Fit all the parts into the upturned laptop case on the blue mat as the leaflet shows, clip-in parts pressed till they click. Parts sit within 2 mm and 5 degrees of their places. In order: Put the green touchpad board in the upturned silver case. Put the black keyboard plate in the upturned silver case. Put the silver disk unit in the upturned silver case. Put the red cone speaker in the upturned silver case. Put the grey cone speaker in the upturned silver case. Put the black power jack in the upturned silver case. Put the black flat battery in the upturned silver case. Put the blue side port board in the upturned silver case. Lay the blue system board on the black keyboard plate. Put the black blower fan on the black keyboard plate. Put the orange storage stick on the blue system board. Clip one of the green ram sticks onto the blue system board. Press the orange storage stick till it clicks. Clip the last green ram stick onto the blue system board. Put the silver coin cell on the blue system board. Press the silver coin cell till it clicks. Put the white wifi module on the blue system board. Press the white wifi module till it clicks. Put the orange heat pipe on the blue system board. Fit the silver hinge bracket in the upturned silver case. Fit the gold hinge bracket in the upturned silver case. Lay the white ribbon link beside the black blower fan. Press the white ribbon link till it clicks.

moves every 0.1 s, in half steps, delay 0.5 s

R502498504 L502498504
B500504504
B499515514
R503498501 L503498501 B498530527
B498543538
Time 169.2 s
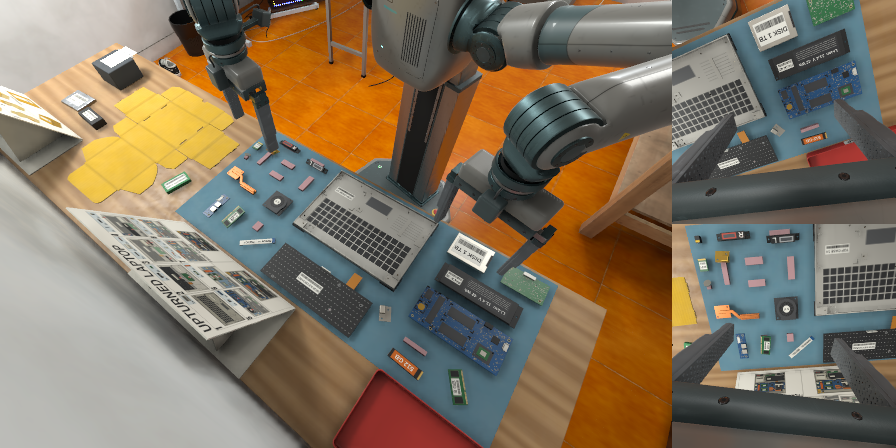C559 R449620384500600500565500424128e427565466 L554627316500600500565500424128e633554348

B497552546
B496555549
B496553547
B497545541
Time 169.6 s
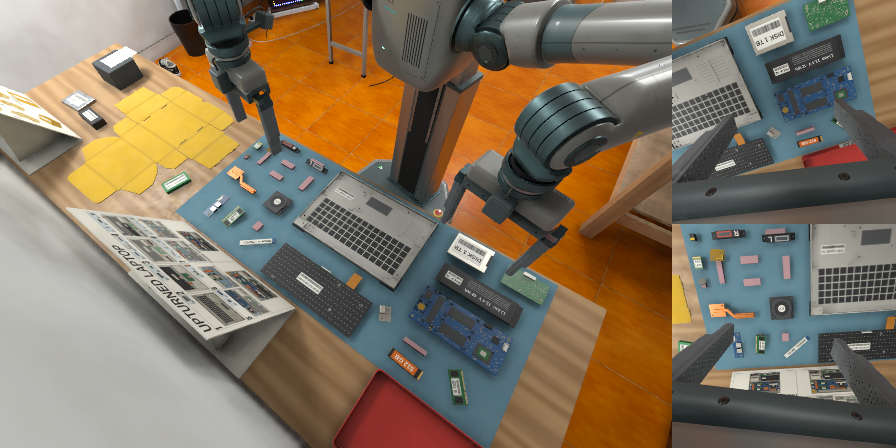C559 R452621380501600500567499425128e429565462 L559626314501600499567499425128e636554347

B498533531
B499518518
hold
hold
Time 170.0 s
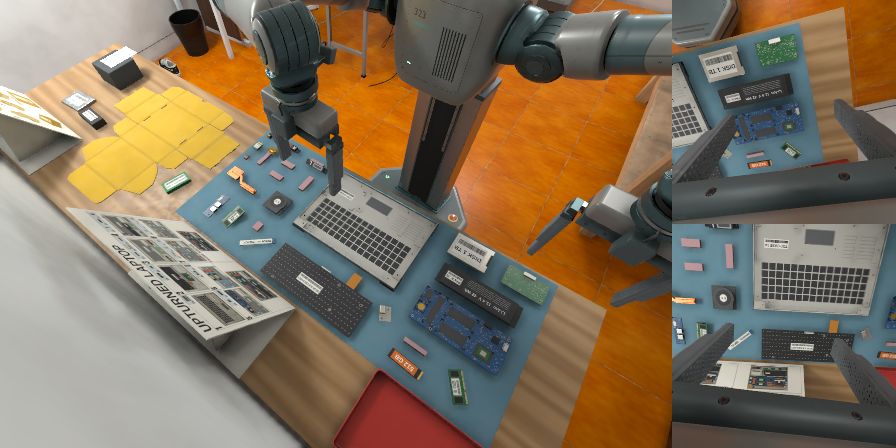C559 R485621350500600501576500435128e448565432 L599627299500600500576500435128e667554344

hold
hold
hold
hold
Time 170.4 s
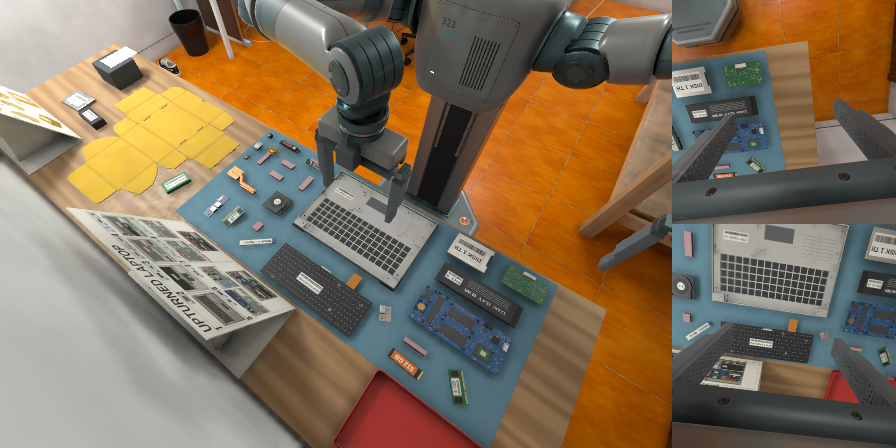C559 R504620336499600500581501441128e463565412 L622627294499600500580500441128e690554344

hold
hold
hold
hold
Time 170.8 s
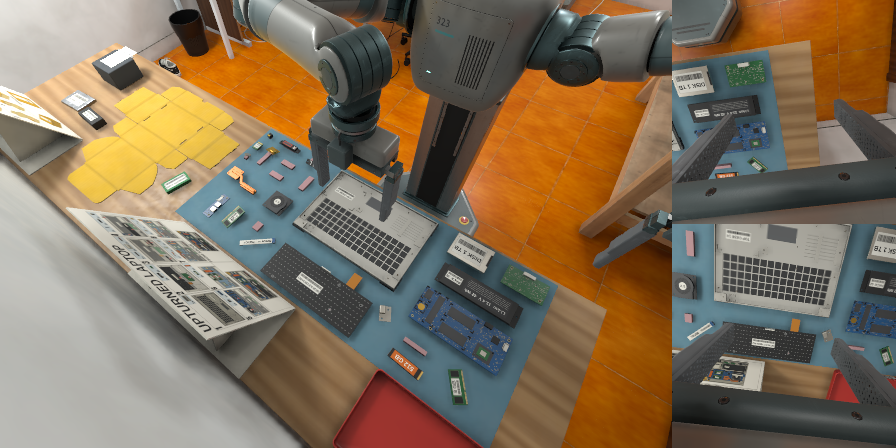C559 R502621337500600500580500440128e463565412 L620626295500600500580500441128e690554344

hold
hold
hold
L501496504
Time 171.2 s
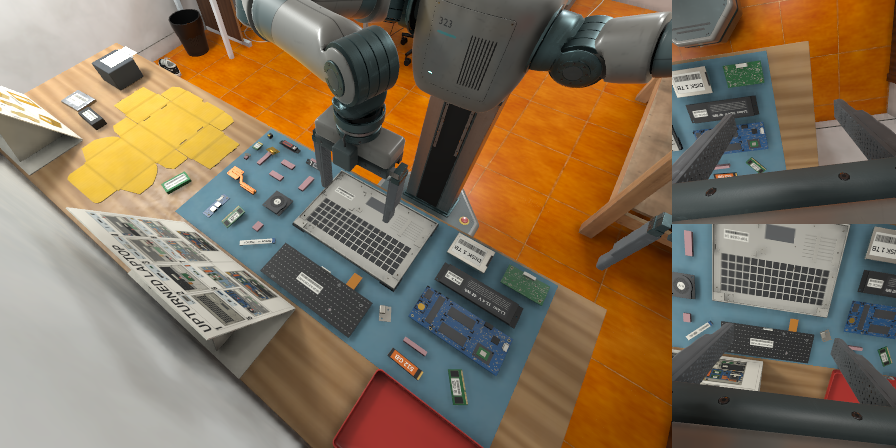C559 R503620337500600500580500441128e464565412 L621627295500600500580500441128e690554344

L503498506500498500500
R499498504 L509500505
L515502503500494502500
L521502504500494502500e513508506
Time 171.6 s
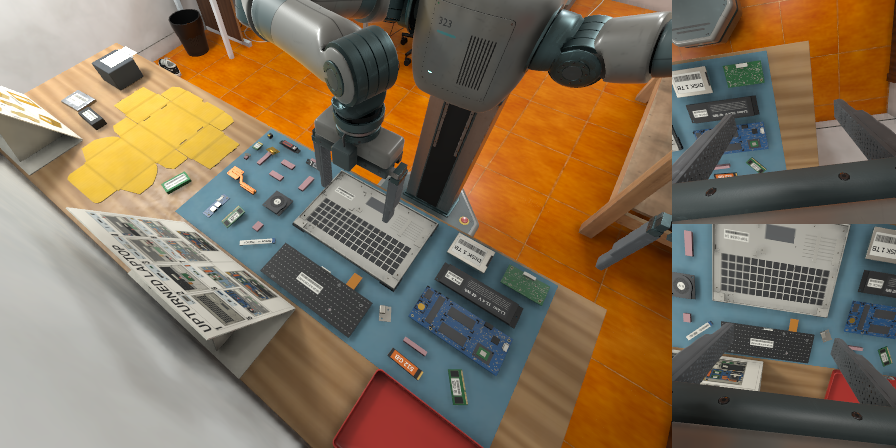C559 R503621337500600500580500441128e464565412 L621627294500600500580500441128e690554344

L525502506500492502500e516508509
L528506507500490502500e518510511
L530508507500490502500e522518510
L532512509500488502500e524522512
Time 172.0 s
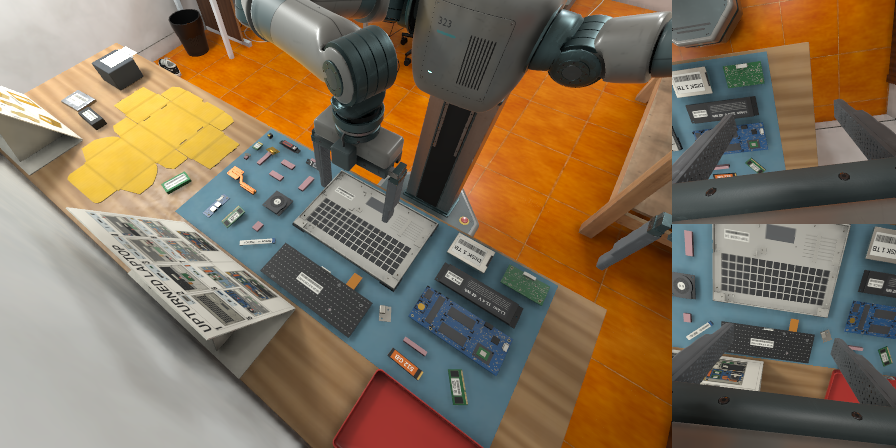C559 R503621337500600500580500441128e463565412 L621627295500600500581500441128e691554344

L534514508503488504500e526526512
L535518512503486504500e529530513
L535520512503486506500e531534513
L533526514503486506500e531538513
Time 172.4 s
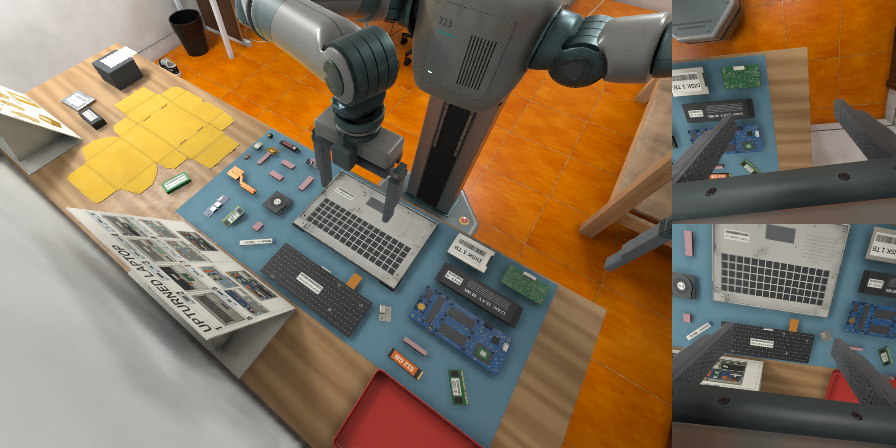C559 R503621337500600500580500441128e463565412 L626628295498600501584502445128e694556346

L529528515505486505500
L526532518505488505500
L520536519507488507500
L514540522507488507500
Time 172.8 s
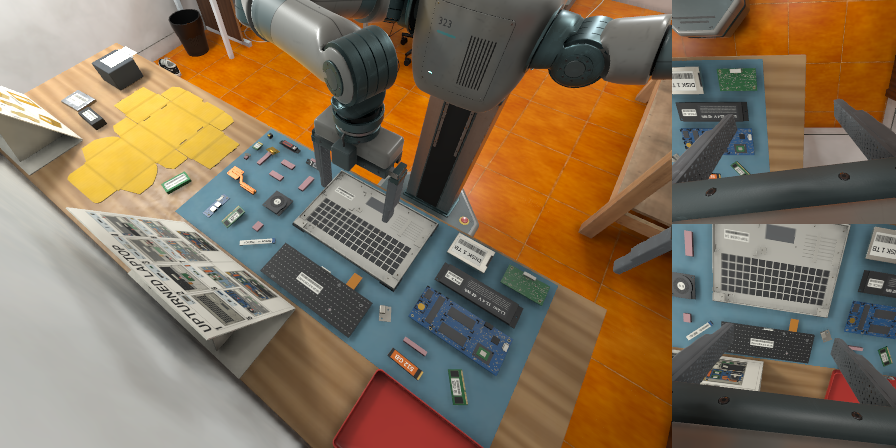C559 R503620337500600500580500441128e463565412 L631631296496600502587504452128e700561348

L508542523507490507500e521558502
L502544524507490507500e516560499
L494544523507492507500e513568496
L486546525509494506500e506570489
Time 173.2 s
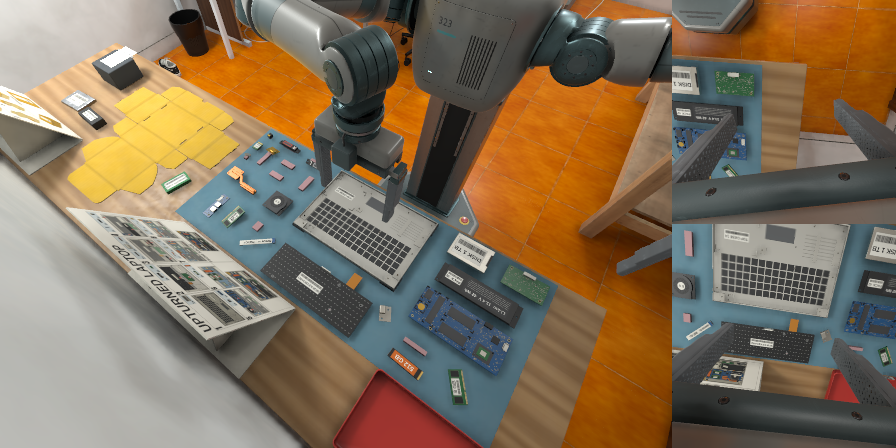C559 R503620337500600500580500441128e463565412 L636636298492600504591509459128e706569351

L476546525509496506500e501576484
L468546524509498506500e496580478
L459544523507498507500e489580473
L451540523507500507500
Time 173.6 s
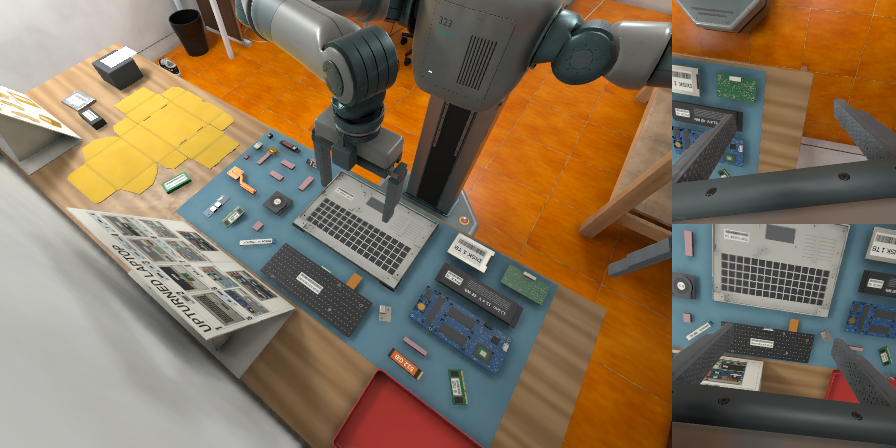C559 R503620337500600500580500441128e463565412 L637644301487599507593515465128e710578352

L445536524507502505500
Re504502497 L439532523507506505500e469568463
L435528524505508503500e464562460
L429524521503508504500e458552457
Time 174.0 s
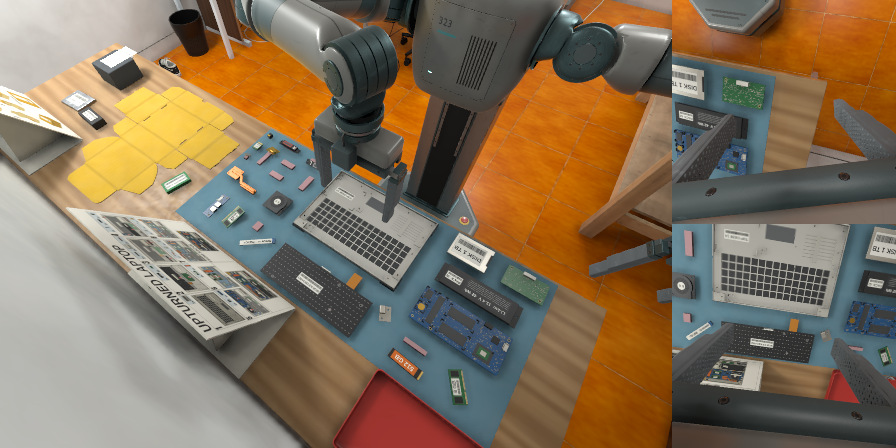C559 R503620337500600500580500441128e463565412 L633652305483598512593520468128e711589351

L423520522502510502500e451550452
L427514521502510500500e449538452
L429508521500512500500e443528451
L428504519498512498500e445518453
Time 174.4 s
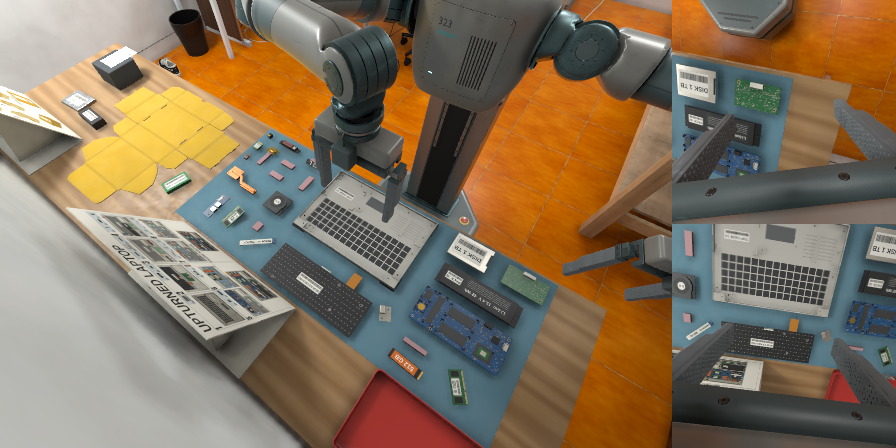C559 R503621337500600500580500441128e463565412 L625658308480597517592524468128e708600346

L430498519495512497500e443510453
L434496518495512497500e439506454
L438492517493512495500e439500456
L442490516493512495500e442496460
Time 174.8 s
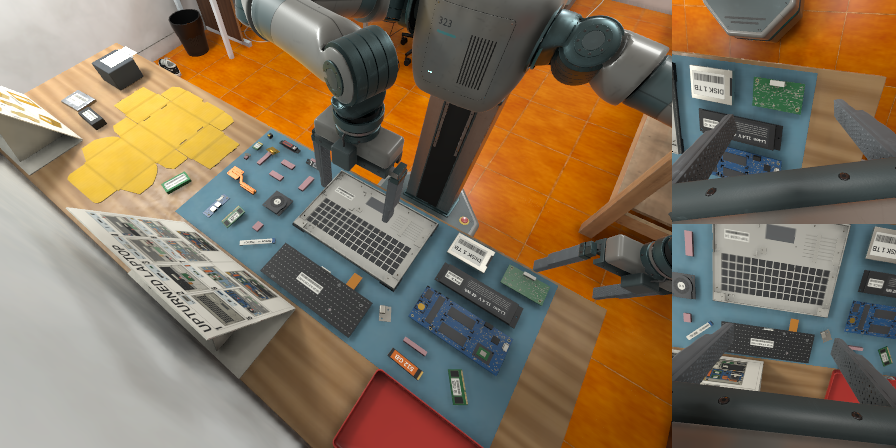C559 R503621337500600500580500441128e463565412 L612662311481596519590525464128e701608339

L446488514493512493500e440492460
L449484511491510494500e443488464
L453484510491510494500e443480465
L459482509489510494500e450476470
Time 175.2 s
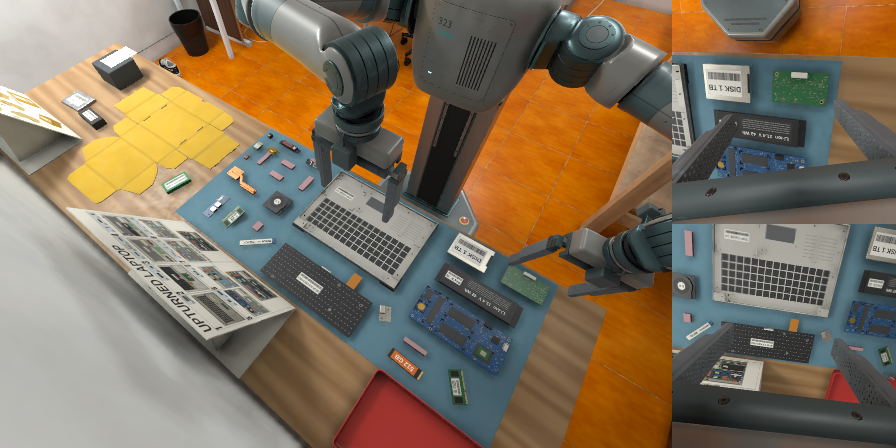C559 R503620337500600500580500441128e464565412 L601662314484597518587523457128e691610331

L463482509488510492500e452470472
L467482508488508492500e451472474
L470482505490506492500e457470477
L474484505491506494500e458478481
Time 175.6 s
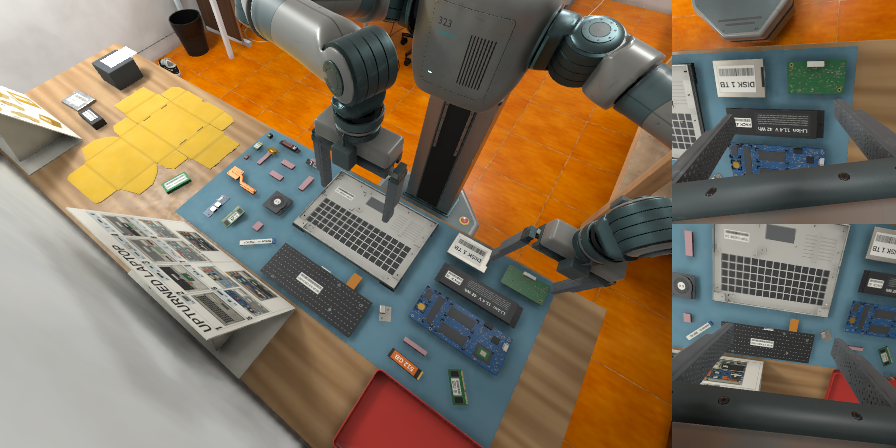C559 R503620337500600500580500441128e463565412 L592660315489598515585517450128e682609325

L478484504491506494500e467476484
Re503500495 L482484503491506495500e469478487
L486484502491504495500e476478490
L488486502493504495500e480480491
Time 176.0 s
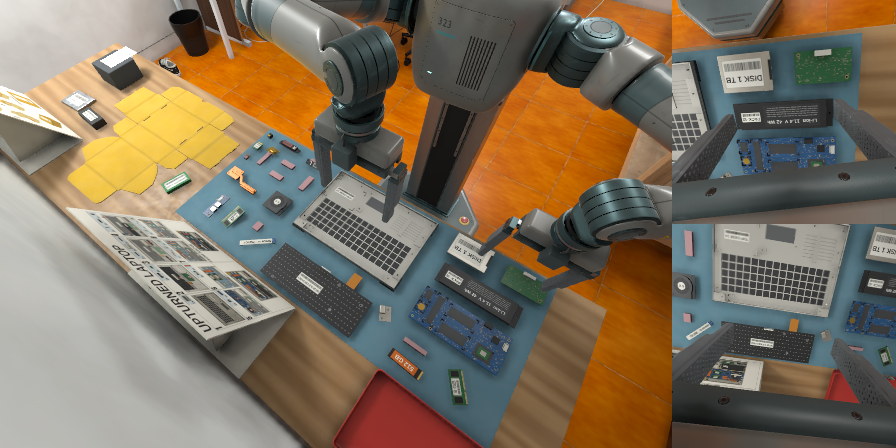C559 R503620337500600500580500441128e464565412 L585658316494599509583510445128e674604320

L490488502e482484493
L492490503495502497500e481488493
L494494503e489492496
hold
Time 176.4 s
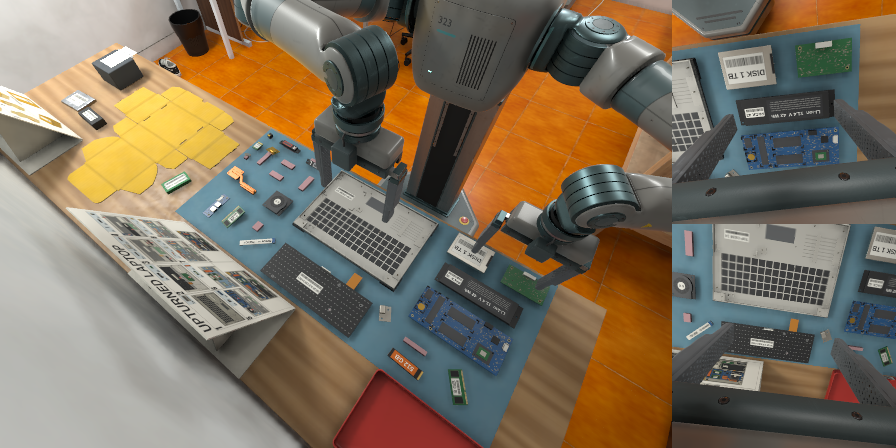C559 R503621337500600500580500441128e463565412 L582655316498600504581504442128e668600317

hold
hold
hold
hold
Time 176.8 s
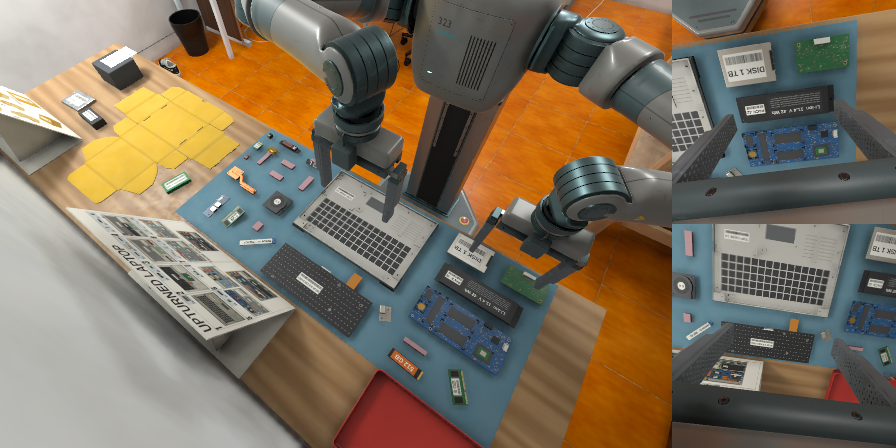C559 R503620337500600500580500441128e464565412 L580654316500600501580501440128e665597316

hold
hold
L499496504
L499494506
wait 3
R492506501500514500460 L513492504500500500460
R483518497500528500460 L527492503500500500460
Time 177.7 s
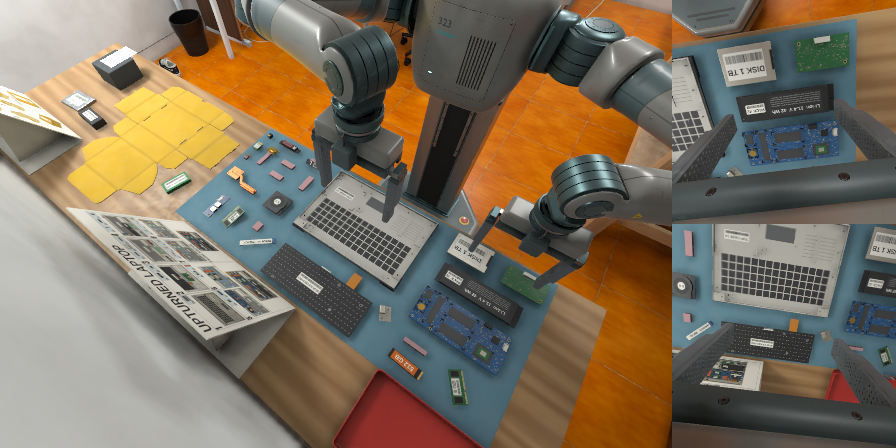C559 R503620337500600500580500441128e464565412 L580654316500600500580500440128e664596316

R472542493500548500460 L552508505498500500460
R466568490500562500460 L570534506498500500460
R459598489498580500460 L591568508
R453620486498592500464 L601590508
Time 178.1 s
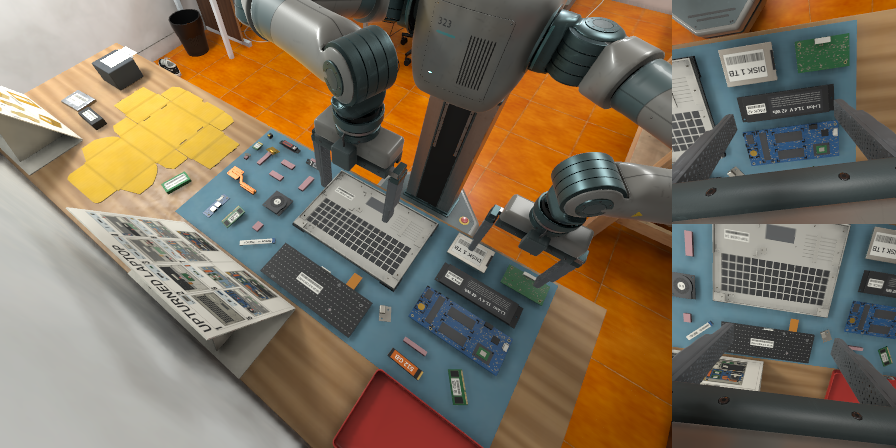C559 R503620337500600500580500441128e464565412 L580653317500600500580500440128e664596316

R449634485498600500500 L595598507
R449638485500602500500 L578590506
R449640487500602500500 L554574505
R451638486498600500500 L533558504
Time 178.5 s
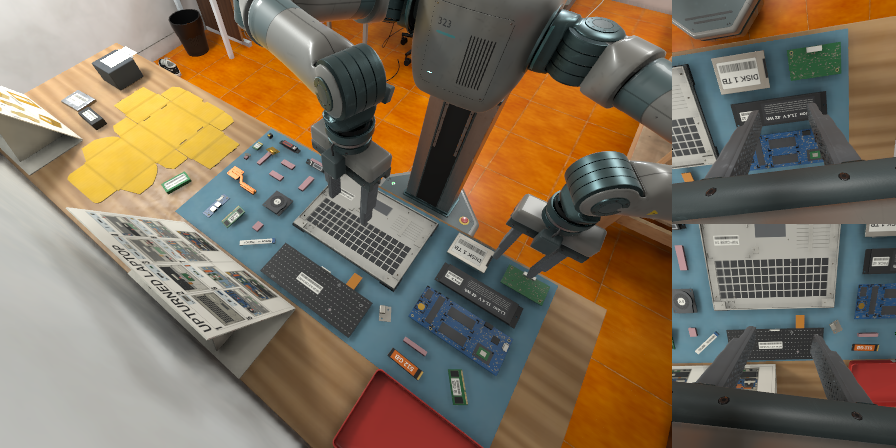C559 R499626335500600500565500424058e462567412 L587655317500600500580500440048e671597319

R457626489498594500500 L517534503
R466608490498584500500 L507514503
R477582494498568500500
R485558497498550500500
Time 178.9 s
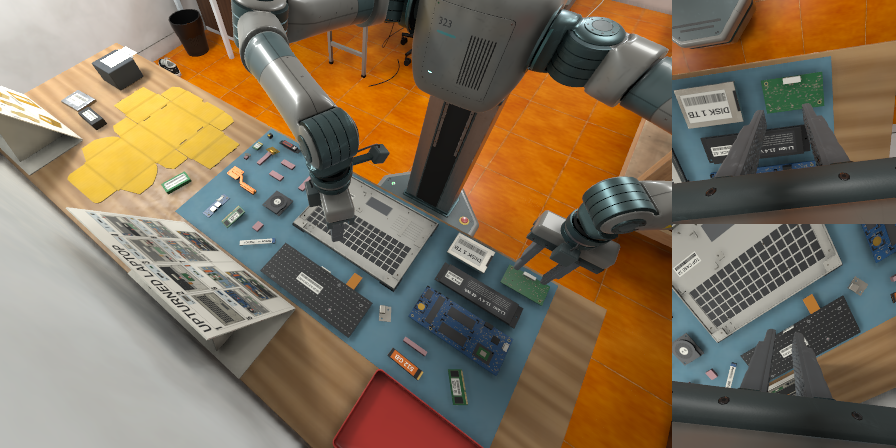C559 R491648332500600500515500401022e458578411 L602670318500600500580500440048e687603328

R492532499498530500500e506514491
R496514501e507502493
Re505498495
hold
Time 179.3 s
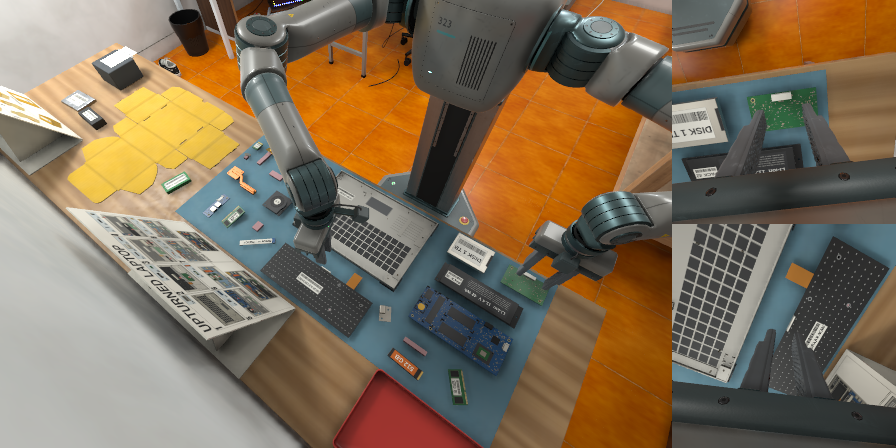C559 R484670330500600501461501408022e457590410 L607678318500600500580500440048e691604331

R501498504500500500500
hold
L503506508
L509518517
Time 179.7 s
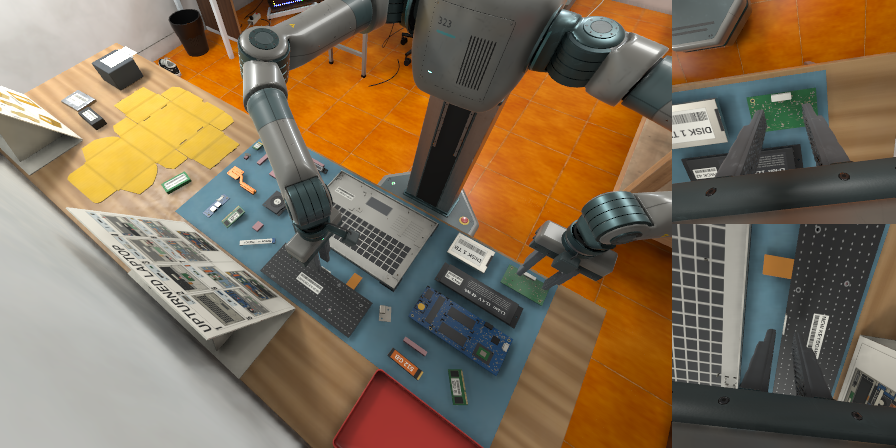C559 R482678329500600500441500419022e457593409 L607678318500600500580500440048e691604331

L512530522
L510534521
L507528515
L501518508
L501510504
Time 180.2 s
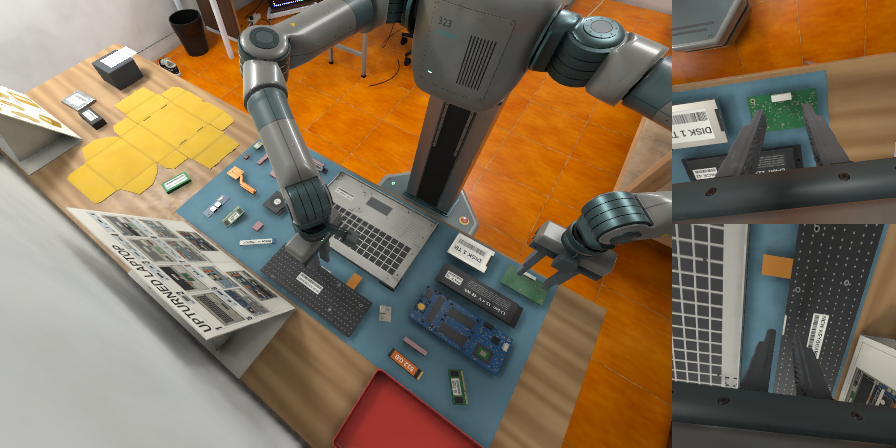C559 R482678329500600500440500420022e457593409 L607679318500600500580500440048e691604331

hold
hold
hold
L500498502500500500475
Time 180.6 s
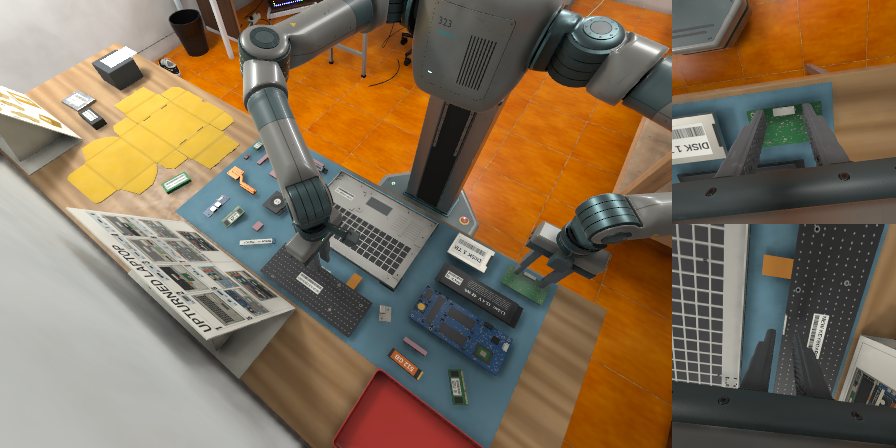C559 R482678329500600500440500420022e457593409 L609684321500600500580500440048e692606332

hold
hold
hold
hold
L501498504500500498495
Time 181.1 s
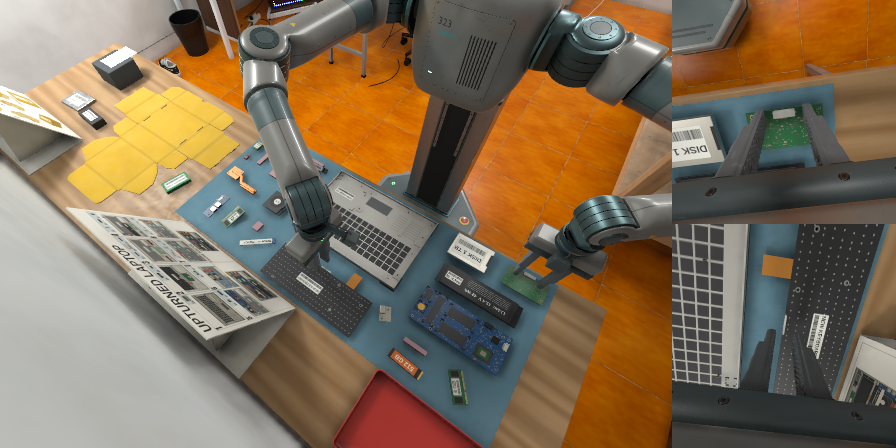C559 R482678329500600500440500420022e457593409 L609685321500600500580500440048e692606332

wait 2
L498498502
hold
L498496502
L498482502
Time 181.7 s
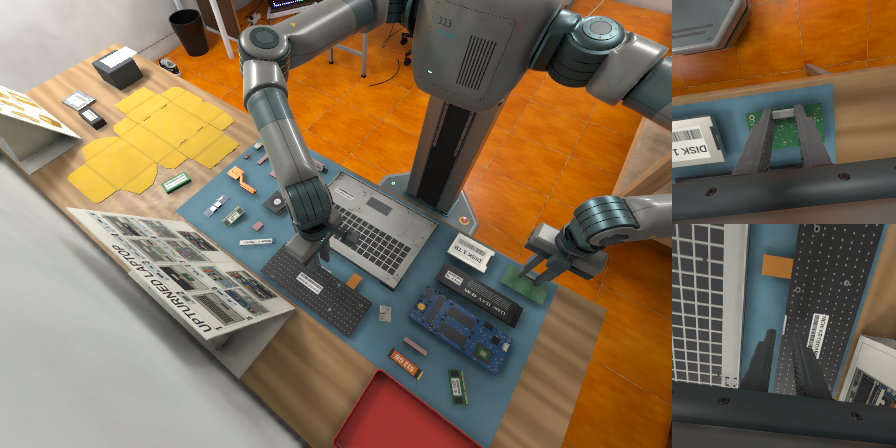C559 R482678329500600500440500420022e457593409 L609685321500600500580500440027e692606332

L495464505
L477450518
L452448537e460490469
L416458562e419490443
R498498502 L388468581e383496427
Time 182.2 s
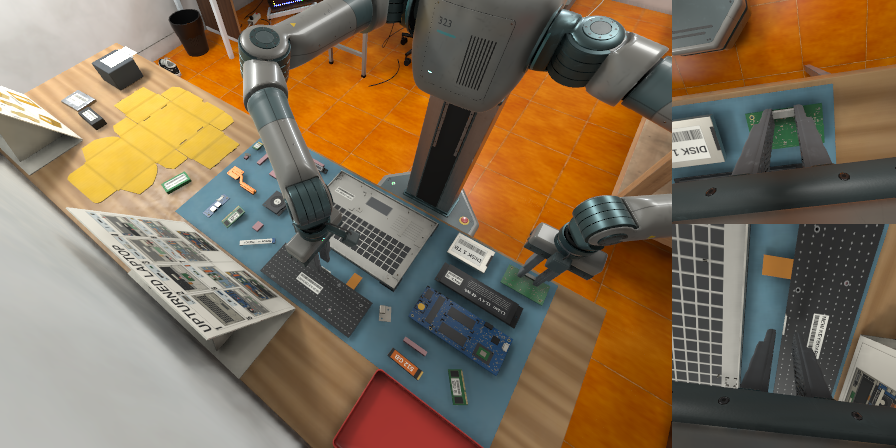C559 R482678329500600500440500420022e457593409 L609685321501600500580499440027e692606331

L372478592
L365486597
L365490599
L365494599
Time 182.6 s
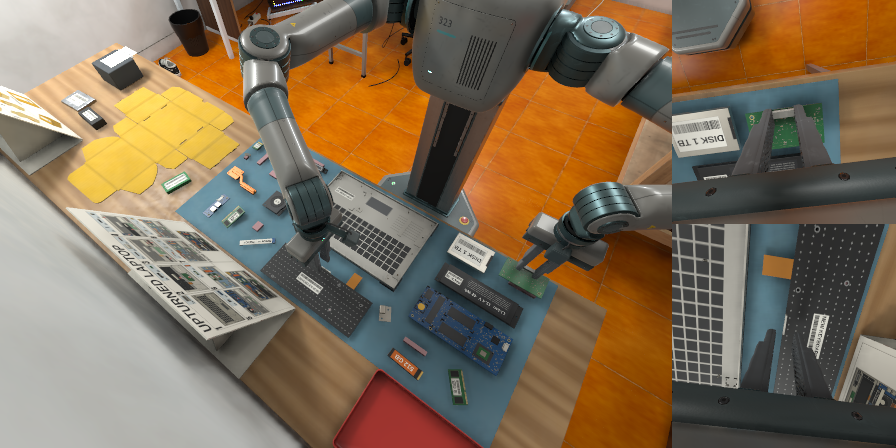C559 R482678329500600500440500420022e457593409 L604678324500600500580499440027e690605330

L365498599
L365502599e303514478
L363504600e304510492
L363506600
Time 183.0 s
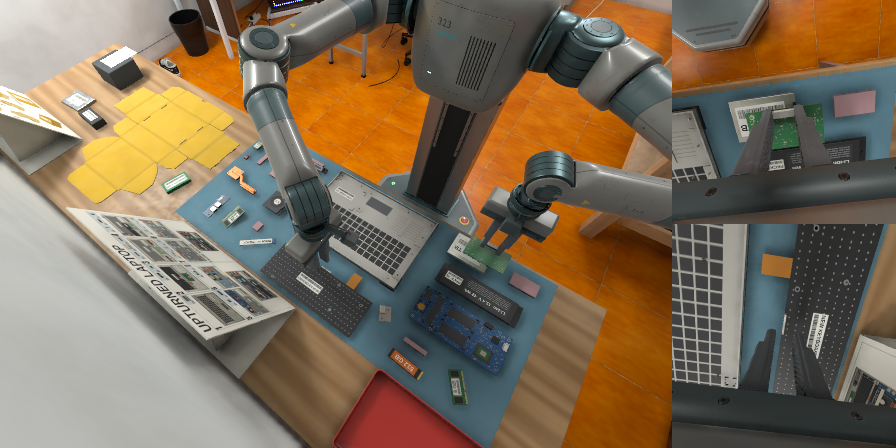C559 R482678329500600500440500420022e457593409 L583675339501600499580499440027e667605317

L365510599
L369512597
L383516586
L400520575
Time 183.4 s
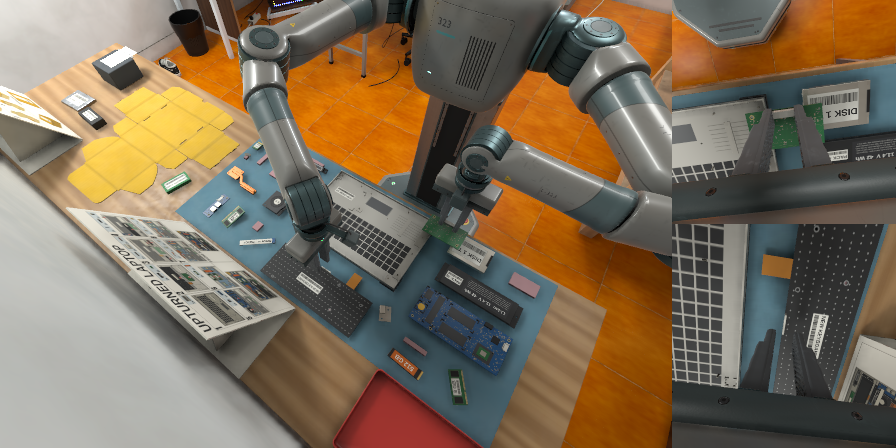C559 R482678329500600500440500420022e457593409 L560674355501600500580499440027e635608310

L426522554
L450522537
L473516521
hold
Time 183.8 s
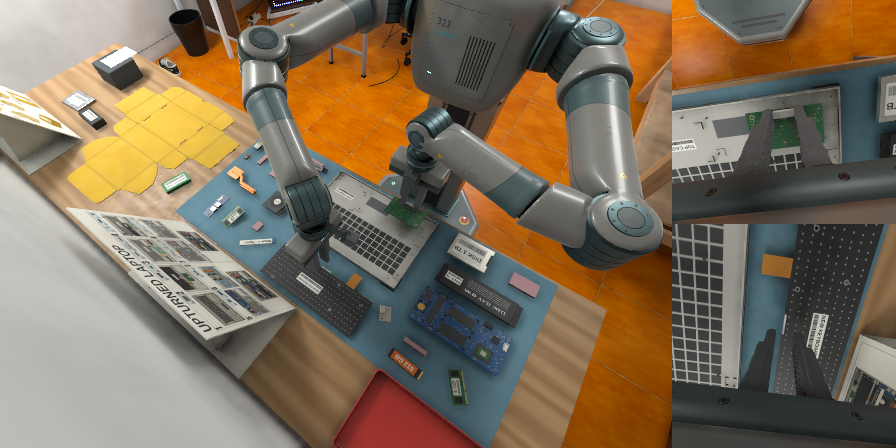C559 R482678329500600500440500420022e457593409 L538676371501600500580499440027e602609313

hold
hold
hold
hold
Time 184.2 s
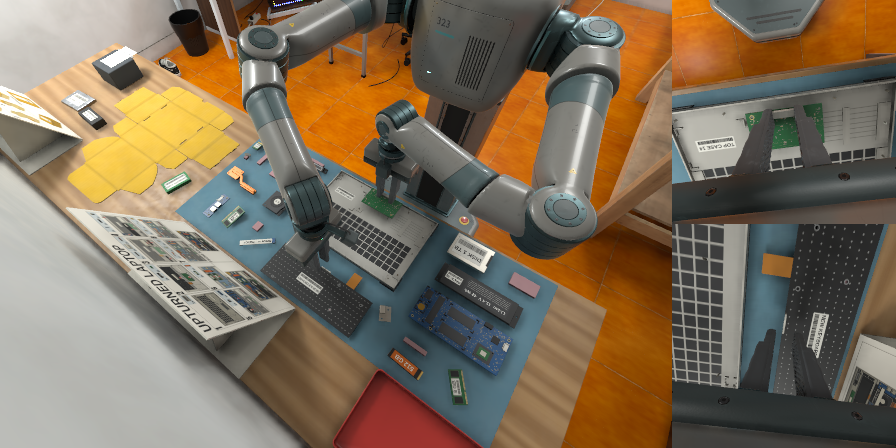C559 R482678329500600500440500420022e457593409 L525680380501600500580499440027e584613319

L502498500
L504498499
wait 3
R511512496 L500500500
R519524493
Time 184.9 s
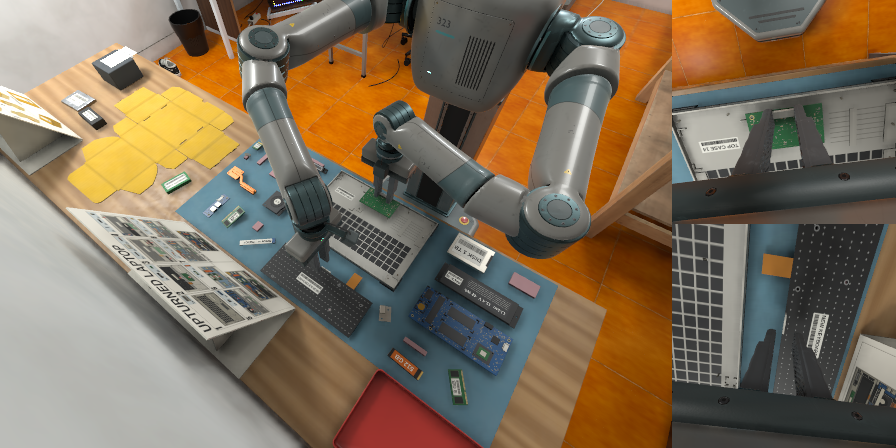C559 R482678329500600500440500420022e457593409 L524681381500600500580500440027e582614320

R521534490 L500504498
R515532493 L500506500
R508524499 L500510500
R504516501 L500512502
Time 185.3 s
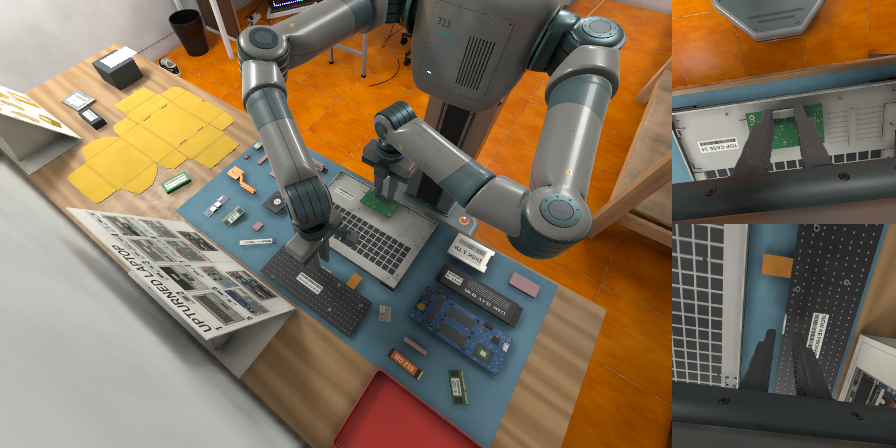C559 R482678329500600500440500420022e457593409 L525681380500600500580500440027e583614320

L500512502
R500502502500500500478 L502512502
L502512502
L502510502
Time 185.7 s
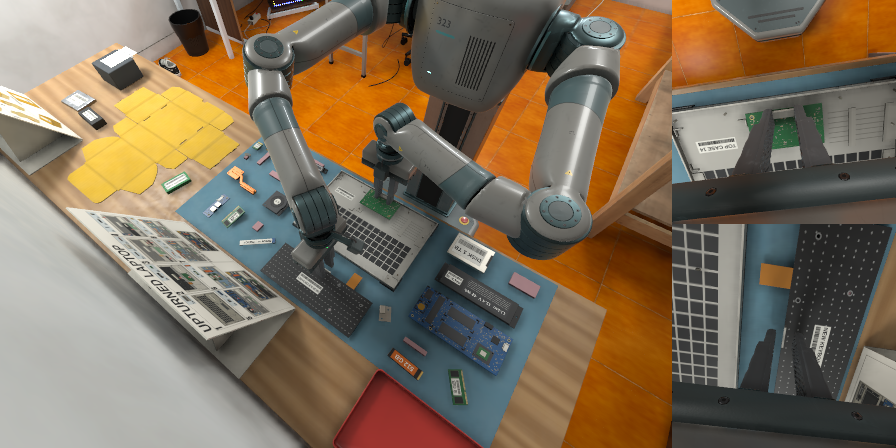C559 R484683327500600500440500420022e459596407 L524682380501600500580500440027e583615320

R502498502
L502502500500500500500
hold
hold
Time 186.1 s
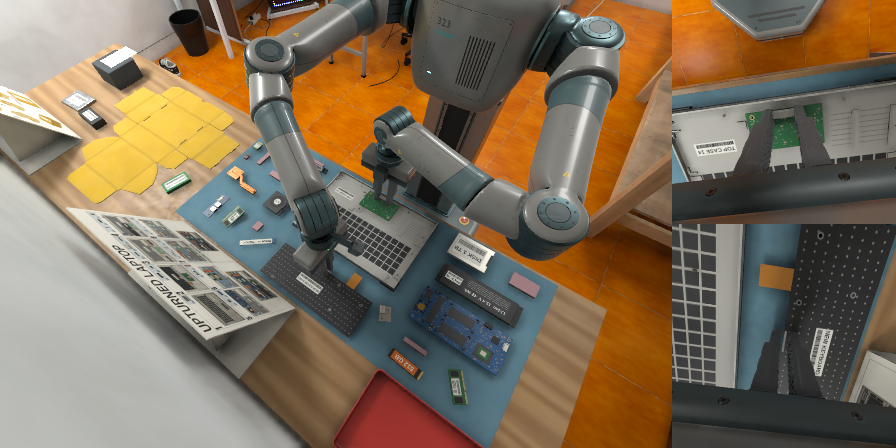C559 R485685327500600500440500420001e460598407 L524684380500600500580500440027e583616320

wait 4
R503496504
hold
hold
hold
R500480502 L504500501500500500510
R503464504 L504500501500500500504
R513446518
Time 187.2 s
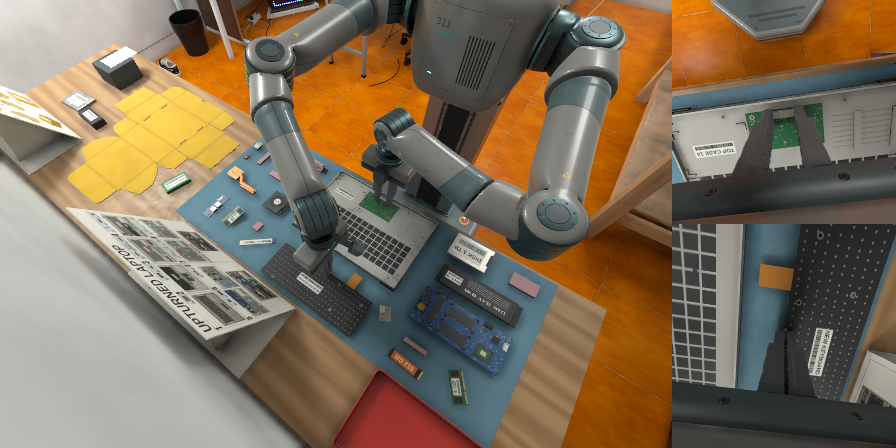C559 R485685328500600500440500420001e460598407 L524685380500600500580500440027e583617320

R529440537 L502496502
R546448563 L504484501
R559462581 L509470496500502500500
R567482592 L531462478498514500500
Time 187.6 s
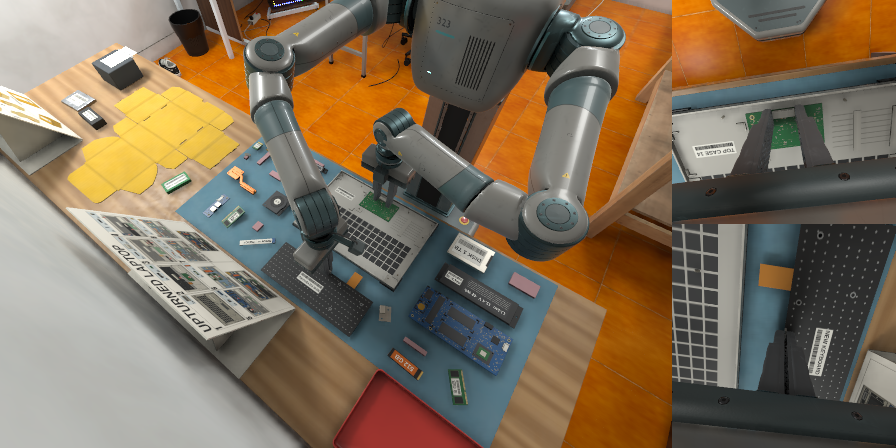C559 R485684328500600500440500420001e460597407 L524685380500600500580500440037e583617320

R572492595 L559462457498528500500e571464467
R572502597 L589464431500546500500e612464458
R572508595 L613466417500562500540e648462453
R569518591 L626470407500580500540e672468459
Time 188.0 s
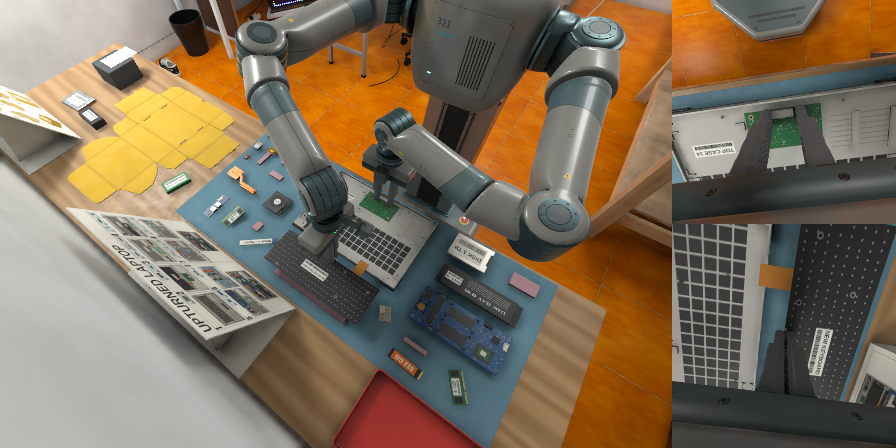C559 R490675334500600500440500420001e457591410 L525684380500600500580500440031e584617320

R561524583 L631474404500592500533e682470472
R548528567 L629480404500598498500e688476483
R532530545 L627484404500598498500e683480500
R517522525 L621490405500598498500e679484511
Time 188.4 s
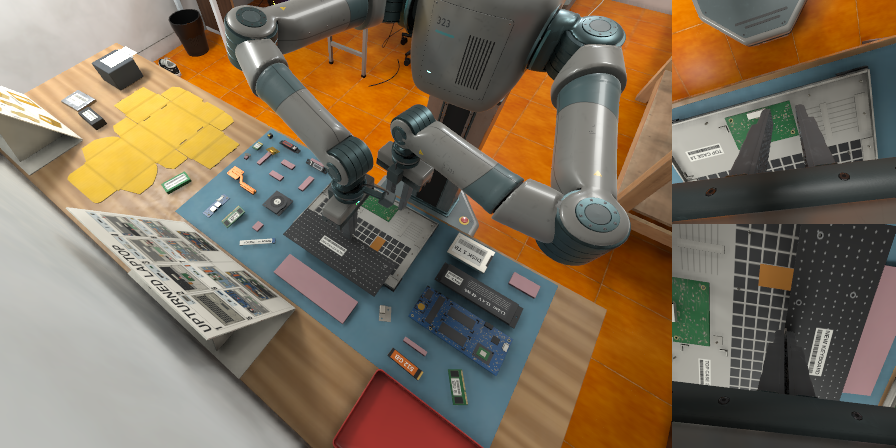C559 R501674350500600500440500420001e452587416 L534678372500600500568500427034e593611315

Re503504495 L618494408500596498500e671488522
R503504506500500500500 L596508424498590498500e639500526
L567516445498584500500e596506524
L528526477498572500500e535512512
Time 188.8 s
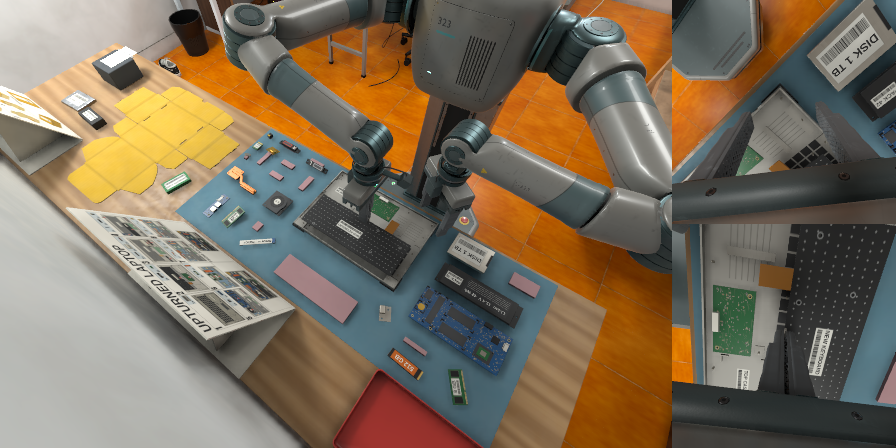C559 R511678362500600500440500420001e450587418 L556674356499600500523500403082e623606309

L495526505498558498500e485510497
L478514516498538498500e466508490
L482506515
L493498507500506500500
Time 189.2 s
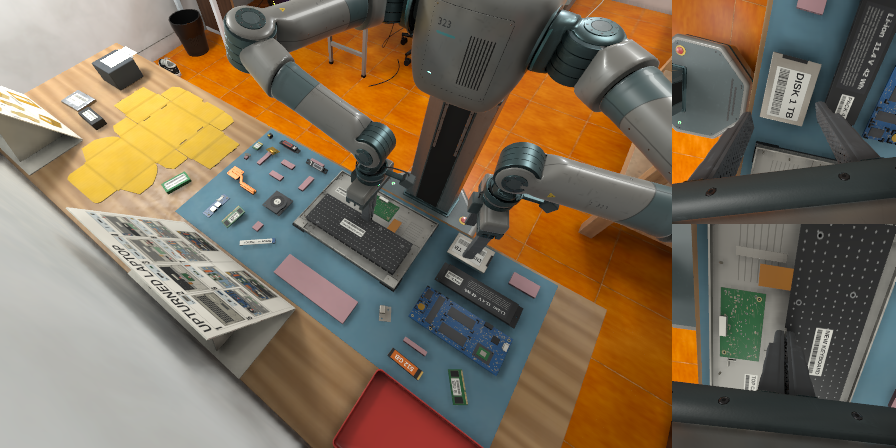C559 R512680364500600500440500420001e451588417 L575674341499600501469500405082e653604312

hold
hold
hold
hold
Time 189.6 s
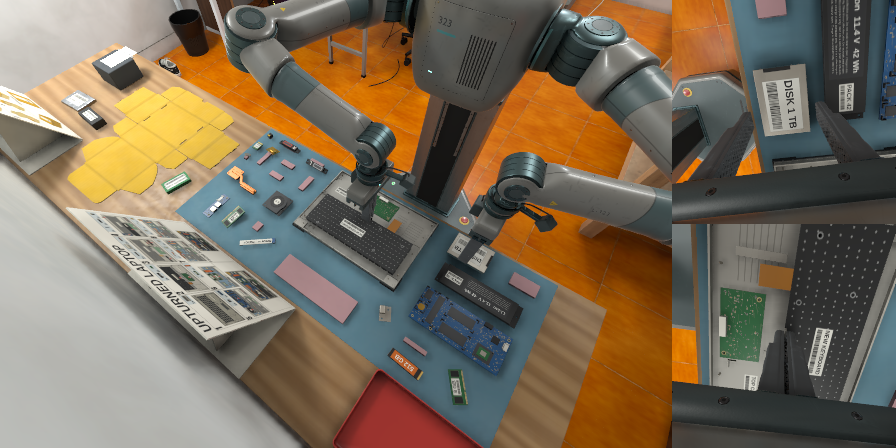C559 R512681364500600500440500420001e451588417 L575678340500600500441500419082e656605313

hold
R497498505 L497498505
R497498505
hold
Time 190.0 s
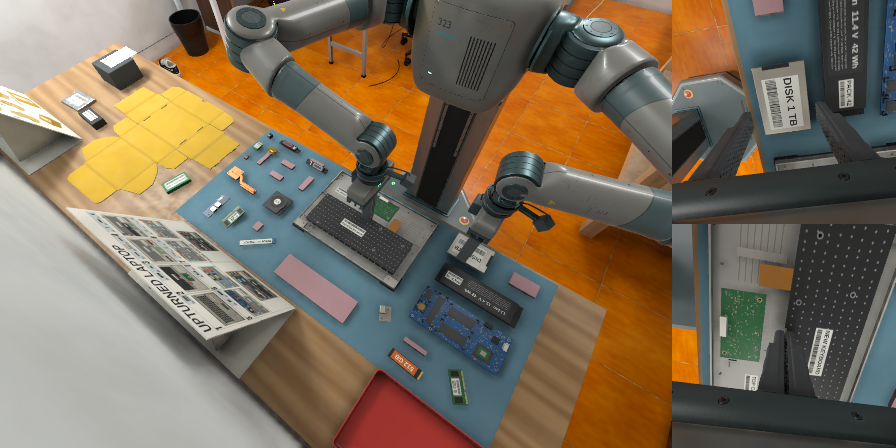C559 R513680364500600500440500420001e451588417 L575678340500600500440500420082e655606313

L498498502
hold
hold
hold
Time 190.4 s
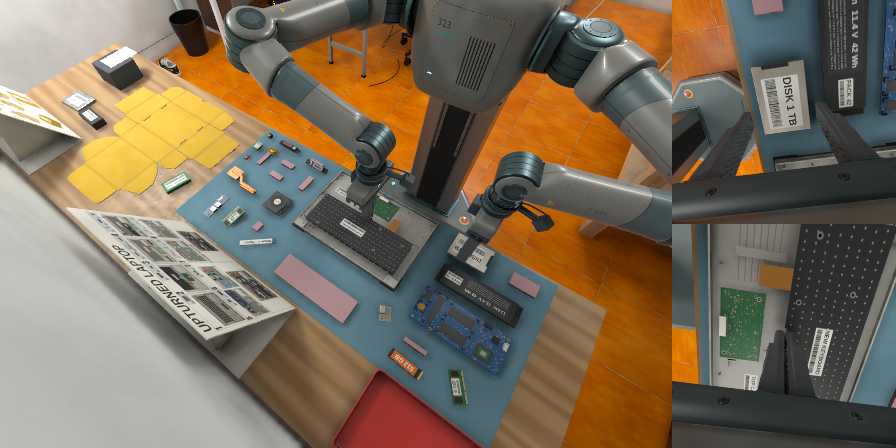C559 R512681364500600500440500420001e451588417 L574678340500600500440500420082e655606313

L508512497
R502500502498502500500 L517526491
R502502502 L518536489
R502506502 L515532491
R501510504 L506524497
R499512504 L502516500
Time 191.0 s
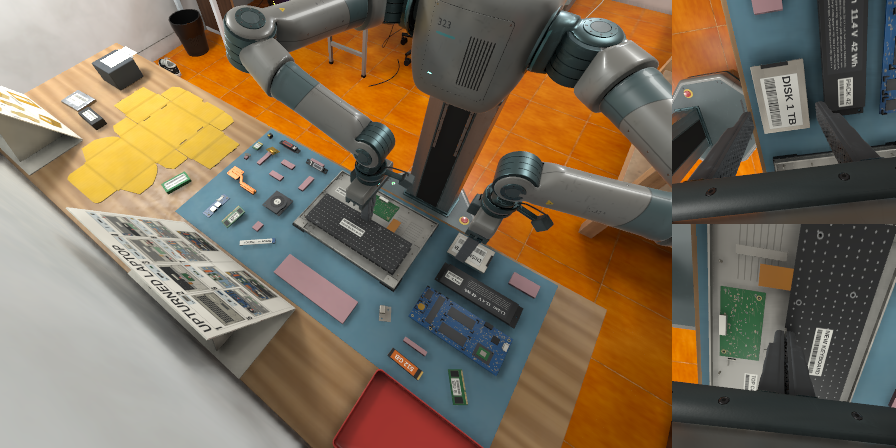C559 R512681365500600500440500420001e450588417 L574678340500600500440500420082e654606313

R499514504
R498514502 L501502504500500500483
R500514502
R501512504
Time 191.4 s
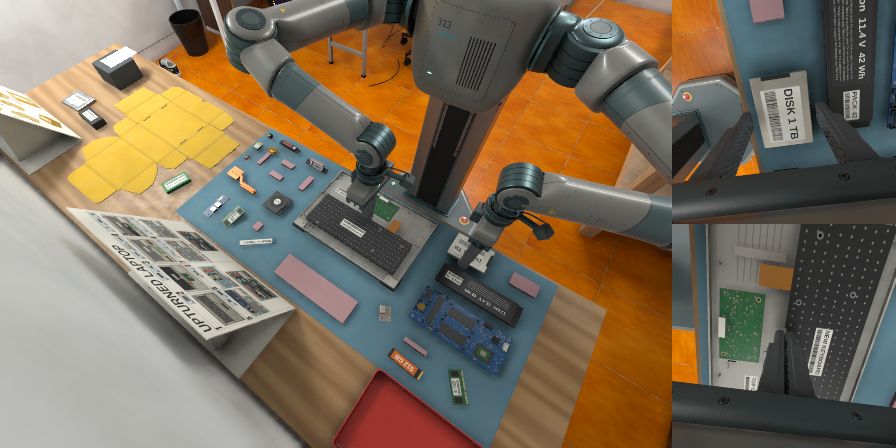C559 R512681364500600500440500420001e450588417 L577683339500600500440500420082e657608314

hold
hold
L498498502498500500495
hold
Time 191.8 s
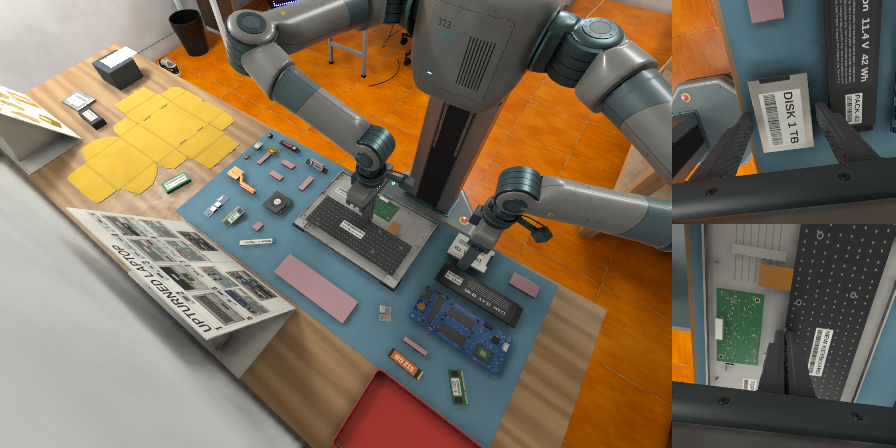C559 R512684364499600499440499420001e451590417 L577685338500600500440500420069e658609314

hold
hold
R501500504500500500511 L500482502
L500464502
L505446495
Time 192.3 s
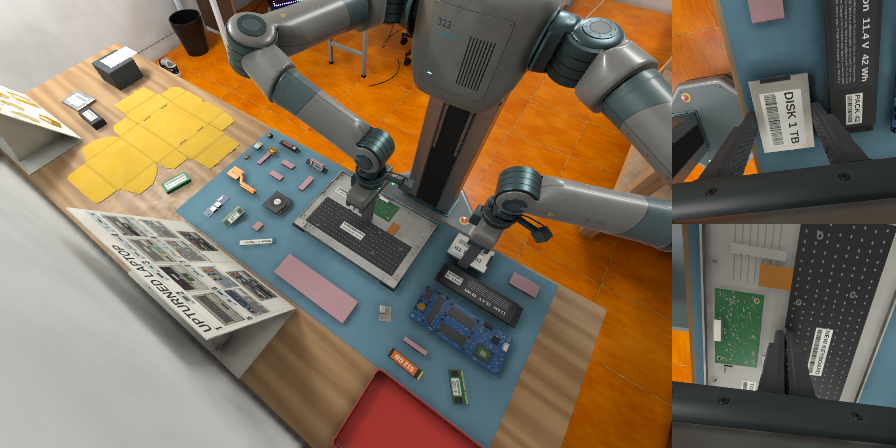C559 R512685364500600499440499420001e450591417 L577685338500600500440500420069e658609314

R498494502 L503442491
R499480504 L464450513
R495462509500502500500 L416466543e388484473
R477452531500512500500 L373480573e330494467
R454452559500524500500 L357490586e309498475
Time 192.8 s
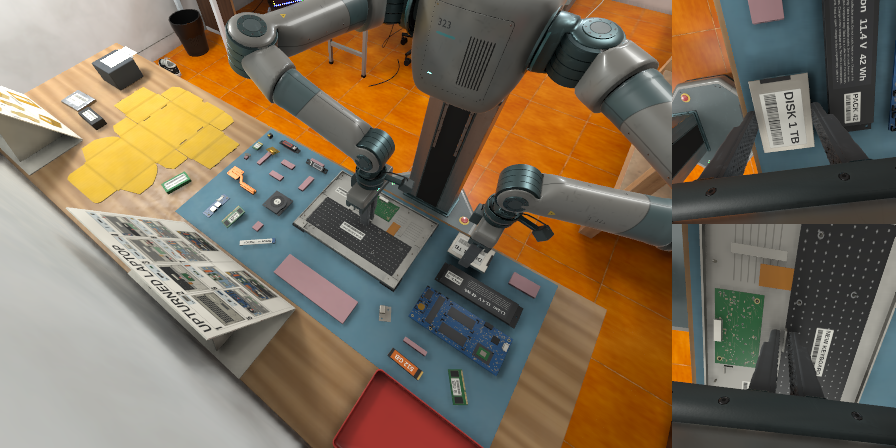C559 R512685364500600500440500420012e450591417 L577683338500600500440500420069e658609314

R429458592500540500500 L356496591e311508489
R414466619500552500540 L360500594e312510505
R404472633500566500540 L360502592e316510519
R399480640502576500540 L360504592e324512529
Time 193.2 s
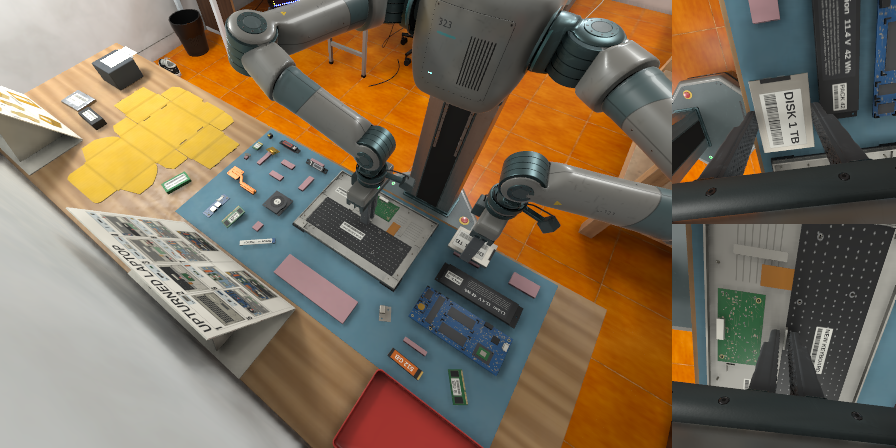C559 R512683365500600500440500420012e450589417 L573675339499600500440499420069e653605312

R397486640502584500528 L360508592e327510543
R395490641502586500500 L362510592
R395494641500588500500 L364514591
R397498640500586500500e465520703 L368516591
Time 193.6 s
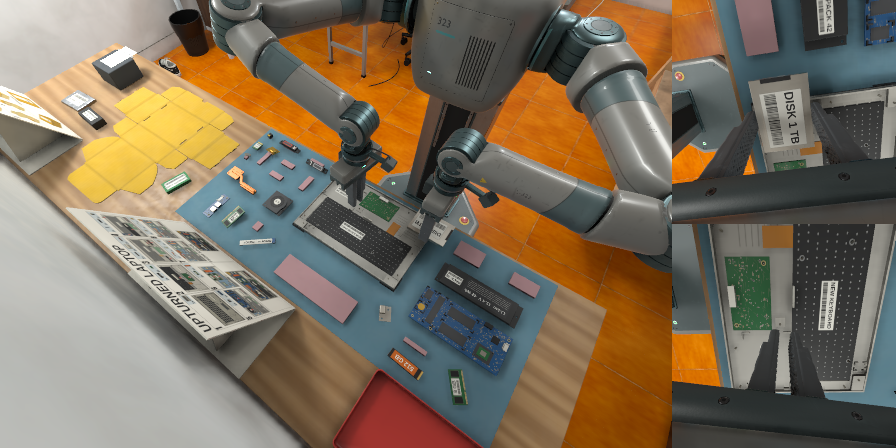C559 R502675377500600499426499433027e441583431 L549674354500600499440500420069e620605309

R399502640502586500500e482524704 L383518582500500502500
R402504635502584502500e498532695 L401518571
R414510621502578502500e510536679 L426516552
R427512602502570502500e518536647 L448512538
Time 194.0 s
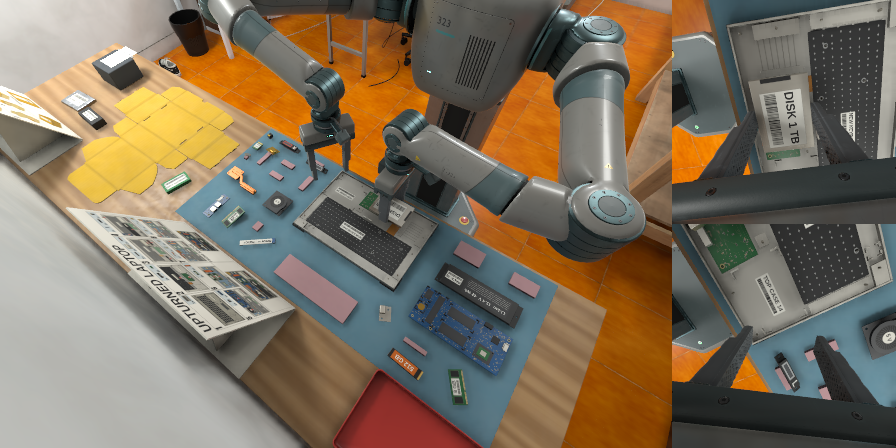C559 R485673400500600499404500473080e429582459 L525676369501600500440500420069e590606316

R447518577502556502500 L471508521
R462520551502542502500
R479516530502526502500
hold
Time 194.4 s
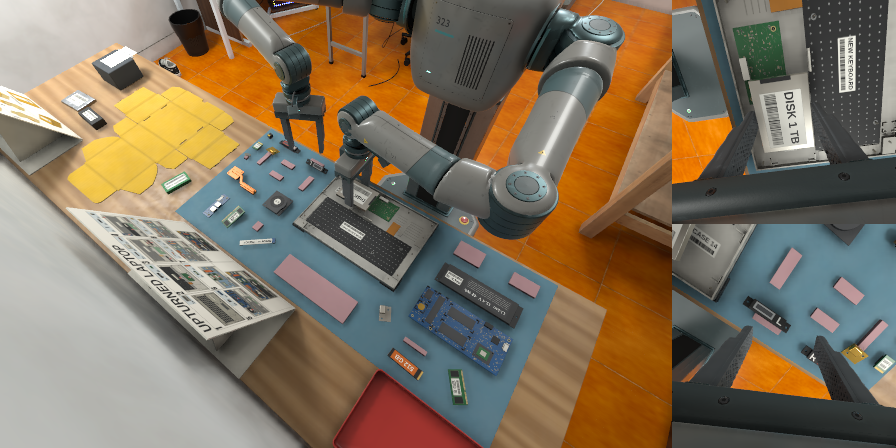C559 R467673424501600499403501523080e424586495 L504679383501600500440500420069e568609327

hold
hold
hold
hold
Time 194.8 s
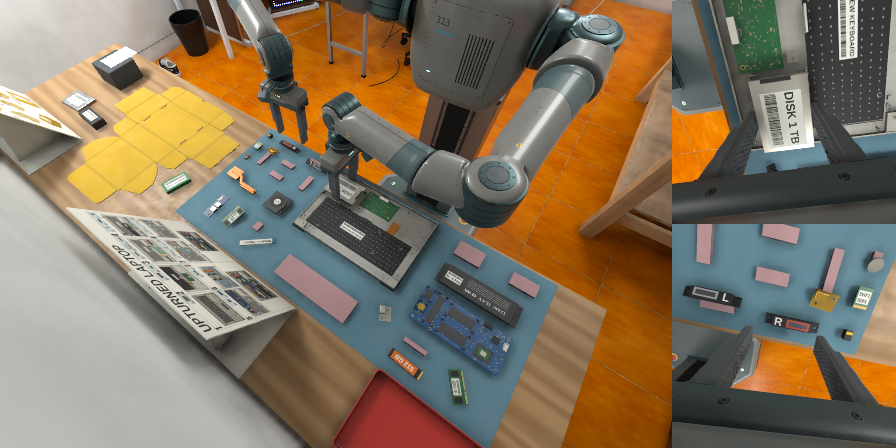C559 R456676438500600499417500556080e427592516 L497681388500600500440500420069e561610332

hold
R506496497 L506496499
R508496497
hold
L504498499
L504498499
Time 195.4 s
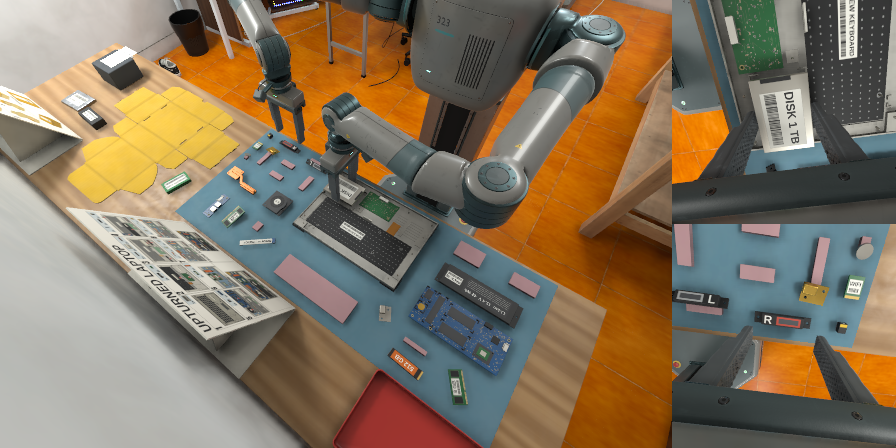C559 R455677440500600500420500561080e428593518 L497681388500600500440500420069e561610332

hold
hold
R496512491
R491526481500498500500 L502500502
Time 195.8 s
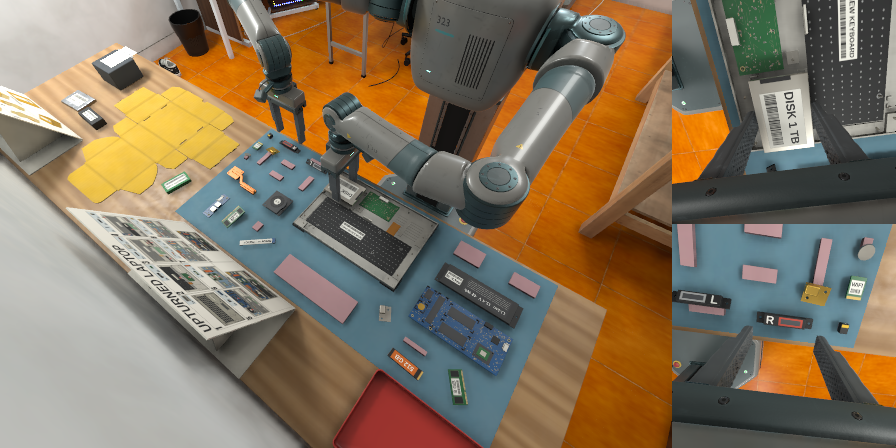C559 R455677439500600500420500561080e428592518 L497681388500600500440500420069e561610332

R488534480 L502502502
R494534487 L502506502
R499524494 L502508502
R502516498498500500500 L502512502
R502506500 L502512502
R502502500498500500475 L502514500
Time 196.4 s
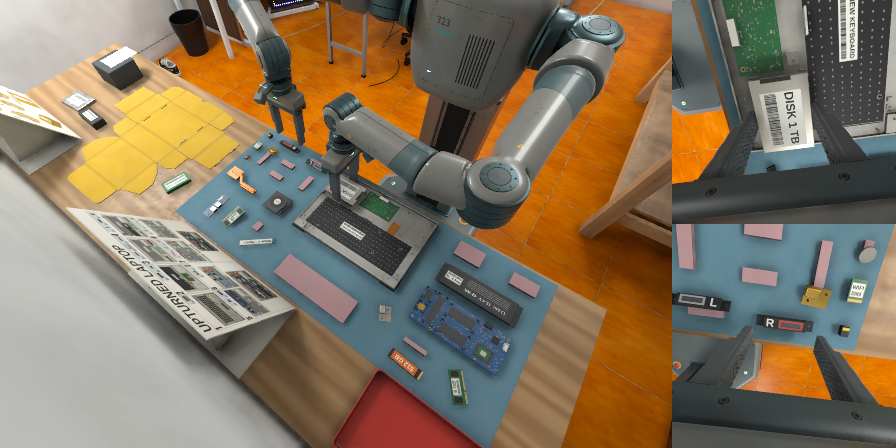C559 R455679438500600500420500560080e427593516 L497681388500600500440500420069e561610332

L502510500
L502508500
hold
hold
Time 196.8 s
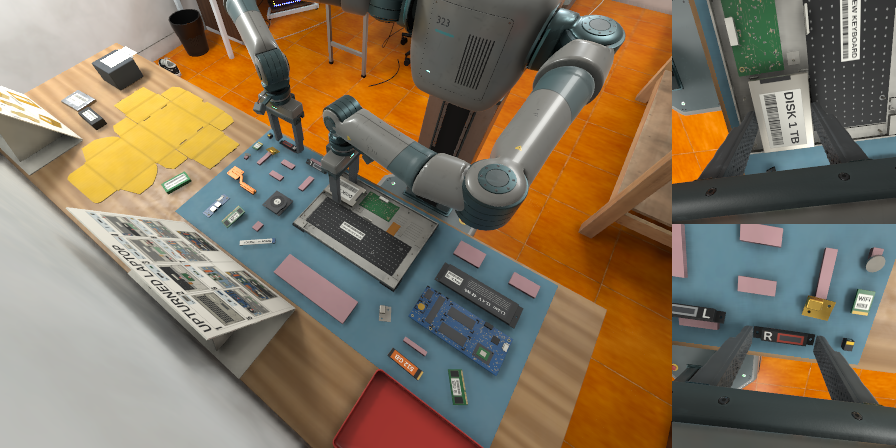C559 R453684436500600500420500560080e426594514 L497683388500600500440500420069e561611332

R502498500500500500495
hold
hold
R502480502 L504500501500500500510
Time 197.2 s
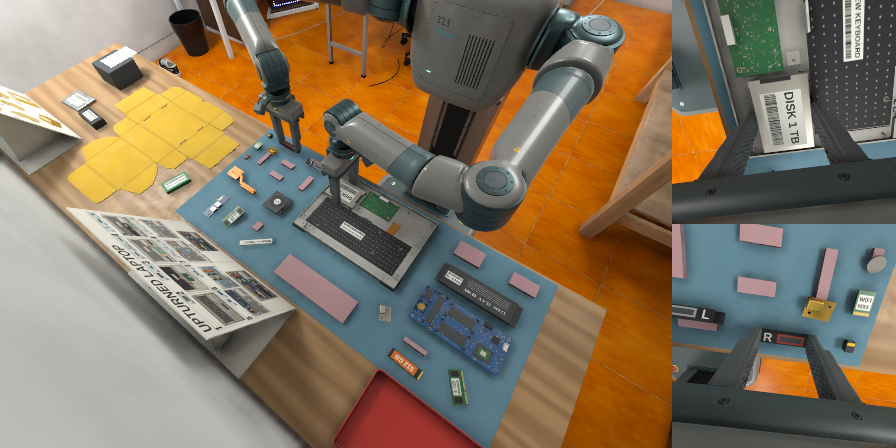C559 R453684436500600500420500560059e426595514 L497685388500600500440500420069e561613332

R506462499 L504500501500500500504
R526446485e498472476
R549442467 L504496501
R574452446 L504482499
R592466433 L507464495
R601482427e491466357 L526454475
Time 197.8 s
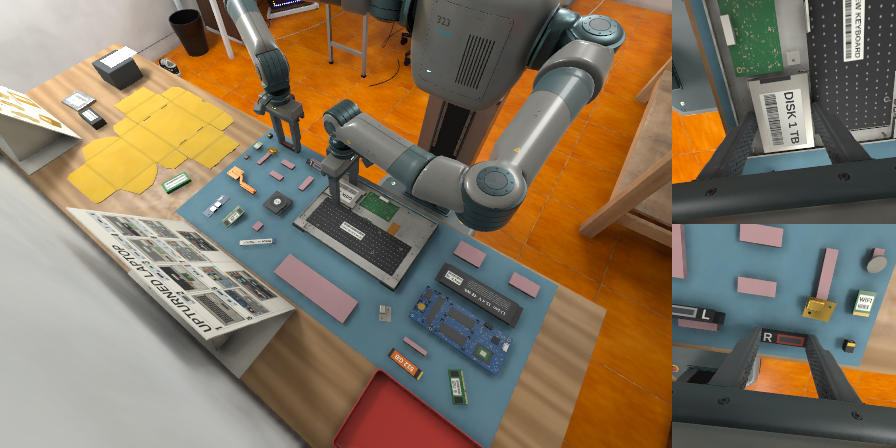C559 R453684436500600500420500560059e426595514 L497685388500600500440500420079e561613332

R605490426 L550452452
R607496426 L582460424
R606500424 L603466404500500500496
R606506424e524490341 L616474390e635478425
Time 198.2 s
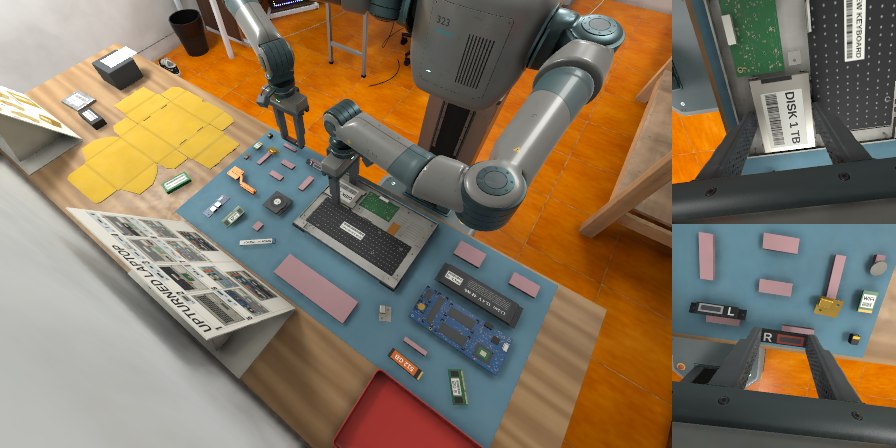C559 R459675432500600499420500560059e425590508 L497685388500600500440500420073e562613332

R605512426 L622482385
R599516429 L624486384
R592522437 L624490384
R570526451 L622492385
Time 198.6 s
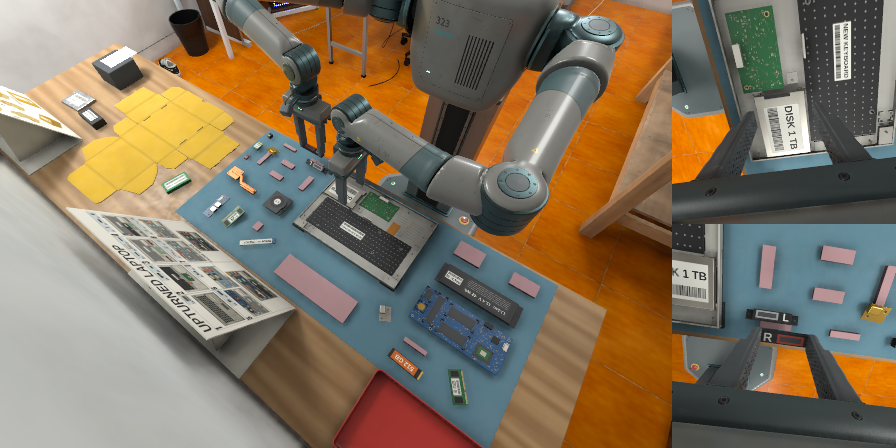C559 R476673420499600500420500560059e424584483 L504677381500600500440500420073e569608326

R551528465 L622496385
R527520481 L622498385e666490485
Re507504482 L622500385
L622504387
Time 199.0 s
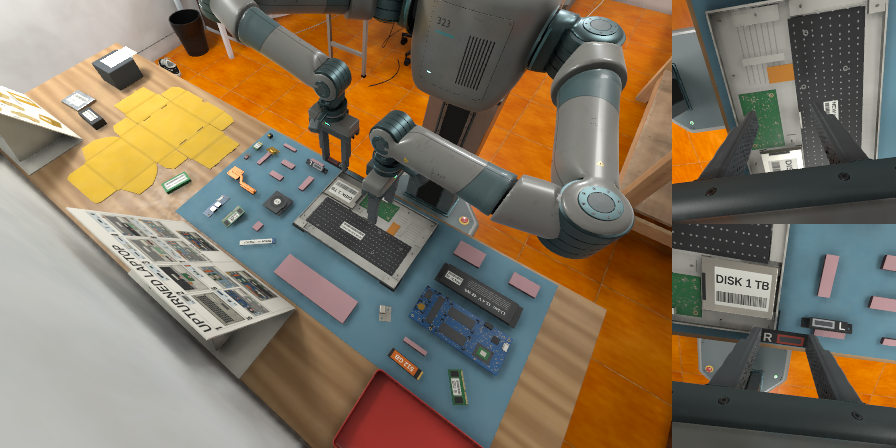C559 R493675407500600500420500560059e429583456 L523674362499600500440500420069e594605315

L618506389
L606514402
L588516415
L566518435
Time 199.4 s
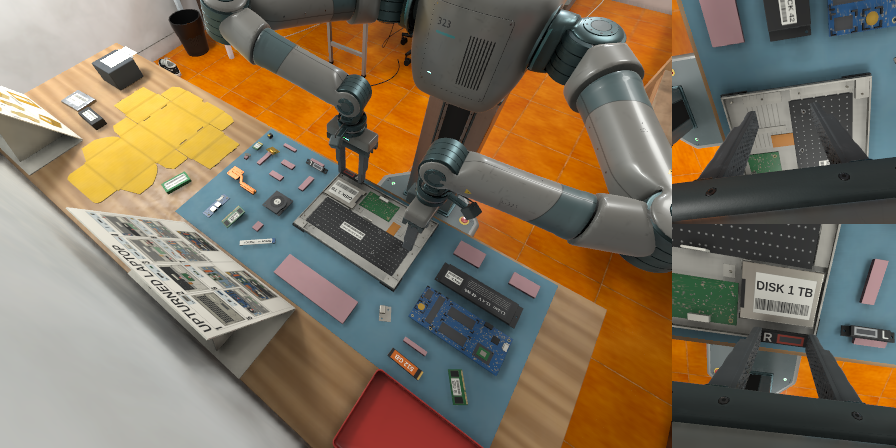C559 R503680400500600500420500560059e434587442 L544673343500600501440500420069e622605309

L547520457
L526514477
hold
hold
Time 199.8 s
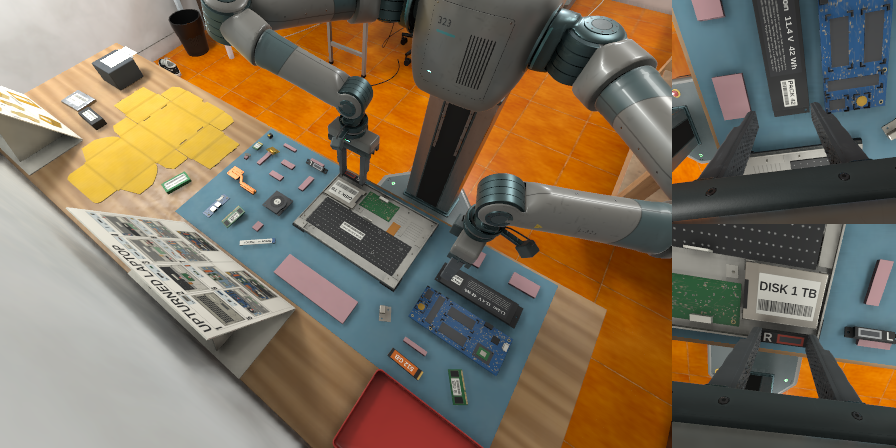C559 R503680399500600500420500560059e435586442 L563675324500600501440500420069e648603311

hold
hold
hold
L498498502
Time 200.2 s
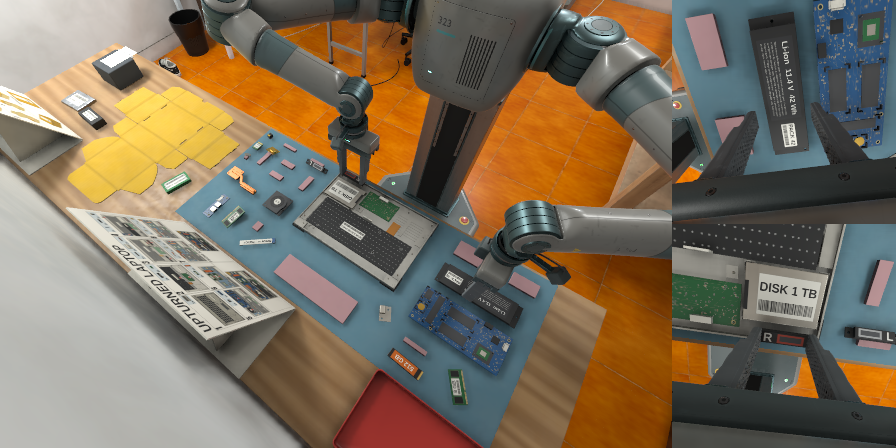C559 R503680399500600500420500560059e435586442 L573678315500600501440501420069e658605314

R499500504 L497498505
hold
hold
hold
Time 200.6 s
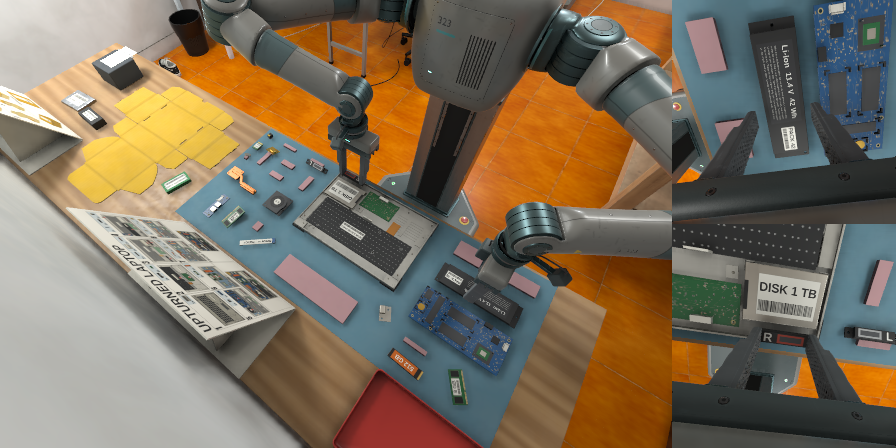C559 R503680399500600500420500560059e435586442 L573678314500600500440500420069e658605314

hold
R500502502
R498506502
R498510502
R498514502500498500500
R501516504
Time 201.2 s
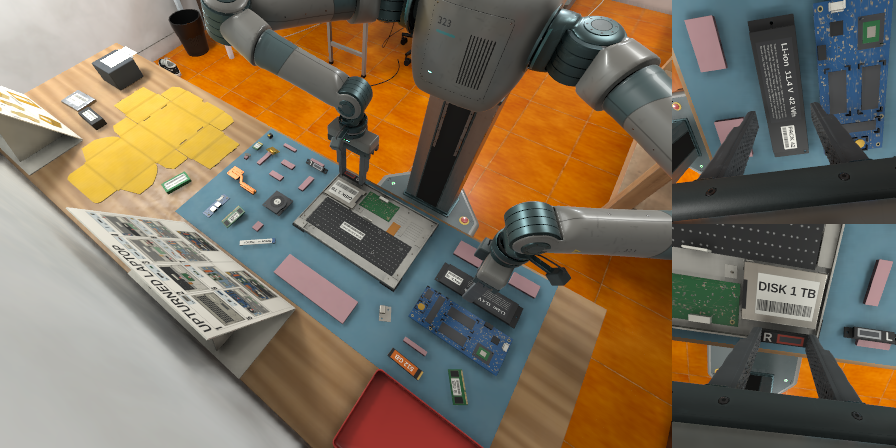C559 R503680399500600500420500560059e434586442 L573678314500600500440500420069e658605314

R501516504
R501512504
R500510502
hold
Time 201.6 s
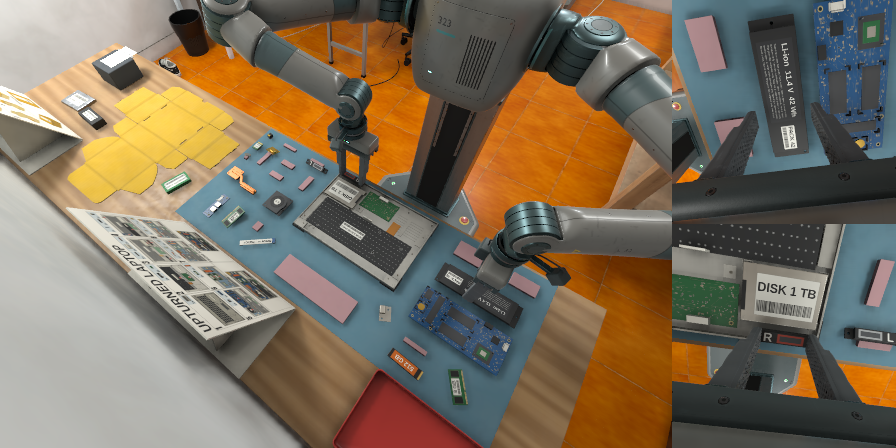C559 R503681399500600500420500560059e434587442 L573678314500600500440500420069e658605314

hold
hold
R500502502500500500510
R500500502500500500504
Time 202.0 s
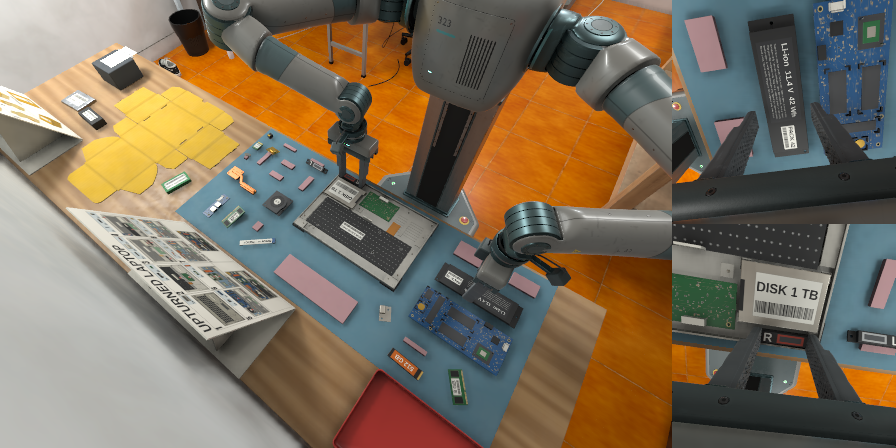C559 R503684400500600500419500559059e434589441 L573678314500600500440500420069e658605314

hold
R499496504
R497482505 L498496502
R493466507
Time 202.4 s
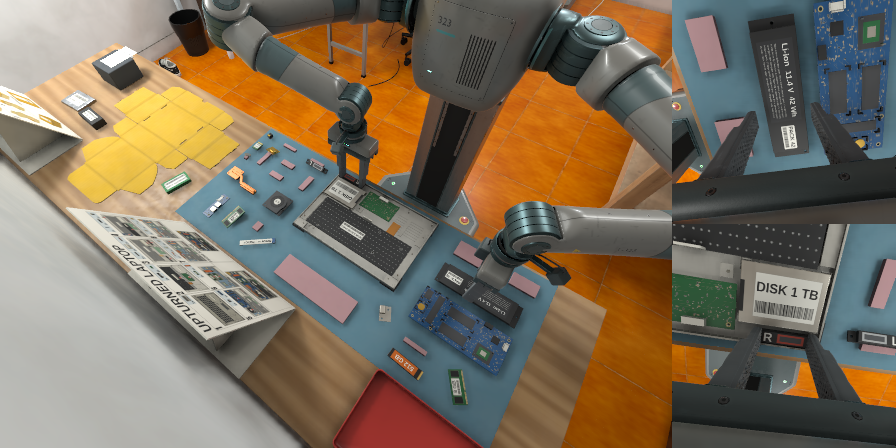C559 R503684400500600500419500559059e434589441 L573678315500600500440500420069e658605314

R477448518507500495500
R453444535516500487517
R418450555529502479500
R395464572537502471500
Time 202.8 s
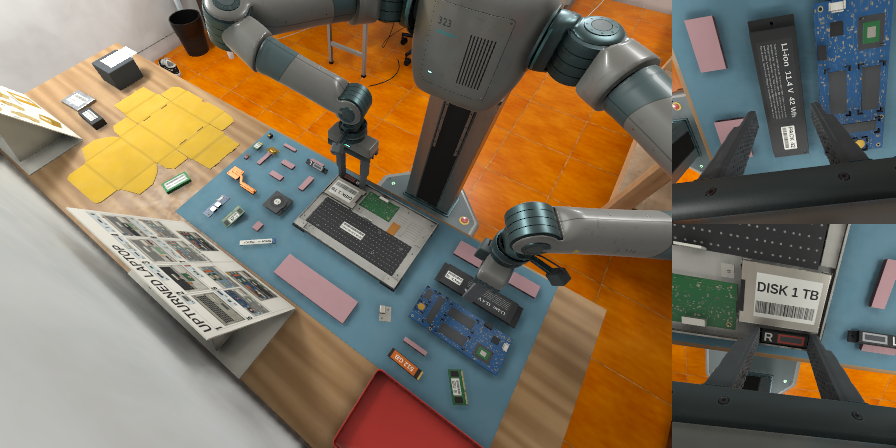C559 R503684399500600500419500559063e434589441 L573678314500600500440500420069e658605314

R392482576543500468500e469518601
R407498569545500466500e481528564
R434514552539500471500
R460524536533500478500
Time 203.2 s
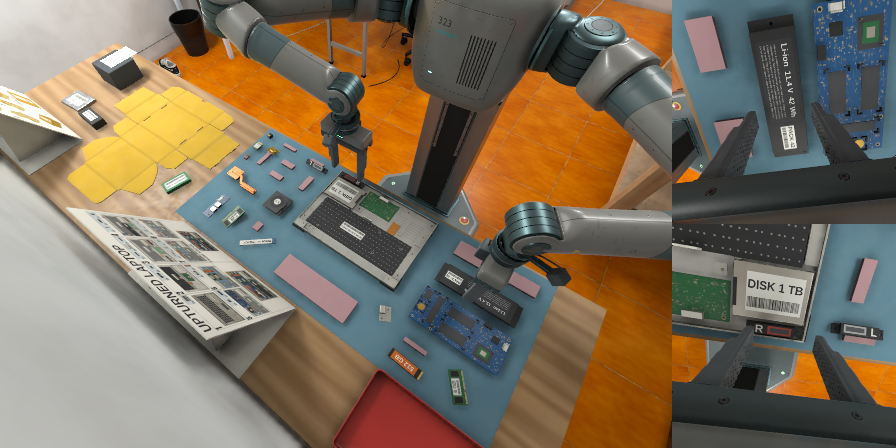C559 R498676403504600505419500559080e432585447 L573678314500600500440500420069e658605314

R480520522520500486500
hold
hold
hold
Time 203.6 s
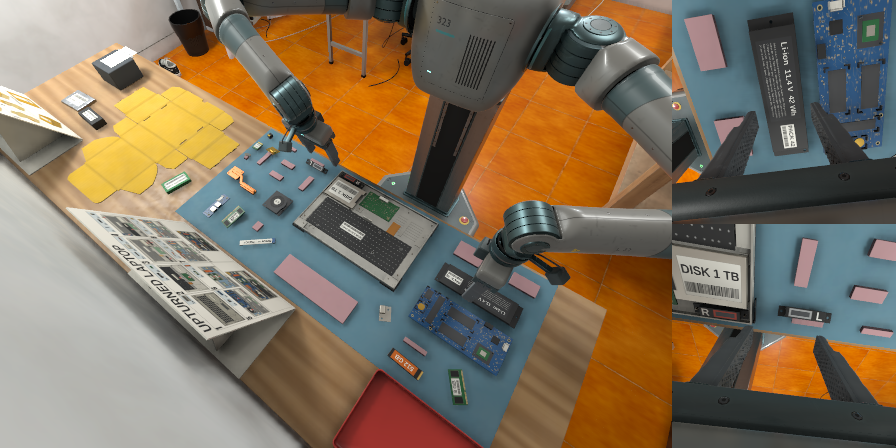C559 R481673414522593529420501560080e426587466 L572678315500600500440500420069e658605314

hold
hold
hold
R495518493500498502500
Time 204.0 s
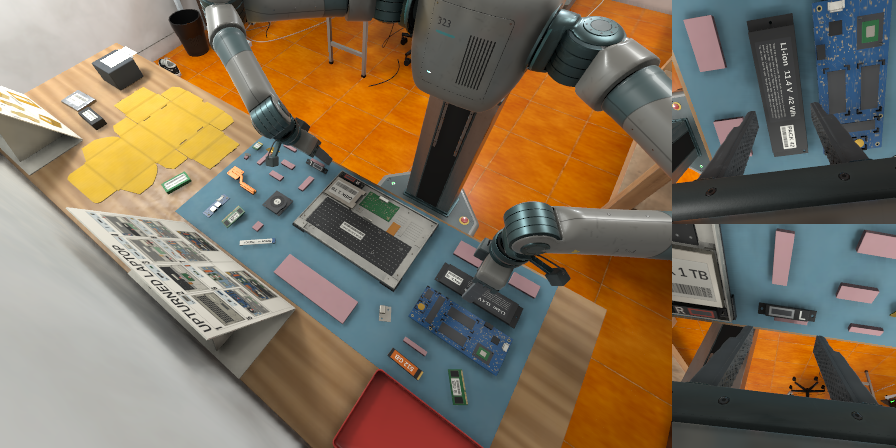C559 R477676418530587539420501560080e426592466 L573678314500600500440500420069e658605314

R489534486
R489546486
R492544489
R495534495
R498522500
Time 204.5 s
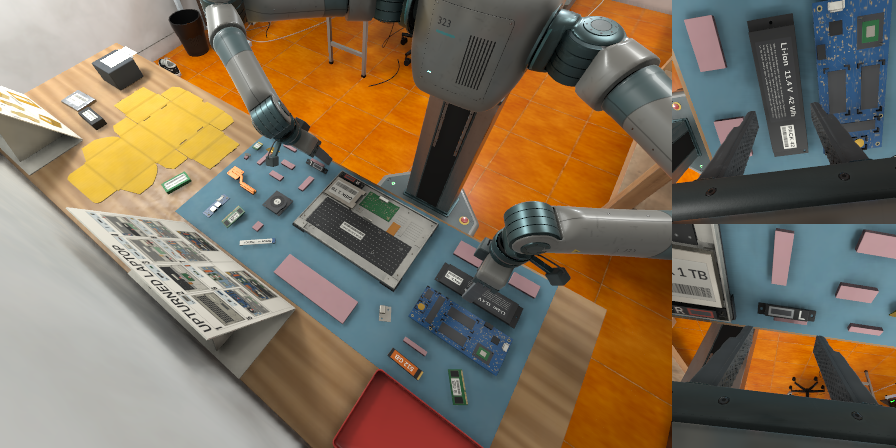C559 R477676418530587539420500560080e426592466 L573678314500600500440500420069e658605314

R500510502
hold
hold
R500498502500500500475
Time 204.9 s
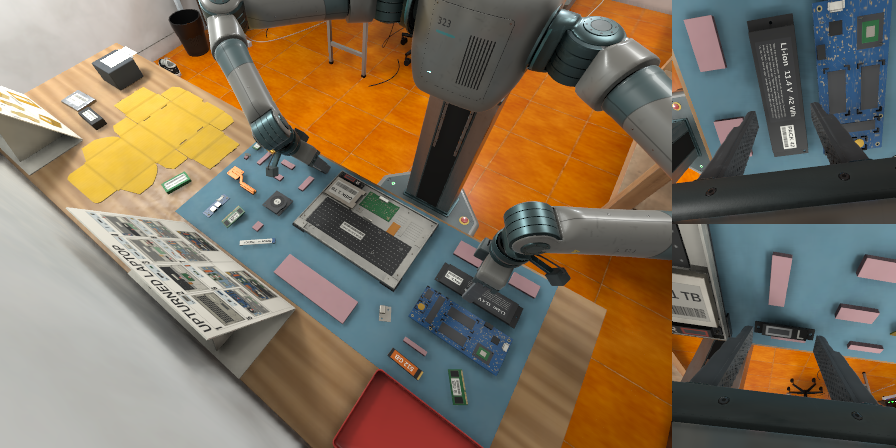C559 R475684415529587540419500559080e426595463 L573678314500600500440500420069e657605314

hold
hold
hold
hold
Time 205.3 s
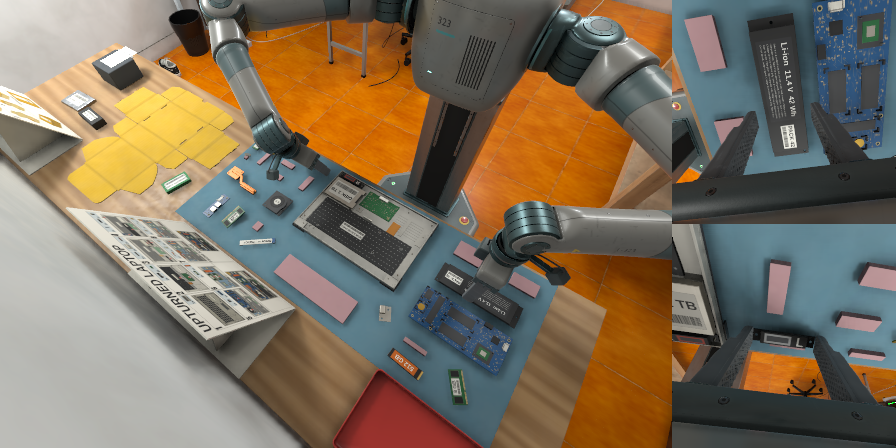C559 R475686415529587540419500559080e426597463 L573678314500600500440500420069e658605314

R500498502498500500495
hold
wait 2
R500482502
R504464499
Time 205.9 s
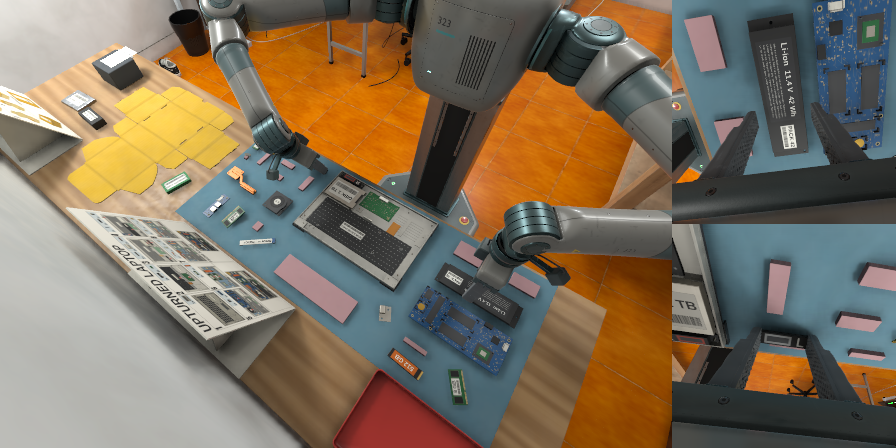C559 R475686415529587540419500559059e426597463 L573678314500600500440500420069e658605314

R521444490
R542436476
R579444451498500502500e523466427
R610460432495500505500e535468398
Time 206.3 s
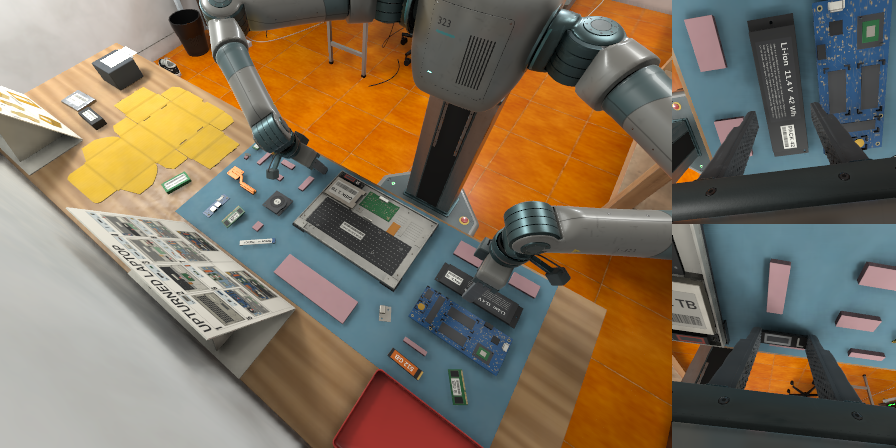C559 R475686415529587539419500559059e426597463 L573678314500600500440500420069e658605314

R633476415489500508500e547470378
R642486410484500511500
R644494407478500514500
R642500406475502517500
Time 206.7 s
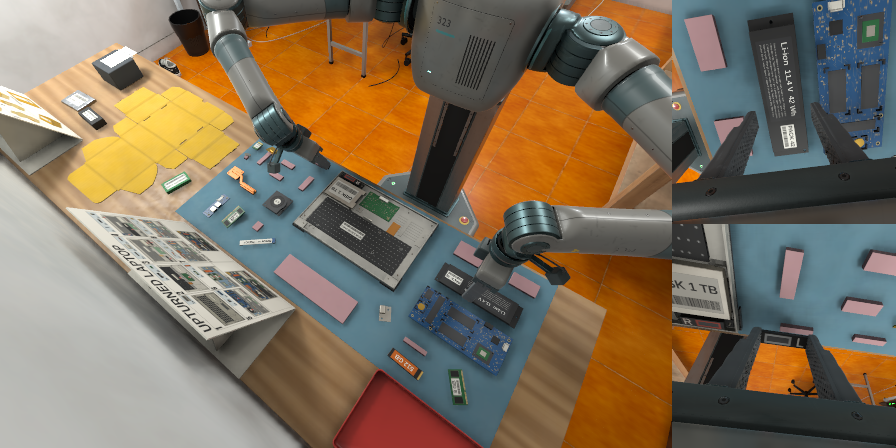C559 R479677413528588539419500559059e426593462 L573678315500600500440500420069e658605314

R642504406471500517500
R641508404471500517500
R640512406471500519500
R636514407471500519500
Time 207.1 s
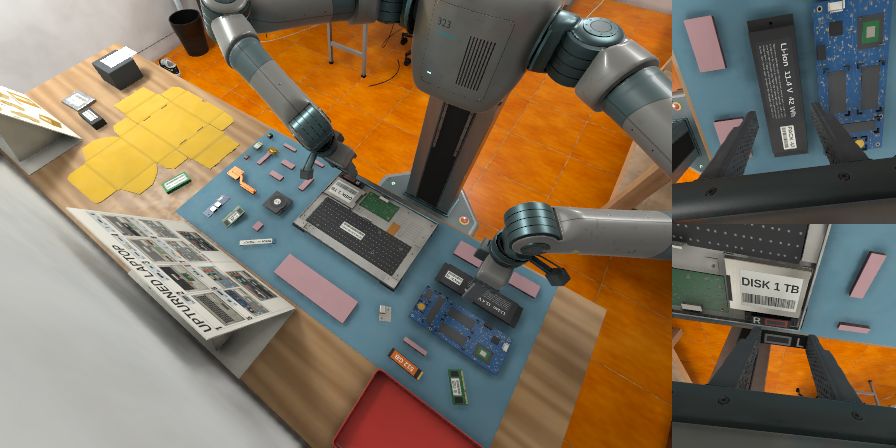C559 R500673399523591534419499559059e433588444 L573678314500600500440500420069e657605314

R621518417473500517500e623482395
R603520429476500514500e611486415
R574524448480502512500
R550524463485500509500
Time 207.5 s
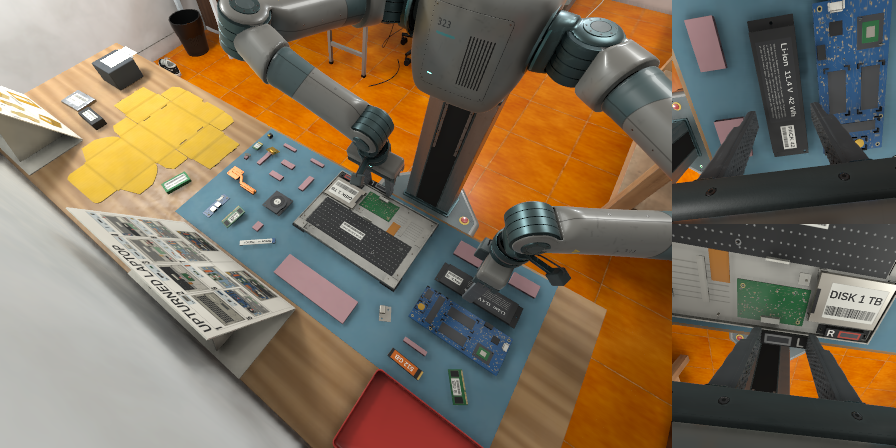C559 R524674382513597520419499559059e448583421 L573678314500600500440500420069e657605314

R527518481
R513508492494500501500
hold
hold
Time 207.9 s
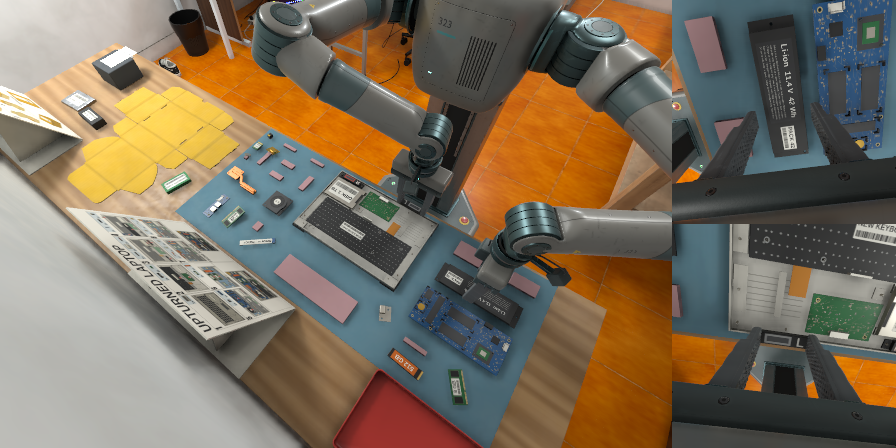C559 R544677369503600506419499559059e469580402 L573678314500600500440500420069e657605314

hold
R498502502
R498506502
R498512502
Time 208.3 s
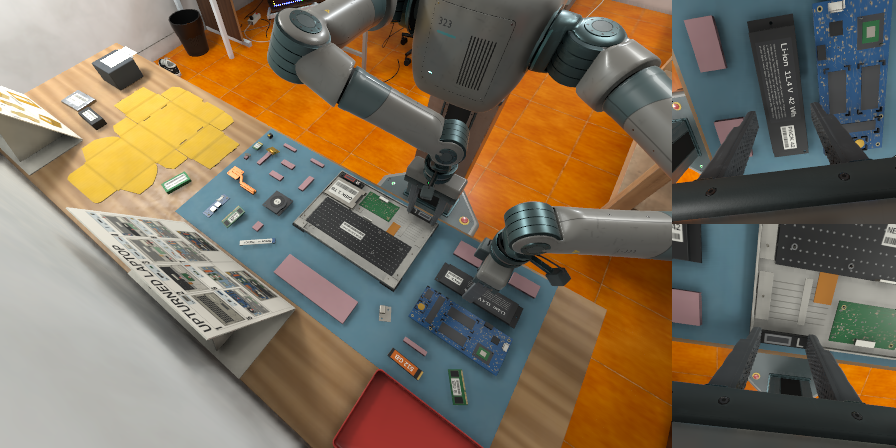C559 R549680365500600500420500559059e477580397 L573678314500600500440500420069e657605314

R498514502
R498514502
R498514502
R500512502
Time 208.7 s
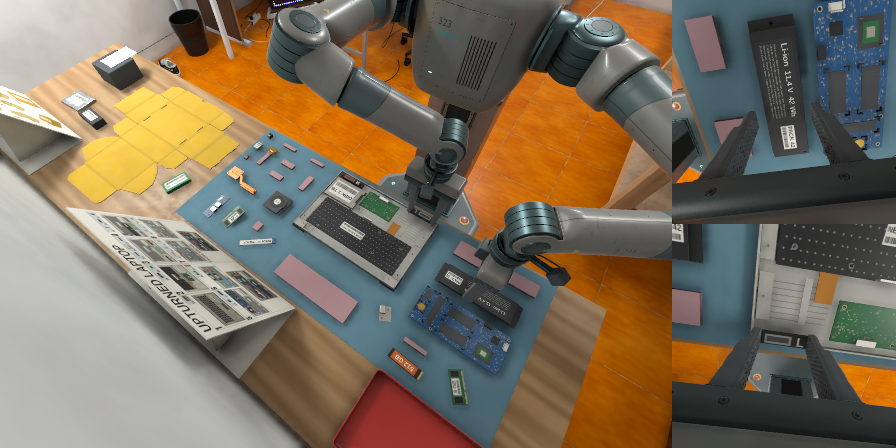C559 R549680365500600500420500559059e477580397 L573678314500600500440500420069e657605314

R500508502
R500504502
hold
hold
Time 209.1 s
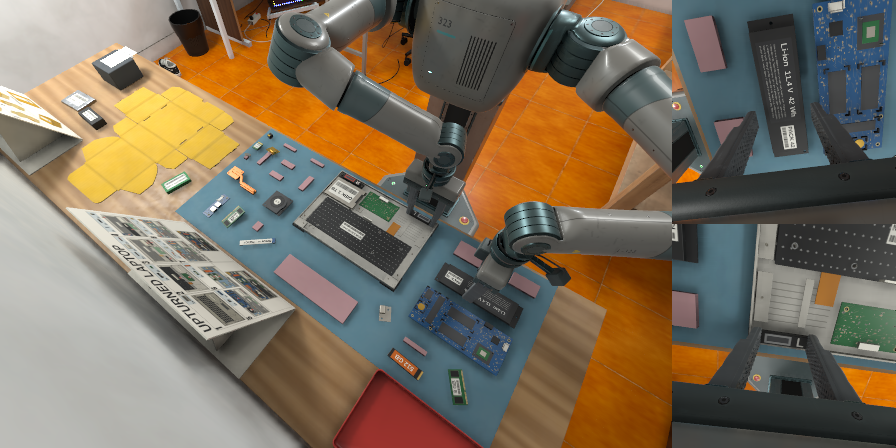C559 R549683365500600500420500559059e477582396 L573678314500600500440500420069e657605314

R500502502500500500510
R500500502500500500504
hold
R497498505
R495484507
R488468512
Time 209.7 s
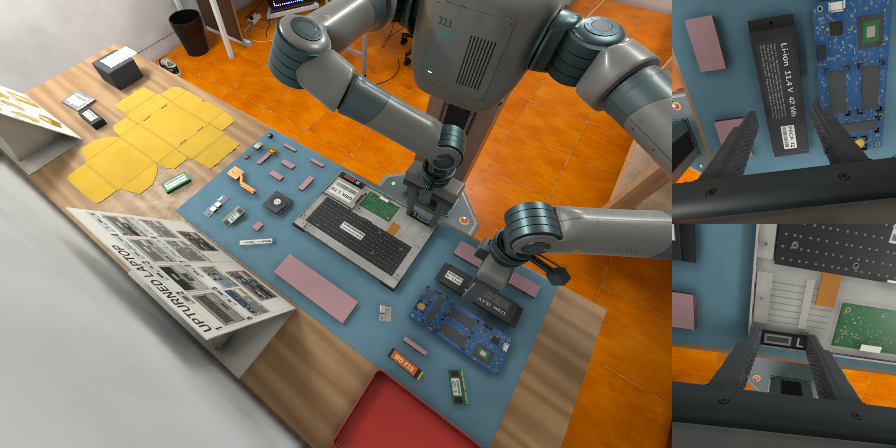C559 R549684365500600500420500560059e477583396 L573678314500600500440500420069e657605314

R467458530
R438460552
R404466578500502500500
R383472596500502500469e389466597
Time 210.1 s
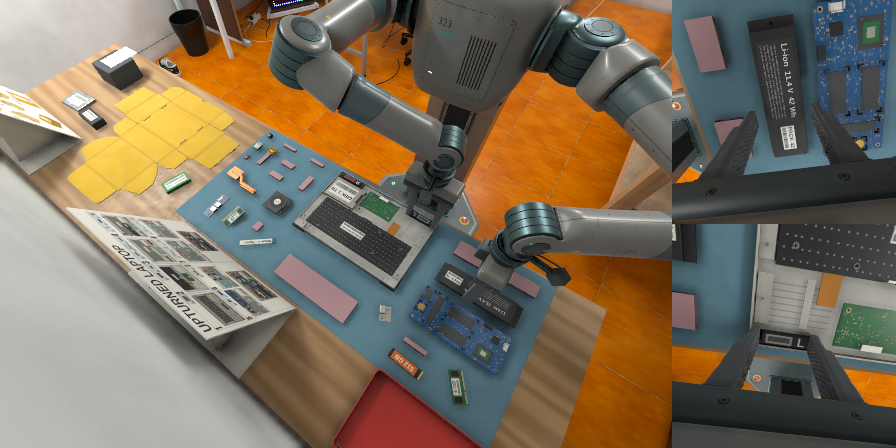C559 R549684364500600500420500560063e478583396 L573678314500600500440500420069e657605314

R369478607
R365484611
R364486612e385488642
R362490612e390492658
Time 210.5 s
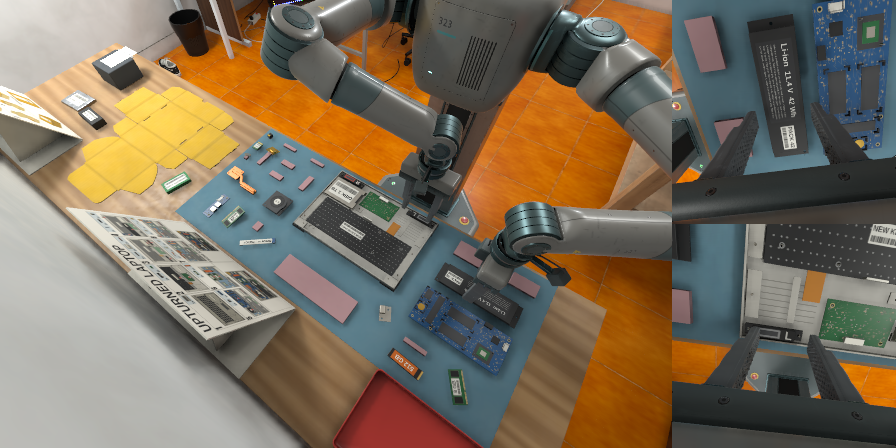C559 R544679368500600500420500560063e472579400 L573678314500600500440500420069e657605314

R362490612e400496670
R362494614502502502500e409504683
R362496614e421510695
R362496614e437518704
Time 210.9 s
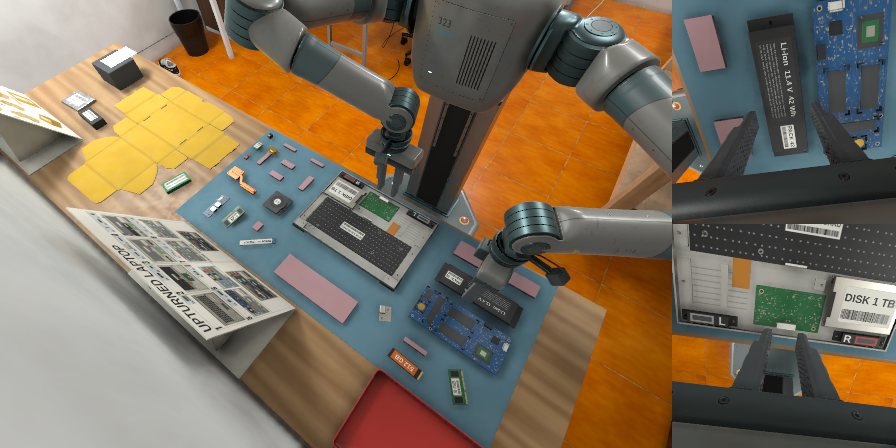C559 R524675384500600499420501560032e453574418 L573678314500600500440500420069e657605314

R362498612e451524716
R362500612e470536717
R362502612500502502500e488544719
R362504612
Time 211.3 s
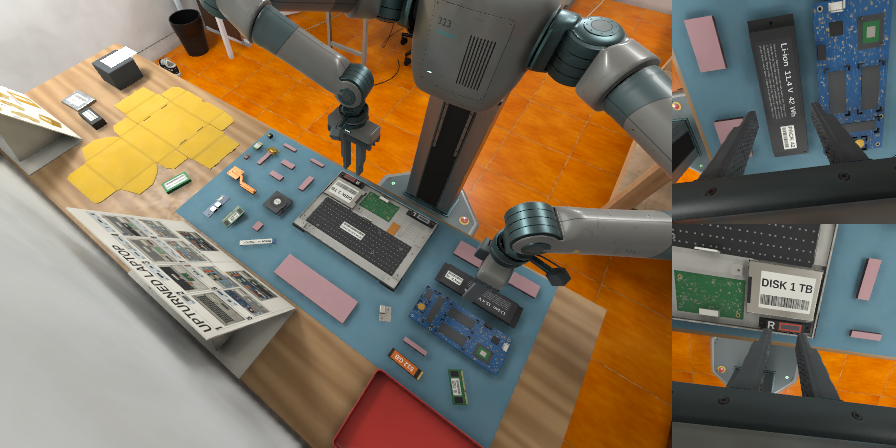C559 R501673403500600499420501560032e435573446 L573678314500600500440500420069e658605314

R361506610e521576708
R365510607e533588687
R377512599e540584653
R393514586e539564617
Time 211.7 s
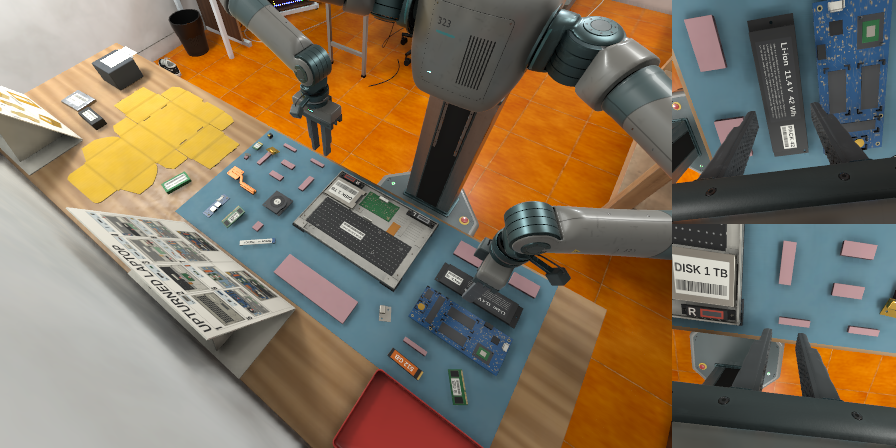C559 R478673421501600499421501561032e426577483 L573678314500600500440500420069e658605314

R420516565e531538574
R443518545502502502500
R468514526
hold
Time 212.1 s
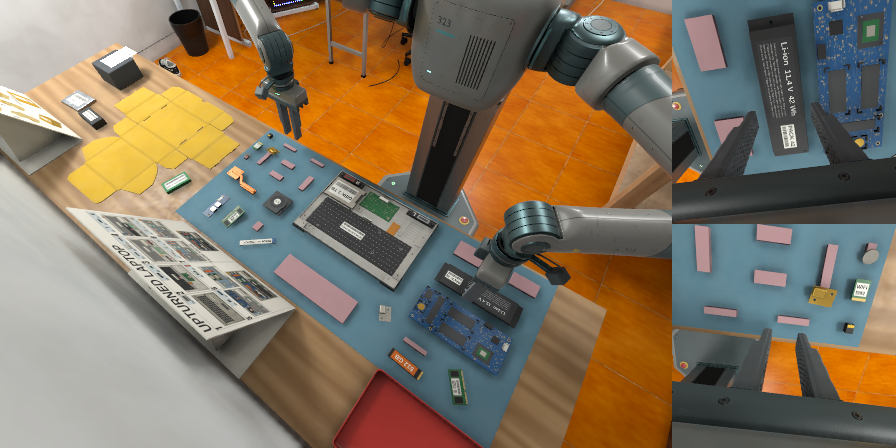C559 R455674439501600499421501561032e428588519 L573678315500600500440500420069e658605314

hold
hold
hold
hold
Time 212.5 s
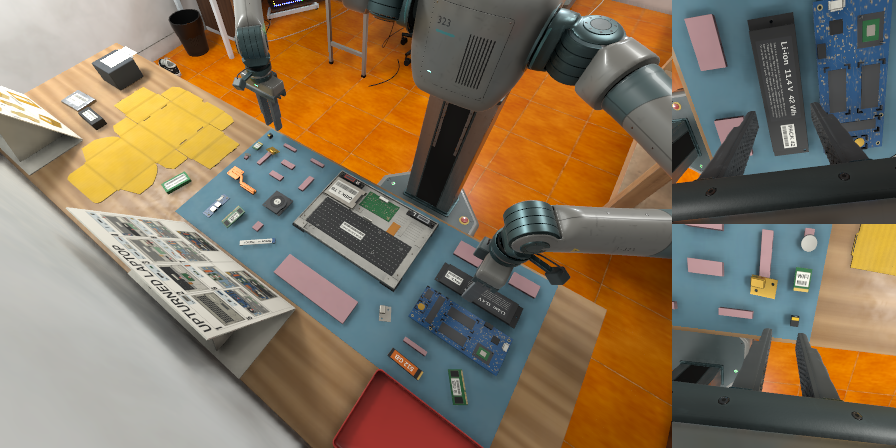C559 R440677451500600499421501562032e434597536 L572678315500600500440500420069e657605314

hold
R502498500
hold
R504498499
hold
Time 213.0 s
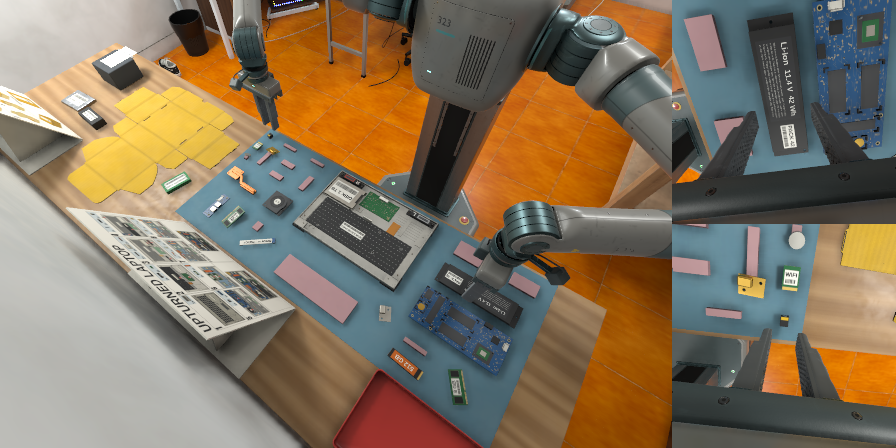C559 R438678453500600500422500562032e435598537 L572678315500600500440500420069e657605314

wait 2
R494512491
R489524484500498500500
R489534482
R492532487
R497524494
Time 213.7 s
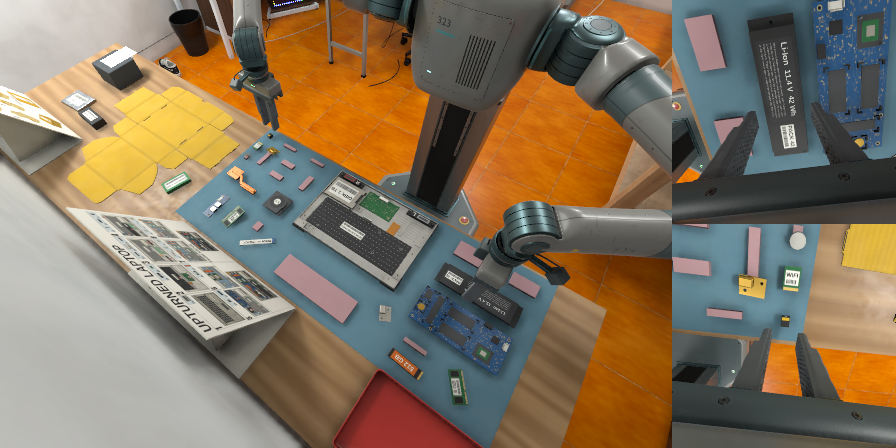C559 R438678453500600500422500562032e435598537 L572678315500600500440500420069e657605314

R500516500
hold
L502498502
hold
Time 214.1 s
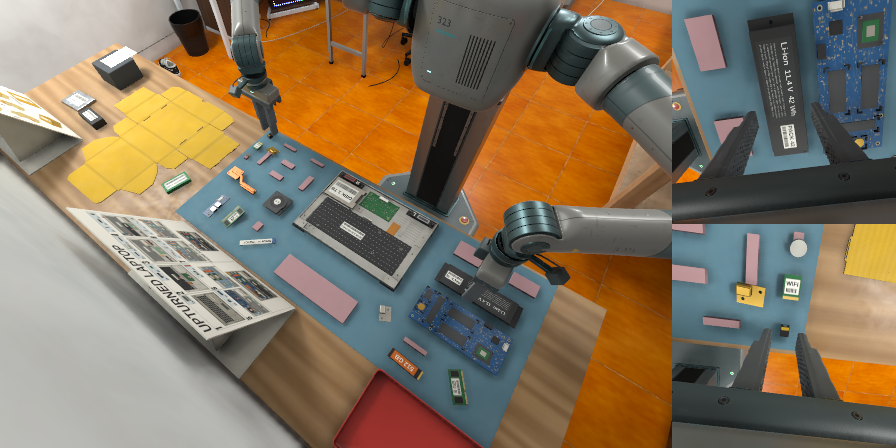C559 R436682450500600500421500562032e433597534 L572678314500600500440500420069e657605314

R502498500500500500477
hold
hold
hold
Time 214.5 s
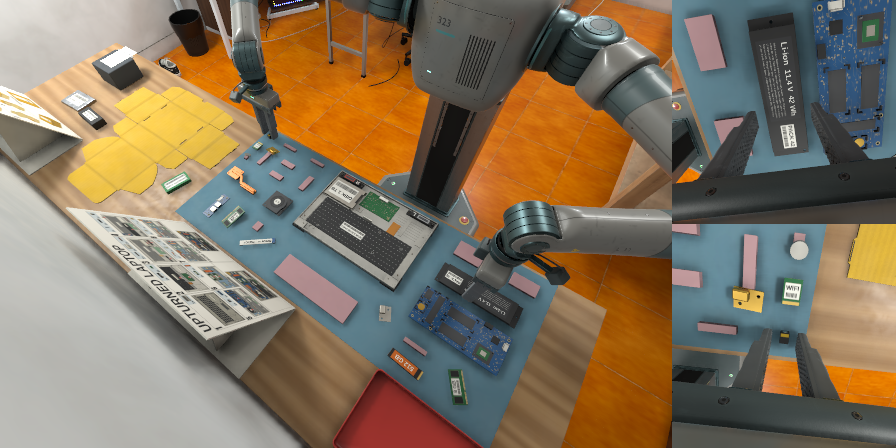C559 R436685450500600500421500562032e433598532 L572678315500600500440500420069e657605314

hold
R502498502500500502497
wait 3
R500482502
R502464498
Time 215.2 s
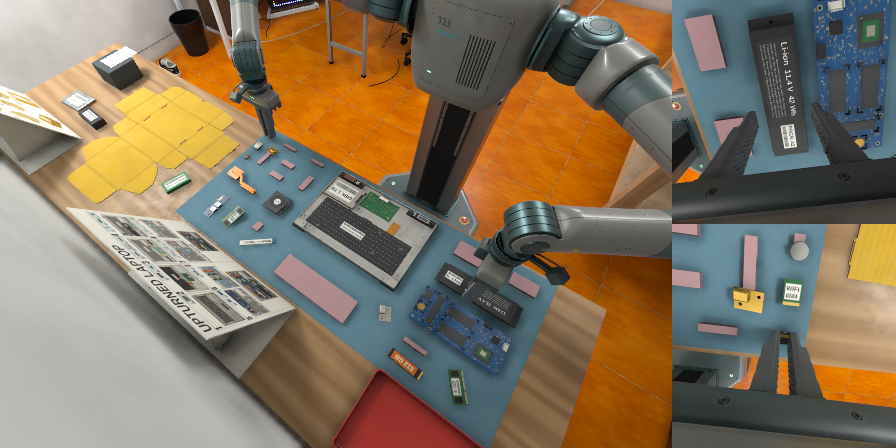C559 R436685449500600500421500562011e433598532 L573678315500600500440500420069e657605314

R509448480
R521442456
R536450418
R549462386e458448369
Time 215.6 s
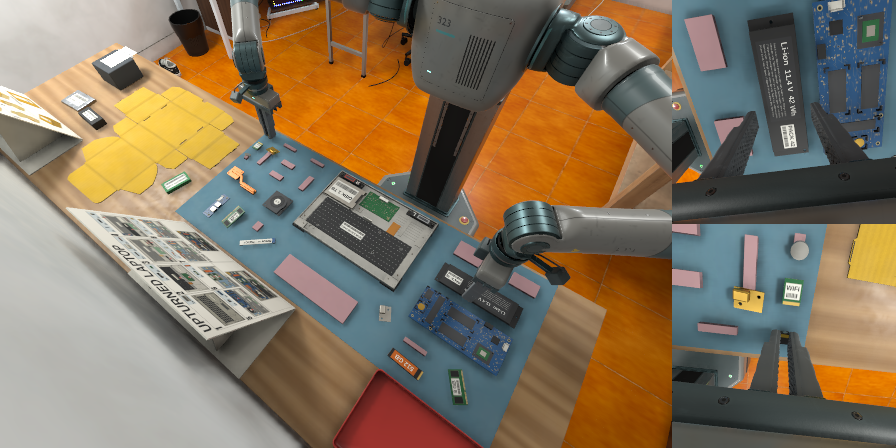C559 R436685449500600500421499562011e433598532 L573678315500600500440500420069e657605314

R559476364e459442337
R563484355e468448321
R565490352e480456319
R565494352498498498500e493466323
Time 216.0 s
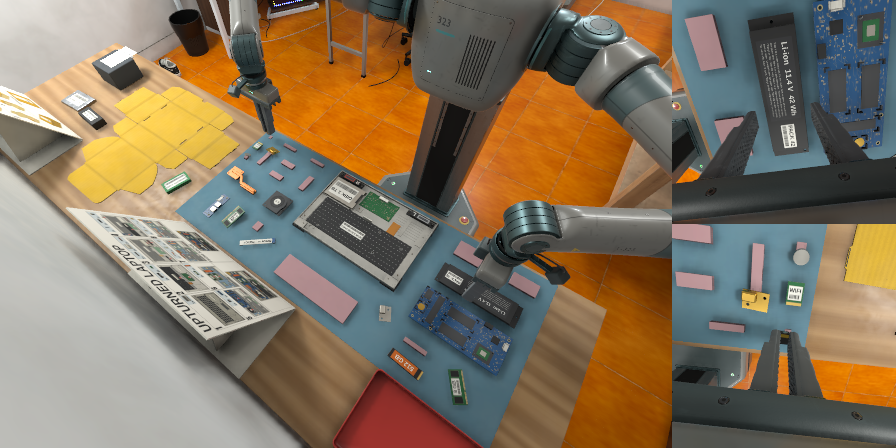C559 R437678447499600500421500562011e432596530 L573678315500600500440500420069e657605314

R563498353
R563500353
R563504355
R563506355498498500500e534494337
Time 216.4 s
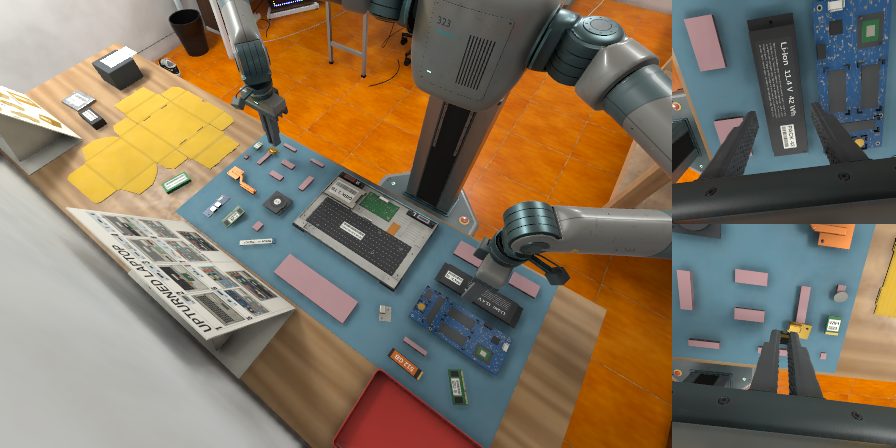C559 R445673426499600501421499562011e426587506 L572678314500600500440500420069e657605314

R561510355
R560512357
R554516372
R546520392
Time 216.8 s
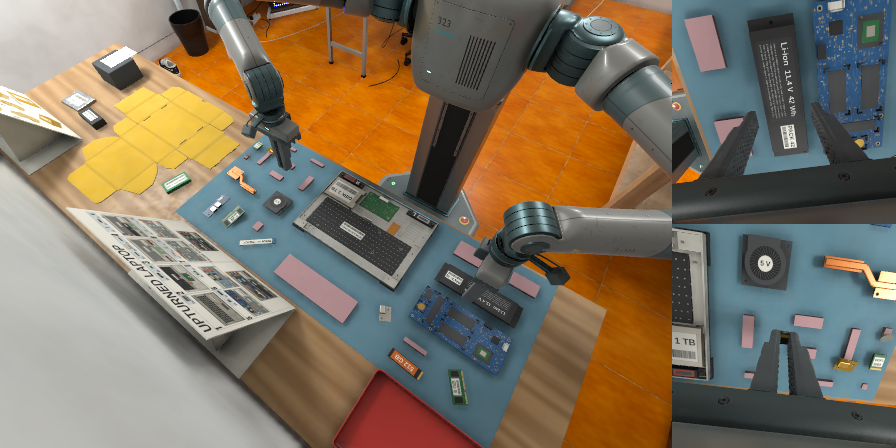C559 R456673401500600501421499561011e425582477 L573678315500600500440500420069e657605314

R533522423
R523522447
R512516474498498500500
hold
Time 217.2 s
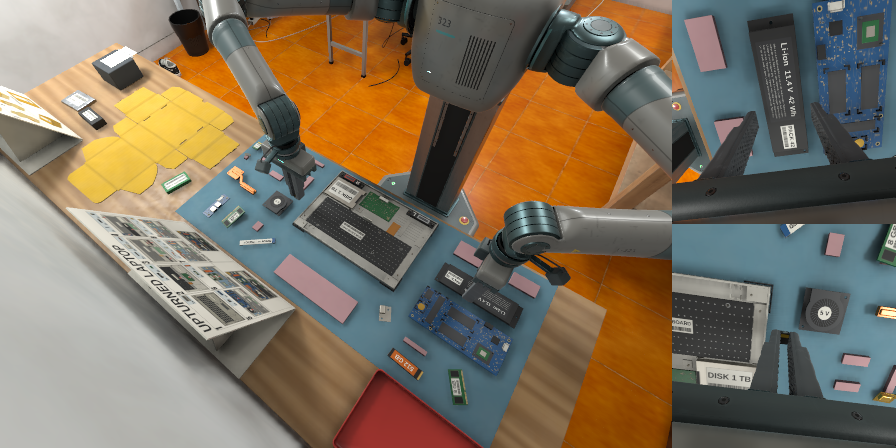C559 R466675376500600501420499560011e432582450 L573678314500600500440500420069e658605314

hold
R498498502
hold
hold
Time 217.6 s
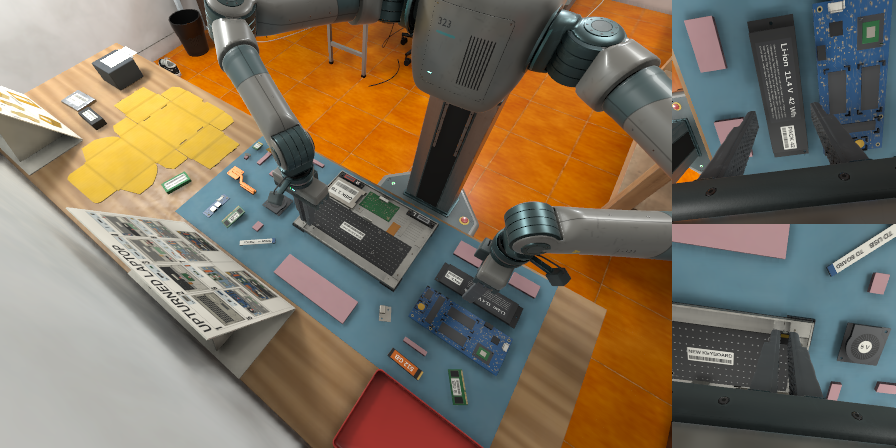C559 R473678361500600501420499560011e439585434 L573678314500600500440500420069e658605314

hold
hold
R497498505
hold
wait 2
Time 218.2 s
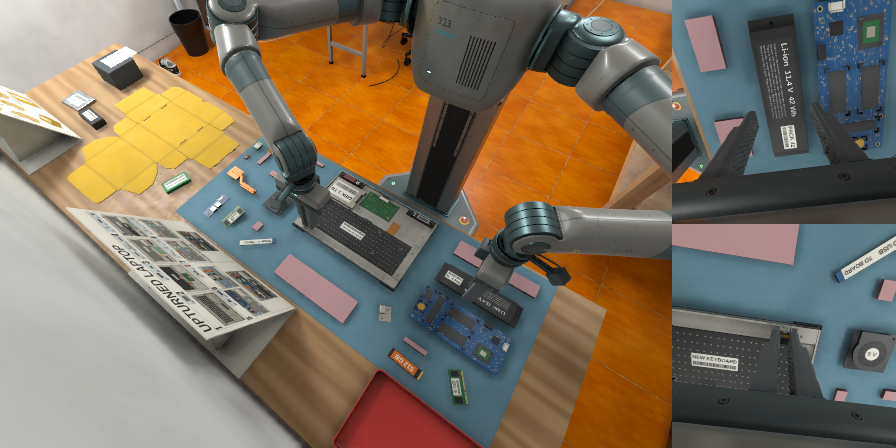C559 R473680359500600500420500560011e439586433 L573678314500600500440500420069e658605314

hold
R501502504 L509512496
R501506504 L516526489
R501512504 L518534489
R500514502 L513532492
R500516502 L508524497
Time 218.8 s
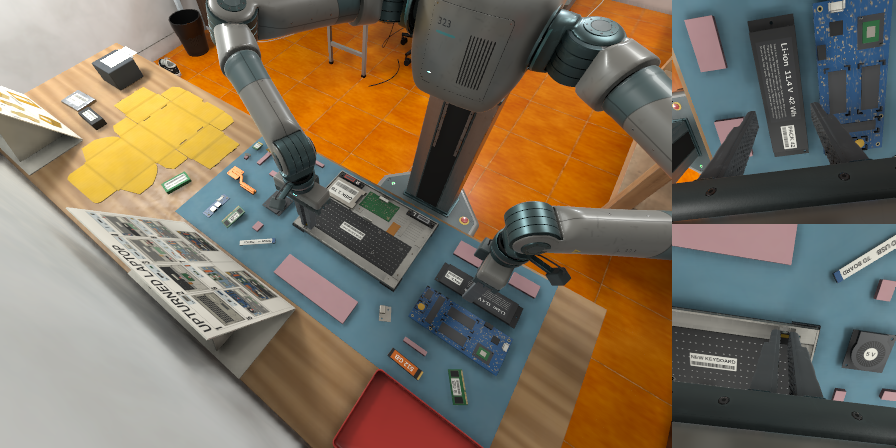C559 R473680359500600500420500560011e439586433 L573678314500600500440500420069e658605314

R498516502 L504516499
R499512504 L500508502
R500508502
R500506502
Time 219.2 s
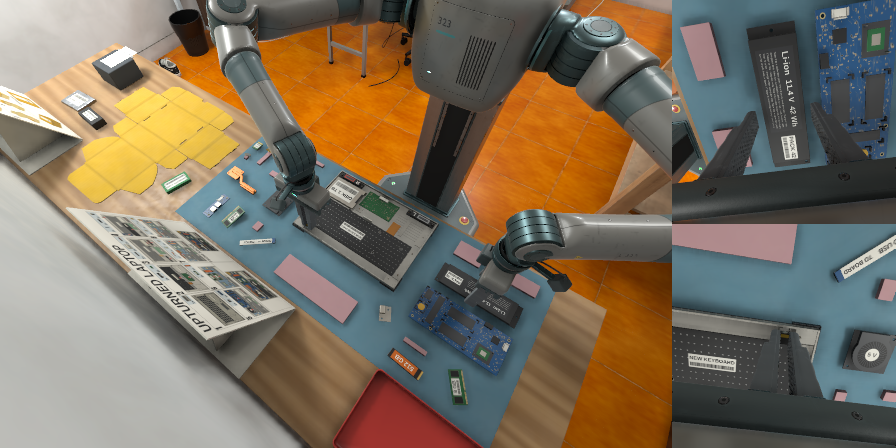C559 R473681359500600500420500560011e439587433 L575682313500600500440500420069e659607314

hold
R498502502
L500498502500500500477
hold
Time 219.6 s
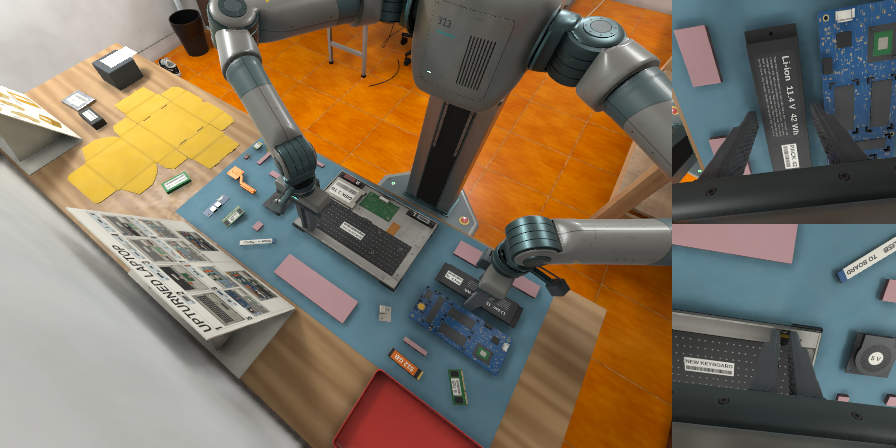C559 R473683359500600500420500560011e439588433 L576685312500600500440500420069e660608315

hold
hold
hold
hold
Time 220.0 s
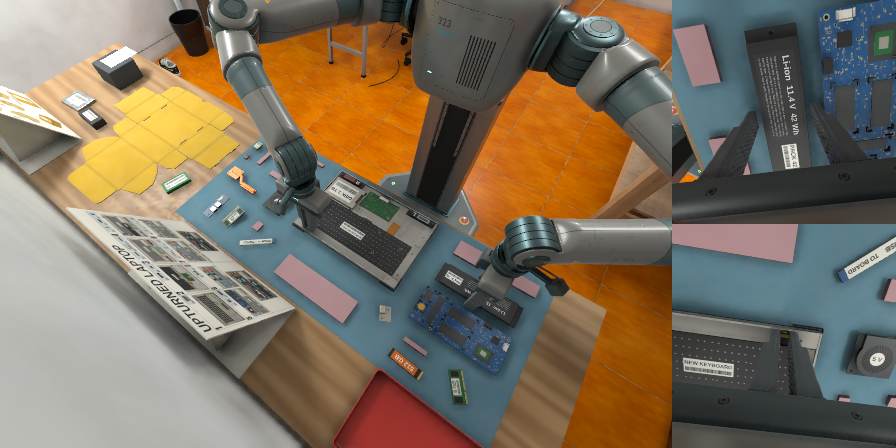C559 R473684359500600500420499560011e439589432 L576685312500600500440500420069e660608315

hold
R500498502
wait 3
R498498502500500500505 L498482502
R498498502500500500504 L497464507
L483446521
R498496502 L465442541
R496482503 L438450572
R491468506 L416462596
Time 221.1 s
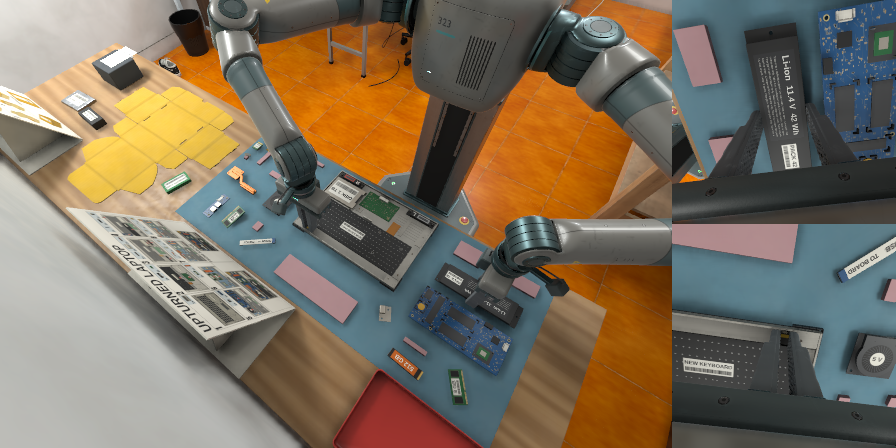C559 R473684359500600500420499560011e439589432 L576685312500600500440500420056e660608315

R468458514 L402476613e376492475
R439456525 L395486618
R403462536 L396494620
R378468542498500498520 L396502622
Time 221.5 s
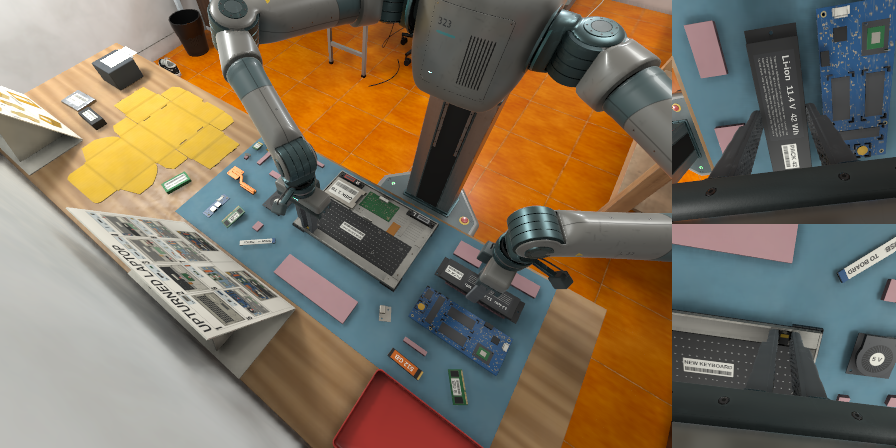C559 R473684359500600501420499560016e439589432 L574679315500600500440500420056e658606314

R360478549 L396508622
R355486550500500500500e469506575 L399512618
R351492551e475508563 L409516606
R353498551e480512556 L424520589
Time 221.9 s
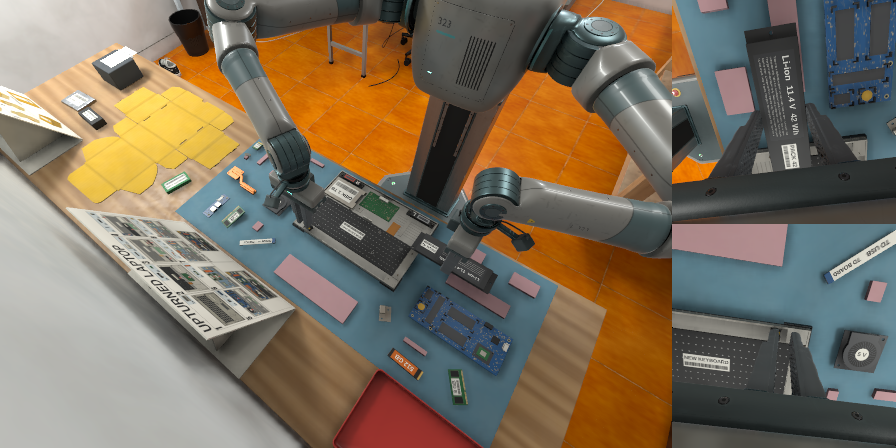C559 R469678361499600501420499560015e438586436 L558674331500600500440500420056e640604310

R353502551e482516550 L446524564
R359508550 L465526543
R372512543 L482518524
R393516537
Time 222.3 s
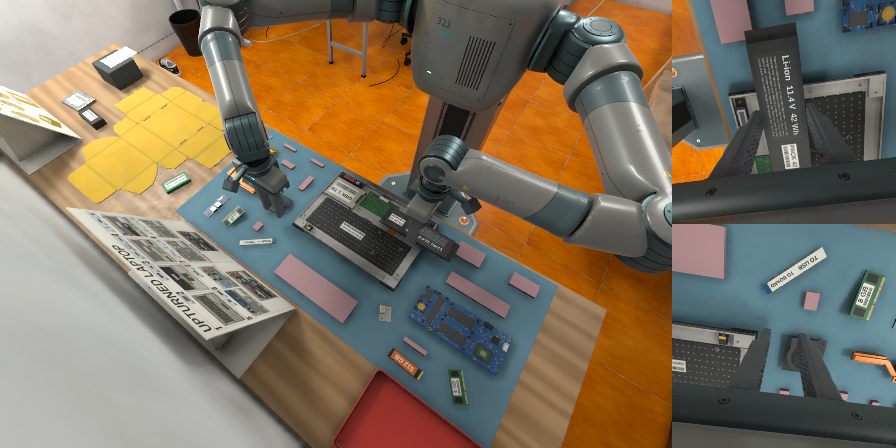C559 R447674368501600500420501560035e431586450 L541676351501600500440500420056e615607310

R422520528
R449522519
R475516510
R491508504
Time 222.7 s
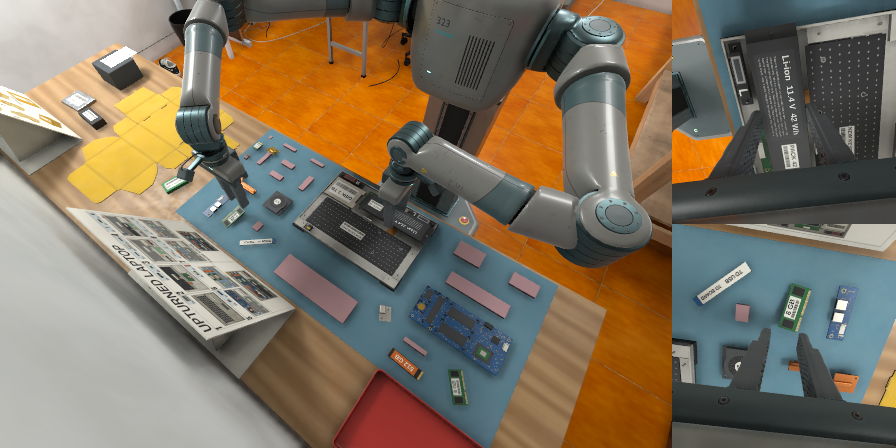C559 R422675376501600500420500560035e428588459 L530680364501600500440500420056e598610314

hold
hold
hold
hold
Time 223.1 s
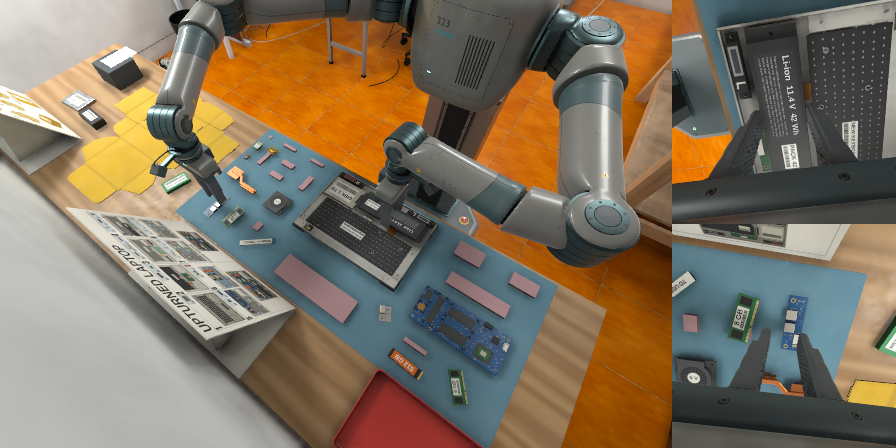C559 R406678381501600500420500560035e427592462 L528681365500600500440500420056e597611314

hold
R504496499 L504498499
R506496499 L506498499
hold
R506496499
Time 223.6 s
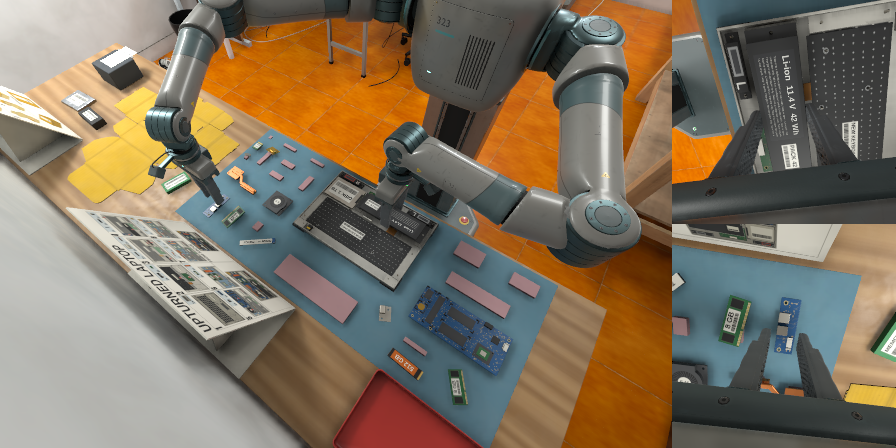C559 R404680382500600500420500560035e426592462 L528681365500600500440500420056e597611314

hold
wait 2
R497510492 L504500499
R493524485 L504502499
R491534485 L504506499
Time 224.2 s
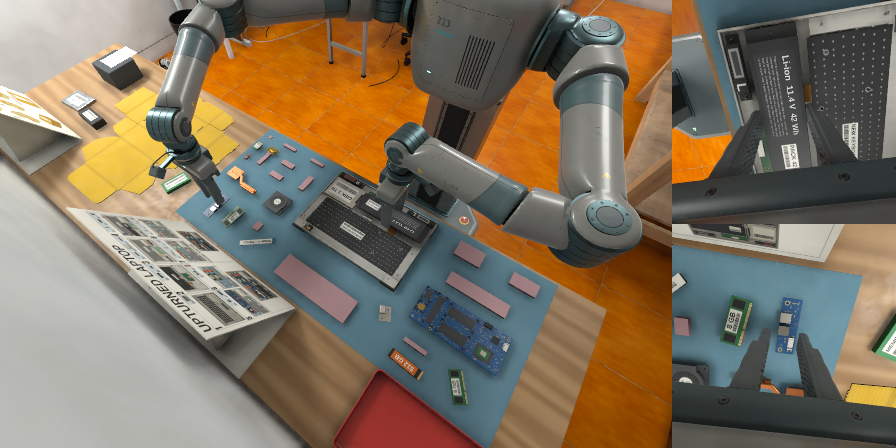C559 R405679381500600500420500560035e426592462 L529681365500600500440500420056e597611314

R496534489 L504508499
R497524496 L504510501
R502514500 L504510501
R502504500 L502508502
L502506502
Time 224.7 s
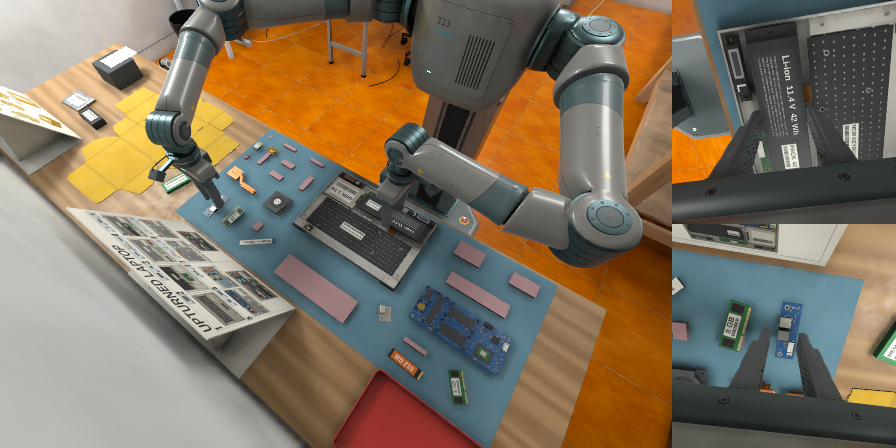C559 R404682380500600500420500560035e427593460 L529682364500600500440500420056e597612314

L502502500498500500500
hold
hold
R502498502500500500472
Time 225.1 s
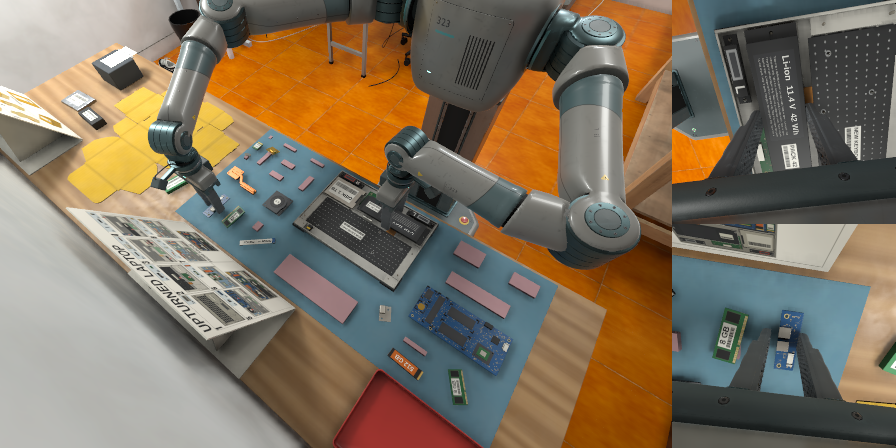C559 R403686379500600500420500560035e427596458 L529684364500600500440500420056e597613314

hold
hold
hold
hold
hold
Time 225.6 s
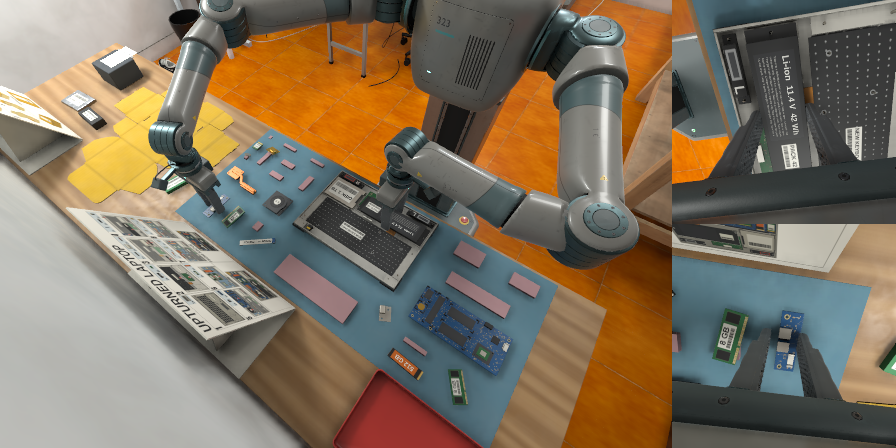C559 R403687379500600500420500560035e427597458 L529684364500600500440500420056e597613314

L502502502
L502508502
L502514502
L504520499
L504526499
L504528499
L504532499
hold
R502498498
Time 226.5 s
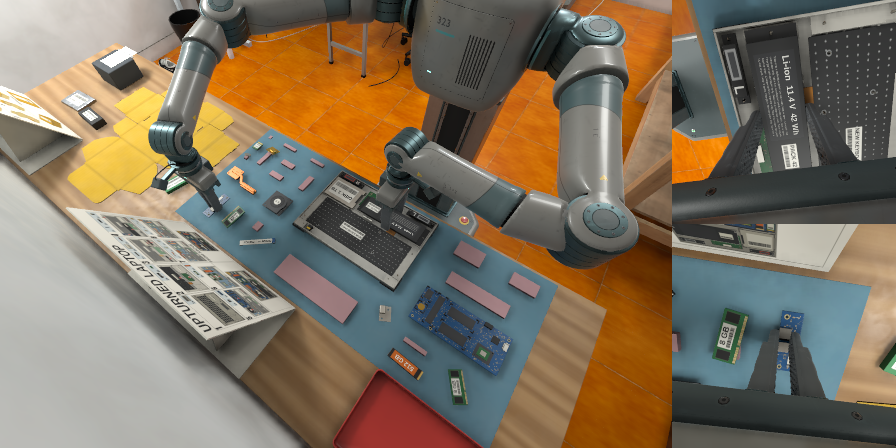C559 R403687379500600500420500560014e427597458 L529684365500600500440500420056e597613314

hold
hold
R502482498 L504514501
R504464497 L504500501
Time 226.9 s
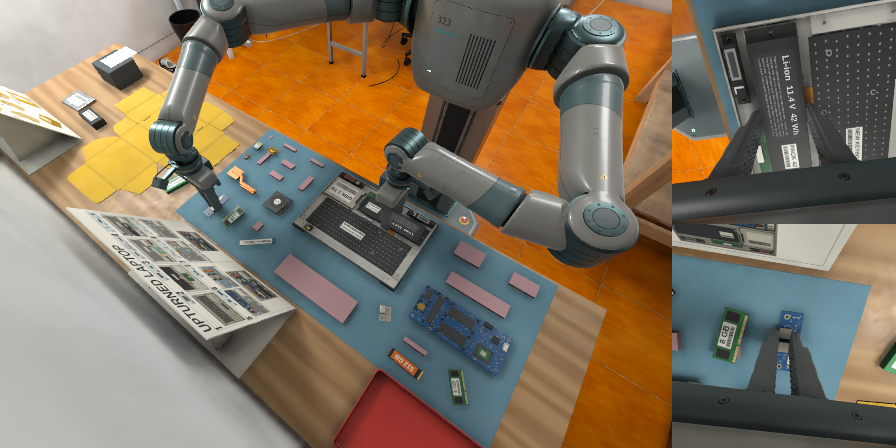C559 R403686379500600500420500560014e427597458 L529685365500600500440500420056e597614314

R521444492 L504496501
R546436486 L504496501500500500510
R586442472e508462486 L504496501500500500504
R619458459e513464471 L504498501
R643474450e518472452
R653484444e522478443 L502496500
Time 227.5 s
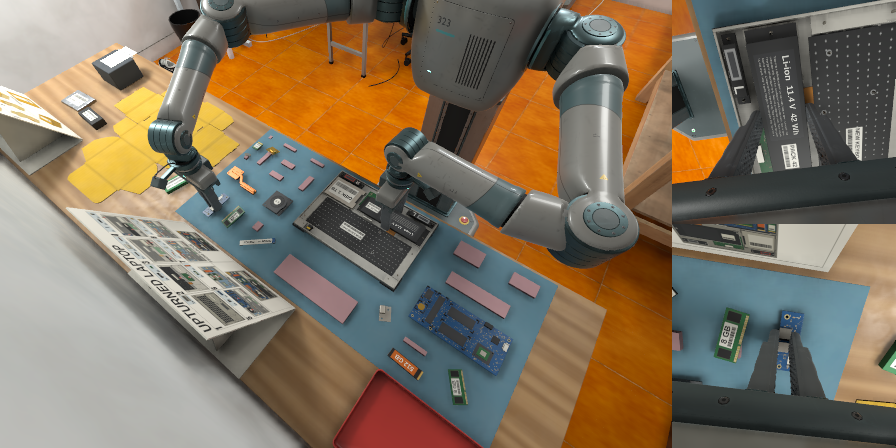C559 R403685379500600500420500560014e427596458 L529685365500600500440500420056e597614314

R655488444 L502482498
R655492444 L505464493
R655494446 L517452469
R655496446 L532452437
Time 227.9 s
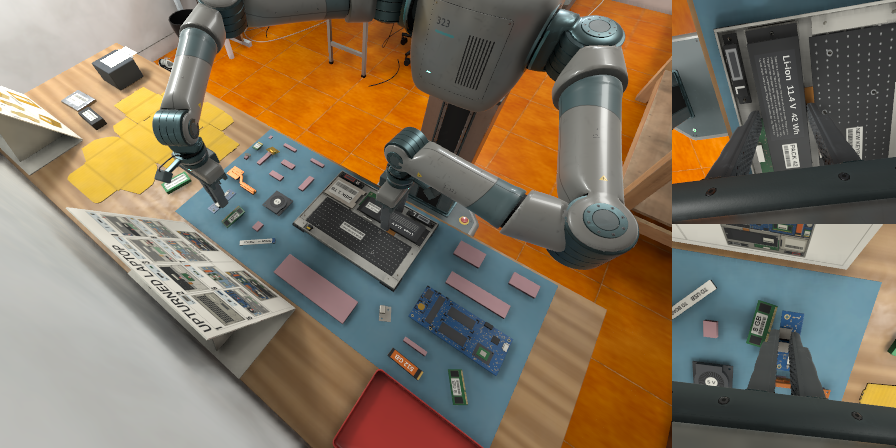C559 R414676375500600500420500560014e428590457 L529684365500600501440501420060e598614314

R655498444 L547458398
R655498444e555490407 L560468369500500500540
R655500444 L569478352498500500540
R655500444 L572484345498500500527
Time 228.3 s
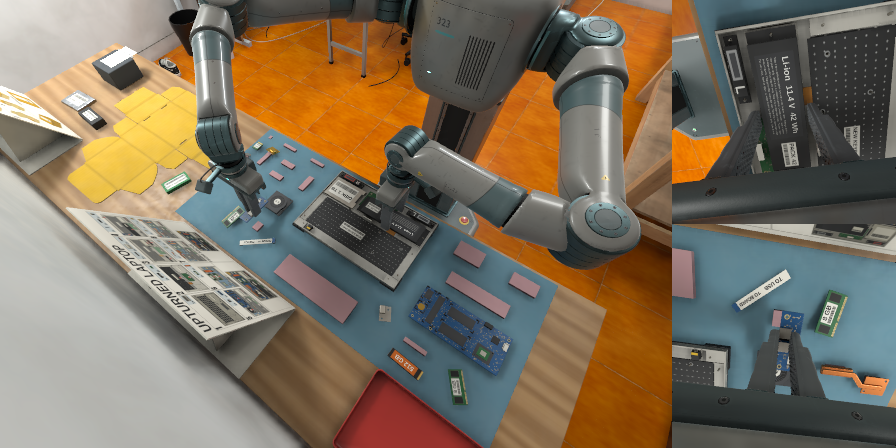C559 R439674365499600500420499560014e432586448 L529682364500600500440500420060e598612314

R655504444 L572490343e615488496
R653506446 L570496343e600488501
R651508447 L570502345
R651508447 L569506350
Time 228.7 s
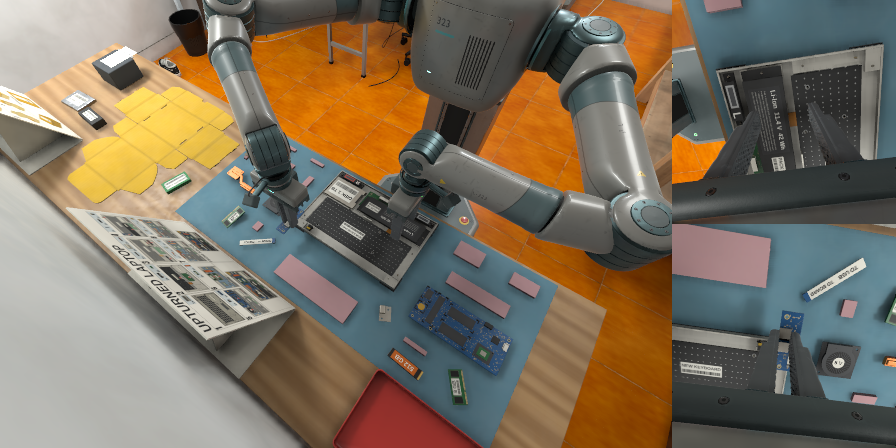C559 R465673356500600500420500560014e439584434 L535675350500600500440500420078e611607311

R651510447 L561510365
R647512447 L553514385
R632514454 L538522416
R611516462 L524522443
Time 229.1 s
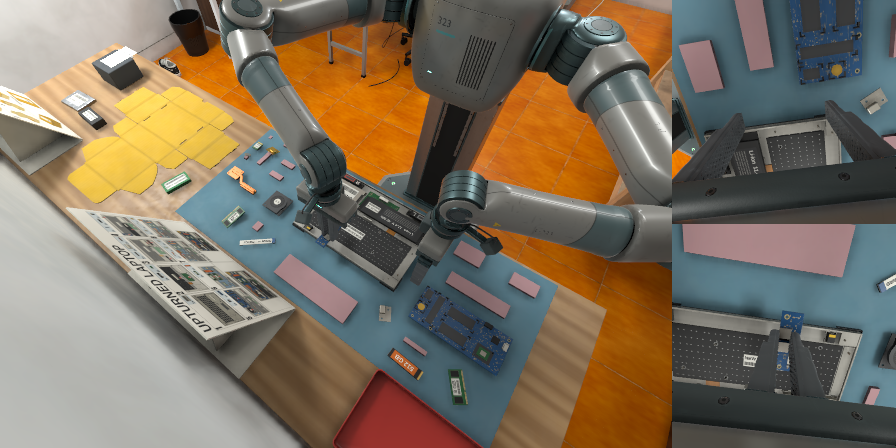C559 R491674346500600501420499560014e451583417 L547673323500600500440500420105e631605309

R583518473 L513516469
R558518482
R533512490
hold
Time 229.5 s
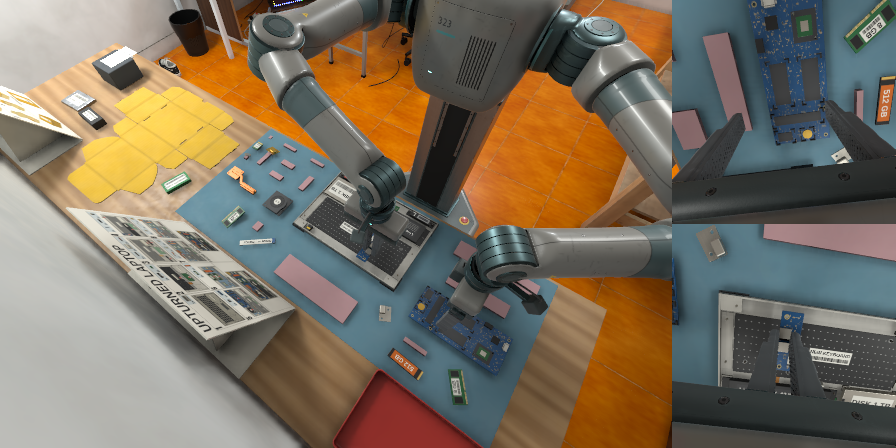C559 R516676336500600501420499560014e467585402 L558675299500600501440500420105e643605310

hold
hold
hold
hold
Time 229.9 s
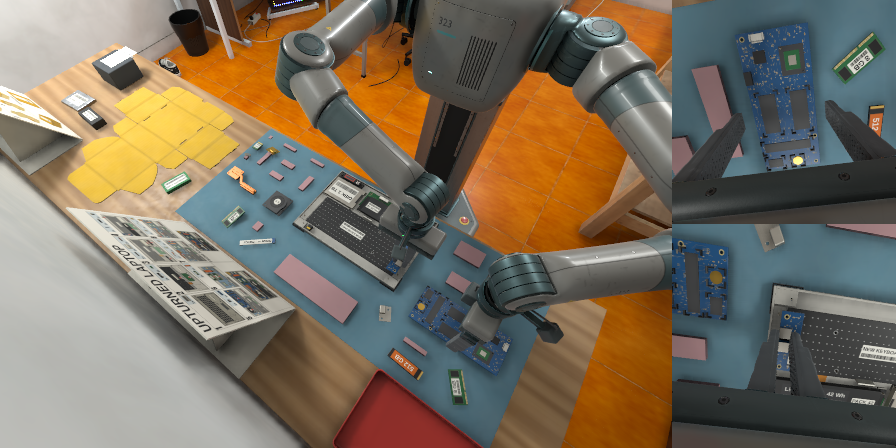C559 R532679330500600501420499560014e480589394 L562678291500600500440500420105e644607311

R497500505 L499498504
R495500507 L497498505
hold
hold
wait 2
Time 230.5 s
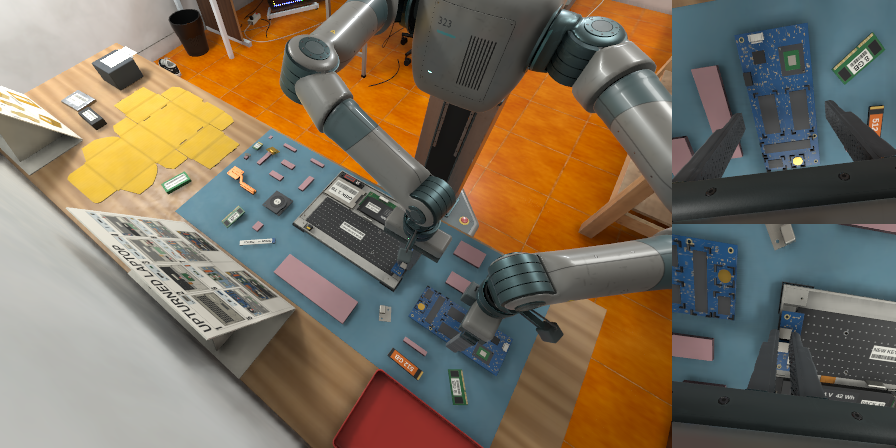C559 R534680330500600500420500560014e482590393 L562678292500600500440500420105e644607311

R500498500 L509512496
L519528493
R500502500 L521538490
R500504502 L515536493
R500506502 L506524497e498510500
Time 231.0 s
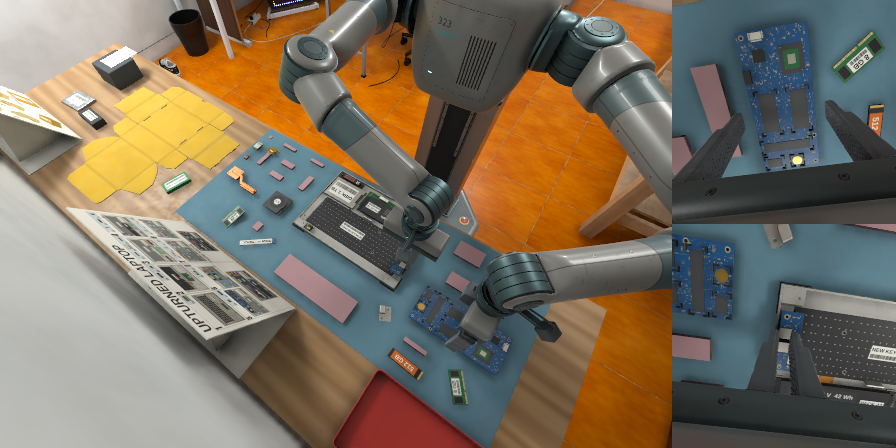C559 R534680330500600500420500560014e481590393 L561678292500600500440500420105e644607311

R498508502 L502516502e498506500
R498508502 Le496498499
R498510502 L501502504500500500483
R501508504498500500500
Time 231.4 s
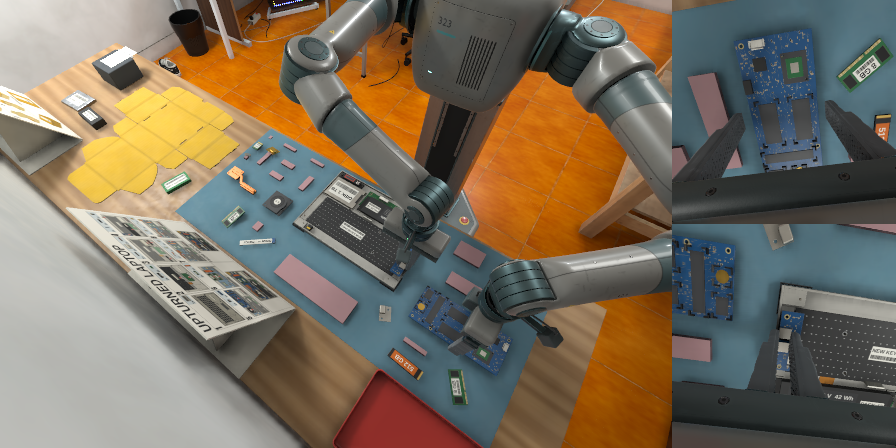C559 R534681330500600500420500560014e481590393 L564683290500600500440500420105e646608311

R501506504
hold
L500498502500500500495
hold
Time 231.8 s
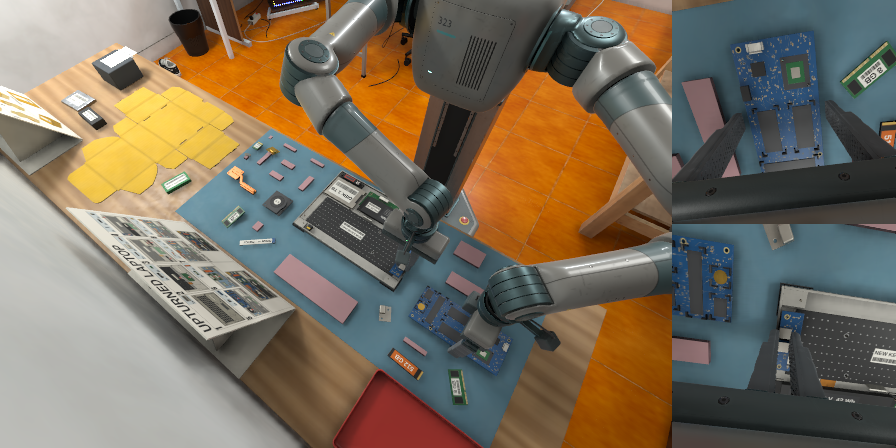C559 R534682330500600500420500560014e481591393 L564686290500600500440500420104e646609311

hold
R498502502
R498508502
R498514502 L498498502
R498520502
R498526502 L498498502
R498532502
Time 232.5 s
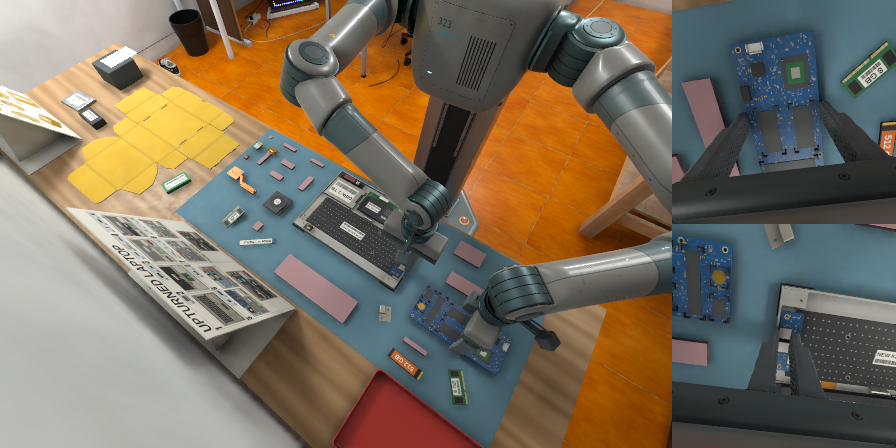C559 R534683330500600500420500560014e481592393 L564686290500600500440500420092e646609311

R498532502
R499532504
hold
hold
R499518504
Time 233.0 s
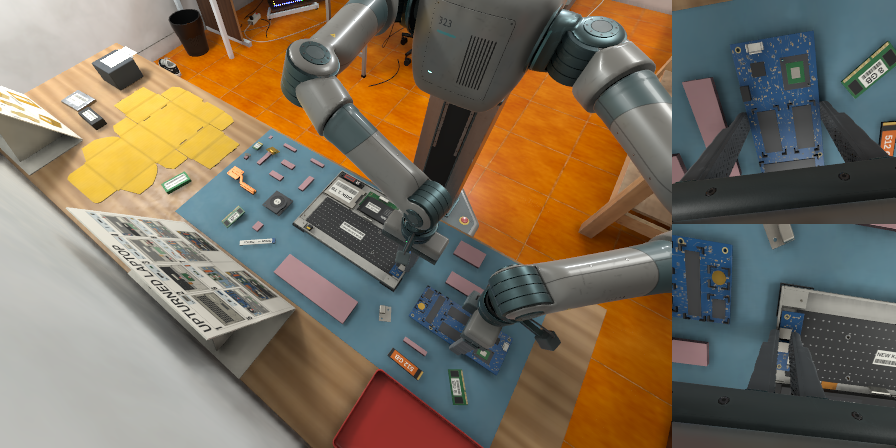C559 R534684330500600500420500560014e481592393 L564686290500600500440500420092e646609311

R499504504
R499500504
R499500504502500500510
R499500504502500500504
hold
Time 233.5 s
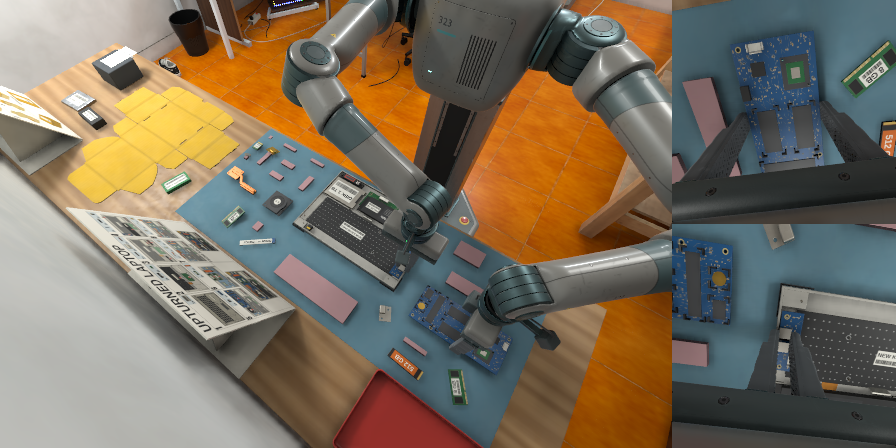C559 R534684330500600499420500560014e481592393 L564686290500600500440500420092e646609311

hold
R500496502 L501496504
R497484505 L501480504
R491468508 L497462507
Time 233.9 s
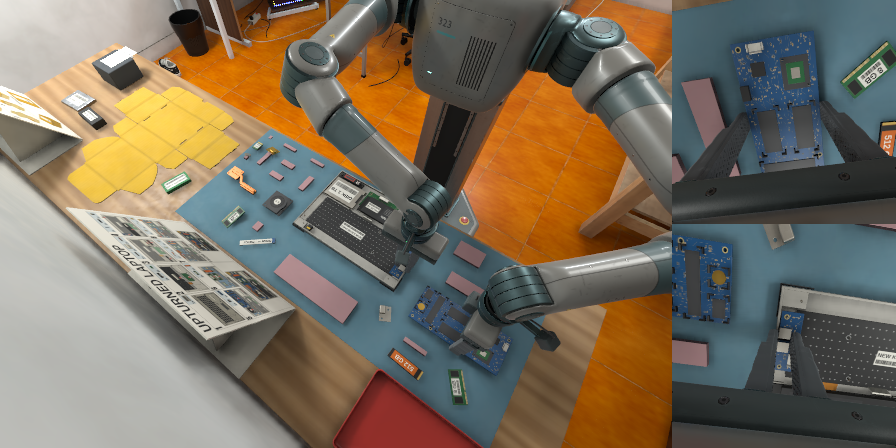C559 R534684330500600500420500560024e481592393 L564686290500600500440500420092e646609311

R467458522498492500500 L478448524
R438456540498480500500 L457444546
R405464562500466500500 L433454571500500500500
R381470574500454500540 L418466586
R366476583502442500540 L413478593e421496492
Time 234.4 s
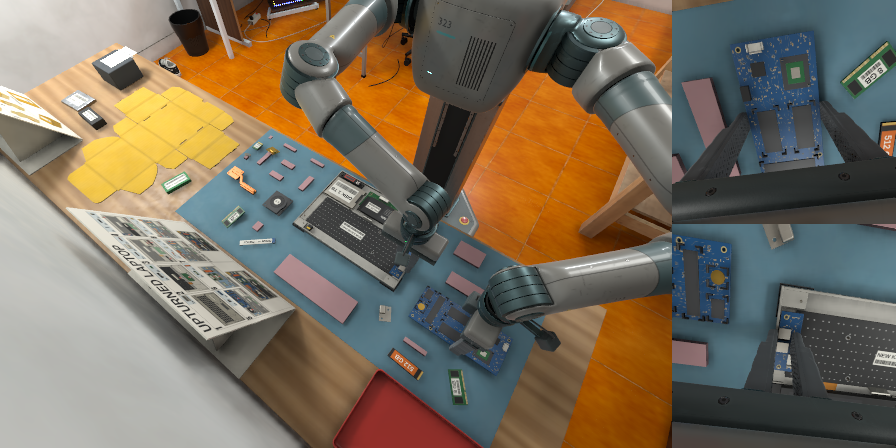C559 R534684330500600501420500560018e481592393 L564686290500600500440500420092e646609311

R363482585502434500540 L412486597e416498495
R361486588502428500526 L412490597e410498496
R361488588500426500500e402500609 L412494597e404502499
R361494588500426500500e409506614 L412496597e399504502
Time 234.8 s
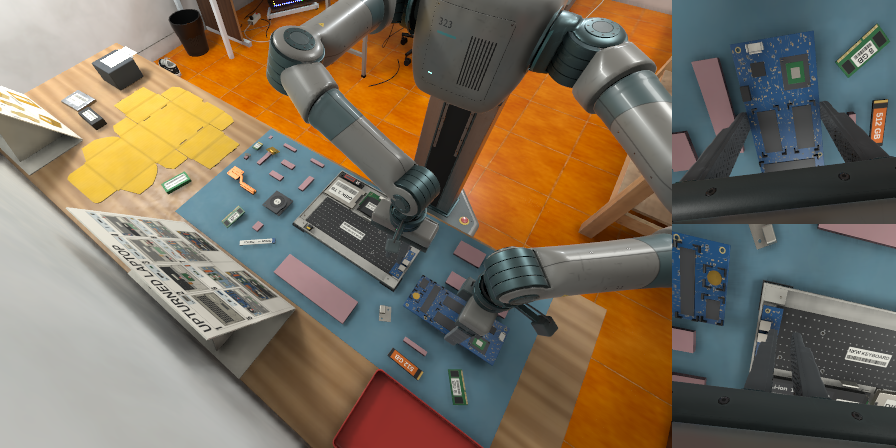C559 R525677335500600500415500552018e472587398 L559677295500600499440500420092e642606310

R359492588502426500500e419500616 L412494597e396504510
R361498588502426500500 L410498597e393506513
R361500588502424500500 L412502597e393508517
R361504586500424502500 L411502595
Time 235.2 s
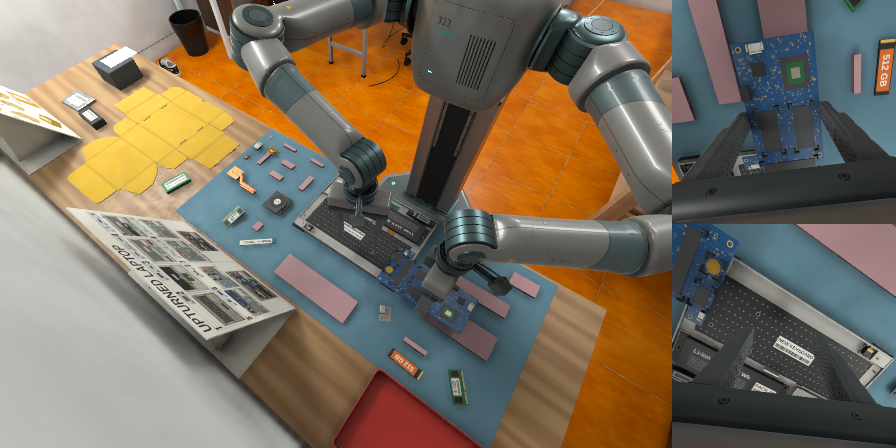C559 R503673348500600500402500519080e453584415 L544675311500600499440500420092e629605309

R365508585500426502500 L411504595
R380510576500432502500 L411506595
R398514565502440500500e472516580 L413510595
R425518548502452500500 L417514590
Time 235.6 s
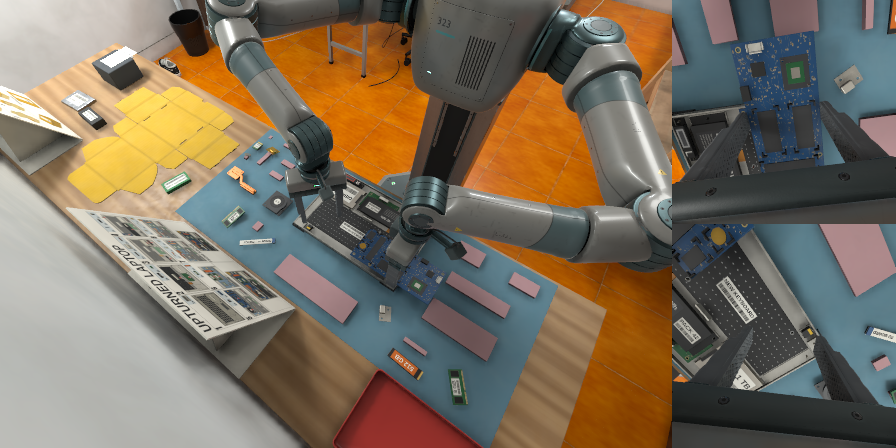C559 R479673362501600500403501476080e438585435 L529674327500600500440500420092e612605310

R449518533500462502500 L425518582
R473514519500478502500 L441522565
R489506508 L457522546
L478516526
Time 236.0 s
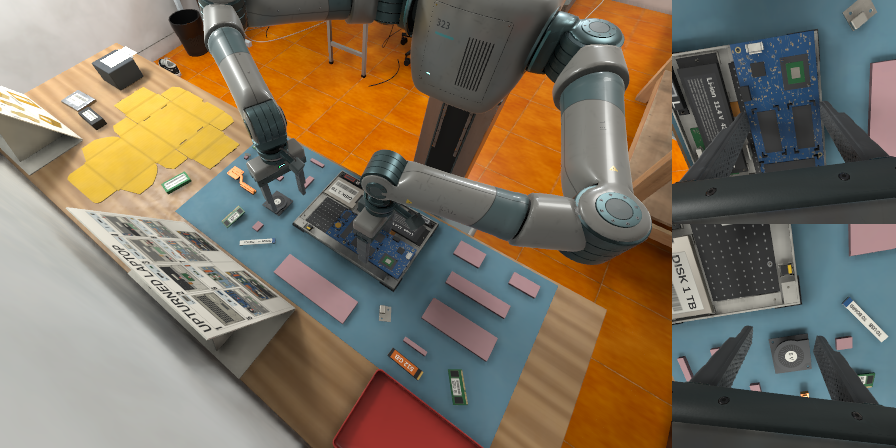C559 R456674376500600500422500438080e429588455 L514675343500600500440500420092e594607315

hold
hold
hold
hold
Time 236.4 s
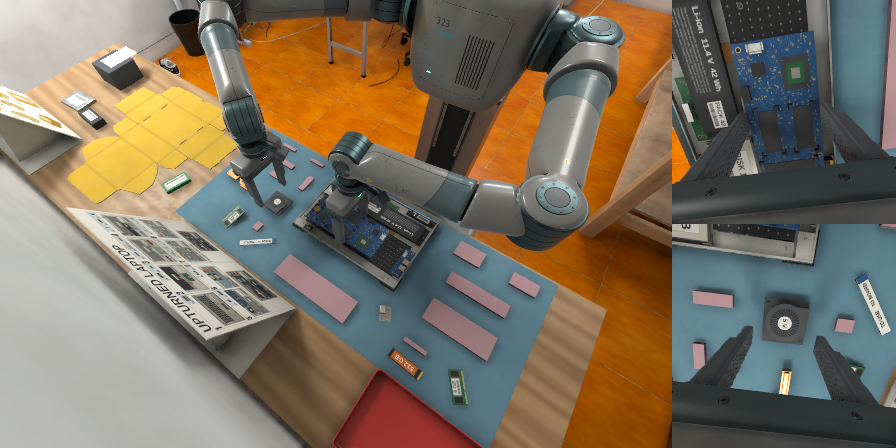C559 R445677383500600500439500420080e426590464 L500679357500600500440500420092e577609322

hold
hold
R504498499 L504496499
R506498497 L506496497
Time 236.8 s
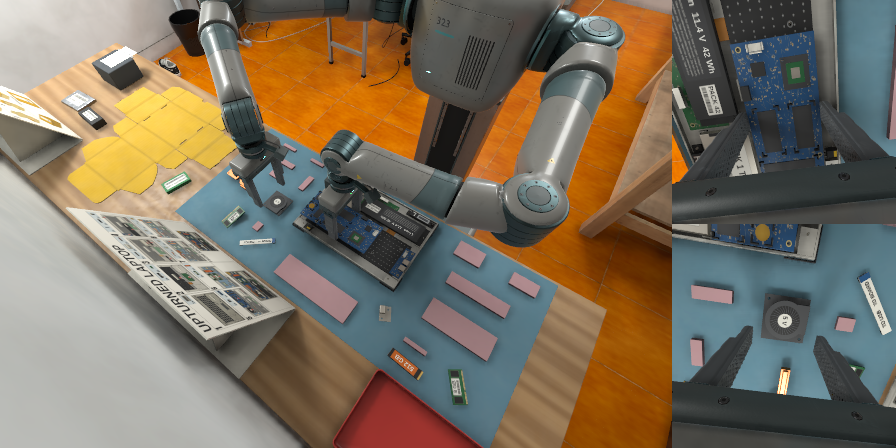C559 R445678383500600500440500420080e426590464 L497681360500600500440500420092e574611324

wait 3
L502498502
hold
R504498501
R511510496 L504498501
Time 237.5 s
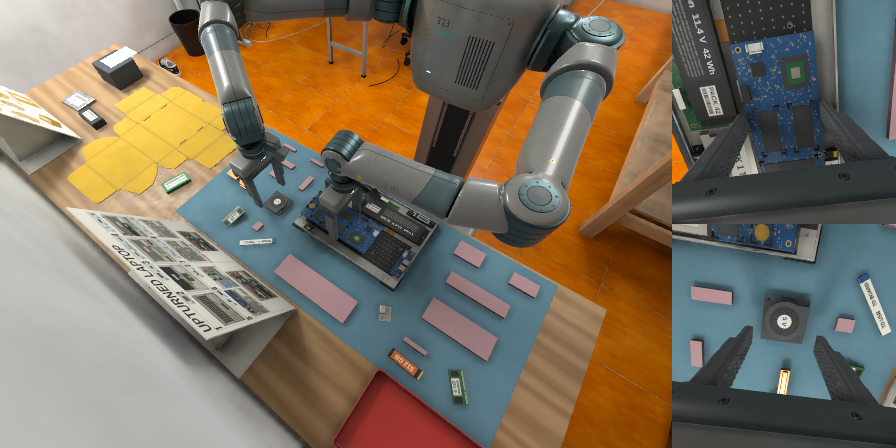C559 R445678383500600500440500420080e426590463 L497681360500600500440500420092e574611323

R520524488 L504500501
R524532486500498500500 L504502501
R518532489 L504506499
R511524494 L502508500
R506516499 L502510502
R504508499 L502512502500502500500
R502502502498500500475 L502514502
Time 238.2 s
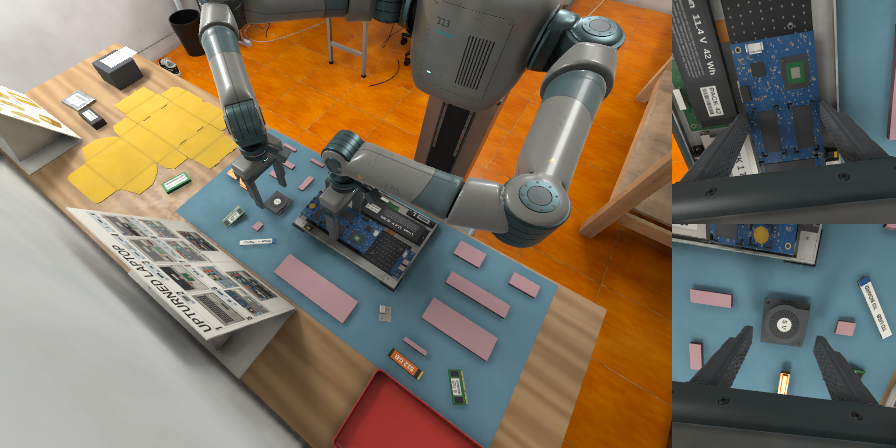C559 R446679382500600500440501420080e427591462 L497681360500600500440500420092e574611323

L502512502
L502508502
L502504502
hold
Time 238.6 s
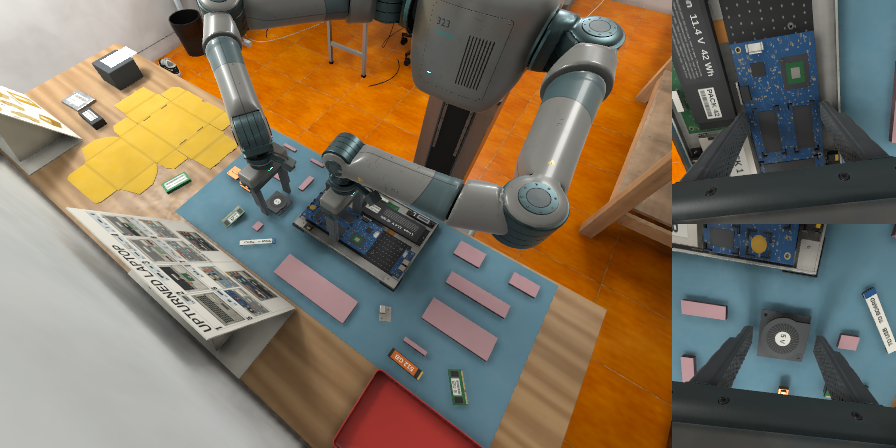C559 R448684381500600501441501419080e427594460 L497683360500600500440500420092e574612324

R502498500500500500495
hold
hold
R504480499 L504500499500500500510
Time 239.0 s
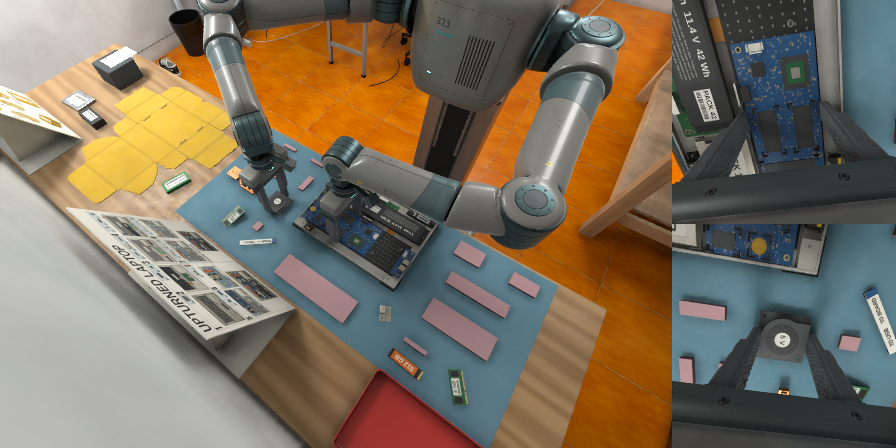C559 R448685381500600500441500419059e427594460 L497685360500600500439500421092e574613324

R499464504 L504498499500500500504
R475456521
R453460543e490480548 L504496499
R451462557 L502482502
R473458556 L504464497
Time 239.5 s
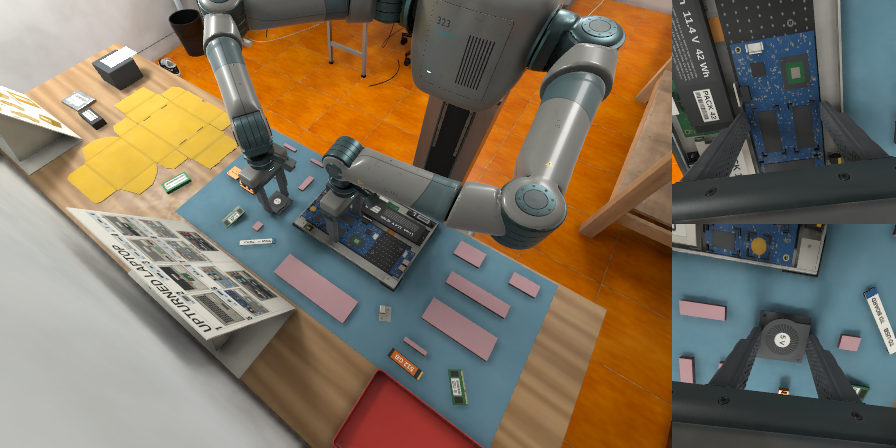C559 R448685381500600500441500420059e427594460 L497685360500600500439500421092e574613324

R536464518 L512452474
R595478475 L526452439e537468477
R637492437502500502500 L538460396e561470467
R650500420 L548470368502500500460e571478465
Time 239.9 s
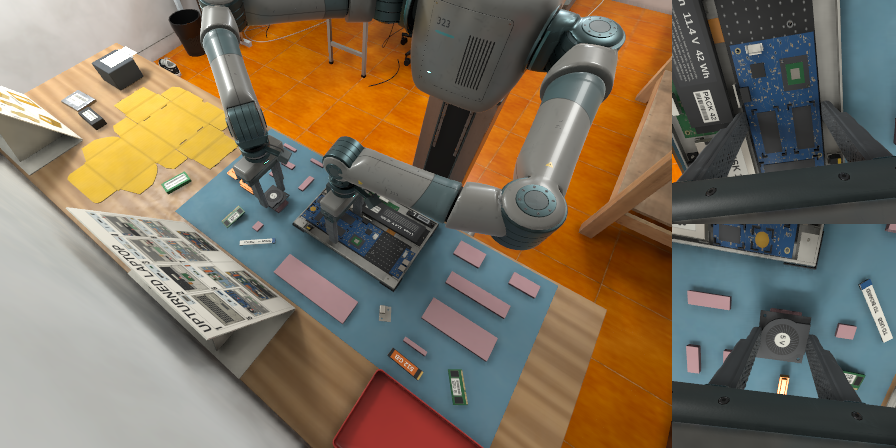C559 R445679383500600500441500419059e426592464 L497685360500600500439500421096e575613324

R650504418 L553480350500502500460e577486466
R648506419 L554484348500502500460e574492471
R648508419 L554490348498502500477e572492473
R647510415e571508363 L556494346500502500500e568496480
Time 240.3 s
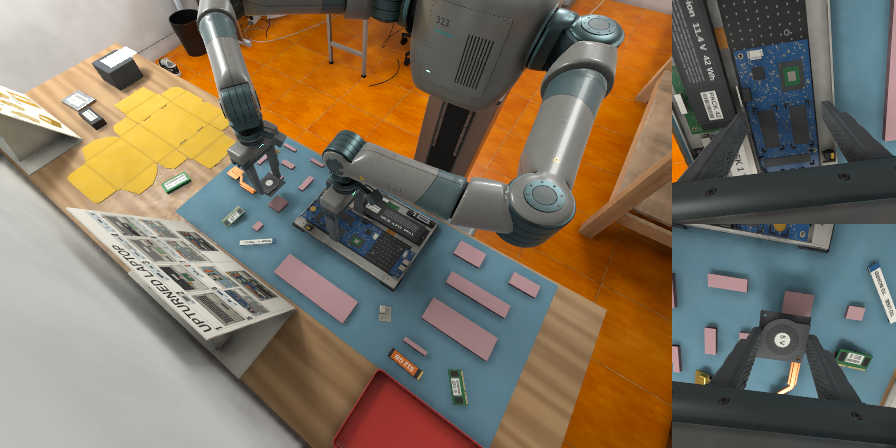C559 R446674388500600499441500420059e425588469 L498679356500600500439500421096e577610322

R647512413 L555500344e556496484
R645512411 L555500342498502500500
R643516411 L554508346498502500500
R637516413 L553512350498502500500
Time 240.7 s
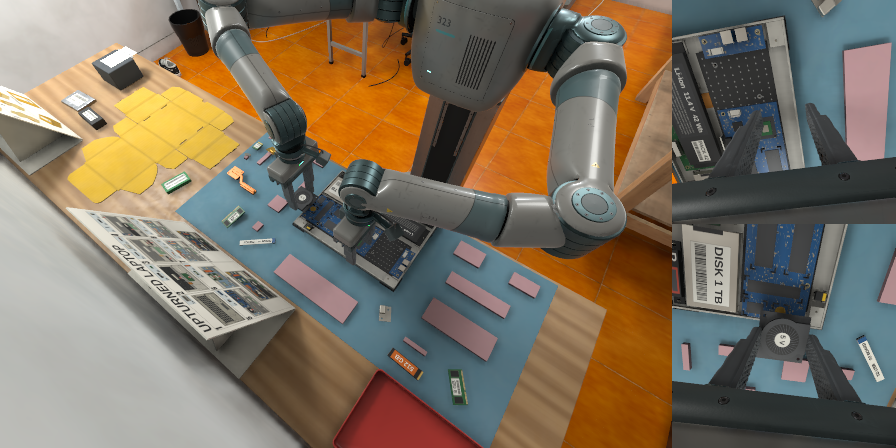C559 R471675374499600501440500420059e432587447 L507675333500600500439500421056e590606316

R622514419 L547516368498502500500
R603512431 L541520387498502500500
R578508447 L530522417
R556506464 L518522444
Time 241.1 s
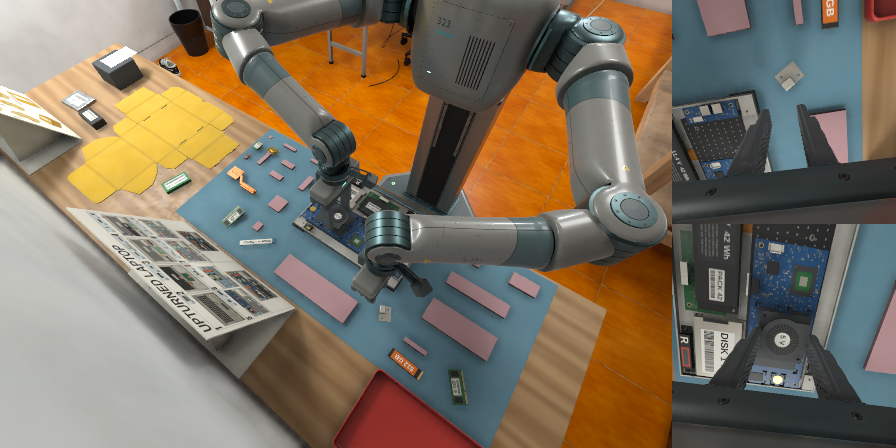C559 R495677360500600501440501420059e445588424 L515674306500600501438501422034e601605313

R533504480 L509516472
hold
hold
hold
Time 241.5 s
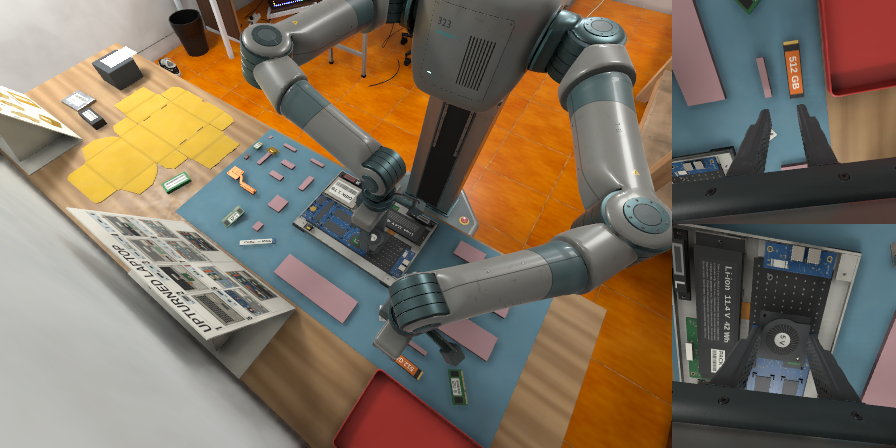C559 R517680346500600501440501420059e461592406 L524677283500600501437501423034e604607312

hold
hold
hold
R497498505 L497496505
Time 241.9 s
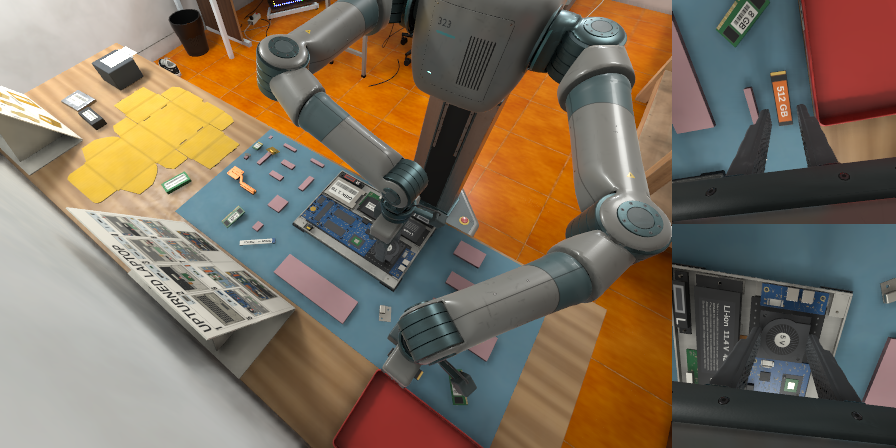C559 R524681340500600500440500420059e468593401 L526681275500600501436501423034e603608312

L497496507
hold
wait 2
R498500502 L509512496
R498504502 L517526491
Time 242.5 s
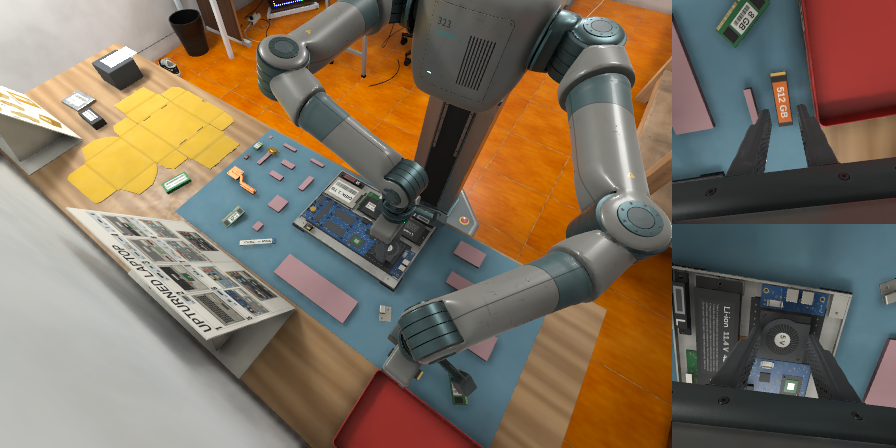C559 R524681340500600500440500420059e468593401 L526681275500600500436500423034e604608312

R498508502 L520534488
R498512502 L515532493e500516502
R500512502 L506522497e494506503
R501512504e504506497 L502514502498502500500e492504501
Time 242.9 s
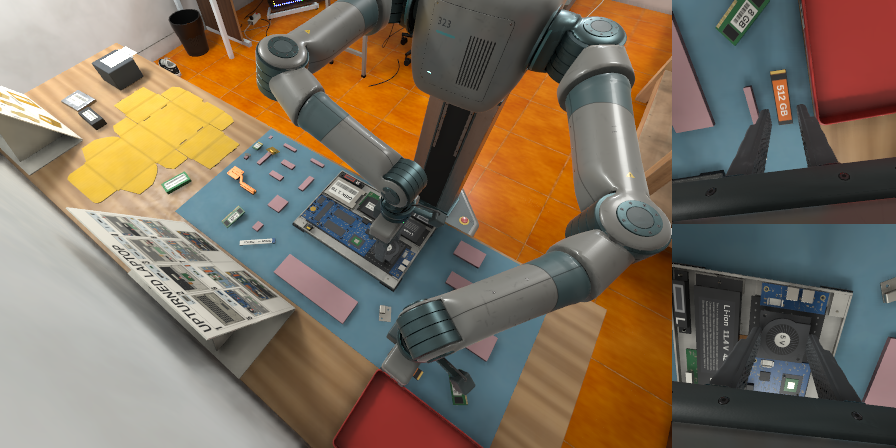C559 R524681341500600500440500420059e467593401 L526681275500600500436500423034e603608312

R501508504
R499506504
hold
hold
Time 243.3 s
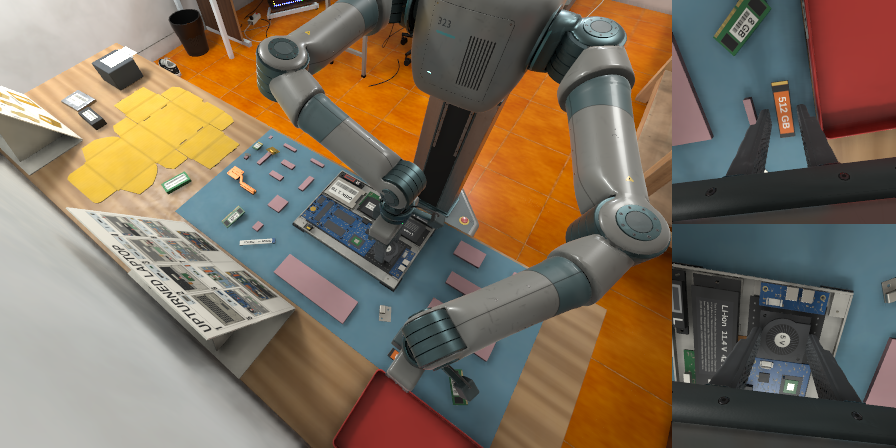C559 R524682340500600500440500420059e467594401 L529686273500600501437500423034e605611312

L498498502500500500483
hold
hold
hold
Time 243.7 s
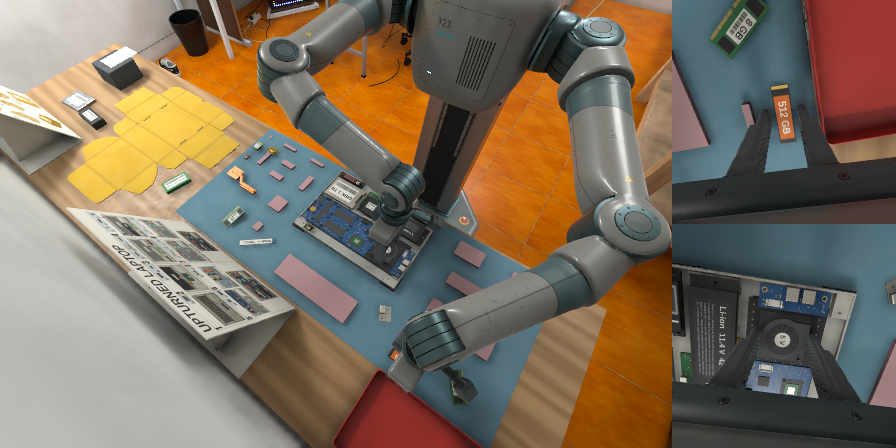C559 R524684340500600500440500420059e468594401 L529688273500600500436500423034e605611312

hold
L501498504500500500495
hold
hold
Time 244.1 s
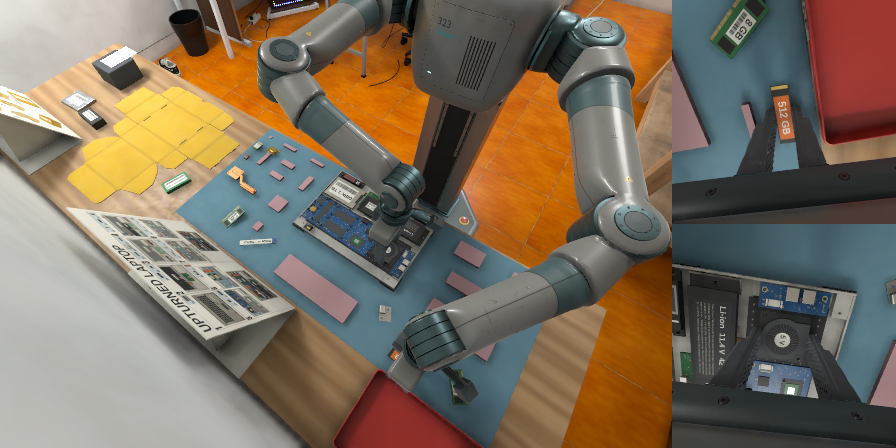C559 R524684340500600500440500420059e468594401 L529688273500600500436500423021e605611312

R500500502500500500510 L501482504
R500500502500500500504 L502464502
L520450488
R499494504 L545448478500498500500
R497478505 L582452479500492500500
R489464506 L601454496500484500500
R459456511498492500500 L578462551500472500500
R424458520498482498500 L533472606502464500500e564486495
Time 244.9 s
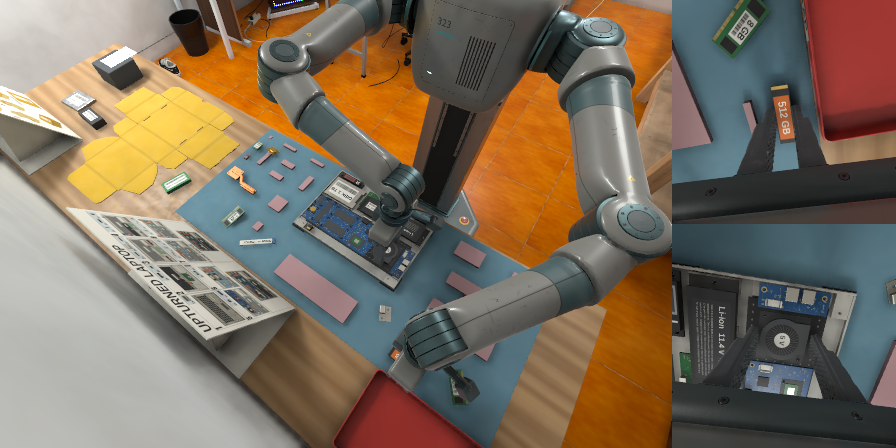C559 R524684340500600500440500420063e468595401 L529685273500600500436500423021e605610312

R382466531497470496500 L484484647502454498500
R352472539499460494487 L453492659502446498500
R335480542499450492500 L437498660502442498500
R331484542499440492500 L430502655502440500500
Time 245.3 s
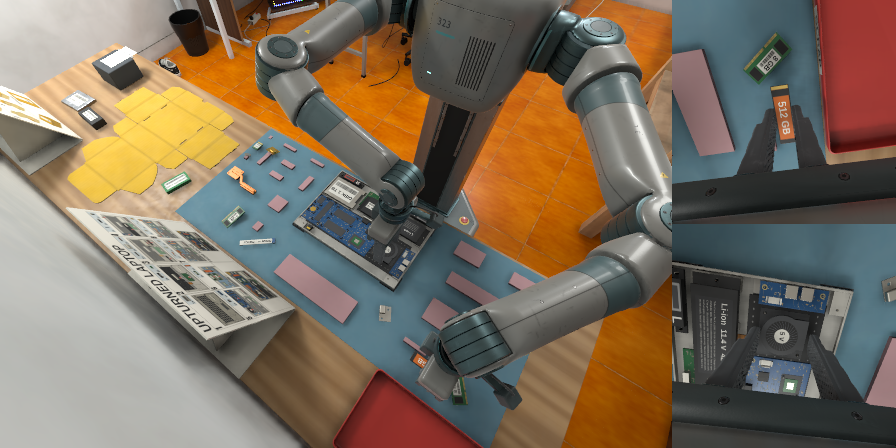C559 R523681341500600500441500420063e467593401 L542677270499600500440499420021e616607310

R331490542499436492500 L426504651504440499500
R331492544501434492500e437514589 L421506650504440499500e410508510
R329494545501434492500 L417506647502440500500
R327498545501432492500 L412506644500440500500
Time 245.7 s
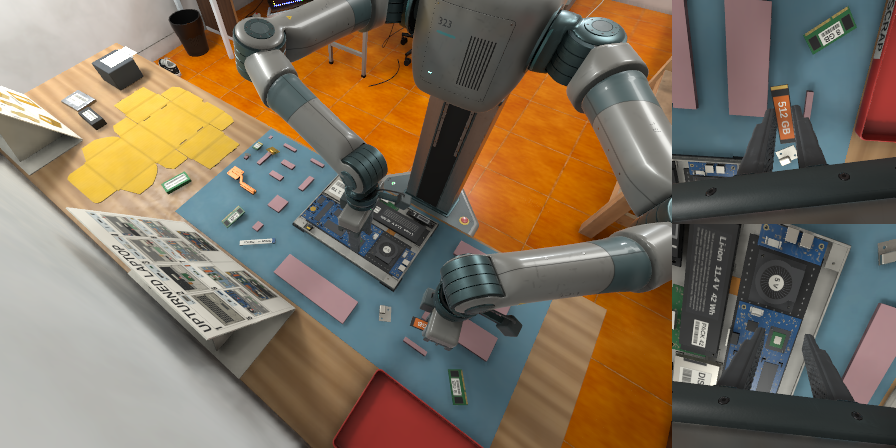C559 R503675345502600499456500410050e455590412 L540674292500600499464499407021e625605309

R327500545503432491500 L409508642500440500500
R329504545503432493500 L407508638502440500500
R331506544505432493500 L404510633502438502500
R335510546505434493500 L401510629500438502500e373516551
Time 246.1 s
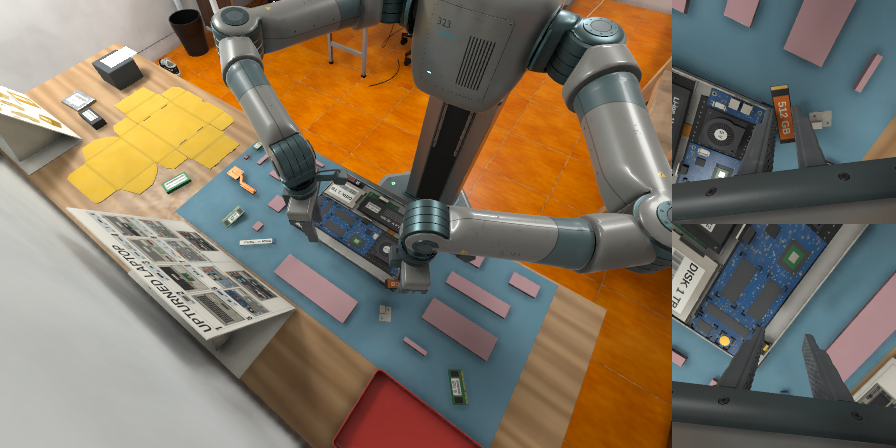C559 R475674352508600500491501400050e441593429 L528675317500600500498500400021e615607310

R353512540505438495500 L399514626500440502500e369518562
R374514535504446497500 L397514620500442500500e370514570
R407518527504456499500 L403514605500446500500
R436520519502466500500 L416512586500450502500
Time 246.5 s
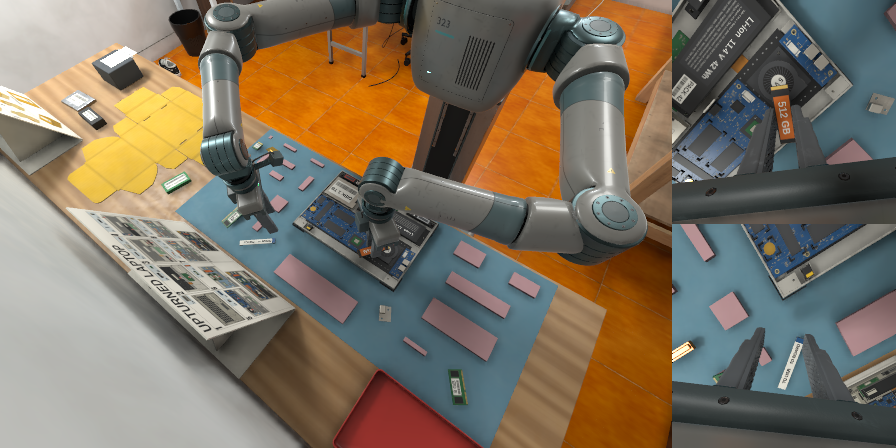C559 R446674359512599505529501404050e435596440 L512677340501600500532500405021e596608314

R467514510502478502500 L434508563500460502500
R488506502 L451504543501470504500
L472502525500482502500
hold
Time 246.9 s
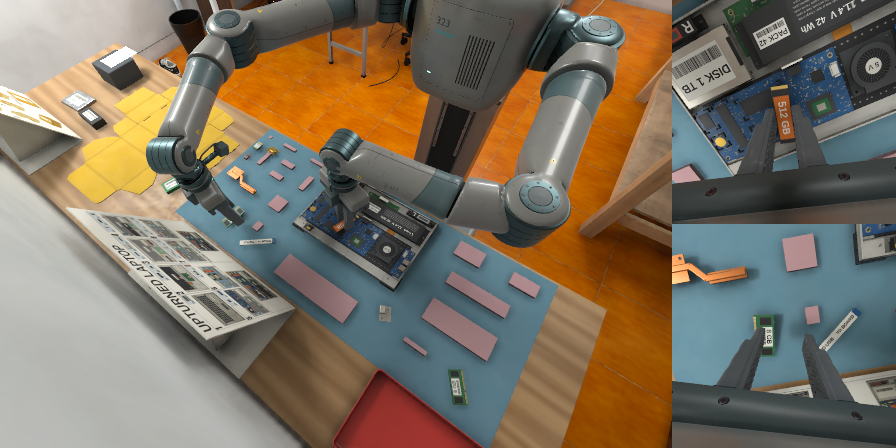C559 R421677366514598512560501420050e434599440 L495679361501600500563499422021e574611324

hold
hold
hold
hold
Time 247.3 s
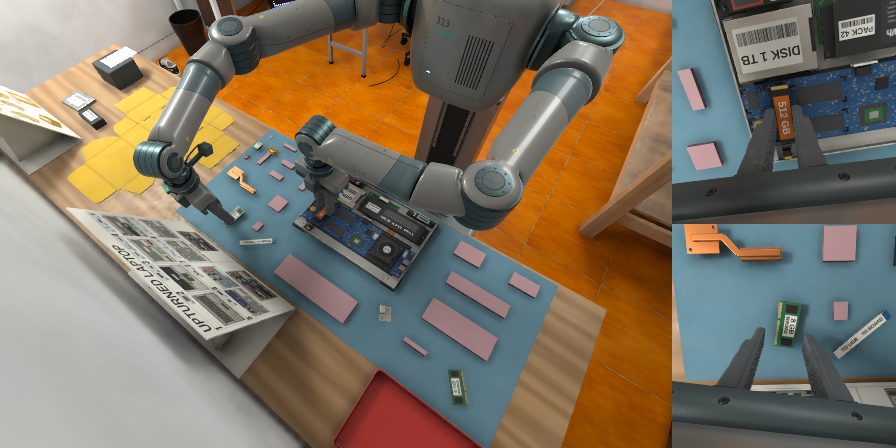C559 R414679367512598515570502428050e436601437 L483681372500600500579500438021e560613333

hold
R506496501 L506498497
hold
R506496499
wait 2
R504498501
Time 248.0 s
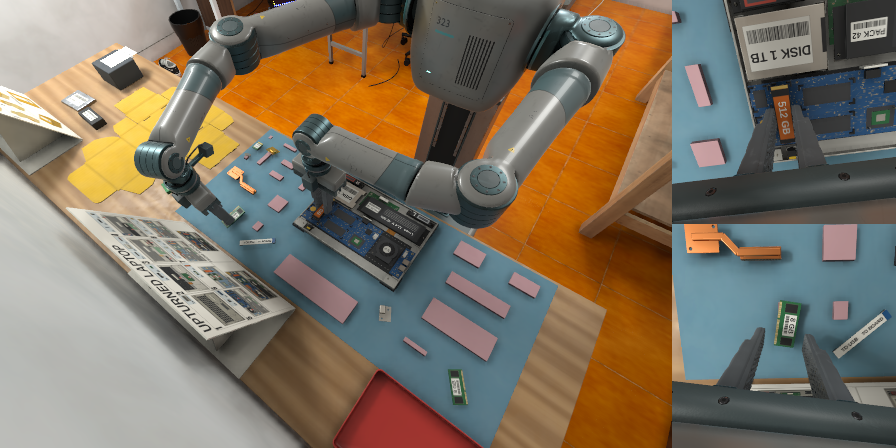C559 R414679367512598515570503428050e436601437 L482681373500600500580500440021e559613335

hold
R507502505
R515514514500500498500 L502500502
R522526518497502496500 L502502502
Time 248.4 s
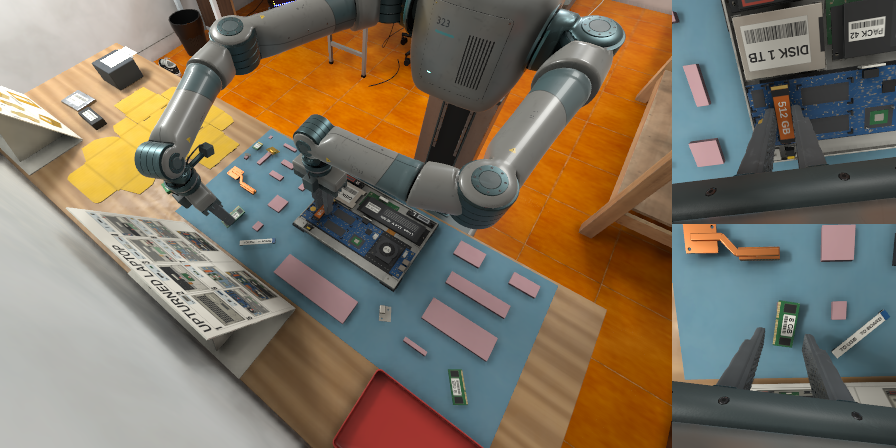C559 R415679367512598515570503428050e436601437 L483681372500600500580500440021e559613334

R520532519 L502504502
R514528512 L502506500
R507520507 L502506500
R507512503 L504506499
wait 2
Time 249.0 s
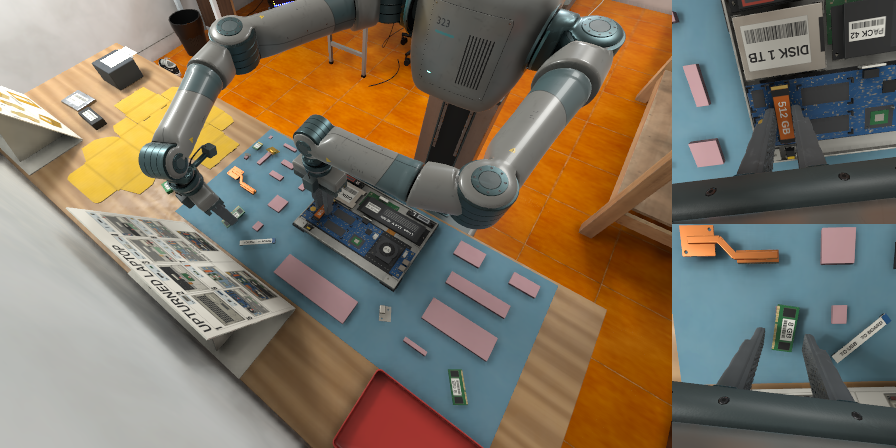C559 R416681368513598515569502428050e435602439 L483682372500600500580500440021e559613334

L502500502
R502498502500500500470
hold
hold
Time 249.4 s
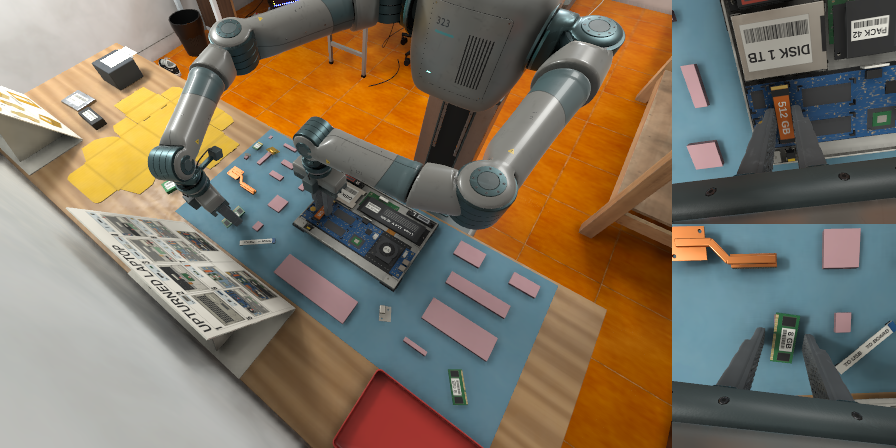C559 R418686370514598514569501428050e434605442 L483683372500600500580500440021e559614335

hold
R504498499
hold
hold
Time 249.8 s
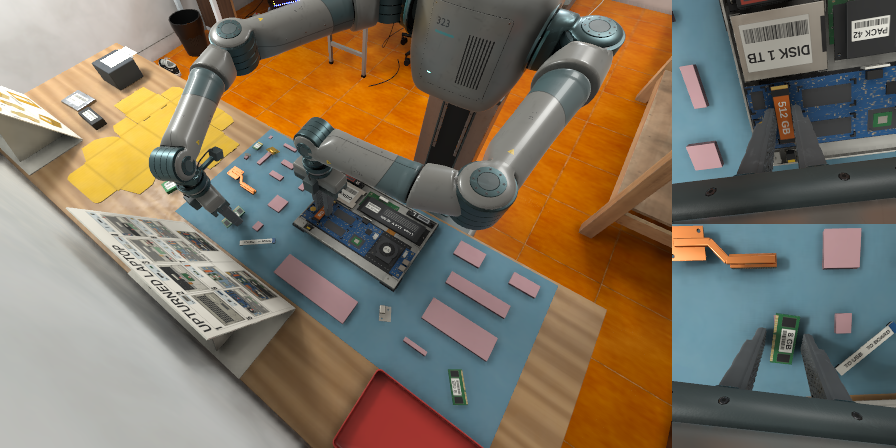C559 R418686370514598514569501428031e434605442 L483683372500600500580500440021e559615335

L502498500500502500510
L502498500500502500504
hold
hold
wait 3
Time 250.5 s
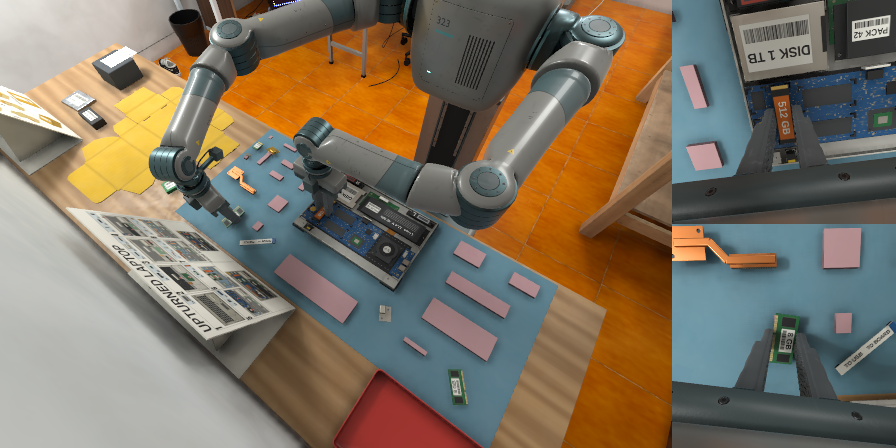C559 R418686370514598514569501427029e434605441 L483683372500600500580500440031e559615335

L504492499
L504488499
hold
hold
L502498502
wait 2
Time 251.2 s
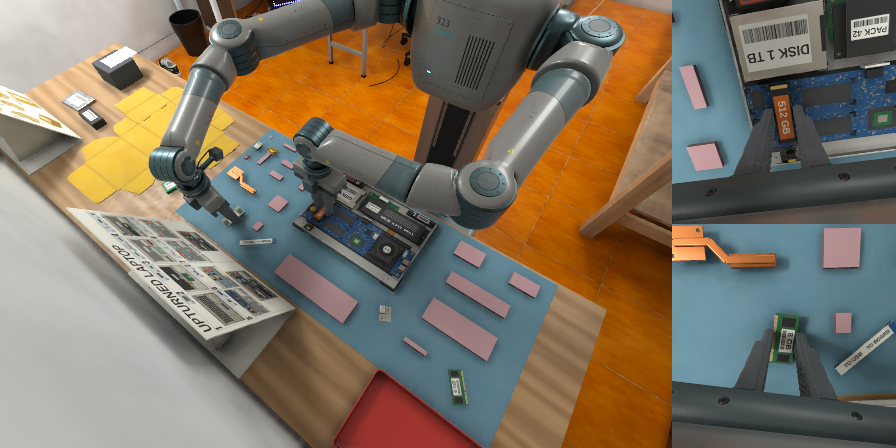C559 R418686370514598514569501427029e434605441 L483683372500600500579500439025e559614335

hold
L502498500500500500488
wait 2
L504502501
L504508501
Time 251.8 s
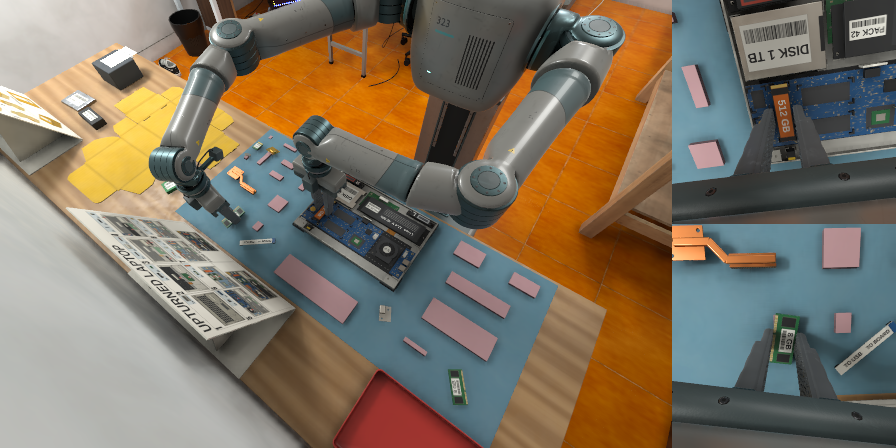C559 R418686370514598514569501427029e434605441 L482682372500600500579500439025e559614334

L504514501
L502516500
L502522500
L502528500
L502532500
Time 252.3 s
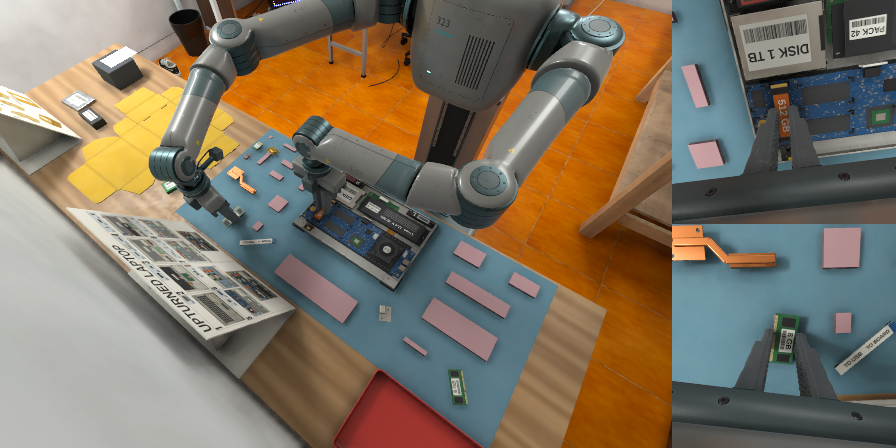C559 R418686370514598514569500427029e434605441 L482682372500600500579500439013e559614335

R500498500 L504536499500500500500
hold
hold
hold
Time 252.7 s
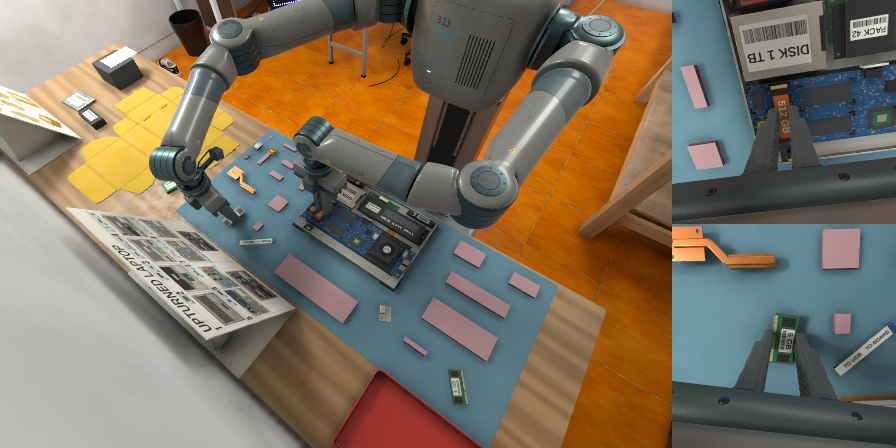C559 R418686370514598514569500428029e434605441 L483683372500600500579500439013e559614335

R500484498 L504520499
R504466499 L506502497
R518444499 L517482481
R541434501 L531464458500502500500
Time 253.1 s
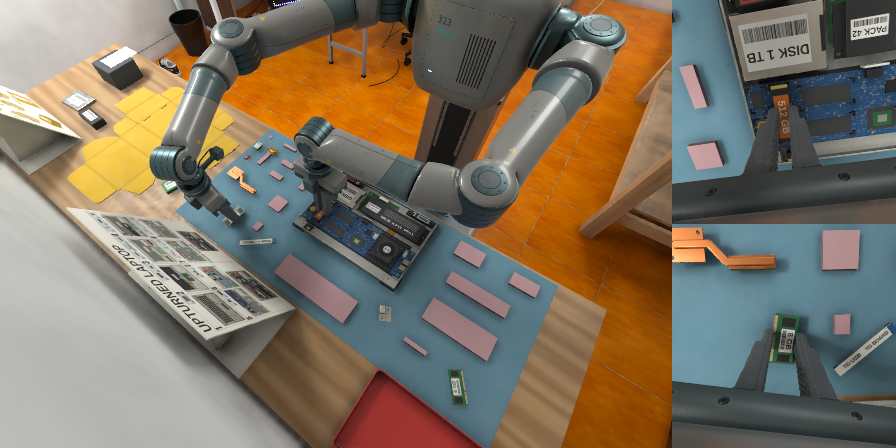C559 R418686370514598514569501428029e434605441 L482683372499600500579500439013e559615335

R583440499500510500500 L557454423500512500500
R622454499498524502500 L579456396500528502500
R648474496496542503500e490476524 L592472376500546500500e609476430
R655486495495556505500 L594482367500562500537
R655496495495570507500 L594488365500578500500
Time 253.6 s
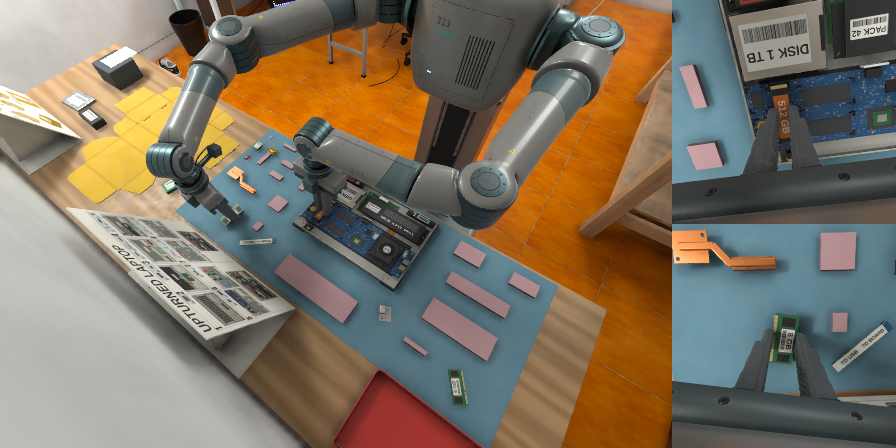C559 R418682370514598514569501427029e433603442 L483683372500600500579500439013e559615334

R654500495495580507500 L593490370500590500500
R651504493495586509500 L593492370500598500500
R651508493497590509500 L593496372500600500500
R649512494500590510500e525486445 L593498370500600500500e597490473
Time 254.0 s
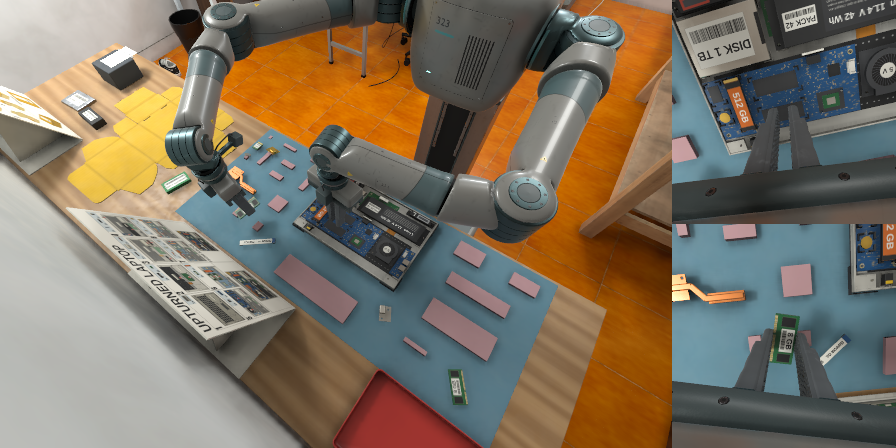C559 R434674369513599511561501420029e431598447 L494676356499600500571501430013e573611324

R645516494502590510500e534486429 L593500372500600500500e591488478
R633518496502582510500e539486424 L593500370498600500500
R616522500501576508500 L591502372498600500500
R589522500501562508500 L589502370498600500500
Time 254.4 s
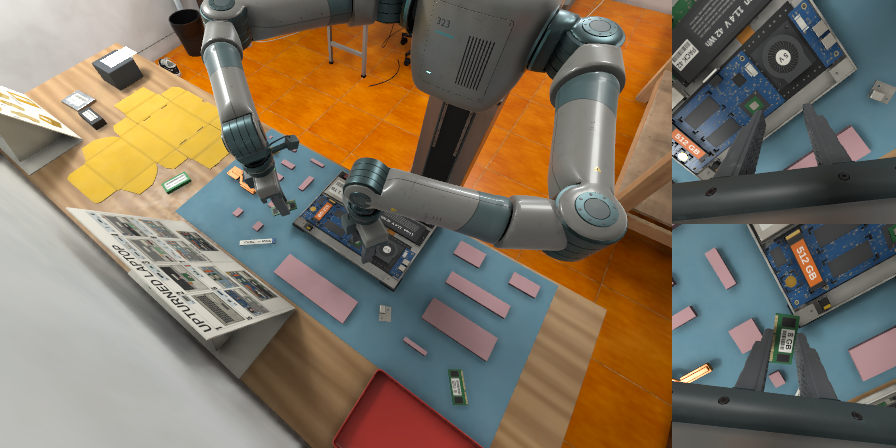C559 R460674368511599503522501402029e431594448 L509675334499600501530501405050e593608315

R563526501503550506500 L589504372498600500500
R539522503503534504500 L589506372498600500500
R519514503502520502500 L589510374498600500500e546502498
R507504503500508500500 L584512381498596500500e536500500
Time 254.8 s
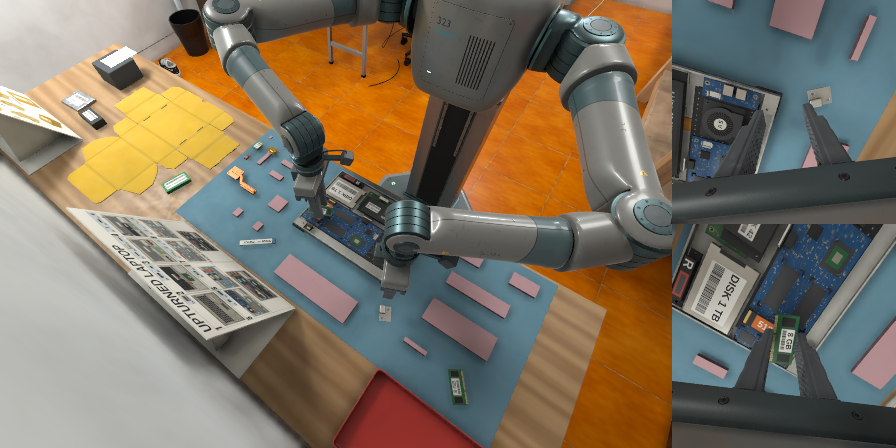C559 R484676367504600499471501404029e436591438 L524675312500600501473501404050e610607311

L576514393498590500500e524500500
L562516414498578500500
L545518435498562500500
L527516461498544500500
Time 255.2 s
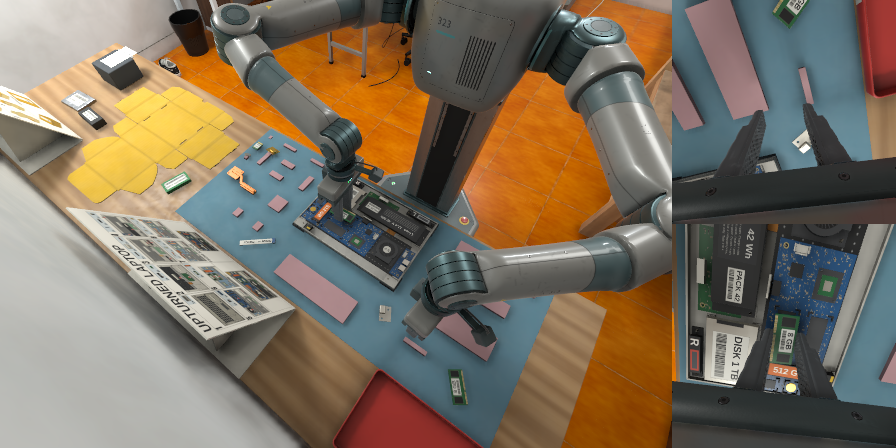C559 R496681367500600500443500418029e441592428 L539676290500600501425501434050e622607309

L515510481498526500500
L505504495
hold
hold
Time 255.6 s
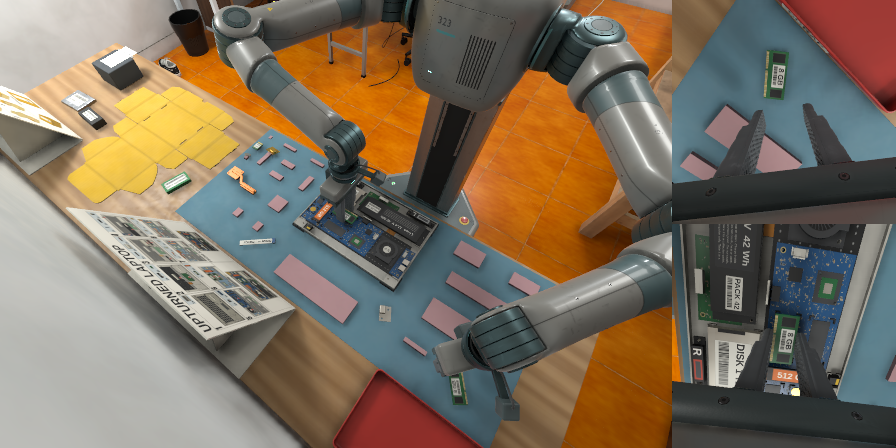C559 R497681367500600500440500420029e442592428 L553678271501600501402501481050e628606309

hold
hold
hold
R499500504 L497498507
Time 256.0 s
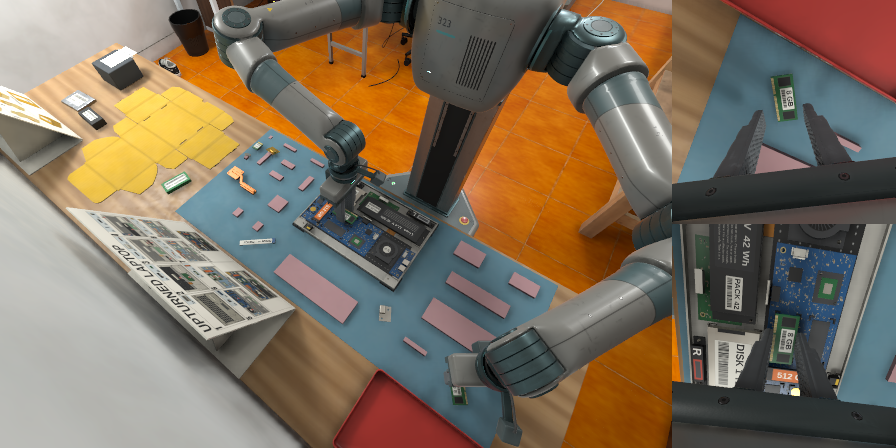C559 R497681367500600500440500420029e442592428 L556681265500600501400500501050e629608309

R497500505
hold
L499496504
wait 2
L498510490
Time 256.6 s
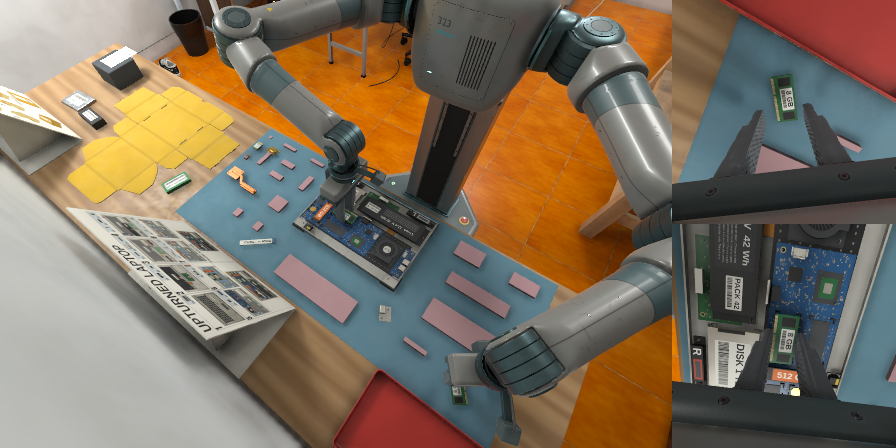C559 R497681367500600500440500420029e442592428 L556681265500600500400500501050e629608309

L496524480
R500500500 L496534478
R500502500 L498532486
R500504502 L499522494
R501506504 L500512500
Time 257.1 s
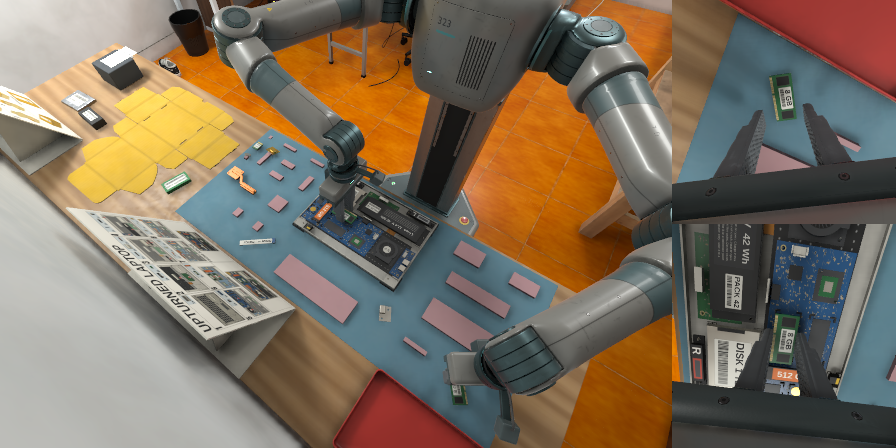C559 R497682367500600500440500420029e441592428 L556681266500600500400500501050e629608309

R501506504 L500504502
R500506502 L500500502498500500470
R500504502
R500504502
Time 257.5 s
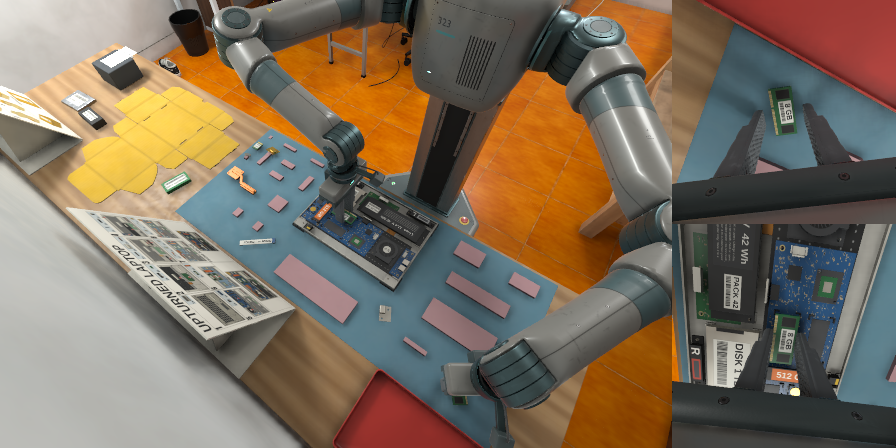C559 R497682367500600500440500420029e442593428 L555686262501600501400501501050e626610310

hold
hold
hold
hold
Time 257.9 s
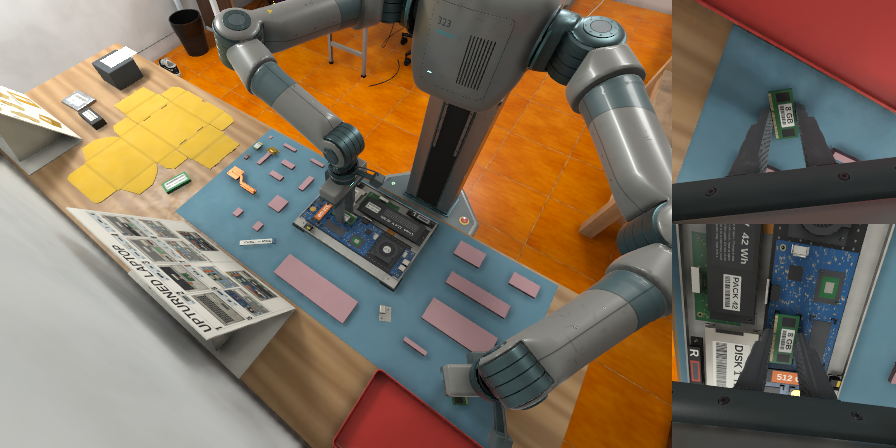C559 R497683367500600500440500420029e442593428 L555688262500600500400500501029e626611310

R498508502
R498512502
R498518502
R498524502
R499528504
R499534504502502500500
R499542504
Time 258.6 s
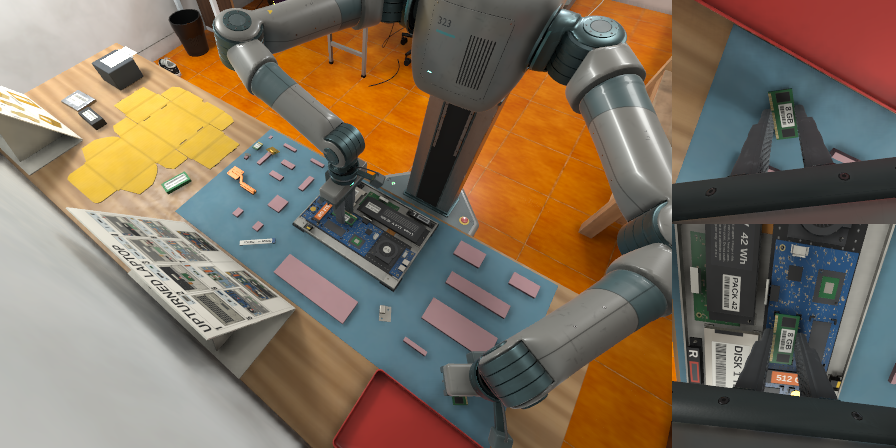C559 R497683367500600500440500420029e442594428 L555688262500600500400500501029e626611310

R499546504
hold
hold
hold
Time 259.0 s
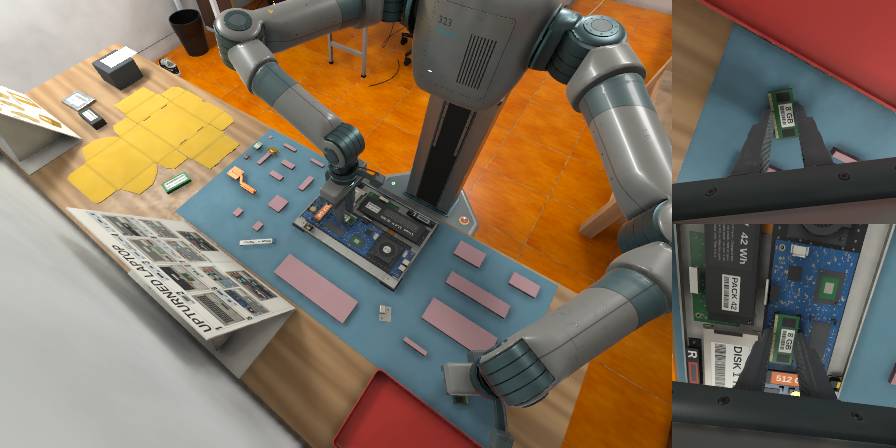C559 R497684367500600499440499420029e442594428 L556687262500600500400500501029e626611310

R499520504 L498482500
R499504504 L496464503
R499500504 L487444519
R499498504500500500510 L473436541e498468498
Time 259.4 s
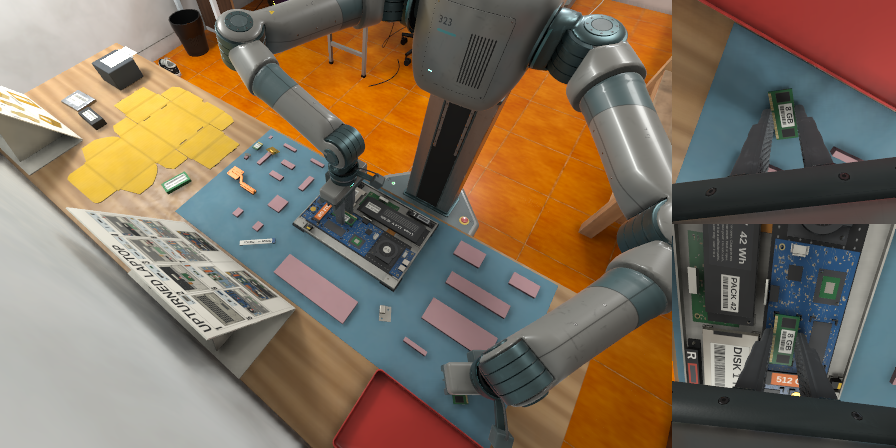C559 R497684367500600500440499420029e442595428 L556687262500600500400500501029e625611310

R501500504500500500504 L449440580500496500500e492470499
R501500504 L428454610500488500500e478476500
L414472633502480500500
R498496502 L407484640502474500500
R499482504 L406490643502466500500
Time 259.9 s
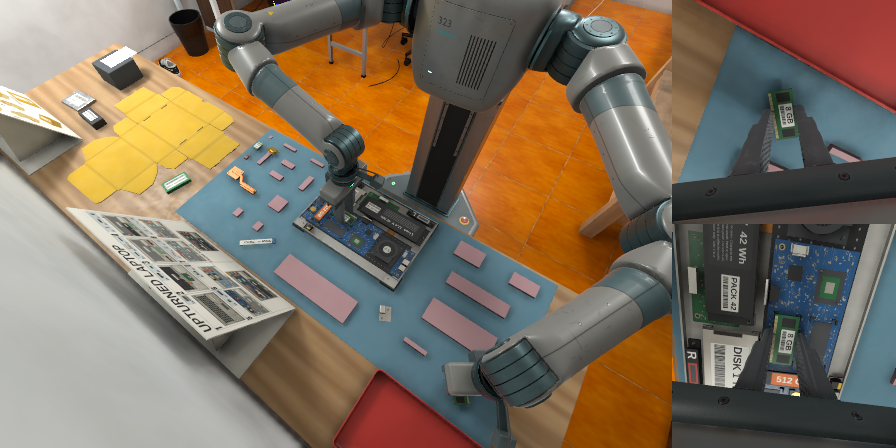C559 R497684367500600500440500420028e441595428 L555684262500600500400500501029e626610310

R493468507500502500500 L406494643502460500500e426506507
R476458525498510498500 L408496642502456500500e421506510
R453458545497520494500 L406498643502456502500e413506513
R424466573495532493500 L406502643500456500500e404510519
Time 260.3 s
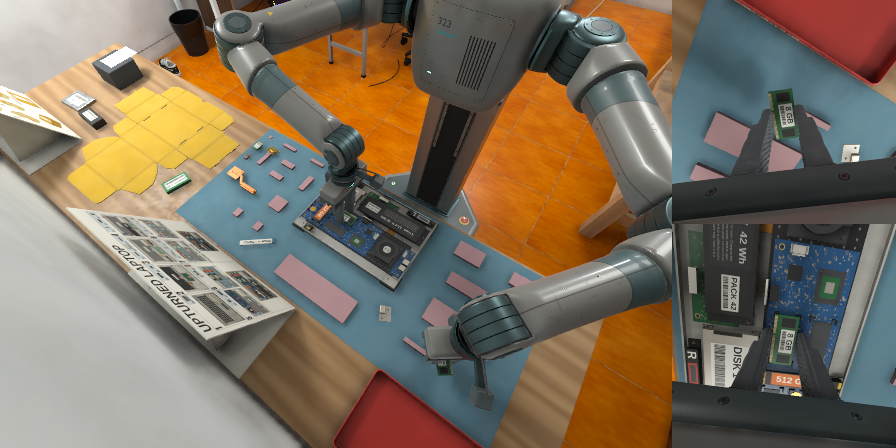C559 R497684367500600500440500420032e441595428 L545675277500600499400500496029e624605309

R402474591490544492500 L404504643500456500500e397510525
R390482601488556490500 L406506643500454500500e391508530
R384488604486564488500 L407506640500454500500
R384492604484570489500 L407510640500454502500
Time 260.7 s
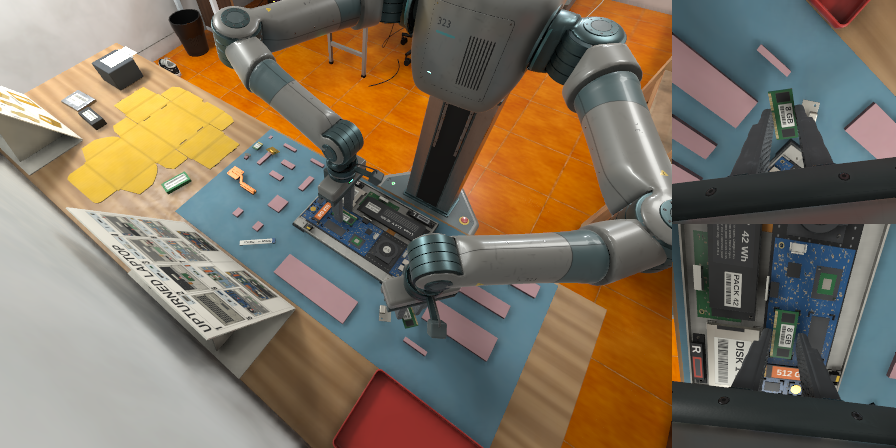C559 R496680368500600500439500421032e440592430 L529674301500600500403500475029e613605310

R384494602482572491500e471520700 L410512636502456502500
R384498602483572495500e486518697 L420516622502460502500
R382500602481572497500e503518690 L433518603500464500500
R382504602482572499500 L453522576500470500500
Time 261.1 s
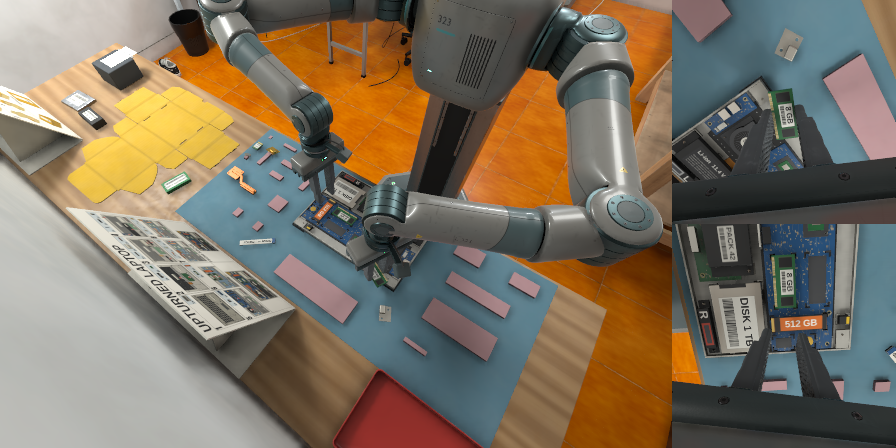C559 R481675381504600494422500437032e430590452 L513675324500600500413500451029e597606314

R380504601480572502500 L467522553500478500500
R380508603482570503500 L483516529500486502500
R381510598481570505500
R392514590483564505500
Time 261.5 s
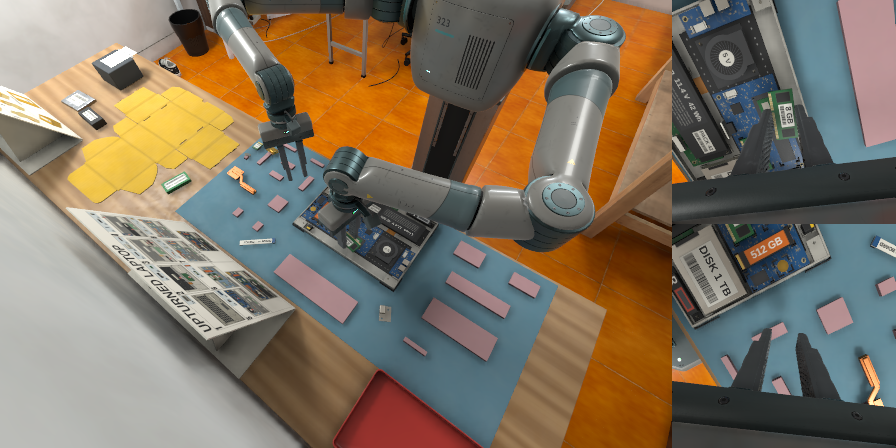C559 R461675398505598482404500474032e423594487 L497677347500600500428500430029e578609321

R408516577485558507500
R431520559489546506500
R452520541493536505500
R476516523497522505500
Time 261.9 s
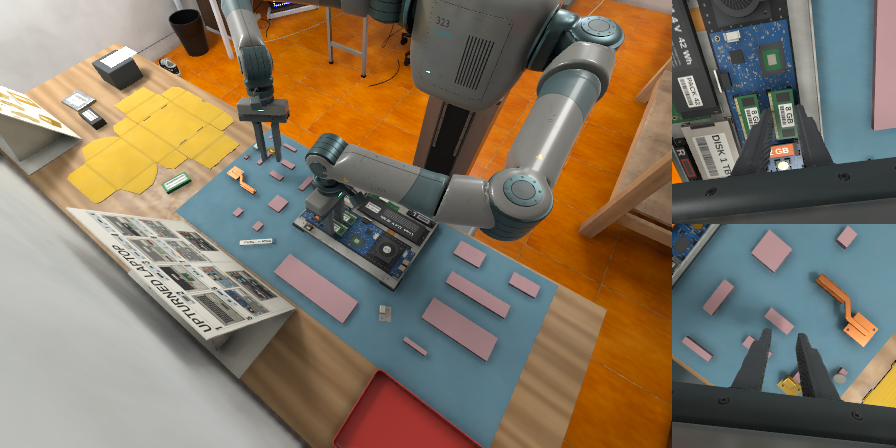C559 R440676415496595470401500515032e427598518 L490681358501600500439500421029e569612327

R490506510
hold
R502498502
hold
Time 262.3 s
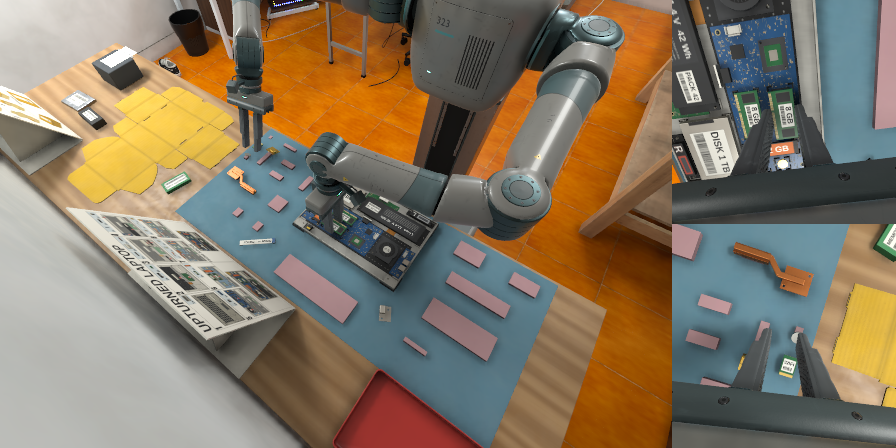C559 R424678429482592465412501548032e435602536 L489681359500600500440500420029e569612327

hold
hold
hold
R506498497 L506498497
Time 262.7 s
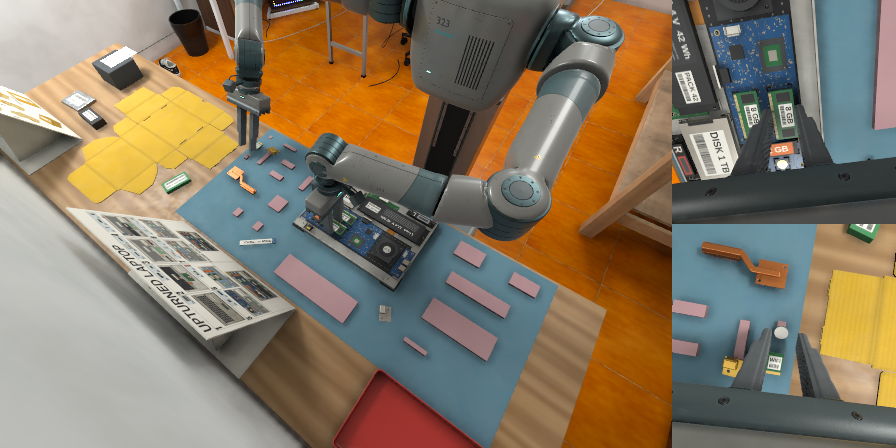C559 R420681432477591466417500557032e436602538 L489681358500600500440500420029e569612327

hold
hold
R504496499
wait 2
R506498501500508500500 L504498501
R508500501502516498500 L504500501
R503508493502516498500
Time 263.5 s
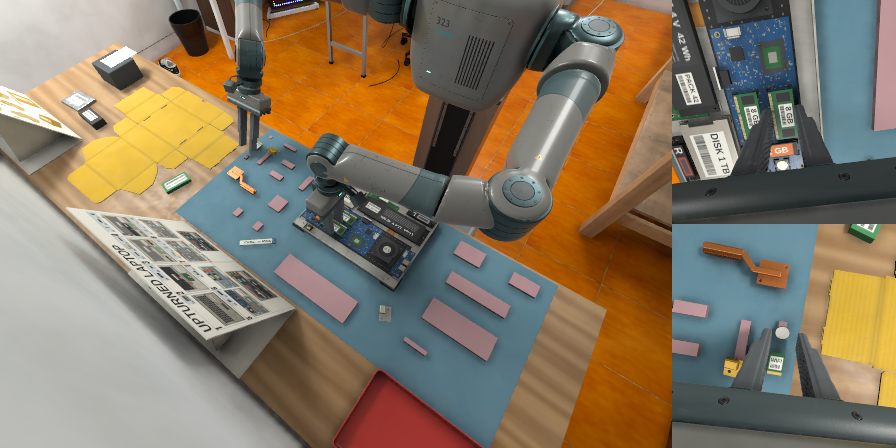C559 R420681432477591466417500556032e435602538 L490681358500600500440500420029e569612327

R493518485 L504502501
R491524483e484500468 L504504501
R494524487e487498474 L502506502
R497518494 L502506500500502500500
R500510498 L502506500
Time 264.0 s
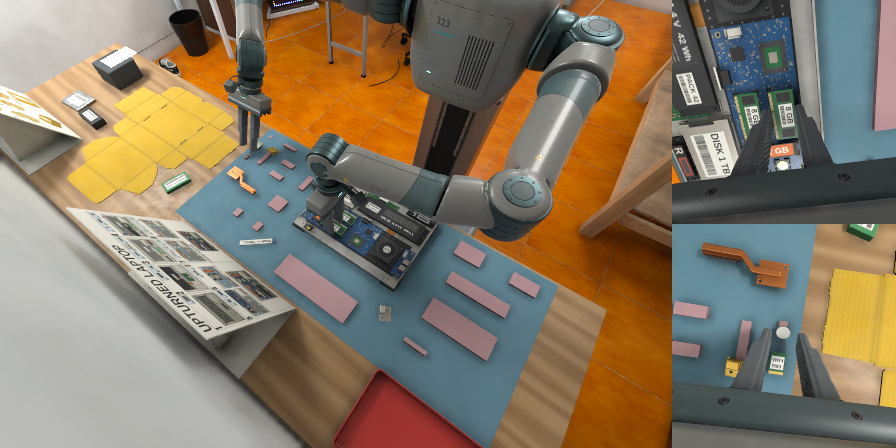C559 R421681432476591467419500559032e435602537 L490681358500600500440500420029e569612327

L504504501
R502500502 L504504501
hold
hold
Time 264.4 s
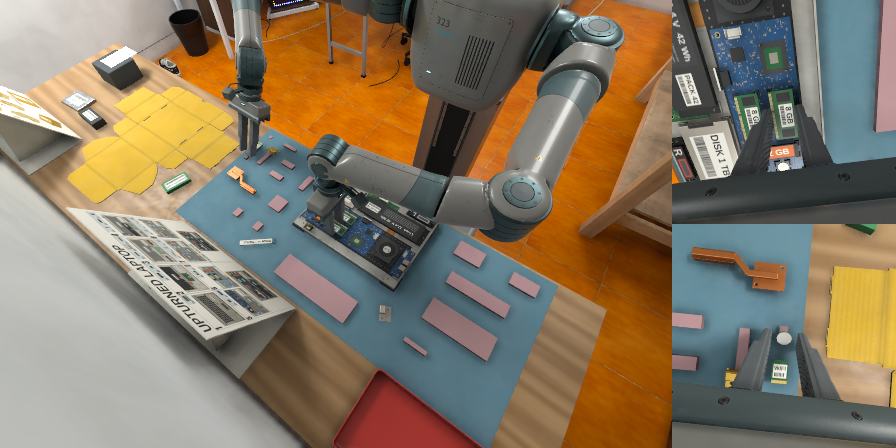C559 R419685429476592469422501563032e433602533 L490682358500600500440500420029e569613327

hold
R502498500500500500482
hold
hold
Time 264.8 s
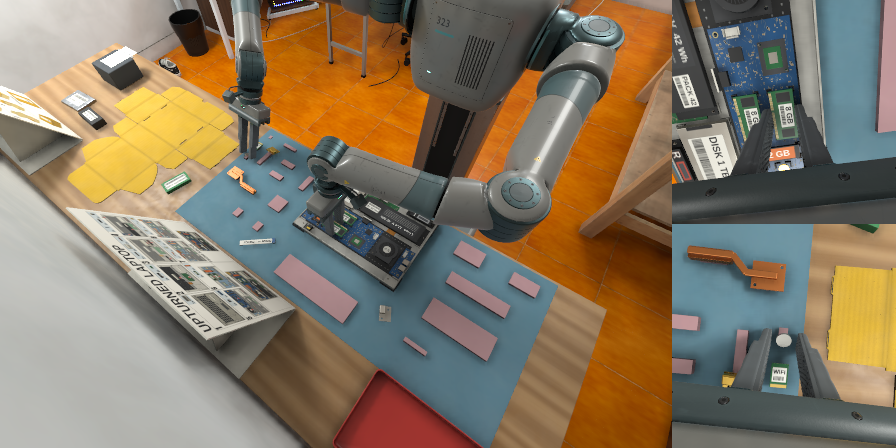C559 R419686429476592469422501563032e433602532 L490683358500600500439500421029e569613327

hold
hold
R504498499500500502496
hold
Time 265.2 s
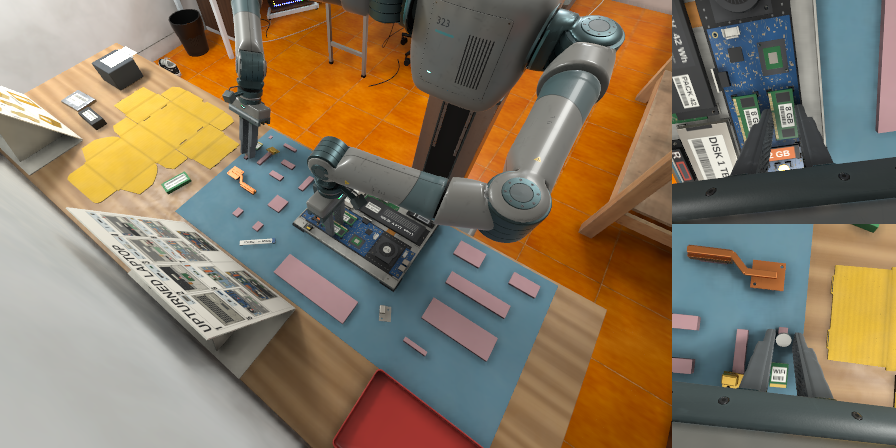C559 R419686429476592469422501563019e433602532 L490683358500600500439500420029e570613327

hold
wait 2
L502506500
L502512500
L502518500
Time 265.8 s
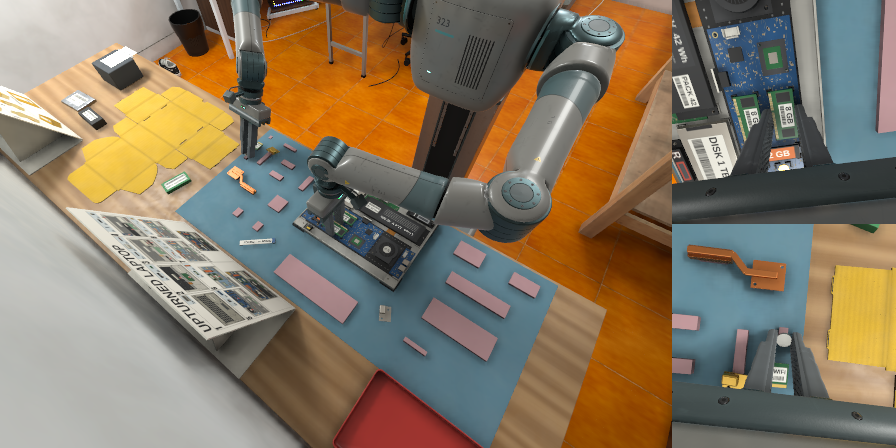C559 R419686429475592469422500563018e433602532 L490683358500600500439500420029e570613327

L504522499
R500498500 L504528499
L504536501
L504542501
L504546501502500498500
L504544501
hold
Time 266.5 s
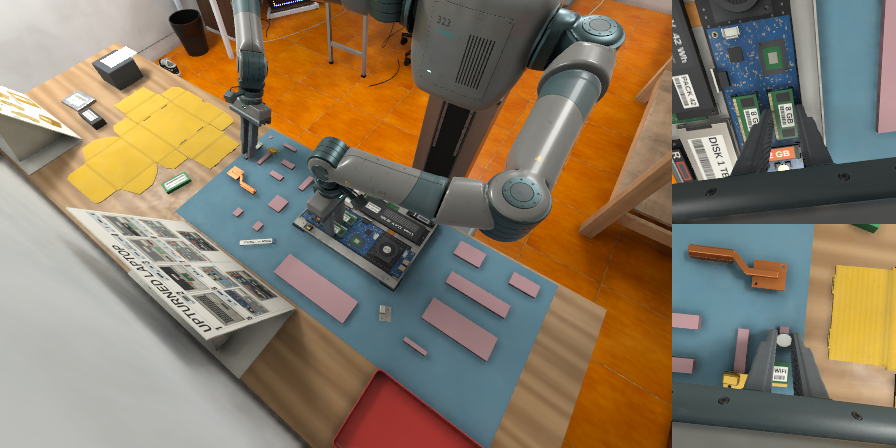C559 R420686429475592469422500563018e433602532 L490683358500600500439500420029e569614327

hold
R500472498
R501452494504500497500
R510452474512500490500
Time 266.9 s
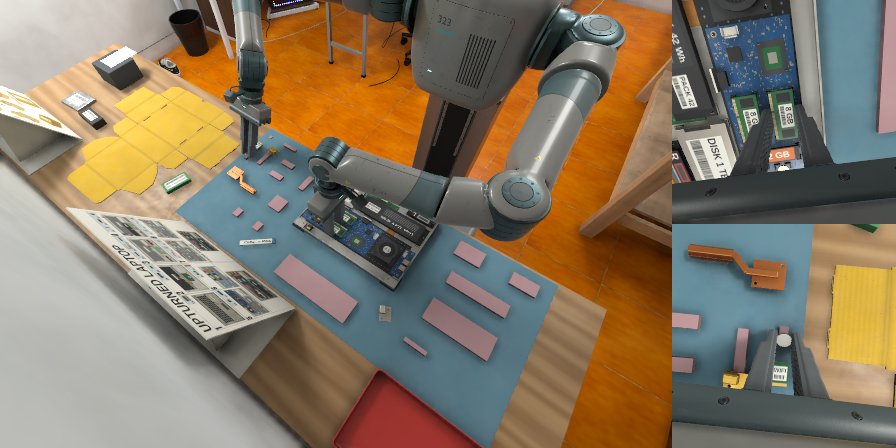C559 R419686429475592469422500563018e433602532 L490684358499600499439499420029e569614327

R520474452523500482500
R527494432532500474500
R529500426537500471500
R531502425537500471500
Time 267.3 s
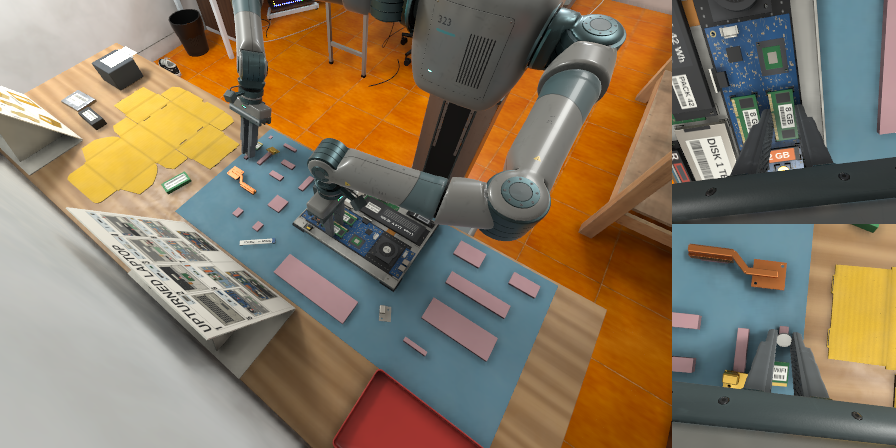C559 R419686429475592469422500563018e433602532 L490684358500600500439500420029e569615327

R530502432536500473500e477478348
R524512451525500481500
R512522474 L504540501
R505530491
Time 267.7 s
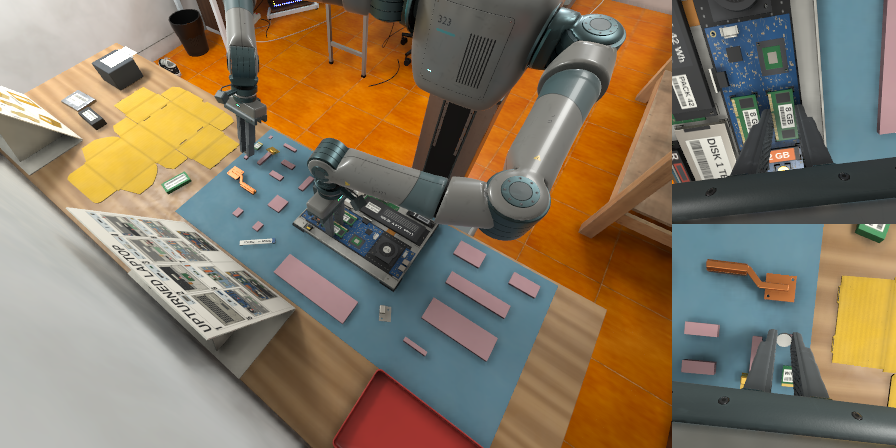C559 R422680423483596478422500563018e428600521 L490684358500600500439500420029e569615327

R500532498 L504540501
R500526498498500500500
R500518498
hold
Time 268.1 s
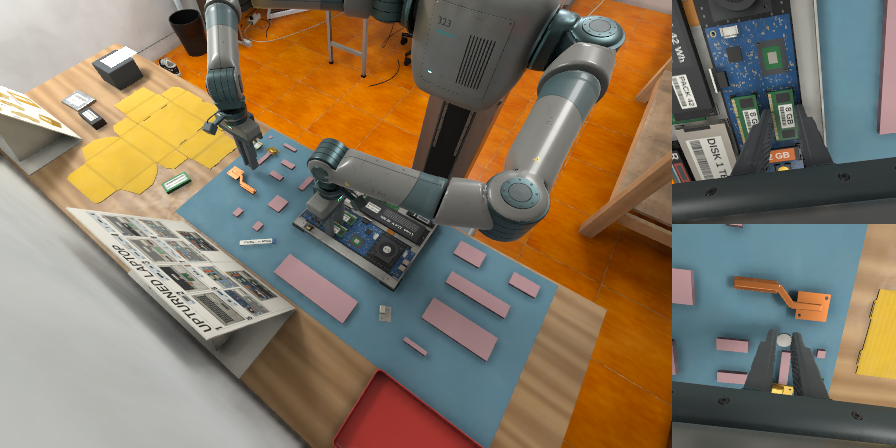C559 R427681412498600499422500563018e423597496 L490684358500600500439500420029e569615327

R500504500500500500516
hold
hold
hold
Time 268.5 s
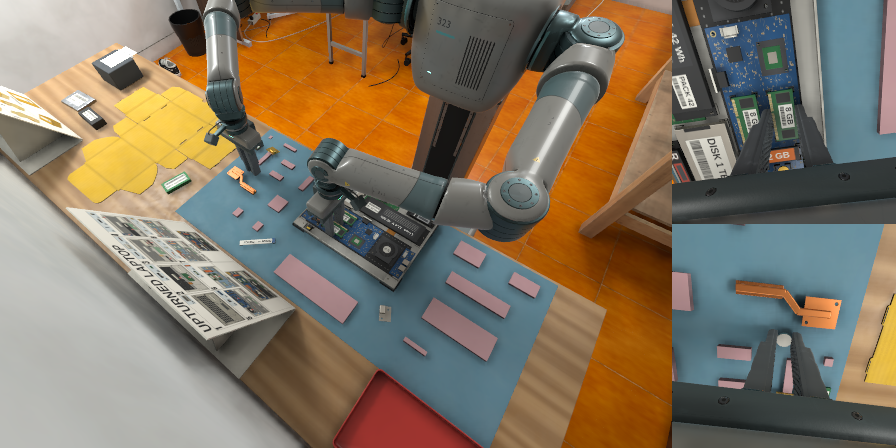C559 R427686411500600500422500563018e423598493 L490684358500600500439500420029e569615327

hold
hold
hold
hold
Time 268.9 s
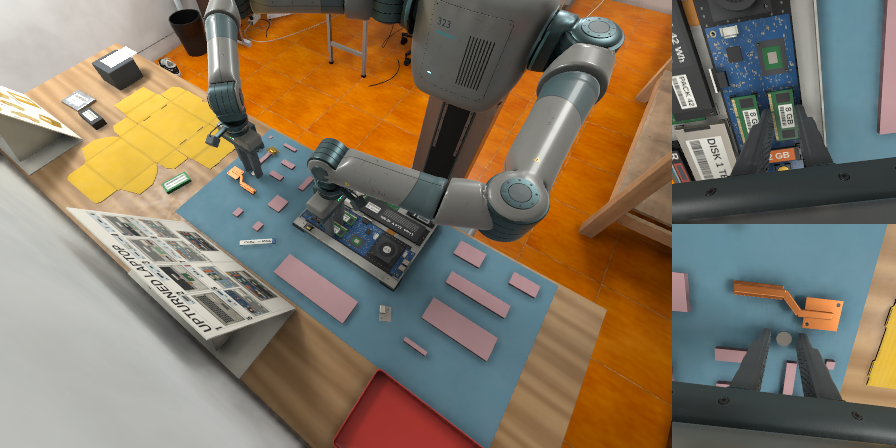C559 R427687411500600500422500563034e423599493 L490684358500600500439500420029e569615327

hold
hold
R497502496
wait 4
R502490498 L504522501
R502478500 L504506501
R504462501 L504502501
R508454509500500500505 L504502501500500500510
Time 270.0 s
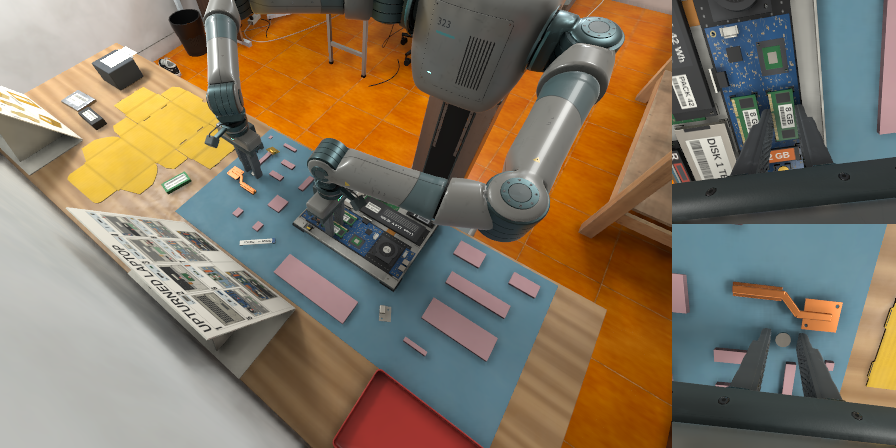C559 R427687411500600500422500563034e423599493 L490684358500600500439500420029e569615327

R515464516 L504502501500500500504
R518480519
R515496516
R510500508 L504498501
L504484501
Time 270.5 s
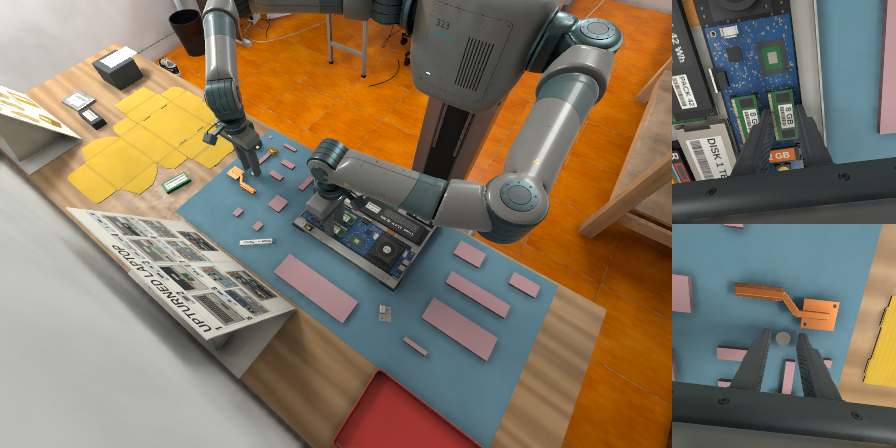C559 R426684411500600500422500563034e423598494 L490684358500600500439500420034e569615327

L507468495
L518454474500510500500
L533452447500522500500
L551458412500538500500
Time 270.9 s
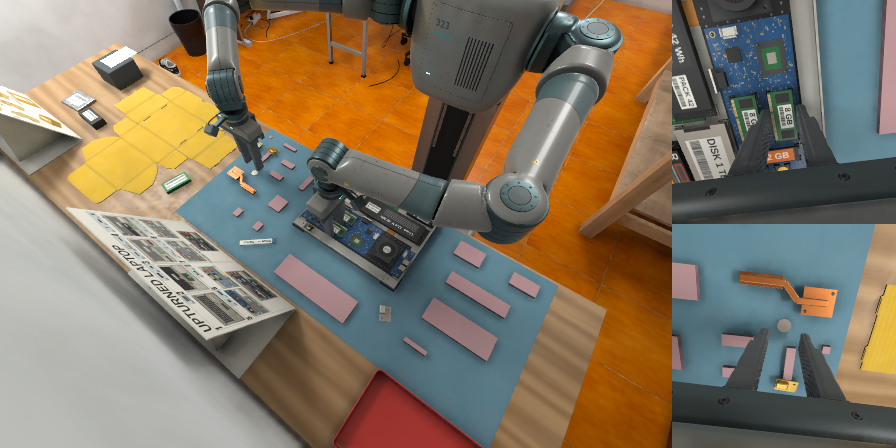C559 R428680413500600500422500563039e424597497 L490684358500600500439500420033e569615327

L567466386500550500500
L576478369502564500500e590482456
L581488362500574500500e590486460
L581498362500580500500e589490464
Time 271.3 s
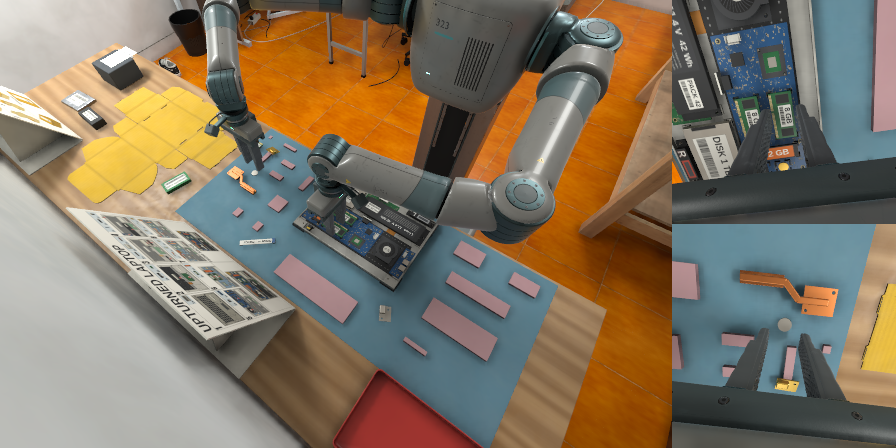C559 R429681413500600500422500563039e424597497 L491679356500600500437500422033e570613326

Re499500496 L580506366500580500500e586498470
L572512379500574500500e573504479
L561514398500566500500e558506486
L545524425498554500500e537510491
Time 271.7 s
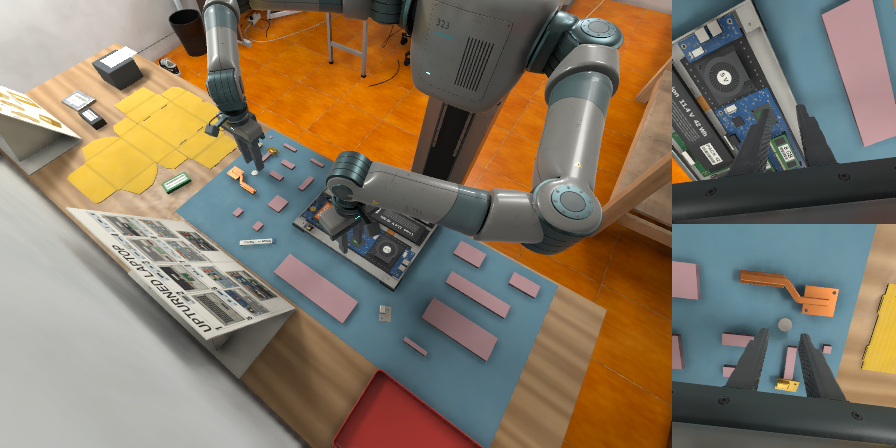C559 R429681413500600500422500563039e424597497 L502674337500600501417501444033e583609319

L532528450498542500500
L515518473498526500500
hold
L504502497500504500500
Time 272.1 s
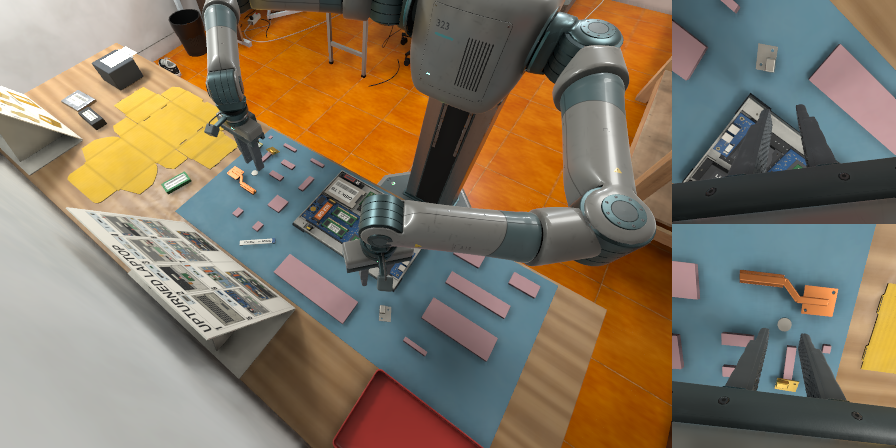C559 R429680413500600500422500563039e424597497 L514675315501600501401501486033e598607313

hold
hold
hold
hold
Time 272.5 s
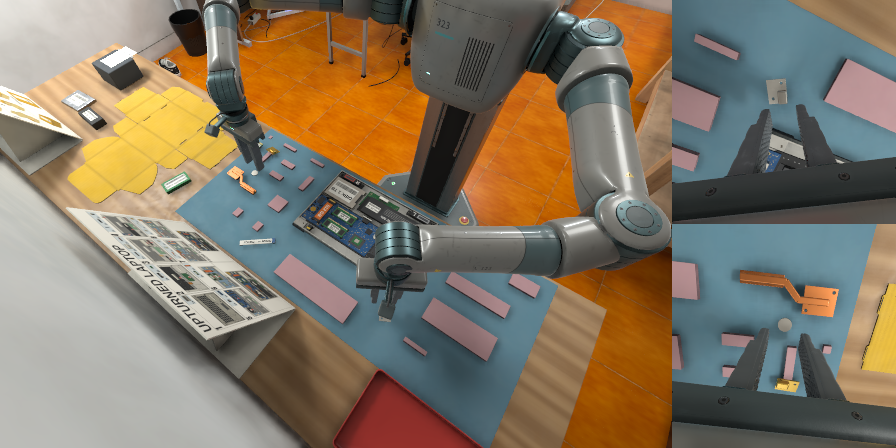C559 R429681413500600500422500563039e424596497 L519679306501600500400501509033e604609312

hold
R505496503
hold
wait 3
R497512492
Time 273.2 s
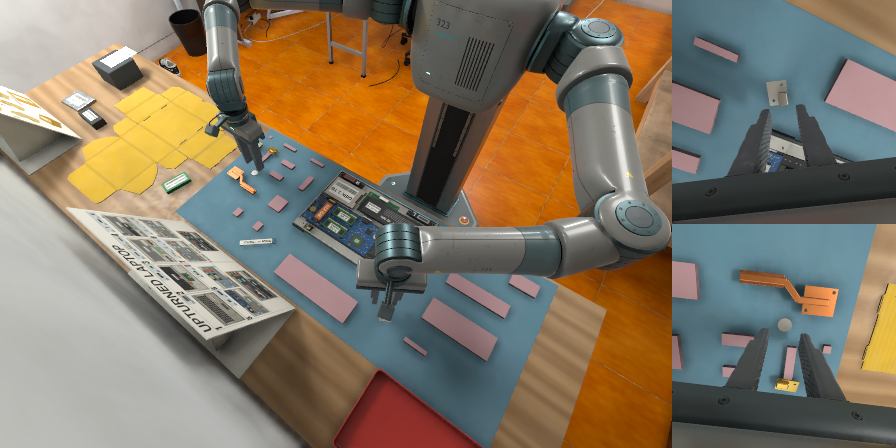C559 R429681413500600500422500563039e424596497 L519679306501600500400501510033e604609312

R491526485
R491536483
R494534487
R497524494500500500500
R500514498
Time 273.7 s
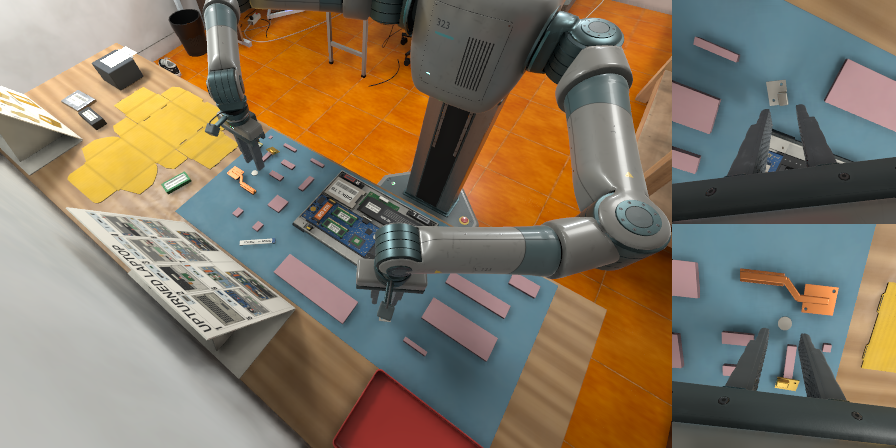C559 R429681414500600500422500563039e424596497 L519679306501600500400501510033e604609312

R502506500 L504498501
hold
hold
R502498502500500500476
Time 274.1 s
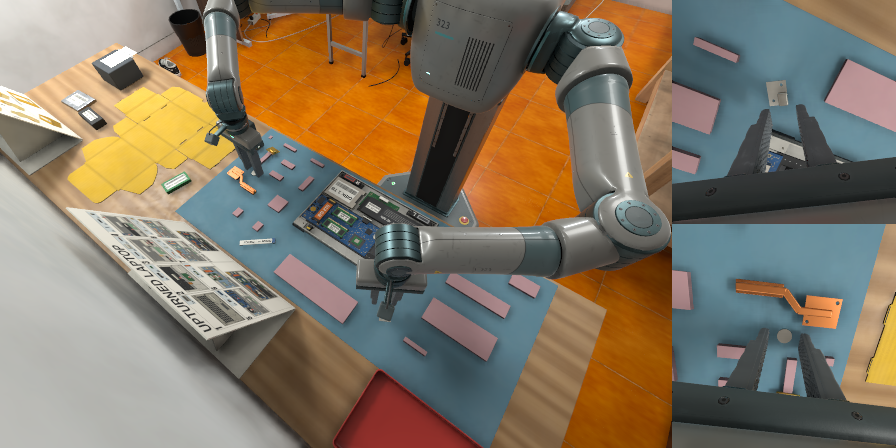C559 R427686411500600500422500563039e423598494 L519679306501600500400501510033e604609312

hold
R502498502
hold
hold
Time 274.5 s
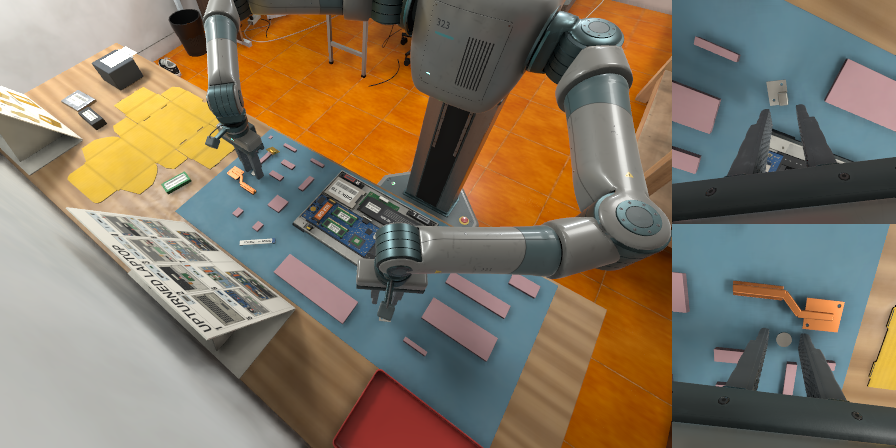C559 R427688411500600500422500563039e423599494 L519679306501600500400501510033e604609312

R502498500500500500496
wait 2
R502480502
R506462499
R518440489 L502498502
R538432475500498500500
R559440455500486500500
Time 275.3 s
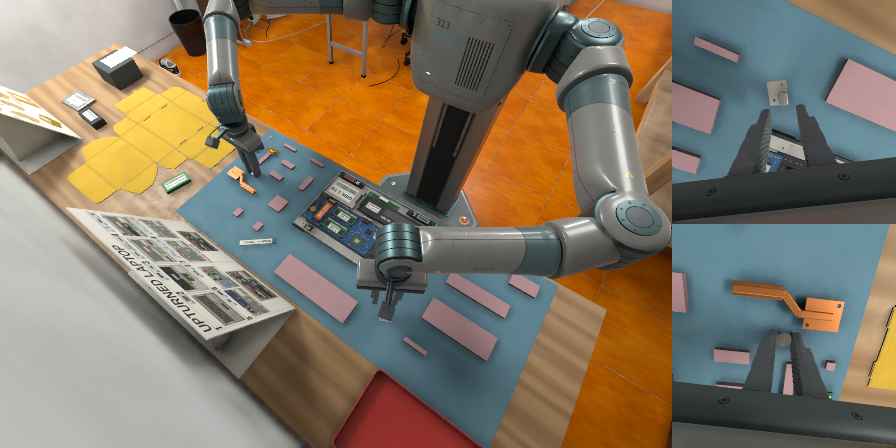C559 R427688411501600500422500563018e423599494 L519679306501600500400501510033e604609312

R575458442500472500500e501476427
R586476434500452500500
R592486433500436500500
R594492433500418500500
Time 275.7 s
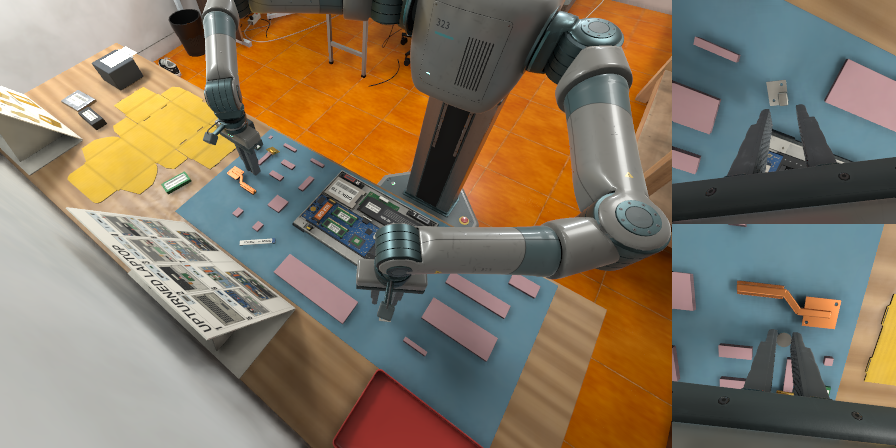C559 R428683411501600500422500563018e423598494 L519679306501600500400501510033e604609312

R594498433500406500500
R591502431500398500500e516500398
R591506431500396500500e520502397
R591510431498396498500e524504398
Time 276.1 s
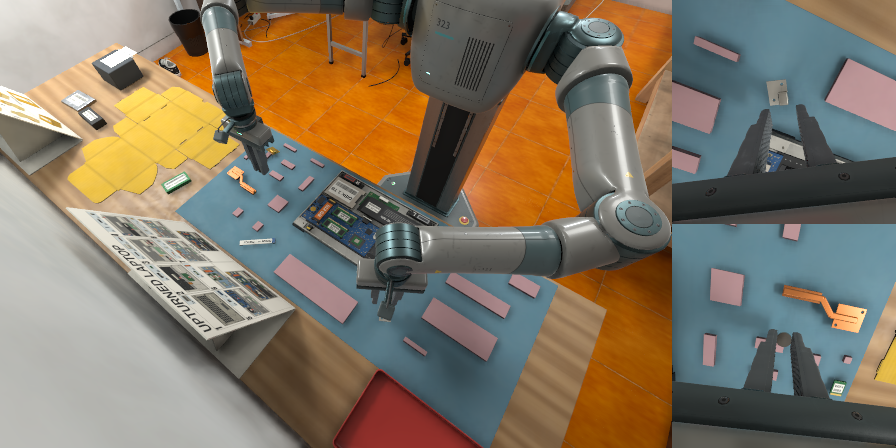C559 R438675402500600500414500552018e423593485 L519679306501600500400501510033e604609312

R590514433498398498500e527510402
R579518441498404498500e529512410
R567520452498416500500
R549522465500432500500
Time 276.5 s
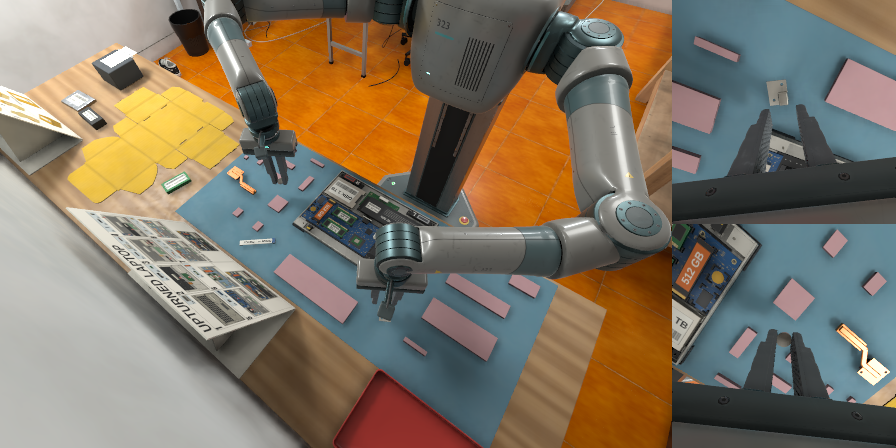C559 R453675390500600501400500503018e425593469 L519679306501600500400501510033e604609312

R533522478500448500500
R516516489500468500500
hold
hold
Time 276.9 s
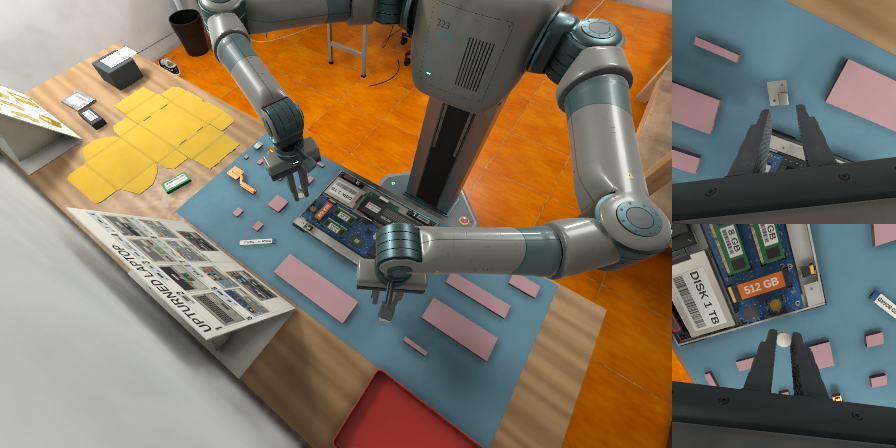C559 R468677379500600500416500446018e429593453 L519679306501600500400501510033e604609312

hold
R502498502
hold
hold
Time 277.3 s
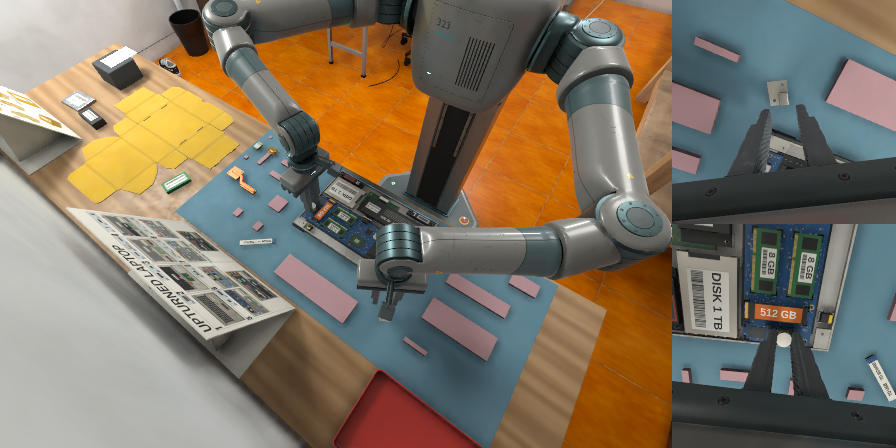C559 R475681374500600501439500421018e432596445 L519679306501600500400501510033e604609312

R503498504
R503500504
hold
R500504502
R500504502
R500506502
R500506502
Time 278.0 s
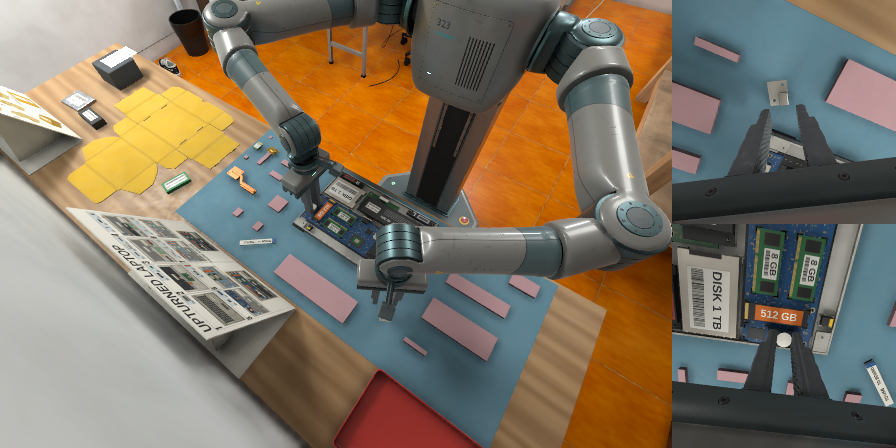C559 R475681374500600500440500420018e432596445 L519679306501600500400501510033e604609312

hold
R502504502
hold
hold
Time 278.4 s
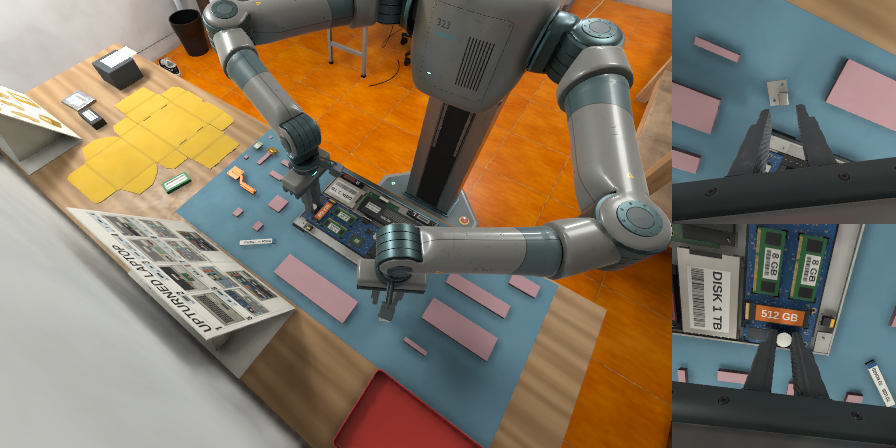C559 R475682374500600500440500420018e432596445 L519679306501600500400501510033e604609312

hold
R502500502500500500510
R502498502500500500503
hold
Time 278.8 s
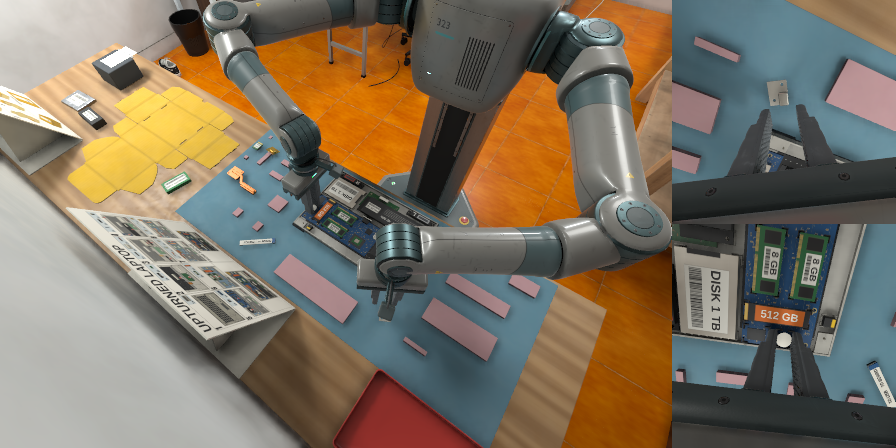C559 R475683374500600500440500420018e432597445 L519679306501600500400501510033e604609312

hold
R500496500
R500492502
R500490502
hold
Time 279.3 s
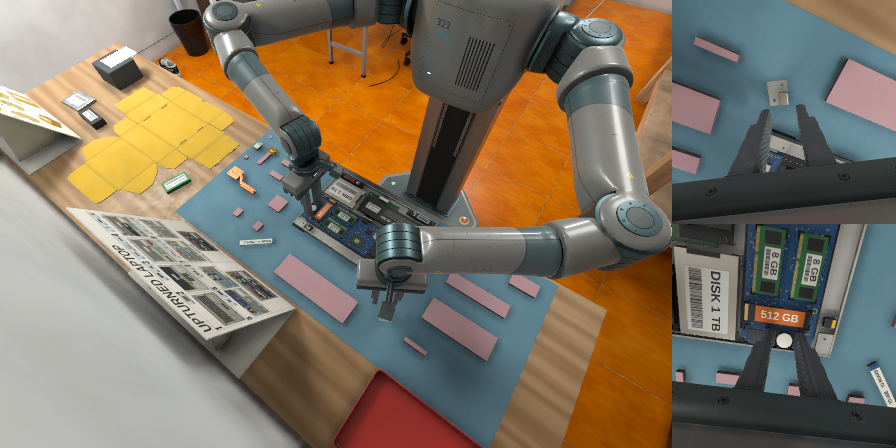C559 R475683374500600500440500420023e432597445 L519679306501600500400501510033e604609312

hold
hold
hold
hold
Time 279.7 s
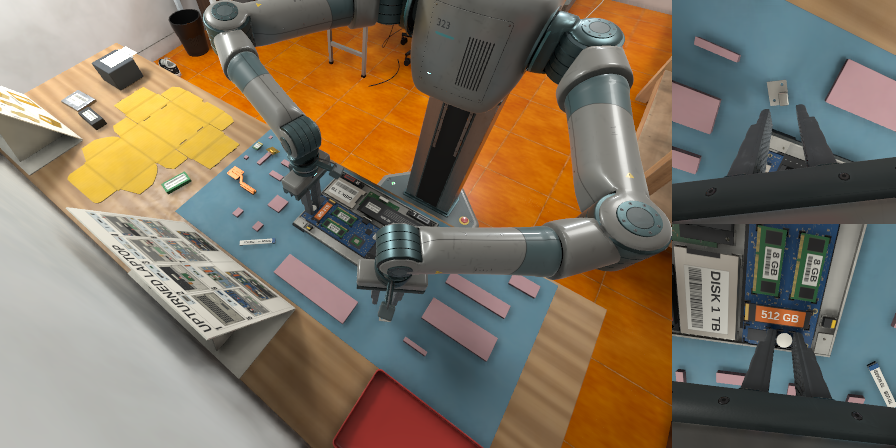C559 R475683374500600500440500420021e432597445 L519679306501600500400501510033e604609312

hold
hold
R500498502
hold
hold
R500498502500500500487
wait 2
R502500502
R502506502
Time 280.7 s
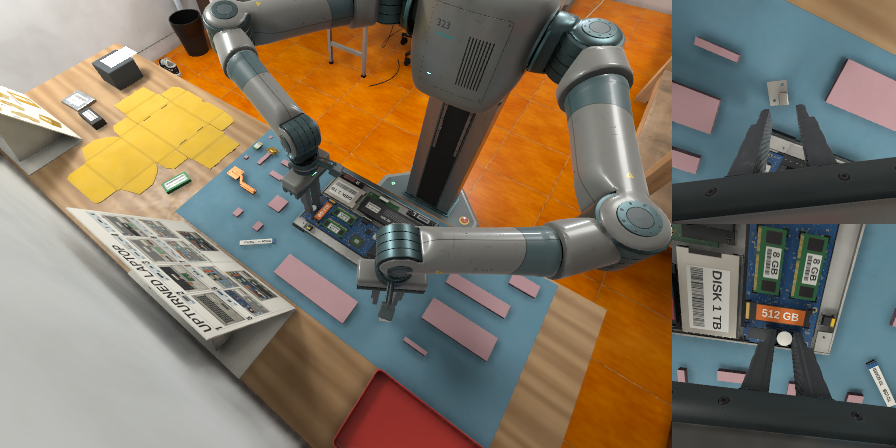C559 R475682374500600500440500420021e432597445 L519679306501600500400501510033e604609312

R502512502
R502516502
R502520502
R502522502
R500526502
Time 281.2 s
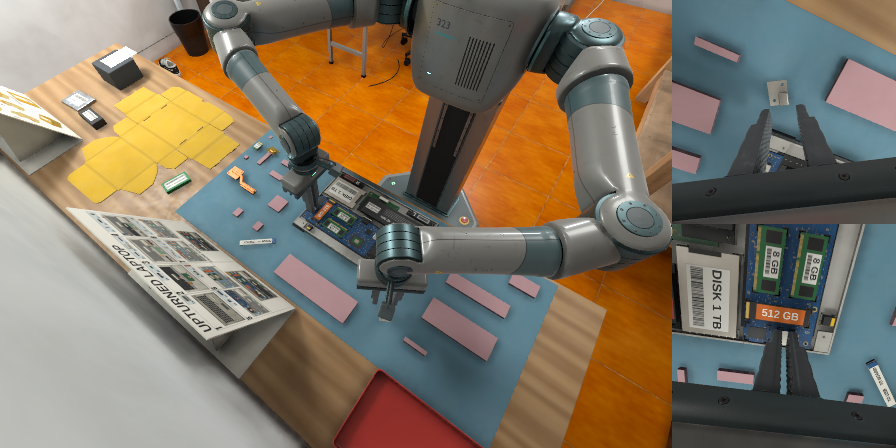C559 R475682374500600500440500420007e432597445 L519679306501600500400501510033e604609312

R500528502
hold
hold
R500498500
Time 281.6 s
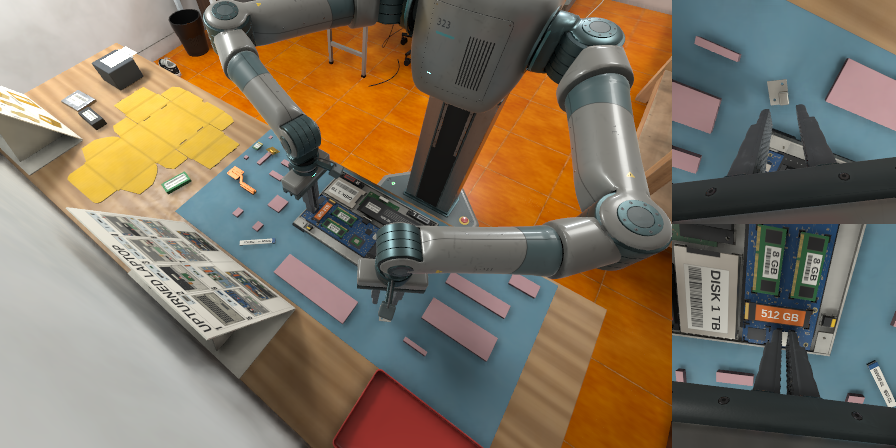C559 R475683374500600500440500420007e432597445 L519679306501600500400501510033e604609312

R499492504
R487474521
R473456541
R448448574498500500500
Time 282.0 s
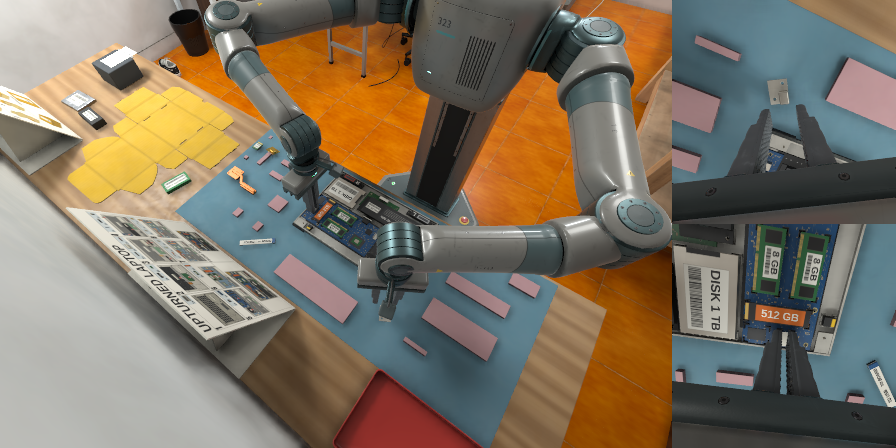C559 R475683374500600500440500420007e432597445 L520679307501600500400501510033e604609312

R426456600
R409472618e463488645
R404480625500500500540e472492649
R403488627502500500540e480496652
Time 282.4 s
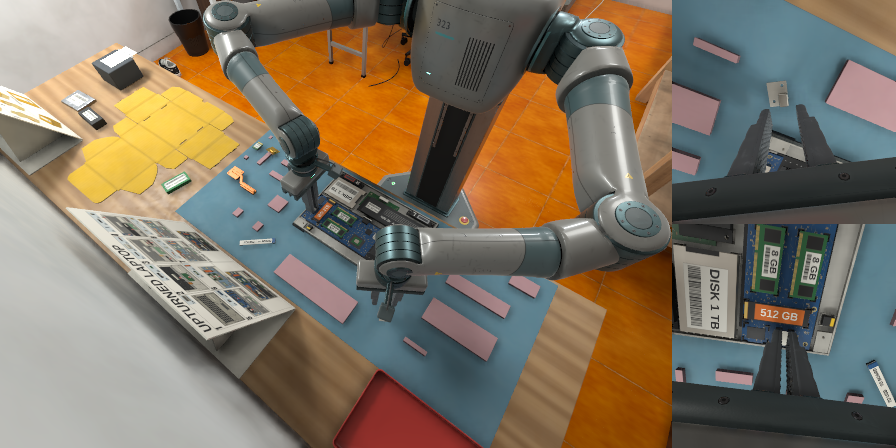C559 R474683374500600501440501420007e432597446 L519680306501600501400501510033e604609312

R405492627502500500525
R405496627
R405498627
R405504627502498500500
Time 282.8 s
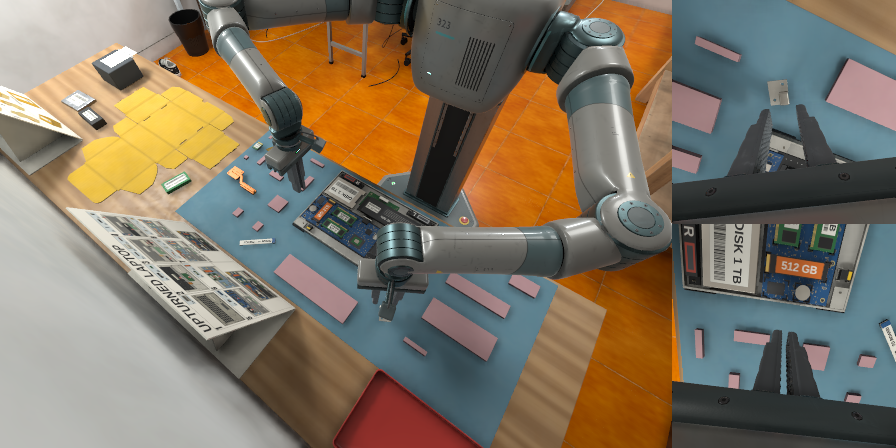C559 R463675389500600499440500420007e426594464 L519679306501600500400501510033e604609312

R408508622
R416512610e524514612
R429516592e521512586
R449518568e518506558
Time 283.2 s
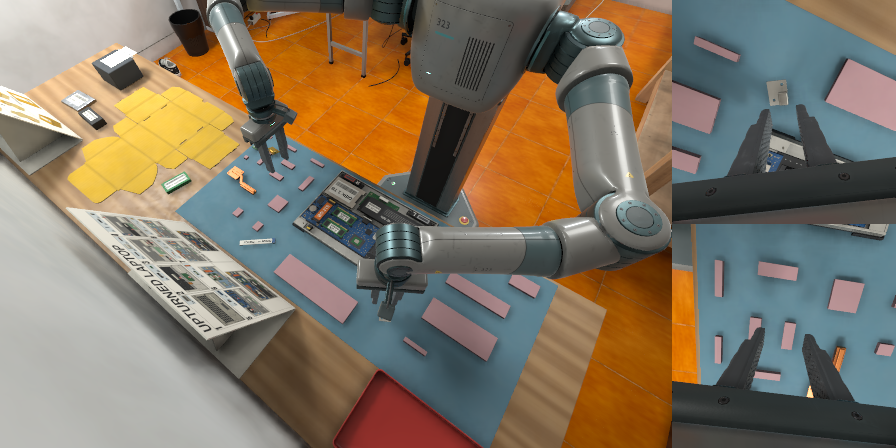C559 R447674410500600500440500420050e423594491 L519679306501600500400501510033e604609312

R468522546
R482516526
hold
hold
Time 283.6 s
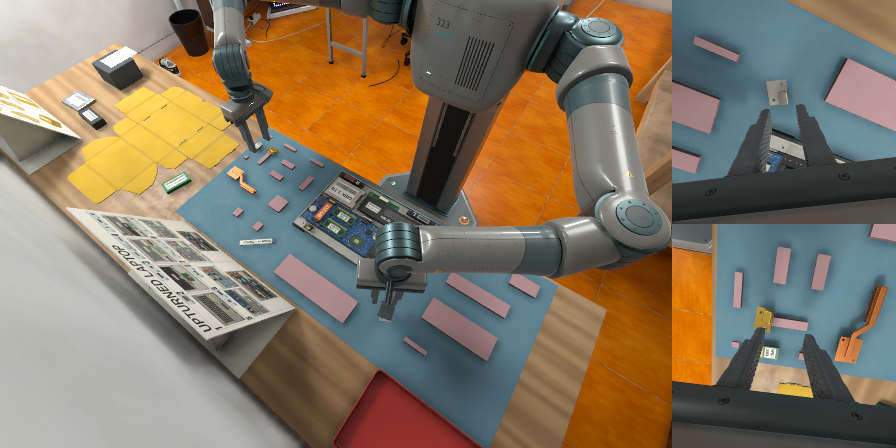C559 R431675430501600500441501419050e427597515 L519679306501600500400501510033e604609312

hold
hold
hold
hold
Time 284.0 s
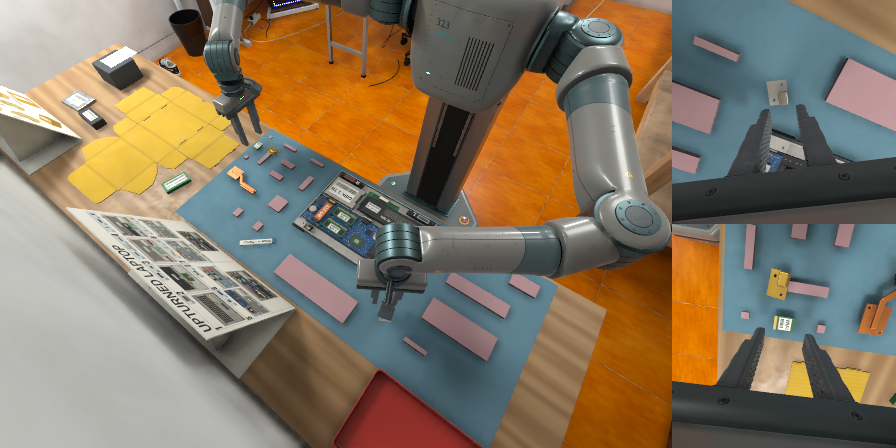C559 R423679440501600500441501419050e429599524 L519679306501600500400501510033e604609312

R504498499
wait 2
R515510493
R524522488498500502500
R526532485
R521530490
R511524496500502500500
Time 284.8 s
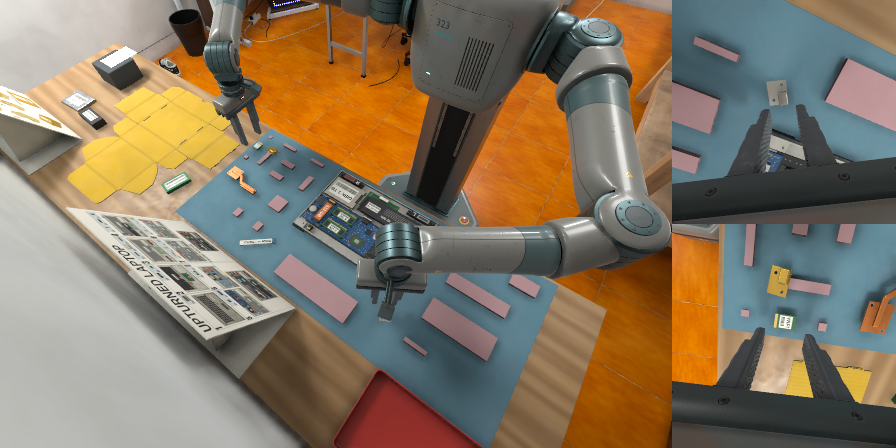C559 R423679440501600500441501419050e429599524 L519679306501600500400501510033e604609312

R506514499
hold
hold
hold
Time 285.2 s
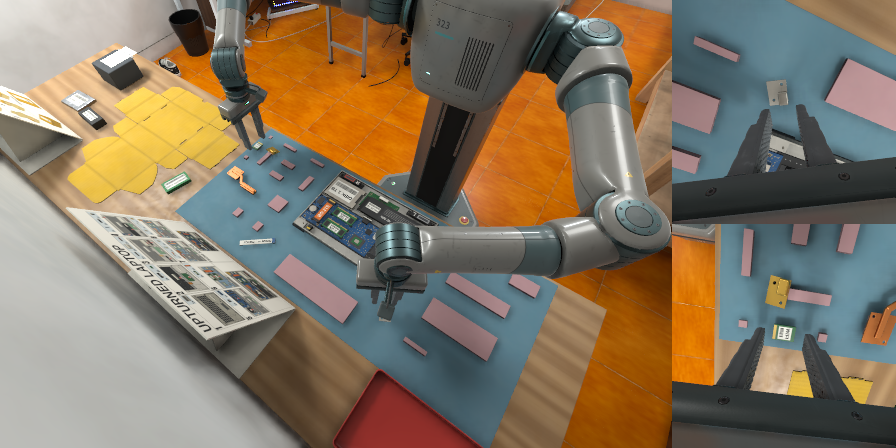C559 R426683438500600500441500419050e429599522 L519679306501600500400501510033e604609312

R502498500500500500475
hold
hold
hold
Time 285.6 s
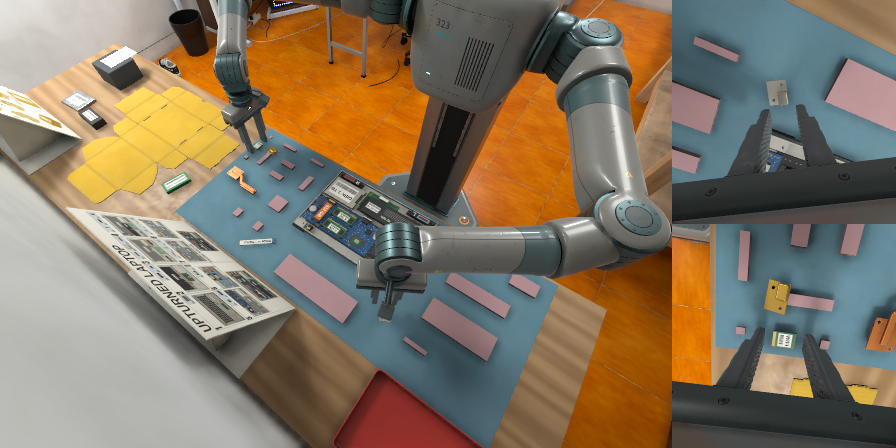C559 R426686438500600500440500420050e428600521 L519679306501600500400501510033e604609312

hold
R504498501500500502495
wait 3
R502480502
R506462497
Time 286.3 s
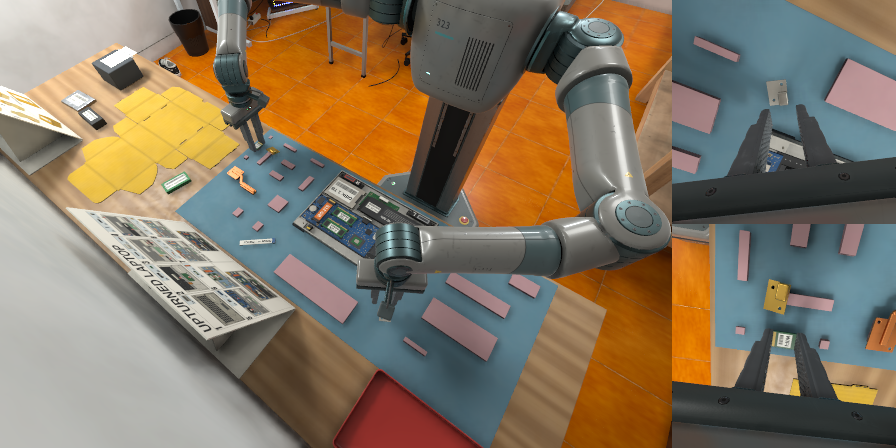C559 R426686438500600500440500420029e428600521 L519679306501600500400501510033e604609312

R523446480
R545446455
R576454424
R599466397e472478379
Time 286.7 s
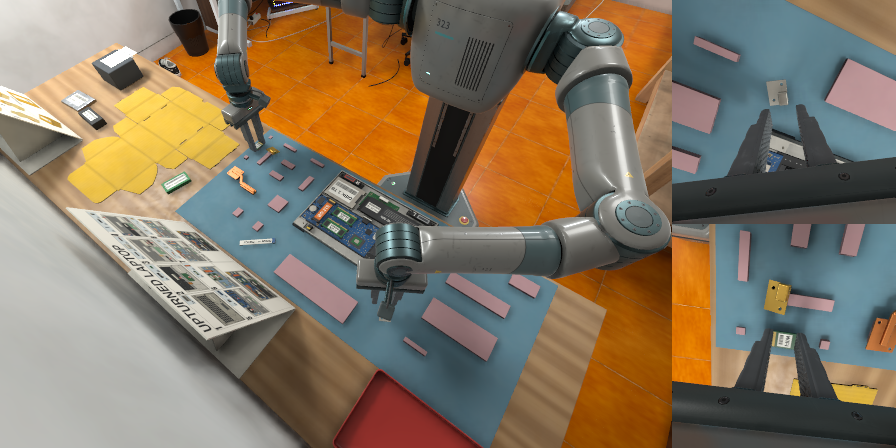C559 R427686438500600500440500420029e428600521 L519679306501600500400501510033e604609312

R615480382e474474354
R622488377
R622496377
R624500376498500498500
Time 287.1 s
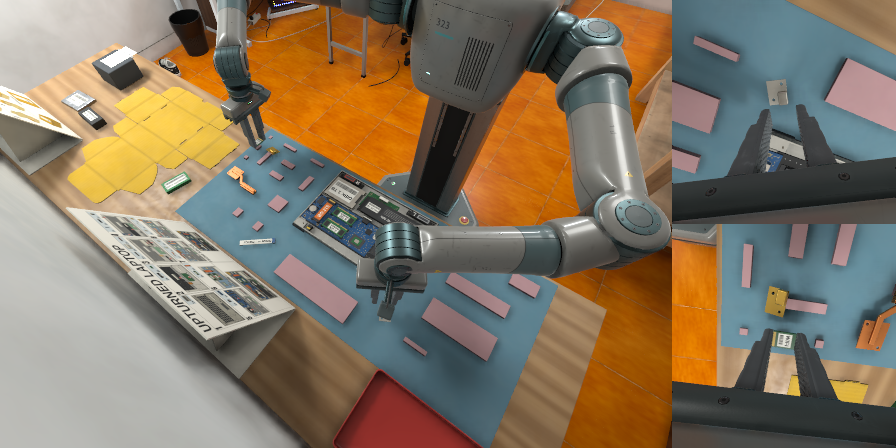C559 R429679435499600500440500420029e428599519 L519679307501600500400501510033e604609312

R622508377e514496327
R619512379
R607518392
R591520409
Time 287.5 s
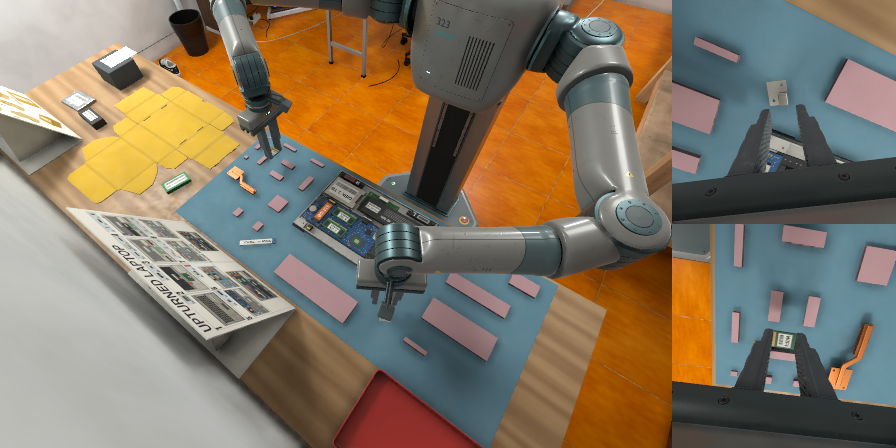C559 R446675417499600501440500420029e424594497 L519679306501600500400501510033e604609312

R567524433
R547524455
R526520477
hold
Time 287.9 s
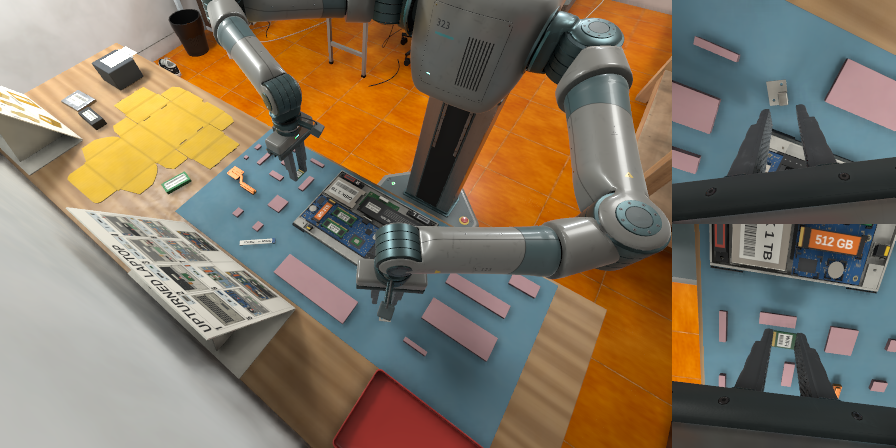C559 R466676396500600501440500420029e425593468 L519679306501600500400501510033e604609312

hold
hold
hold
hold
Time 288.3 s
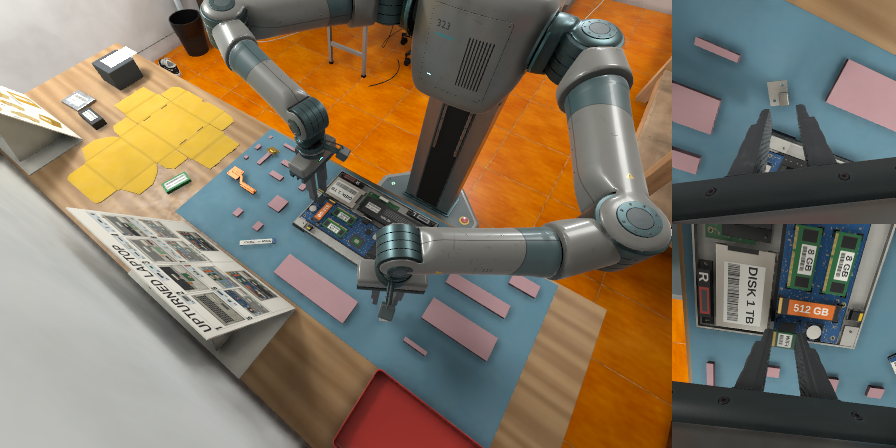C559 R479680383500600500440500420029e430596450 L519679306501600500400501510033e604609312

hold
R498498502
hold
hold
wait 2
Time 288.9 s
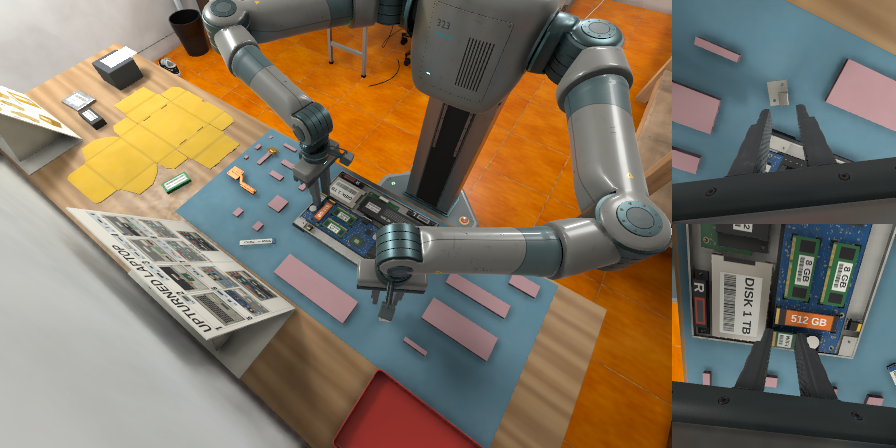C559 R481681381500600500440500420029e431597448 L519679306501600500400501510033e604609312

R500500502
R500502502
R500504502
R502506500
R502506500
R502506502
R502504502
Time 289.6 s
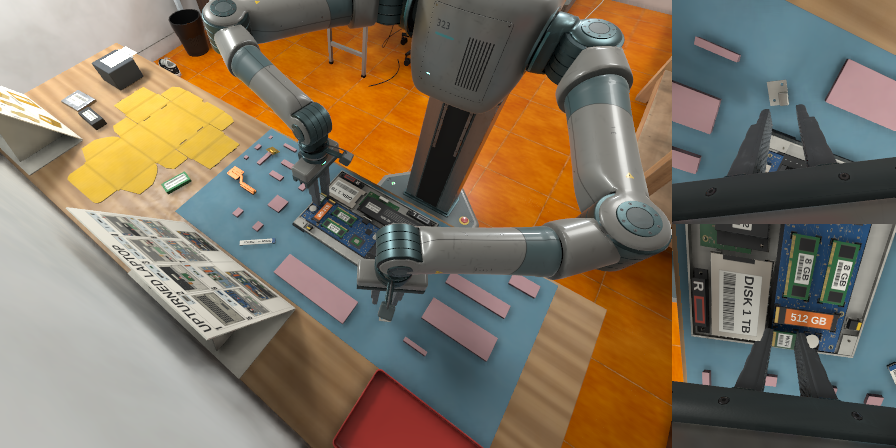C559 R480681381500600500440500420029e431597448 L519679306501600500400501510033e604609312

hold
R500500502
hold
hold
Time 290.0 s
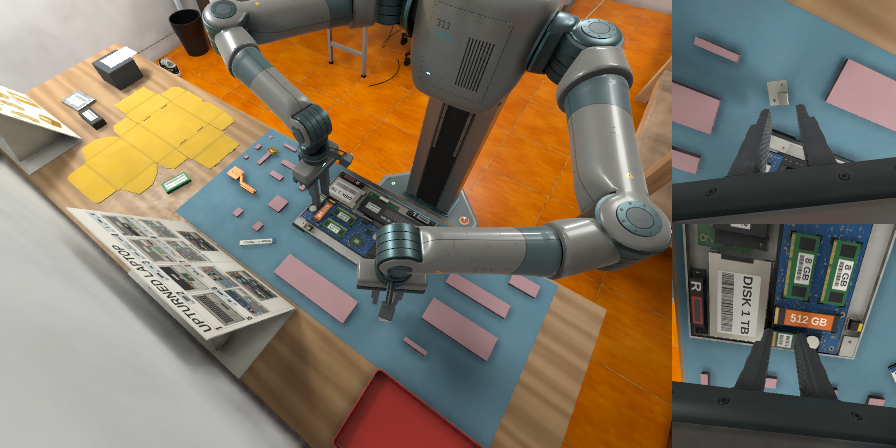C559 R480683381500600500440500420029e431598448 L519679306501600500400501510033e604609312

R502500502500500500510
R502500502500500500503
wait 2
R500496502
R500492502
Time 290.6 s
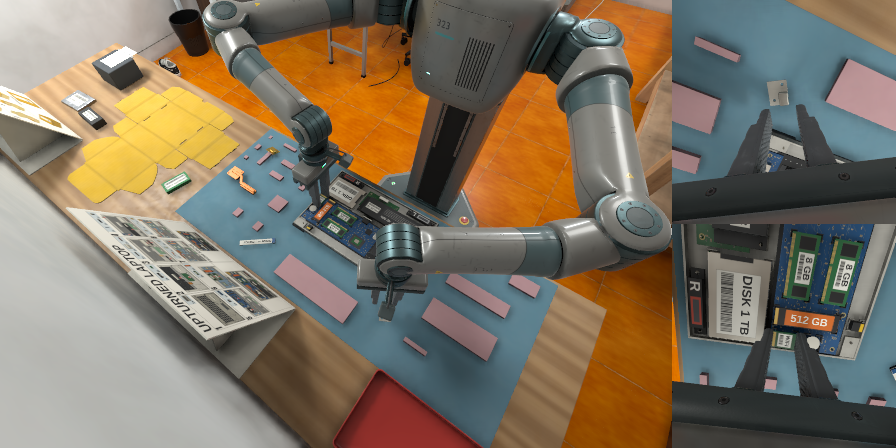C559 R480683381500600500440500420029e431598448 L519679306501600500400501510033e604609312

R500490502
R500490502
hold
hold
hold
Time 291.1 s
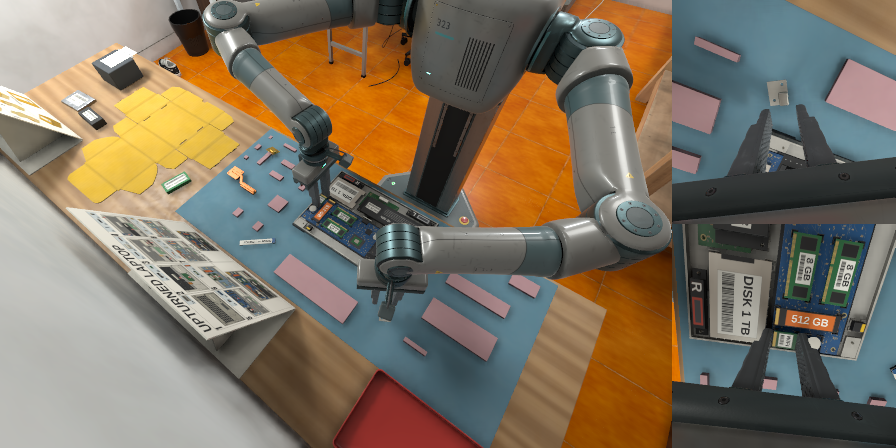C559 R480683381500600500440500420032e431598448 L519679306501600500400501510033e604609312

R500498502500500500481
hold
hold
R502502502
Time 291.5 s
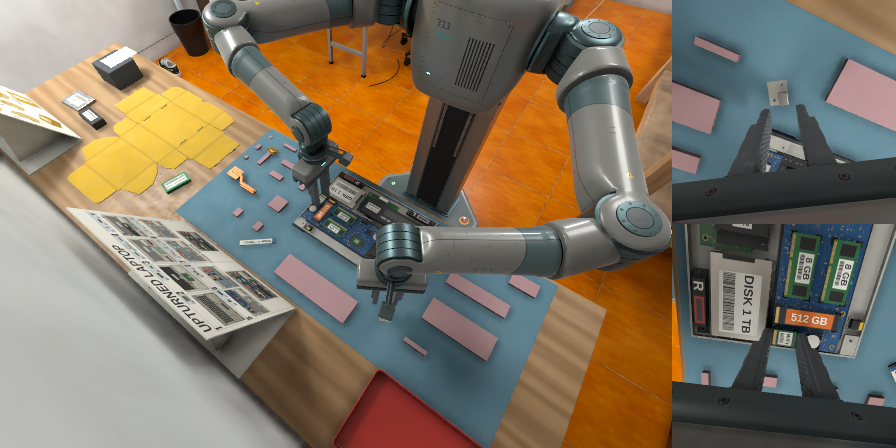C559 R480682381500600500440500420032e431598449 L519679306501600500400501510033e604609312

R502506502
R502512502
R502514500
R500520502
R500526502
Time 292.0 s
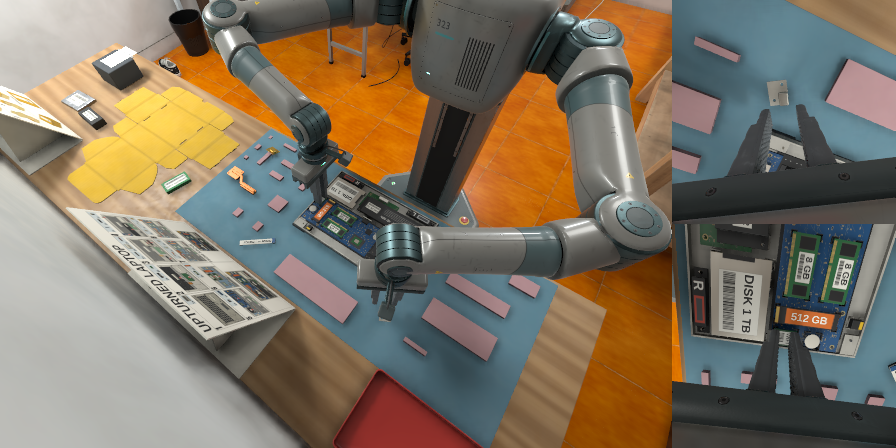C559 R480682382500600500440500420013e431597449 L519679306501600500400501510033e604609312

R500530502
R500534502
R500538502
R501540504
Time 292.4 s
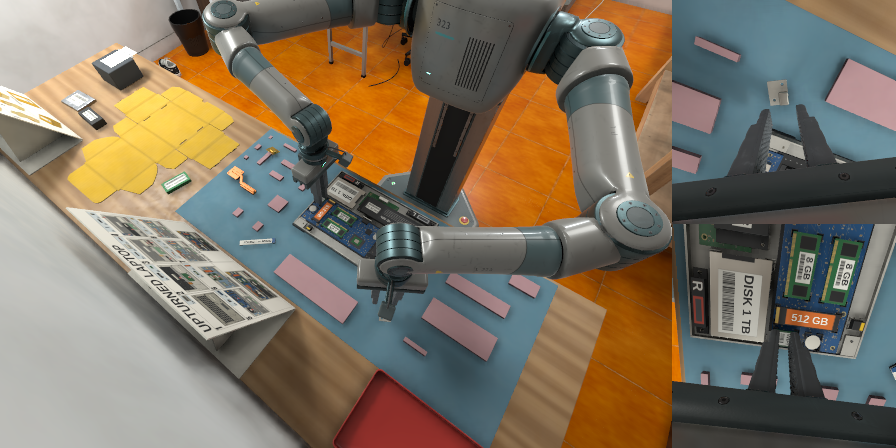C559 R480683382500600500440500420013e431598448 L519679306501600500400501510033e604609312

hold
hold
R500502502
R497500505
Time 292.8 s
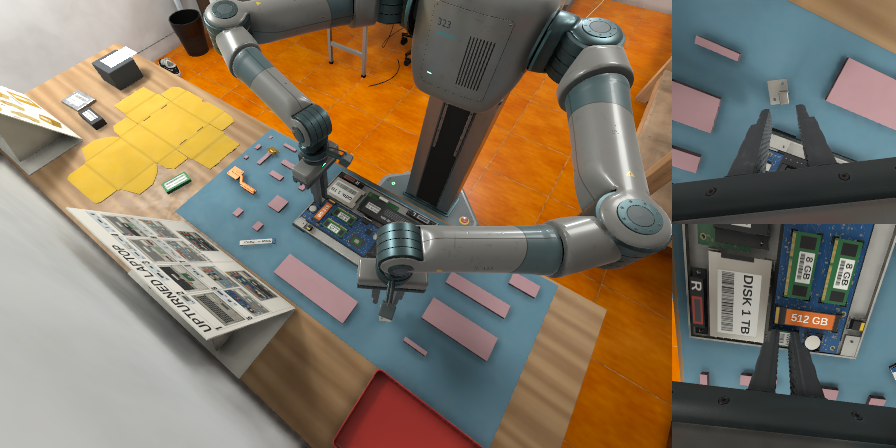C559 R480683381500600499440499420013e431599448 L520679307501600500400501510033e604609312

R482480511
R459456521
R418446539
R384452553
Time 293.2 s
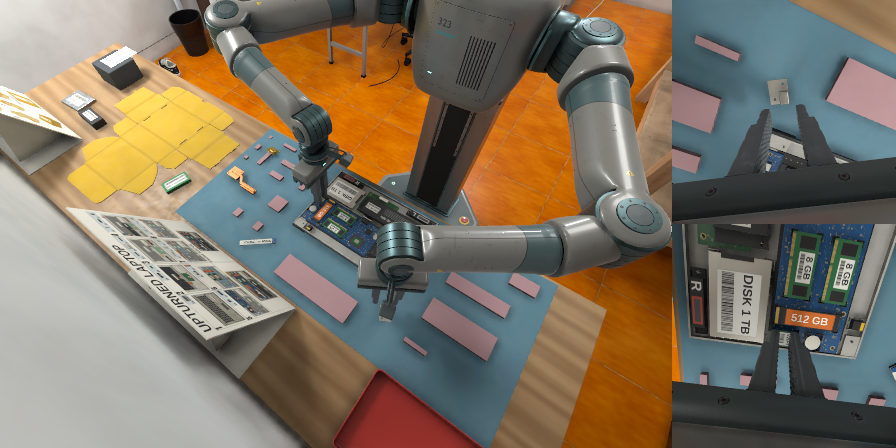C559 R480683381500600499440499420013e431599448 L520679307501600500400501510033e604609312

R355470562e472488617
R345482566502500500540e478496614
R341492565502502500540e483498611
R343496567500502500534e489506599
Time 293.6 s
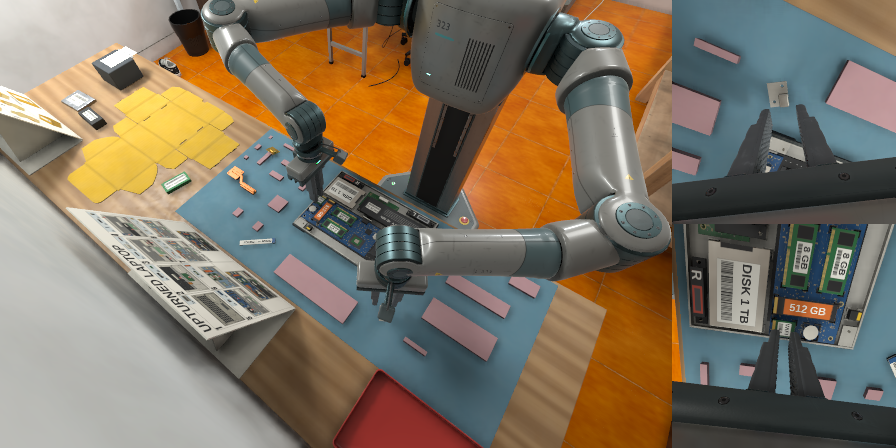C559 R476679383500600500440500420013e430597451 L519680306501600501400501510033e604609312

R343504567e494506590
R347508566500500502500
R362514559
R385518549
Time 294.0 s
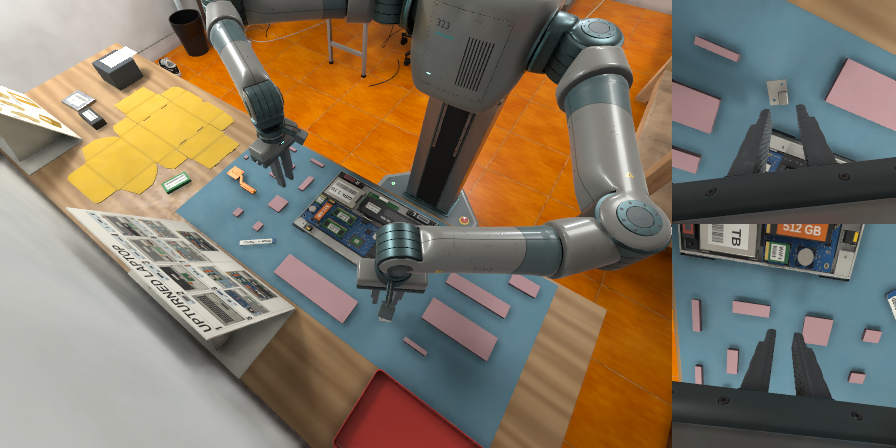C559 R452674393501600500440500420037e425595470 L519679306501600500400501510033e604609312

R415524537
R443524524
R470518513
hold
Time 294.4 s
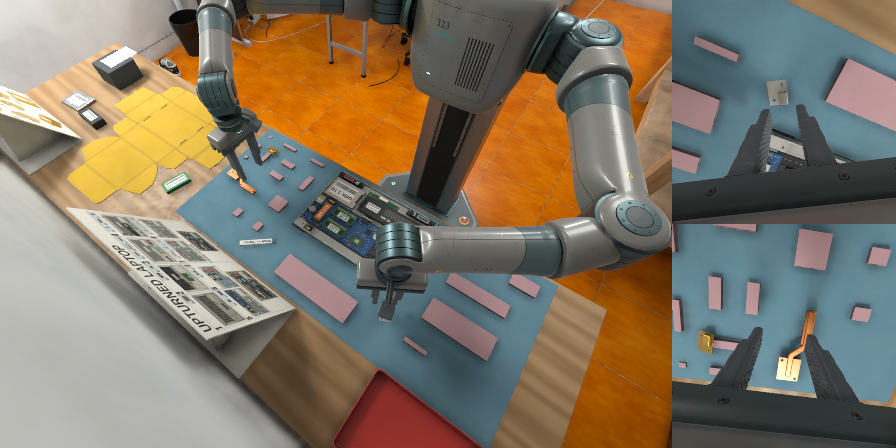C559 R426675404501600500440501420056e423595487 L519679306501600500400501510033e604609312

hold
R502498502
hold
hold
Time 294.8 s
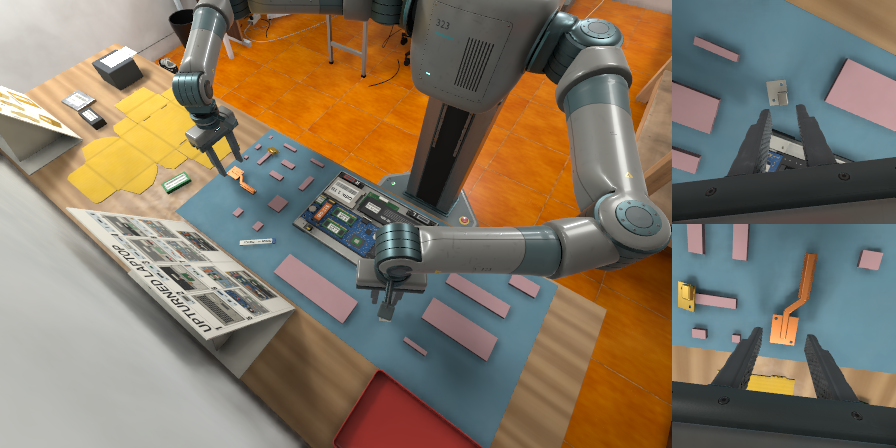C559 R411679410501600500440501420056e423598493 L519679306501600500400501510033e604609312

hold
hold
R506496499
hold
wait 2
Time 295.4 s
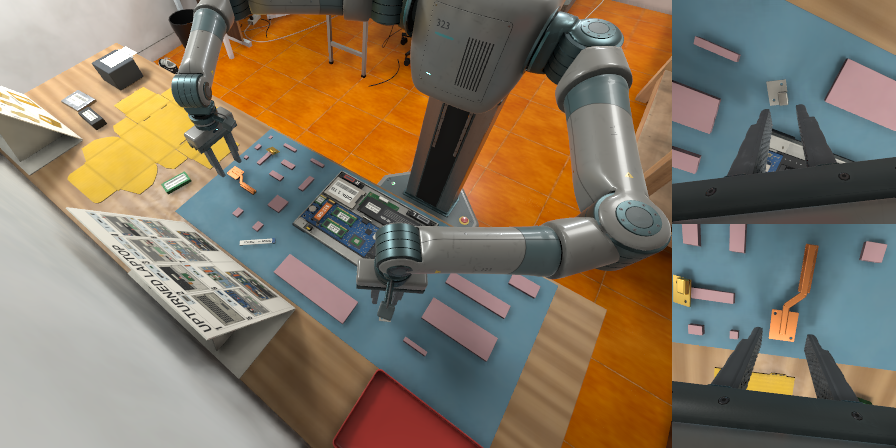C559 R410680411500600500440501420056e423599494 L519679306501600500400501510033e604609312

R502498500
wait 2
R517506493
R528516487
R532522484500498500500
R523522490
R513516494
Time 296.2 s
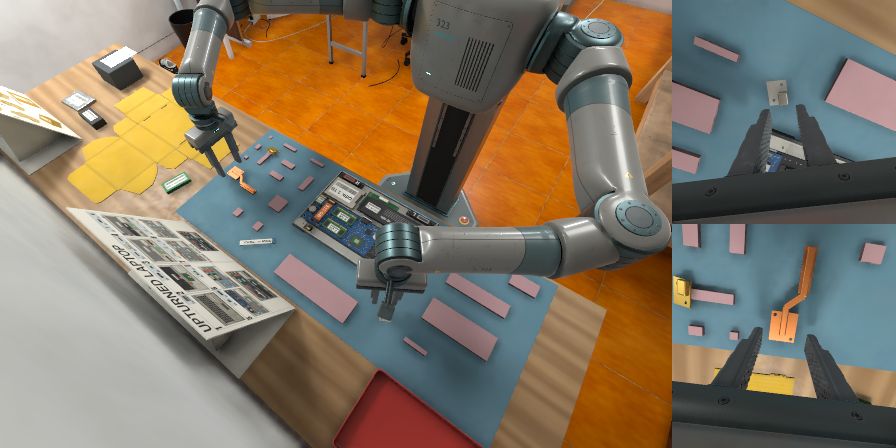C559 R410680410500600500440501420056e423599493 L519679306501600500400501510033e604609312

R506510499
hold
hold
hold
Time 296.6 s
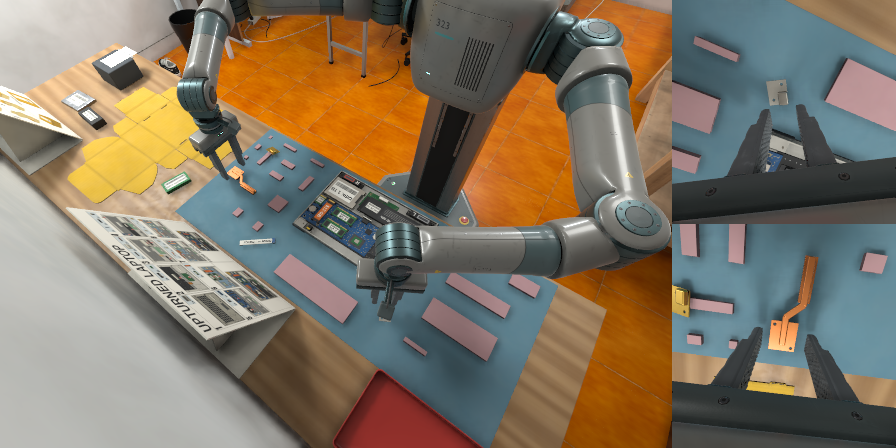C559 R413682408500600500440501420056e423599492 L519679306501600500400501510033e604609312

R502498500500500500475
hold
hold
hold
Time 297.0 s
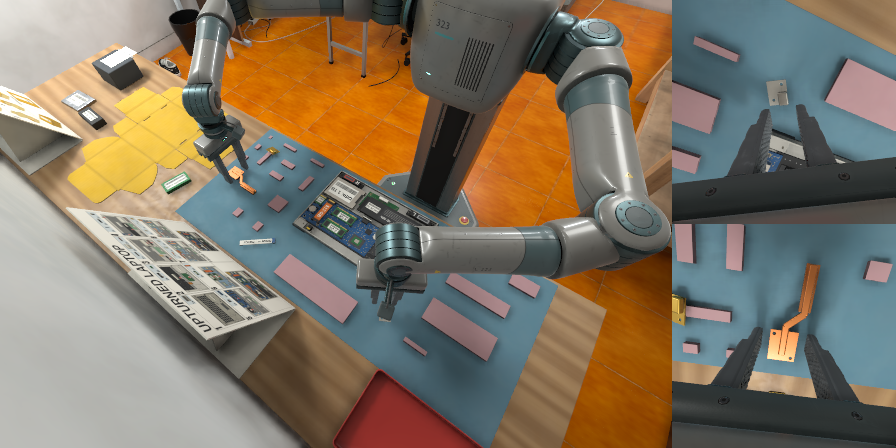C559 R415685408501600500440501420056e423601491 L519679306501600500400501510033e604609312

hold
R504498501500500502494
hold
hold
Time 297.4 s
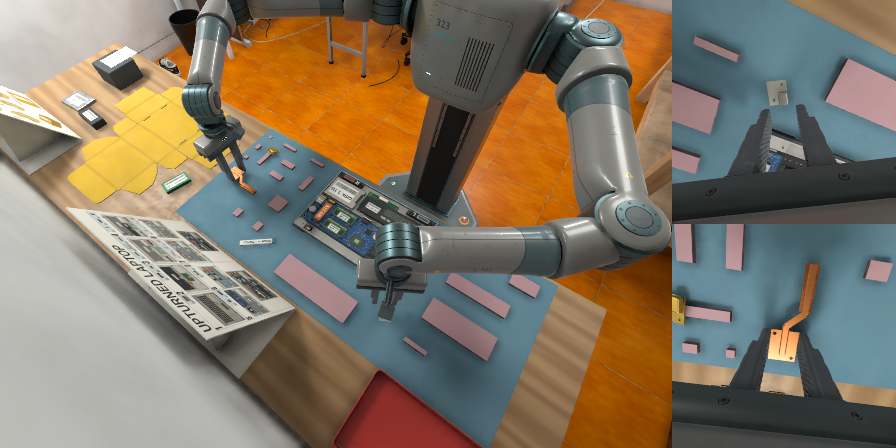C559 R415685408501600500440501420035e423601491 L519679306501600500400501510033e604609312

R502498502500500500500
hold
hold
hold
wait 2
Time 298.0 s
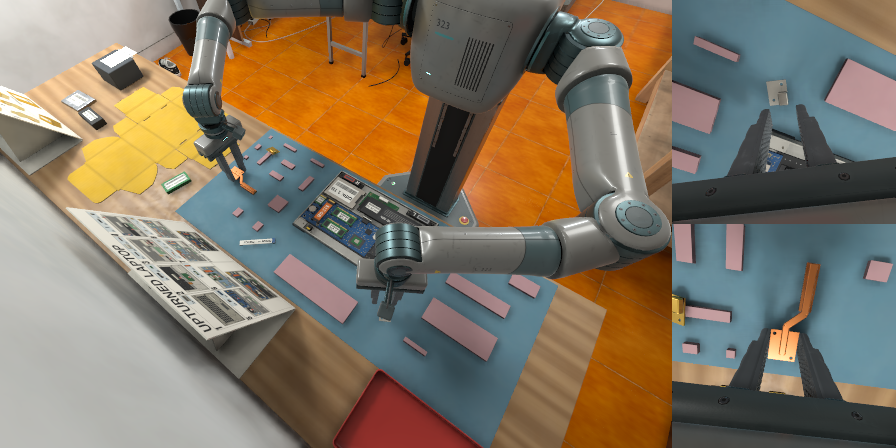C559 R415685408500600500440500420035e423601491 L519679306501600500400501510033e604609312

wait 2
R502480502
R506462499
R527448483
R558448463e500476465
R597456438e501478437
R623466417e504478408
R642478408e509486389
R647486403e515486378
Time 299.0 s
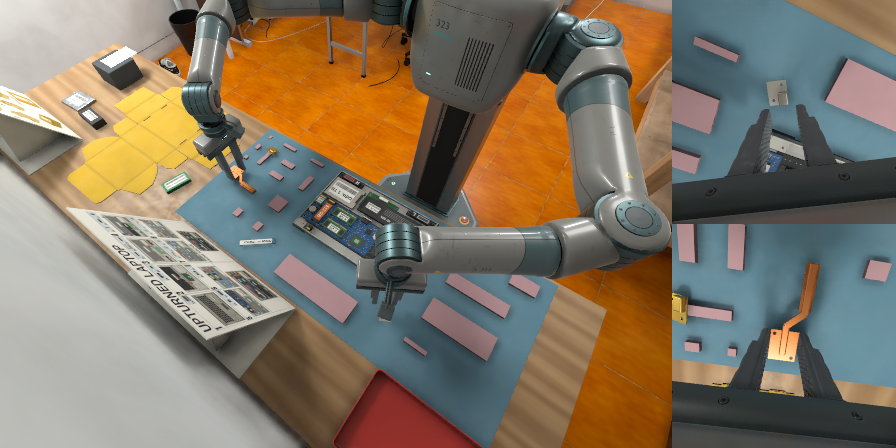C559 R415683408500600500440500420035e423600491 L519679306501600500400501510033e604609312

R649490402
R649494402
R651498404
R651502404
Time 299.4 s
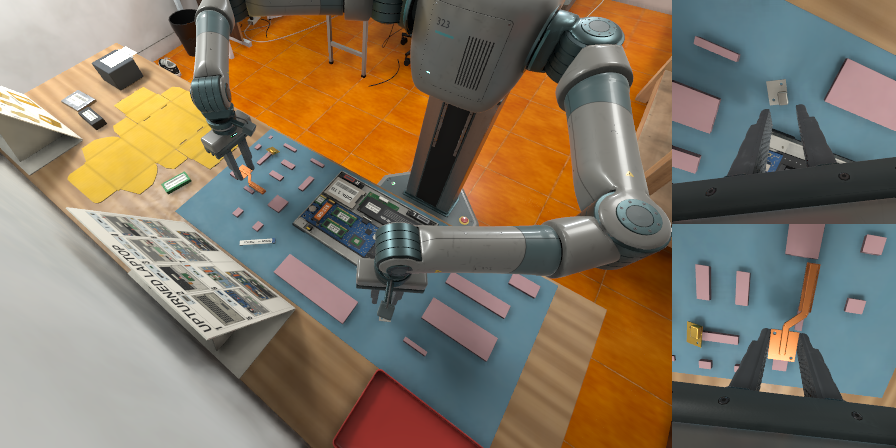C559 R427676399500600500440500420035e423596483 L519679306501600500400501510033e604609312

R649504402e558502356
R649506402e568502356
R648510405498502498500
R646514407
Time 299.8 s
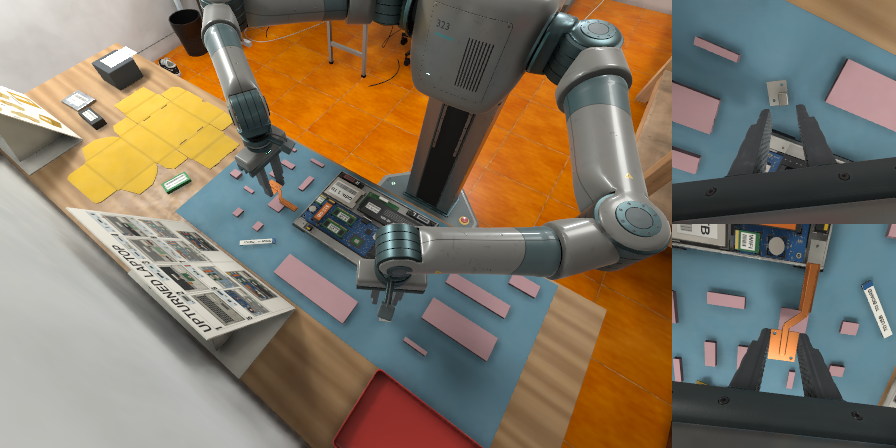C559 R452674383500600501440501420035e426594463 L519679306501600500400501510033e604609312

R629516416
R611516427
R582520449
R557522465
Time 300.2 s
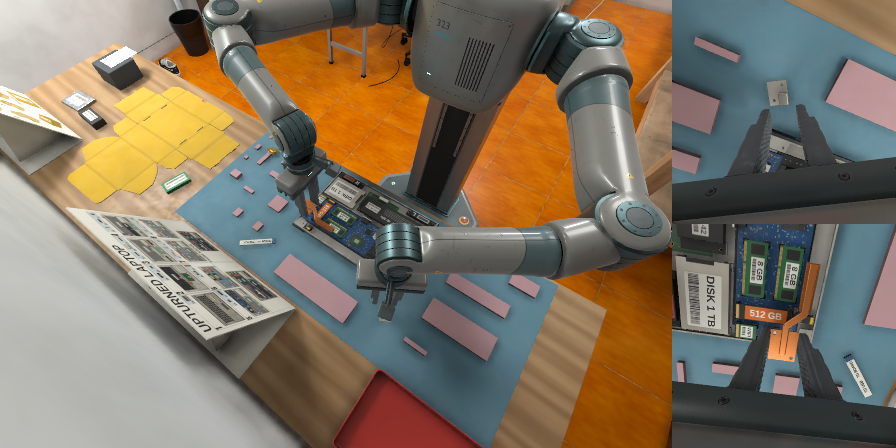C559 R477675366500600501440501420035e435594439 L519679306501600500400501510033e604609312

R529516483
R513508494
hold
hold
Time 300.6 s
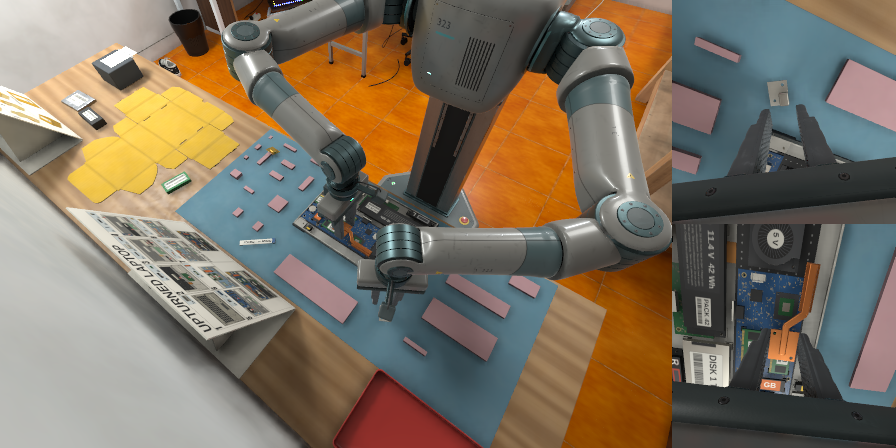C559 R499677351500600501440501420035e449596418 L519679306501600500400501510033e604609312

hold
hold
hold
R498498502
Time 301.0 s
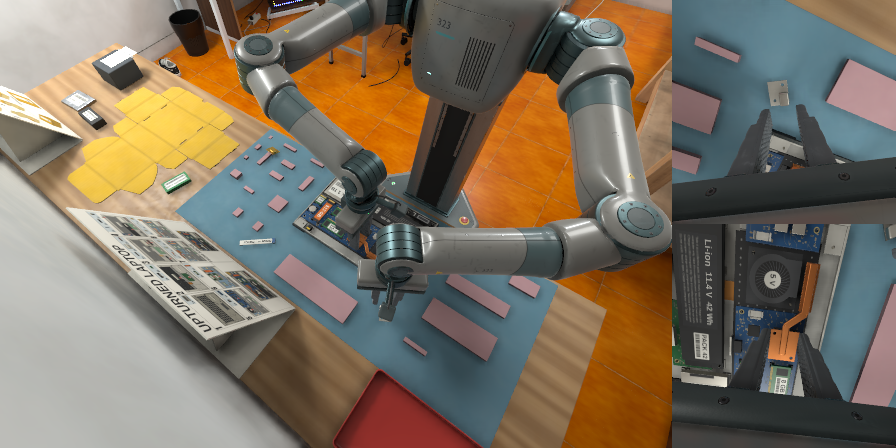C559 R506681346500600500440500420035e454599412 L519679306501600500400501510033e604609312

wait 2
R499498504 L499512492500502500500
L499526482498504500500
R498502502 L498534480498506500500
R498504502 L500532486
R498508502 L499524494
R500510502 L500516498
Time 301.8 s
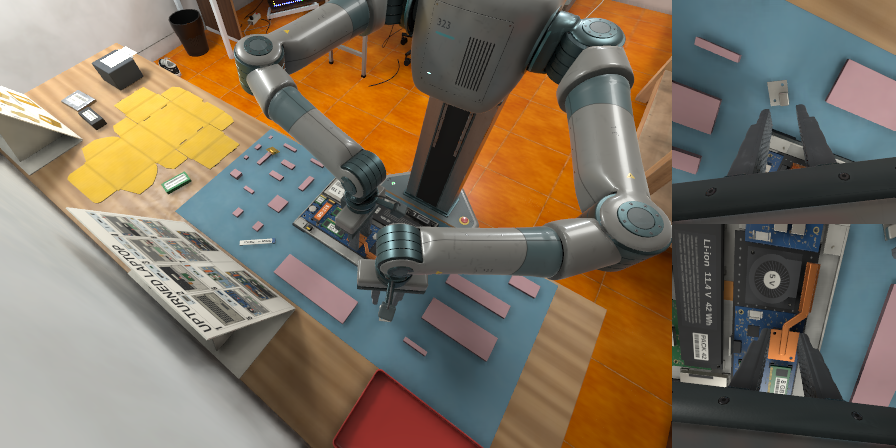C559 R506681346500600500440500420035e454599412 L519679306501600500400501510033e604609312

R500512502
R500512502 L500502502500500502474
R500510502
hold
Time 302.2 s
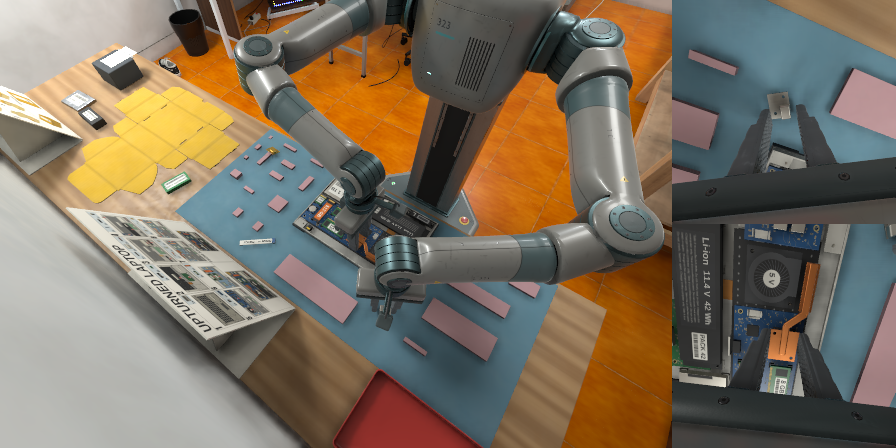C559 R506682346500600500440501420035e454599412 L519685303501600500401501512033e603611312

hold
R500502502
hold
hold
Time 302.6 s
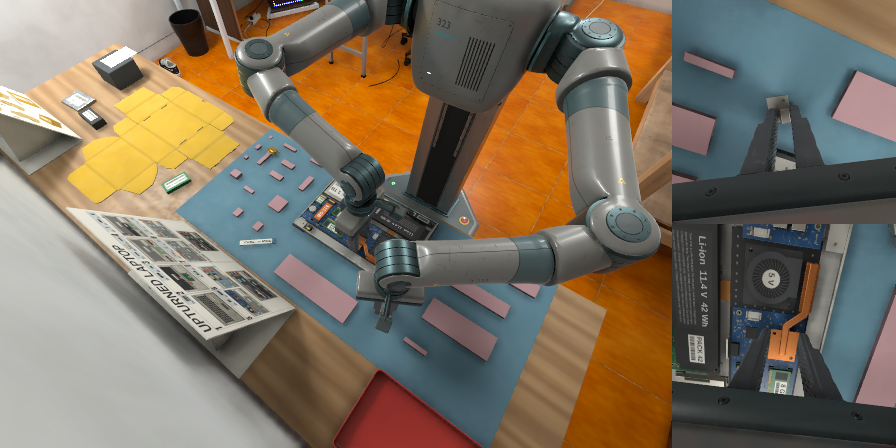C559 R506684346500600500440500420035e454600412 L519687303500600500401500512013e603613312

hold
hold
L497498505
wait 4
R501500504500498502510 L500480502
R501500504500498502504 L501462506
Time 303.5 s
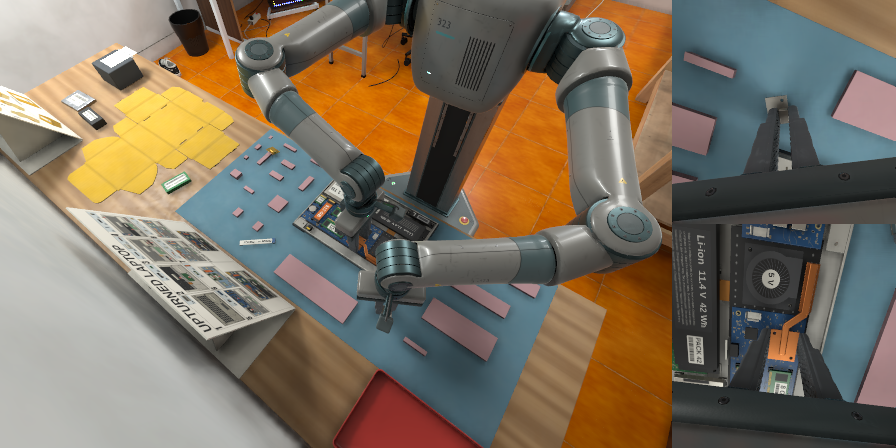C559 R506684346501600500440501420035e454601412 L519687303500600500401500513012e604613312

L510442523
R501496504 L520438541500498498500
R499480506 L520452543500486498500
R494464511 L515472536500472498500
R475454533498502500500 L510490525502450500500
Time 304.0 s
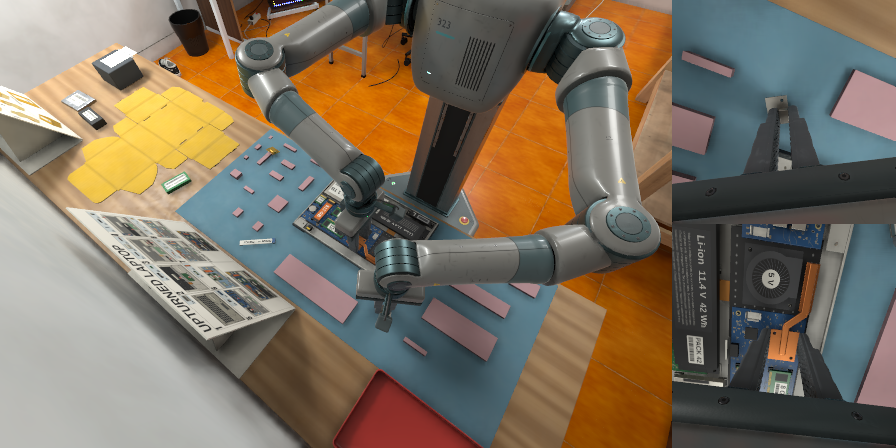C559 R506684346500600500440501420044e454601412 L519686303500600500401500512012e603613312

R452458561496502503500e449466558 L507496519500434500500e506502499
R425464595494502503500e425466593 L507500519500416500500e506502499
R407470618493502505495 L508500521500404498500e500500500
R398476634491502506500 L508498521500394498500
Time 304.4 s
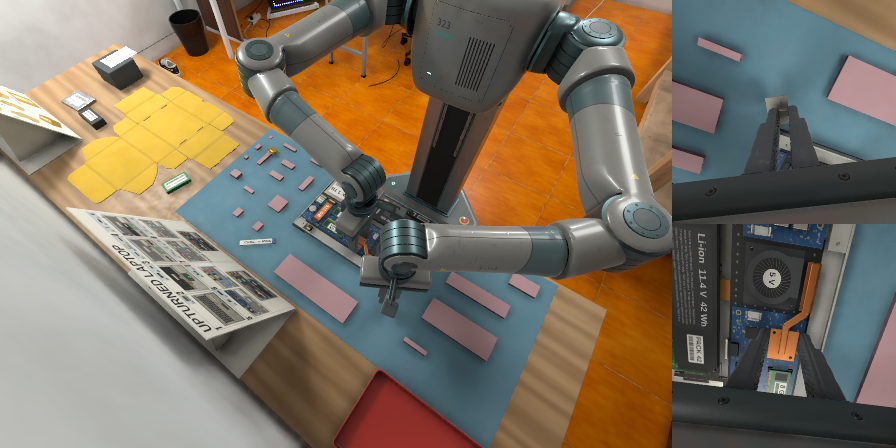C559 R506684347500600501440500420039e454600412 L521677308500600499401500511012e606609311

R395482641489504508500 L508500521500392500500
R393486641490504510500 L507500519500390500500
R391490639490504510500 L509502519500390500500
R391492639492504510500e449500680 L509504519500390500500e502508502
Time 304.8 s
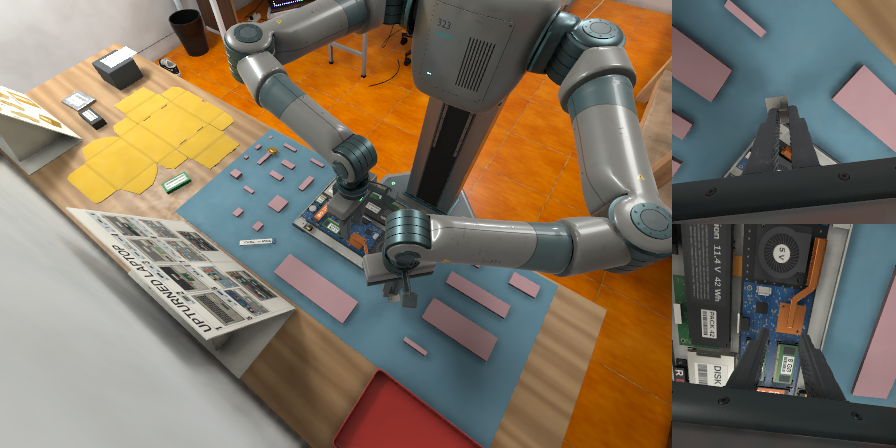C559 R500677355498600499440498420039e447595420 L522676311500600500403500476012e608608311

R391496639492504510500e460504688 L509504519500390500500
R393498641492504510500e474508698 L509504519500390500500
R393500641490504510500e490518707 L509506517500390500500
R395504639490504510500 L509508515502390500500
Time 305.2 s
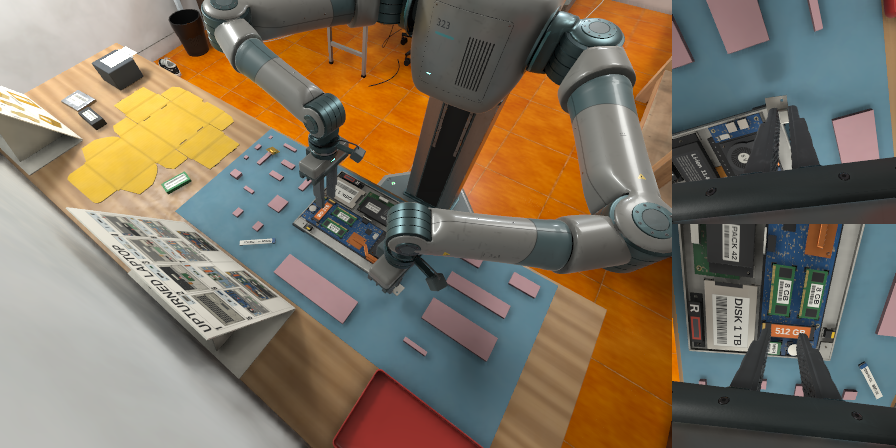C559 R482674377494600492439490422034e432592446 L523677314500600500434500425012e609609311

R396508634490504510500 L508508513500392500500
R408512620492504510500 L508510511500400500500
R421514603494504509500 L506510509500412500500
R443516577495504509500 L505508505500430500500
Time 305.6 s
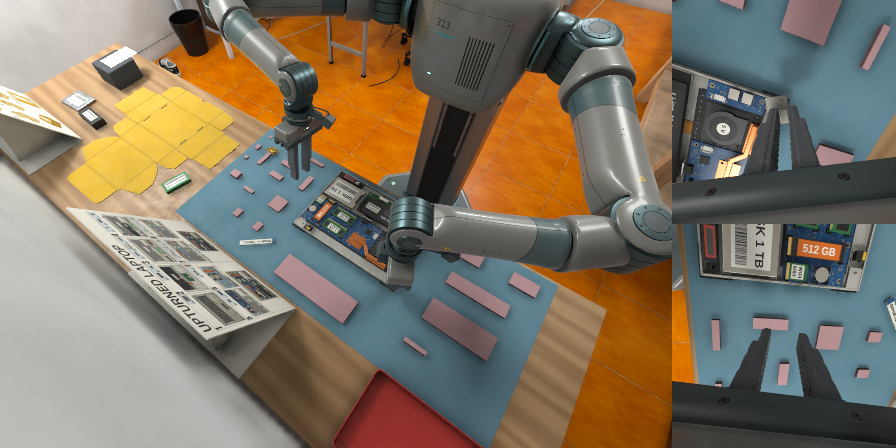C559 R463673400489598486438482424034e424592479 L525677317500600500492500400012e610610311

R459518554495504507500 L502506502500446500500
R479514530 L502504502500466500500
hold
hold
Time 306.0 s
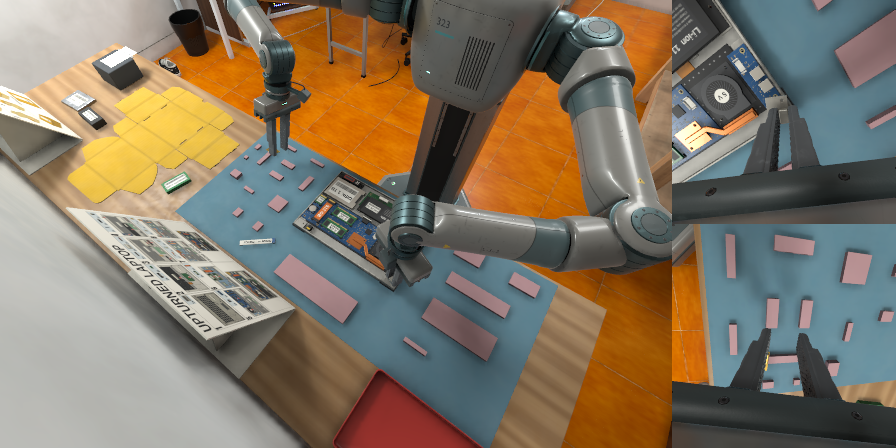C559 R446674422483596480437474427034e427597515 L526679319500600500552500415012e611613311

hold
L504498499
hold
hold
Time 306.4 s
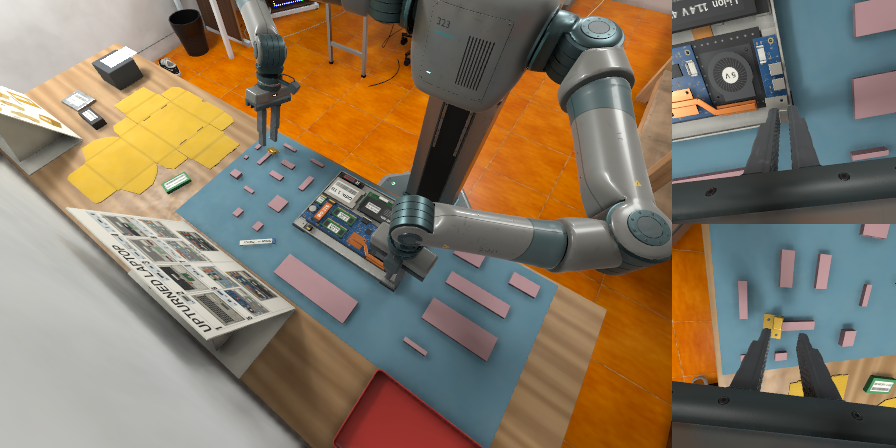C559 R437677433479595477437469429034e432601531 L526680320500600500579500438012e611615311

hold
R504498497 L506498499
hold
hold
R504496499
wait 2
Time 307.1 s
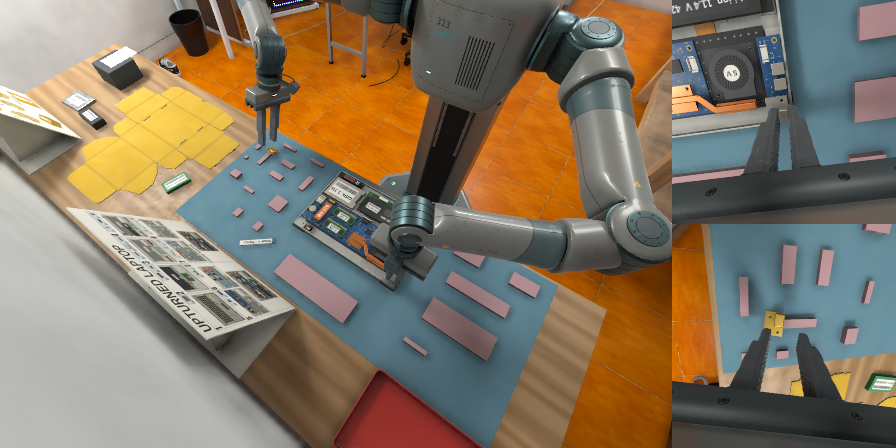C559 R437678434479595477437469429034e432601531 L526681320500600500580500440012e611615311

R511512494502500500500 L502500500
R520526486 L502502500
R522536484502500498500 L502504500
R516534489 L502508500
R509524496 L502508502
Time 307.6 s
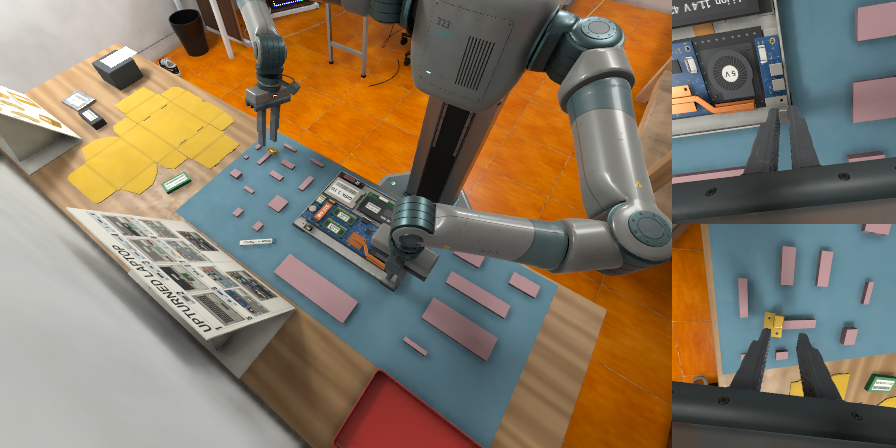C559 R437677433479595477437469429034e432601531 L527681320500600500580500440012e611615311

R506514499 L502506502
R504506499 L502504502
hold
L502502500
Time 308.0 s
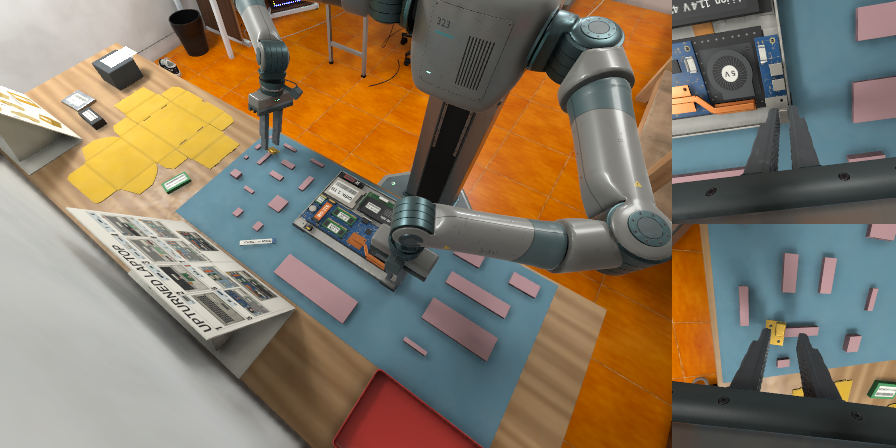C559 R439681432479595478437470429034e431601527 L526681320500600500580500440012e611615311

hold
R502498502500500500472
hold
hold
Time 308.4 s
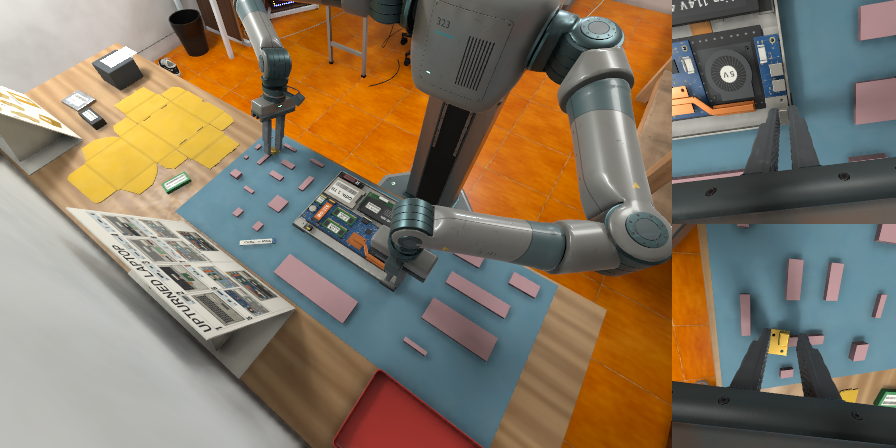C559 R440685431480595478436470429034e430602526 L526682320500600500580500440012e611616311

hold
hold
hold
L504504501
L504508501
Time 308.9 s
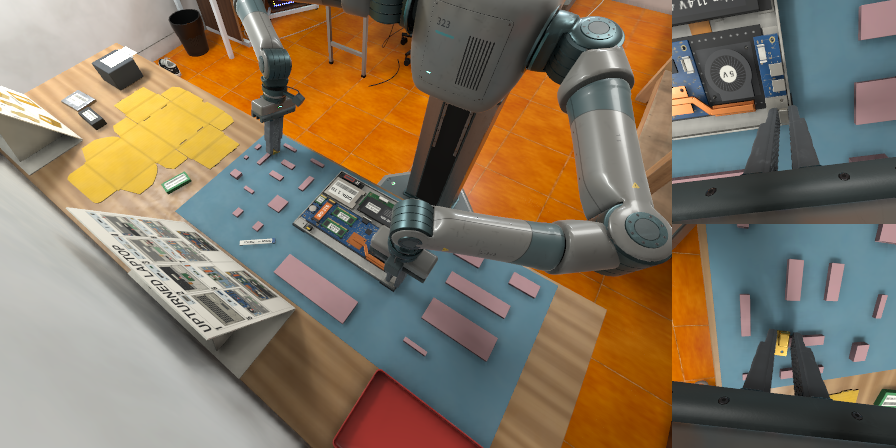C559 R440685431480595478436470429013e430602526 L526683320500600500580500440012e611616311

L504514501
L504520501
L504526501
L504532501
L504534501
R500498498
L504532501
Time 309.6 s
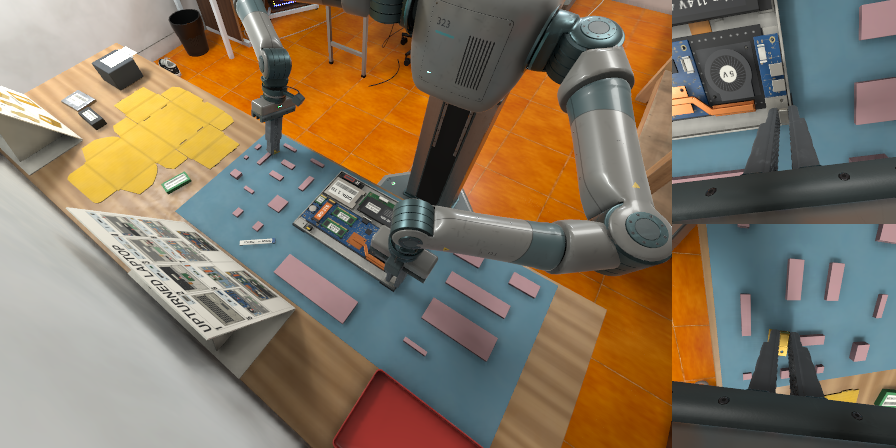C559 R440685431480595478436470429012e430602526 L526683320500600500580500440012e611616311

hold
hold
R502480498 L504518501
R503462495 L504506501
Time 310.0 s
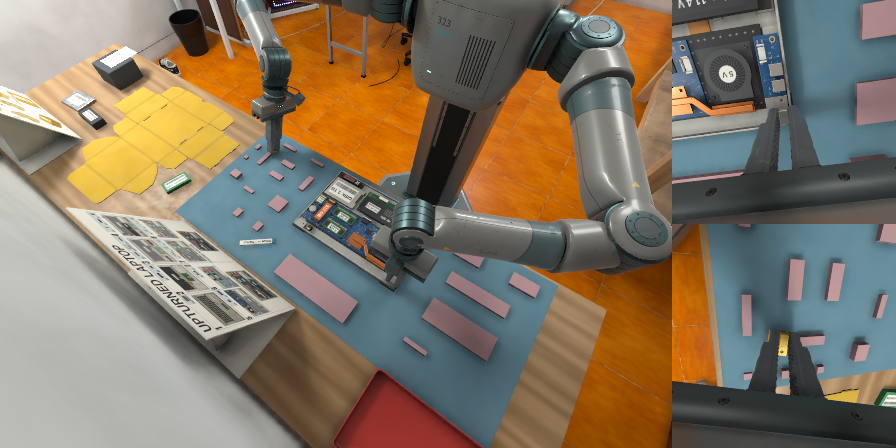C559 R440685431480595478436470429012e430602526 L526683320499600499580500440013e611617312

R509442480e493476481 L504502501e496506501
R517434458502502500500 L504502501502500498510e498502500
R528444428504512499500 L502502502502500498504
R539460402506524497500
R544478382505542495500
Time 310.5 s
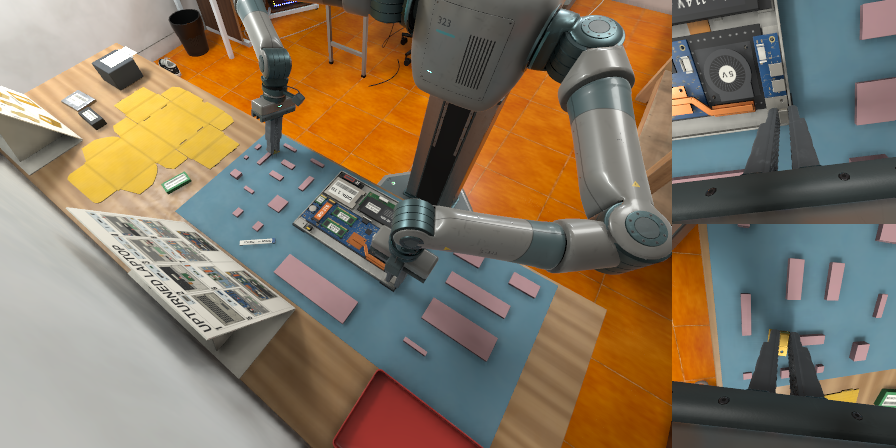C559 R440684431480595478436470429012e430602525 L526683320499600499580500440012e611617312

R549488375506558491500 L502500502
R551496375506576487500e493480300 L504486501
R551500377505586485500e510486303 L513468502
R552504379503594483500e522494317 L535446502
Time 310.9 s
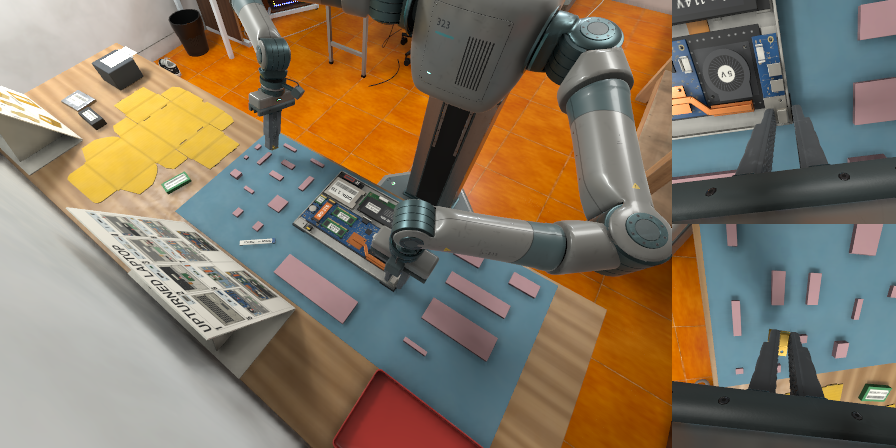C559 R442675426480596479435471430012e428598519 L527683319500600500580500440020e612617311

R553506379503596481500e528508339 L563430503
R555512376499598482500e533518356 L600424502
R555516378496596480500e536522374 L627420504500500500540
R549520388493588485500 L647422504502500500540
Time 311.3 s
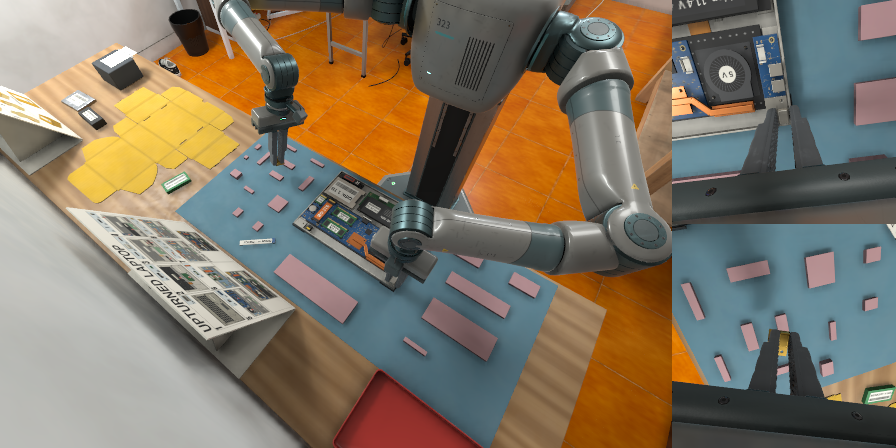C559 R449672405480597489416477451012e423594487 L527683320501600500580500440016e611617311

R540522406491578485500 L656426507502500500540
R528526432492562489500 L660434506502500498527
R519524456492548491500 L658440506
R510518478495530495500 L643452507
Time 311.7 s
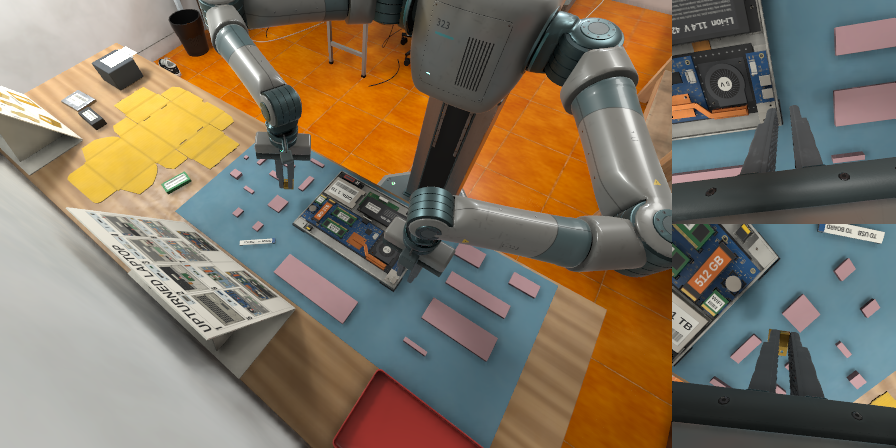C559 R457674385488599501401488503012e427594459 L535673320500600500580500440016e619611310

L625466506
L594486505
L568500504
L537506504
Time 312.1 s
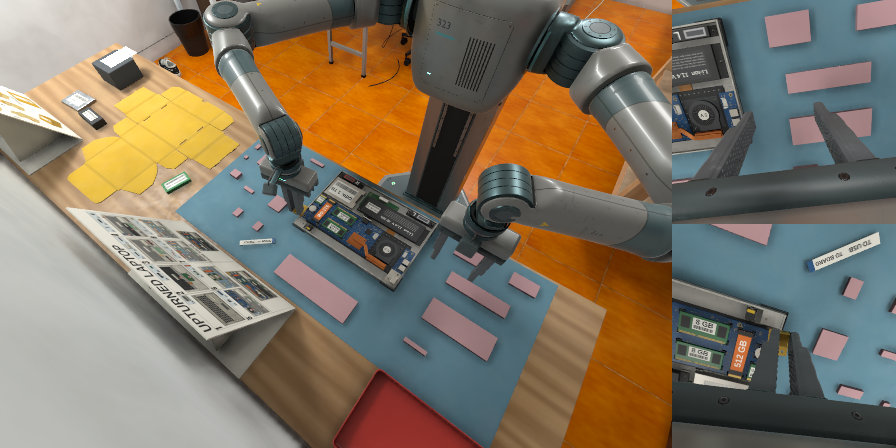C559 R465677367498600502413497549012e433597444 L560661320499600500580500440080e644605311

L517504503
L505500503
hold
hold
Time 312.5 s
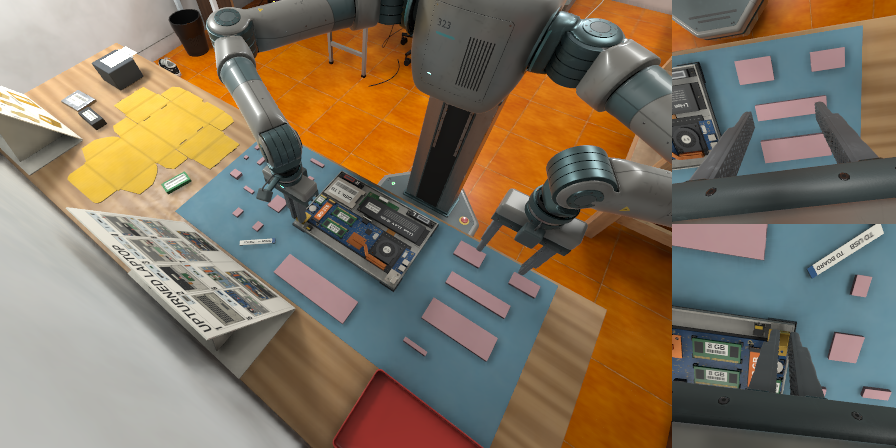C559 R466680364500600500420500560012e433600442 L582654321500600500580500440080e665602316

R500498502
hold
R498500502 L497498505
hold
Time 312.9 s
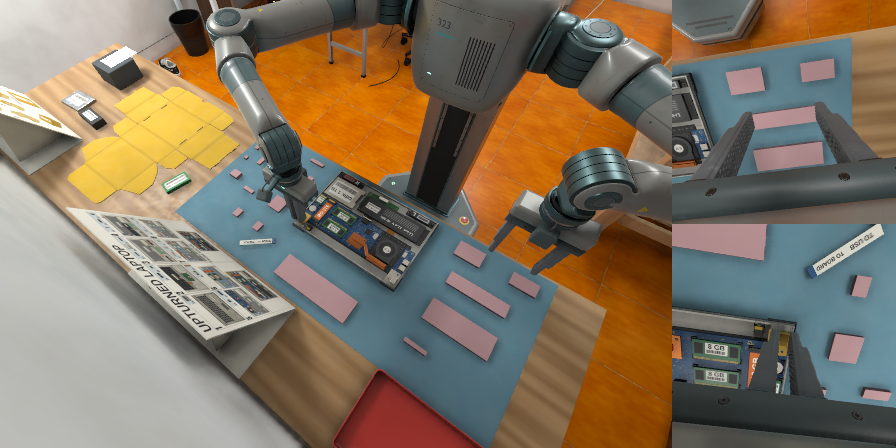C559 R466680364500600500420500560012e433600442 L586655321501600500580500440080e670603318

R499500504
R499498504
hold
hold
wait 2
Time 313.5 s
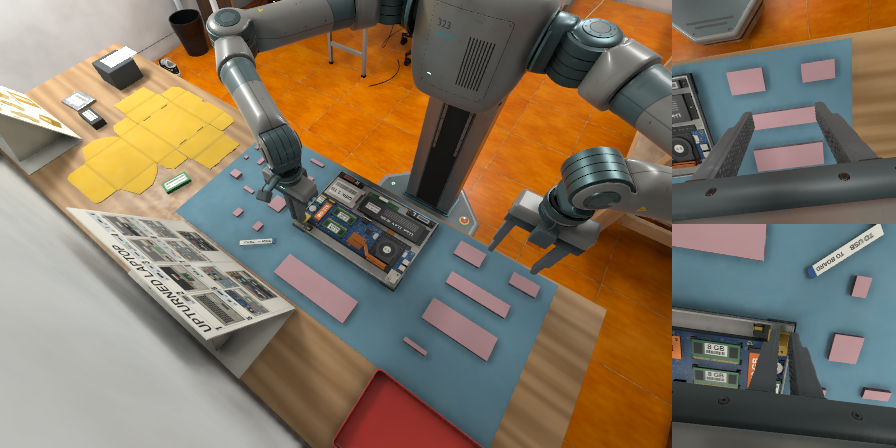C559 R466680364500600500420500560012e433600442 L586655321501600500580500440080e669603318

R501500504
R501502504
R501504504
R500504502
R500506502
R500506502
R500508502
R500506502
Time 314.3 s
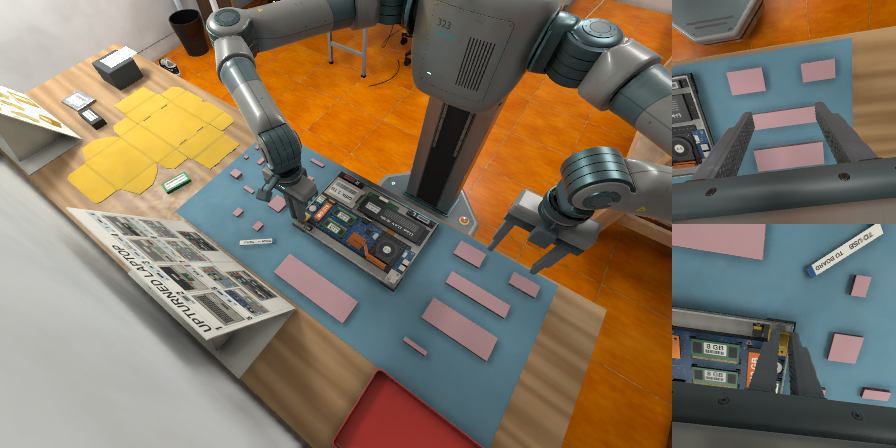C559 R466680365500600500420500560012e433600443 L586655321501600500580500440080e669603318

hold
hold
R501500504
hold
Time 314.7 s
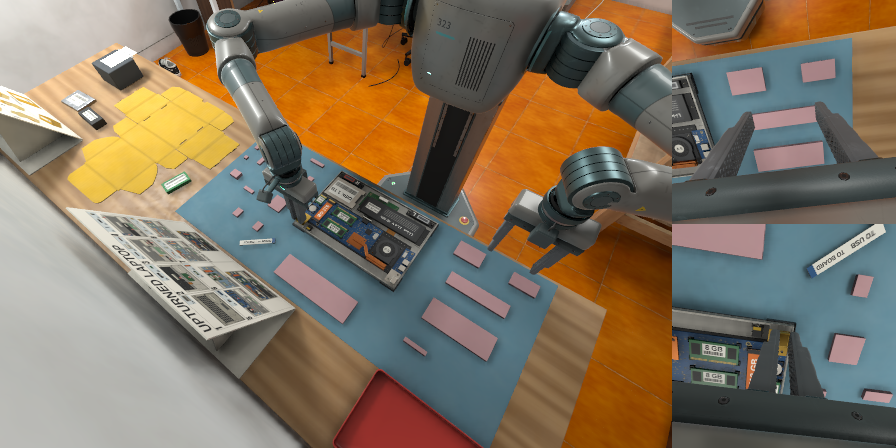C559 R466681365500600500420500560012e433601442 L586655321501600500580500440080e669603318

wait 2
R500506502
R500512502
R500518502
R500524502
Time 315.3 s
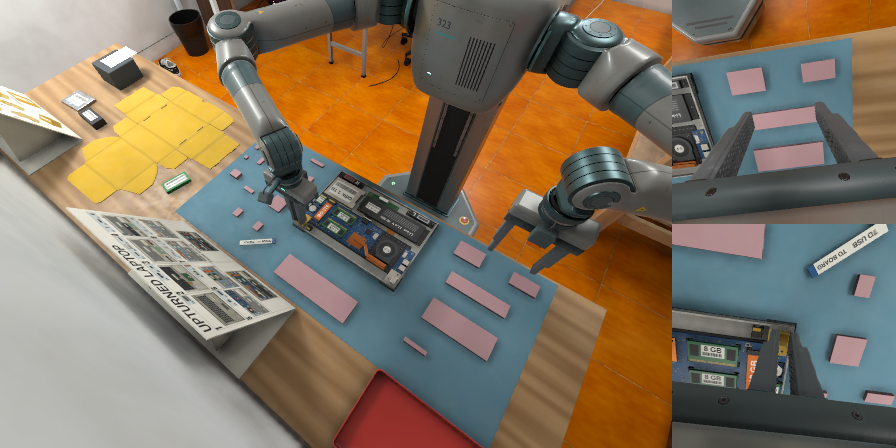C559 R466682365500600500420500560012e433601442 L586655321501600500580500440080e669603318

R498530502
R501532504
R501534504
hold
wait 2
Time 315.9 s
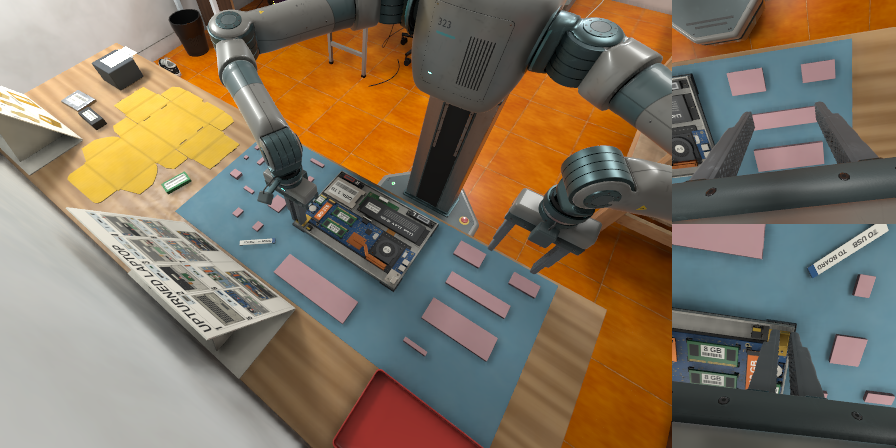C559 R466683365500600500420500560012e433601442 L586655321501600500580500440080e669603318

hold
R498500502
R501500504
R501500504502500500500
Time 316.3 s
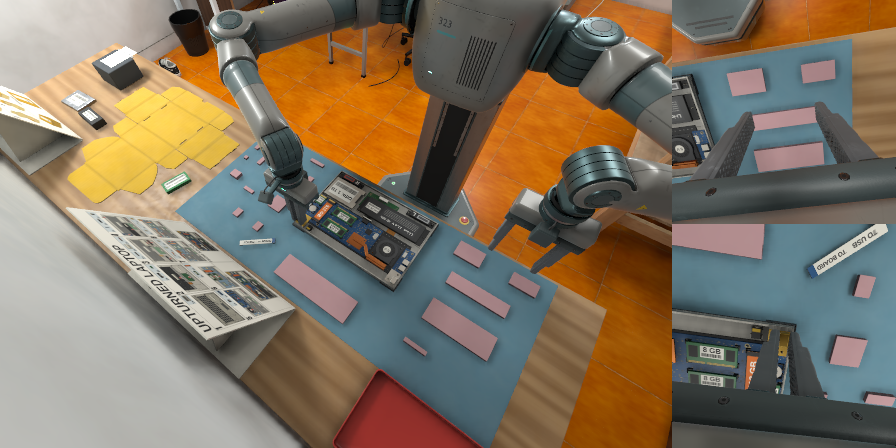C559 R466683365499600499420500560013e433602442 L586655321501600500580500440080e669603318

R501500504502500500510
R500500502502500500504
hold
hold
hold
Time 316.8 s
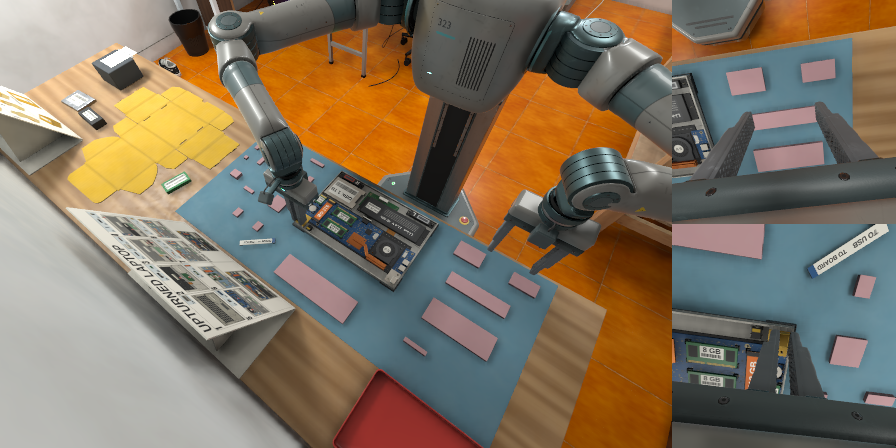C559 R466683365500600500420500560012e433602442 L586656321501600501580500440080e669603318

hold
R500498502
R498486502
R496472499498502500500
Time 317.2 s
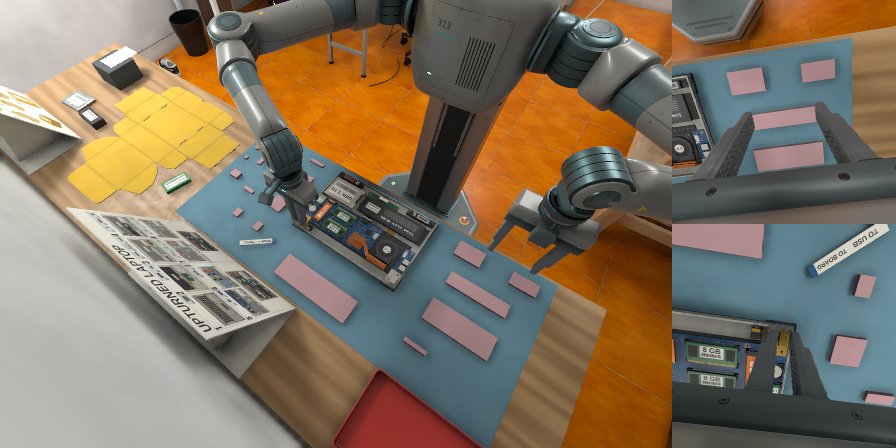C559 R466683365500600501420500560016e433602442 L586655321501600500580500440080e669603318

R482460491498512500500
R467456484500526500500
R444464471500542500500
R428474460502556500517
R416490452500572500500
R414500450500582500500
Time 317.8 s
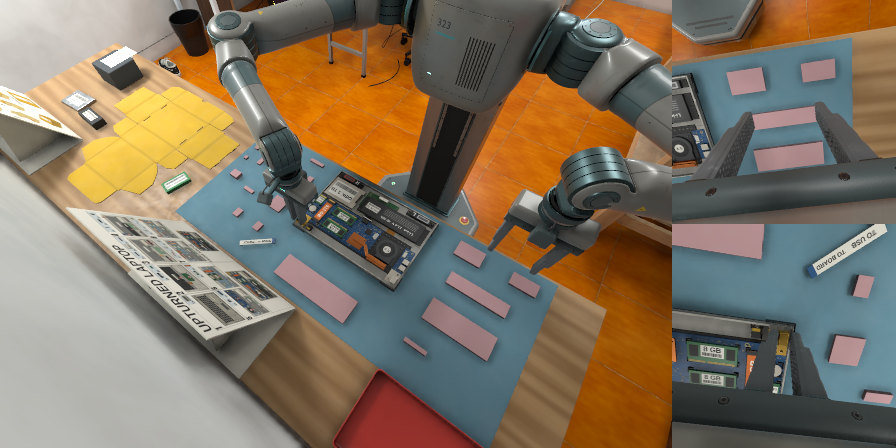C559 R465681364500600501420500560016e433601442 L586655321501600500580500440080e669603318

R422512459500582502500
R435520467500574502500
R456526479500560502500
R471528487498546502500
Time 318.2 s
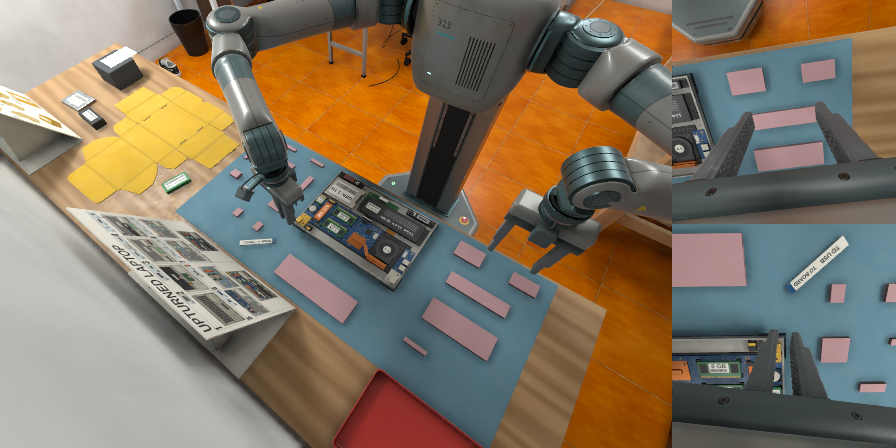C559 R458675360500600501434500575019e434598441 L586655321501600500580500440080e669603318

R487518494498528502500
hold
R498502502
hold
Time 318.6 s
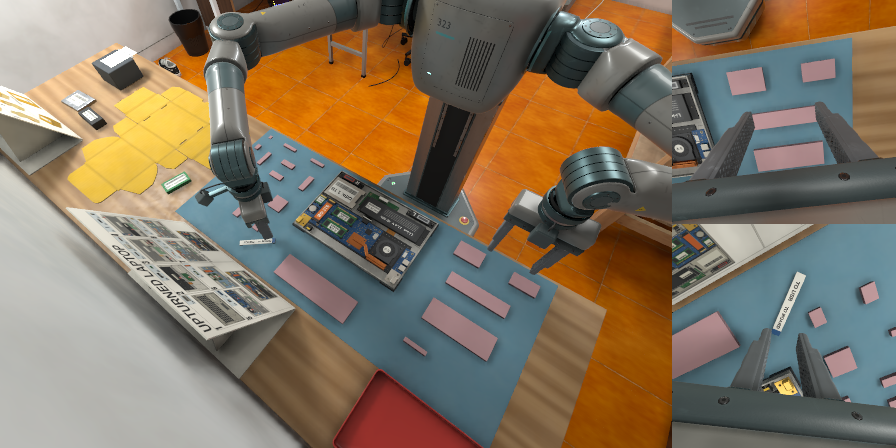C559 R445676352501600501474499596033e436600436 L586655321501600500580500440080e669603318

hold
hold
R490512502
R480524502
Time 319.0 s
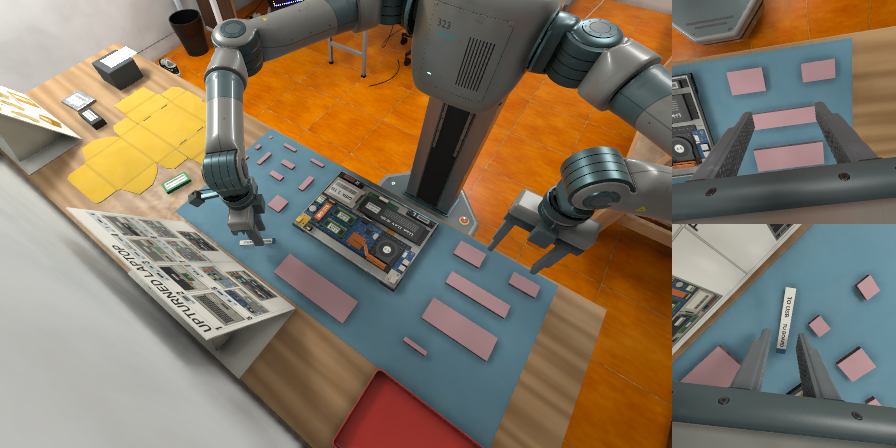C559 R441680350500600501494499600033e437602434 L586655321501600500580500440080e669603318

R478532502
R482532501
R490522502
R496514503
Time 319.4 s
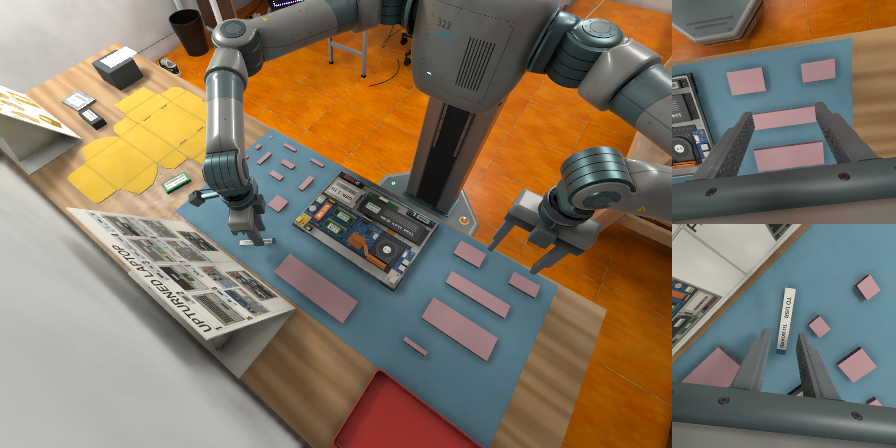C559 R441680350500600501495499600033e437602435 L586655321501600500580500440080e669603318

R500506502
hold
hold
R500498502498500500476
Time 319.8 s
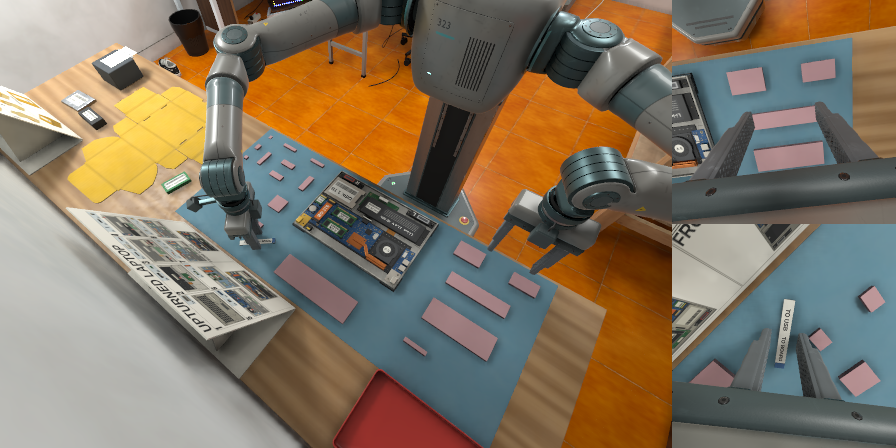C559 R437686350500600501495499600033e437605434 L586655321501600500580500440080e669603318

hold
hold
hold
hold
hold
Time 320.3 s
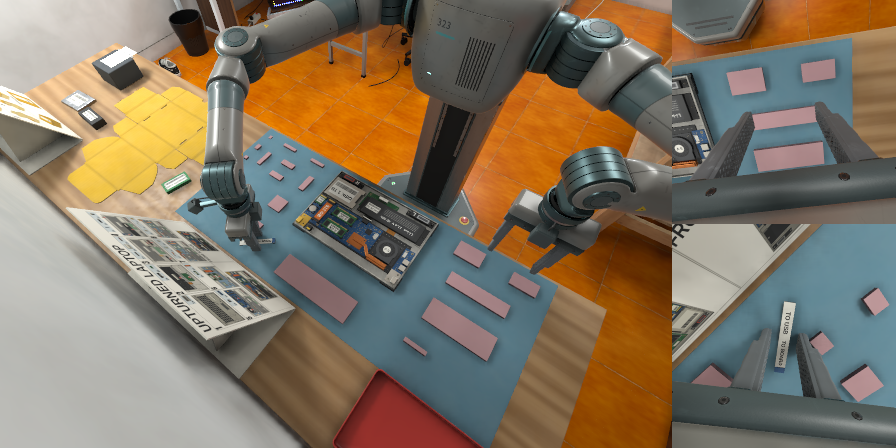C559 R437687350500600501495499600033e438606434 L586655321501600500580500440080e669603318

R501482504
R505462503
R523442502e501466494
R547436500500496498500e505460491
R577444496500484500500e509464484
R603460496502468500500
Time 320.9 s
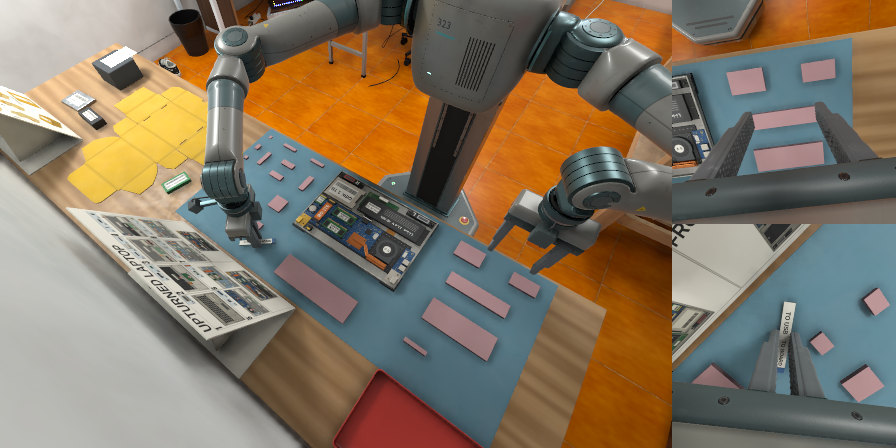C559 R437687350500600500495500600013e437606434 L586655321501600500580500440080e669603318

R619476495502448500500
R625484496502430498500
R627490494500410498500
R629494495500396498500
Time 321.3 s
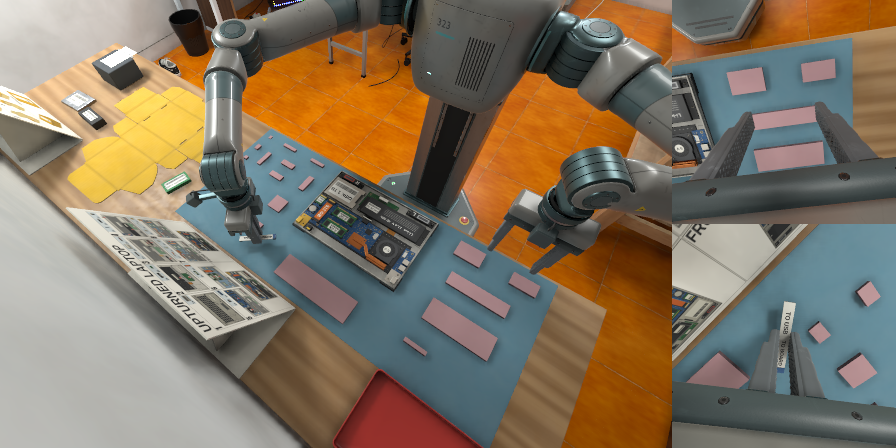C559 R440680350500600500494500600013e437601435 L586655321501600500580500440080e669603318

R629496495500388498500
R629498495500386498500
R627500496500386498500
R627502496500384498500
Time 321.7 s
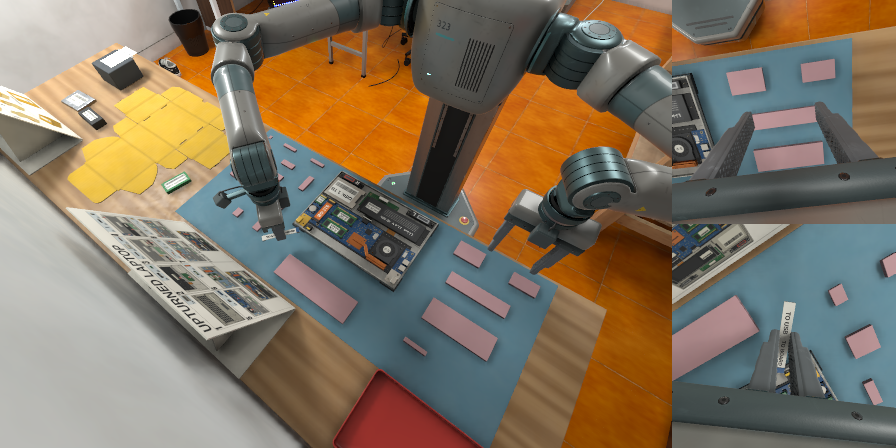C559 R458675349500600501469499595013e439597431 L586655321501600500580500440080e669603318

R627504496500384498500
R627508496500384498500e554504440
R625510496500384498500
R621514497500386498500
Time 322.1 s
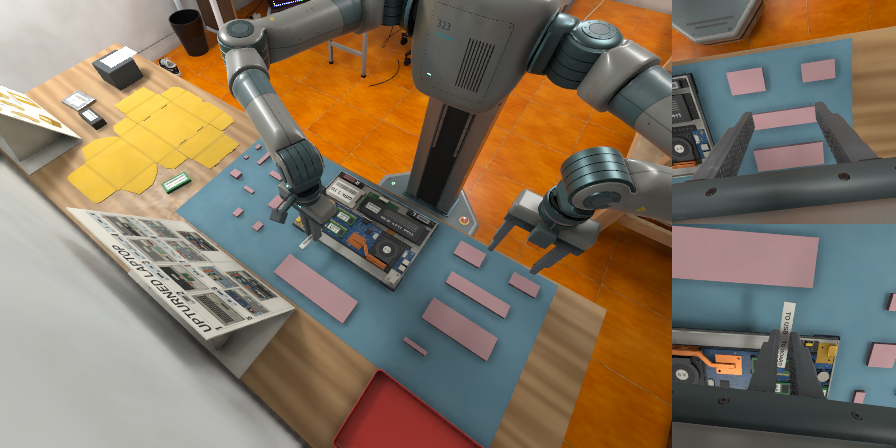C559 R480674347500600501419500559013e444597424 L586655321501600500580500440080e669603318

R609516497500396498500
R593518498498408498500
R569520498498426498500
R547520500498442498500
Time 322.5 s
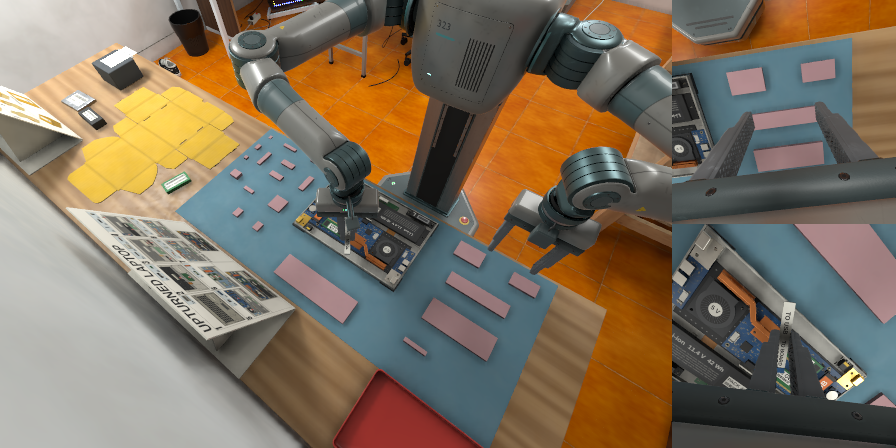C559 R501675346500600501400500496013e452599415 L586655321501600500580500440080e669603318

R525514502500464500500
hold
R502500502500496500500
hold
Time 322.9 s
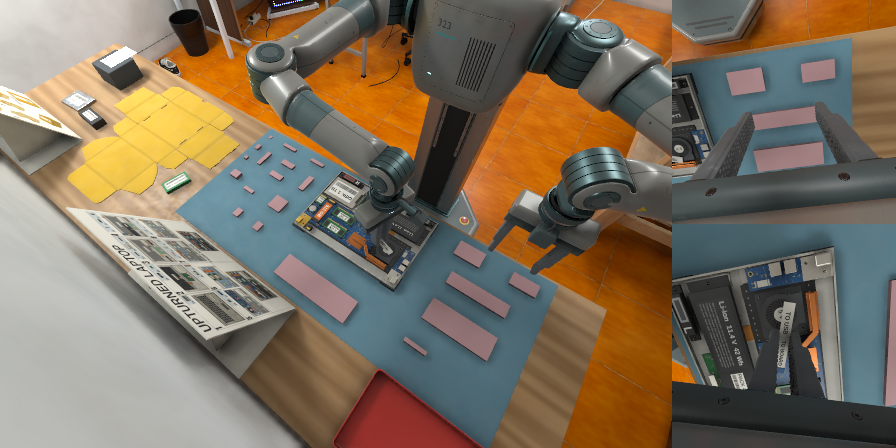C559 R520678345500600501421501438013e462600405 L586655321501600500580500440080e669603318

hold
hold
R498500500
hold
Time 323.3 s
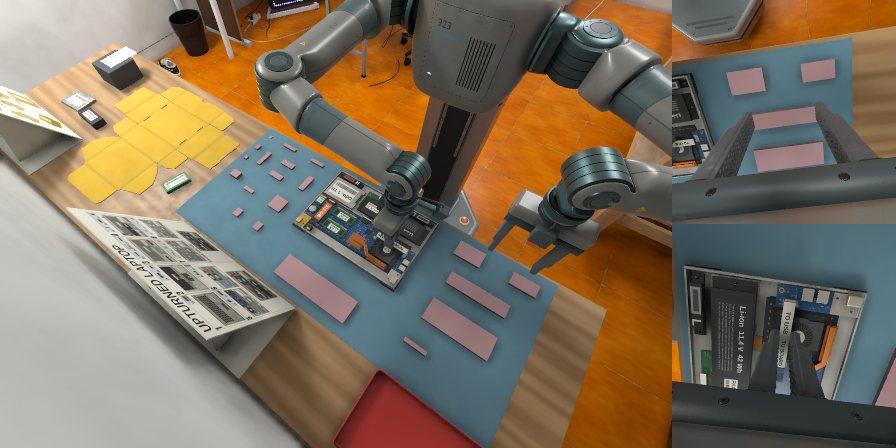C559 R527681345500600500441500420013e465602403 L586655321501600500580500440080e669603318

R498502500
R500504502
R501506504
R501506504
R499506504
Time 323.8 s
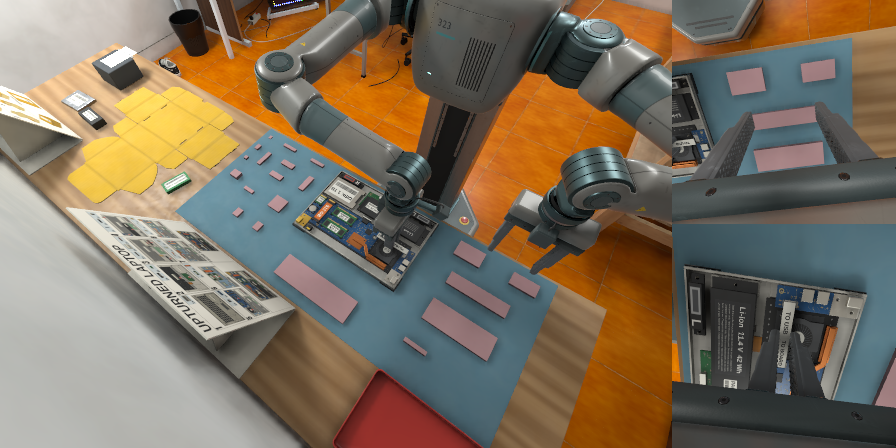C559 R527681344500600500440501420013e465602403 L586655321501600500580500440080e669603318

R498504502
R498504502
hold
hold
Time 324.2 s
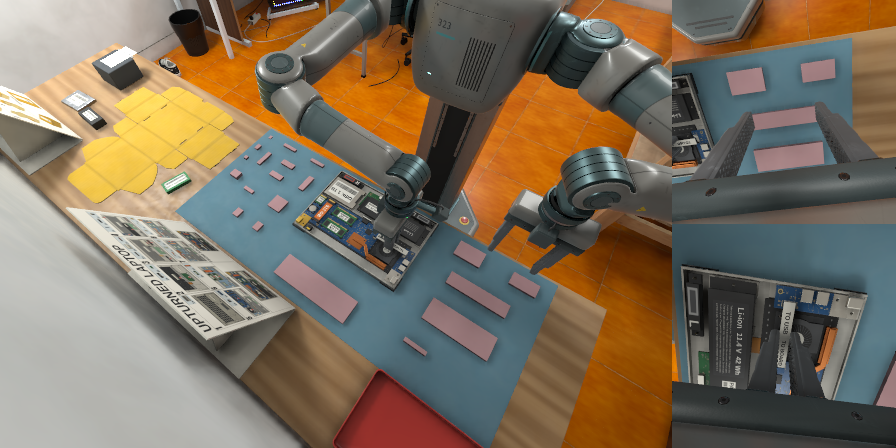C559 R527682344500600500440501420013e465603402 L586655321501600500580500440080e669603318

hold
R500500502500500500510
R500500502500500500504
hold
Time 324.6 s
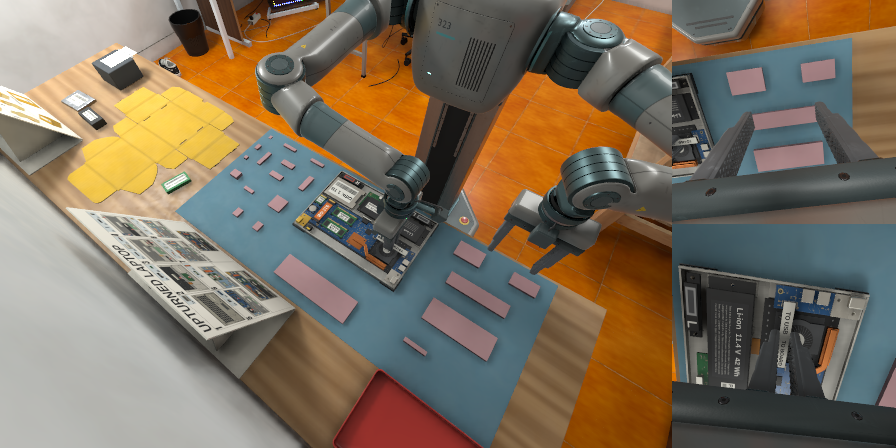C559 R526683344500600500440501420013e465603402 L586655321501600500580500440080e669603318

hold
hold
hold
R499494504
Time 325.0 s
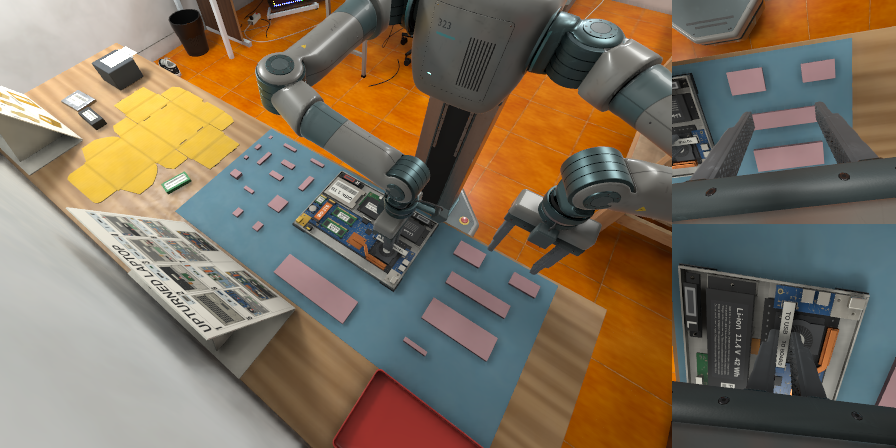C559 R526683344500600500440500420023e465603402 L586655321501600500580500440080e669603318

R499490504
R498488502
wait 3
R501498504500500500490
hold
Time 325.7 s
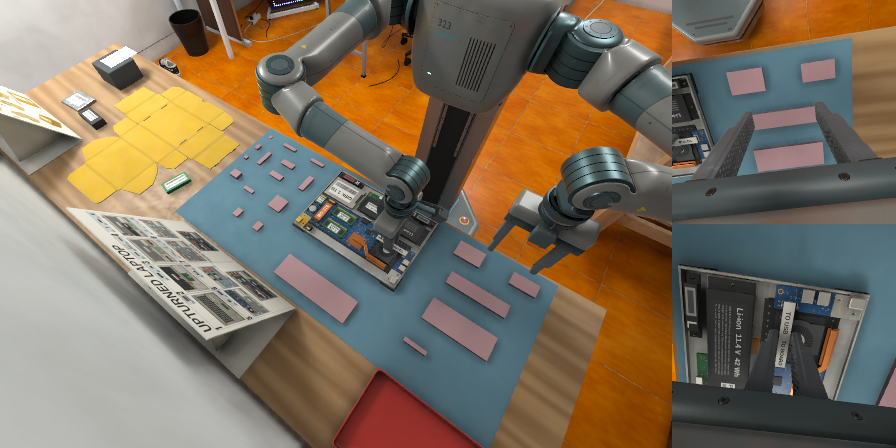C559 R526683344500600500440500420017e465603402 L586655321501600500580500440080e669603318

hold
R500502502
R500508502
R500514502
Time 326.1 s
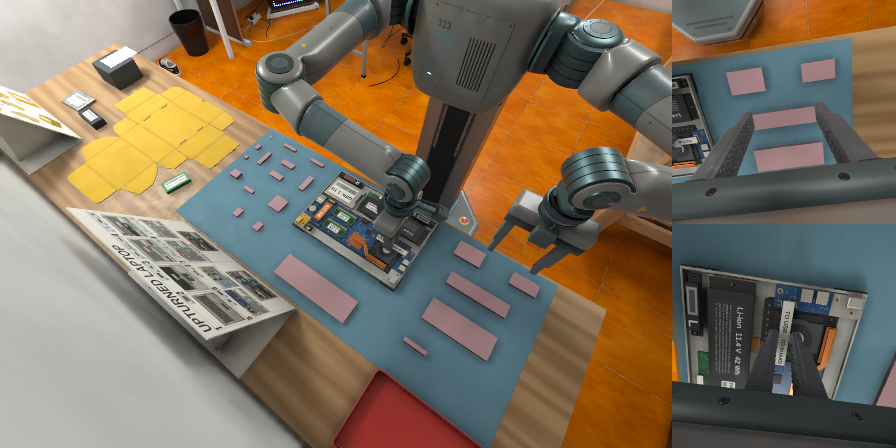C559 R526682344500600500440500420017e465603402 L586655321501600500580500440080e669603318

R498516502
R499520504
R499526504
R499528504
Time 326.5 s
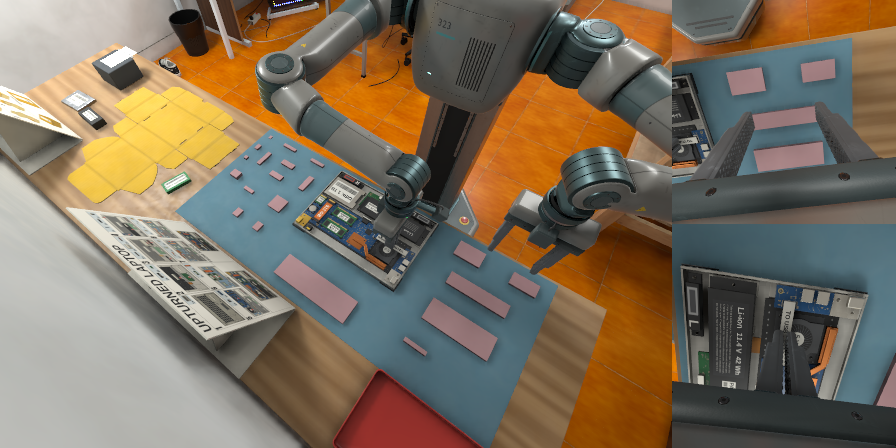C559 R526682344500600500440500420004e465603402 L586655321501600500580500440080e669603318

R498528502
hold
hold
R498496502
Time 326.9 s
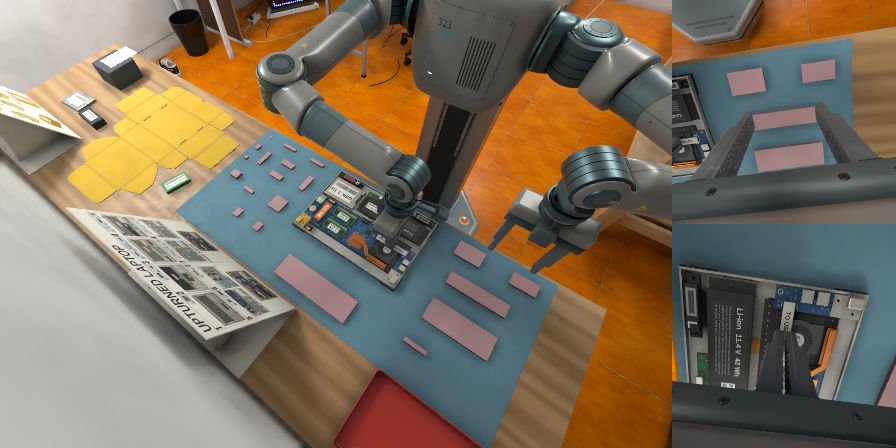C559 R527682344500600500440500420004e465603402 L586655321501600500580500440080e669603318

R497490505
R483468519
R467444540
R442426571 L501494506500500500500
R420426596500500500540
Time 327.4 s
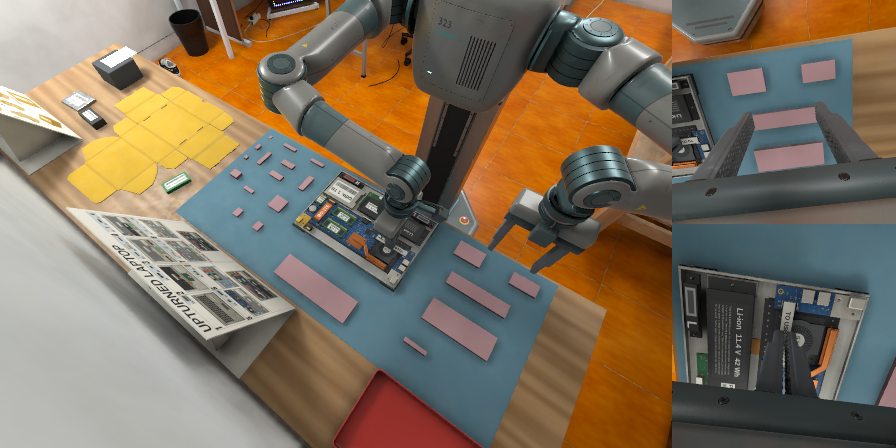C559 R527683344500600500440500420004e466604402 L586655321501600500580500440080e669603318

R404434611500500500540
R397440616500500500540
R395444620502500500540
R394448623502500500540e412470635
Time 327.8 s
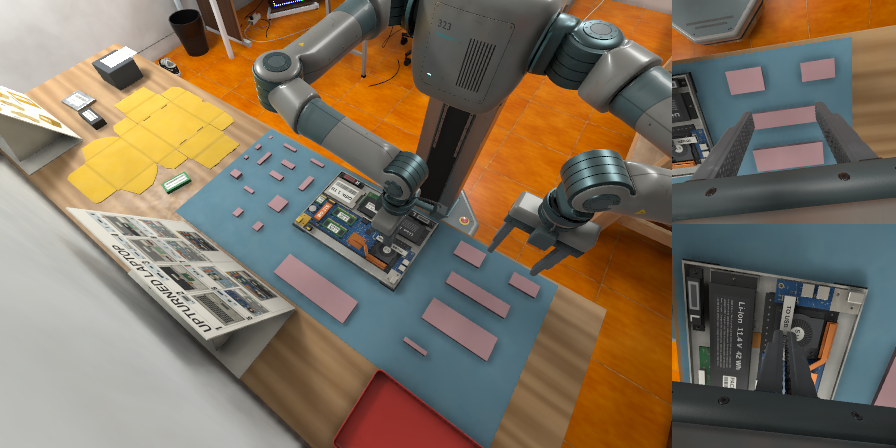C559 R524679346500600501440500420004e463601404 L586656321501600501580500440080e669603318

R392452625502500500540e420472644
R392454625502500500540e429476651
R390458623502500500540e439484657 L499498504
R394464621e449494657
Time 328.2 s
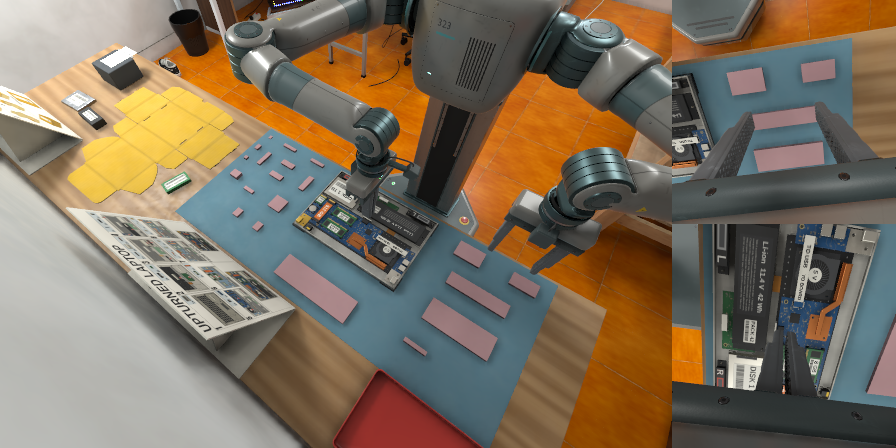C559 R510668362500600499440499420004e447594420 L586655321501600501580500440080e669603318

R402472611e461500647
R418484596e472504629
R436496574
R457506552
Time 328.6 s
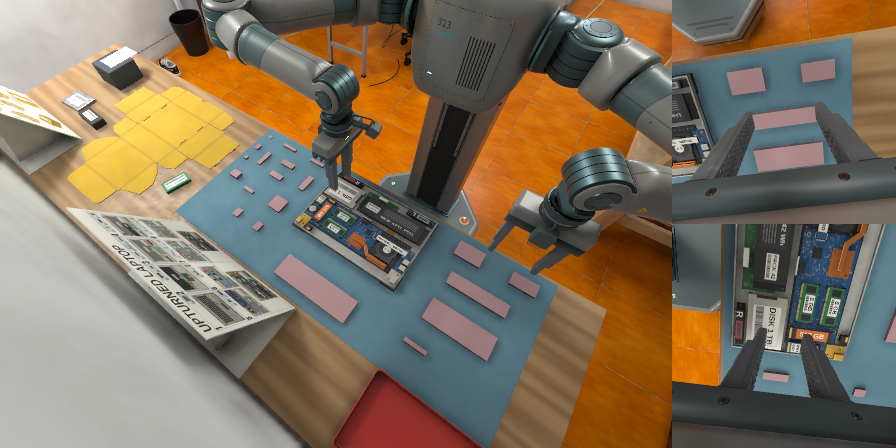C559 R492659382500600499440499420050e433589444 L586655321501600501580500440080e669603318

R475508531
hold
hold
hold
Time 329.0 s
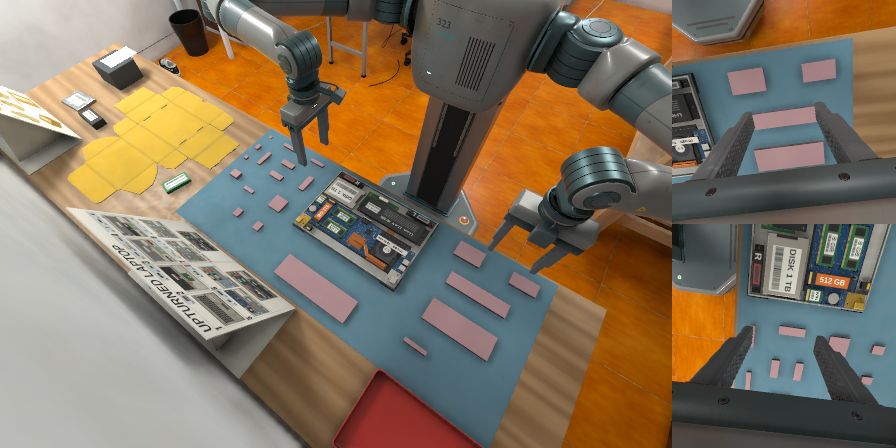C559 R475654401501600499440500420080e425588470 L586655321501600501580500440080e669603318

hold
hold
hold
hold
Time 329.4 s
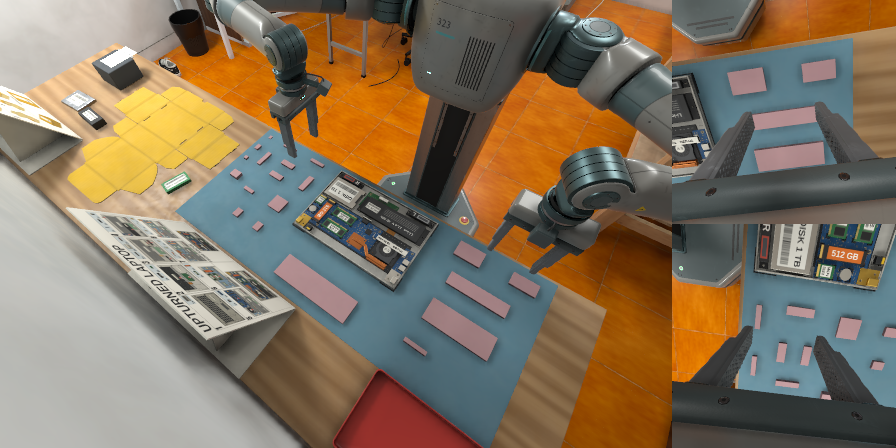C559 R470655408501600500440500420080e424590480 L586655321501600501580500440080e669603318

hold
hold
hold
hold
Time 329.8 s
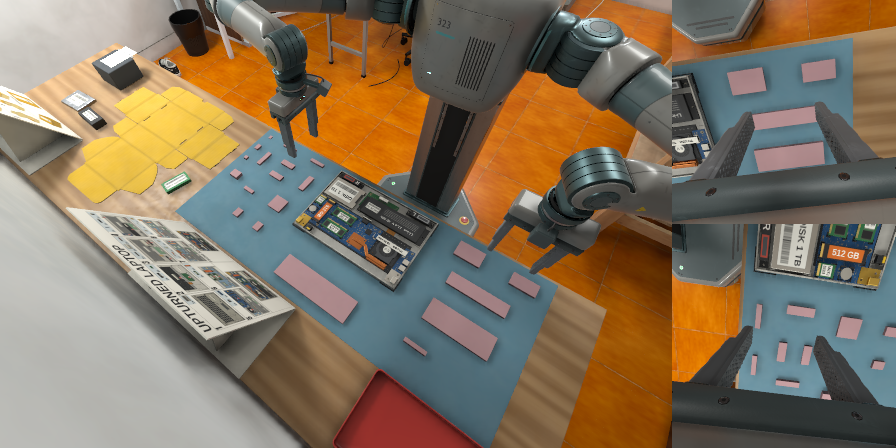C559 R470656408500600500440500420080e424590480 L586655321501600501580500440080e669603318

hold
hold
hold
hold
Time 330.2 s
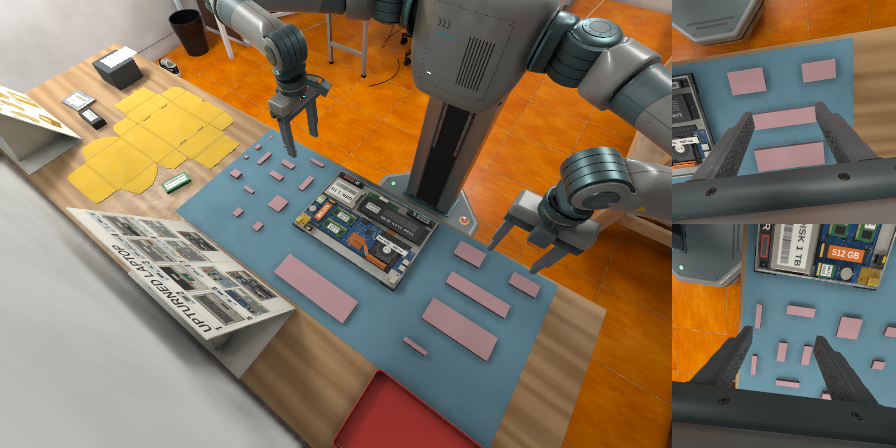C559 R470656408500600500440500420080e424590480 L586655321501600501580500440080e669603318

done
